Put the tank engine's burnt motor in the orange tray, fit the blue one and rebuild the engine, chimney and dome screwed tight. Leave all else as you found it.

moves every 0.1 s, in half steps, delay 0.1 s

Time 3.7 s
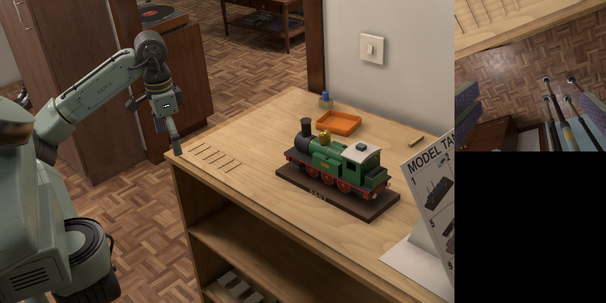C532 R443661520500600500534500406120e367641493

hold
B502502500
B508507501
B515514502
B523521504
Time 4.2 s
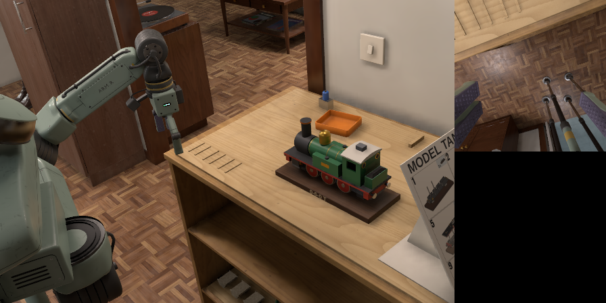C532 R444660522500600500534500406120e368641494

B530527505
B537533506
B542538506
B544540506
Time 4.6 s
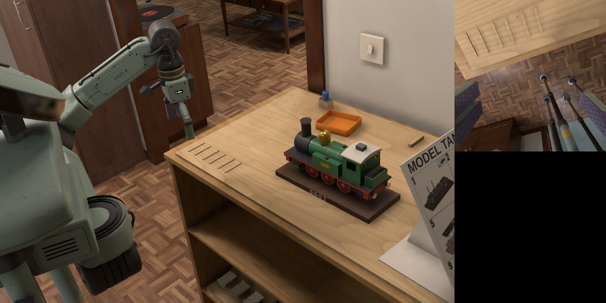C532 R450660540500600500535500406120e374641508

B546542507
B546542507
B547543507
B544540507
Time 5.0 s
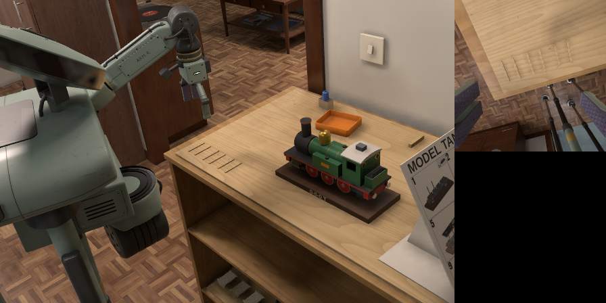C532 R459661564500600500537500407120e384641531

B541538506
B536533505
B530527504
B523520504
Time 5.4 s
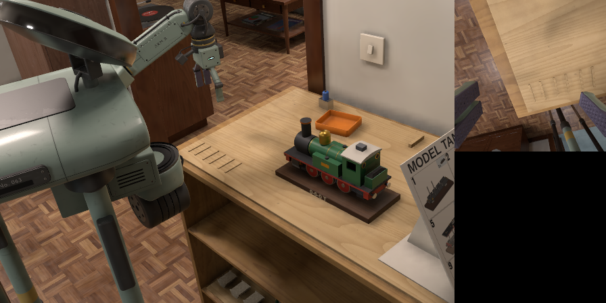C532 R467661586500600500539500408120e392641552

B516514503
B508508502
hold
hold
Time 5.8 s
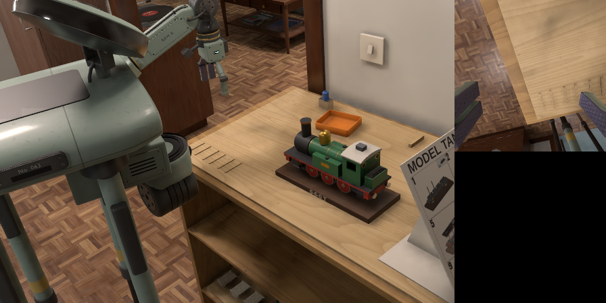C532 R469661594500600500539500408120e396641561

hold
hold
hold
hold
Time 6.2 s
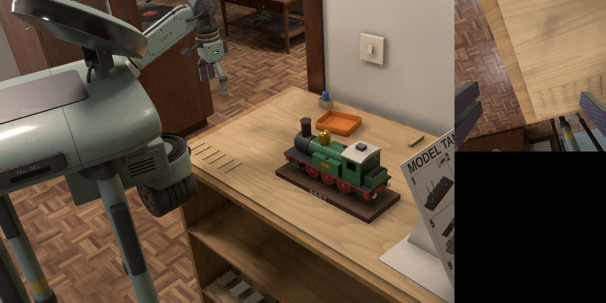C532 R469661593500600500539500408120e395641561

R508496490500506500460e500482492
R521490477500510500460e503466486
R540484454500518500460e514466493
R559482432500524500460e528474505
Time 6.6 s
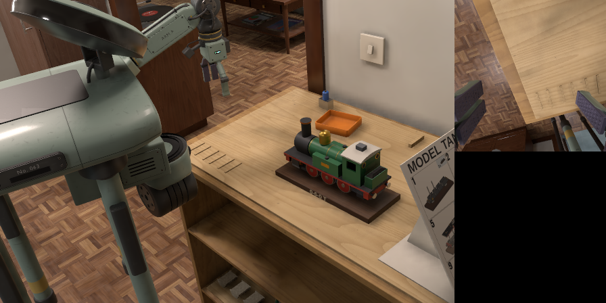C532 R472659590500600500535500406110e396637560

R576484417500528500460e545490522
R582484409500526500460e559496531
R584484406498526500460e571500533
R582484405498526500463e581498534
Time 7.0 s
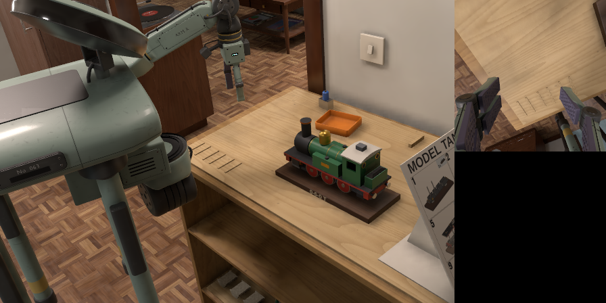C532 R487656573500600501517501401074e404634563

R582486407498526498500e589498530
R584486406500528498500e593490524
R586486404500528500500e598478512
R584486404498526500500e596470500
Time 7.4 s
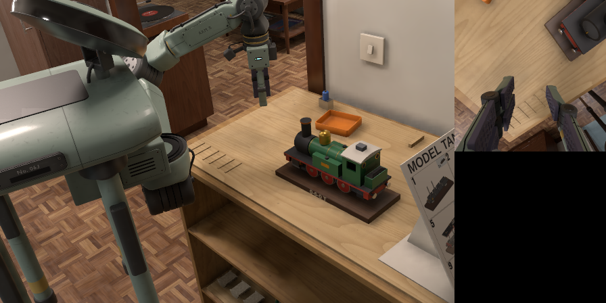C532 R504653553500600501497501400042e422632569

R580490409498526500500e592470492
R578490413498526498500e593472488
R569492423500526498500e583478488
R553496440500524498500e567488489
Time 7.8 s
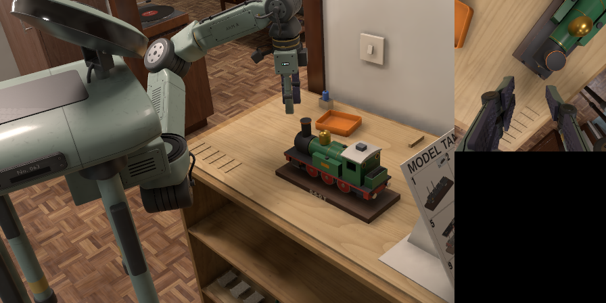C532 R520650534500600500478500402042e442626567

R536500462498520498500e546498494
R523502477498516498500e530502497
R510504490
hold
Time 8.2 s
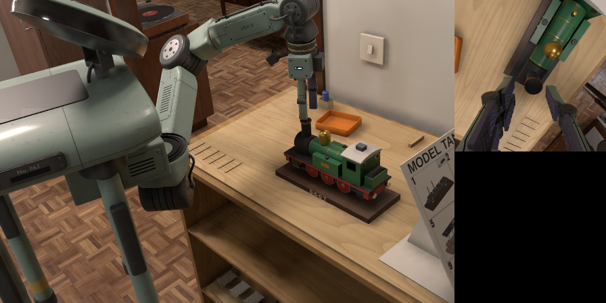C532 R527650526500600500466500406042e453624565

R500500500500500500500
hold
R500502500
R498508500
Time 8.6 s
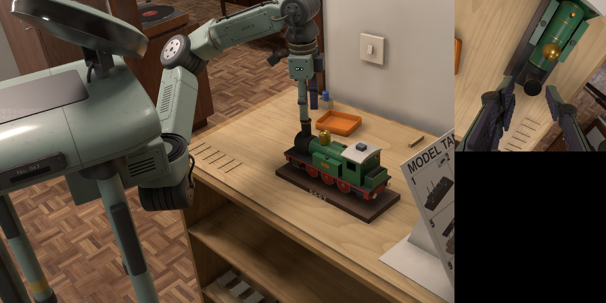C532 R527650526500600500465500406042e454624565

R496516498
R496528496
R496540496
R498542498
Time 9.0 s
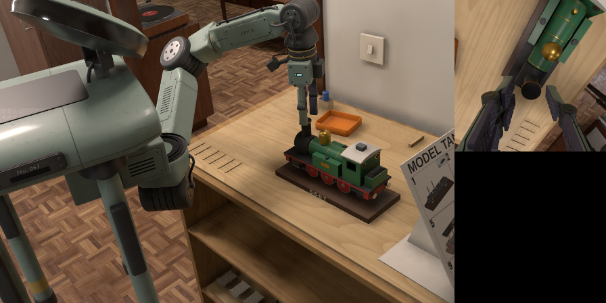C532 R526655526500600500465500406042e453626566

R500536500e494514508
R500524500e494506504
R500516500
R500508500
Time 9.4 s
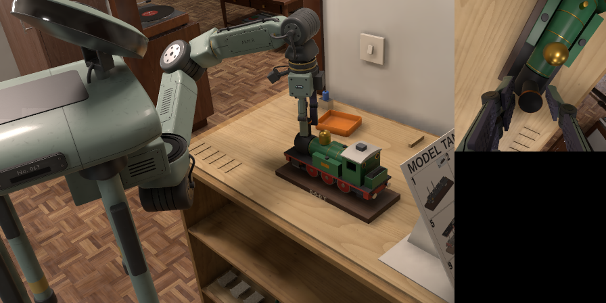C532 R526661525500600500466500406042e452629568

hold
R500500500
R500500500500500500472
hold
hold
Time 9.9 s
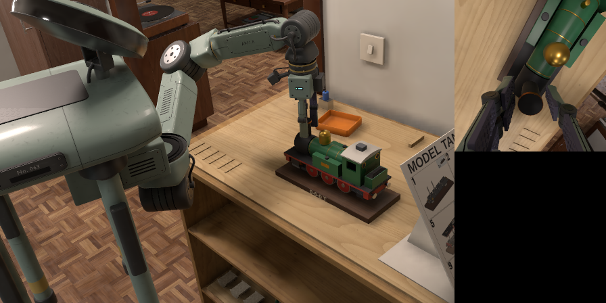C532 R526662526500600500466500406041e452629568

hold
hold
hold
hold
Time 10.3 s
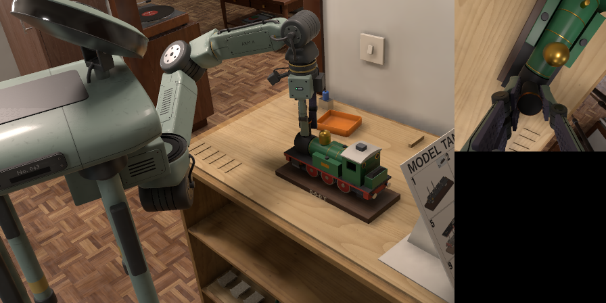C532 R526662525500600500465500406025e452629568

hold
hold
hold
R500500502500450500500
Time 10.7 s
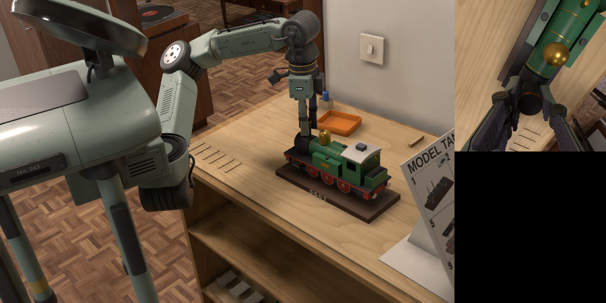C532 R526662525500600500465500406024e452629568

R500500502500400500500e484476489
R500500502500374500500e492488496
R500500500498376500500e500504502
R500500500498374500500e502506502
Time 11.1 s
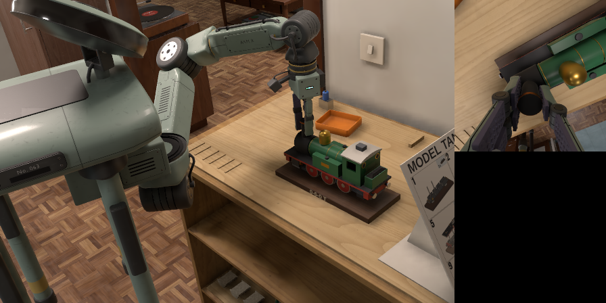C532 R526662526500600500531500405024e450626567

R500500500500374500500e496496498
R500500500500376500500e496496498
R500500500500374500500e498498500
R500500500500374500500e500504502
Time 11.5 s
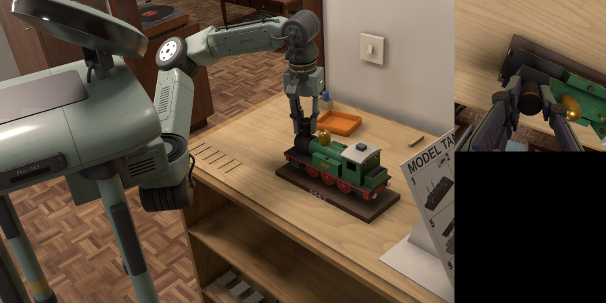C532 R526662526500600500594500465024e450626567

R500500500500374500500e498498500
R500500498500374500500e490484492
R500500498500376500500
R502500498500394500500e479464479
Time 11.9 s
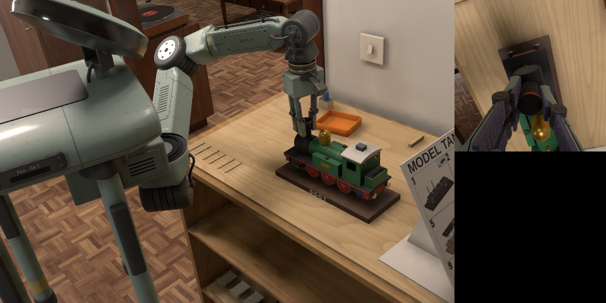C532 R526662526500600500586500550024e449625566

R502500498500436500500
hold
hold
hold
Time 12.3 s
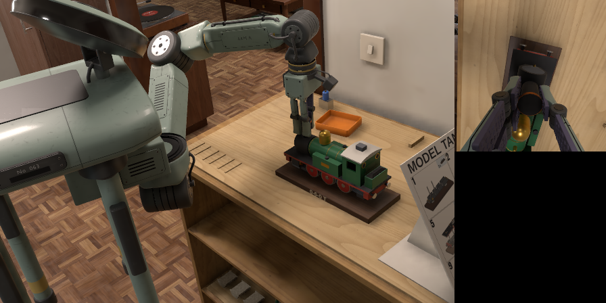C532 R526662526500600500561500580024e446620563

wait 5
R502500498500500498511
R502500498500508498500
R502500500500548500500
R500500502500592500500
R500500502500616500500
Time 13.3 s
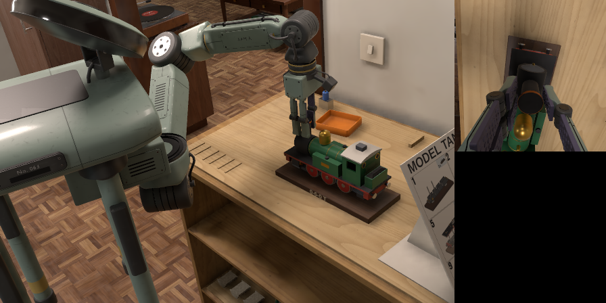C532 R526662525500600500570500571035e448622565

R500500500500622500500e541562528
R500500498502620500500e531542515
R500500500502618500500e520526509
R500500500500620500500e508510502
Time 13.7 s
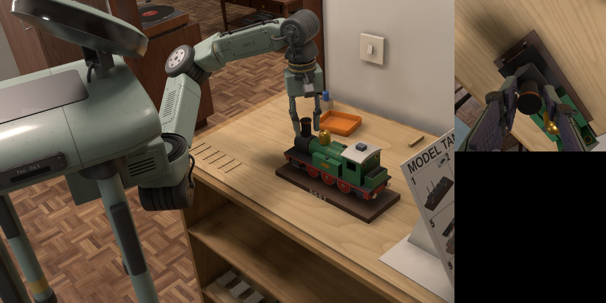C532 R526662526501600500600499495035e455634570

R500500500500620500500e498494498
R500500500502620500500e498494498
R500500500502622500500e506504500
R500502500500622500500e506506500
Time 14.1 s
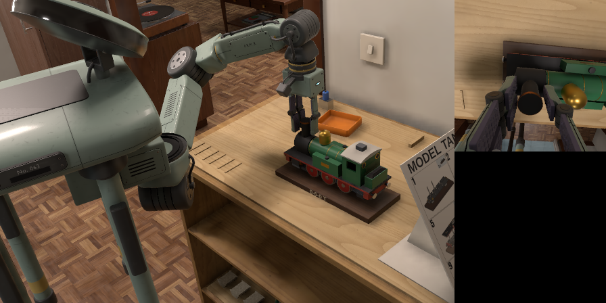C532 R526662526500600500563500422035e456635571

R500500500500620500500e498496498
R500500500500620500500e498494498
R500500500500620500500e500498500
R500500500500620500500e502500500
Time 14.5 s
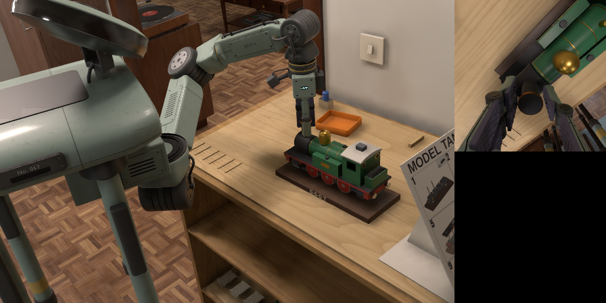C532 R526662526500600500481500402035e456635571

R500500500502622500500e500498500
R500500500502620500500e502500500
R500500500500620500500e500500500
R500500500500618500500e500502500
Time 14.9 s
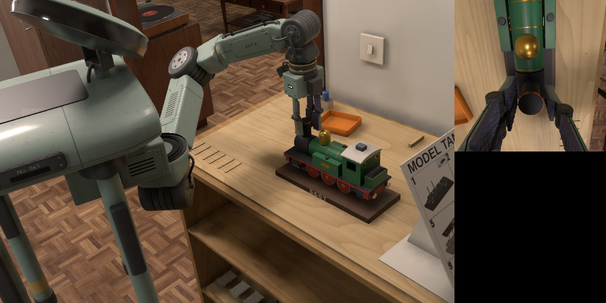C532 R526662526500600500413500451035e456635571

R500500500500620500500e498500500
R500500500500622500500e494492498
R500500500500622500500e498498500
R498500500500622500500e502506502
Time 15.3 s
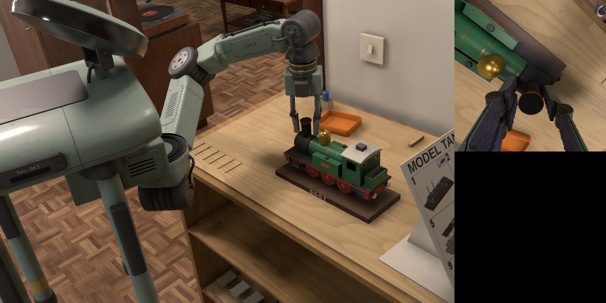C532 R526662526500600500405500532035e456635571

R500500500500614500500e500502500
R500500500500574500500e494492498
hold
R500500500
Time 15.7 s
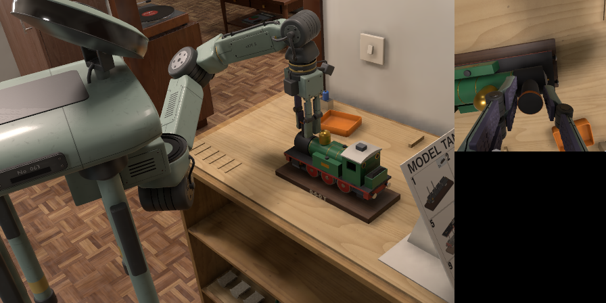C532 R526662526500600500452500588035e456635571

R500500500500500500500
R500500500
R500500500
R502500500500500500479
hold
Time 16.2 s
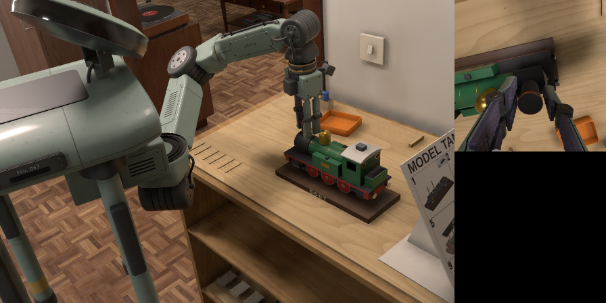C532 R526662526500600500454500589035e456635571

R500500500
hold
hold
hold
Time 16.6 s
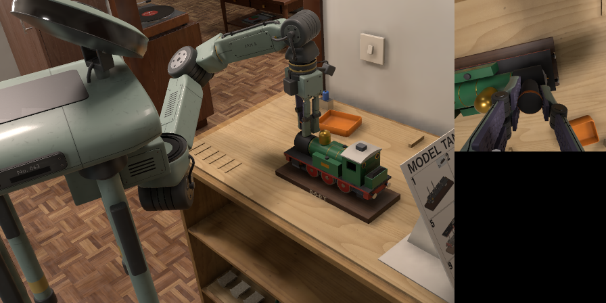C532 R526662526500600500454500589025e456635571

hold
hold
R500500498500492500500
R500500498500452500500e480474491
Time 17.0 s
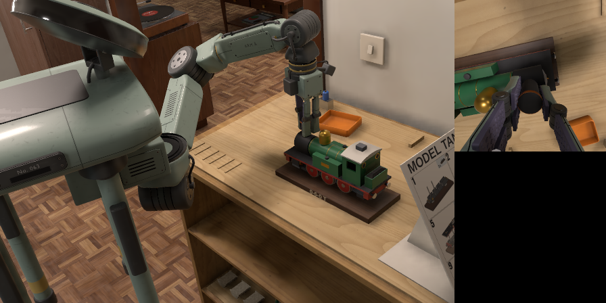C532 R526662526500600500454500589024e456635571

R500500498500406500500e465450480
R500500498500382500500e471458483
R500500498500376498500e488484493
R500500498500376500500e494492496
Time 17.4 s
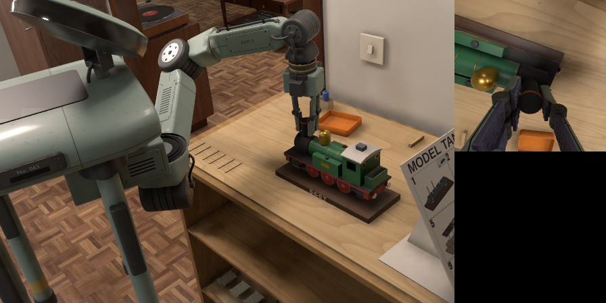C532 R526662526500600500410500543024e451628568

R502500498500376500500e496492496
R502500498500378500500e500500500
R502500498500378500500e504506504
R502500498500376500500e506508504
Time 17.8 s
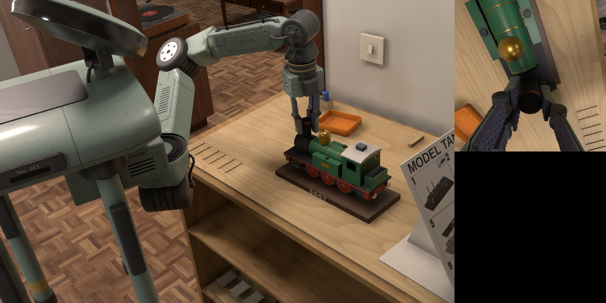C532 R526662526500600500409500458024e450627567

R502500498500374500500e500498500
R504500498500376500500e498496498
R504500500500374500500e500498498
R504500500500378500500e504506502
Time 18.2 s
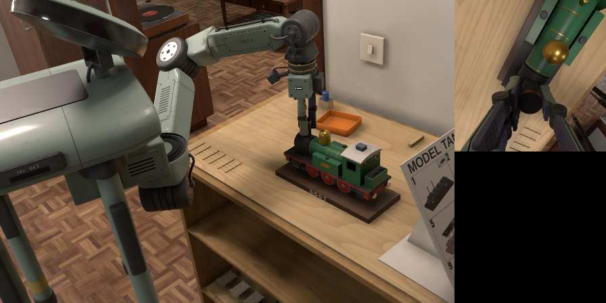C532 R526662526500600500474500403024e450627567

R504500500500376500500e502502502
R504500500500376500500e502500500
R504500500500376500500e502500500
R504500502500374500500e500498498
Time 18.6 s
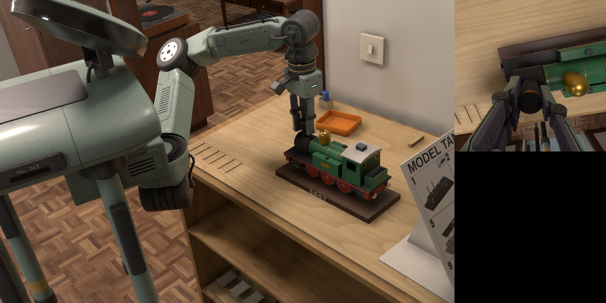C532 R526662525500600500558500418024e451627567

R502500502500376500500e500498500
R502500502500378500500e502504502
R502500502500374500500e504506502
R502500502500376500500e494490494
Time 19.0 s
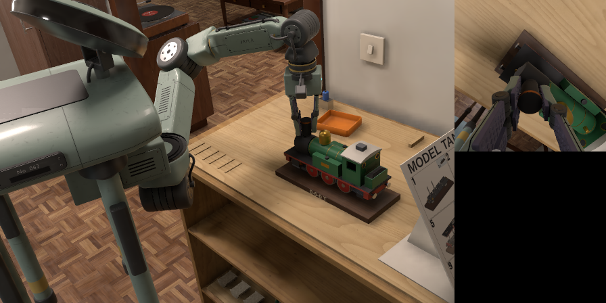C532 R526662525500600500600500491024e450627567

R502500502500382500510
R500500502500426500500
R500500502500470500500
hold
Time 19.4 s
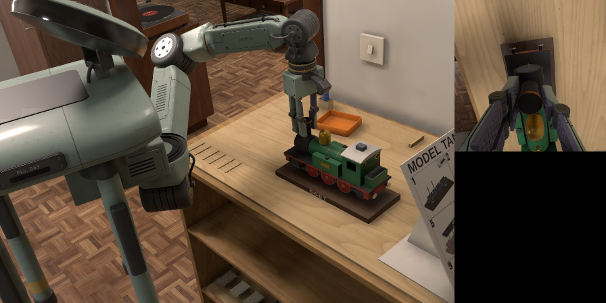C532 R526662526500600500583500555033e448622565

R500500500500508500500
R500500500500550500500
R500500500500594500500
R502500500500620500500
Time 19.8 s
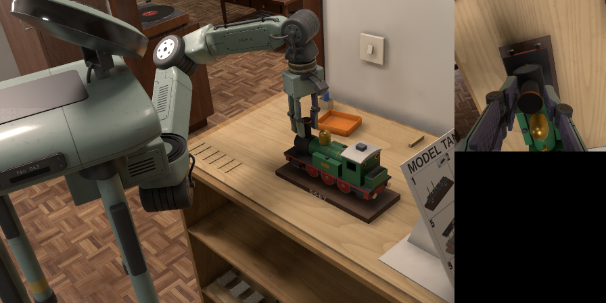C532 R526662525500600500593500536034e449624566

R500500500500624500500e541560524
R500500500500624500500e524532511
R500500500502622500500e504502500
R500500500502622500500e502496498
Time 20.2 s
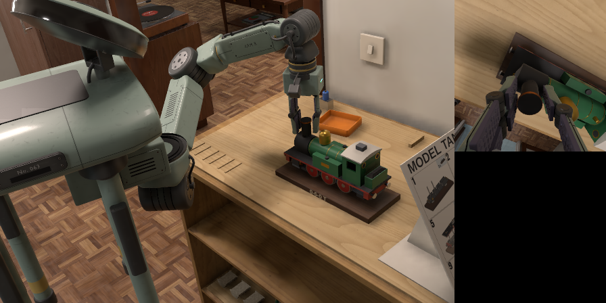C532 R526662526500600499587500451034e456636571

R500500500500622500500e500498500
R500502500500622500500e502504502
R500502500500622500500e500500500
R500500500500626500500e498496498
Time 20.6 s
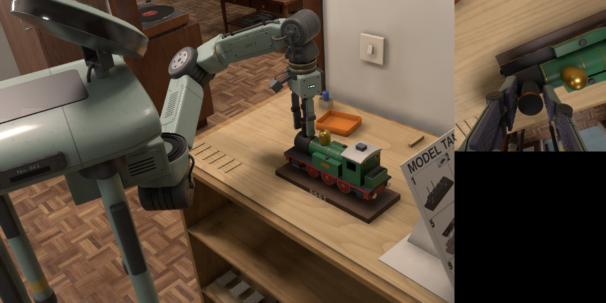C532 R526662526500600500519500402034e456635571

R500498500500622500500e500500500
R500500500500624500500e502502500
R500500500500624500500e500500500
R500500500500624500500e498498500
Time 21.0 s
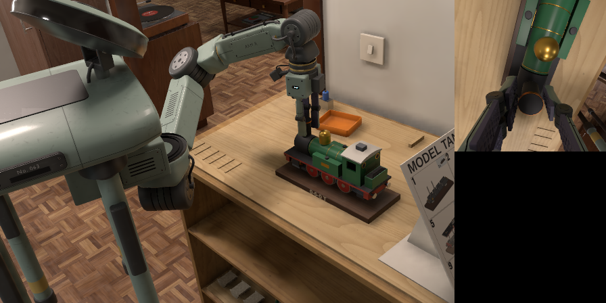C532 R526662526500600500437500422034e457636571

R500500500500624498500e496494498
R500500500500622498500e500502500
R500500500502624500500e500504502
R500500500502622500500e500498500
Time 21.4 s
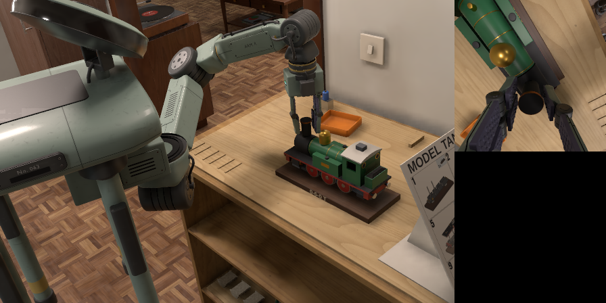C532 R526662526500600500400500499034e456635571

R500500500500624500500e498498500
R500500500500622500500e496498500
R500500500500614500479e500502500
R500500500500576500500
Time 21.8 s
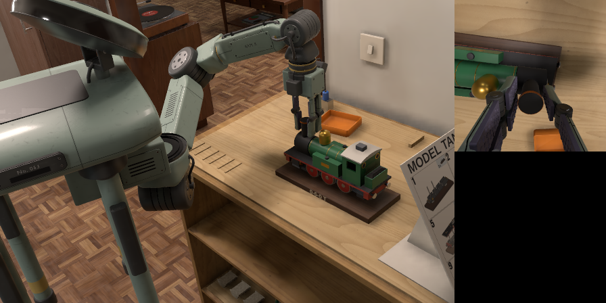C532 R526662526500600500435500576034e456635571

R500500500500532500500
hold
hold
hold
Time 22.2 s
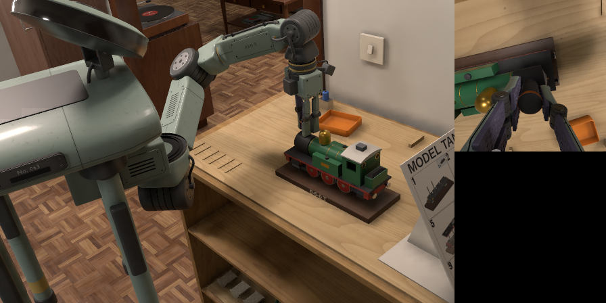C532 R526662526500600500454500589025e457636571

R500500500500492500500
R500500500500452500500e480470491
R500500500500406500500e465446480
R500500498500380500500
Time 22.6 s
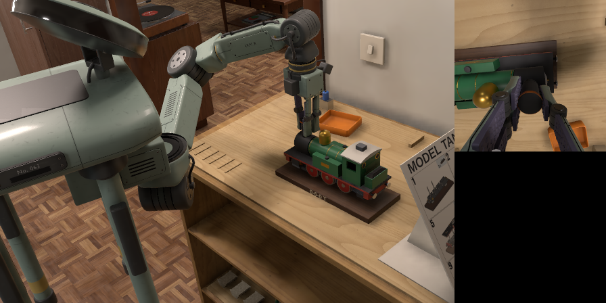C532 R526662526500600500436500577024e456634570

R500500498500376500500e479466483
R502500498500376500500e492488494
R502500500500378500500e502502502
R502500500500378500500e506506504
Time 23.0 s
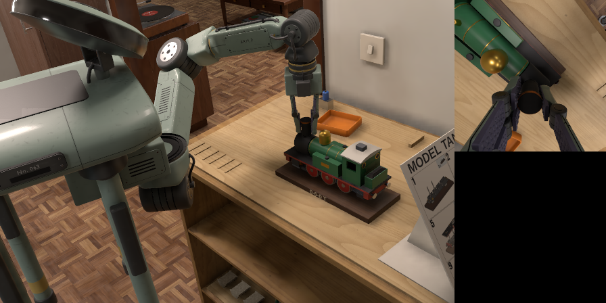C532 R526662526500600500400500500024e450627567

R502500498500376500500e500500500
R502500498500378500500e498496498
R502500500500378500500e500500500
R502500500500378500500e504504502
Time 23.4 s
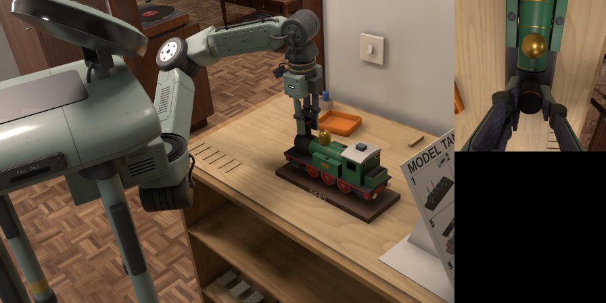C532 R526662526500600500436500423024e450626567

R502500500500376500500e506508504
R502500500500378500500e502502500
R502500500500376500500e500498498
R502500500500376500500e500500500
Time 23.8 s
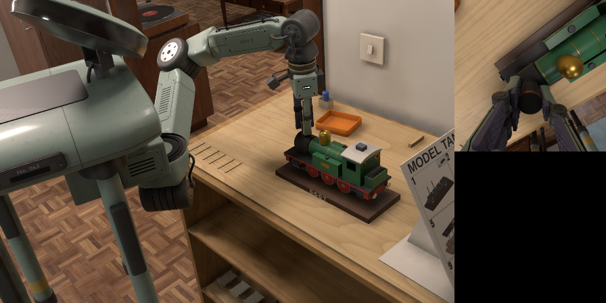C532 R526662525500600500518500402024e451627567

R502500500500376500500e502502502
R502500502500378500500e502502500
R502500502500378500500e502502500
R502500502500376500500e502504502
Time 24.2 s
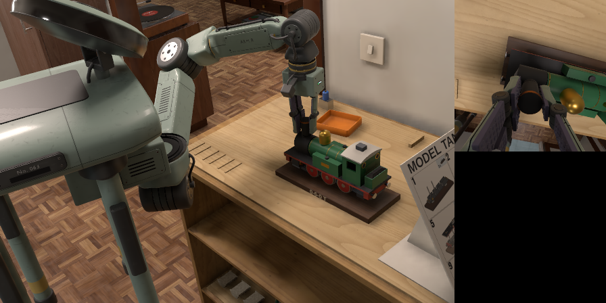C532 R526662525500600500587500451024e451627567

R502500502500376500500e498496500
R502500502500376500500e496496498
R500500502500384500511
R500500502500428500500
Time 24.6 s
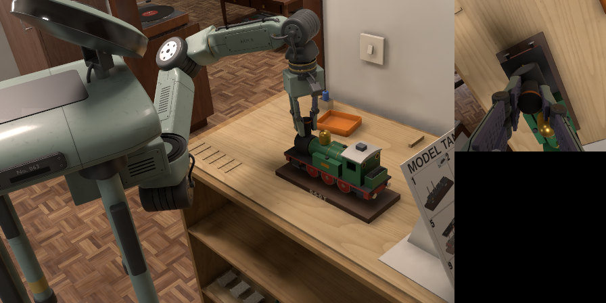C532 R526662525500600500593500536024e450626567

R500500500500470500500
hold
hold
hold
R500500500500550500500
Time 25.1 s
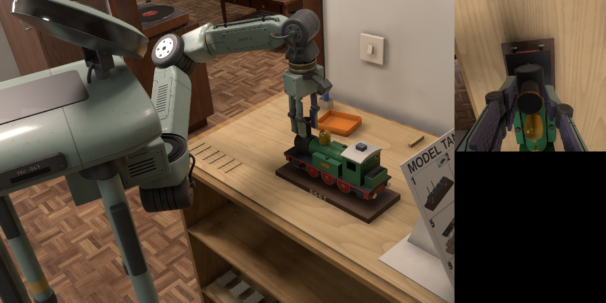C532 R526662526500600500583500556035e448623565

R500500500500598500500
R500500502500624500500
R500500502500624500500e531548519
R500502500500622500500e518524509
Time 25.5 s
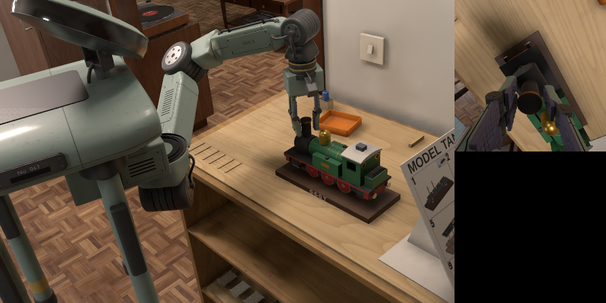C532 R526662526500600500600500504035e454632570

R500500498500624500500e508506502
R500500500500624500500e502500500
R500500500502622500500e498496498
R500500500502624500500e498496498
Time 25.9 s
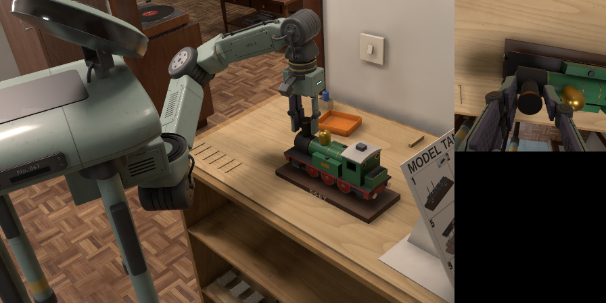C532 R526662526500600499568500426035e456635571

R500500500500622500500e502502500
R500500500500622500500e502502502
R500500500500624500500e498496500
R500500500500624500500e498498500
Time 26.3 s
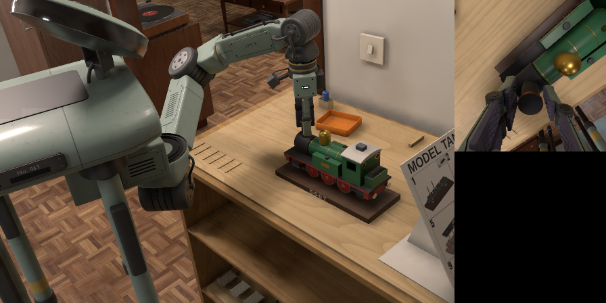C532 R526662526500600500486500401035e456636571

R500500500500624500500e498500500
R500500500500622500500e502504500
R500500500500622500500e500500500
R500500500500624500500e496496500
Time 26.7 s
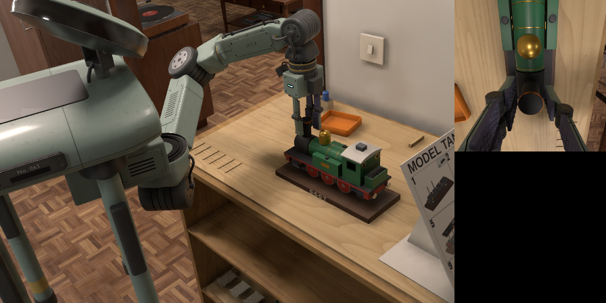C532 R526662526500600500415500447035e456635571

R500500500500622500500e500500500
R500500500500622500500e500502500
R502500500500624498500e500502500
R500500500500626498500e498498500
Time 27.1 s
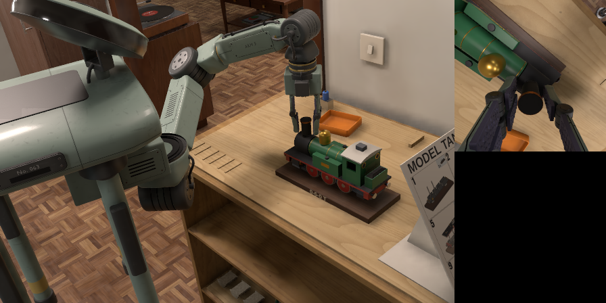C532 R526662525500600500405500531035e457636571

R500500500500616500479e498498500
R500500500500574500500
Re498498500
hold
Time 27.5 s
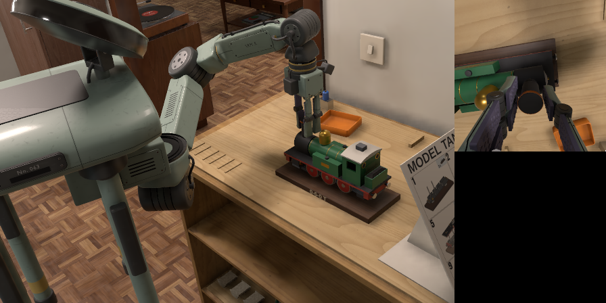C532 R526662526500600500452500588031e456636571

hold
hold
hold
hold
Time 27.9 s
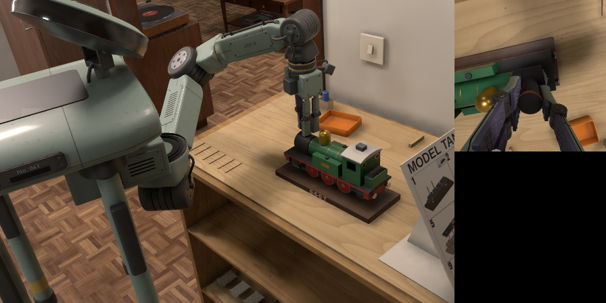C532 R526662526500600500454500589024e456635571

R500500500500492500500
R500500500500452500500
R500500500500408500500e469450481
R500500498500384500500e467448477
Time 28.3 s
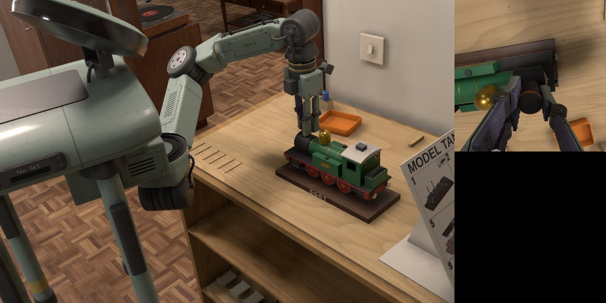C532 R526662526500600500443500582024e455634570

R500500498500376500500e483470485
R500500498500376500500e498492496
R502500498500378500500e502498500
R502500498500378500500e502500500
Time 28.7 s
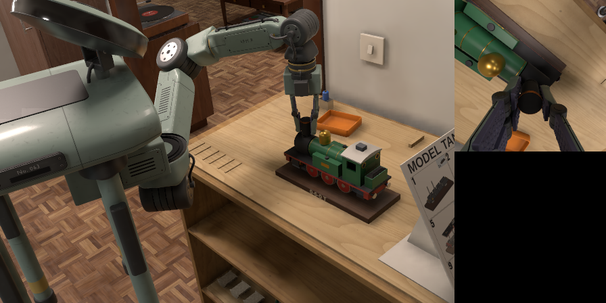C532 R526662526500600500401500511024e450627567

R502500498500376500500e504502500
R502500498500376500500e504502500
R502500500498376500500e504504500
R502500500498376500500e502498498
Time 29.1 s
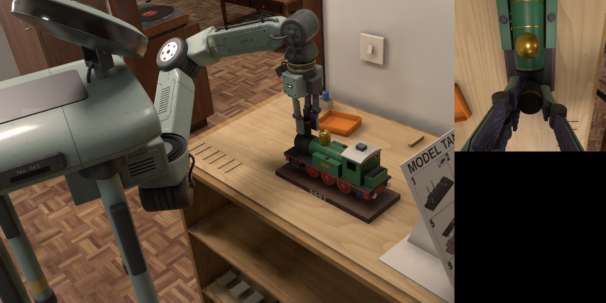C532 R526662526500600501428500431024e450627567

R502500500498376500500e502500500
R502500500500378500500e506504502
R502500500500376500500e506506502
R502500500498376500500e504506502
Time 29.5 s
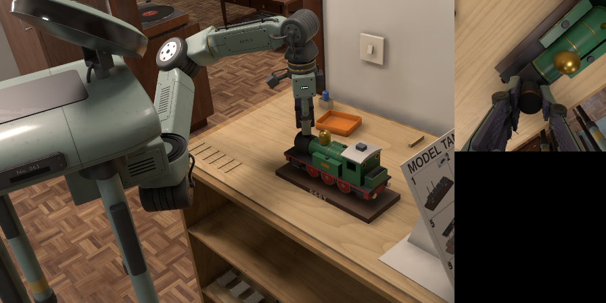C532 R526662525500600501507501400024e451627567

R502500500498378500500e498498498
R502500500498376500500e498498500
R502500502500376500500e502504502
R502500502500378500500e504508504
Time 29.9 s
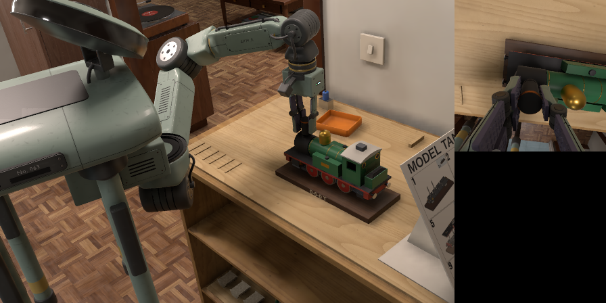C532 R526662525500600500581500442024e450626567

R502500502500376498500e498500500
R502500502500376498500e492490496
R502500502500384500510
R500500502500424500500
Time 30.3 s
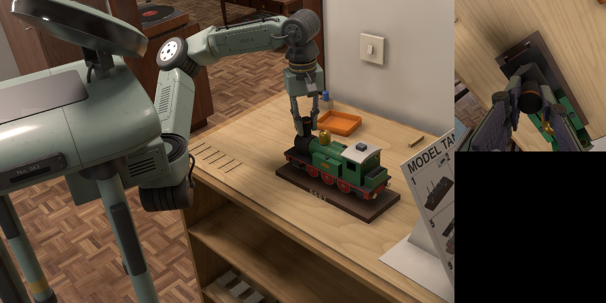C532 R526662525500600500597500525024e450626567

R500500502500470498500
R500500500
R500500500500508500500
R500500498500550500500
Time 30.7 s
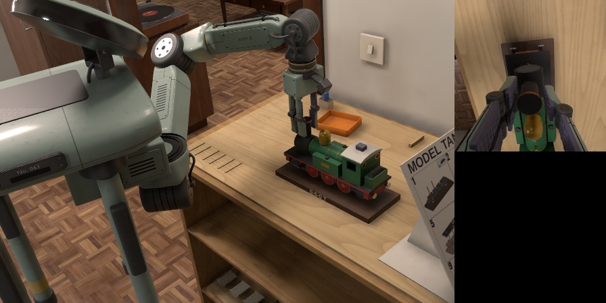C532 R526662526500600500583500556034e448622565

R500500498500594500500
R500500500500616500500
R500500502500624500500e537554522
R500500500500622500500e524528509
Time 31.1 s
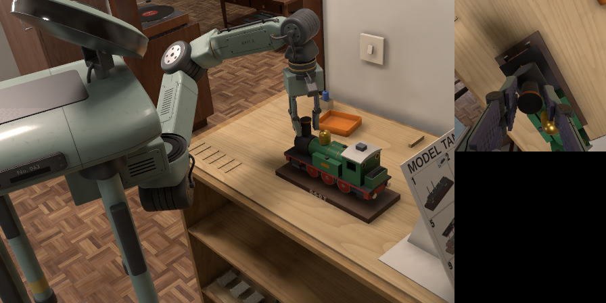C532 R526661525500600500600500504034e454632569

R500500500500624500500e508508502
R500500500502624500500e498494498
R500500500502622500500e500498500
R500500500500622500500e502502500
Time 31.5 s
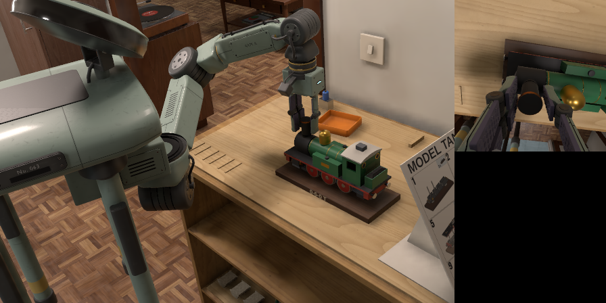C532 R526661526500600500567500426034e456635571

R500502500500622500500e500502500
R500500500500622500500e498496498
R500500500500622500500e498494498
R500500500500624500500e502502500
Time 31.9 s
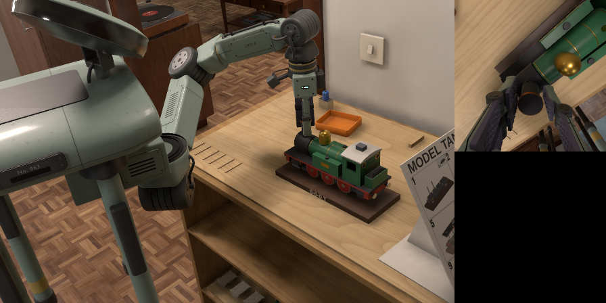C532 R526662525500600500486500401034e456635571

R500500500500626500500e502504502
R500500500500622500500e500498500
R500500500500622500500e498498500
R500500500500622500500e498498500
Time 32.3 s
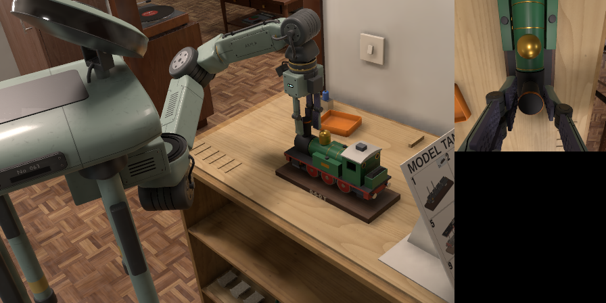C532 R526661526500600500415500448034e457635571

R500500500500624498500e500506502
R500500500500624498500e500502500
R500500500500622500500e496496498
R500500500502624500500e500496498
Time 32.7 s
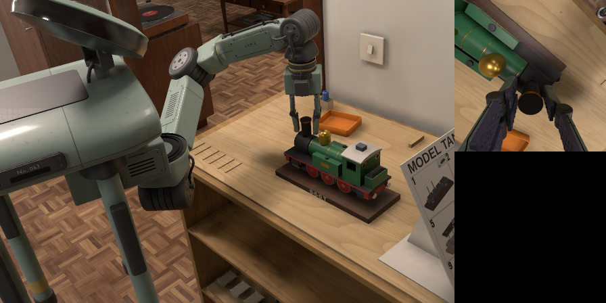C532 R526662525500600500405500531034e456636571

R500500500500616500479e504506502
R500500500500576500500
R500500500500532500500
R500500500
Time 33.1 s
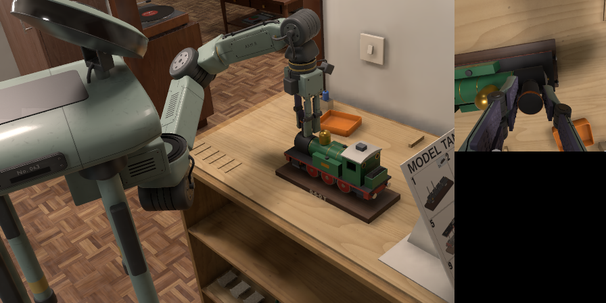C532 R526662526500600500452500588029e457636571

hold
hold
hold
hold
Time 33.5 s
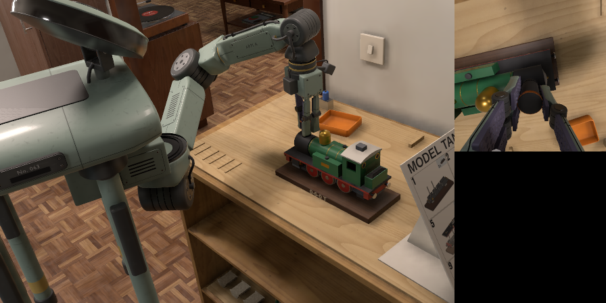C532 R526662526500600500454500589024e457637571

R500500500500452500500e478470491
R500500500500402500500
R500500500500378500500e459438476
R500500498500378500500e475462483
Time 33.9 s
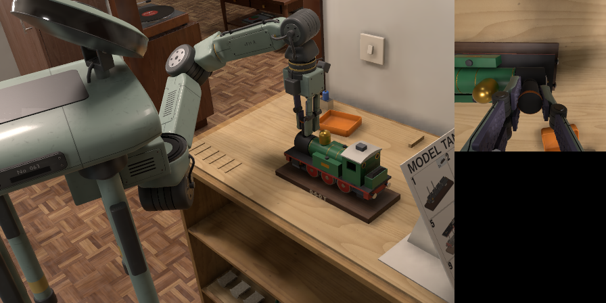C532 R526661526500600500427500569024e454632569

R500500498500376500500e492486494
R502500498500376500500e500498498
R502500498500378500500e500500500
R502500498500376500500e502502500
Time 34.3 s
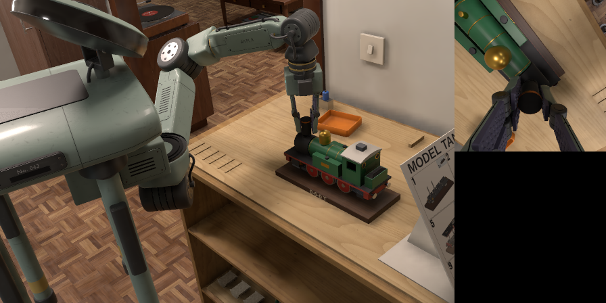C532 R526661526500600500401500490024e451627567

R502500500500376500500e504504502
R502500500500376500500e502500500
R502500500500378500500e502500500
R502500500500378500500e502502500
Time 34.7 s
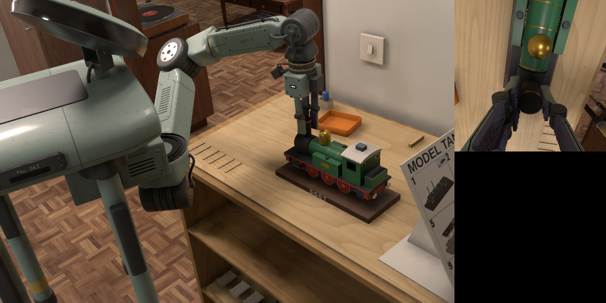C532 R526661526500600500445500416024e451627567

R502500500500376500500e504504502
R502500500500376500500e500496498
R502500500500376500500e498496498
R502500500500376500500e502502500
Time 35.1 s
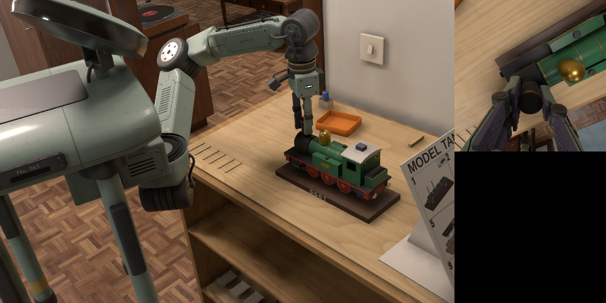C532 R526661525500600500529500404024e451627567

R502500502500378500500e504506504
R502500502500378500500e504506504
R502500502500376500500e498496498
R502500502500376500500e494494496
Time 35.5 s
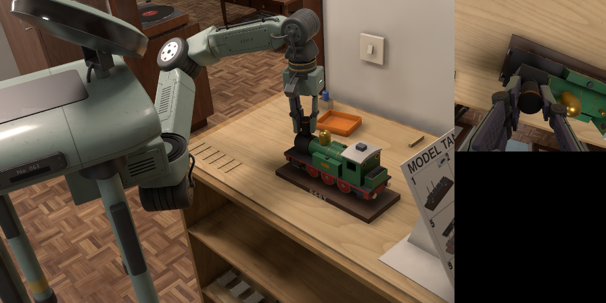C532 R526661525500600500592500460024e451627567

R502500502500376500500e494496498
R500500502500384500510e490486494
R500500502500426500500
hold
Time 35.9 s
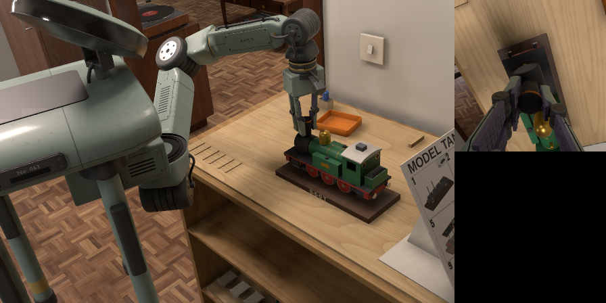C532 R526661526500600500590500545025e450625566

hold
R500500500500508498500
R500500500500548498500
R500500500500594500500
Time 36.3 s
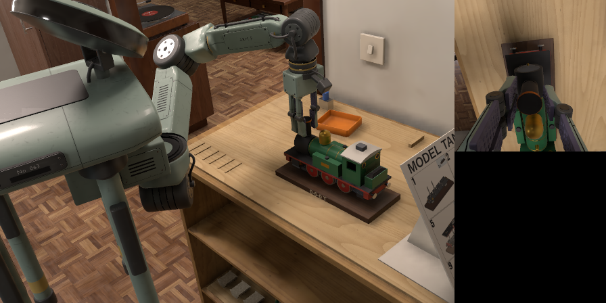C532 R526661526500600500584500554034e449624566

R502500500500618502500
R502500500500624500500e531544515
R500500500500624500500e510514504
R498500500502622500500e504504502
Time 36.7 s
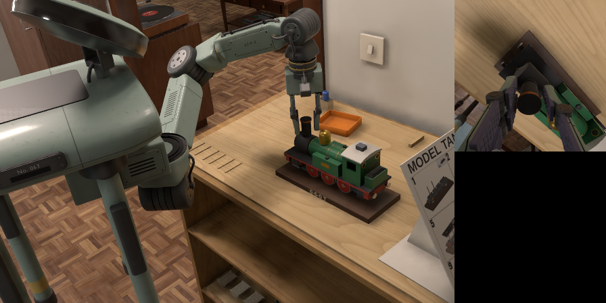C532 R527661526500600499598500482034e456635571

R500500500502622500500e504502500
R500502498500624500500e498496498
R500500500500622500500e496498500
R500500500500622500500e500500500
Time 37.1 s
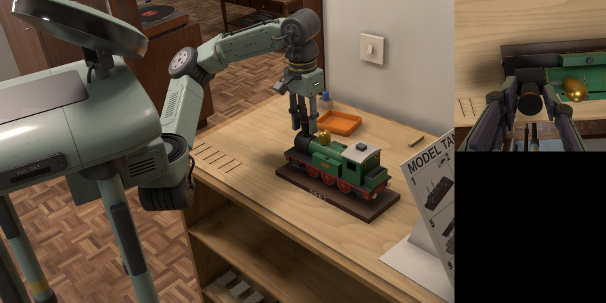C532 R526661526500600500549500413034e456635570

R500500500500624500500e504502500
R500500500500624500500e502500500
R500500500500622500500e498494498
R500500500502622500500e500500500
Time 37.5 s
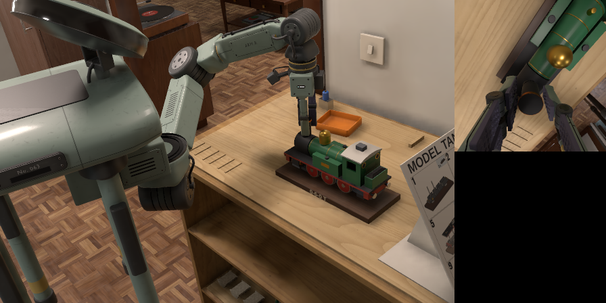C532 R526661526500600500465500406034e456635571

R500500500500622500500e502502500
R500500500500624500500e500502502
R500500500500624500500e498498500
R500500500500624498500e498496498
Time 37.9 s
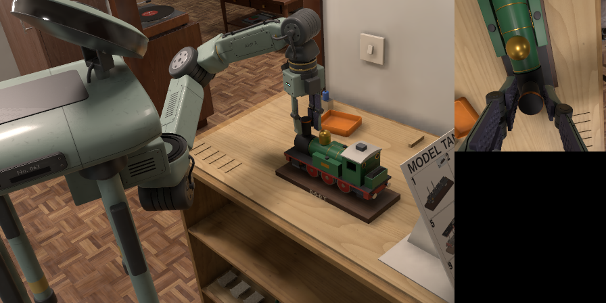C532 R526661526500600500406500467034e457635571

R500500500500624500500e500504502
R500500500500624500500e502504502
R500500500500620500500e498498500
R500500500500614500479e498500500
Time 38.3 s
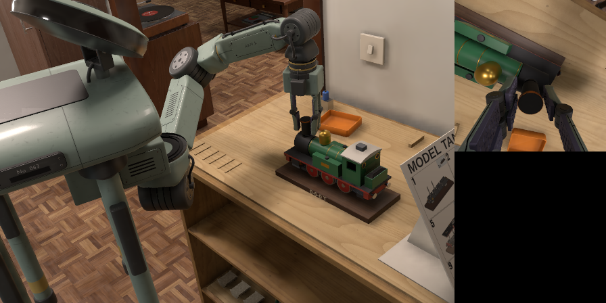C532 R526661526500600500414500552034e457635571

R500500500500574500500
R500500500500532500500e500502500
hold
hold
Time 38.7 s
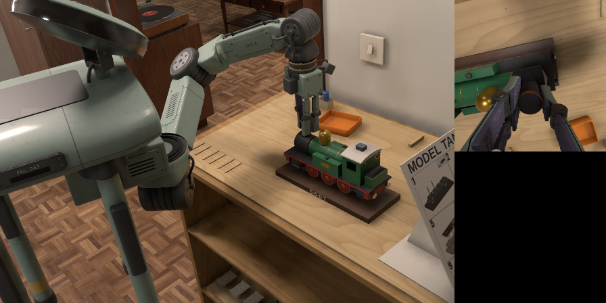C532 R526661526500600500454500589025e457636571

hold
R500500500500490500500
R500500500500450500500
R500500500500406500500e467452483
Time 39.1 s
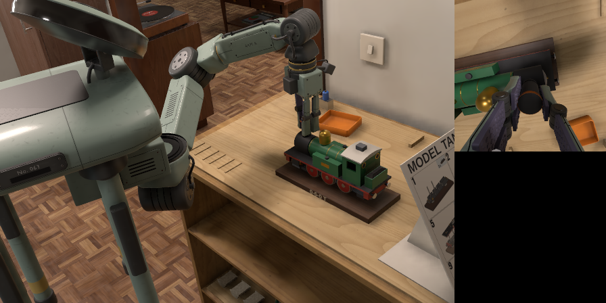C532 R526661526500600500452500588024e456635571

R500500500500384500500e467448479
R502500500500378500500e477464483
R502500500500376500500e492484492
R502500500500378500500e500500500
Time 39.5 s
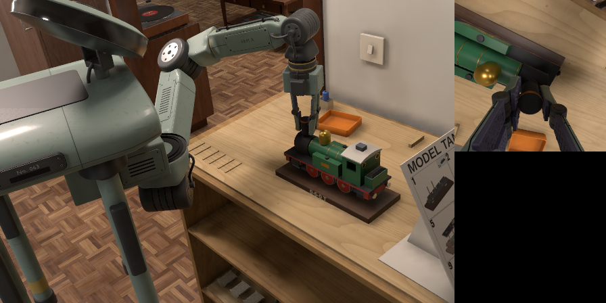C532 R526661526500600500405500532024e451627567

R502500500500376500500e506506504
R502500500500378500500e506508504
R502500500500378500500e500496498
R502500500500376500500e498494496
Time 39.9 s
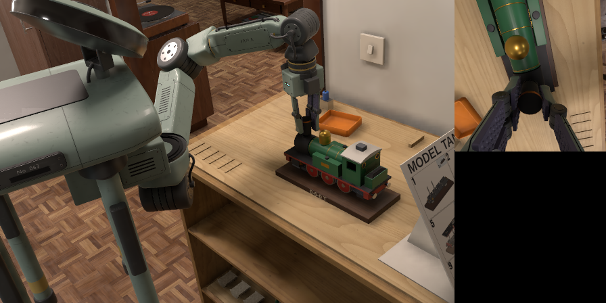C532 R526661526500600500415500448024e451627567

R502500500500376500500e502498498
R502498500500378500500e506506502
R502498500500378500500e508508504
R502498500500374500500e502498500
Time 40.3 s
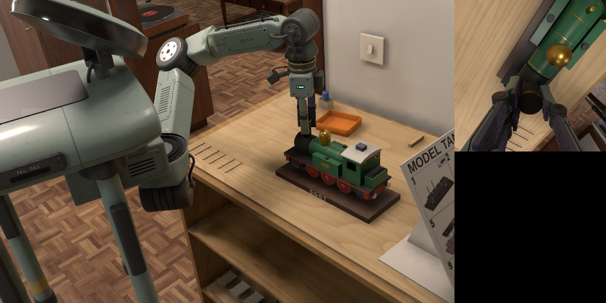C532 R526661525500600500484500401024e450627567

R502498500500376500500e498494498
R502498500500376500500e500498498
R502498500498374500500e502504502
R502498500498378500500e504508504
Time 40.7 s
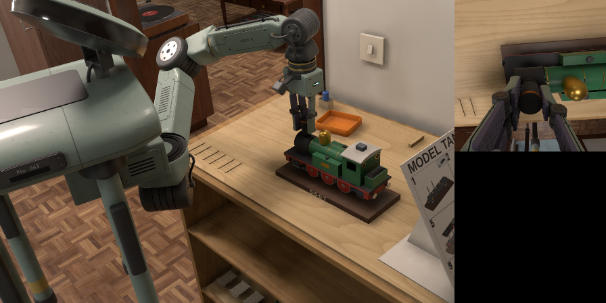C532 R526661525500600500567500426024e451626567

R502498500500376500500e500500500
R500498500500376500500e498498498
R500498500500378500500e494494498
R500500500500386500500
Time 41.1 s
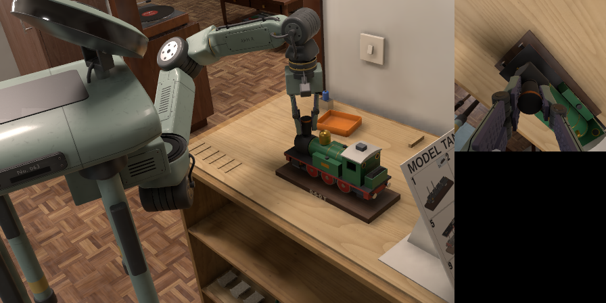C532 R526661525500600500600500504024e451626567

R500498500500426500500
R500494500
R500494500500496498500
hold
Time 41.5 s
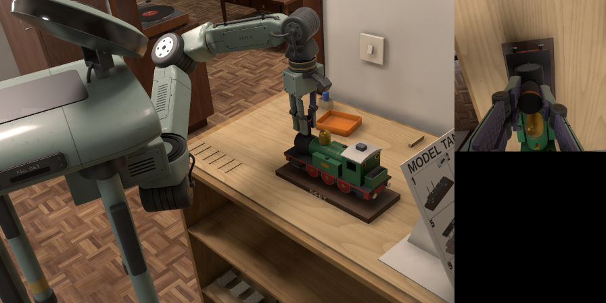C532 R526660525500600500583500555024e448622565

R500498500500500500500
hold
R500498500
R500490500500502500500
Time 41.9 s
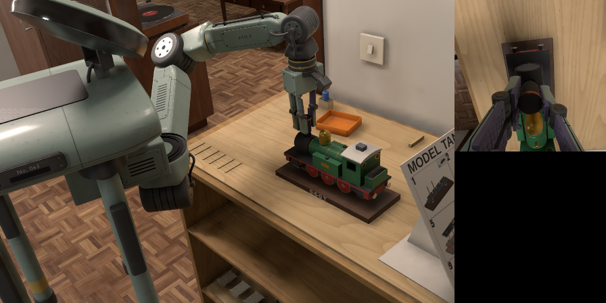C532 R526660526500600500583500555024e448622565

R500478504500510500500
R505472522500538500500
R512474543500570500500
R517488561500594500500
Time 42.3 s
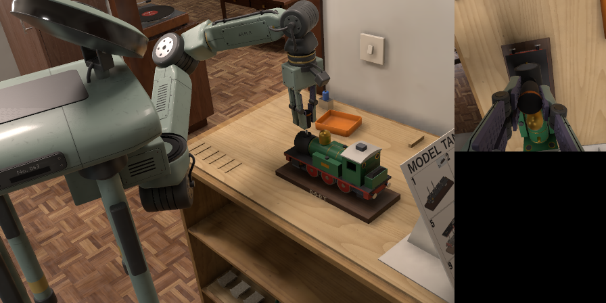C532 R527656527500600500589500546024e449623565

R519506567502608500500e535566530
R519524567502614500500e527564525
R519534563502618500500e511548519
R518544557502616500500e486512507
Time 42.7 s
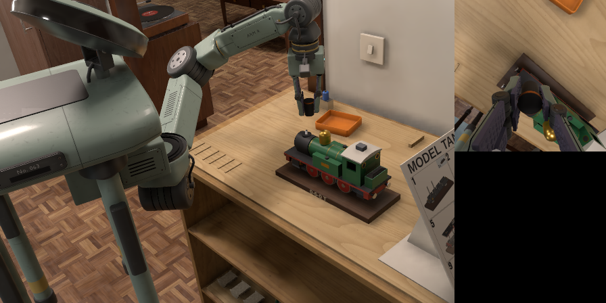C532 R530657540500600499596500474024e456636571

R514550553502616500500e468486499
R512558547502618498500e474498503
R510562540500618498500e484518509
R509568532500618498500e487526511
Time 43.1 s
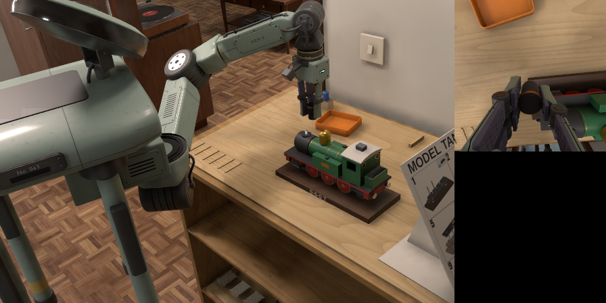C532 R534667551499600500546500411024e453638572

R507572524502616498500e489530512
R505572516502602498500e488524509
R503568512502582500500e488518507
R500558506500548500500e490520508
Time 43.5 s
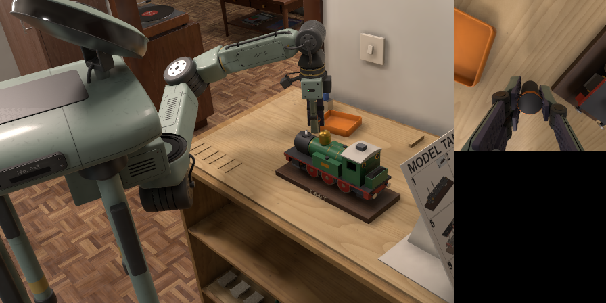C532 R535681556500600500468500405024e450644575

R500548502500520500500e494522508
R500534500e494518506
R500524500500502500517e498514504
R500512500500500500500e498506502
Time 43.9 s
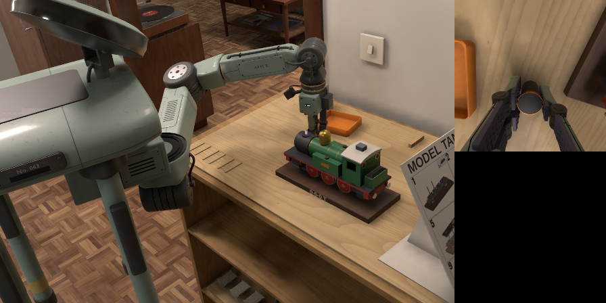C532 R536692557500600500448500414024e449648576

hold
hold
hold
hold
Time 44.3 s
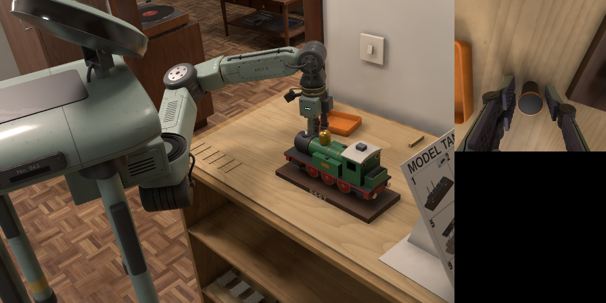C532 R536693557500600500448500415041e449648576

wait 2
R500486500
R500468500500502500500
R500450498500514500500
R500438496500534500500e508478492
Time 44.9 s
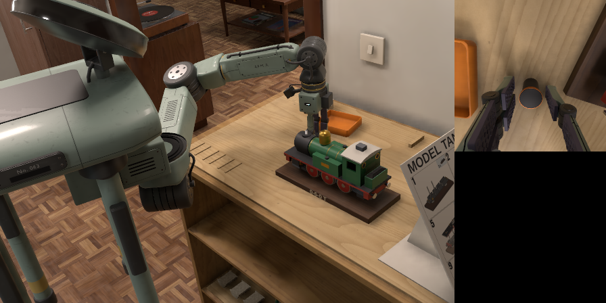C532 R536689557500600500447500415041e449647576

R501424488500566500500e514476491
R499414478500596500500e515456483
R502414464500612500500e521458483
R502420454500616500500e531472485
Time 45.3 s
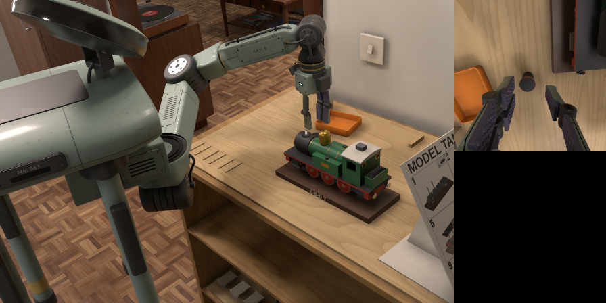C532 R536673554500600500412500453041e451642574

R502430444500618500500e529468483
R501436436500618500500e531470481
R501442426502616500500e537476482
R501450420500618500500e539476480
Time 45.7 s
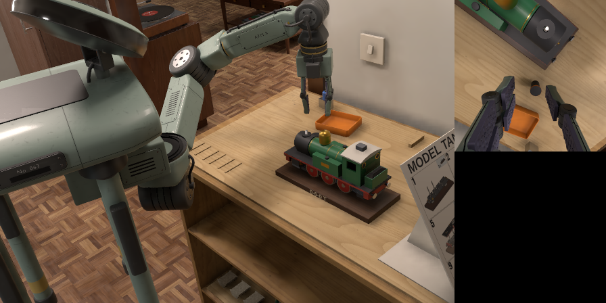C532 R536658542500600500406500534041e457635570

R502462418500616502500e545486482
R502468414500618500500e551492482
R502482416500616500500e549498482
R501494424500610500500e543498484
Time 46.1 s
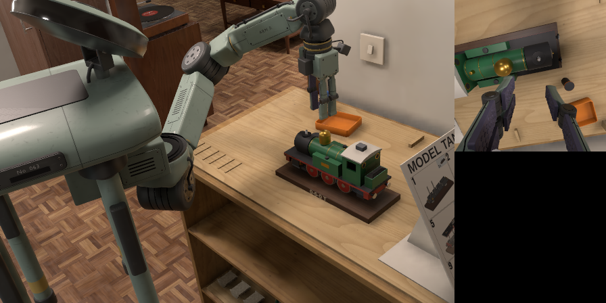C532 R536650524501600500462500593041e466632566

R500506444500592500500e534506489
R501514468498564500500e522514499
R501512488498534500500e510512502
hold
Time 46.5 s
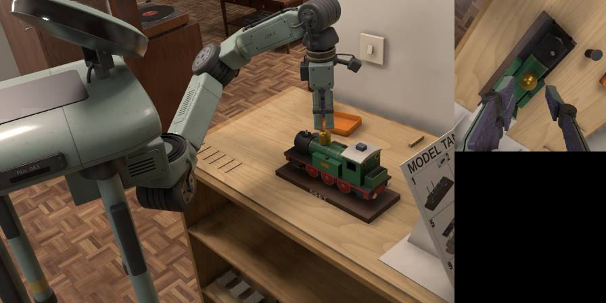C532 R536652514500600500520500598041e473632564

R500500500500502500500
hold
hold
R500508500
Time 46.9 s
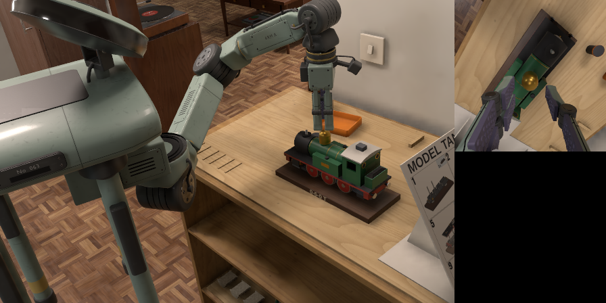C532 R536652514500600500523500597041e474633564

R498516500
R500530500
R500540500
R500540500e496518510
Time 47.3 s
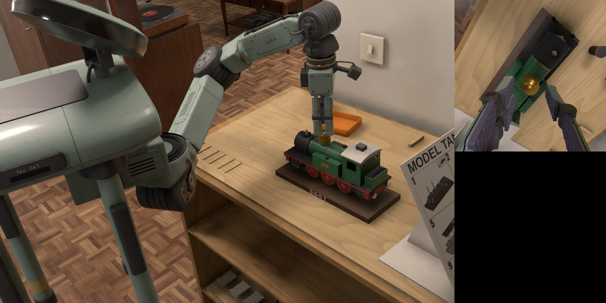C532 R536656514500600500523500597041e474635565

R500536500e494514508
R500524500
R500518500
hold
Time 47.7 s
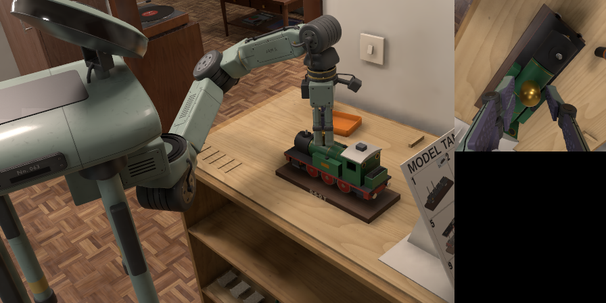C532 R536663514500600500523500597041e473639567

hold
hold
R500500500500500502473
hold
R500500500500500500500
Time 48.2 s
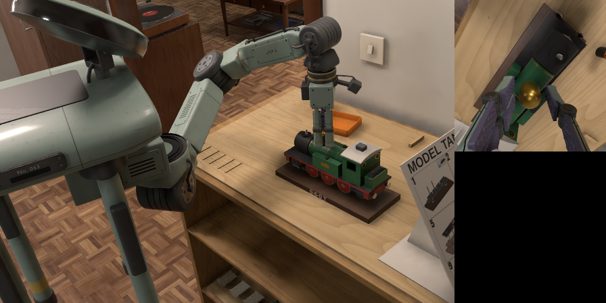C532 R536663514500600500523500597040e473639567

hold
hold
hold
hold
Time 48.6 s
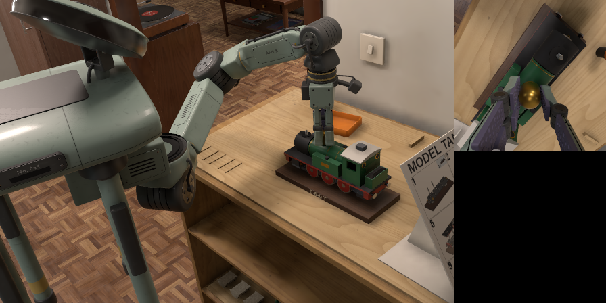C532 R536664514500600500523500597026e473639567

hold
hold
hold
R500500500500450500500e484474495
R500500500500400500500e468452491
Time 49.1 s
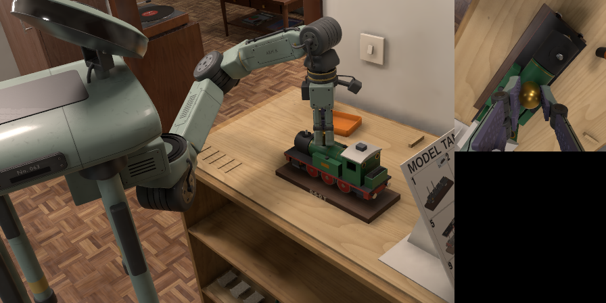C532 R536664514500600500523500597026e473639567

R500500500500376500500e461440484
R500500500500376500500
R500500500500376500500e478468489
R500500500500374500500e494490498
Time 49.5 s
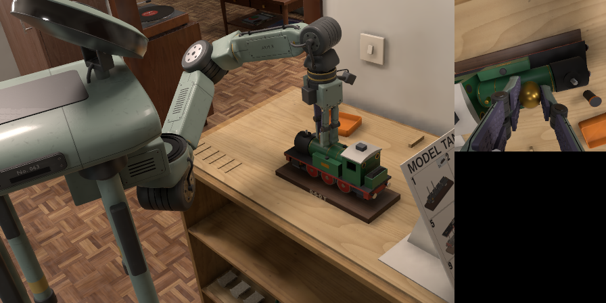C532 R536663514500600500448500585026e466629565

R502500500500376500500e502504502
R502500500500374500500e500500500
R502500500500376500500e494494498
R500500500500374500500e496496500
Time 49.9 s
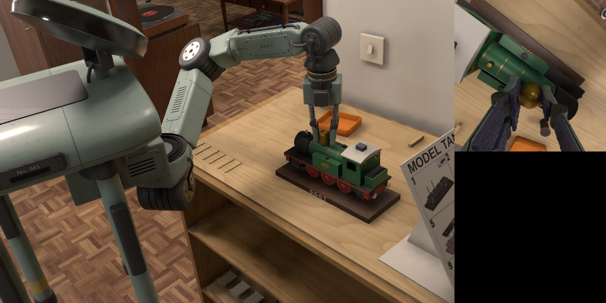C532 R536663514500600500401500513026e465628564

R500500500500372500500e502504502
R500500500500372500500e498498500
R500500502500374500500e498498500
R500500502500376500500e500502502
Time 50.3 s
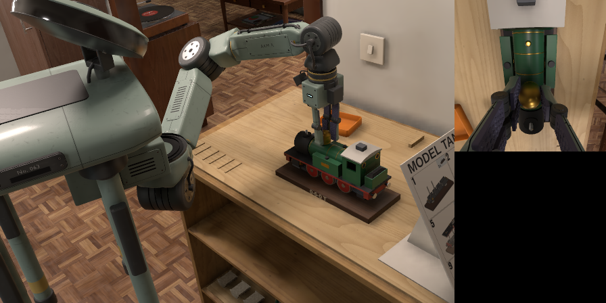C532 R536663514500600500428500430026e465627564

R500500502500372500500e504508504
R500500502500374500500e502504502
R500500502500376500500e496494498
R500500502500374500500e496494498
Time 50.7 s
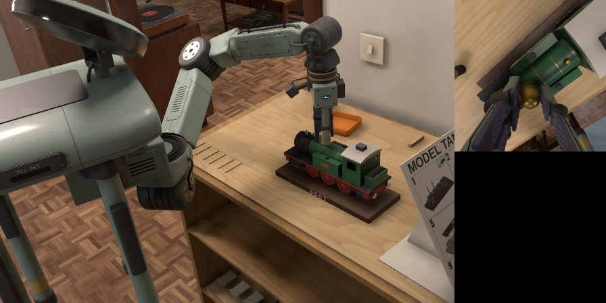C532 R536663514500600500509500400026e465627564

R500500502500374500500e500502500
R500500500500372500500e506512504
R500500500500376500500e502504502
R500500500500376500500e494492498
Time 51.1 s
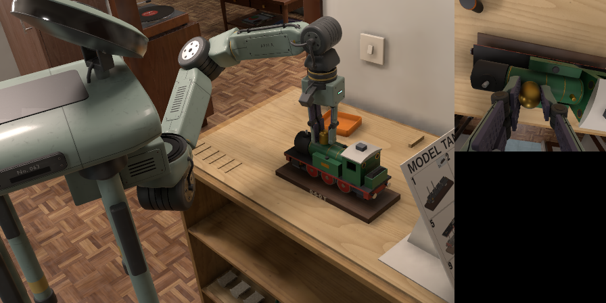C532 R536663514500600500584500445026e465627564

R500500500500374500500e494492498
R500500500500384500510
R500500500500424500509
R500500500500470500500
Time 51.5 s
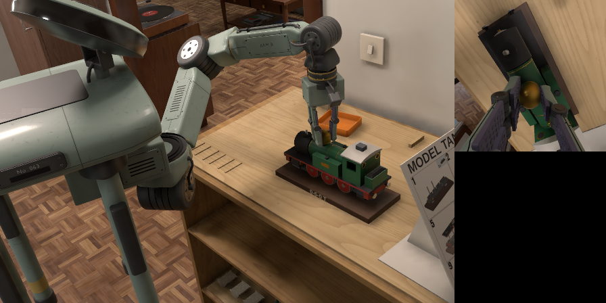C532 R536663514500600500596500529027e464625564

hold
R500500502500508500500
R498498500500550500500
R500498500500596500500
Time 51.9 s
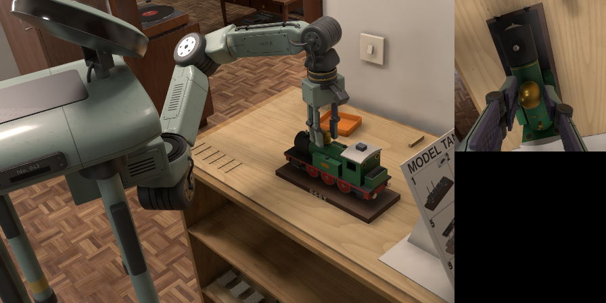C532 R536663514500600500592500540035e463624563

R500502500500620500500
R500502500500626500500e537554514
R500500498500624500500e520526505
R500500500502622500500e502502500
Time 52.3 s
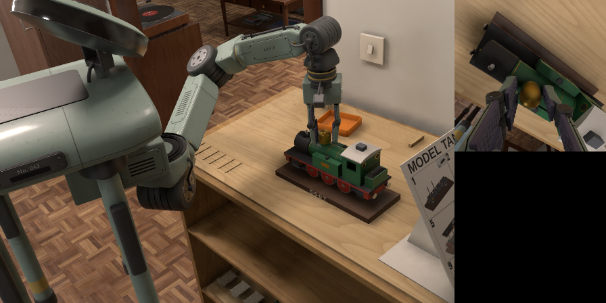C532 R536663514500600500593500464035e470635567

R500500500502626500500e500496498
R500500500500628500500e504504500
R500500500500626500500e502502500
R500500500500624500500e500500500
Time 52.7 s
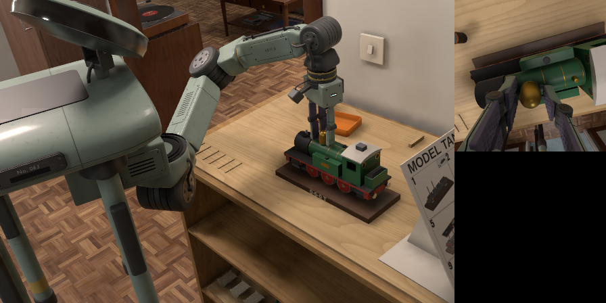C532 R536663514500600500531500405035e471636567

R500500500500624500500e496494498
R500500500500624500500e500500500
R500500500500624500500e500498500
R500500500500624500500e500498500
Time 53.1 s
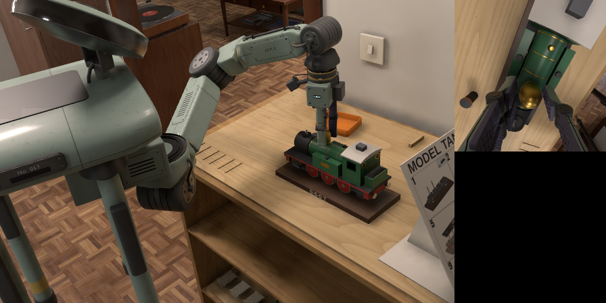C532 R536663514500600500446500416035e471636567

R500500500500626498500e502504500
R500500500500626498500e502504500
R500500500500626500500e500498500
R500500500502626500500e502500500
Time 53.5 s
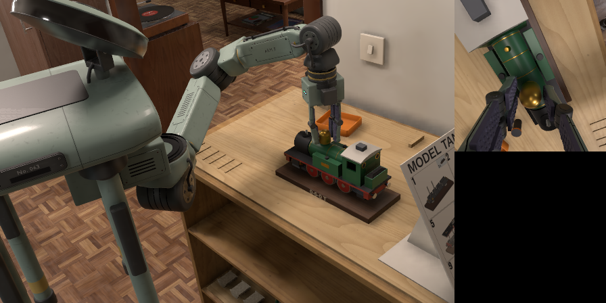C532 R536663514500600500401500489035e471636567

R500500500500624500500e500500500
R500500500500624500500e498498500
R500500500500626500500e494494500
R500500500500626498500e500502500
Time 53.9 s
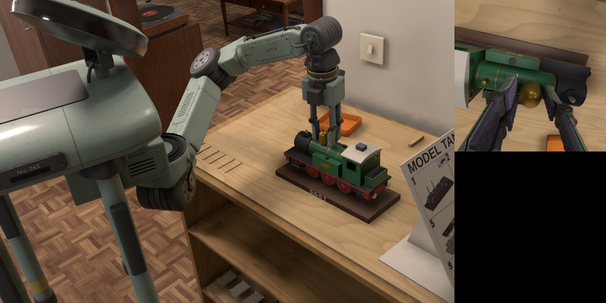C532 R536663514500600500429500571035e471636567

R500500500500626500500e502506502
R500500500500618500479e514520503
R500500500500578500500
R500502500500532500500
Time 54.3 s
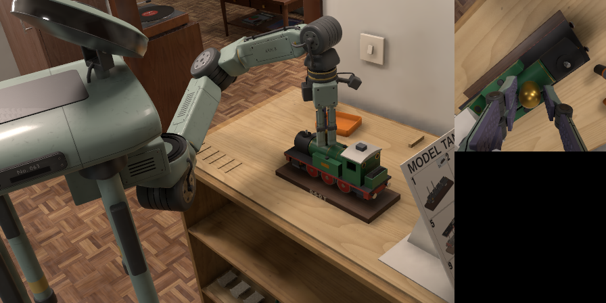C532 R536663514500600500508500600033e472637567

hold
hold
hold
R500500500500492500500
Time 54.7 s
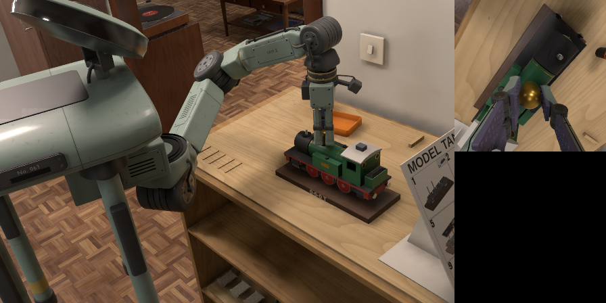C532 R536663514500600500522500597026e473639567

R500500500500450500500e484476497
R500500500500404500500e468454493
R500500500500380500500e461442486
R500500500500378500500
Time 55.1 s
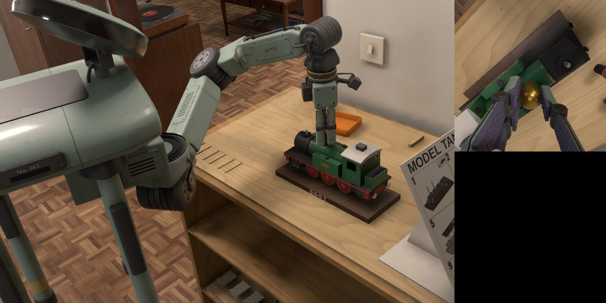C532 R536663514500600500488500599025e470635567

R500500500500376500500e477464487
R502500500500376500500e492490498
R502500500500374500500e498498500
R502500500500372500500e500500500
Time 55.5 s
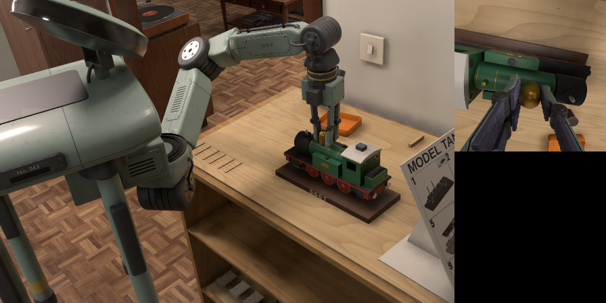C532 R536663514500600500417500555025e465627564

R502500500500372500500e498498500
R502500500500372500500e500500500
R500500500500374500500e504504502
R500500502500376500500e500500500
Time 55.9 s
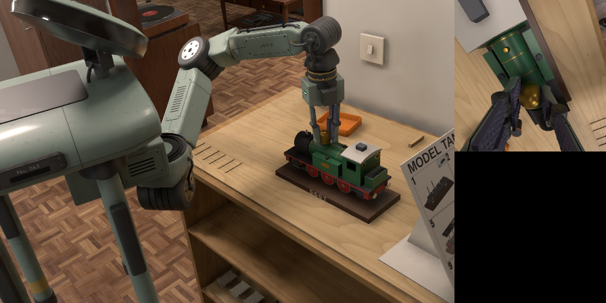C532 R536663514500600500405500468025e465627564

R500500502500374500500e498498500
R500500502500372500500e500500500
R500500502500376500500e502502500
R500500502500376500500e504504500
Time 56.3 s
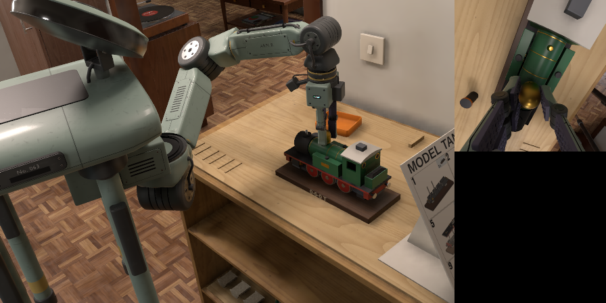C532 R536663514500600500465500406025e465627564

R500500502500374500500e498498498
R500500502500372500500e498496498
R500500502500372500500e500500500
R500500500500374500500e502504502
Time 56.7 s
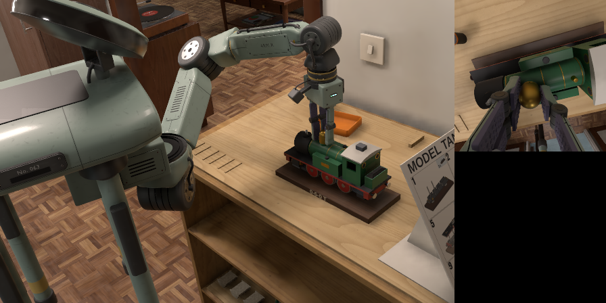C532 R536663514500600500551500414025e465627564

R500500500500376500500e502504502
R500500500500374500500e496496500
R500500500500376500500e496498500
R500500500500382500510
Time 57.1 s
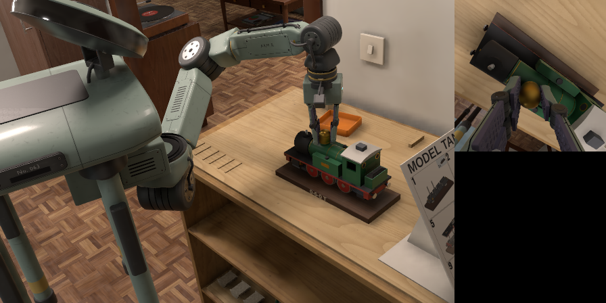C532 R536663514500600500599500485025e465627564

R500500500500424500509
hold
hold
hold
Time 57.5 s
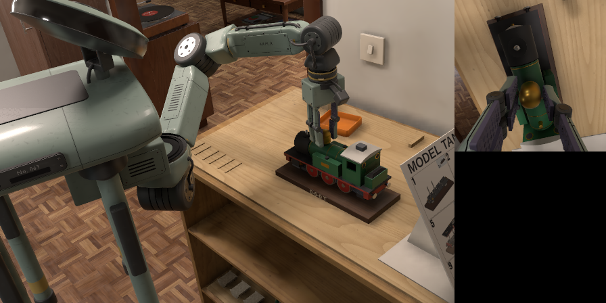C532 R536663514500600500591500541035e463624563

hold
R500498500500550500500
R500500500500598500500
R500502500500626500500
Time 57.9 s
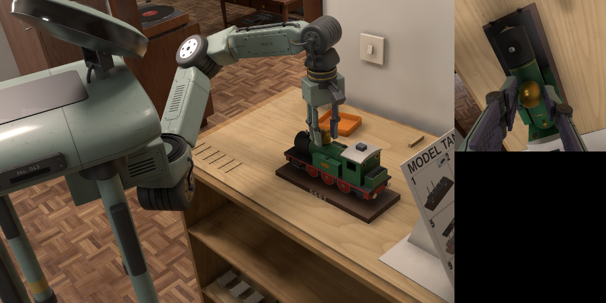C532 R536663514500600500598500519034e464625563

R500502500500624500500e533552515
R500500500500628500500e520528507
R500500500500624500500e504504500
R500500500500626500500e500498500
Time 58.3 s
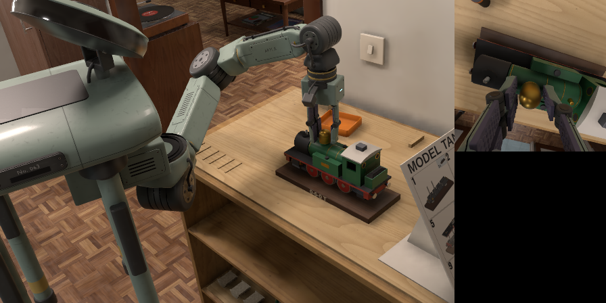C532 R536663514500600500577500436034e471636567

R500500500502626500500e504504500
R500500500502626500500e502500500
R500500498500624500500e496492498
R500500500500628500500e494492498
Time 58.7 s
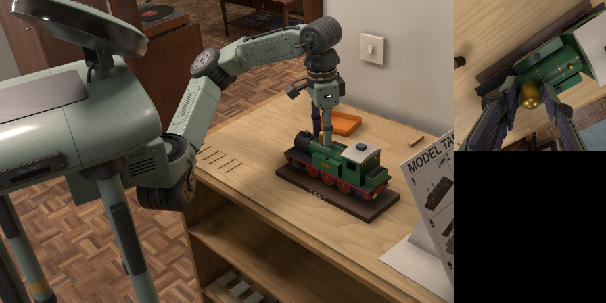C532 R536663514500600500499500400034e471636567

R498500500500626500500e502504500
R500500500500624500500e502502500
R500500500500626500500e500498500
R500500500502628500500e504504500
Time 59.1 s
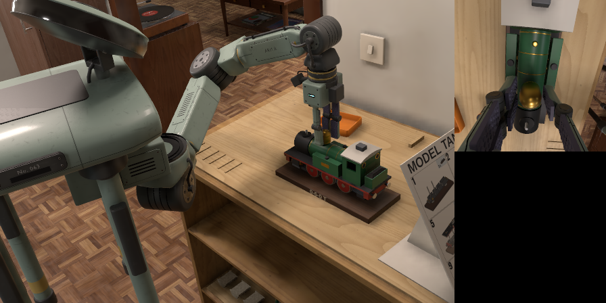C532 R536663514500600500421500438034e471636567

R500500500500626500500e502502500
R500500500500624500500e496496500
R500500502500626500500e494492500
R500500500500624498500e500502500
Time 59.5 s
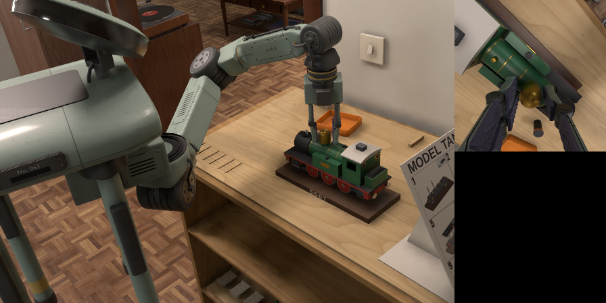C532 R536663514500600500403500524034e471636567

R500500500500624500500e502504500
R500500500500628500500e500500500
R500498500500626500500e502500500
R500500500500624500500e504506502
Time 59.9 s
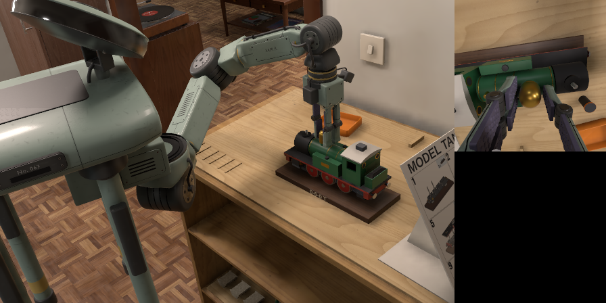C532 R536663514500600500457500590034e471636567

R500500500500616500479e514522505
R500500500500576500500
hold
hold
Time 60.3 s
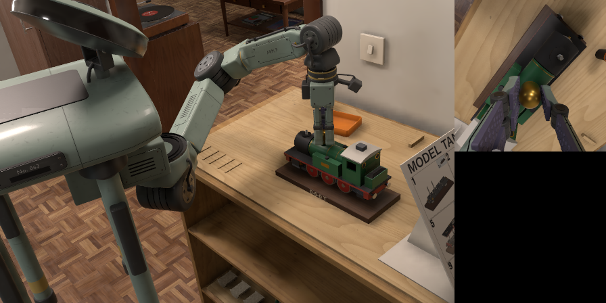C532 R536663514500600500522500597026e473639567

hold
hold
R500500500500492500500
R500500500500450500500e484476495
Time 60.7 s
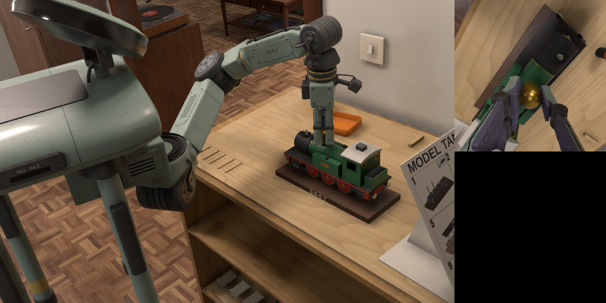C532 R536663514500600500522500598026e474640567

R500500500500404500500e466452491
R500500500500378500500
R500500500500374500500e461440482
R500500500500374500500e475460487
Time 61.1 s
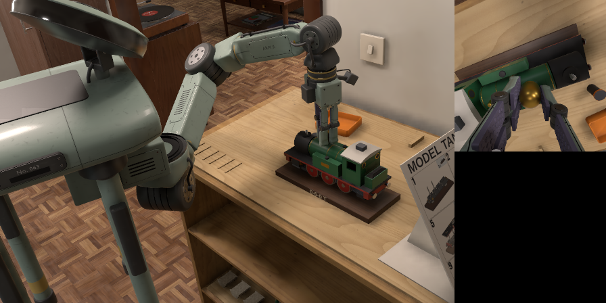C532 R536663514500600499457500590026e468632566

R500500500500374500500e490482494
R500500500500374500500e502500498
R500500500500374500500e498494496
R500500500500374502500e500496498
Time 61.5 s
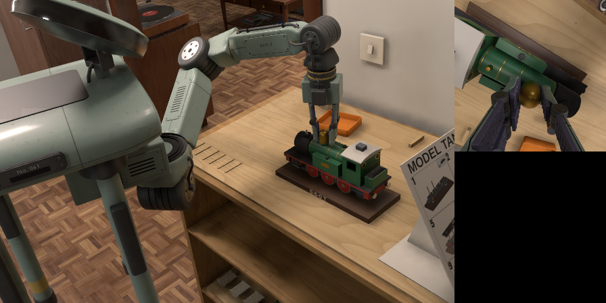C532 R536663514500600500403501524026e465627564

R500500500500372502500e504502500
R500500500500374502500e504502500
R500500500500376502500e502500500
R500500500500376500500e502502500
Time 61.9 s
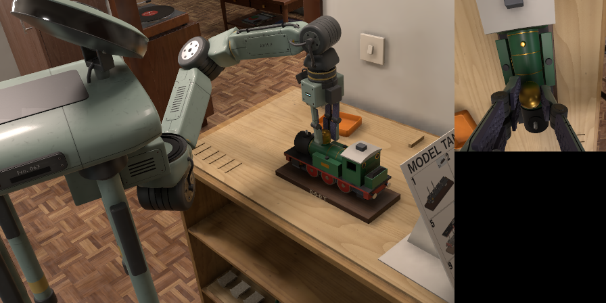C532 R536663514500600500421500439026e465627564

R500500500498376500500e502504502
R500500500498374500500e502504502
R500500500498374500500e504506502
R500500500498372500500e498500500
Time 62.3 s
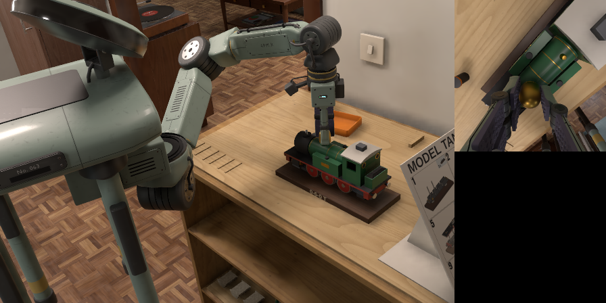C532 R536663514500600501498501400026e465627564

R500500500498374500500e496498500
R500500500498374500500e500504502
R500500500498374500500e500506504
R500500500500376500500e500504502
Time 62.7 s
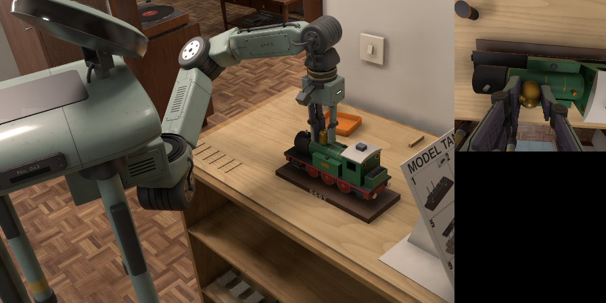C532 R536663514500600500576501435026e465627564

R500500500500374500500e496498500
R500500500500376498500e496498500
R500500500500384498510
R500500500500424500509
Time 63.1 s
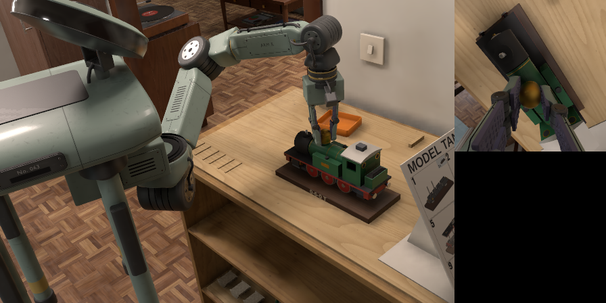C532 R536663514500600500598500518026e465627564

R500500500500468500500
hold
R500500500500508498500
R500500500500550498500
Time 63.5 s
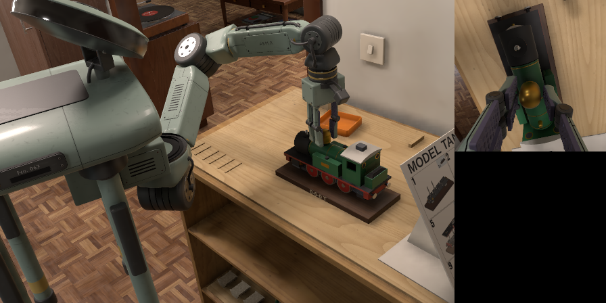C532 R536663514500600500591500541035e463624563

R500500500500596500500
R500502500500622502500
R500502500500624500500e535550514
R500500500500626500500e520528507
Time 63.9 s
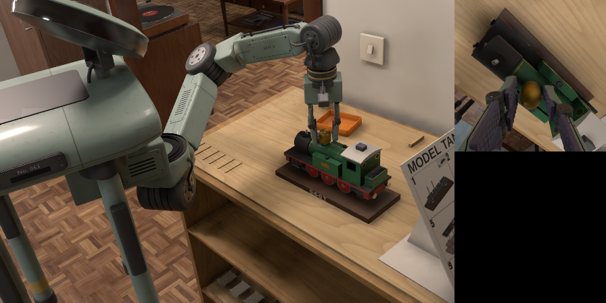C532 R536663514500600500597500476035e469633566

R500500500502626500500e504504500
R500500500502624500500e500498498
R500500500500626500500e498498500
R500500500500626500500e500500500
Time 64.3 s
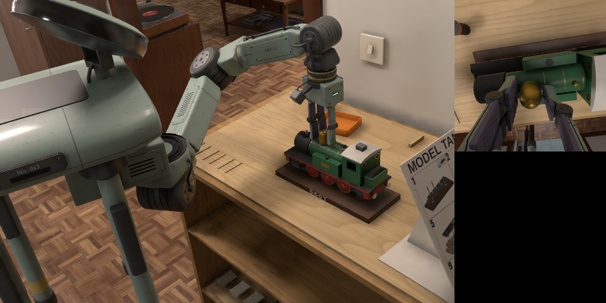C532 R536663514500600500542500409035e471636567

R500500500500624500500e498496500
R500500500500624500500e498498500
R500500500500626500500e504504500
R500500500500626500500e502502500
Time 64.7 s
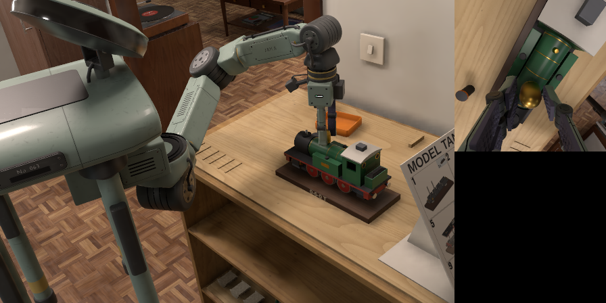C532 R536663514500600500455500410035e471636567

R500500500500624500500e500498500
R500500500500624500500e496494498
R500500500500628500500e500500500
R500500500500626498500e498500500
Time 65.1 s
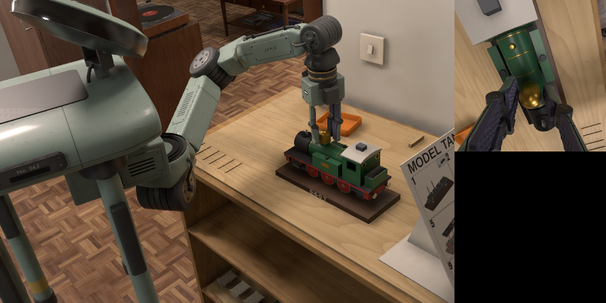C532 R536663514500600500403500478035e471636567

R500500500500628498500e498498500
R500500500500624500500e502504500
R500500500500626500500e504504500
R500500500500626500500e500500500
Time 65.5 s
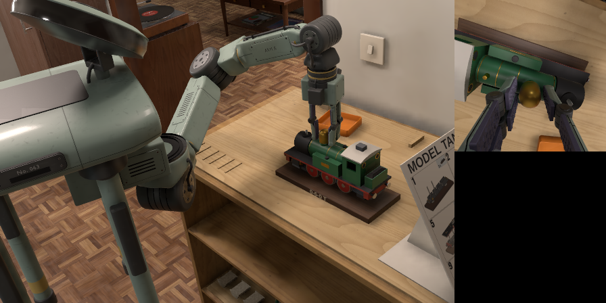C532 R536663514500600500422500562035e471636567

R500500500500626498500e494492500
R500500500500624498500e504504500
R500500500500616500479e510514502
R500500500500574500500
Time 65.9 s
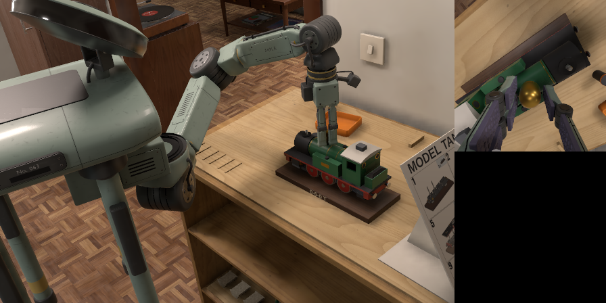C532 R536663514500600500501500600035e471636567

R500500500500528500500
hold
hold
hold
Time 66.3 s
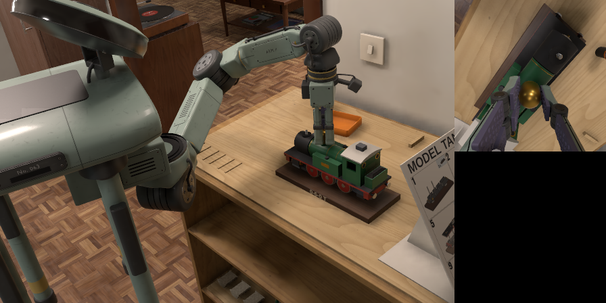C532 R536663514500600500523500597026e473638567

hold
hold
R500500500500450500500e480470495
R500500500500400500500e464446488
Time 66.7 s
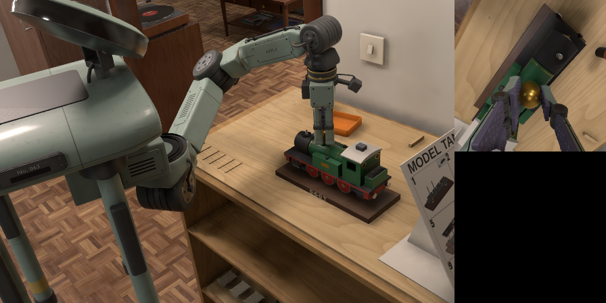C532 R536663514500600500521500598026e472638567

R500500500500374500500e457436482
R500500500500376500500e473456485
R500500500500376500500e488482493
R500500500500376500500e496492498
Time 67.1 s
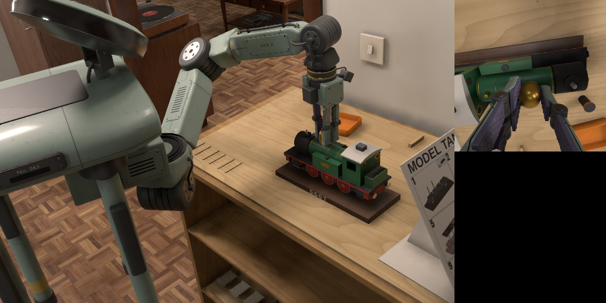C532 R536663514500600500438500578026e465628565

R500500500500376500500e500498498
R500500500500374500500e504504500
R502500500500376500500e502502500
R502500500500374500500e500500500
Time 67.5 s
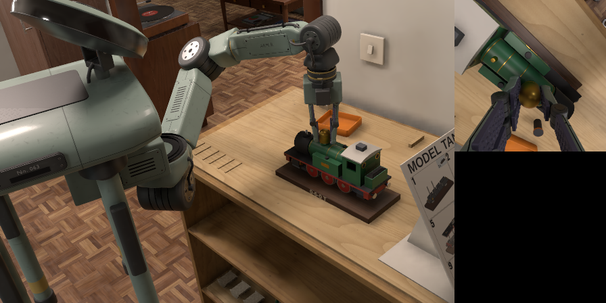C532 R536663514500600500400500502026e465627564

R502500500500372500500e498496498
R502500500500372500500e500500500
R502500500500374500500e502504502
R502500500500376500500e500500500
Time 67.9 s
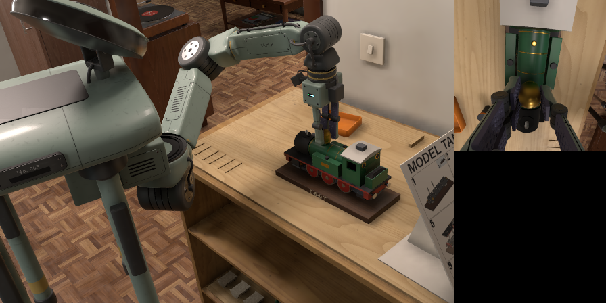C532 R536663514500600500436500423026e465627564

R502500502500374500500e498498500
R500500502500376500500e498500502
R500500502500374500500e500502502
R500500502500374500500e502504502
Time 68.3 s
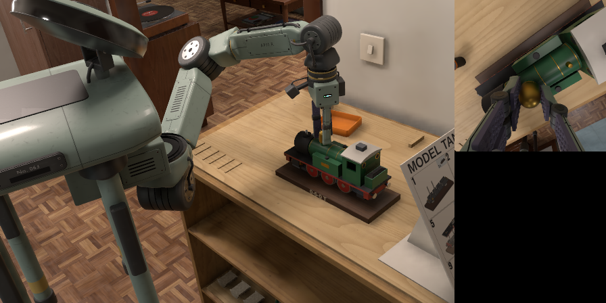C532 R536663514500600500520500402026e465627564

R500500502500374500500e496498500
R500500502500376500500e496498500
R500500502500374500500e500502502
R500500502500374500500e500502502
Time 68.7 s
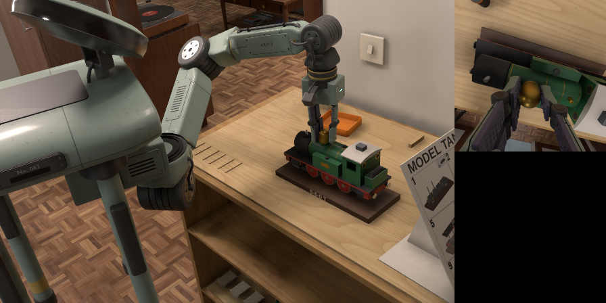C532 R536663514500600500589500455026e465627564

R500500502500376500500e490488496
R500500500500382500510e484480491
R498500500500422500509
hold
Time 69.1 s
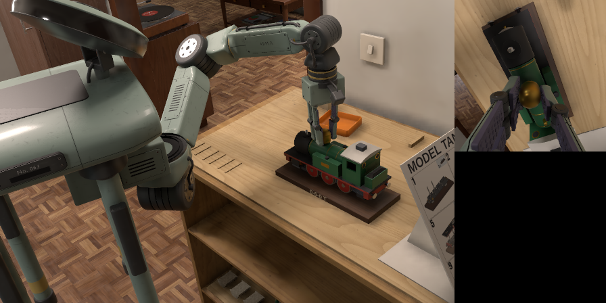C532 R536663514500600500593500536029e464625563

hold
R502500500500508500500
R502500500500550500500
R500500500500596500500
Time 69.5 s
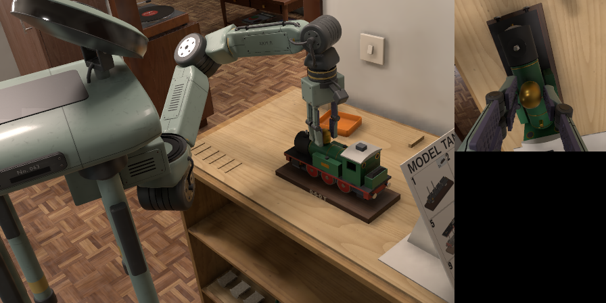C532 R536663514500600500593500536035e463624563

R500500500500620500500
R500500500500624500500e535554516
R500500500500626500500e520528507
R500500500502626500500e504504500
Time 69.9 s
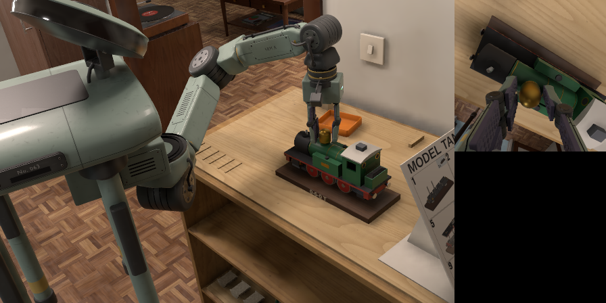C532 R536663514500600499589500455035e470635567

R500500500502626500500e500498500
R500500500500626500500e498498500
R500500500500626500500e498500500
R500500500500624500500e496496500
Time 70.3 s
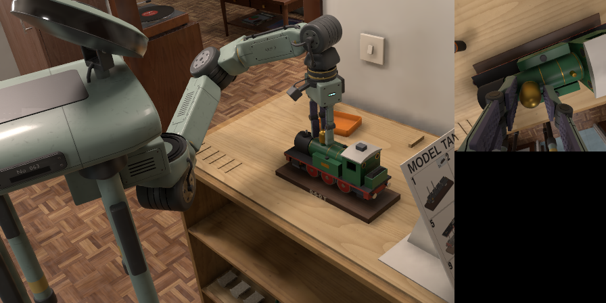C532 R536663514500600500521500402035e471636567

R500500500500626500500e498498500
R500500500500624500500e502504502
R500502500500624500500e502504500
R500500500500626500500e500500500
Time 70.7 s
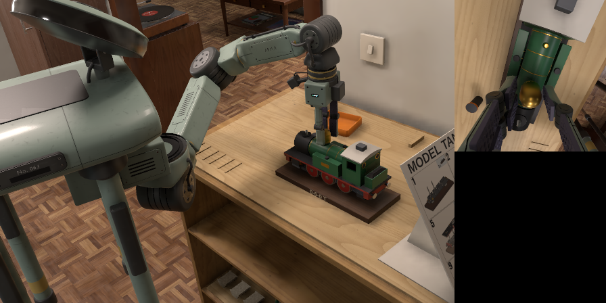C532 R536663514500600500437500422035e471636567

R500500500500626500500e496496500
R500498500500626498500e500500500
R500500500500628498500e498498500
R500500500500626500500e498498500
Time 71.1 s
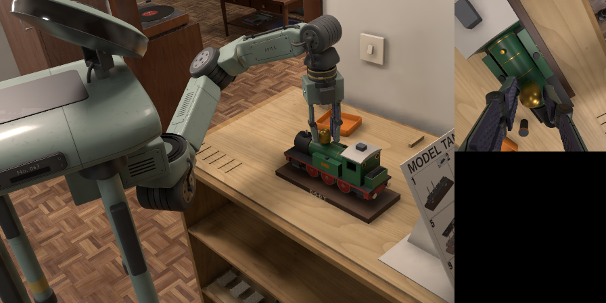C532 R536663514500600500400500501035e471636567

R500500500502624500500e504502500
R500500500500624500500e504504500
R500500500500624500500e500500500
R500500500500626500500e494492498
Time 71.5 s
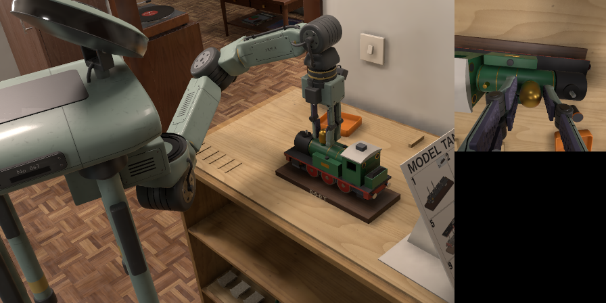C532 R536663514500600500438500578035e471636567

R500500500500626500500e502502500
R500500500500618500479e510514502
R500500500500576500500
R500502500500532500500e500504502
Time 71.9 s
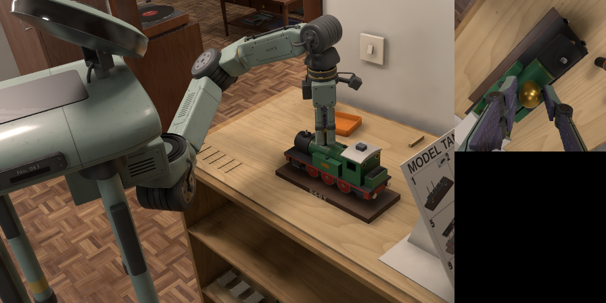C532 R536663514500600500517500599034e472637567

hold
R500500500
hold
hold
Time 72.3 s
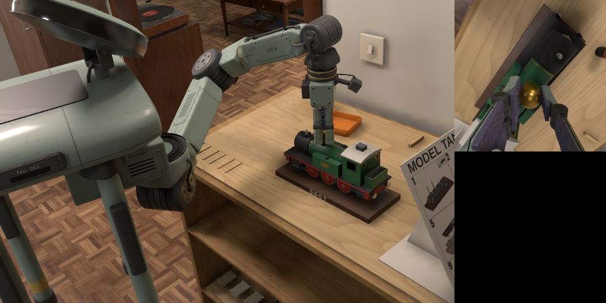C532 R536663514500600500523500597026e472637567

hold
R500500500500490500500
R500500500500450500500
R500500500500406500500e468456491
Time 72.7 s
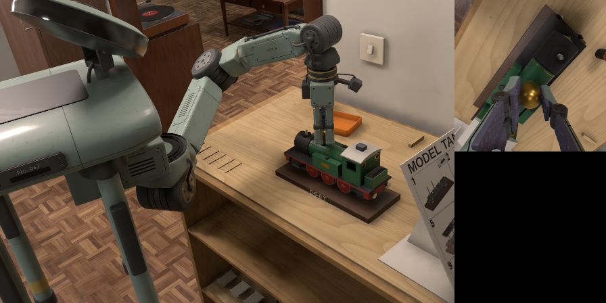C532 R536663514500600500518500598025e472637567

R500500500500378500500e459440484
R500500500500372500500e469452485
R500500500502376500500e482472489
R500500500502376500500e494488496
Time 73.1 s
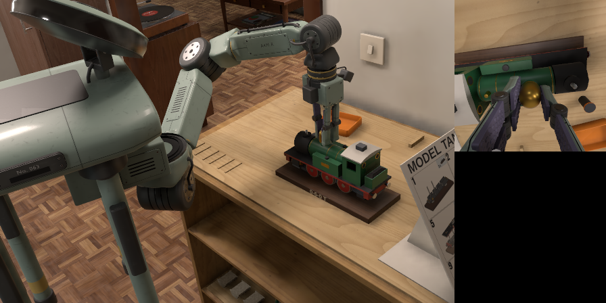C532 R536663514500600499438500578025e466628565

R500498500500376500500e502500500
R500498500500376500500e506508502
R500498500500376500500e502502500
R500498500500372500500e502498498
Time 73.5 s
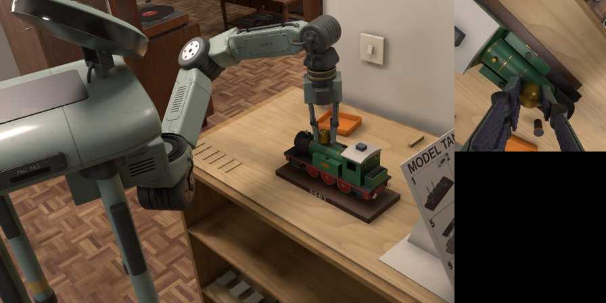C532 R536663514500600500400500502025e465627564

R500498500500372500500e498494498
R500498500500374500500e502498498
R500498500500374500500e504504500
R500498500498376500500e500498498
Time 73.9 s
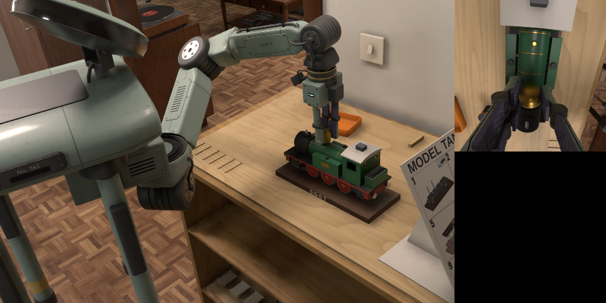C532 R536663514500600500436501423025e465627564

R500498500498374500500e498496498
R500498500500374500500e500498500
R500498500498374500500e504502500
R500498500498374500500e502504502
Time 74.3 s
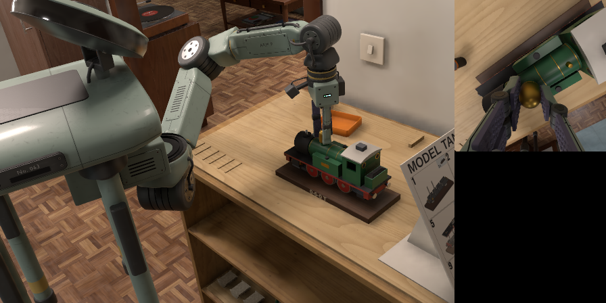C532 R536663514500600501520501402025e465627564

R500498500498374500500e498496498
R500498500498374500500e498498498
R500498500498376500500e500502500
R500498500498372500500e502504502
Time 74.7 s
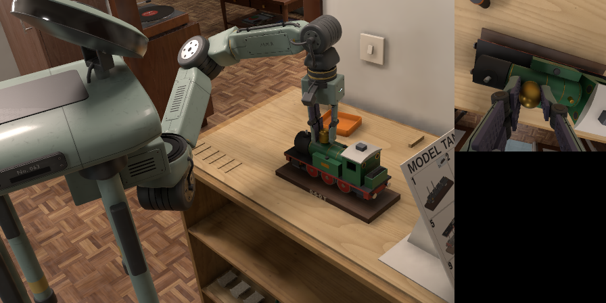C532 R536662514500600500588500453025e465626564

R500498500500372500500e492488496
R500498500500384500500e494492498
R500496500500424500500e500500500
R500494500500470500500
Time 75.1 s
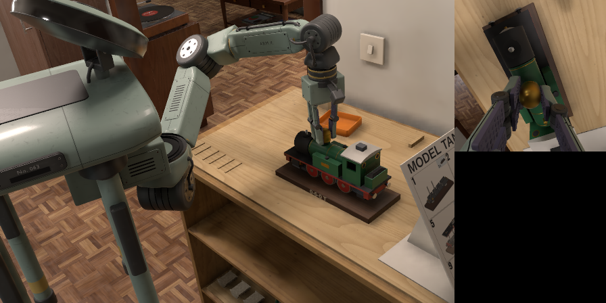C532 R536662514500600500593500536025e464625563

R500496500
hold
hold
hold
R500488500500504500500
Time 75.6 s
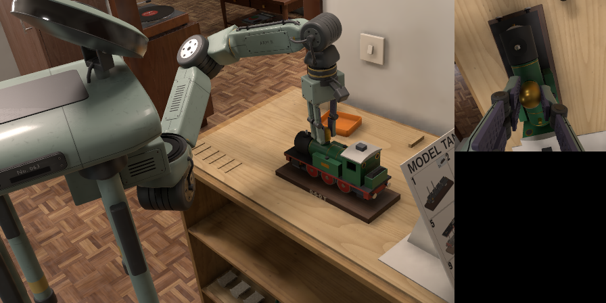C532 R536661514500600500591500541025e465625563

R498474496500510500500
R495458478500538500500
R494450456500570500500
R491454432500596500500
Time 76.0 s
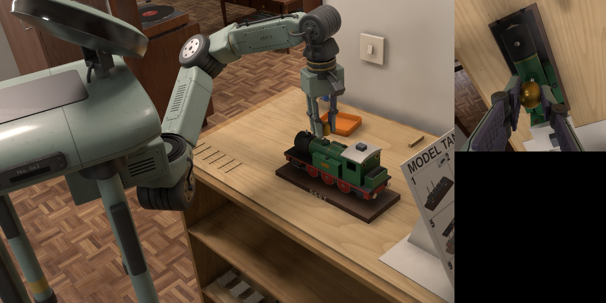C532 R535655511500600500597500524025e466625562

R488468417500608500500
R486492411500614500500e577524475
R488516411500616500500e579534475
R487542419500616500500e561528479
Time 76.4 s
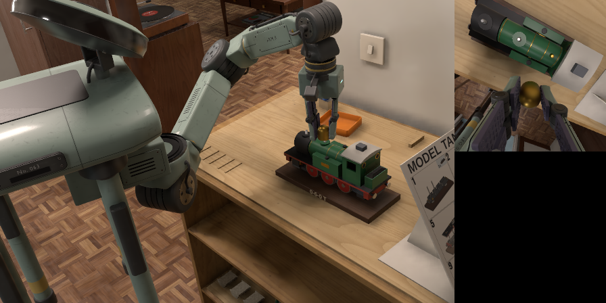C532 R533650494500600500586500449025e480629558

R491562432500616502500e549532486
R492578450500616502500e532536497
R496588462498616500500e520534503
R495594476498614500500e508534510
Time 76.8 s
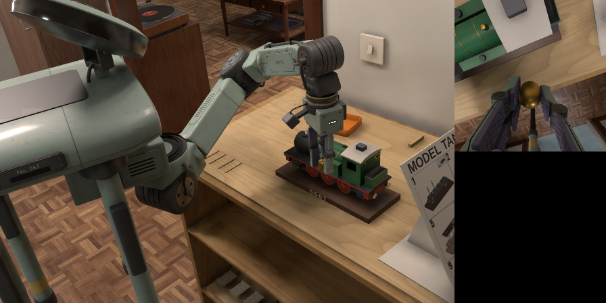C532 R531664481500600501520501402025e491635555

R497592486500612500500e507538512
R498592492500600500500e501532514
R500588496498584500500e503540514
R500570500498550500500
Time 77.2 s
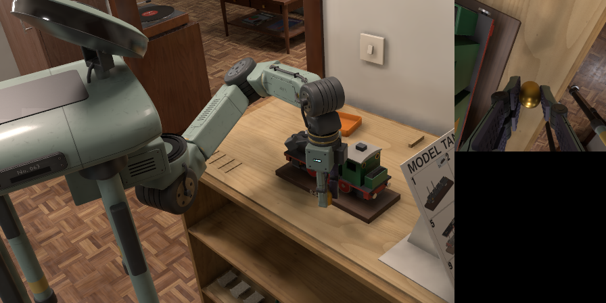C532 R530683478500600501448500415025e493642557

R500550500500520500500
R500534500
R498524500500502498516
R500512500
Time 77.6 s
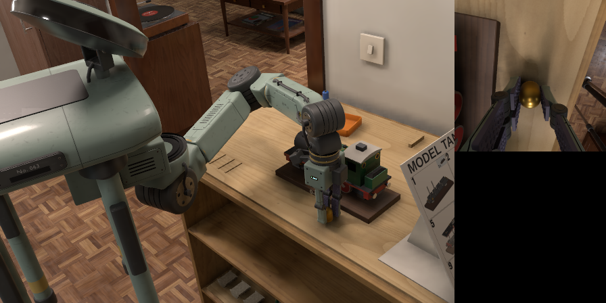C532 R530694478500600500435500424026e494649559

hold
hold
hold
hold
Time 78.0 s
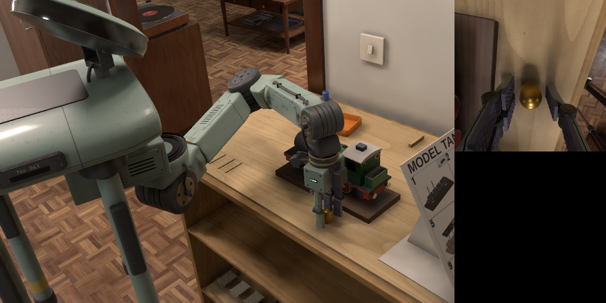C532 R530694478500600500435500424042e494650559

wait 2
R500486500
R500470500
R500452500
R500438500500502502540
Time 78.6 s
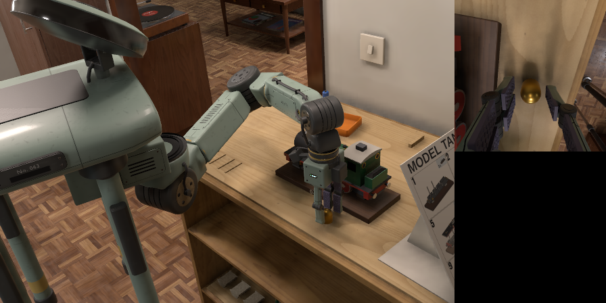C532 R530690478501600500435500424042e494649559

R500412500500506500540e497456486
R500392502500508500540e495446480
R500378506500510500540e495444478
R505380514500510500540e497452478
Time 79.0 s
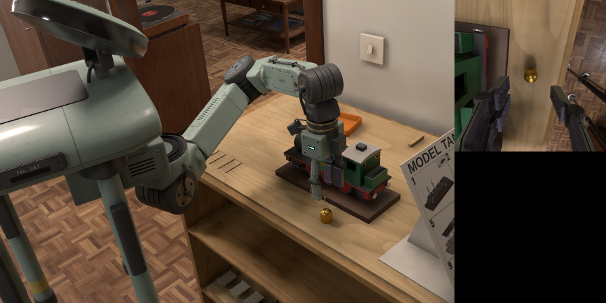C532 R530671479500600500432500427058e493641556

R514400537500510500535e488462489
R521432561502510502500e466464505
R532472589502510502500e455486524
R538506602500508500500e446498534
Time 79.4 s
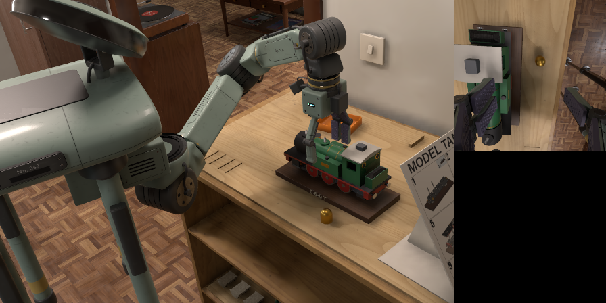C532 R534653488500600500426500432093e490632554

R536528596500506500500e452512536
R527532577e467518529
R518528551e479514519
R511520528e483504511
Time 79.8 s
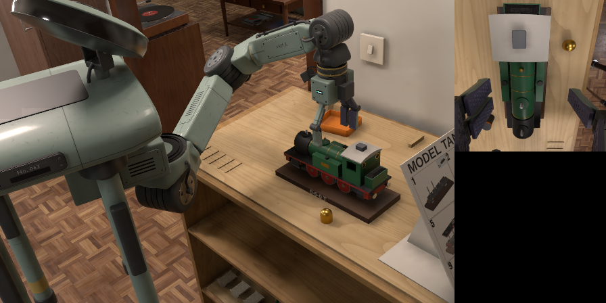C532 R540658505499600499424499435098e481634561

R505510512e488494503
Re494496502
hold
hold
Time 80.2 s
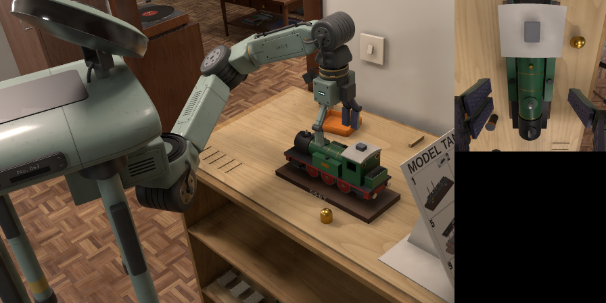C532 R541660508500600500424500435098e479634562

R500508500
R500520498
R500536498
R502550498
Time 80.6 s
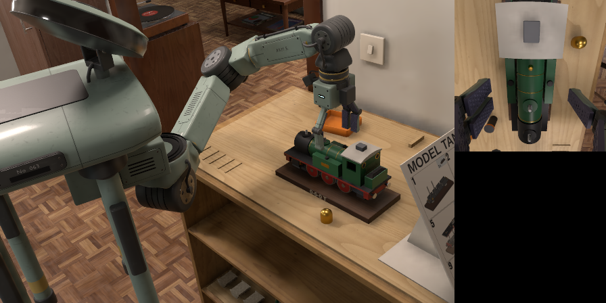C532 R541662508500600500424500435098e479635563

R502560500
R500562500e493526514
R500550500500502498500e493522512
R500538500e496520510
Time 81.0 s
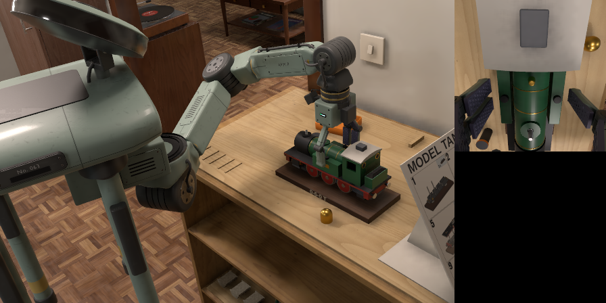C532 R541674508500600500424500435098e479641565

R500528500
R500518500
R500508500
hold
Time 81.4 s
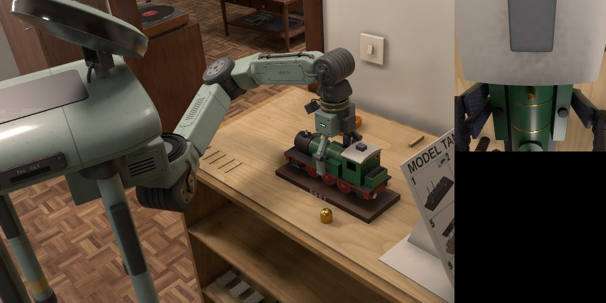C532 R541679508500600500423500436098e478644567

R500500500
R500500500500500500470
hold
hold
hold
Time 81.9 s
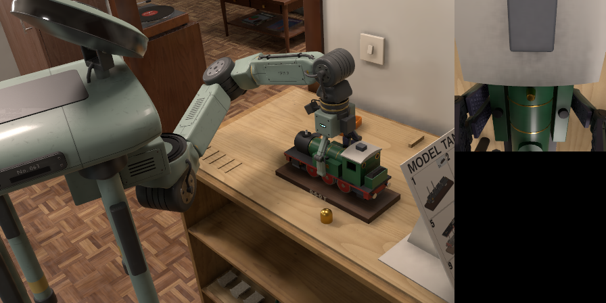C532 R541680508500600500423500436092e478644567

hold
hold
hold
hold
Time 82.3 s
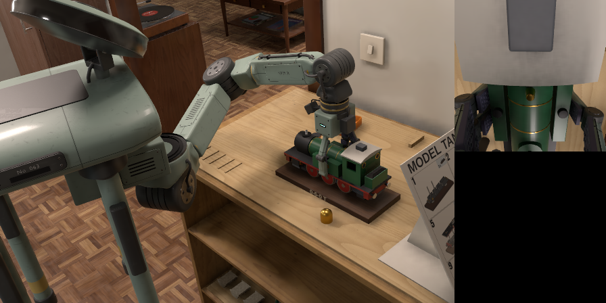C532 R541680508500600500423500436081e478644567

hold
hold
R500490500
R500478500
R500460500
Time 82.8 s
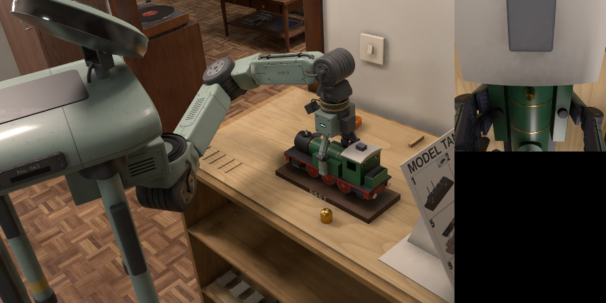C532 R541679508500600500423500436081e478644567

R500448500
R500440500e501470488
R500442498e499470488
R500444498e501472488
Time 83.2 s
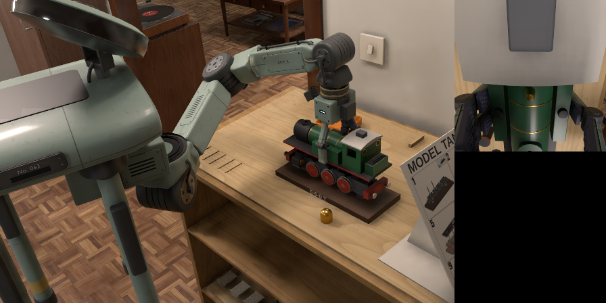C532 R541669508500600500423500436081e479640565

R500450500500500500500e501474488
R498460500
R498472500
R500482500
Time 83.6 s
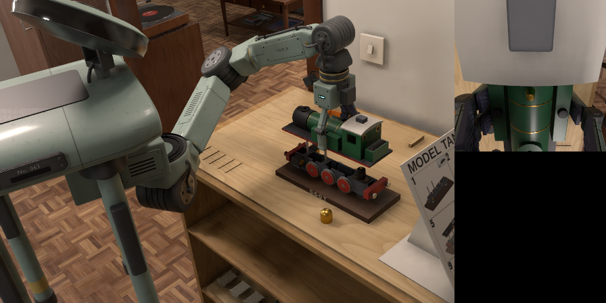C532 R541661508500600500423500436081e479635563

R500490500
hold
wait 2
R506482504
R520470511
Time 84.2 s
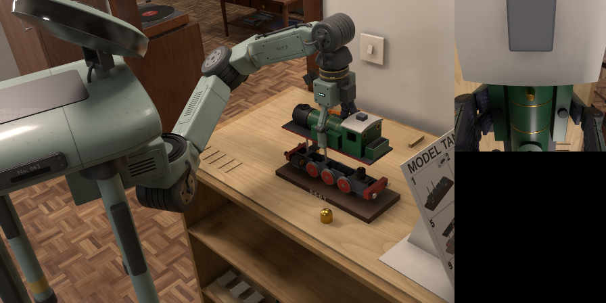C532 R541660508500600500423500436081e479635562

R549470526
R574486539e533498479
R588512548e537508482
R590536550e539520486
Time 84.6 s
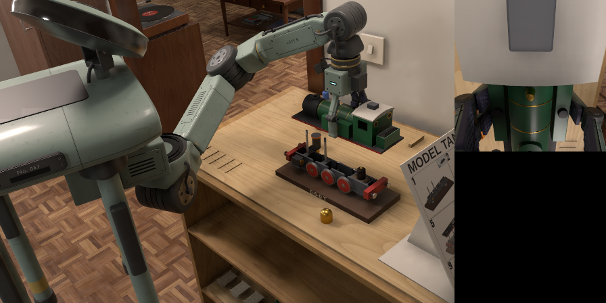C532 R550656512499600500423499436081e484634559

R578560543e532534495
R566578537e526542501
R551592526e514546509
R537598520e502528510
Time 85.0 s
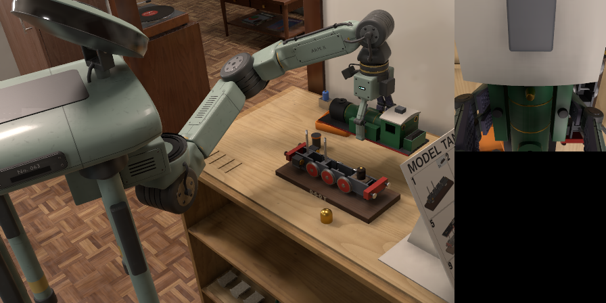C532 R567668521499600500423499436081e491640557

R522594511e493520512
R510580506e493526514
R502560502e495526512
R500538502e498520508
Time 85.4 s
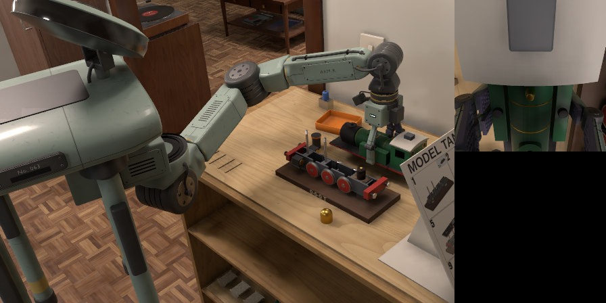C532 R573689524500600500423500436081e492647560

R498524500e498514506
R500514498e498508504
Re498502502
hold
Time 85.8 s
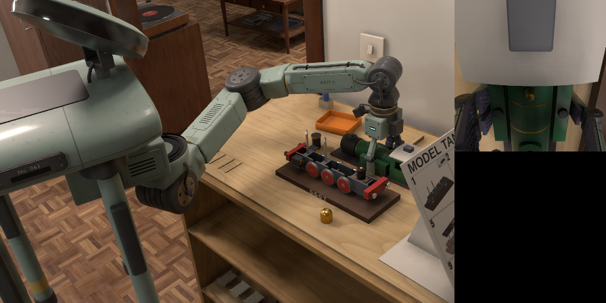C532 R573696524500600500423500436081e492650561

hold
R498502500500500500514
hold
hold
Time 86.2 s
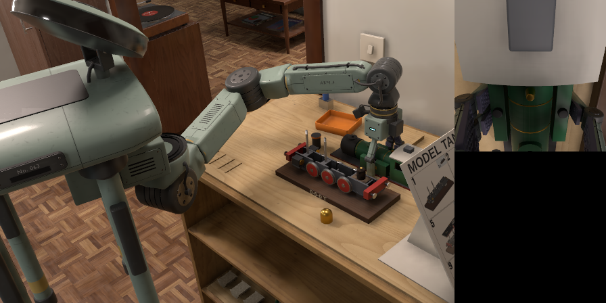C532 R573696524500600500423500436083e492650561

hold
hold
hold
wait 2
R500484500
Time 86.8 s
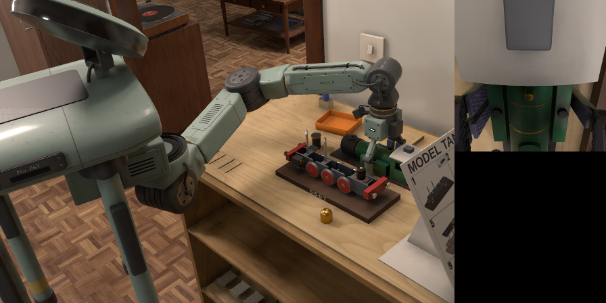C532 R573696524500600500423500436096e492650561

R500462500
R500440500e503468488
R500426500e503458484
R500420498e503458482
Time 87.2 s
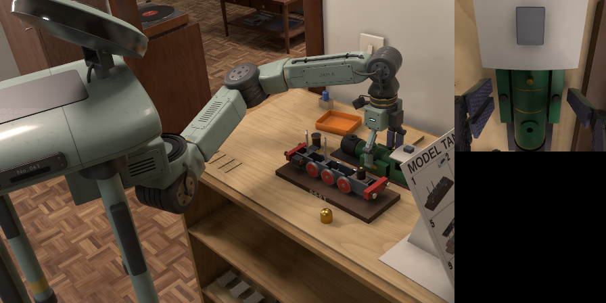C532 R573688525500600500424500436095e492647560

R496418490500500500460e503460480
R479430465500500500460e499464484
R459440434500500500460e495466488
R442458407500500500460e490468492
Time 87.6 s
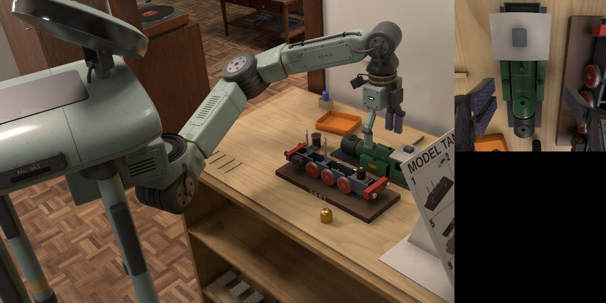C532 R570672520501600500423500436086e492639556

R434472395500500500460e494472490
R436486399500500502463e496478490
R448496418e500484490
R463504440
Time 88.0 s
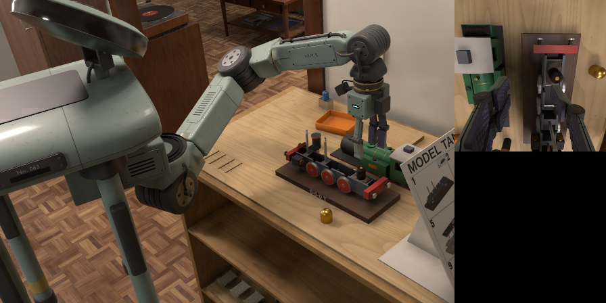C532 R557667500501600501423501436050e490633554

R479508465
R491506484
hold
hold
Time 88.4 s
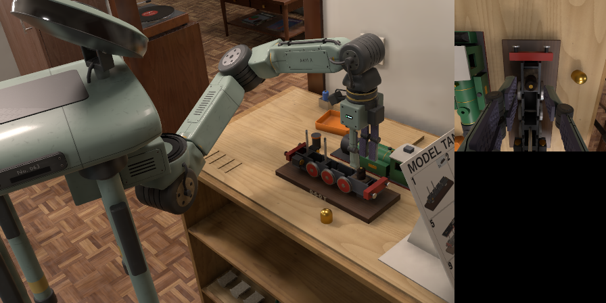C532 R553668493500600501424500436036e491632553

hold
R500512500
R500526500
R500538500
R500542500
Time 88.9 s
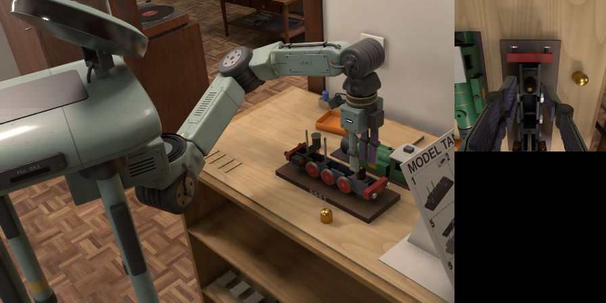C532 R553671493500600500423500436036e491633554

R500536500e498512508
R500526500
hold
R500504500
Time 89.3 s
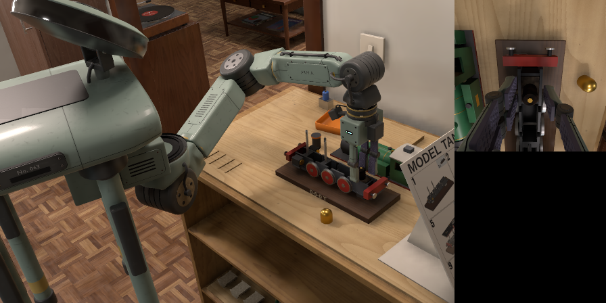C532 R553678493500600500423500436036e491636556

hold
R500500502500500500473
hold
hold
hold
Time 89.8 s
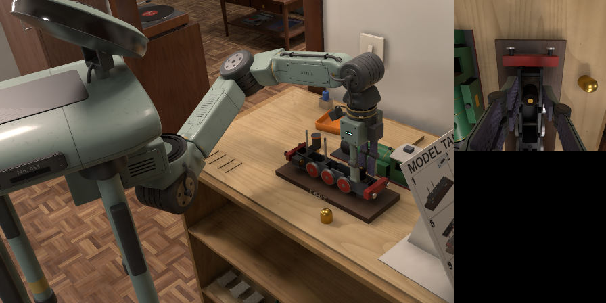C532 R553678493500600500423500436028e491636556

hold
hold
hold
hold
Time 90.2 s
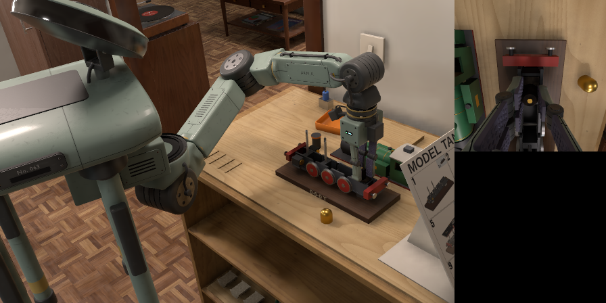C532 R553678493500600500423500436018e491636556

hold
hold
R500488500
R500474500
R500462498
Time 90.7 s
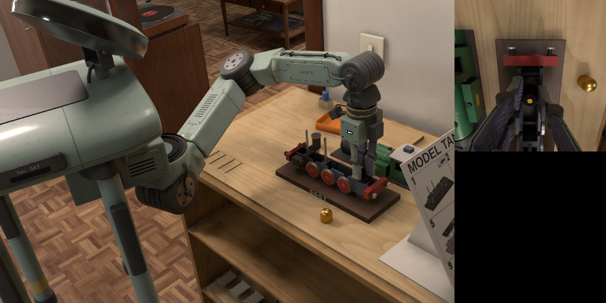C532 R553676493500600500423500436018e491636556

R500458502
R499460514
R501464534e482486505
R501474568e467494521
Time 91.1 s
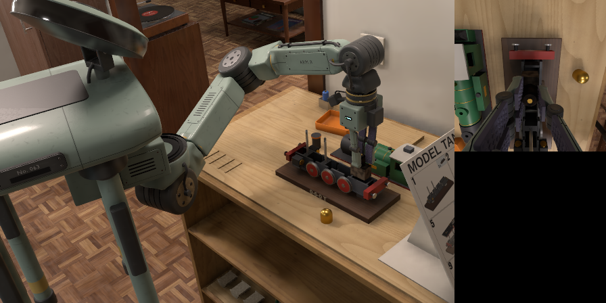C532 R553668495500600500423500436018e491634554

R500482600e457506532
R499490620e452516538
R500496628e452520538
R500500628e455518532
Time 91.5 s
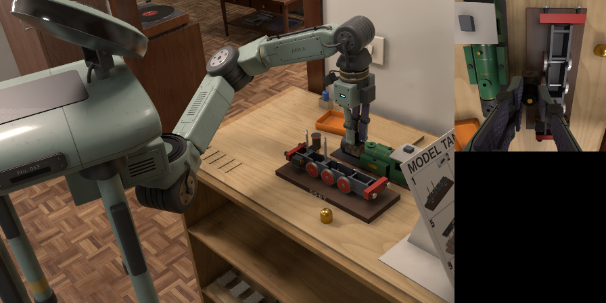C532 R553665516500600500424500436018e483634560

R501504626e459518528
R499506626e463518524
R498508628e469516521
R501514626e466496511
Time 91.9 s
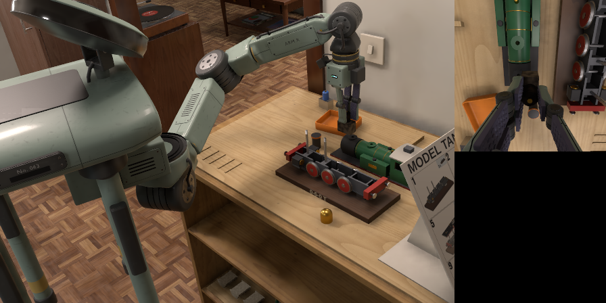C532 R553666542500600499423499436018e474638567

R501518626e470492507
R501520624e480502507
R499526618e490516510
R500532600e496516508
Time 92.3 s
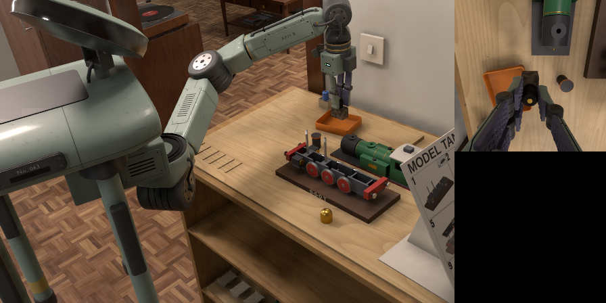C532 R554670568500600499423499436018e469639569

R501534574
R502530544
R503524520
R502512506
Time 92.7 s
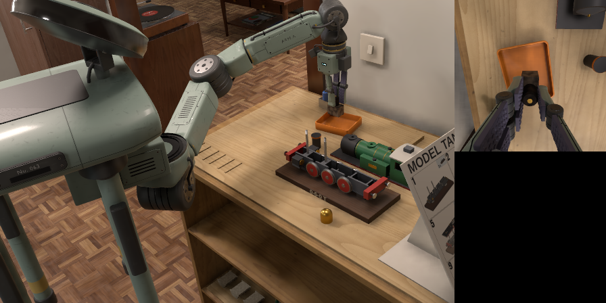C532 R554676582500600500424500436018e469643570

hold
hold
hold
R506508496
R510518492
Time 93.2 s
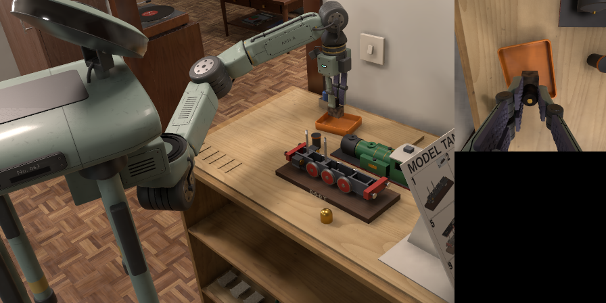C532 R554677582500600500423500436018e468643571

R510530492
R506536496
R502532498
R500522500
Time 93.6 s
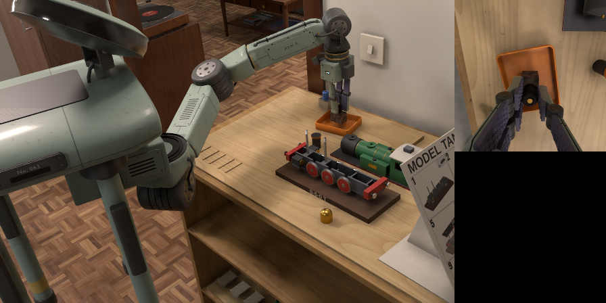C532 R555683581500600500423500436018e469647571

hold
hold
R500502500
hold
R500502500500500500520
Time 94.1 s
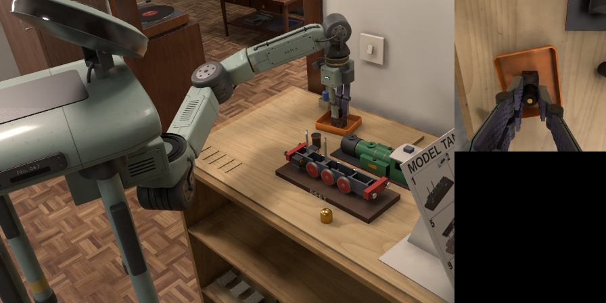C532 R555685581500600500423500436018e469648572

hold
hold
hold
hold
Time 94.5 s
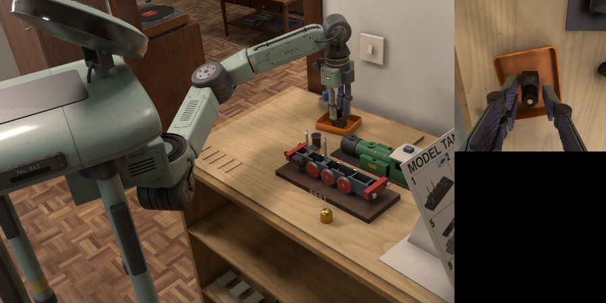C532 R555686581500600500424500436037e469648572

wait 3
R500486500
R500472500e502482494
R500456502e504474490
R498454510e507474488
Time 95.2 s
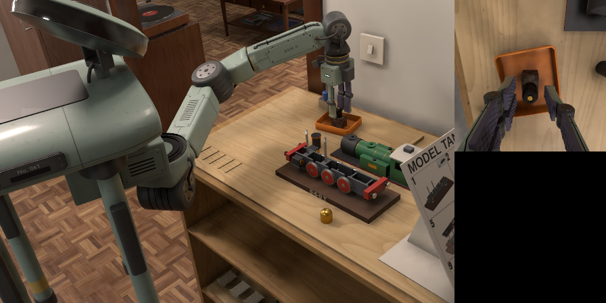C532 R556683581500600500423500436038e469647572

R495460534500504500500e508480490
R491472566500506500500e512490493
R488488596500506500500e516496493
R487502610500506500500e524500489
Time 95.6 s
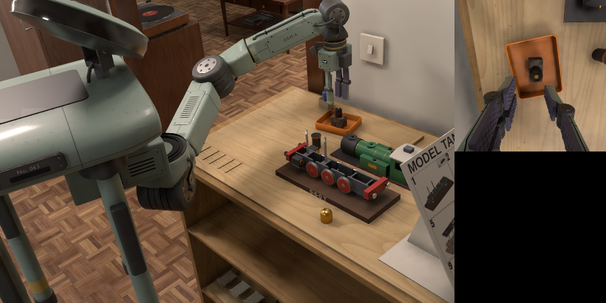C532 R555675588500600500422500437038e471643570

R487508604500508500500
R490510584502508500500
R494508556502506500500
R496506536502504500500
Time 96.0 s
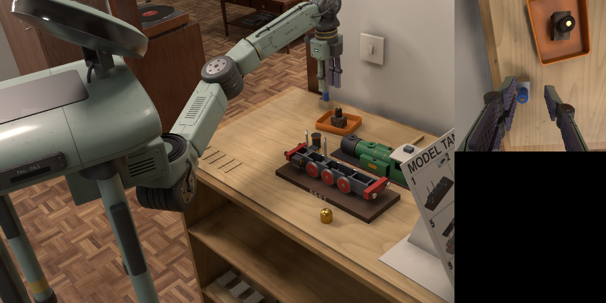C532 R552676608500600499419499441038e477643567

R497504518
hold
R500500502
R502500500502500498500
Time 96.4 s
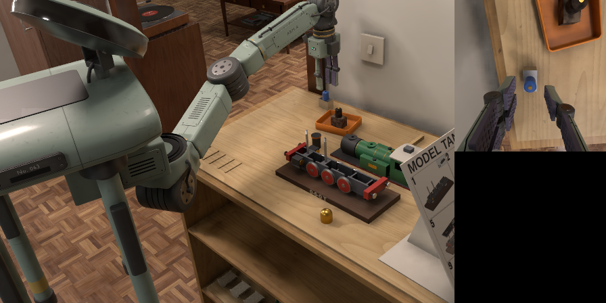C532 R551676613500600499418499443038e480644566

hold
R500500500
R500502500
R498510500500498500500
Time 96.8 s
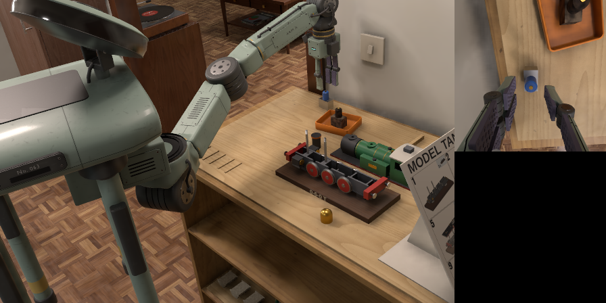C532 R552676613501600500418500443038e479644566

R498522502500496500500
R498536502
R500544502
R500538500
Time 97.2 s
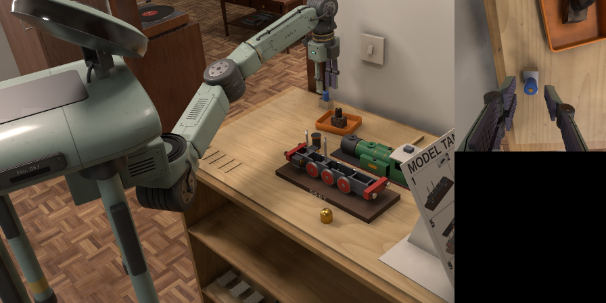C532 R551680613500600500419500441038e477646568

R500524500
R498512500
R500504500
hold
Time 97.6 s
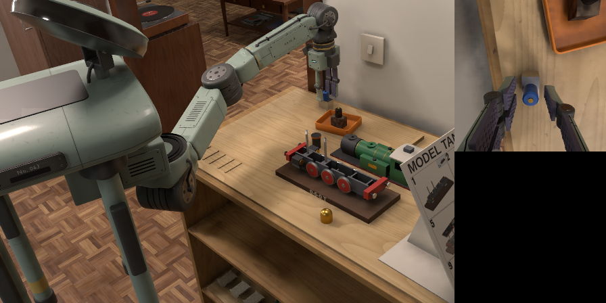C532 R551686613500600500419500441038e475649570

R502500500500500500471
R500500500
hold
hold
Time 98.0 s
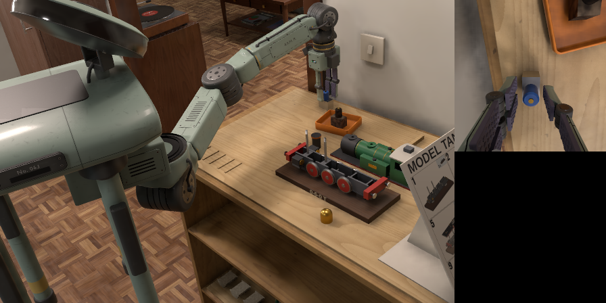C532 R551686613501600500419500441031e475649570

hold
hold
hold
hold
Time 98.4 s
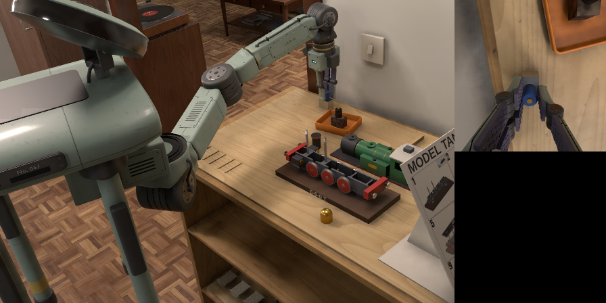C532 R551686613501600500419500441018e475650570

hold
hold
R500484500
R500466496e508476490
R501438476500498500500e509462488
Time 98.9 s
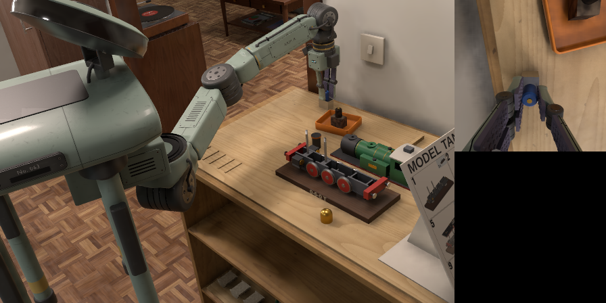C532 R551686613500600500419500441018e476649570

R500422452e496460490
R501422422e480460495
R502436398500498502500e470466497
R503454382e472474501
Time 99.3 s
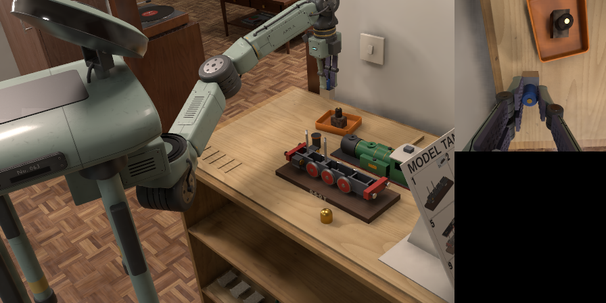C532 R552672604501600501420501441018e474641568

R504464372498498500500e476478501
R502474370496498500500e482484499
R502478368e492486496
R504484370498498502500e502488494
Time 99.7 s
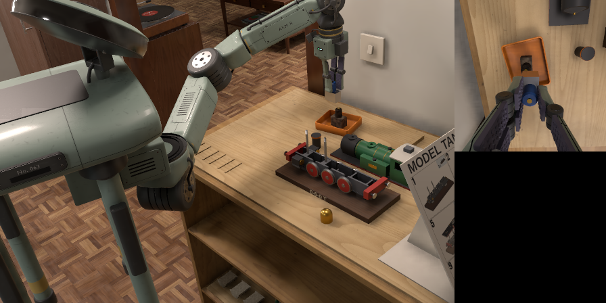C532 R552664579501600501420501439018e468636568

R504488368498496502500e508484490
R504492366e515486489
R504496368498498500500e521486485
R506500368498498500500e525486483
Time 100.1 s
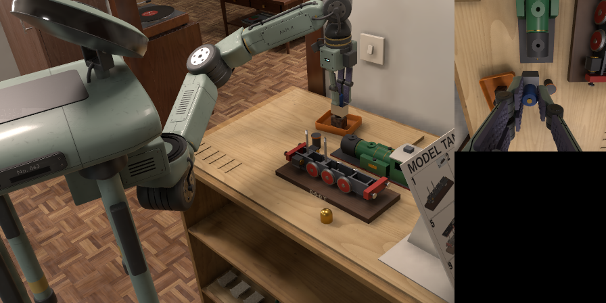C532 R552661552500600501422500438018e470633566

R504502370e531484479
R504504366498498500500e537484474
R504506366498498500500e541484470
R504510370498498500500e546484466
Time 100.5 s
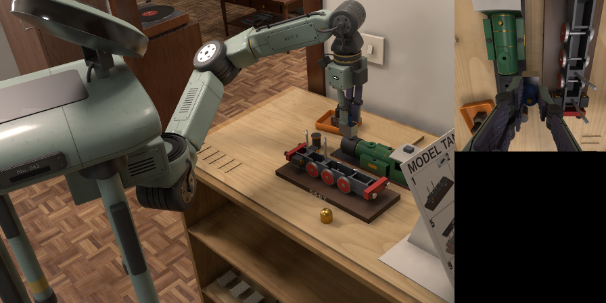C532 R553661525500600501422501437018e475630562

R503514378498498500500
R505518396498498500500e555514474
R504520416e553524480
R502522450
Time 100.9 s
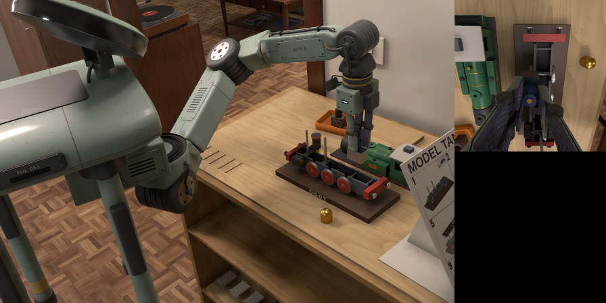C532 R553664500500600501423501436018e486628555

R501520476
R500512492
hold
hold
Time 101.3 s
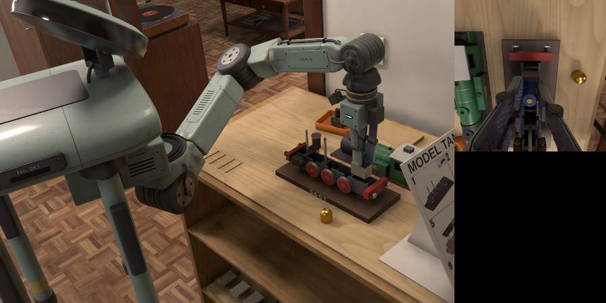C532 R553668493500600500424500436018e490631553

R500500500
hold
R500504500
R498506500
R498510502500502500500
R500510502
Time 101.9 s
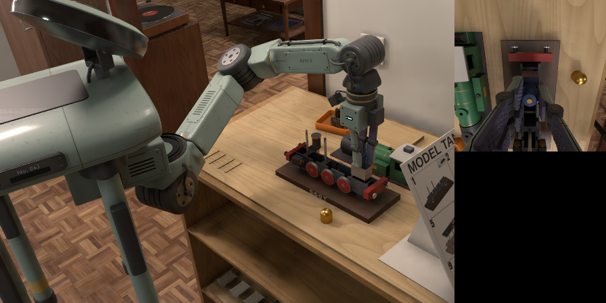C532 R553669493500600500423500436018e490632554

R502516500
R500520500
R500524500
R500524500
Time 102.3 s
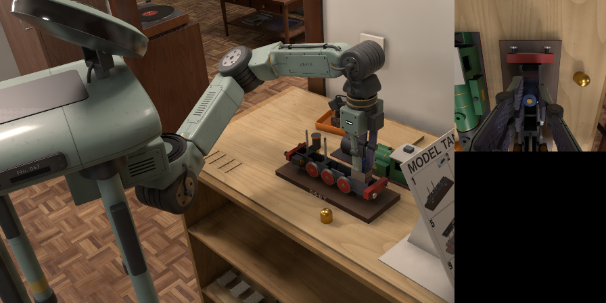C532 R553672493500600500423500436018e490633554

R500522500
R500520500
R500516500
R500510500e496498502
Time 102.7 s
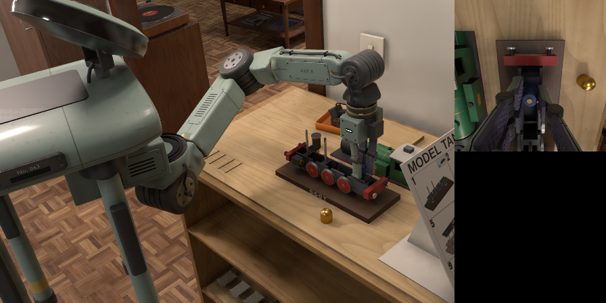C532 R553677493500600500423500436018e491636556

hold
hold
R500502500500500500518
hold
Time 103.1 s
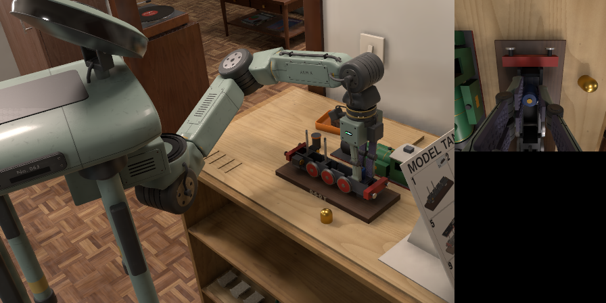C532 R553678493500600500423500436018e490636556

hold
hold
hold
hold
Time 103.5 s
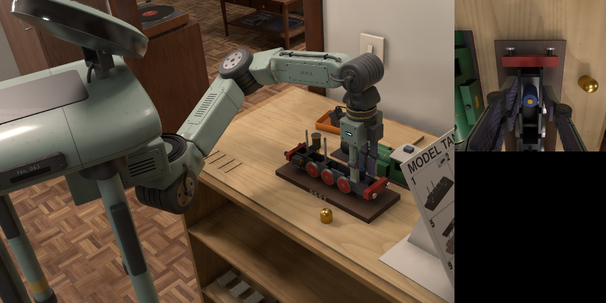C532 R553678493500600500423500436036e490636556

hold
hold
R500484500
R500468502
R504456506
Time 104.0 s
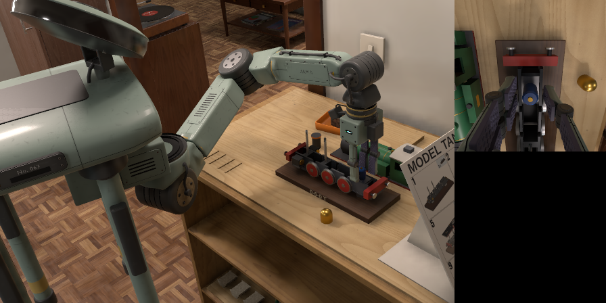C532 R553676493500600500423500436036e490635556

R509454516500498500540
R530462545500498500540e496488496
R549478578500500500540e498500502
R564498601500500500540e504514506
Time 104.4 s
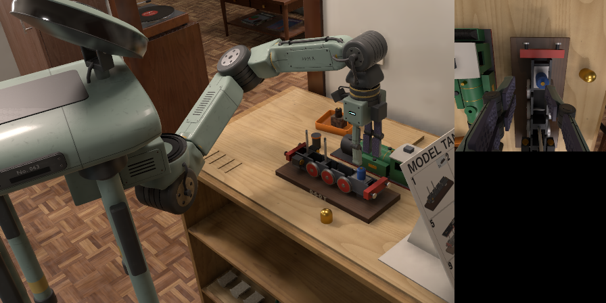C532 R557668500500600500424500436043e490633554

R567514607500500500540e508522506
R560526595502498500540e510522504
R547532576502498500534e510522504
R530530547502500498500
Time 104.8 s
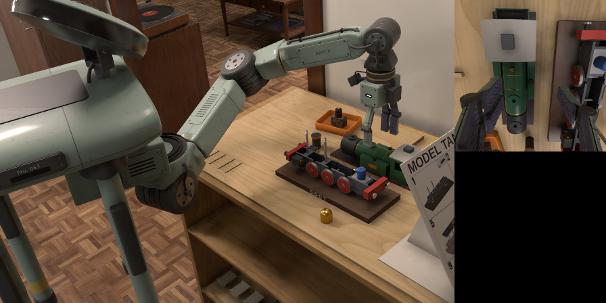C532 R570671520499600499424499435077e491636555

R517526525
R506516508
hold
hold
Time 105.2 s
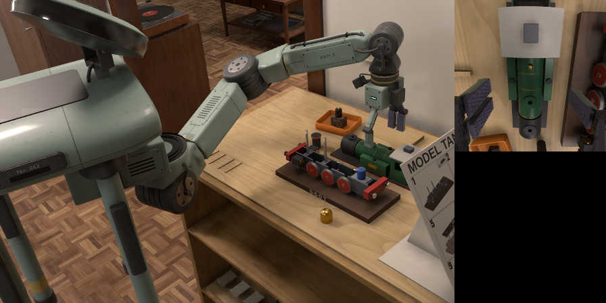C532 R573675525500600500424500435098e492639556

hold
R500508498
R500520500
R502540500
R502554500
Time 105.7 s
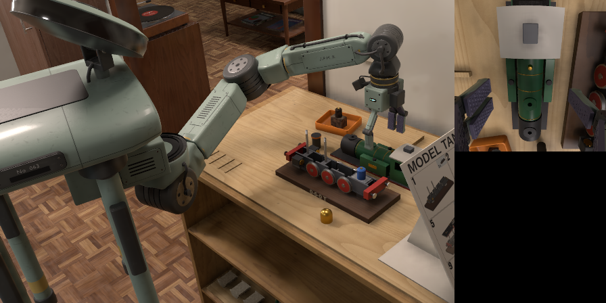C532 R573677524500600500424500435098e492640557

R500564500e495528514
R500562500e495524512
R498552500e498522510
R500542500e498520508
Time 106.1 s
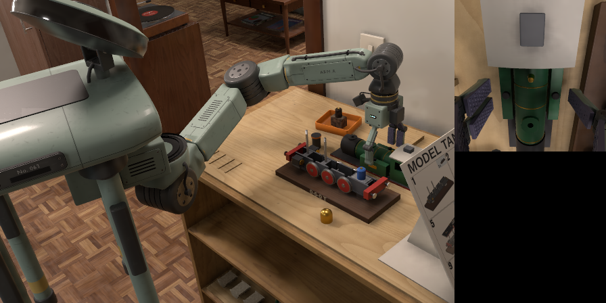C532 R573689524500600500424500435098e492646559

R500530500e498514506
R500520500
hold
hold
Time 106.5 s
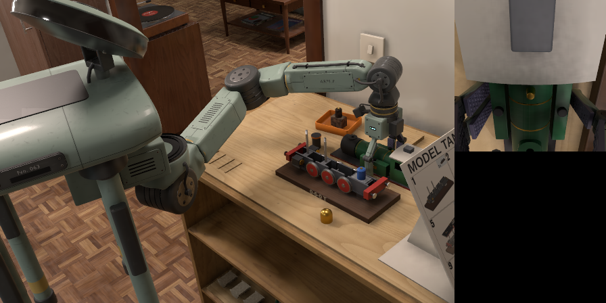C532 R573696524500600500424500435098e492649561

R500500500
R500500500500500500470
hold
hold
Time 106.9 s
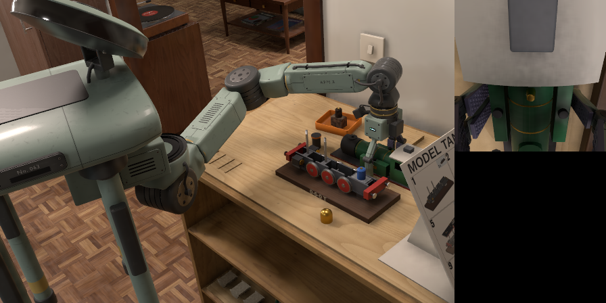C532 R573696524500600500424500435095e491649561

hold
hold
hold
hold
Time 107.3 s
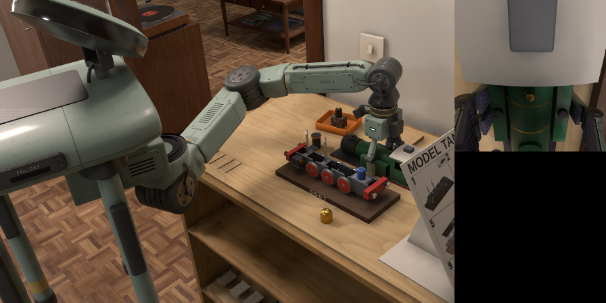C532 R573696524500600500424500435082e491649561

hold
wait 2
R500490500
R500476500
R498450500
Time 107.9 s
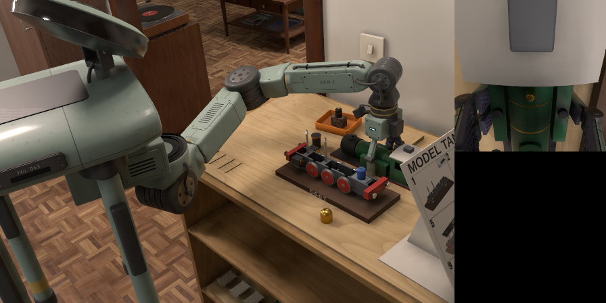C532 R573696525500600500424500435081e491649561

R496428498
R488402491e495452486
R481392487e491444484
R467390481e485444485
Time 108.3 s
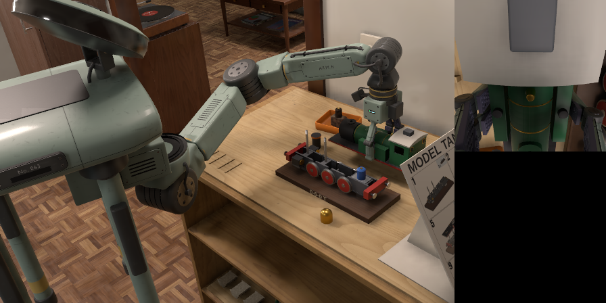C532 R572681524500600500424500435081e491644559

R453398476e478448489
R439412467e470456497
R430426461e464462502
R418446454e458468508
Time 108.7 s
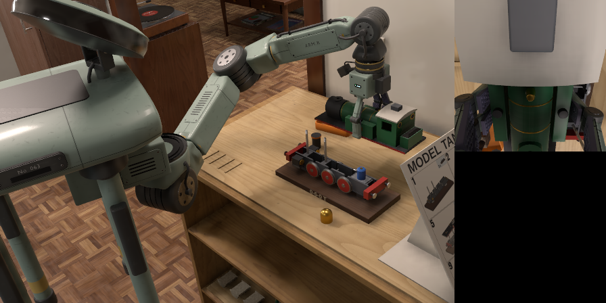C532 R562662518501600500424501435081e487633557

R412462452e455476512
R418486456e459488514
R437506467e469498515
R463516480e481504511
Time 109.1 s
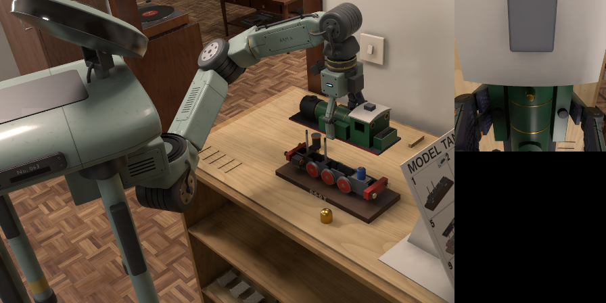C532 R545657509501600501424501435081e478628559

R482518489e492508510
R496510498e498506504
Re500502502
hold
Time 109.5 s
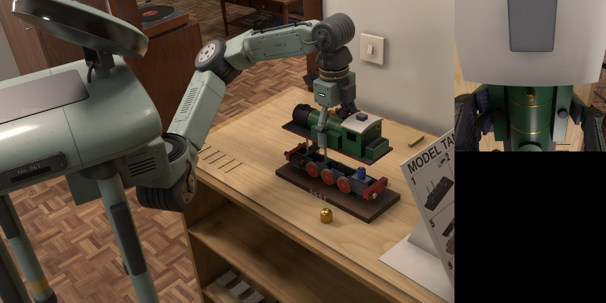C532 R542660507500600500424500435081e476629561

hold
R498500500
R498504500
R498506500
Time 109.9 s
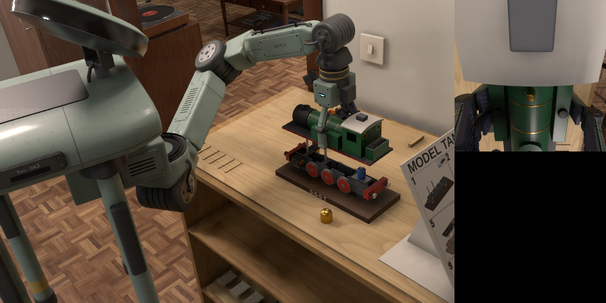C532 R541661507500600500424500435081e476630562

R498508500
R498508500
R500508500
R500504498
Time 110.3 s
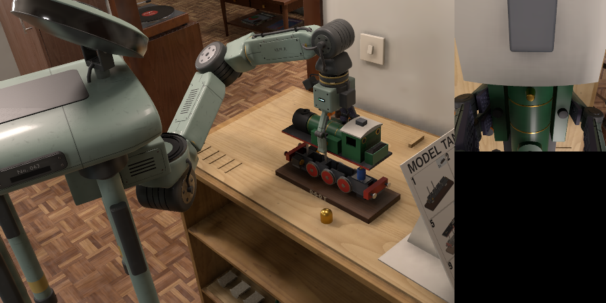C532 R541664508500600500424500435081e476631562

R500504498
R498500500
R498500500
R498498500
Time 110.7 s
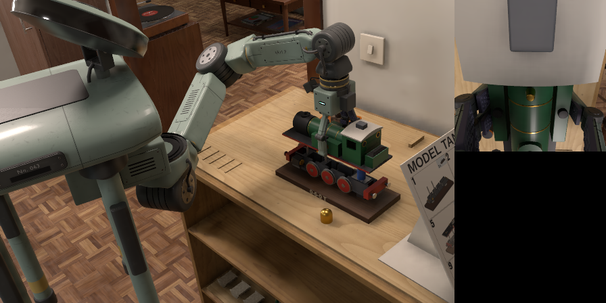C532 R541665507500600500424500435081e476632563

R500498500
hold
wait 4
R498494498
hold
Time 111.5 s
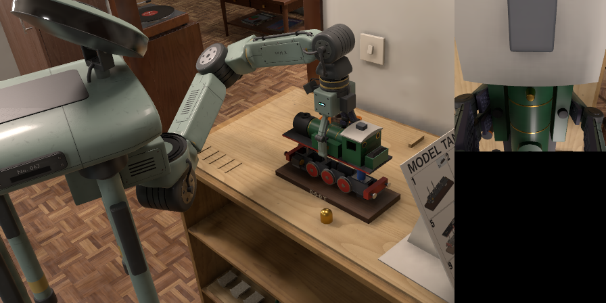C532 R541666507500600500424500435081e476633563

hold
R498494500
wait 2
R498502500e496498500
R498510500e496502502
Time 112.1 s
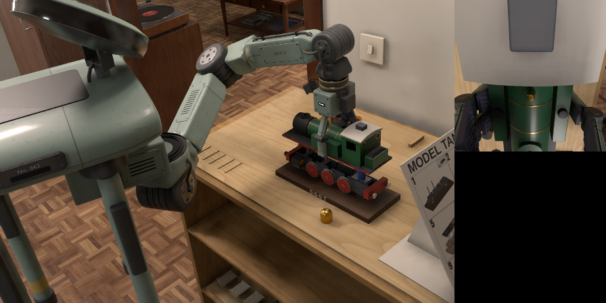C532 R541666507500600500424500436081e476633563

R500520500e496508506
R500526500e498514508
R500530500e498516510
R498526500e498514508
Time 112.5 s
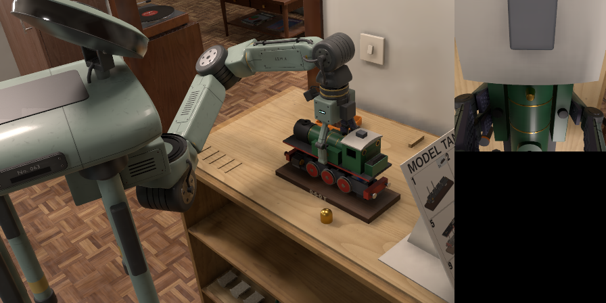C532 R541672507500600500424500435081e475634564

R500524500e498512508
R498522500e498510506
R500516500e500508504
R500510500e498506504
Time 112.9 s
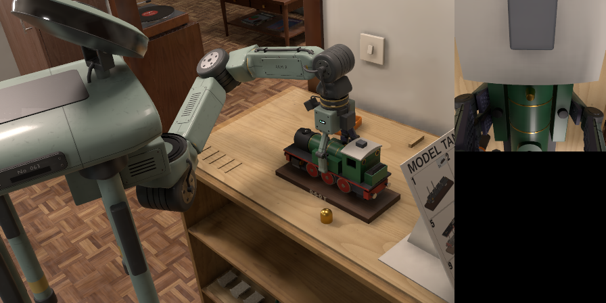C532 R541678507500600500424500436081e475637566

R500504500e500504502
R498502500e498502502
Re498498500
hold
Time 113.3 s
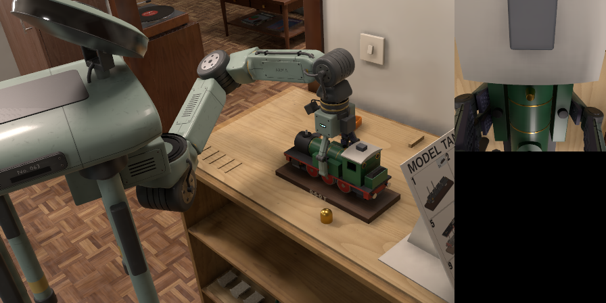C532 R541680507500600500424500435081e475638566

hold
R500502500500500500514
hold
hold
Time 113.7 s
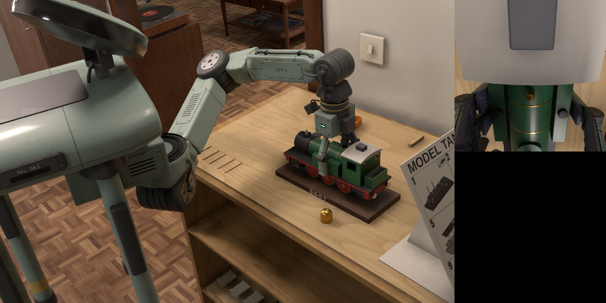C532 R541680507500600500424500435085e475638566

hold
hold
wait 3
R500484500
R498466500
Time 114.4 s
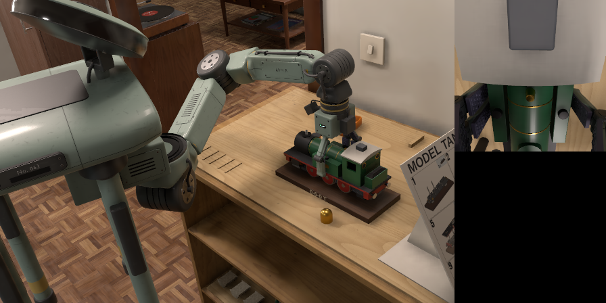C532 R541680507500600500424500435096e475638566

R498444500
R500430500e501466484
R500424498e501460480
R498424492500500500460e503460476
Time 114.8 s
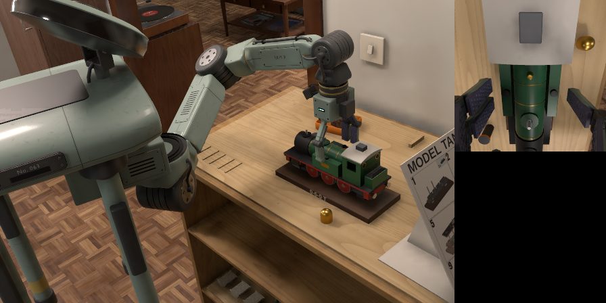C532 R541667508500600500424500435096e475634564

R489426466500496500460e507456470
R477430435500492500460e512448462
R466450404500484500460e530466461
R461478392500480502460e542484464
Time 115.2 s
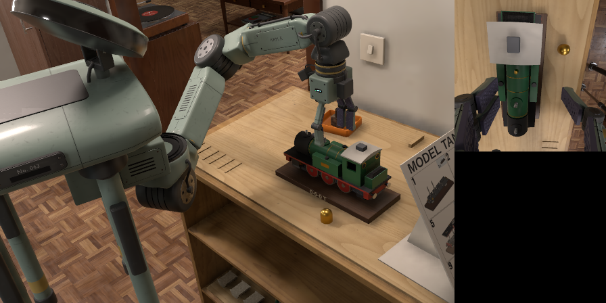C532 R538653498501600500426500432078e476625558

R464520402500478502500e551512476
R471556423500478500500e540518490
R482594451498478500500
R491614474498478500500e527556519
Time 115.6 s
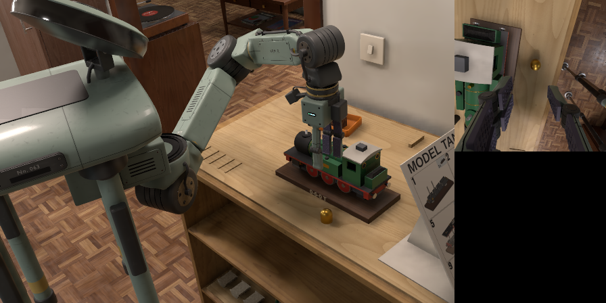C532 R531659480501600501438501422043e485624553

R496608492498478502500e523564523
R500592498498478502500
R500562500500482500500
R500538500500488498500
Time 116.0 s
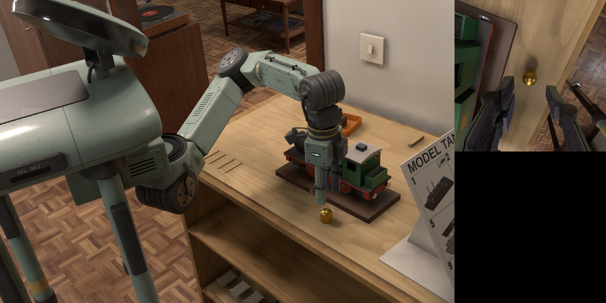C532 R530679478500600500451500413042e489634556

R500518500
R500506500498498500500
hold
hold
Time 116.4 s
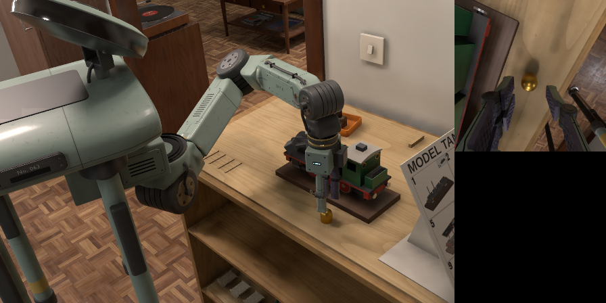C532 R530683478500600500454500411042e489636557

hold
hold
R502500502
hold
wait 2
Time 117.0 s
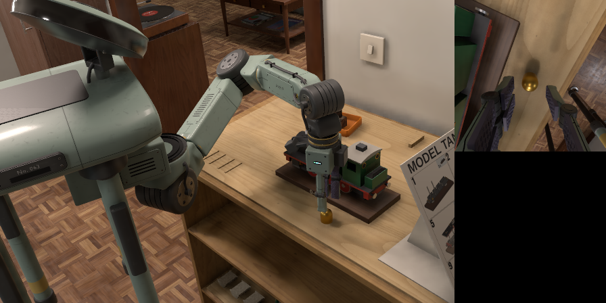C532 R530683478500600500454500411042e489636557

R500508500
R500518500
R500532500
R500540500
R500540500e502512504
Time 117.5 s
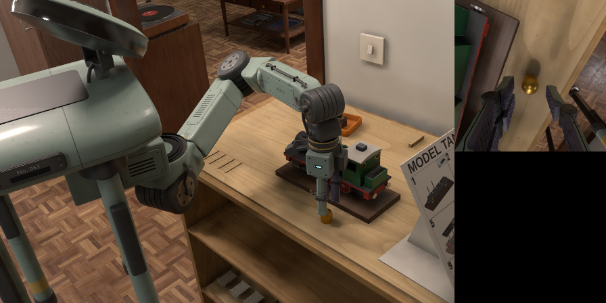C532 R530686478500600500454500411042e489638558

R500534500
R500524500
R500516500
R500508502
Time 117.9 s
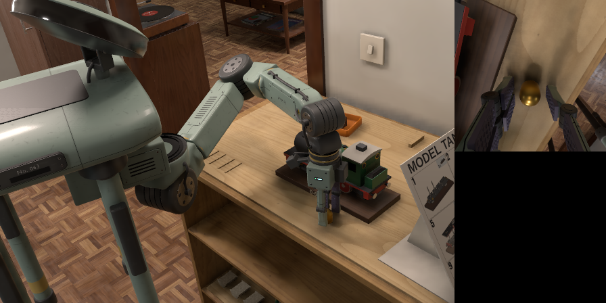C532 R530693478500600500454500411042e490640559

hold
hold
R500500500500500500471
hold
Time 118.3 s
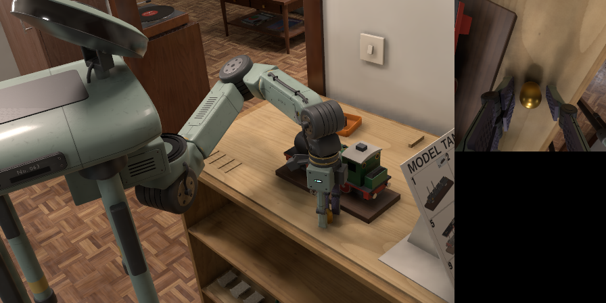C532 R530694478500600500454500411042e490641559

hold
hold
hold
hold
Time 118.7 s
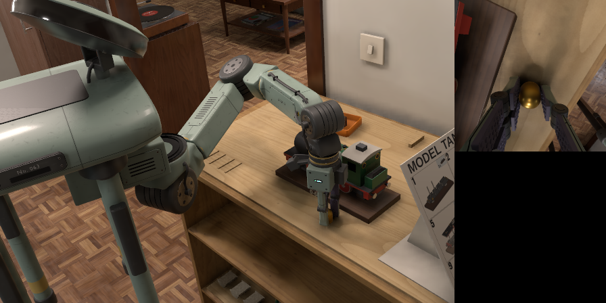C532 R530694478500600500454500411026e490641559

hold
hold
hold
hold
R500482500
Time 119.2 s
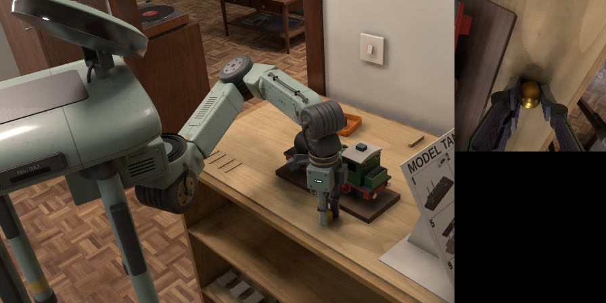C532 R530694478500600500454500411026e490641559

R500462500500494500500
R500430500500468500500
R500406502500440500500e489456485
R502390506500412500500e485450483
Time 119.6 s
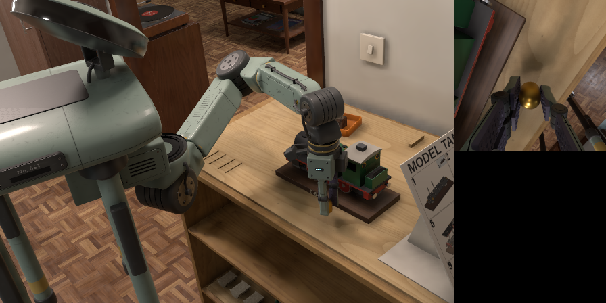C532 R530684478500600500468500405026e488637558

R503388514500394502500e483452483
R505388528500384502500e481458487
R506396542500384502500e470460493
R509410564500382500500e460468502
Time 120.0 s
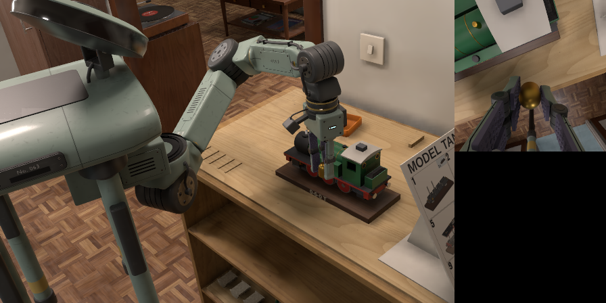C532 R531661482500600500541500409026e485628555

R512432585502382500500e448474510
R516466601500382500500e447496524
R515500607500382502500e439496527
R514530597500382502500e447508530
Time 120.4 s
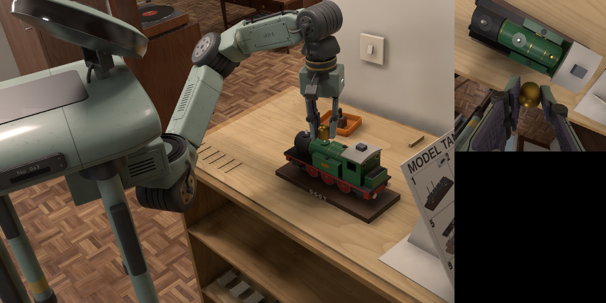C532 R534650500500600499595500470026e475623557

R511542575502390500500e457510522
R508542546502408500500e467504513
R503530520502434500500
R500516504502464500500
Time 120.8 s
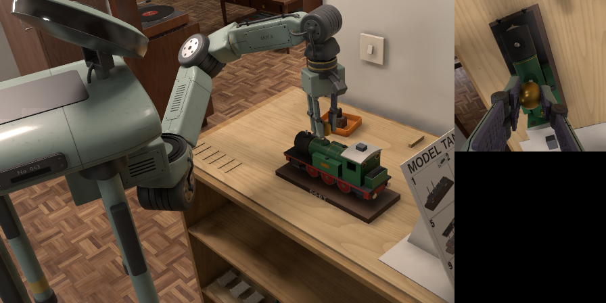C532 R536658514499600499592501540026e466624562

hold
hold
hold
R500500502
R500504504
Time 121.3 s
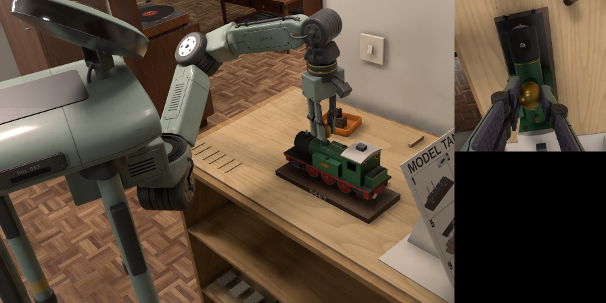C532 R536659514499600500587500549026e464623562

R500506504
R500508500
R500508500
R500510500
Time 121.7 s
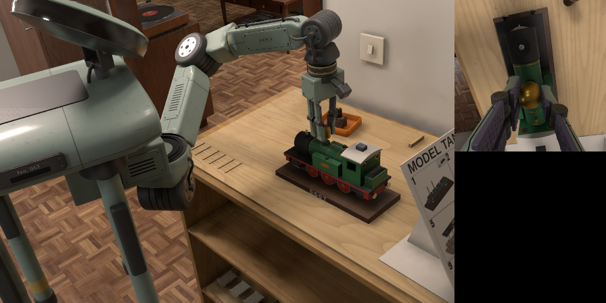C532 R536660514499600500587500549026e464624562

R500510500
R500510500
R500506500
R500504500
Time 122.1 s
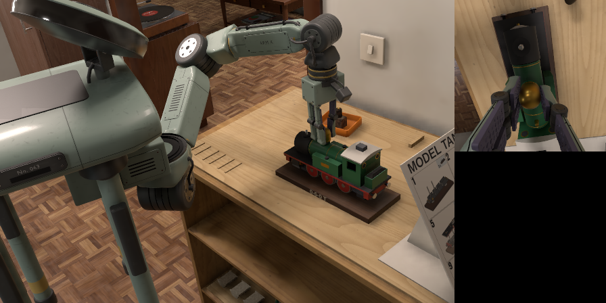C532 R536662514500600500587500549026e464624563

R500502500
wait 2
R500502500500548500500
R500502500500596500500
R502502500498620500500e537558520
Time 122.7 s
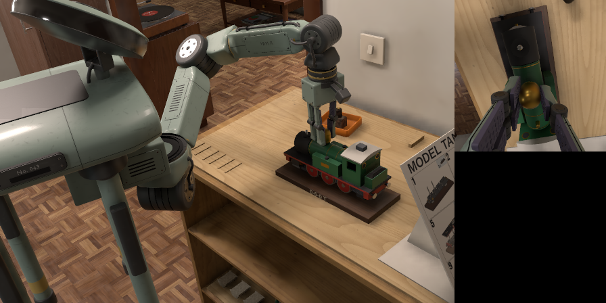C532 R536663514500600500592500539026e465626564

R502502500498622500500e529546513
R500502500500622500500e518528507
R500502500500624500500e506508502
R500502498500624500500e500500500
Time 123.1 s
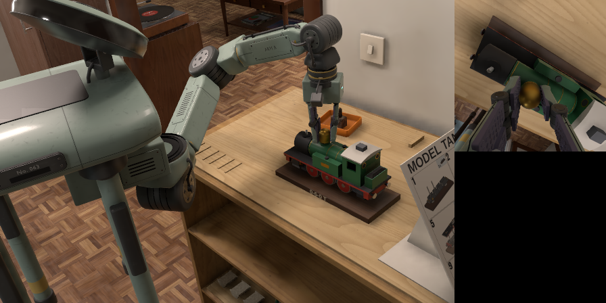C532 R536663514500600500590500457026e471635567

R500502498500622500500e504504500
R500502498500622500500e500502500
R500502498500620500500e496498502
R500502500500620498500e500502502
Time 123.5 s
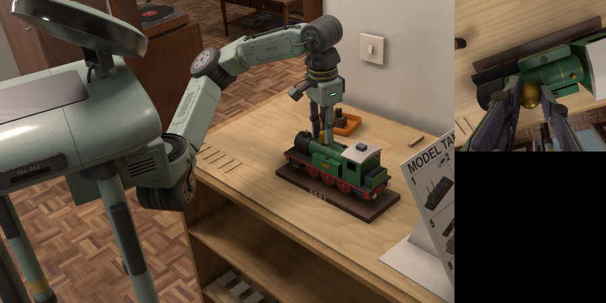C532 R536663514500600500524500403026e471636566

R500502500500622500500e500504502
R500502500500620500500e496498500
R498502500500620500500e498500500
R498502500500620500500e500504502
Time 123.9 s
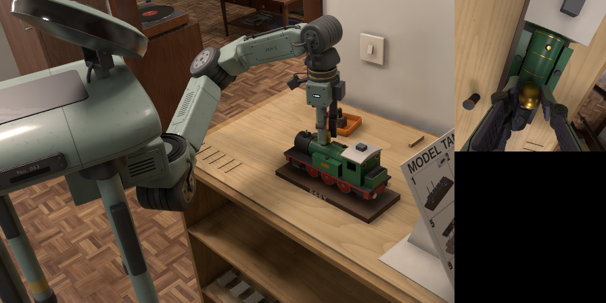C532 R536663514500600500442500419026e471636566

R498502500500620500500e498500502
R498502500500620500500e498500502
R498502500500622500500e500504502
R498502500500620500500e498502502
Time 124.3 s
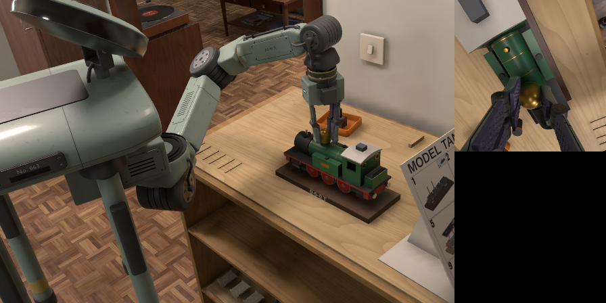C532 R536663514500600500400500491026e471636567

R500502500500622500500e496500502
R500502500500620500500e500504502
R500502502500620500500e500504502
R500502502500622500500e496500502
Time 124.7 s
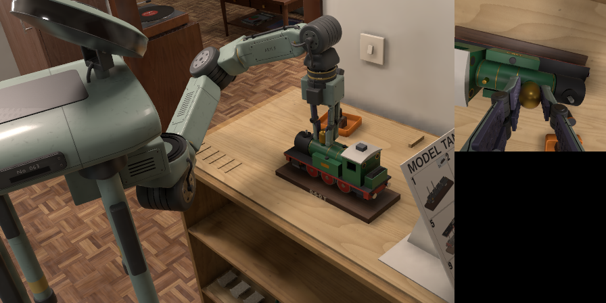C532 R536663514500600500428500569026e471636567

R500502502500622500500e498502502
R500502500500620500500e502506502
R500502500500614500510e512522505
R500502500500572500509
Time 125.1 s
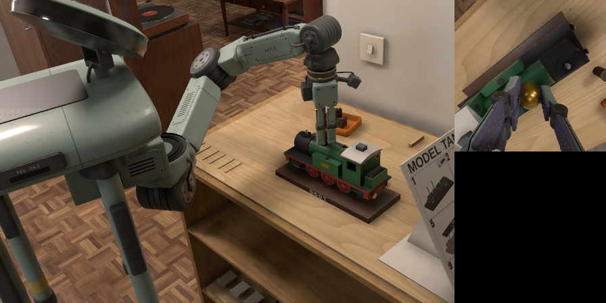C532 R536663514500600500506500600026e471636567

R500502502500530500500
hold
R500500500500492500500
R500500498500450500500e482472495
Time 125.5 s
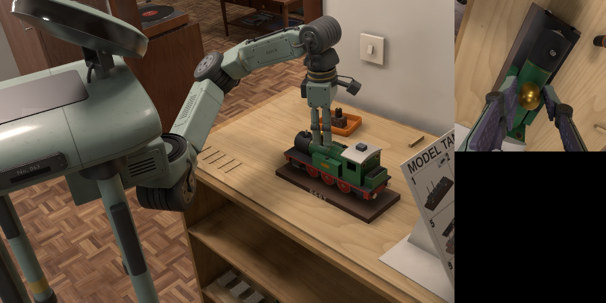C532 R536663514500600500538500593035e473640567

R500500498500404500500
R500498500500380500500e461440486
R500498500498374500500
R500498502498376500500e475464487
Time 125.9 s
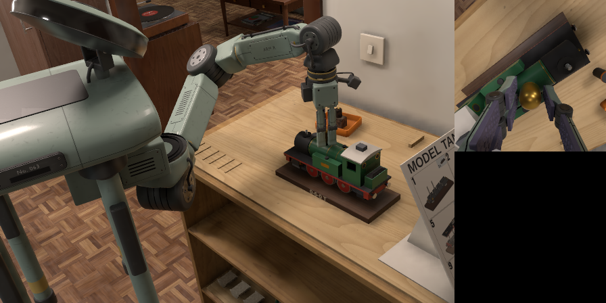C532 R536663514500600500483500598035e468632566

R500500500500374500500e492490496
R500500500500372500500e498496498
R500500500500376500500e500500500
R500500500500374500500e498498500
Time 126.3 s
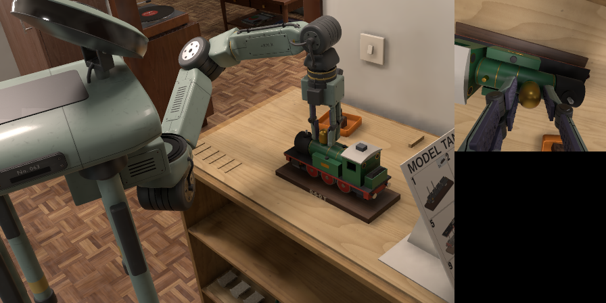C532 R536663514500600500413500549035e465627564

R500500500500374500500e502502500
R500500500500374500500e504504502
R500500500500376500500e500500500
R500500500500376500500e498496498
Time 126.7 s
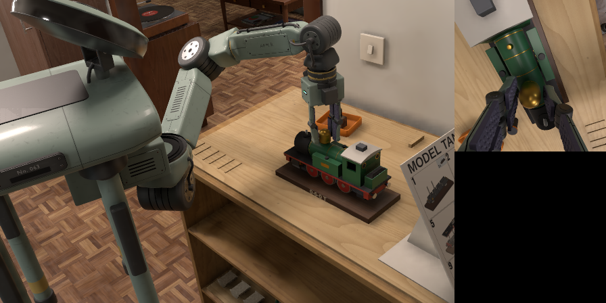C532 R536663514500600500408500462035e465627564

R500500500500374500500e500500500
R500498498500374500500e502502500
R502498498500374500500e504504502
R500500500500374500500e498498500
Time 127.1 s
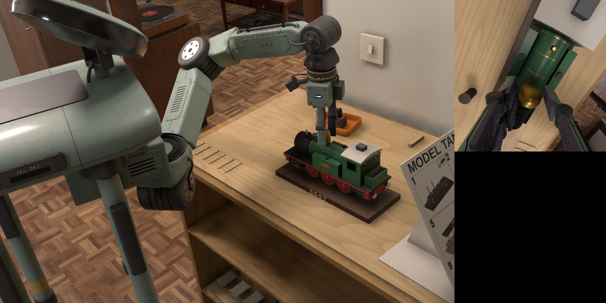C532 R536663514500600500471500404035e465627564

R500500500498374500500e496496500
R500500500500374500500e498502502
R500500500500374500500e502502500
R500500500500376500500e502502500
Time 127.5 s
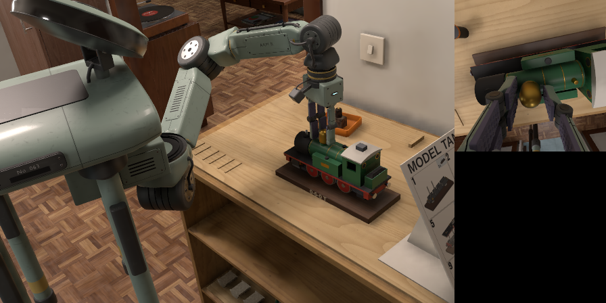C532 R536663514500600500557500418035e465627564

R500500500500376500500e496496498
R500500500500374500500e498498500
R500500500500382500479
R500500500500424500500
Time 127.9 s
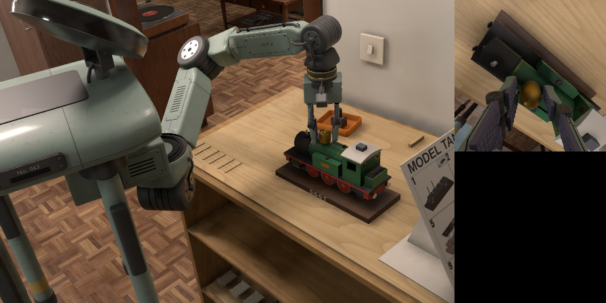C532 R536663514500600500600500492035e465626564

R500500500500470500500
hold
hold
hold
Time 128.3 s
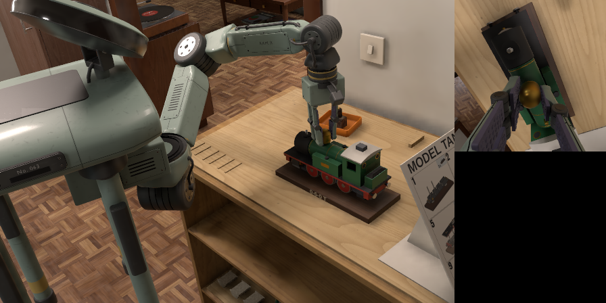C532 R536663514500600500596500526026e463623563

R500500500500510500500
R500500500500550500500
R500500500500596500500
R500500500500618500500
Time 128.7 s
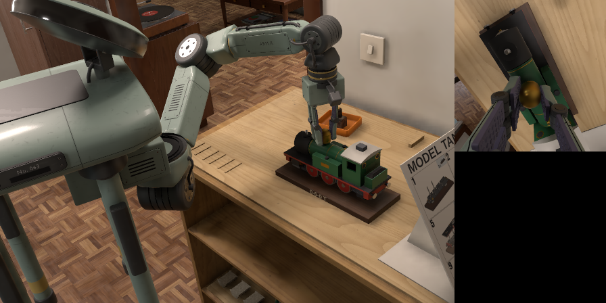C532 R536663514500600500599500512026e464625564

R500500500500622500500e531550515
R500500500500626500500e516526507
R500500500500626500500e502506502
R500500500500626500500e500502500
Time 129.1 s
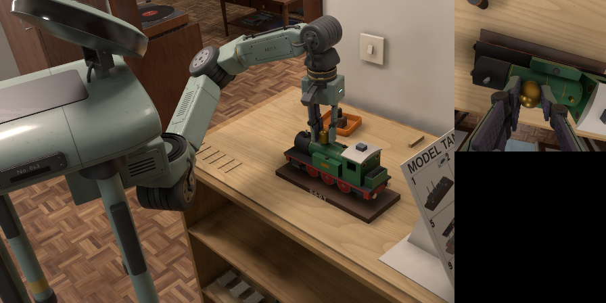C532 R536663514500600500574500433026e471635567

R500500500500624500500e502506502
R500500500500624500500e502504502
R500500500500628500500e500500500
R500500500500626500500e496496500
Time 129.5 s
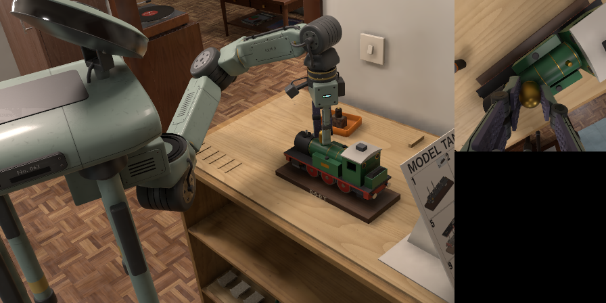C532 R536663514500600500494500400026e471636567

R500500500500624500500e500500500
R500500500500624500500e498498500
R500500500500626500500e498498500
R500500500500628500500e502504500
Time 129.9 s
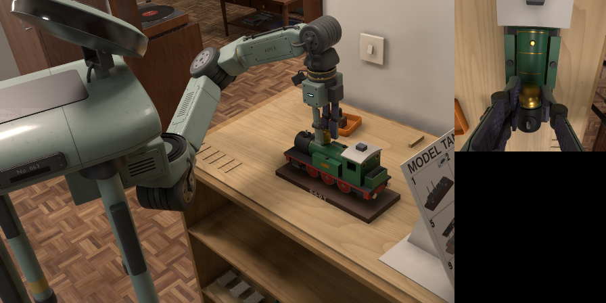C532 R536663514500600500419500442026e471636567

R500500500500624500500e502502500
R500500500500624500500e498494498
R500500500500628500500e496492498
R500500500500626500500e502504500
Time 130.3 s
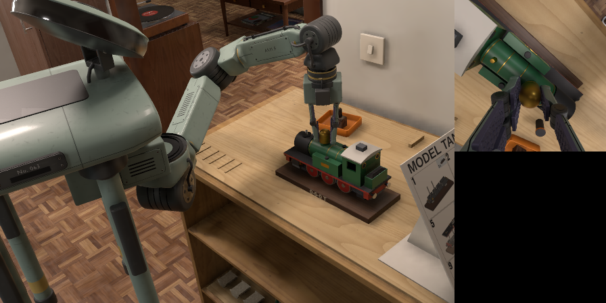C532 R536663514500600500404500527026e471636567

R500500500500628500500e504504500
R500500500500626500500e500500500
R500500500500626500500e502502500
R500500500500626500500e504506502
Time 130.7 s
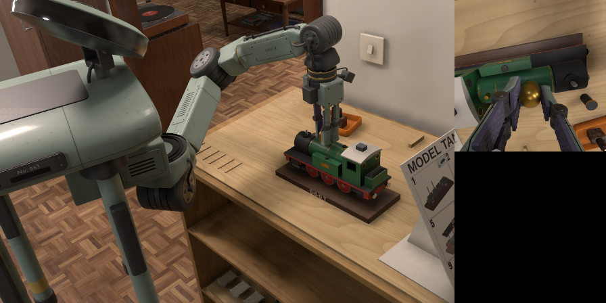C532 R536663514500600500461500592026e471636567

R500500500500618500510e514520505
R500500500500576500509
R500500500500530500500
hold
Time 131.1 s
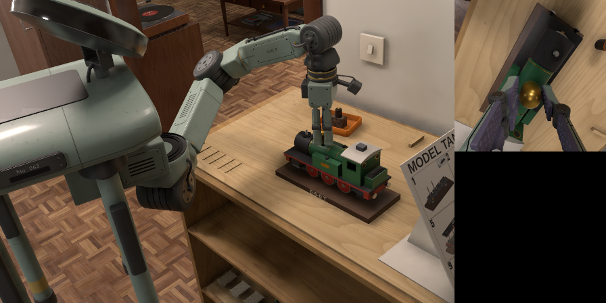C532 R536663514500600500536500593034e473639567

hold
hold
R500500500500450500500e482478497
R500500500500402500500e466452491
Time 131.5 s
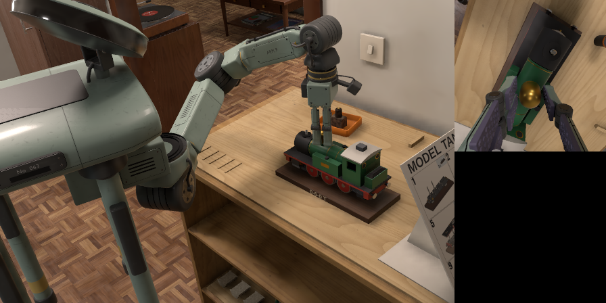C532 R536663514500600500538500593035e473639567

R498500500500378500500
R500500500500372500500e461440482
R500500500500374500500e474462489
R500498500500374500500e488482493
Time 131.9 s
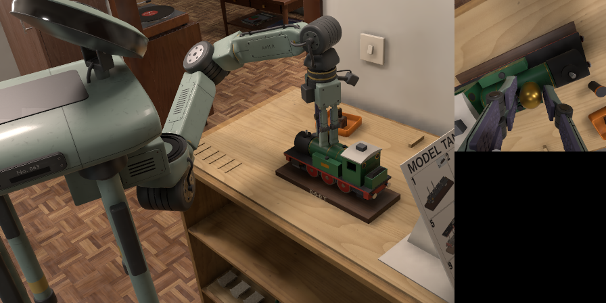C532 R536663514500600500462500593035e467629565

R500500500500376500500e498502502
R500500502500374500500e496498500
R500500500500376500500e498498500
R500500500500374500500e502504502
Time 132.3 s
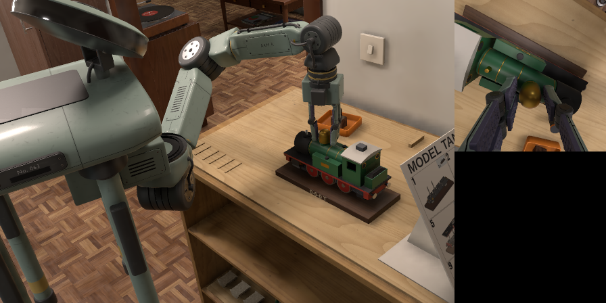C532 R536663514500600500404500529035e465627564

R500500498500374500500e502502500
R500500500500374500500e500500500
R500500500500372500500e500502500
R500500500500376500500e502504502
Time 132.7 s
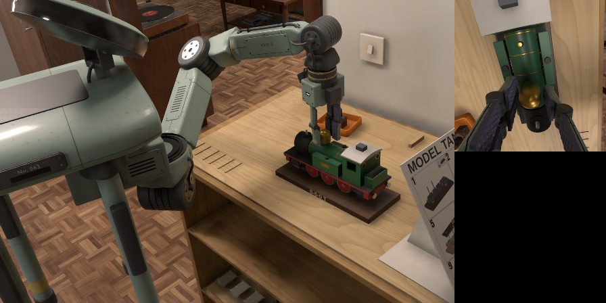C532 R536663514500600500418500443035e465627564

R500500500500376500500e502504502
R500500500500374500500e496494498
R500500500500374500500e496496498
R500500500500376500500e500500500
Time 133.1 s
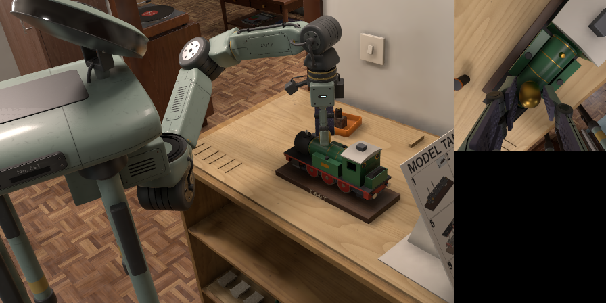C532 R536663514500600500494500400035e465627564

R500500500500376500500e504508504
R500500500500372500500e502504502
R500500500500374500500e502504502
R500500500500374500500e496496500
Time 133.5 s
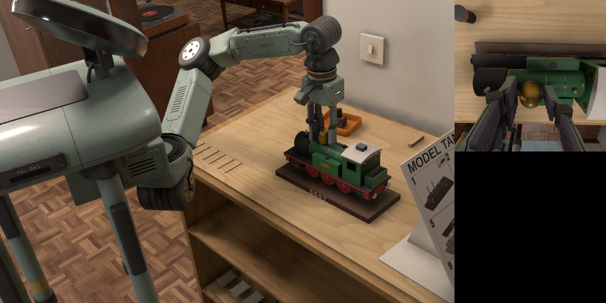C532 R536663514500600500573500432035e465627564

R500500500500374500500e498498500
R500500500500382500479
R502500500500424500500
R500498500500470500500
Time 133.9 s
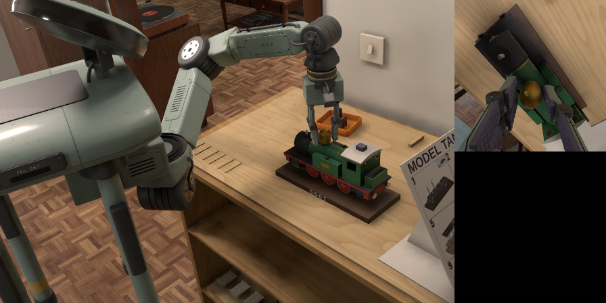C532 R536663514500600500599500513035e464626564

R500500500
hold
hold
R498500500500510500500
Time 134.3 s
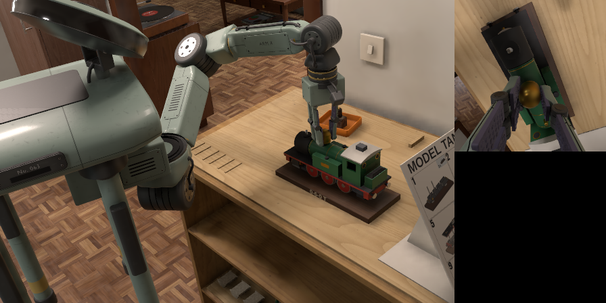C532 R536663514500600500596500526026e463624563

R498500500500550500500
R498500500500596500500
R498500500500620500500
R500500500500626500500e533550513
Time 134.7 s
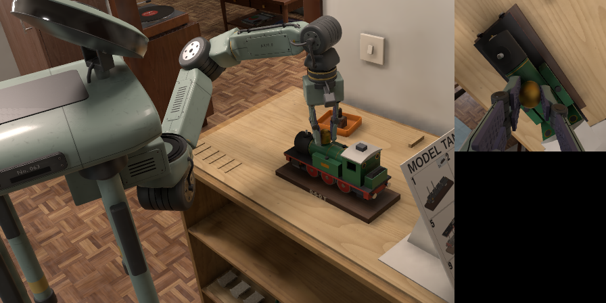C532 R536663514500600500600500493026e466629565

R500500500500626500500e518526507
R500500500500628500500e504506502
R500500502500626500500e502502500
R500500502500624500500e498498498
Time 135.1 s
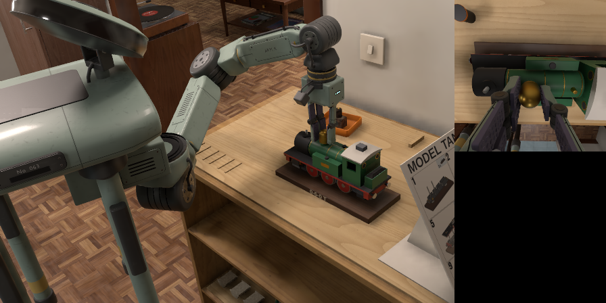C532 R536663514500600500557500418026e471636567

R500500502500626500500e500498498
R500500500502624500500e498494498
R500500500502624500500e500498500
R500500500502626500500e504504500
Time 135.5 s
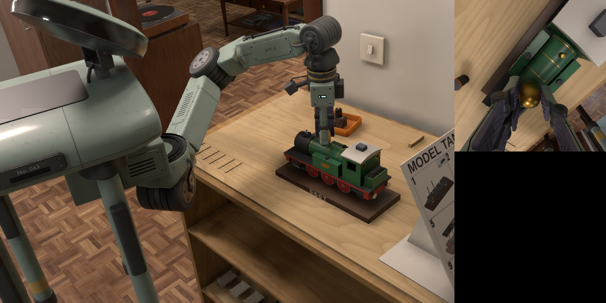C532 R536663514500600500472500404026e471636567

R500500500502626500500e502502500
R500500500500624498500e498498500
R500500500500628498500e494494500
R500500500500626498500e500500500
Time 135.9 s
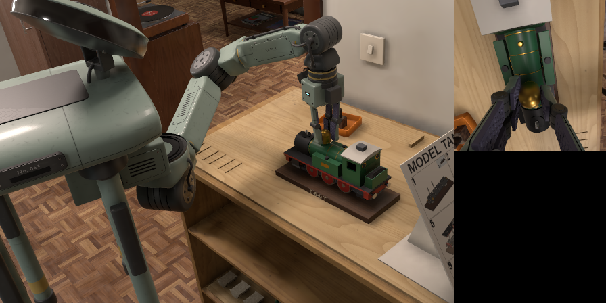C532 R536663514500600500408499462026e471636567

R500500500500626498500e498498500
R500500500500626498500e498498500
R500500500500624498500e500504502
R500500500500626498500e502506502
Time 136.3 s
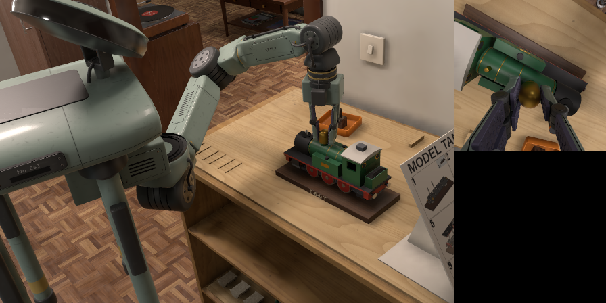C532 R536663514499600500412499548026e471636567

R500500498500624498500e498502502
R500500498498626500500e494494500
R500500498498628500500e502506502
R500500500498618500510e518528505
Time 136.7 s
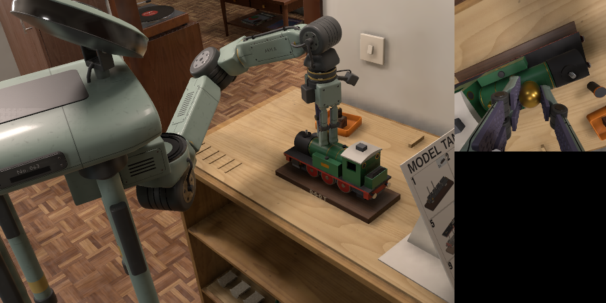C532 R536663514500600501482499598026e471636567

R500500500498576500509
hold
R500500500500504500500
R500500500500492500500
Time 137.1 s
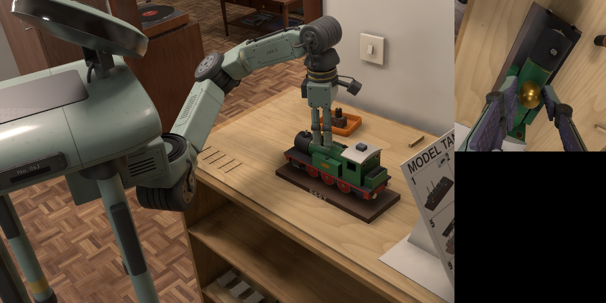C532 R536663514500600500538500593035e474640567

R500500500500450500500e482474495
R500500500500404500500
R498498500500380500500e461442486
R500500500500376500500e459438482
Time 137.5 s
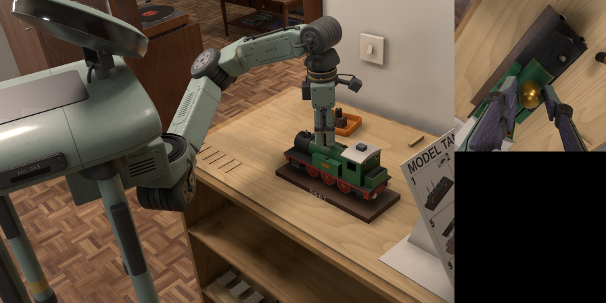C532 R536663514500600500505500600035e471635567

R500500500500376500500e474462489
R500500500498374500500e490486496
R500500500498376500500e500502502
R500500500500374500500e498498500
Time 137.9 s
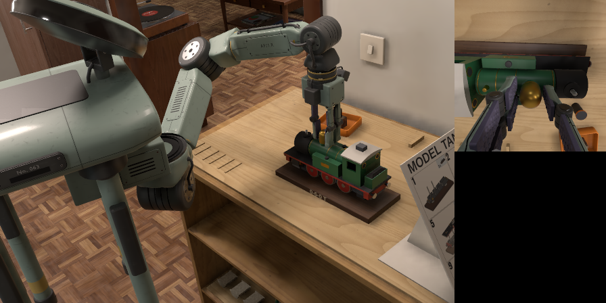C532 R536663514500600500426500567035e465627564

R500500500500376500500e500500500
R500500500500374500500e502504500
R500500500500376500500e502502500
R500500500500374500500e500500500
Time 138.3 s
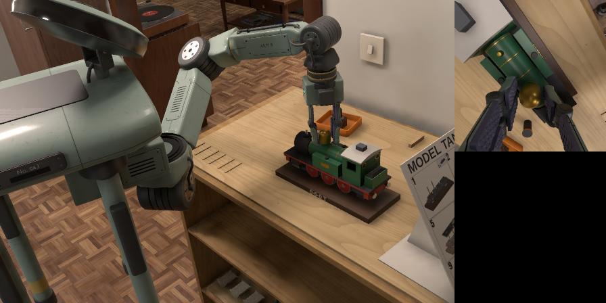C532 R536663514500600500401500484035e465627564

R500500500500374500500e498496498
R500500500500374500500e500500500
R500500500500376500500e504504502
R500500500498376500500e500500500
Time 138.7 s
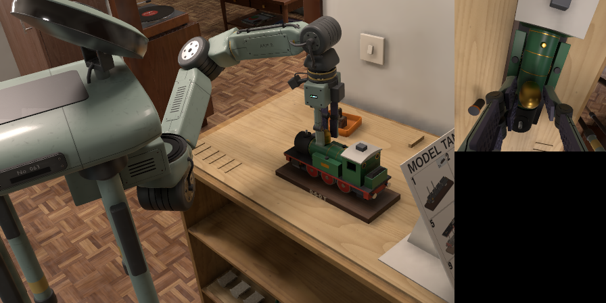C532 R536663514500600500451500413035e465627564

R500500500498374500500e498498500
R500500500500376500500e500500500
R500500500500374500500e502502500
R500500500500374500500e504504500
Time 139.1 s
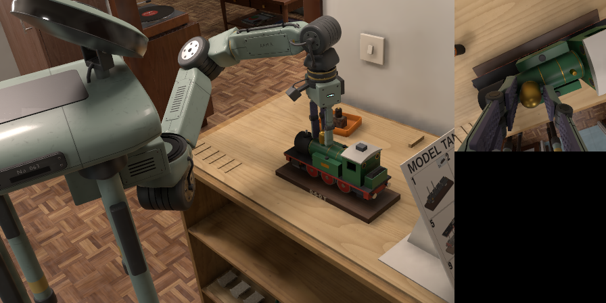C532 R536663514500600500537500407035e465627564

R500498500500376500500e498496498
R500500500500376500500e498496498
R500500500500376500500e500502502
R500500500498382500479
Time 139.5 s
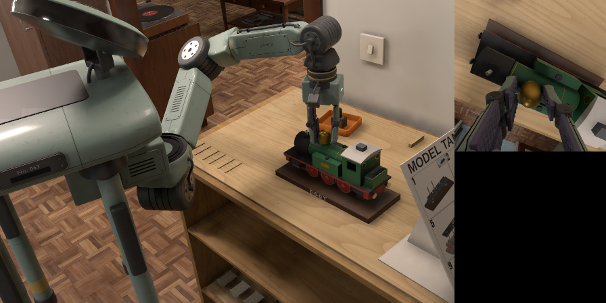C532 R536663514500600500595500470035e465627564

R500500500498422500500
R500500500500468500500
hold
hold
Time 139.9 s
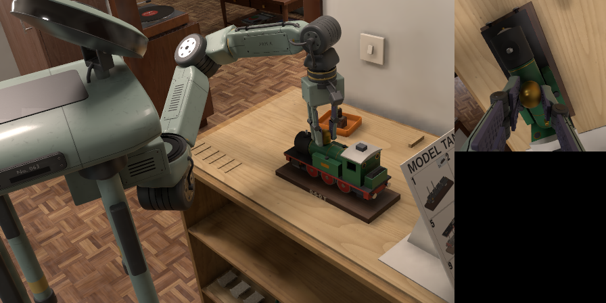C532 R536663514500600500596500526026e463624563

hold
hold
hold
R500500500500550500500
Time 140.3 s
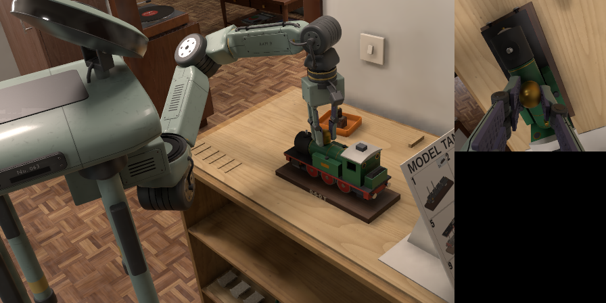C532 R536663514500600500597500526025e463624563

R500500500500600500500
R500500500500626500500
R500500500500626500500e533552513
R500500500500626500500e514522505
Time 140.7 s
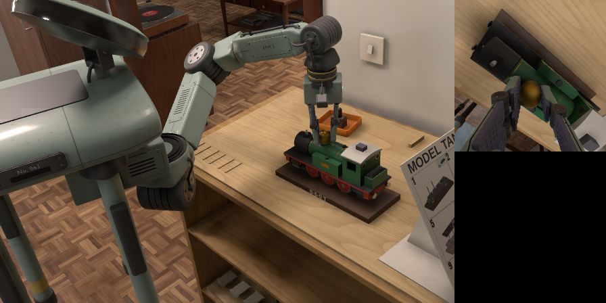C532 R536663514500600500596500471025e469633566

R500500500500624500500e500502502
R500500500500624500500e498496500
R500500500500626500500e500502502
R500500500500626500500e502506502
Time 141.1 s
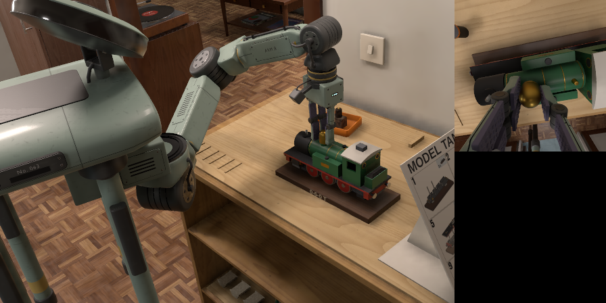C532 R536663514500600500538500407025e471636567

R500500500500628500500e498500500
R500500500500626500500e498500500
R500500500500626500500e498498500
R500500500500628500500e500502502
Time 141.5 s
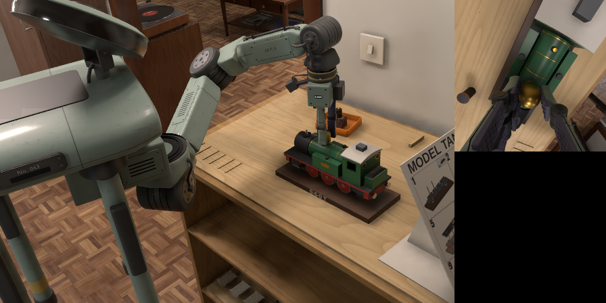C532 R536663514500600500452500412025e471636567

R500500500500626500500e496496500
R500500500500626500500e498498500
R500500500500628500500e502506502
R500500500500624500500e502504502
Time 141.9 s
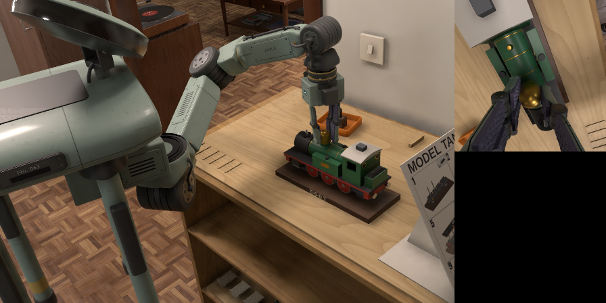C532 R536663514500600500401500484025e471636567

R500500500500626500500e498500500
R500500500500626500500e496496500
R500500500500626500500e500500500
R500500500500626500500e498498500
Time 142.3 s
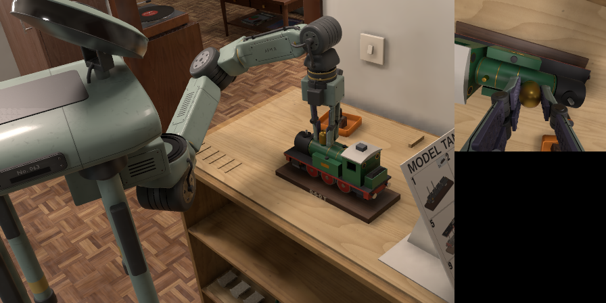C532 R536663514500600500425500566025e471636567

R500500500500626500500e498498500
R500500500500626500500e506510502
R500500500500616500510e520528505
R500500500500578500509
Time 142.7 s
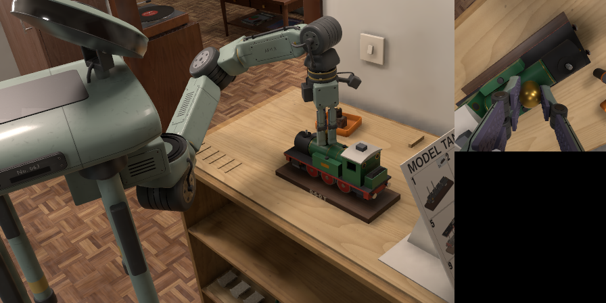C532 R536663514500600500504500600025e471636567

R500500500500532500500
hold
R500500500500492500500
R500500500500450500500e482476497
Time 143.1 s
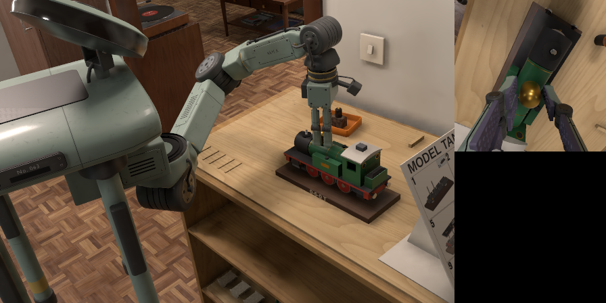C532 R536663514500600500538500592035e474640567

R498500500500406500500e466454493
R498500500500382500500e460444488
R500500500500380500500e461442484
R502500500500376500500e475460487
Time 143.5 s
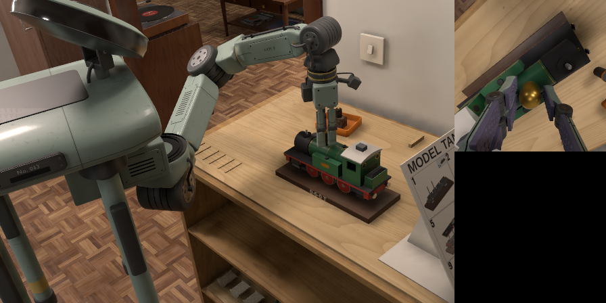C532 R536663514500600500485500599035e469633566

R500500500500378500500e492488496
R500500500500376500500e496498500
R500500500500378500500e498498500
R500500500500378500500e498500500
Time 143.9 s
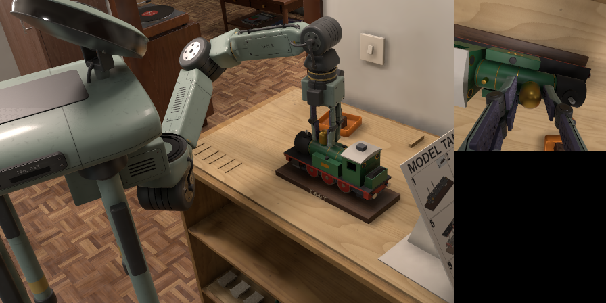C532 R536663514500600500414500551035e465628564

R500500500500380500500e502504502
R500500500500378500500e498498500
R500498500500378500500e500500500
R500500500500376500500e502506502
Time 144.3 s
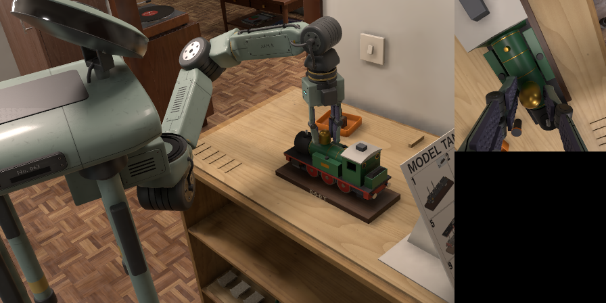C532 R536663514500600500405500468035e465627564

R500500500500378500500e504506502
R500500500500378500500e496496500
R500500500500380500500e496496500
R500500500500378500500e502504502
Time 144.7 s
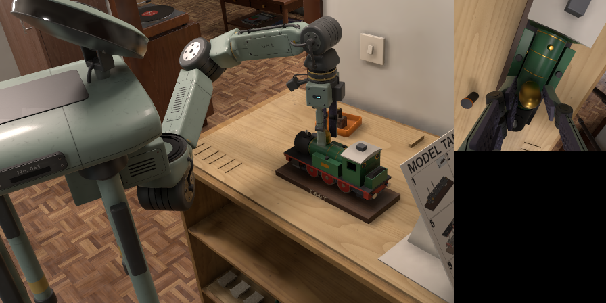C532 R536663514500600500464500407034e465628564

R500500500500376500500e504506502
R500500500500376500500e496496498
R500500500500376500500e496494498
R500500500500378500500e502502502
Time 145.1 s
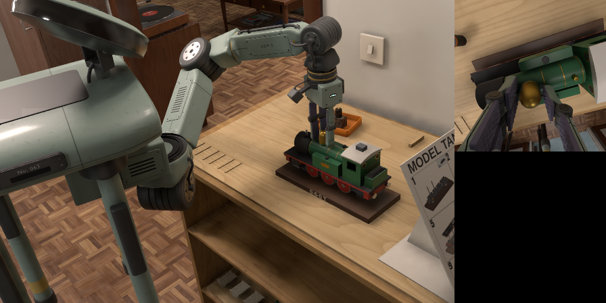C532 R536663514500600500548500412034e465627564

R502500500500378500500e504506502
R500500500500376500500e502506502
R500500500500376500500e496496500
R500500500500378500500
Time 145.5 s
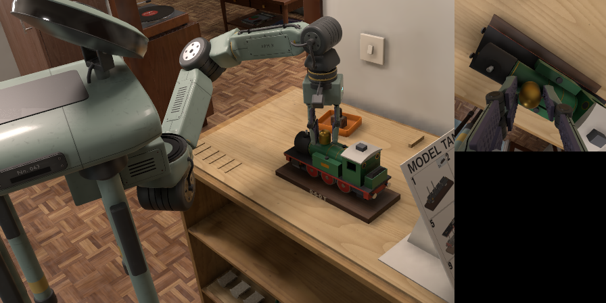C532 R536663514500600500598500480035e466628564

R500500500500386500479e486482493
R500500500500424500500
hold
hold
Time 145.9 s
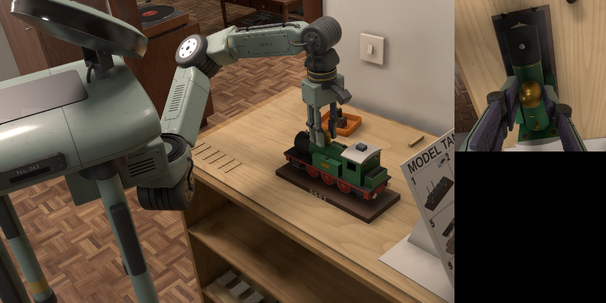C532 R536663514500600500586500552030e464625563

R500500500500500498500
hold
R500500500500508500500
R500500500500548500500
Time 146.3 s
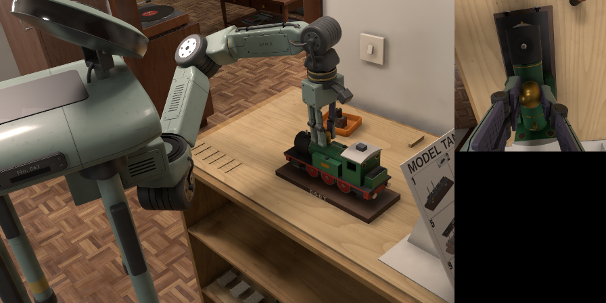C532 R536663514500600500584500554026e463625563

R500500500500592500500
R500500500500618500500
R500500500500624500500e533550513
R500500500500620500500e516524507
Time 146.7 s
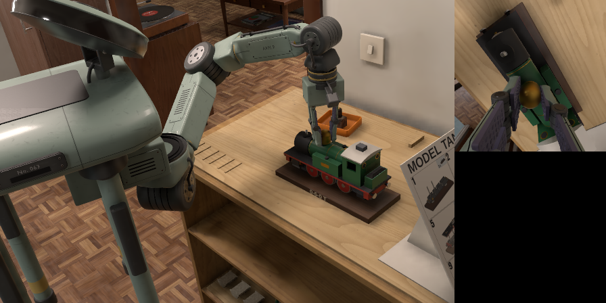C532 R536663514500600500600500502025e469633566

R500500500500620500500e502504502
R500500500500622500500e498500500
R500500500500622500500e496496500
R500500500500622500500e496498500
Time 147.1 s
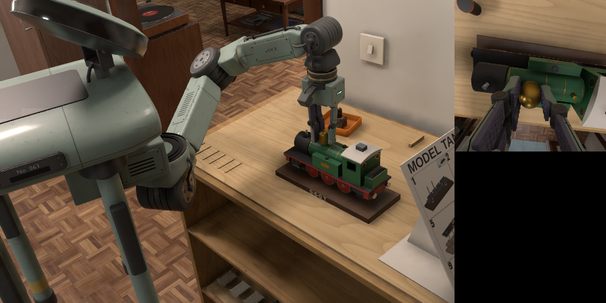C532 R536663514500600500566500425025e471636567

R500500500500622500500e494494500
R500500500500624500500e498498500
R500500500500624500500e502504502
R500500500500622500500e500502502
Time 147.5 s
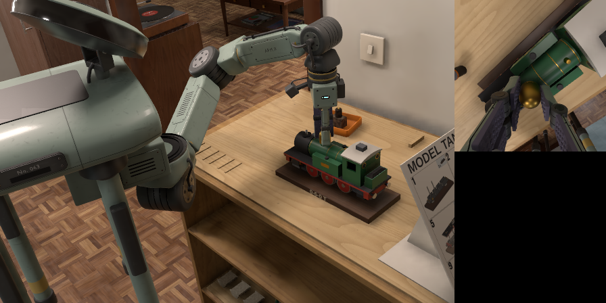C532 R536663514500600500485500401025e471635567

R500500500500624500500e498498500
R500500500500622500500e500504502
R500500500500624500500e500504502
R500500500500622500500e498498500
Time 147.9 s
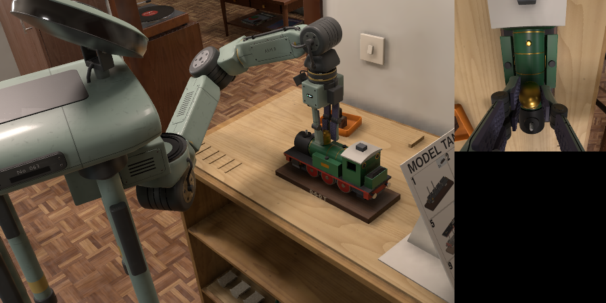C532 R536664514500600500415500448025e471636567

R500500500500624500500e500500500
R500500500500622500500e502504500
R500500500500622500500e498500500
R500500500500622500500e498498500
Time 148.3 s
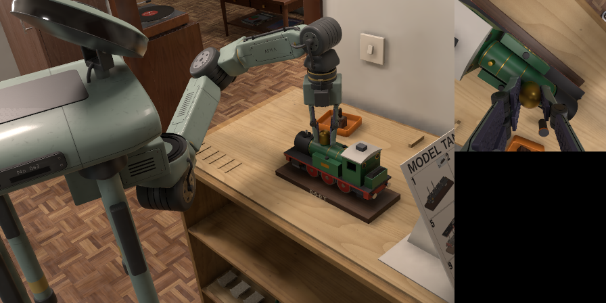C532 R536664514500600500405500532025e471636567

R500500500500624500500e502504502
R500500500500622500500e502502500
R500500500500626500500e500498498
R500500500500626500500e506508500
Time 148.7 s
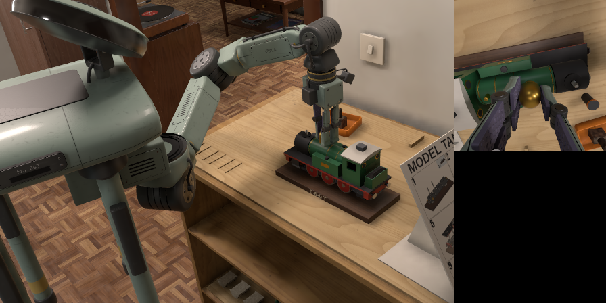C532 R536664514501600500462500592026e471636567

R500500500500620500500e520528505
R500500500498578500500
R498500500498532500500
hold
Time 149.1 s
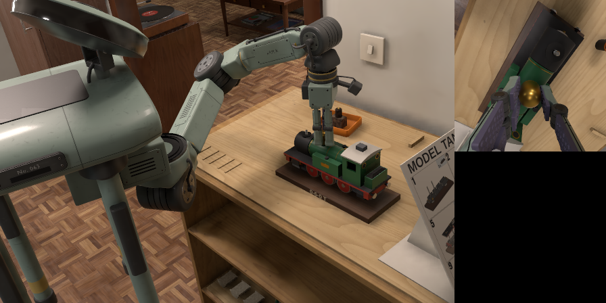C532 R536664514500600499535500594026e473640567

hold
R498500500502502500516
hold
hold
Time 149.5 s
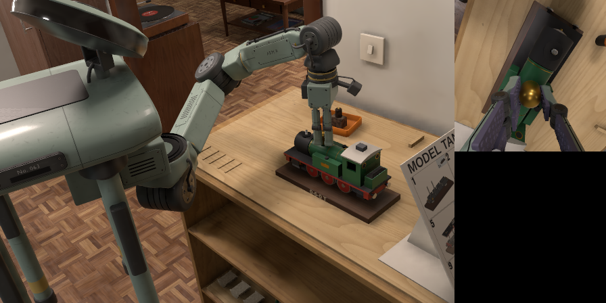C532 R536664514500600499537500593026e474640568

hold
hold
hold
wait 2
R500486500500494500500
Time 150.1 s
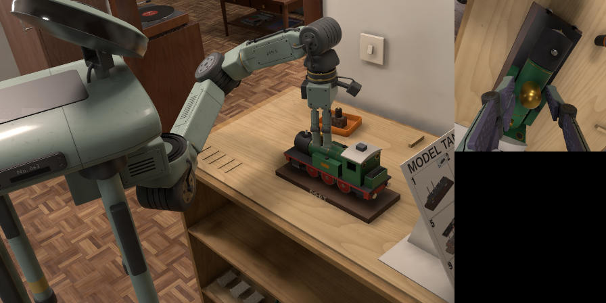C532 R536664514500600500538500593042e474640568

R500470500500484500500
R500454504500454500500e485454485
R499450512500422500500e469438483
R500456542500398500500e451438486
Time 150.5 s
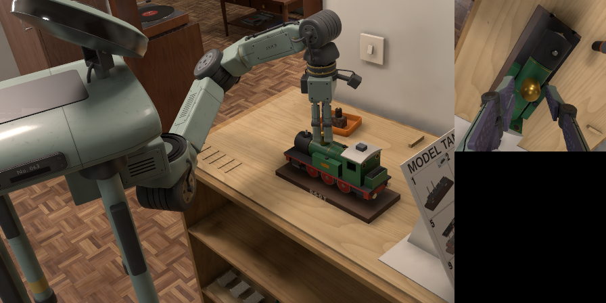C532 R536658514500600500524500597042e473636566

R499470574500386500500e438452493
R500496602498382500500e430470503
R499518610498384500500e434480505
R499538610500386500500e447504514
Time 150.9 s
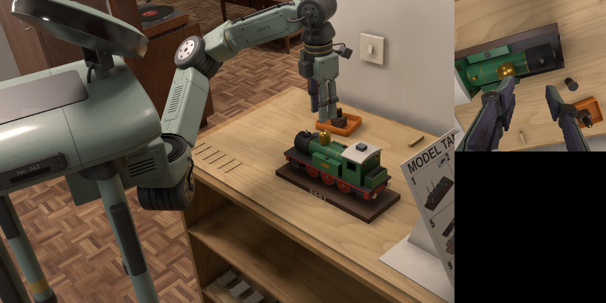C532 R536652528500600500449500586042e461626564

R497554606502384500500e459522520
R498574590502386500500e463524518
R499586576502384500500e471536523
R500588552502384500500
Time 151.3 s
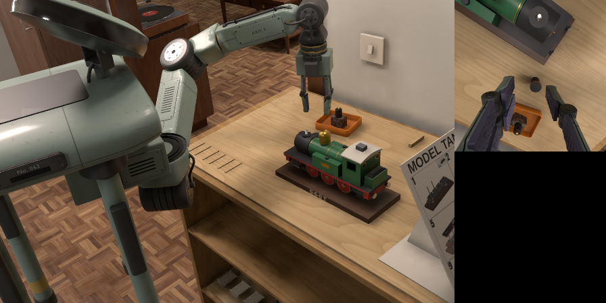C532 R536663549500600500402500521042e452628568

R501580530500390498500e485532517
R499562514500408500500e491532516
R500540504500432500500
R502518500502466500500
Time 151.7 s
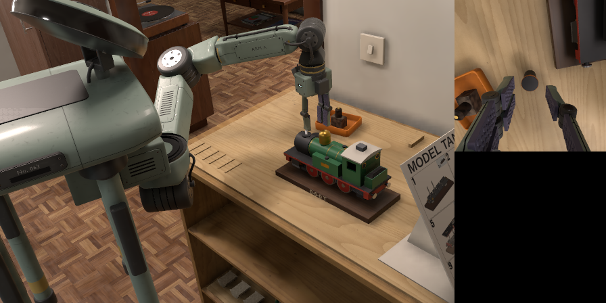C532 R536679557500600500415500447042e448635572

hold
R500500500500498500500
R500498500
hold
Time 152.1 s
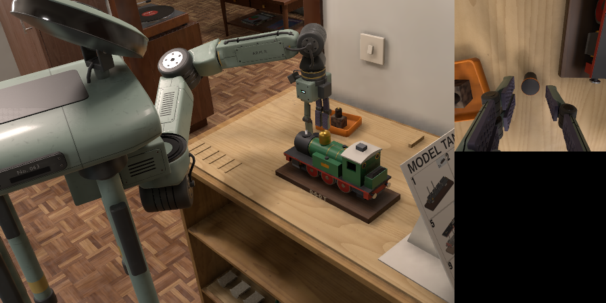C532 R536682557500600500424500435042e448636572

hold
hold
R500508500
R500518500500502498500
R500532500
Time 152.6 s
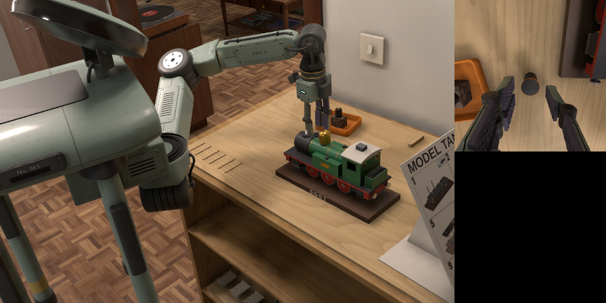C532 R536682557500600500424500435042e448636572

R500540500
R500540500e498510504
R500534500e498510504
R498522500e500506502
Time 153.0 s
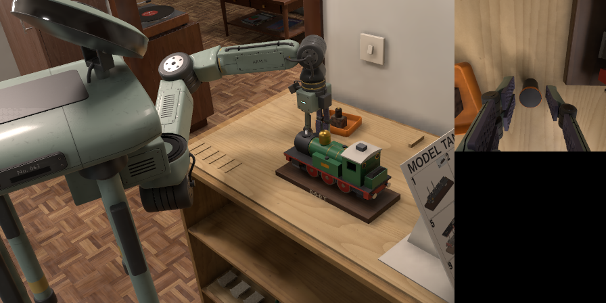C532 R536690557500600500424500435042e448639574

R498516500
R500508500
hold
hold
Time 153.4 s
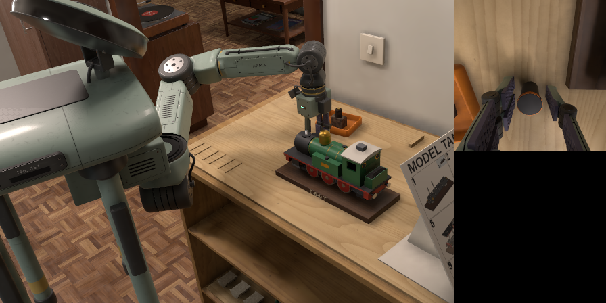C532 R536693557500600500424500435042e447641574

R500500500500500500472
hold
hold
hold
hold
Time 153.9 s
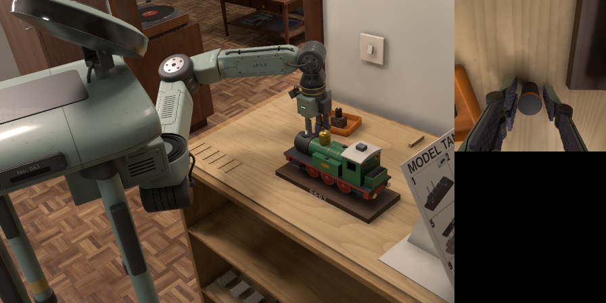C532 R536693557500600500424500435031e447641574

hold
hold
hold
hold
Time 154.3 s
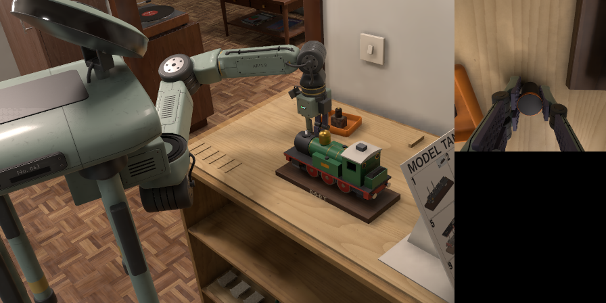C532 R536693557500600500424500435024e447641574

hold
R500482500
R500464500500492500500
R500444498500466500500
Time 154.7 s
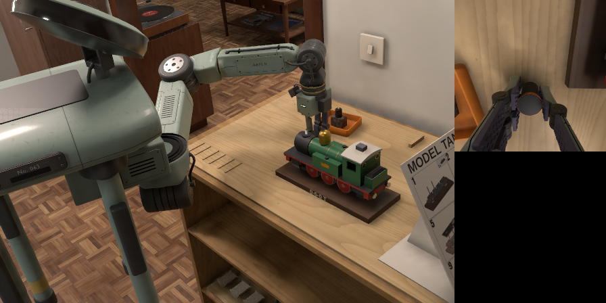C532 R536691557501600500424500435024e447640574

R498434494500434502500e507472488
R497428488500406502500e505468486
R495430482500388500500e505472486
R493432476500378500500e499460480
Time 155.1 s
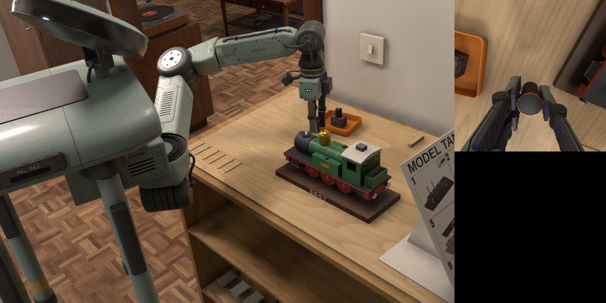C532 R535677555500600500466500406024e448635572

R491434470498376500500e501466482
R490438464498378500500e497456478
R488446459498382500500e497464480
R486454455500386502500e495462478
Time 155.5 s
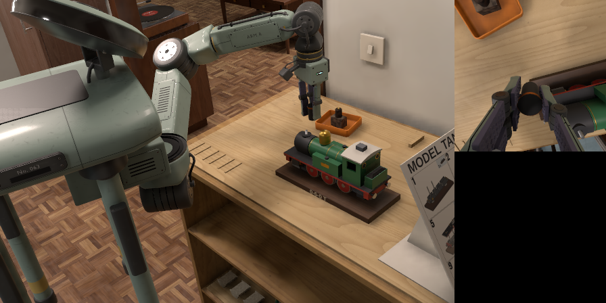C532 R533664549500600500549500413024e448627568

R484458451500386502500e499476484
R484466447500390500500e500484490
R482472443498388500500e504494496
R483482441498388500500e504496496
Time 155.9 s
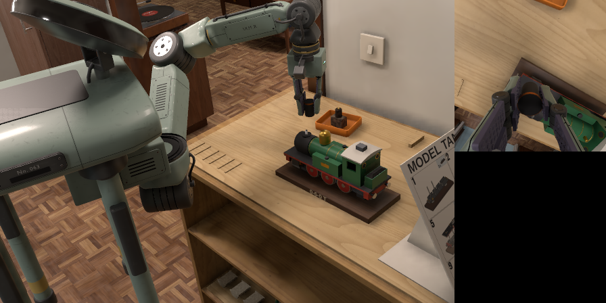C532 R530656538500600501597500475024e447621564

R483494441498392500500e506498498
R484506447500400500500e500494496
R490516464500414500500e502502502
R495520482498438500500e498504502
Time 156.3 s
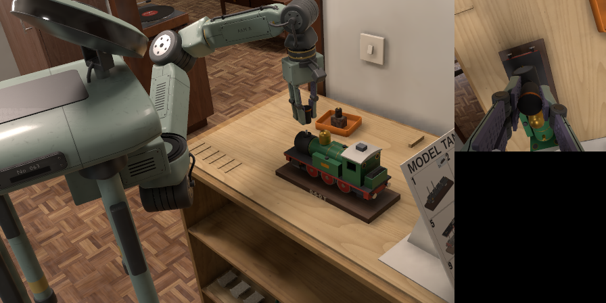C532 R526655527500600501589499546024e448620563

R500514494498466500500e498502502
hold
R500500500
hold
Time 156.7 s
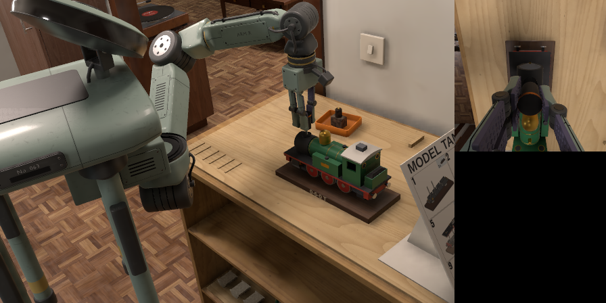C532 R526658526500600500577500564024e447620563

hold
R500502502
R500504502
R500506500
R500508500
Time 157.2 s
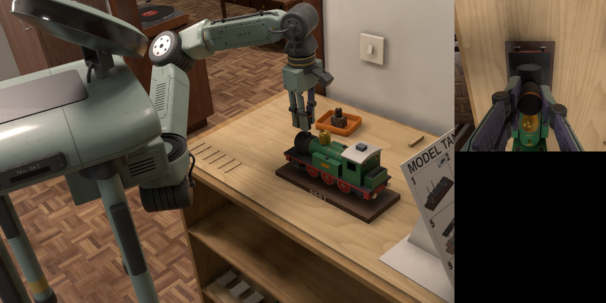C532 R526658526500600500577500564024e447620564

R500508500
R500510500
R500510500
R500508500
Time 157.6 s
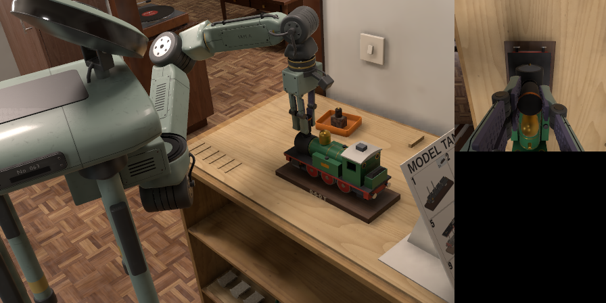C532 R526660526500600500577500564024e447621564

R500506500
R500504500
hold
hold
R500502500500548500500
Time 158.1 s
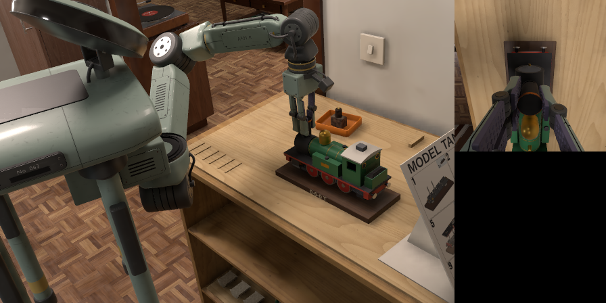C532 R526661526500600500577500564024e447621564

R500502500500596500500e531554529
R500502500500620500500
R500502500500624500500e543564526
R500502500500626500500e529542515
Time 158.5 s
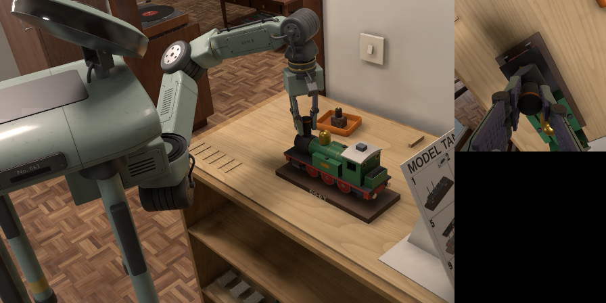C532 R526661526500600500600500506024e452630569

R500502500500624500500e510514504
R500502498500622500500e506506502
R500502498500624500500e504504500
R500502498500624500500e500500500
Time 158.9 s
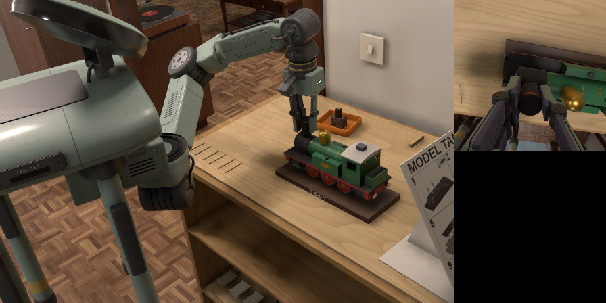C532 R526661526500600500568500426024e456635571

R500502498500620500500e498496498
R500502498500620500500e498498500
R498502498500622500500e502504502
R498502498500624500500e500502502
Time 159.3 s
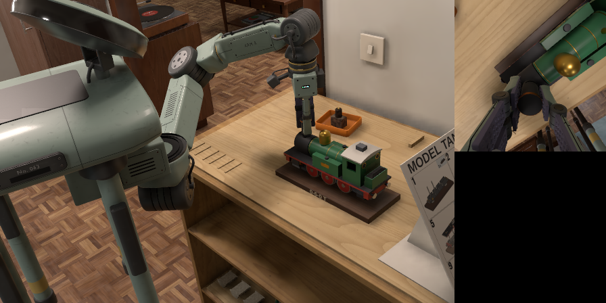C532 R526661525500600500489500401024e456635571

R498502498500624500500e496496498
R498502498500624500500e498500500
R498502500500622500500e498500500
R498502500500620500500e500504502
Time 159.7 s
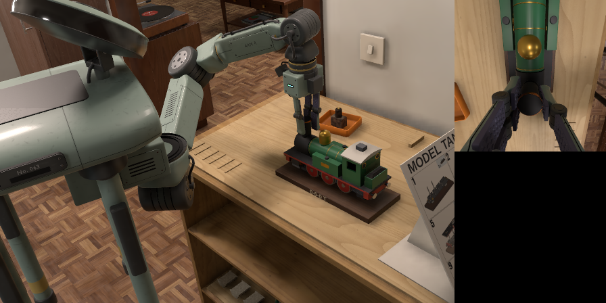C532 R526661525500600500416500446024e456635570

R498502500500620500500e498500500
R498502500500624498500e494498500
R498502500500624498500e498502502
R498502500500624500500e500504502
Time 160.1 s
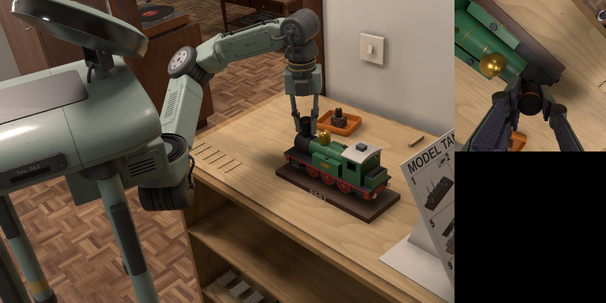C532 R526661525500600500404500528024e456635570

R498502500500624500500e498504502
R498502500500624500500e496500500
R498502502500622500500e494498500
R498502502500622500500e504510504
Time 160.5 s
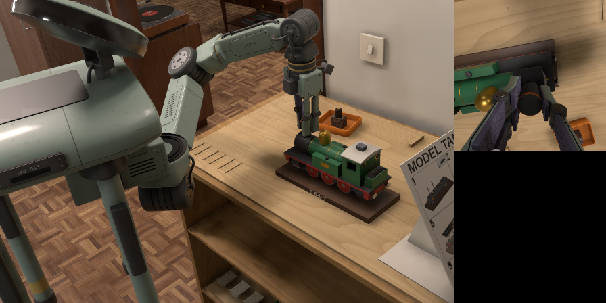C532 R526661525500600500460500592024e456635571

R500502502500614500510e520532511
R500502500500574500500
R500502500500530500500
hold
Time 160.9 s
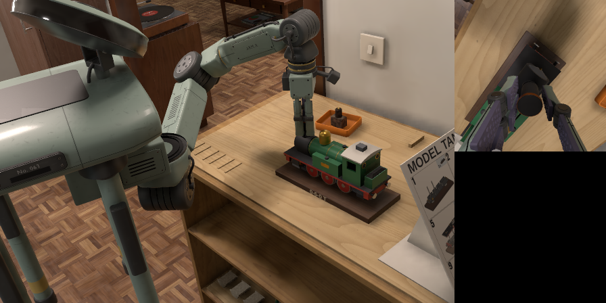C532 R526662526500600500524500597034e459639572

R500500500500492500500
R500500500500450500500e478472493
R500500500500404500500e461446484
R500498500500378500500
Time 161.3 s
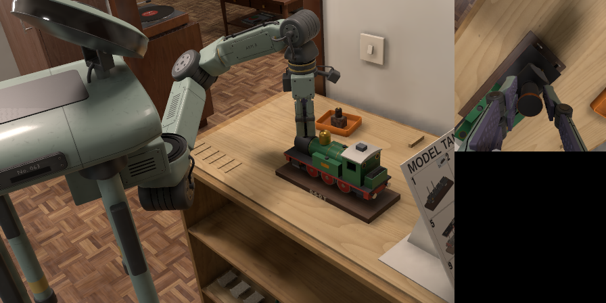C532 R526662526500600500503500600034e458638572

R500498500500372500500e457436474
R500500500500374498500e471458481
R500500500500374498500e488486493
R500500500498376500500e502506502
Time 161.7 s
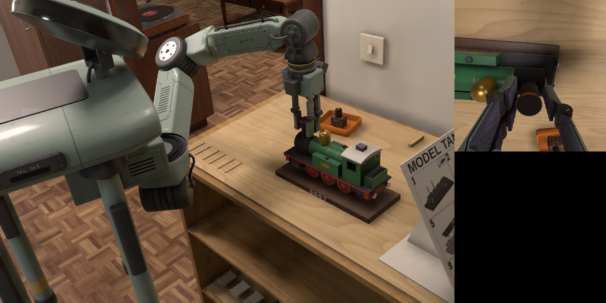C532 R526662526500600501424500564034e450626567

R500498500498374500500e504506502
R500498500500376500500e502504502
R500500500500374500500e502500500
R500502500500374500500e498494498
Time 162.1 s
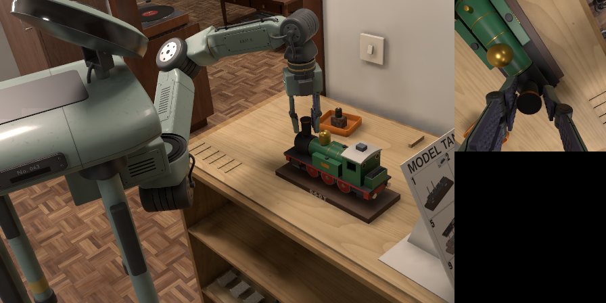C532 R526661526500600500402500482034e450627567

R500500500500374500500e498494498
R500498500500374500500e502500500
R500500500500372500500e504504500
R502500500500372500500e502502500
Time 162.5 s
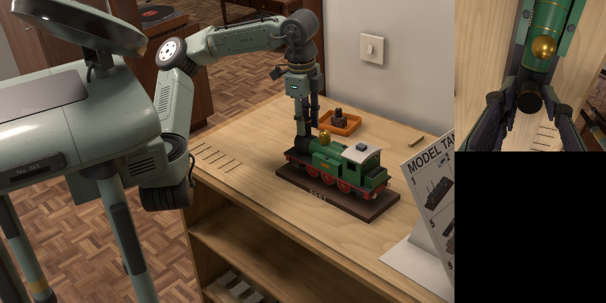C532 R526661526500600500453500412034e450626567

R500500500500374500500e500500500
R500500500498374500500e500500500
R500500500498374500500e500502502
R500500500500376500500e502504502
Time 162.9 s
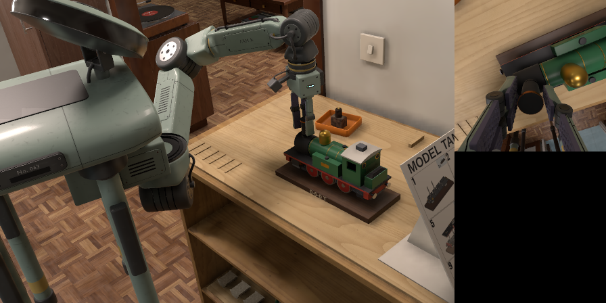C532 R526662526500600500539500408034e450626567

R500500498500374500500e502500500
R500500498500374500500e500498498
R500498500500376500500e498496498
R500500500500372500500e496494498
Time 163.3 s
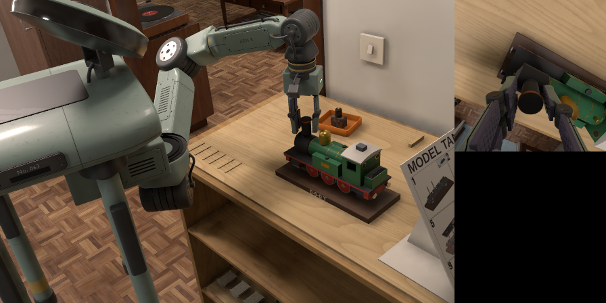C532 R526661525500600500596500473034e450626567

R500500500500382500479e500500500
R500500500500426500500e504506502
R502500500500472500500
R500500500
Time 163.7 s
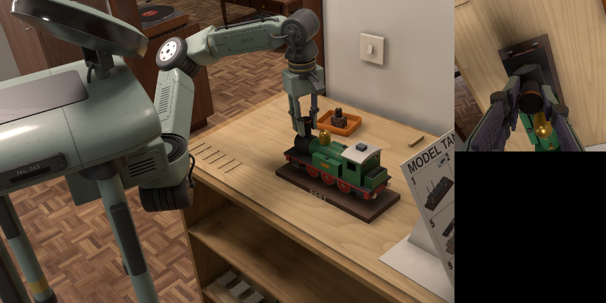C532 R526661525500600500592500539025e450626567

R498500500500500500500
hold
R498500500500508500500
R498500500500550500500
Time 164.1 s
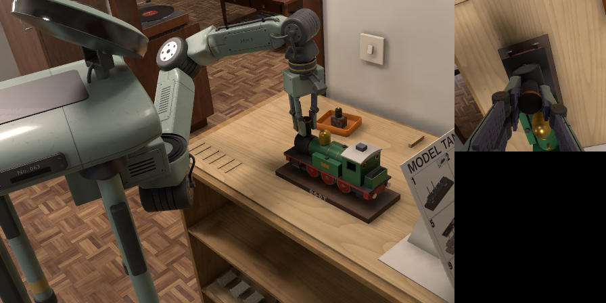C532 R526661525500600500592500539024e450626567

R498500500500596500500
R498500500500622500500e533552521
R498500500500628500500e522532511
R500500500500628500500e508512504
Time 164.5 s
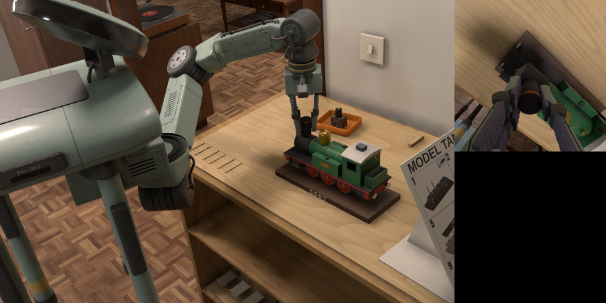C532 R526661525500600500597500475024e455634570

R500500500500628500500e498498500
R500500500500626500500e498498500
R500500500500624500500e500502500
R500500500500626500500e500502500
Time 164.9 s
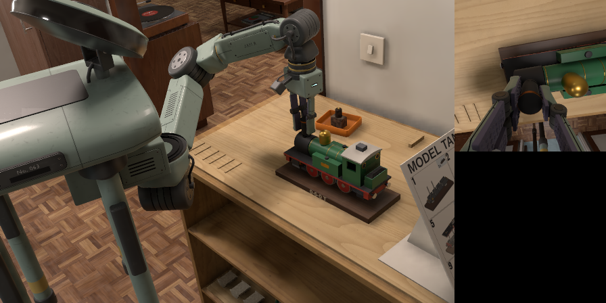C532 R526662525500600500540500408024e456635571

R500500500500624500500e500498500
R500500500500628500500e500498500
R500500500500626500500e498498500
R500500500500624500500e498496498
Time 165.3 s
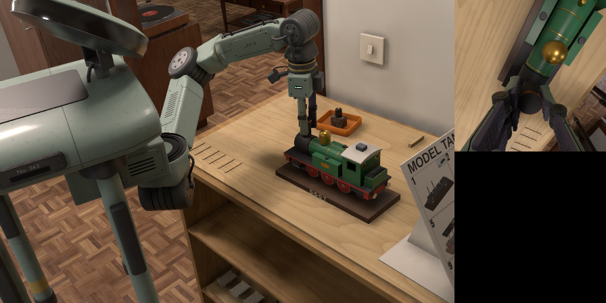C532 R526662525500600500454500411024e456635571

R500500500500626500500e502502500
R500500500500626500500e500504502
R500500500500624500500e498498500
R500500500500626500500e500500500
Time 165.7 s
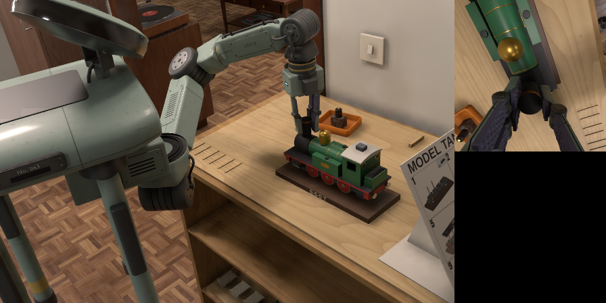C532 R526662526500600500402500481024e456636571

R500500498500624500500e502502500
R500500498500626500500e500500500
R500500498500624498500e498498500
R500500498500626498500e498500500
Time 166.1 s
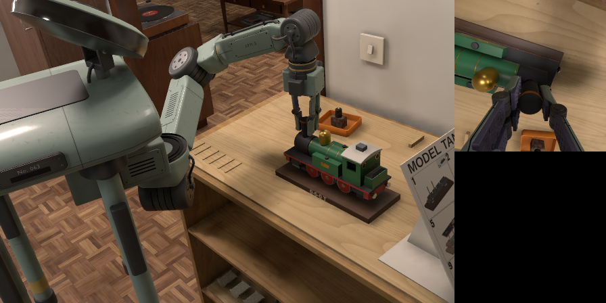C532 R526662526500600500423500564024e456636571

R500500498500626500500e498498500
R498500498500626500500e506510504
R498500500500618500511e518532511
R498500500500576500500
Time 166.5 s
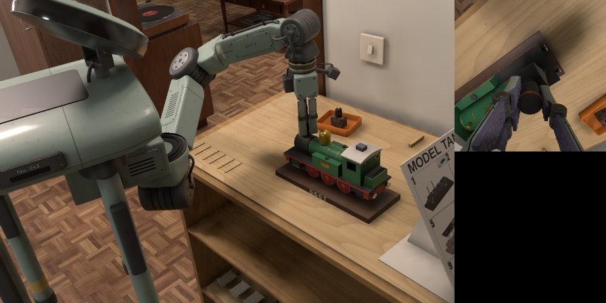C532 R526662526500600500501500600024e457636571

hold
R500500500500504500500
hold
hold
R500500500500450500500e480474493
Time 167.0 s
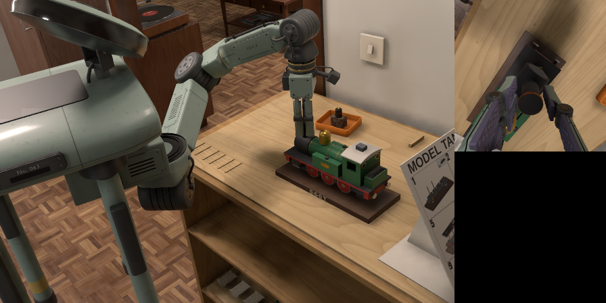C532 R526662525500600500524500597035e459640572

R500500500500400500500e463448484
R500498500500376500500e455434478
R500498500500378500500
R500500500500374500500e473460483
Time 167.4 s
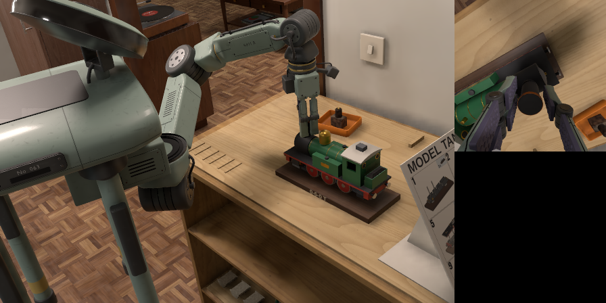C532 R526662525500600500470500595035e454632569

R500502500498374500500e488488493
R500500500498374498500e498504502
R500500500500376500500e498498500
R500500500500374500500e496494498
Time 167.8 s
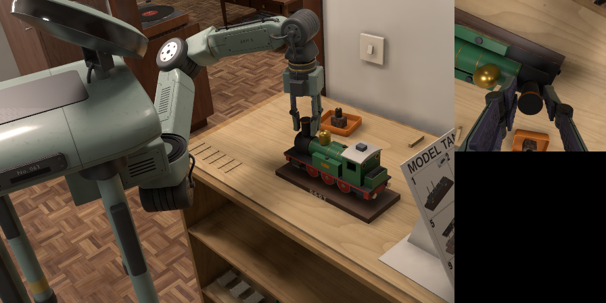C532 R526662526500600500407500536035e450627567

R500500500500374500500e498496498
R500500500500374500500e502502500
R500500500500374500500e504504502
R500500500500374500500e504504502
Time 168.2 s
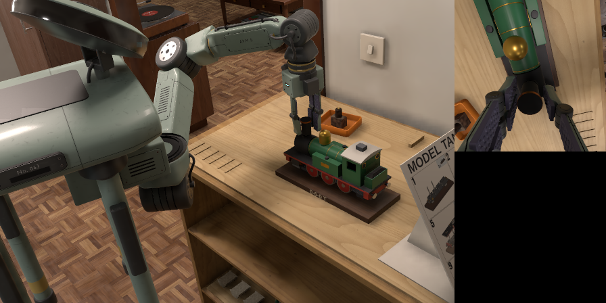C532 R526662526500600500413500450035e450626567

R500500500500374500500e504504502
R500500500498376500500e498496498
R500500500498374500500e496494496
R500500500500376500500e498498498
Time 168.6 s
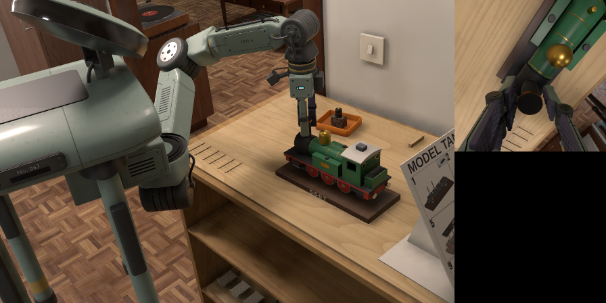C532 R526662525500600500485500401035e450626567

R500500500500372500500e504504502
R500500500500376500500e504506504
R500500500500374500500e504504502
R500500500500374500500e502504502
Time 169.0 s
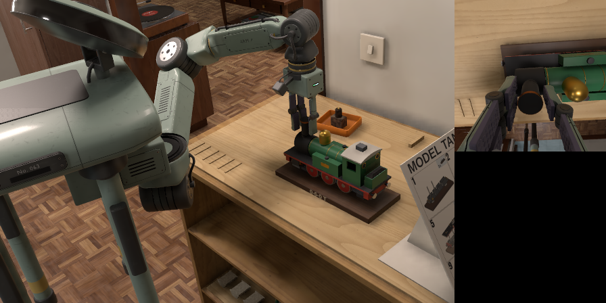C532 R526662526500600500567500426035e450626567

R500500500500374500500e496494498
R500500500498372500500e494494498
R500500500500382500479
R500500500500424500500
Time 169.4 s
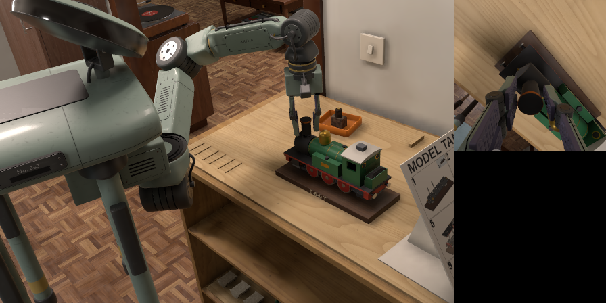C532 R526662525500600500600500506035e450626567

R500500500500468500500
R500500500
hold
hold
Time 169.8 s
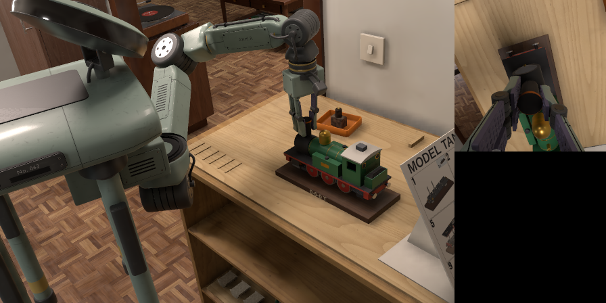C532 R526662525500600500592500540025e448622565

R500500500500510500500
R498500500500550500500
R498500500500594500500
R498500500500620500500
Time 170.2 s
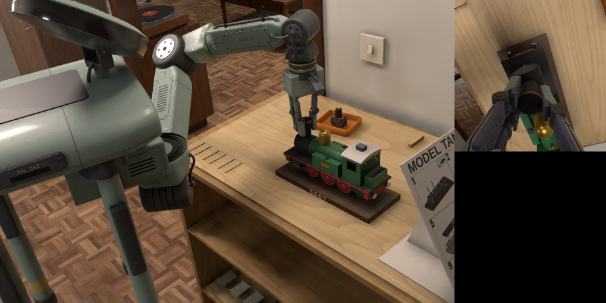C532 R526662525500600500596500527024e449625566

R500500500500628500500e539560524
R500500500500626500500e520530511
R500500500500624500500e504508502
R500500500500624500500e498500500
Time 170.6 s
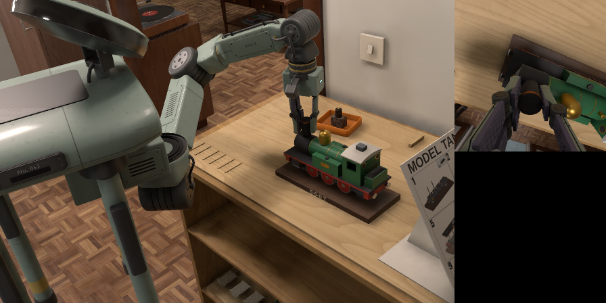C532 R526662525500600500582500443024e456635571

R500500500500624500500e496498500
R500500500500626500500e496496500
R500500500500628500500e502504502
R500500500500628500500e502504502
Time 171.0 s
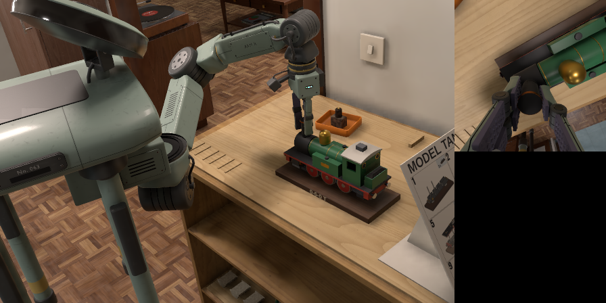C532 R526662525500600500509500400024e456635571

R500500500500626500500e498498500
R500500500500626500500e498498500
R500500500500626500500e500502500
R500500500500626500500e500500500
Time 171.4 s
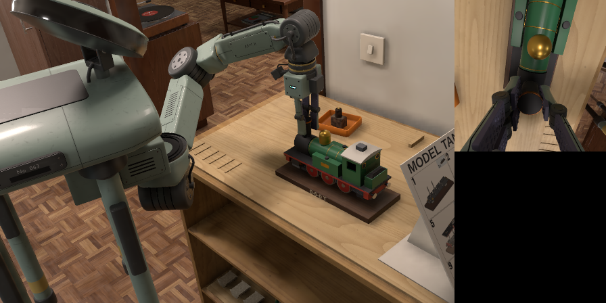C532 R526662526500600500427500431024e456635571

R500500500500626500500e498498500
R500500500500624500500e498498500
R500500500500626500500e498496498
R500500500500624500500e504506502
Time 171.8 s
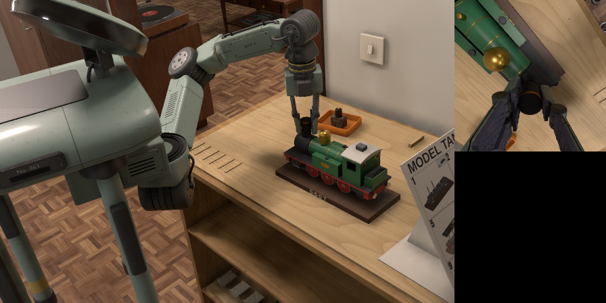C532 R526662526500600500401500514024e456635571

R500500500500628500500e504506502
R500500500500628500500e500500500
R500500500500626500500e494492498
R500500500500626500500e508512504
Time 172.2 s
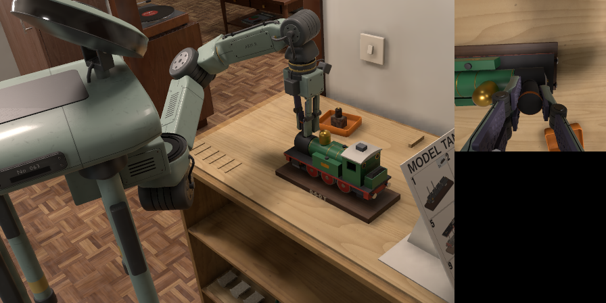C532 R526662526500600500449500586024e457636571

R500500500500616500511e508512504
R500500500500578500500e498504502
hold
hold
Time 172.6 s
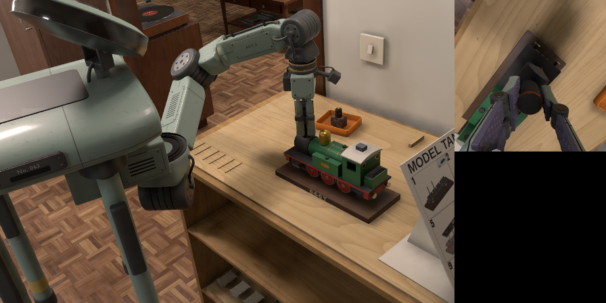C532 R526662526500600500522500598030e457637571

R500500500500492500500
R500500500500450500500e482476493
R500500498500404500500e465450482
R500498500500382500500
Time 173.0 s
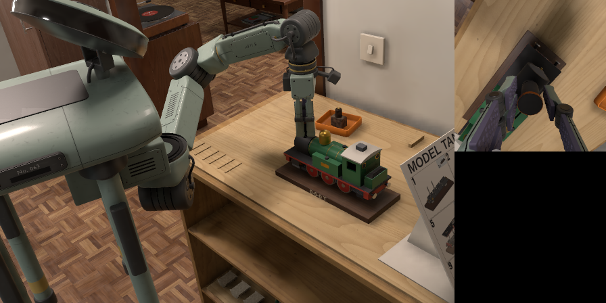C532 R526662526500600500511500599035e456635571

R498498500500376500500e473462483
R500500500500374500500e486484493
R500500500500374500500e496498500
R500500500500376500500e500502502
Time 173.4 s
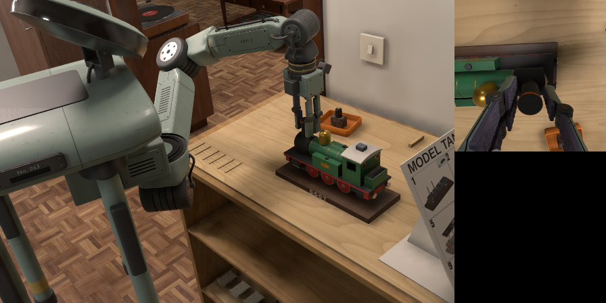C532 R526662525500600500431500573035e450626567

R500500500500374500500e500502502
R500500500500374500500e500500500
R500500500500376500500e498500500
R500500500500376500500e498498500
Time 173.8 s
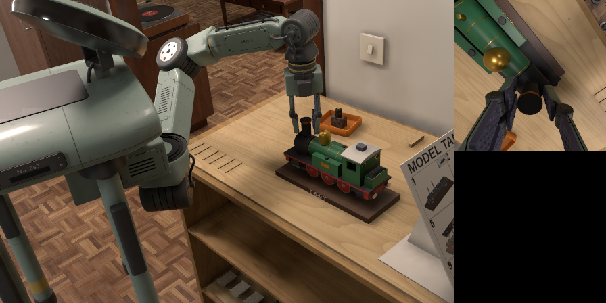C532 R526662525500600500400500492035e450627567

R500500500500374500500e500500500
R500500500500376500500e500502500
R500500500500376500500e500502500
R500500500500376500500e500500500
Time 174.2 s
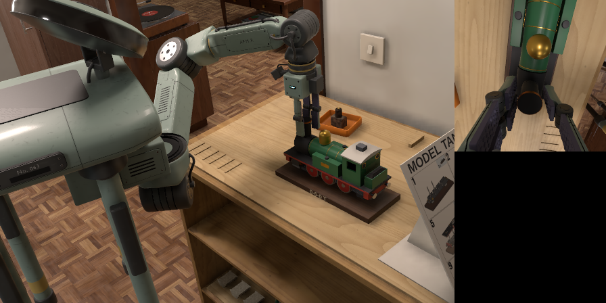C532 R526662526500600500444500417035e450626567

R500500500500372500500e502502502
R500500500500374500500e502502502
R500500500500374500500e500498500
R500500500500374500500e498498498
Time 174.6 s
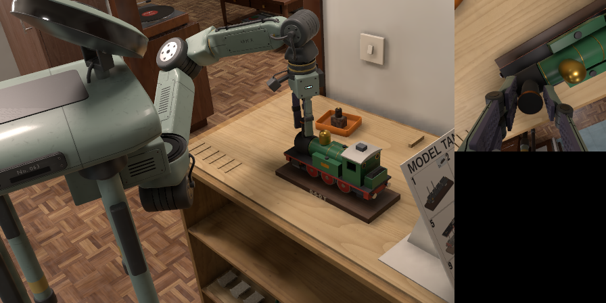C532 R526662526500600500529500404035e450627567

R500500500500374500500e498498498
R500500500500374500500e500500500
R500500500500374500500e500502502
R500500500500374500500e502504502
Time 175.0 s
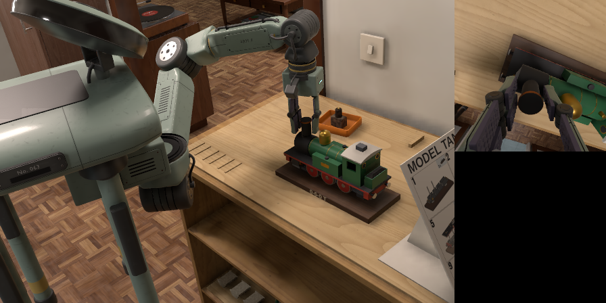C532 R526662526500600500593500462035e450626567

R500500500500380500479
R500500500500424500500
hold
hold
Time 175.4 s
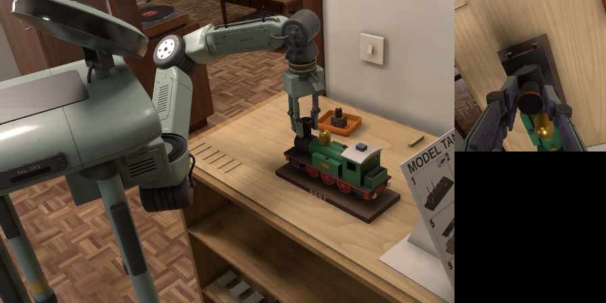C532 R526662525499600500593501537031e449623565

hold
hold
hold
hold
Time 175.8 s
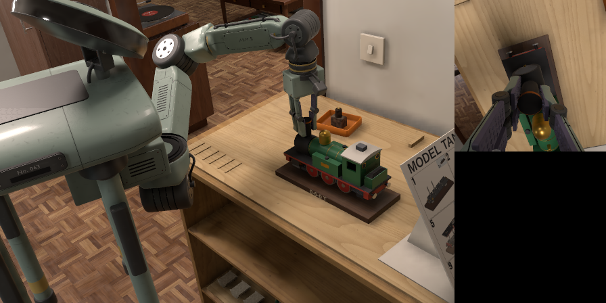C532 R526662526500600500592500539024e449623565

hold
hold
R498500500500550500500
R498500500500600500500
R498500500500626500500
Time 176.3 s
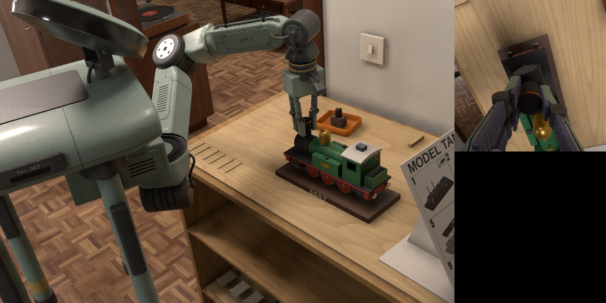C532 R526662526500600500596500529024e450625566

R498500500498628500500e531550521
R498500500498628500500e518530511
R498500500500626500500e506512504
R500500500500626500500e500502500
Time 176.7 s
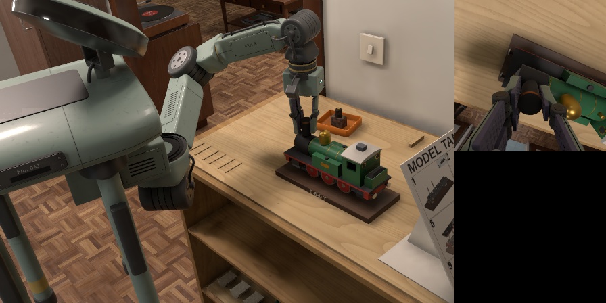C532 R526662525500600500583500444024e456635571

R500500500500626500500e494492498
R500500500500628500500e496498500
R500500500500626500500e498502502
R500500500500626500500e502506502
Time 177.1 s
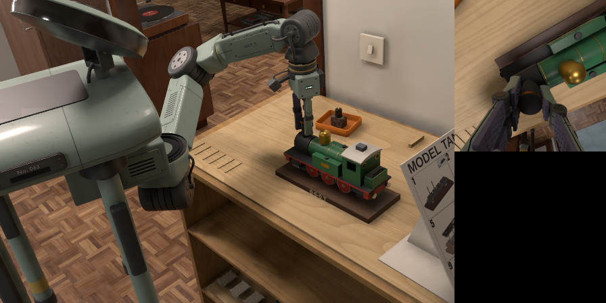C532 R526662525500600500508500400024e456635571

R500500500500626500500e500502502
R500500500500626500500e496498500
R500500500500626500500e494492498
R500500500500626500500e500504502
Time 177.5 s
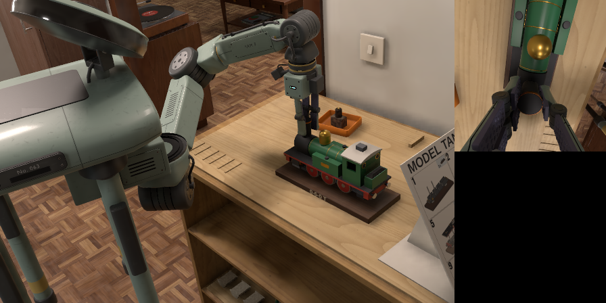C532 R526662525500600500427500431024e456635571

R500500500500624500500e502506502
R500500500500626500500e500500500
R500500500500626500500e498498500
R500500500500626500500e500500500
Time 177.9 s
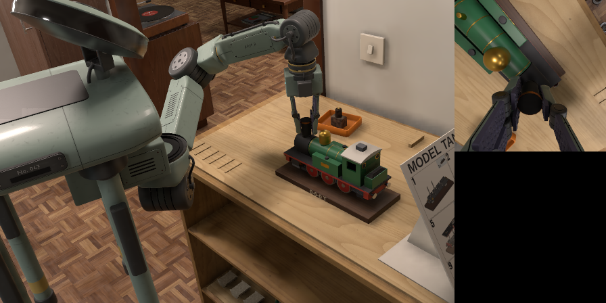C532 R526662526500600500401500513024e456636571

R500500500500626500500e500500500
R500500500500624500500e500500500
R500500500500624500500e500500500
R500500500500626500500e510514504
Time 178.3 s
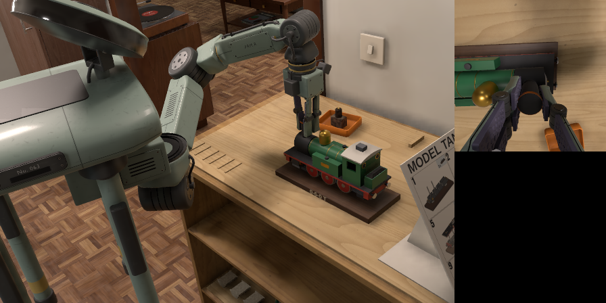C532 R526662526500600500449500586024e456636571

R500500500500618500511e508510502
R500500500500576500500
Re500500500
hold
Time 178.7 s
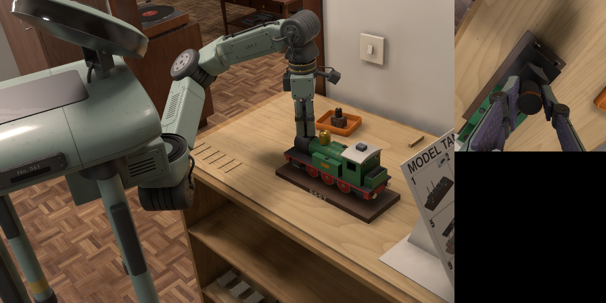C532 R526662526500600500522500598032e457638571

R500500500500492500500
R498500498500452500500e482474491
R500500500500408500500e465450482
R500500500500382500500e457438476
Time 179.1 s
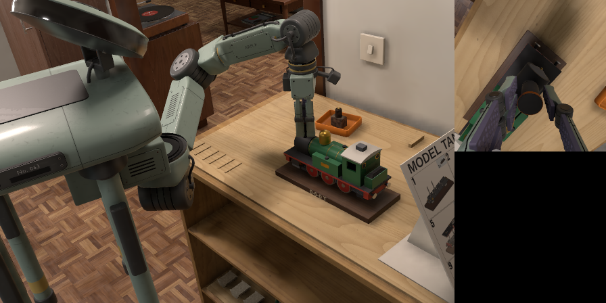C532 R526662525500600500512500599035e456636571

R500498500500378500500e473460483
R500500500500380500500e492490496
R500500500500378500500e496496498
R500500500500378500500e496494498
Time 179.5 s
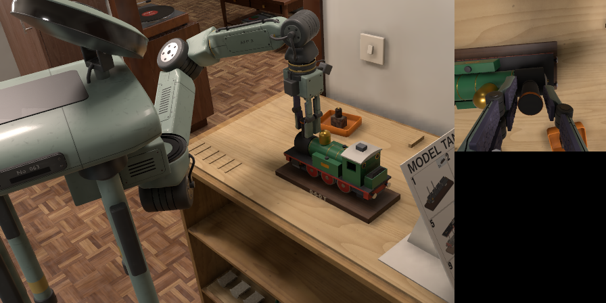C532 R526662525500600500434500575035e451627568

R500500500500378500500e498498500
R500500500500378500500e502506504
R500500500500376500500e502504502
R500500500500378500500e500502500
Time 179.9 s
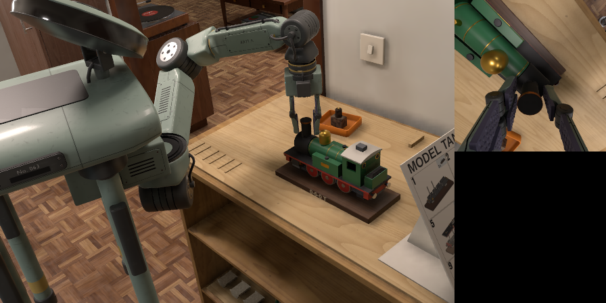C532 R526662525500600500400500499035e450627567

R500500500500380500500e500500500
R500500500500380500500e498498500
R500500500500376500500e500498500
R500500500500378500500e502504502
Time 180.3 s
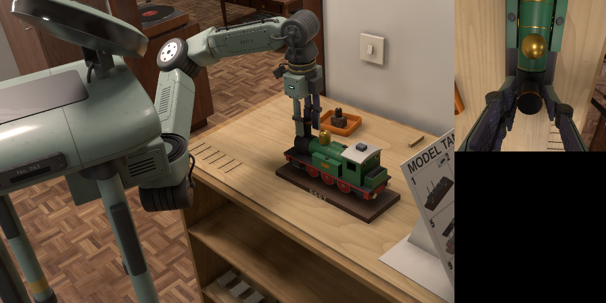C532 R526662525500600500436500423035e450627567

R500500500500378500500e504506502
R500500500500380500500e498496498
R500500500500378500500e496494498
R500500500500376500500e500500500
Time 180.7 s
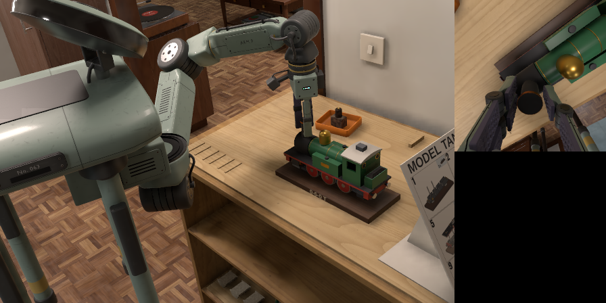C532 R526662525500600500517500401035e451627567

R500500500498378500500e504508504
R502500500500378500500e500500500
R500500500500380500500e498496498
R500500500500378500500e498500500
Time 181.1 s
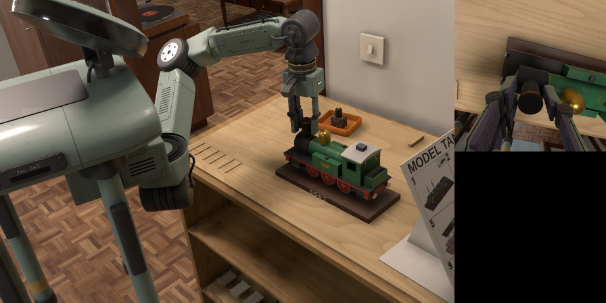C532 R526662525500600500586500449035e451627567

R500500500500378500500e500502502
R500500500500380500500
R500500500500388500479e486480489
R500500500500426500500e494496498
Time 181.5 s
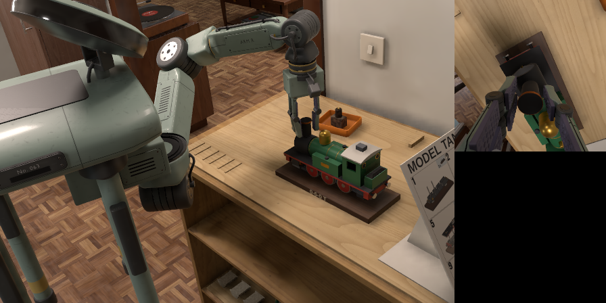C532 R526662525500600500595500532035e450625567

R500500500500470500500
hold
hold
hold
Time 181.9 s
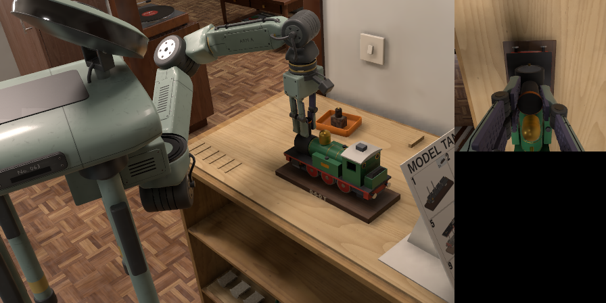C532 R526662526500600500579500562025e449624566

R498500500500508500500
R498500500500548500500
R498498500500592500500
R498498500500618500500
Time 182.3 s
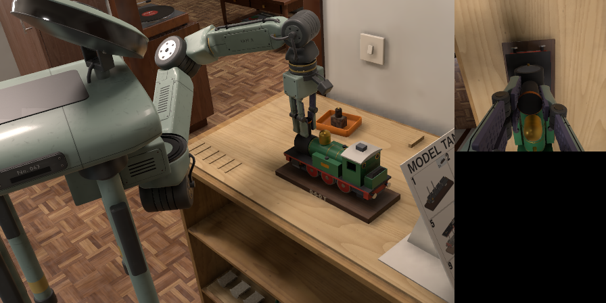C532 R526662525500600500585500552024e450626567

R498500500500626500500e525542517
R498500500498622500500e508516506
R500500500500624500500e504508504
R500500500500624500500e502506502
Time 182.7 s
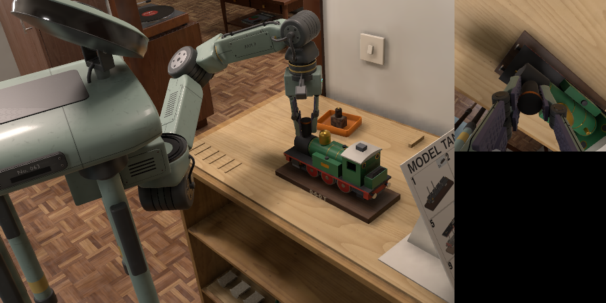C532 R526662525500600500596500471024e456635571

R500500500500622500500e496498500
R500500500500618500500e496498500
R500500500500622500500e498498500
R500500500500622500500e500504502
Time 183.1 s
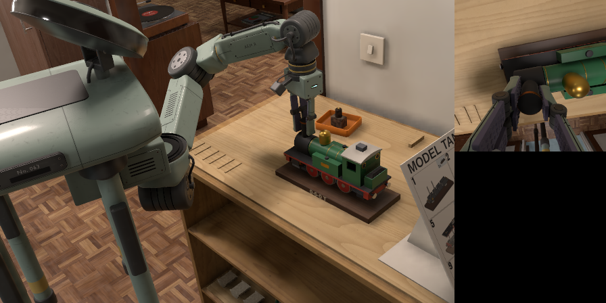C532 R526662525500600500539500408024e456635571

R500500500500620500500e500500500
R500500500500624500500e496494498
R500500500500622500500e500500500
R500500500500622500500e502502500
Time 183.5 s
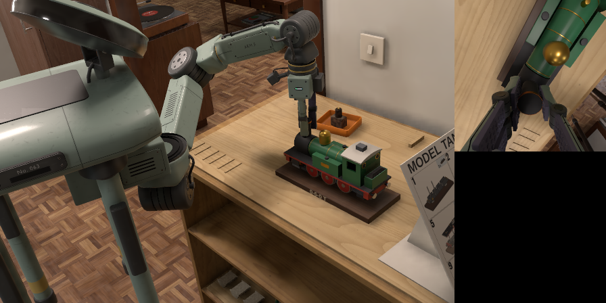C532 R526662525500600500455500410024e456635571

R500500500500624500500e500500500
R500500500500622500500e498496498
R500500500500622500500e504506502
R500500500500620500500e504506502
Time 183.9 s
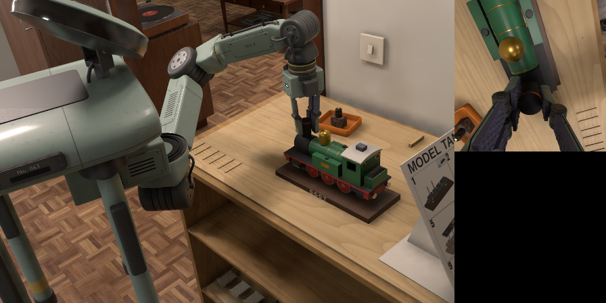C532 R526662526500600500403500477024e456635571

R500500500500622500500e500500500
R500500498500622500500e498496498
R500500498500620500500e496494498
R500500498500624500500e502502502
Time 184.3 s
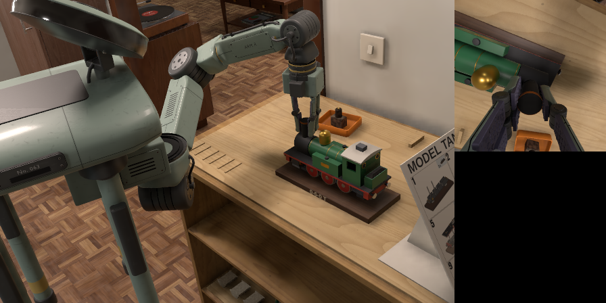C532 R526662526500600500418500558024e456636571

R500500500500622500500e504506502
R500500500500624500500e502504502
R500498500500616498500e508512502
R500498500500574500500
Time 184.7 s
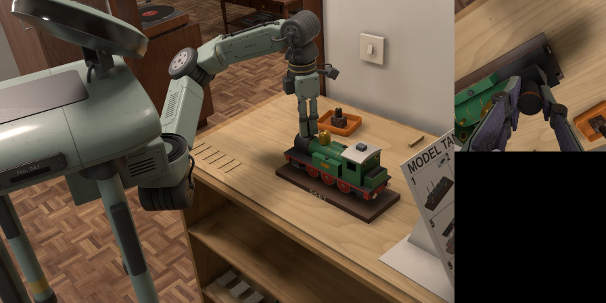C532 R526662526500600500491500600025e456636571

R500498500500532500500
hold
hold
R500498500500502500500
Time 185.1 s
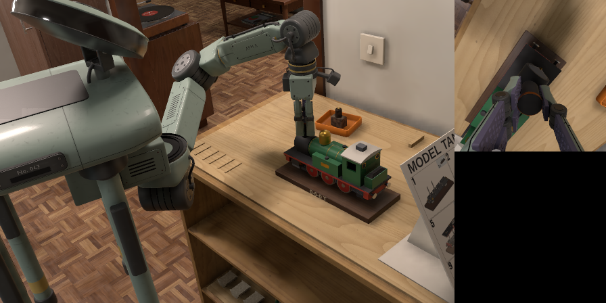C532 R526662526500600500523500597024e458638572

hold
R500498500500502500518
hold
hold
hold
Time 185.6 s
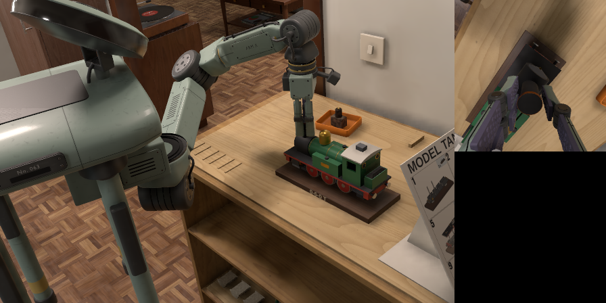C532 R526662526500600500524500597035e458638572

hold
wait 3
R500488500
R500476498e500484494
R500462498500498500500e500474490
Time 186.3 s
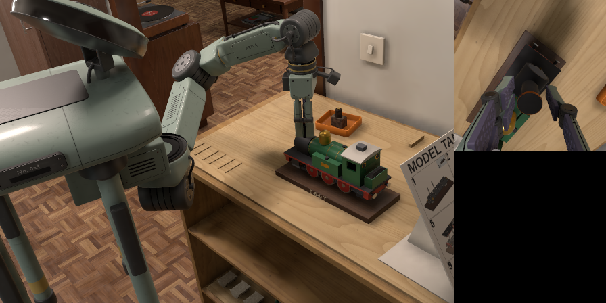C532 R526661526500600500524500597042e458638571

R500456502500490500500e499470488
R501454514500464500500e487464485
R503460528500436500500e473456481
R504468542500416500500e463452480
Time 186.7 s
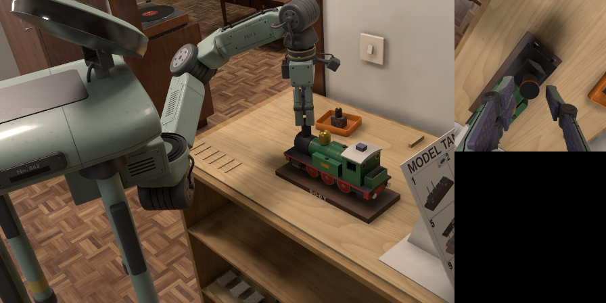C532 R526653526500600500514500599042e457632569

R506474550500402500500e459450478
R506480552500398500500e467460481
R506486550500400500500e482484491
R506490542500420500500
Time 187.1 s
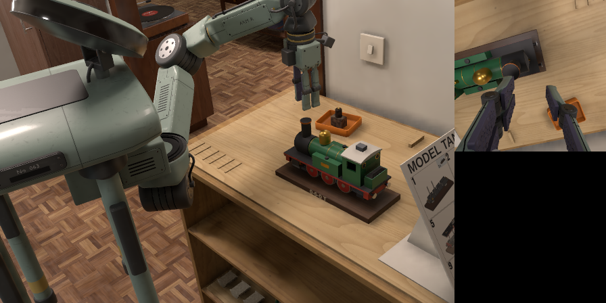C532 R527647536500600500451500587042e450622565

R503494528500446500500
R501496514502470500500
hold
hold
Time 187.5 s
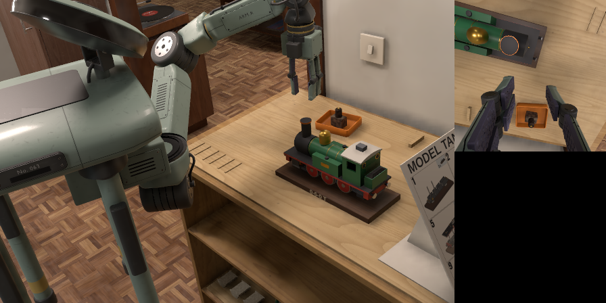C532 R528646542500600499418500558042e448621564

hold
hold
hold
hold
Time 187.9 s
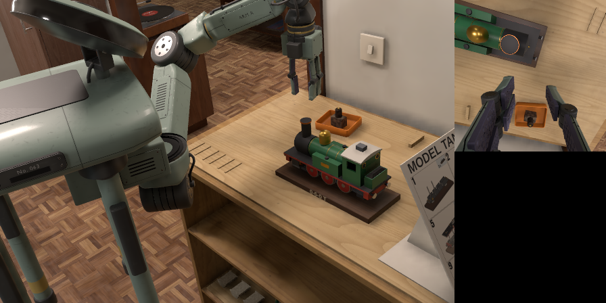C532 R528646542500600500418500558042e448621564

hold
hold
hold
hold
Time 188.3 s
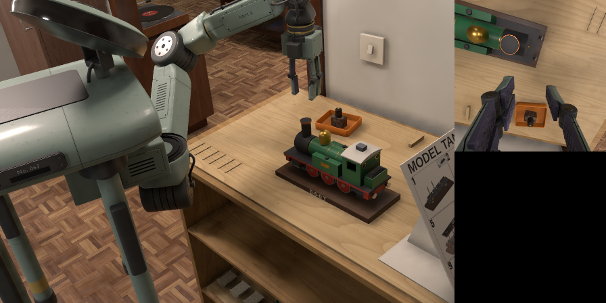C532 R528646542500600500418500558042e448621564

done
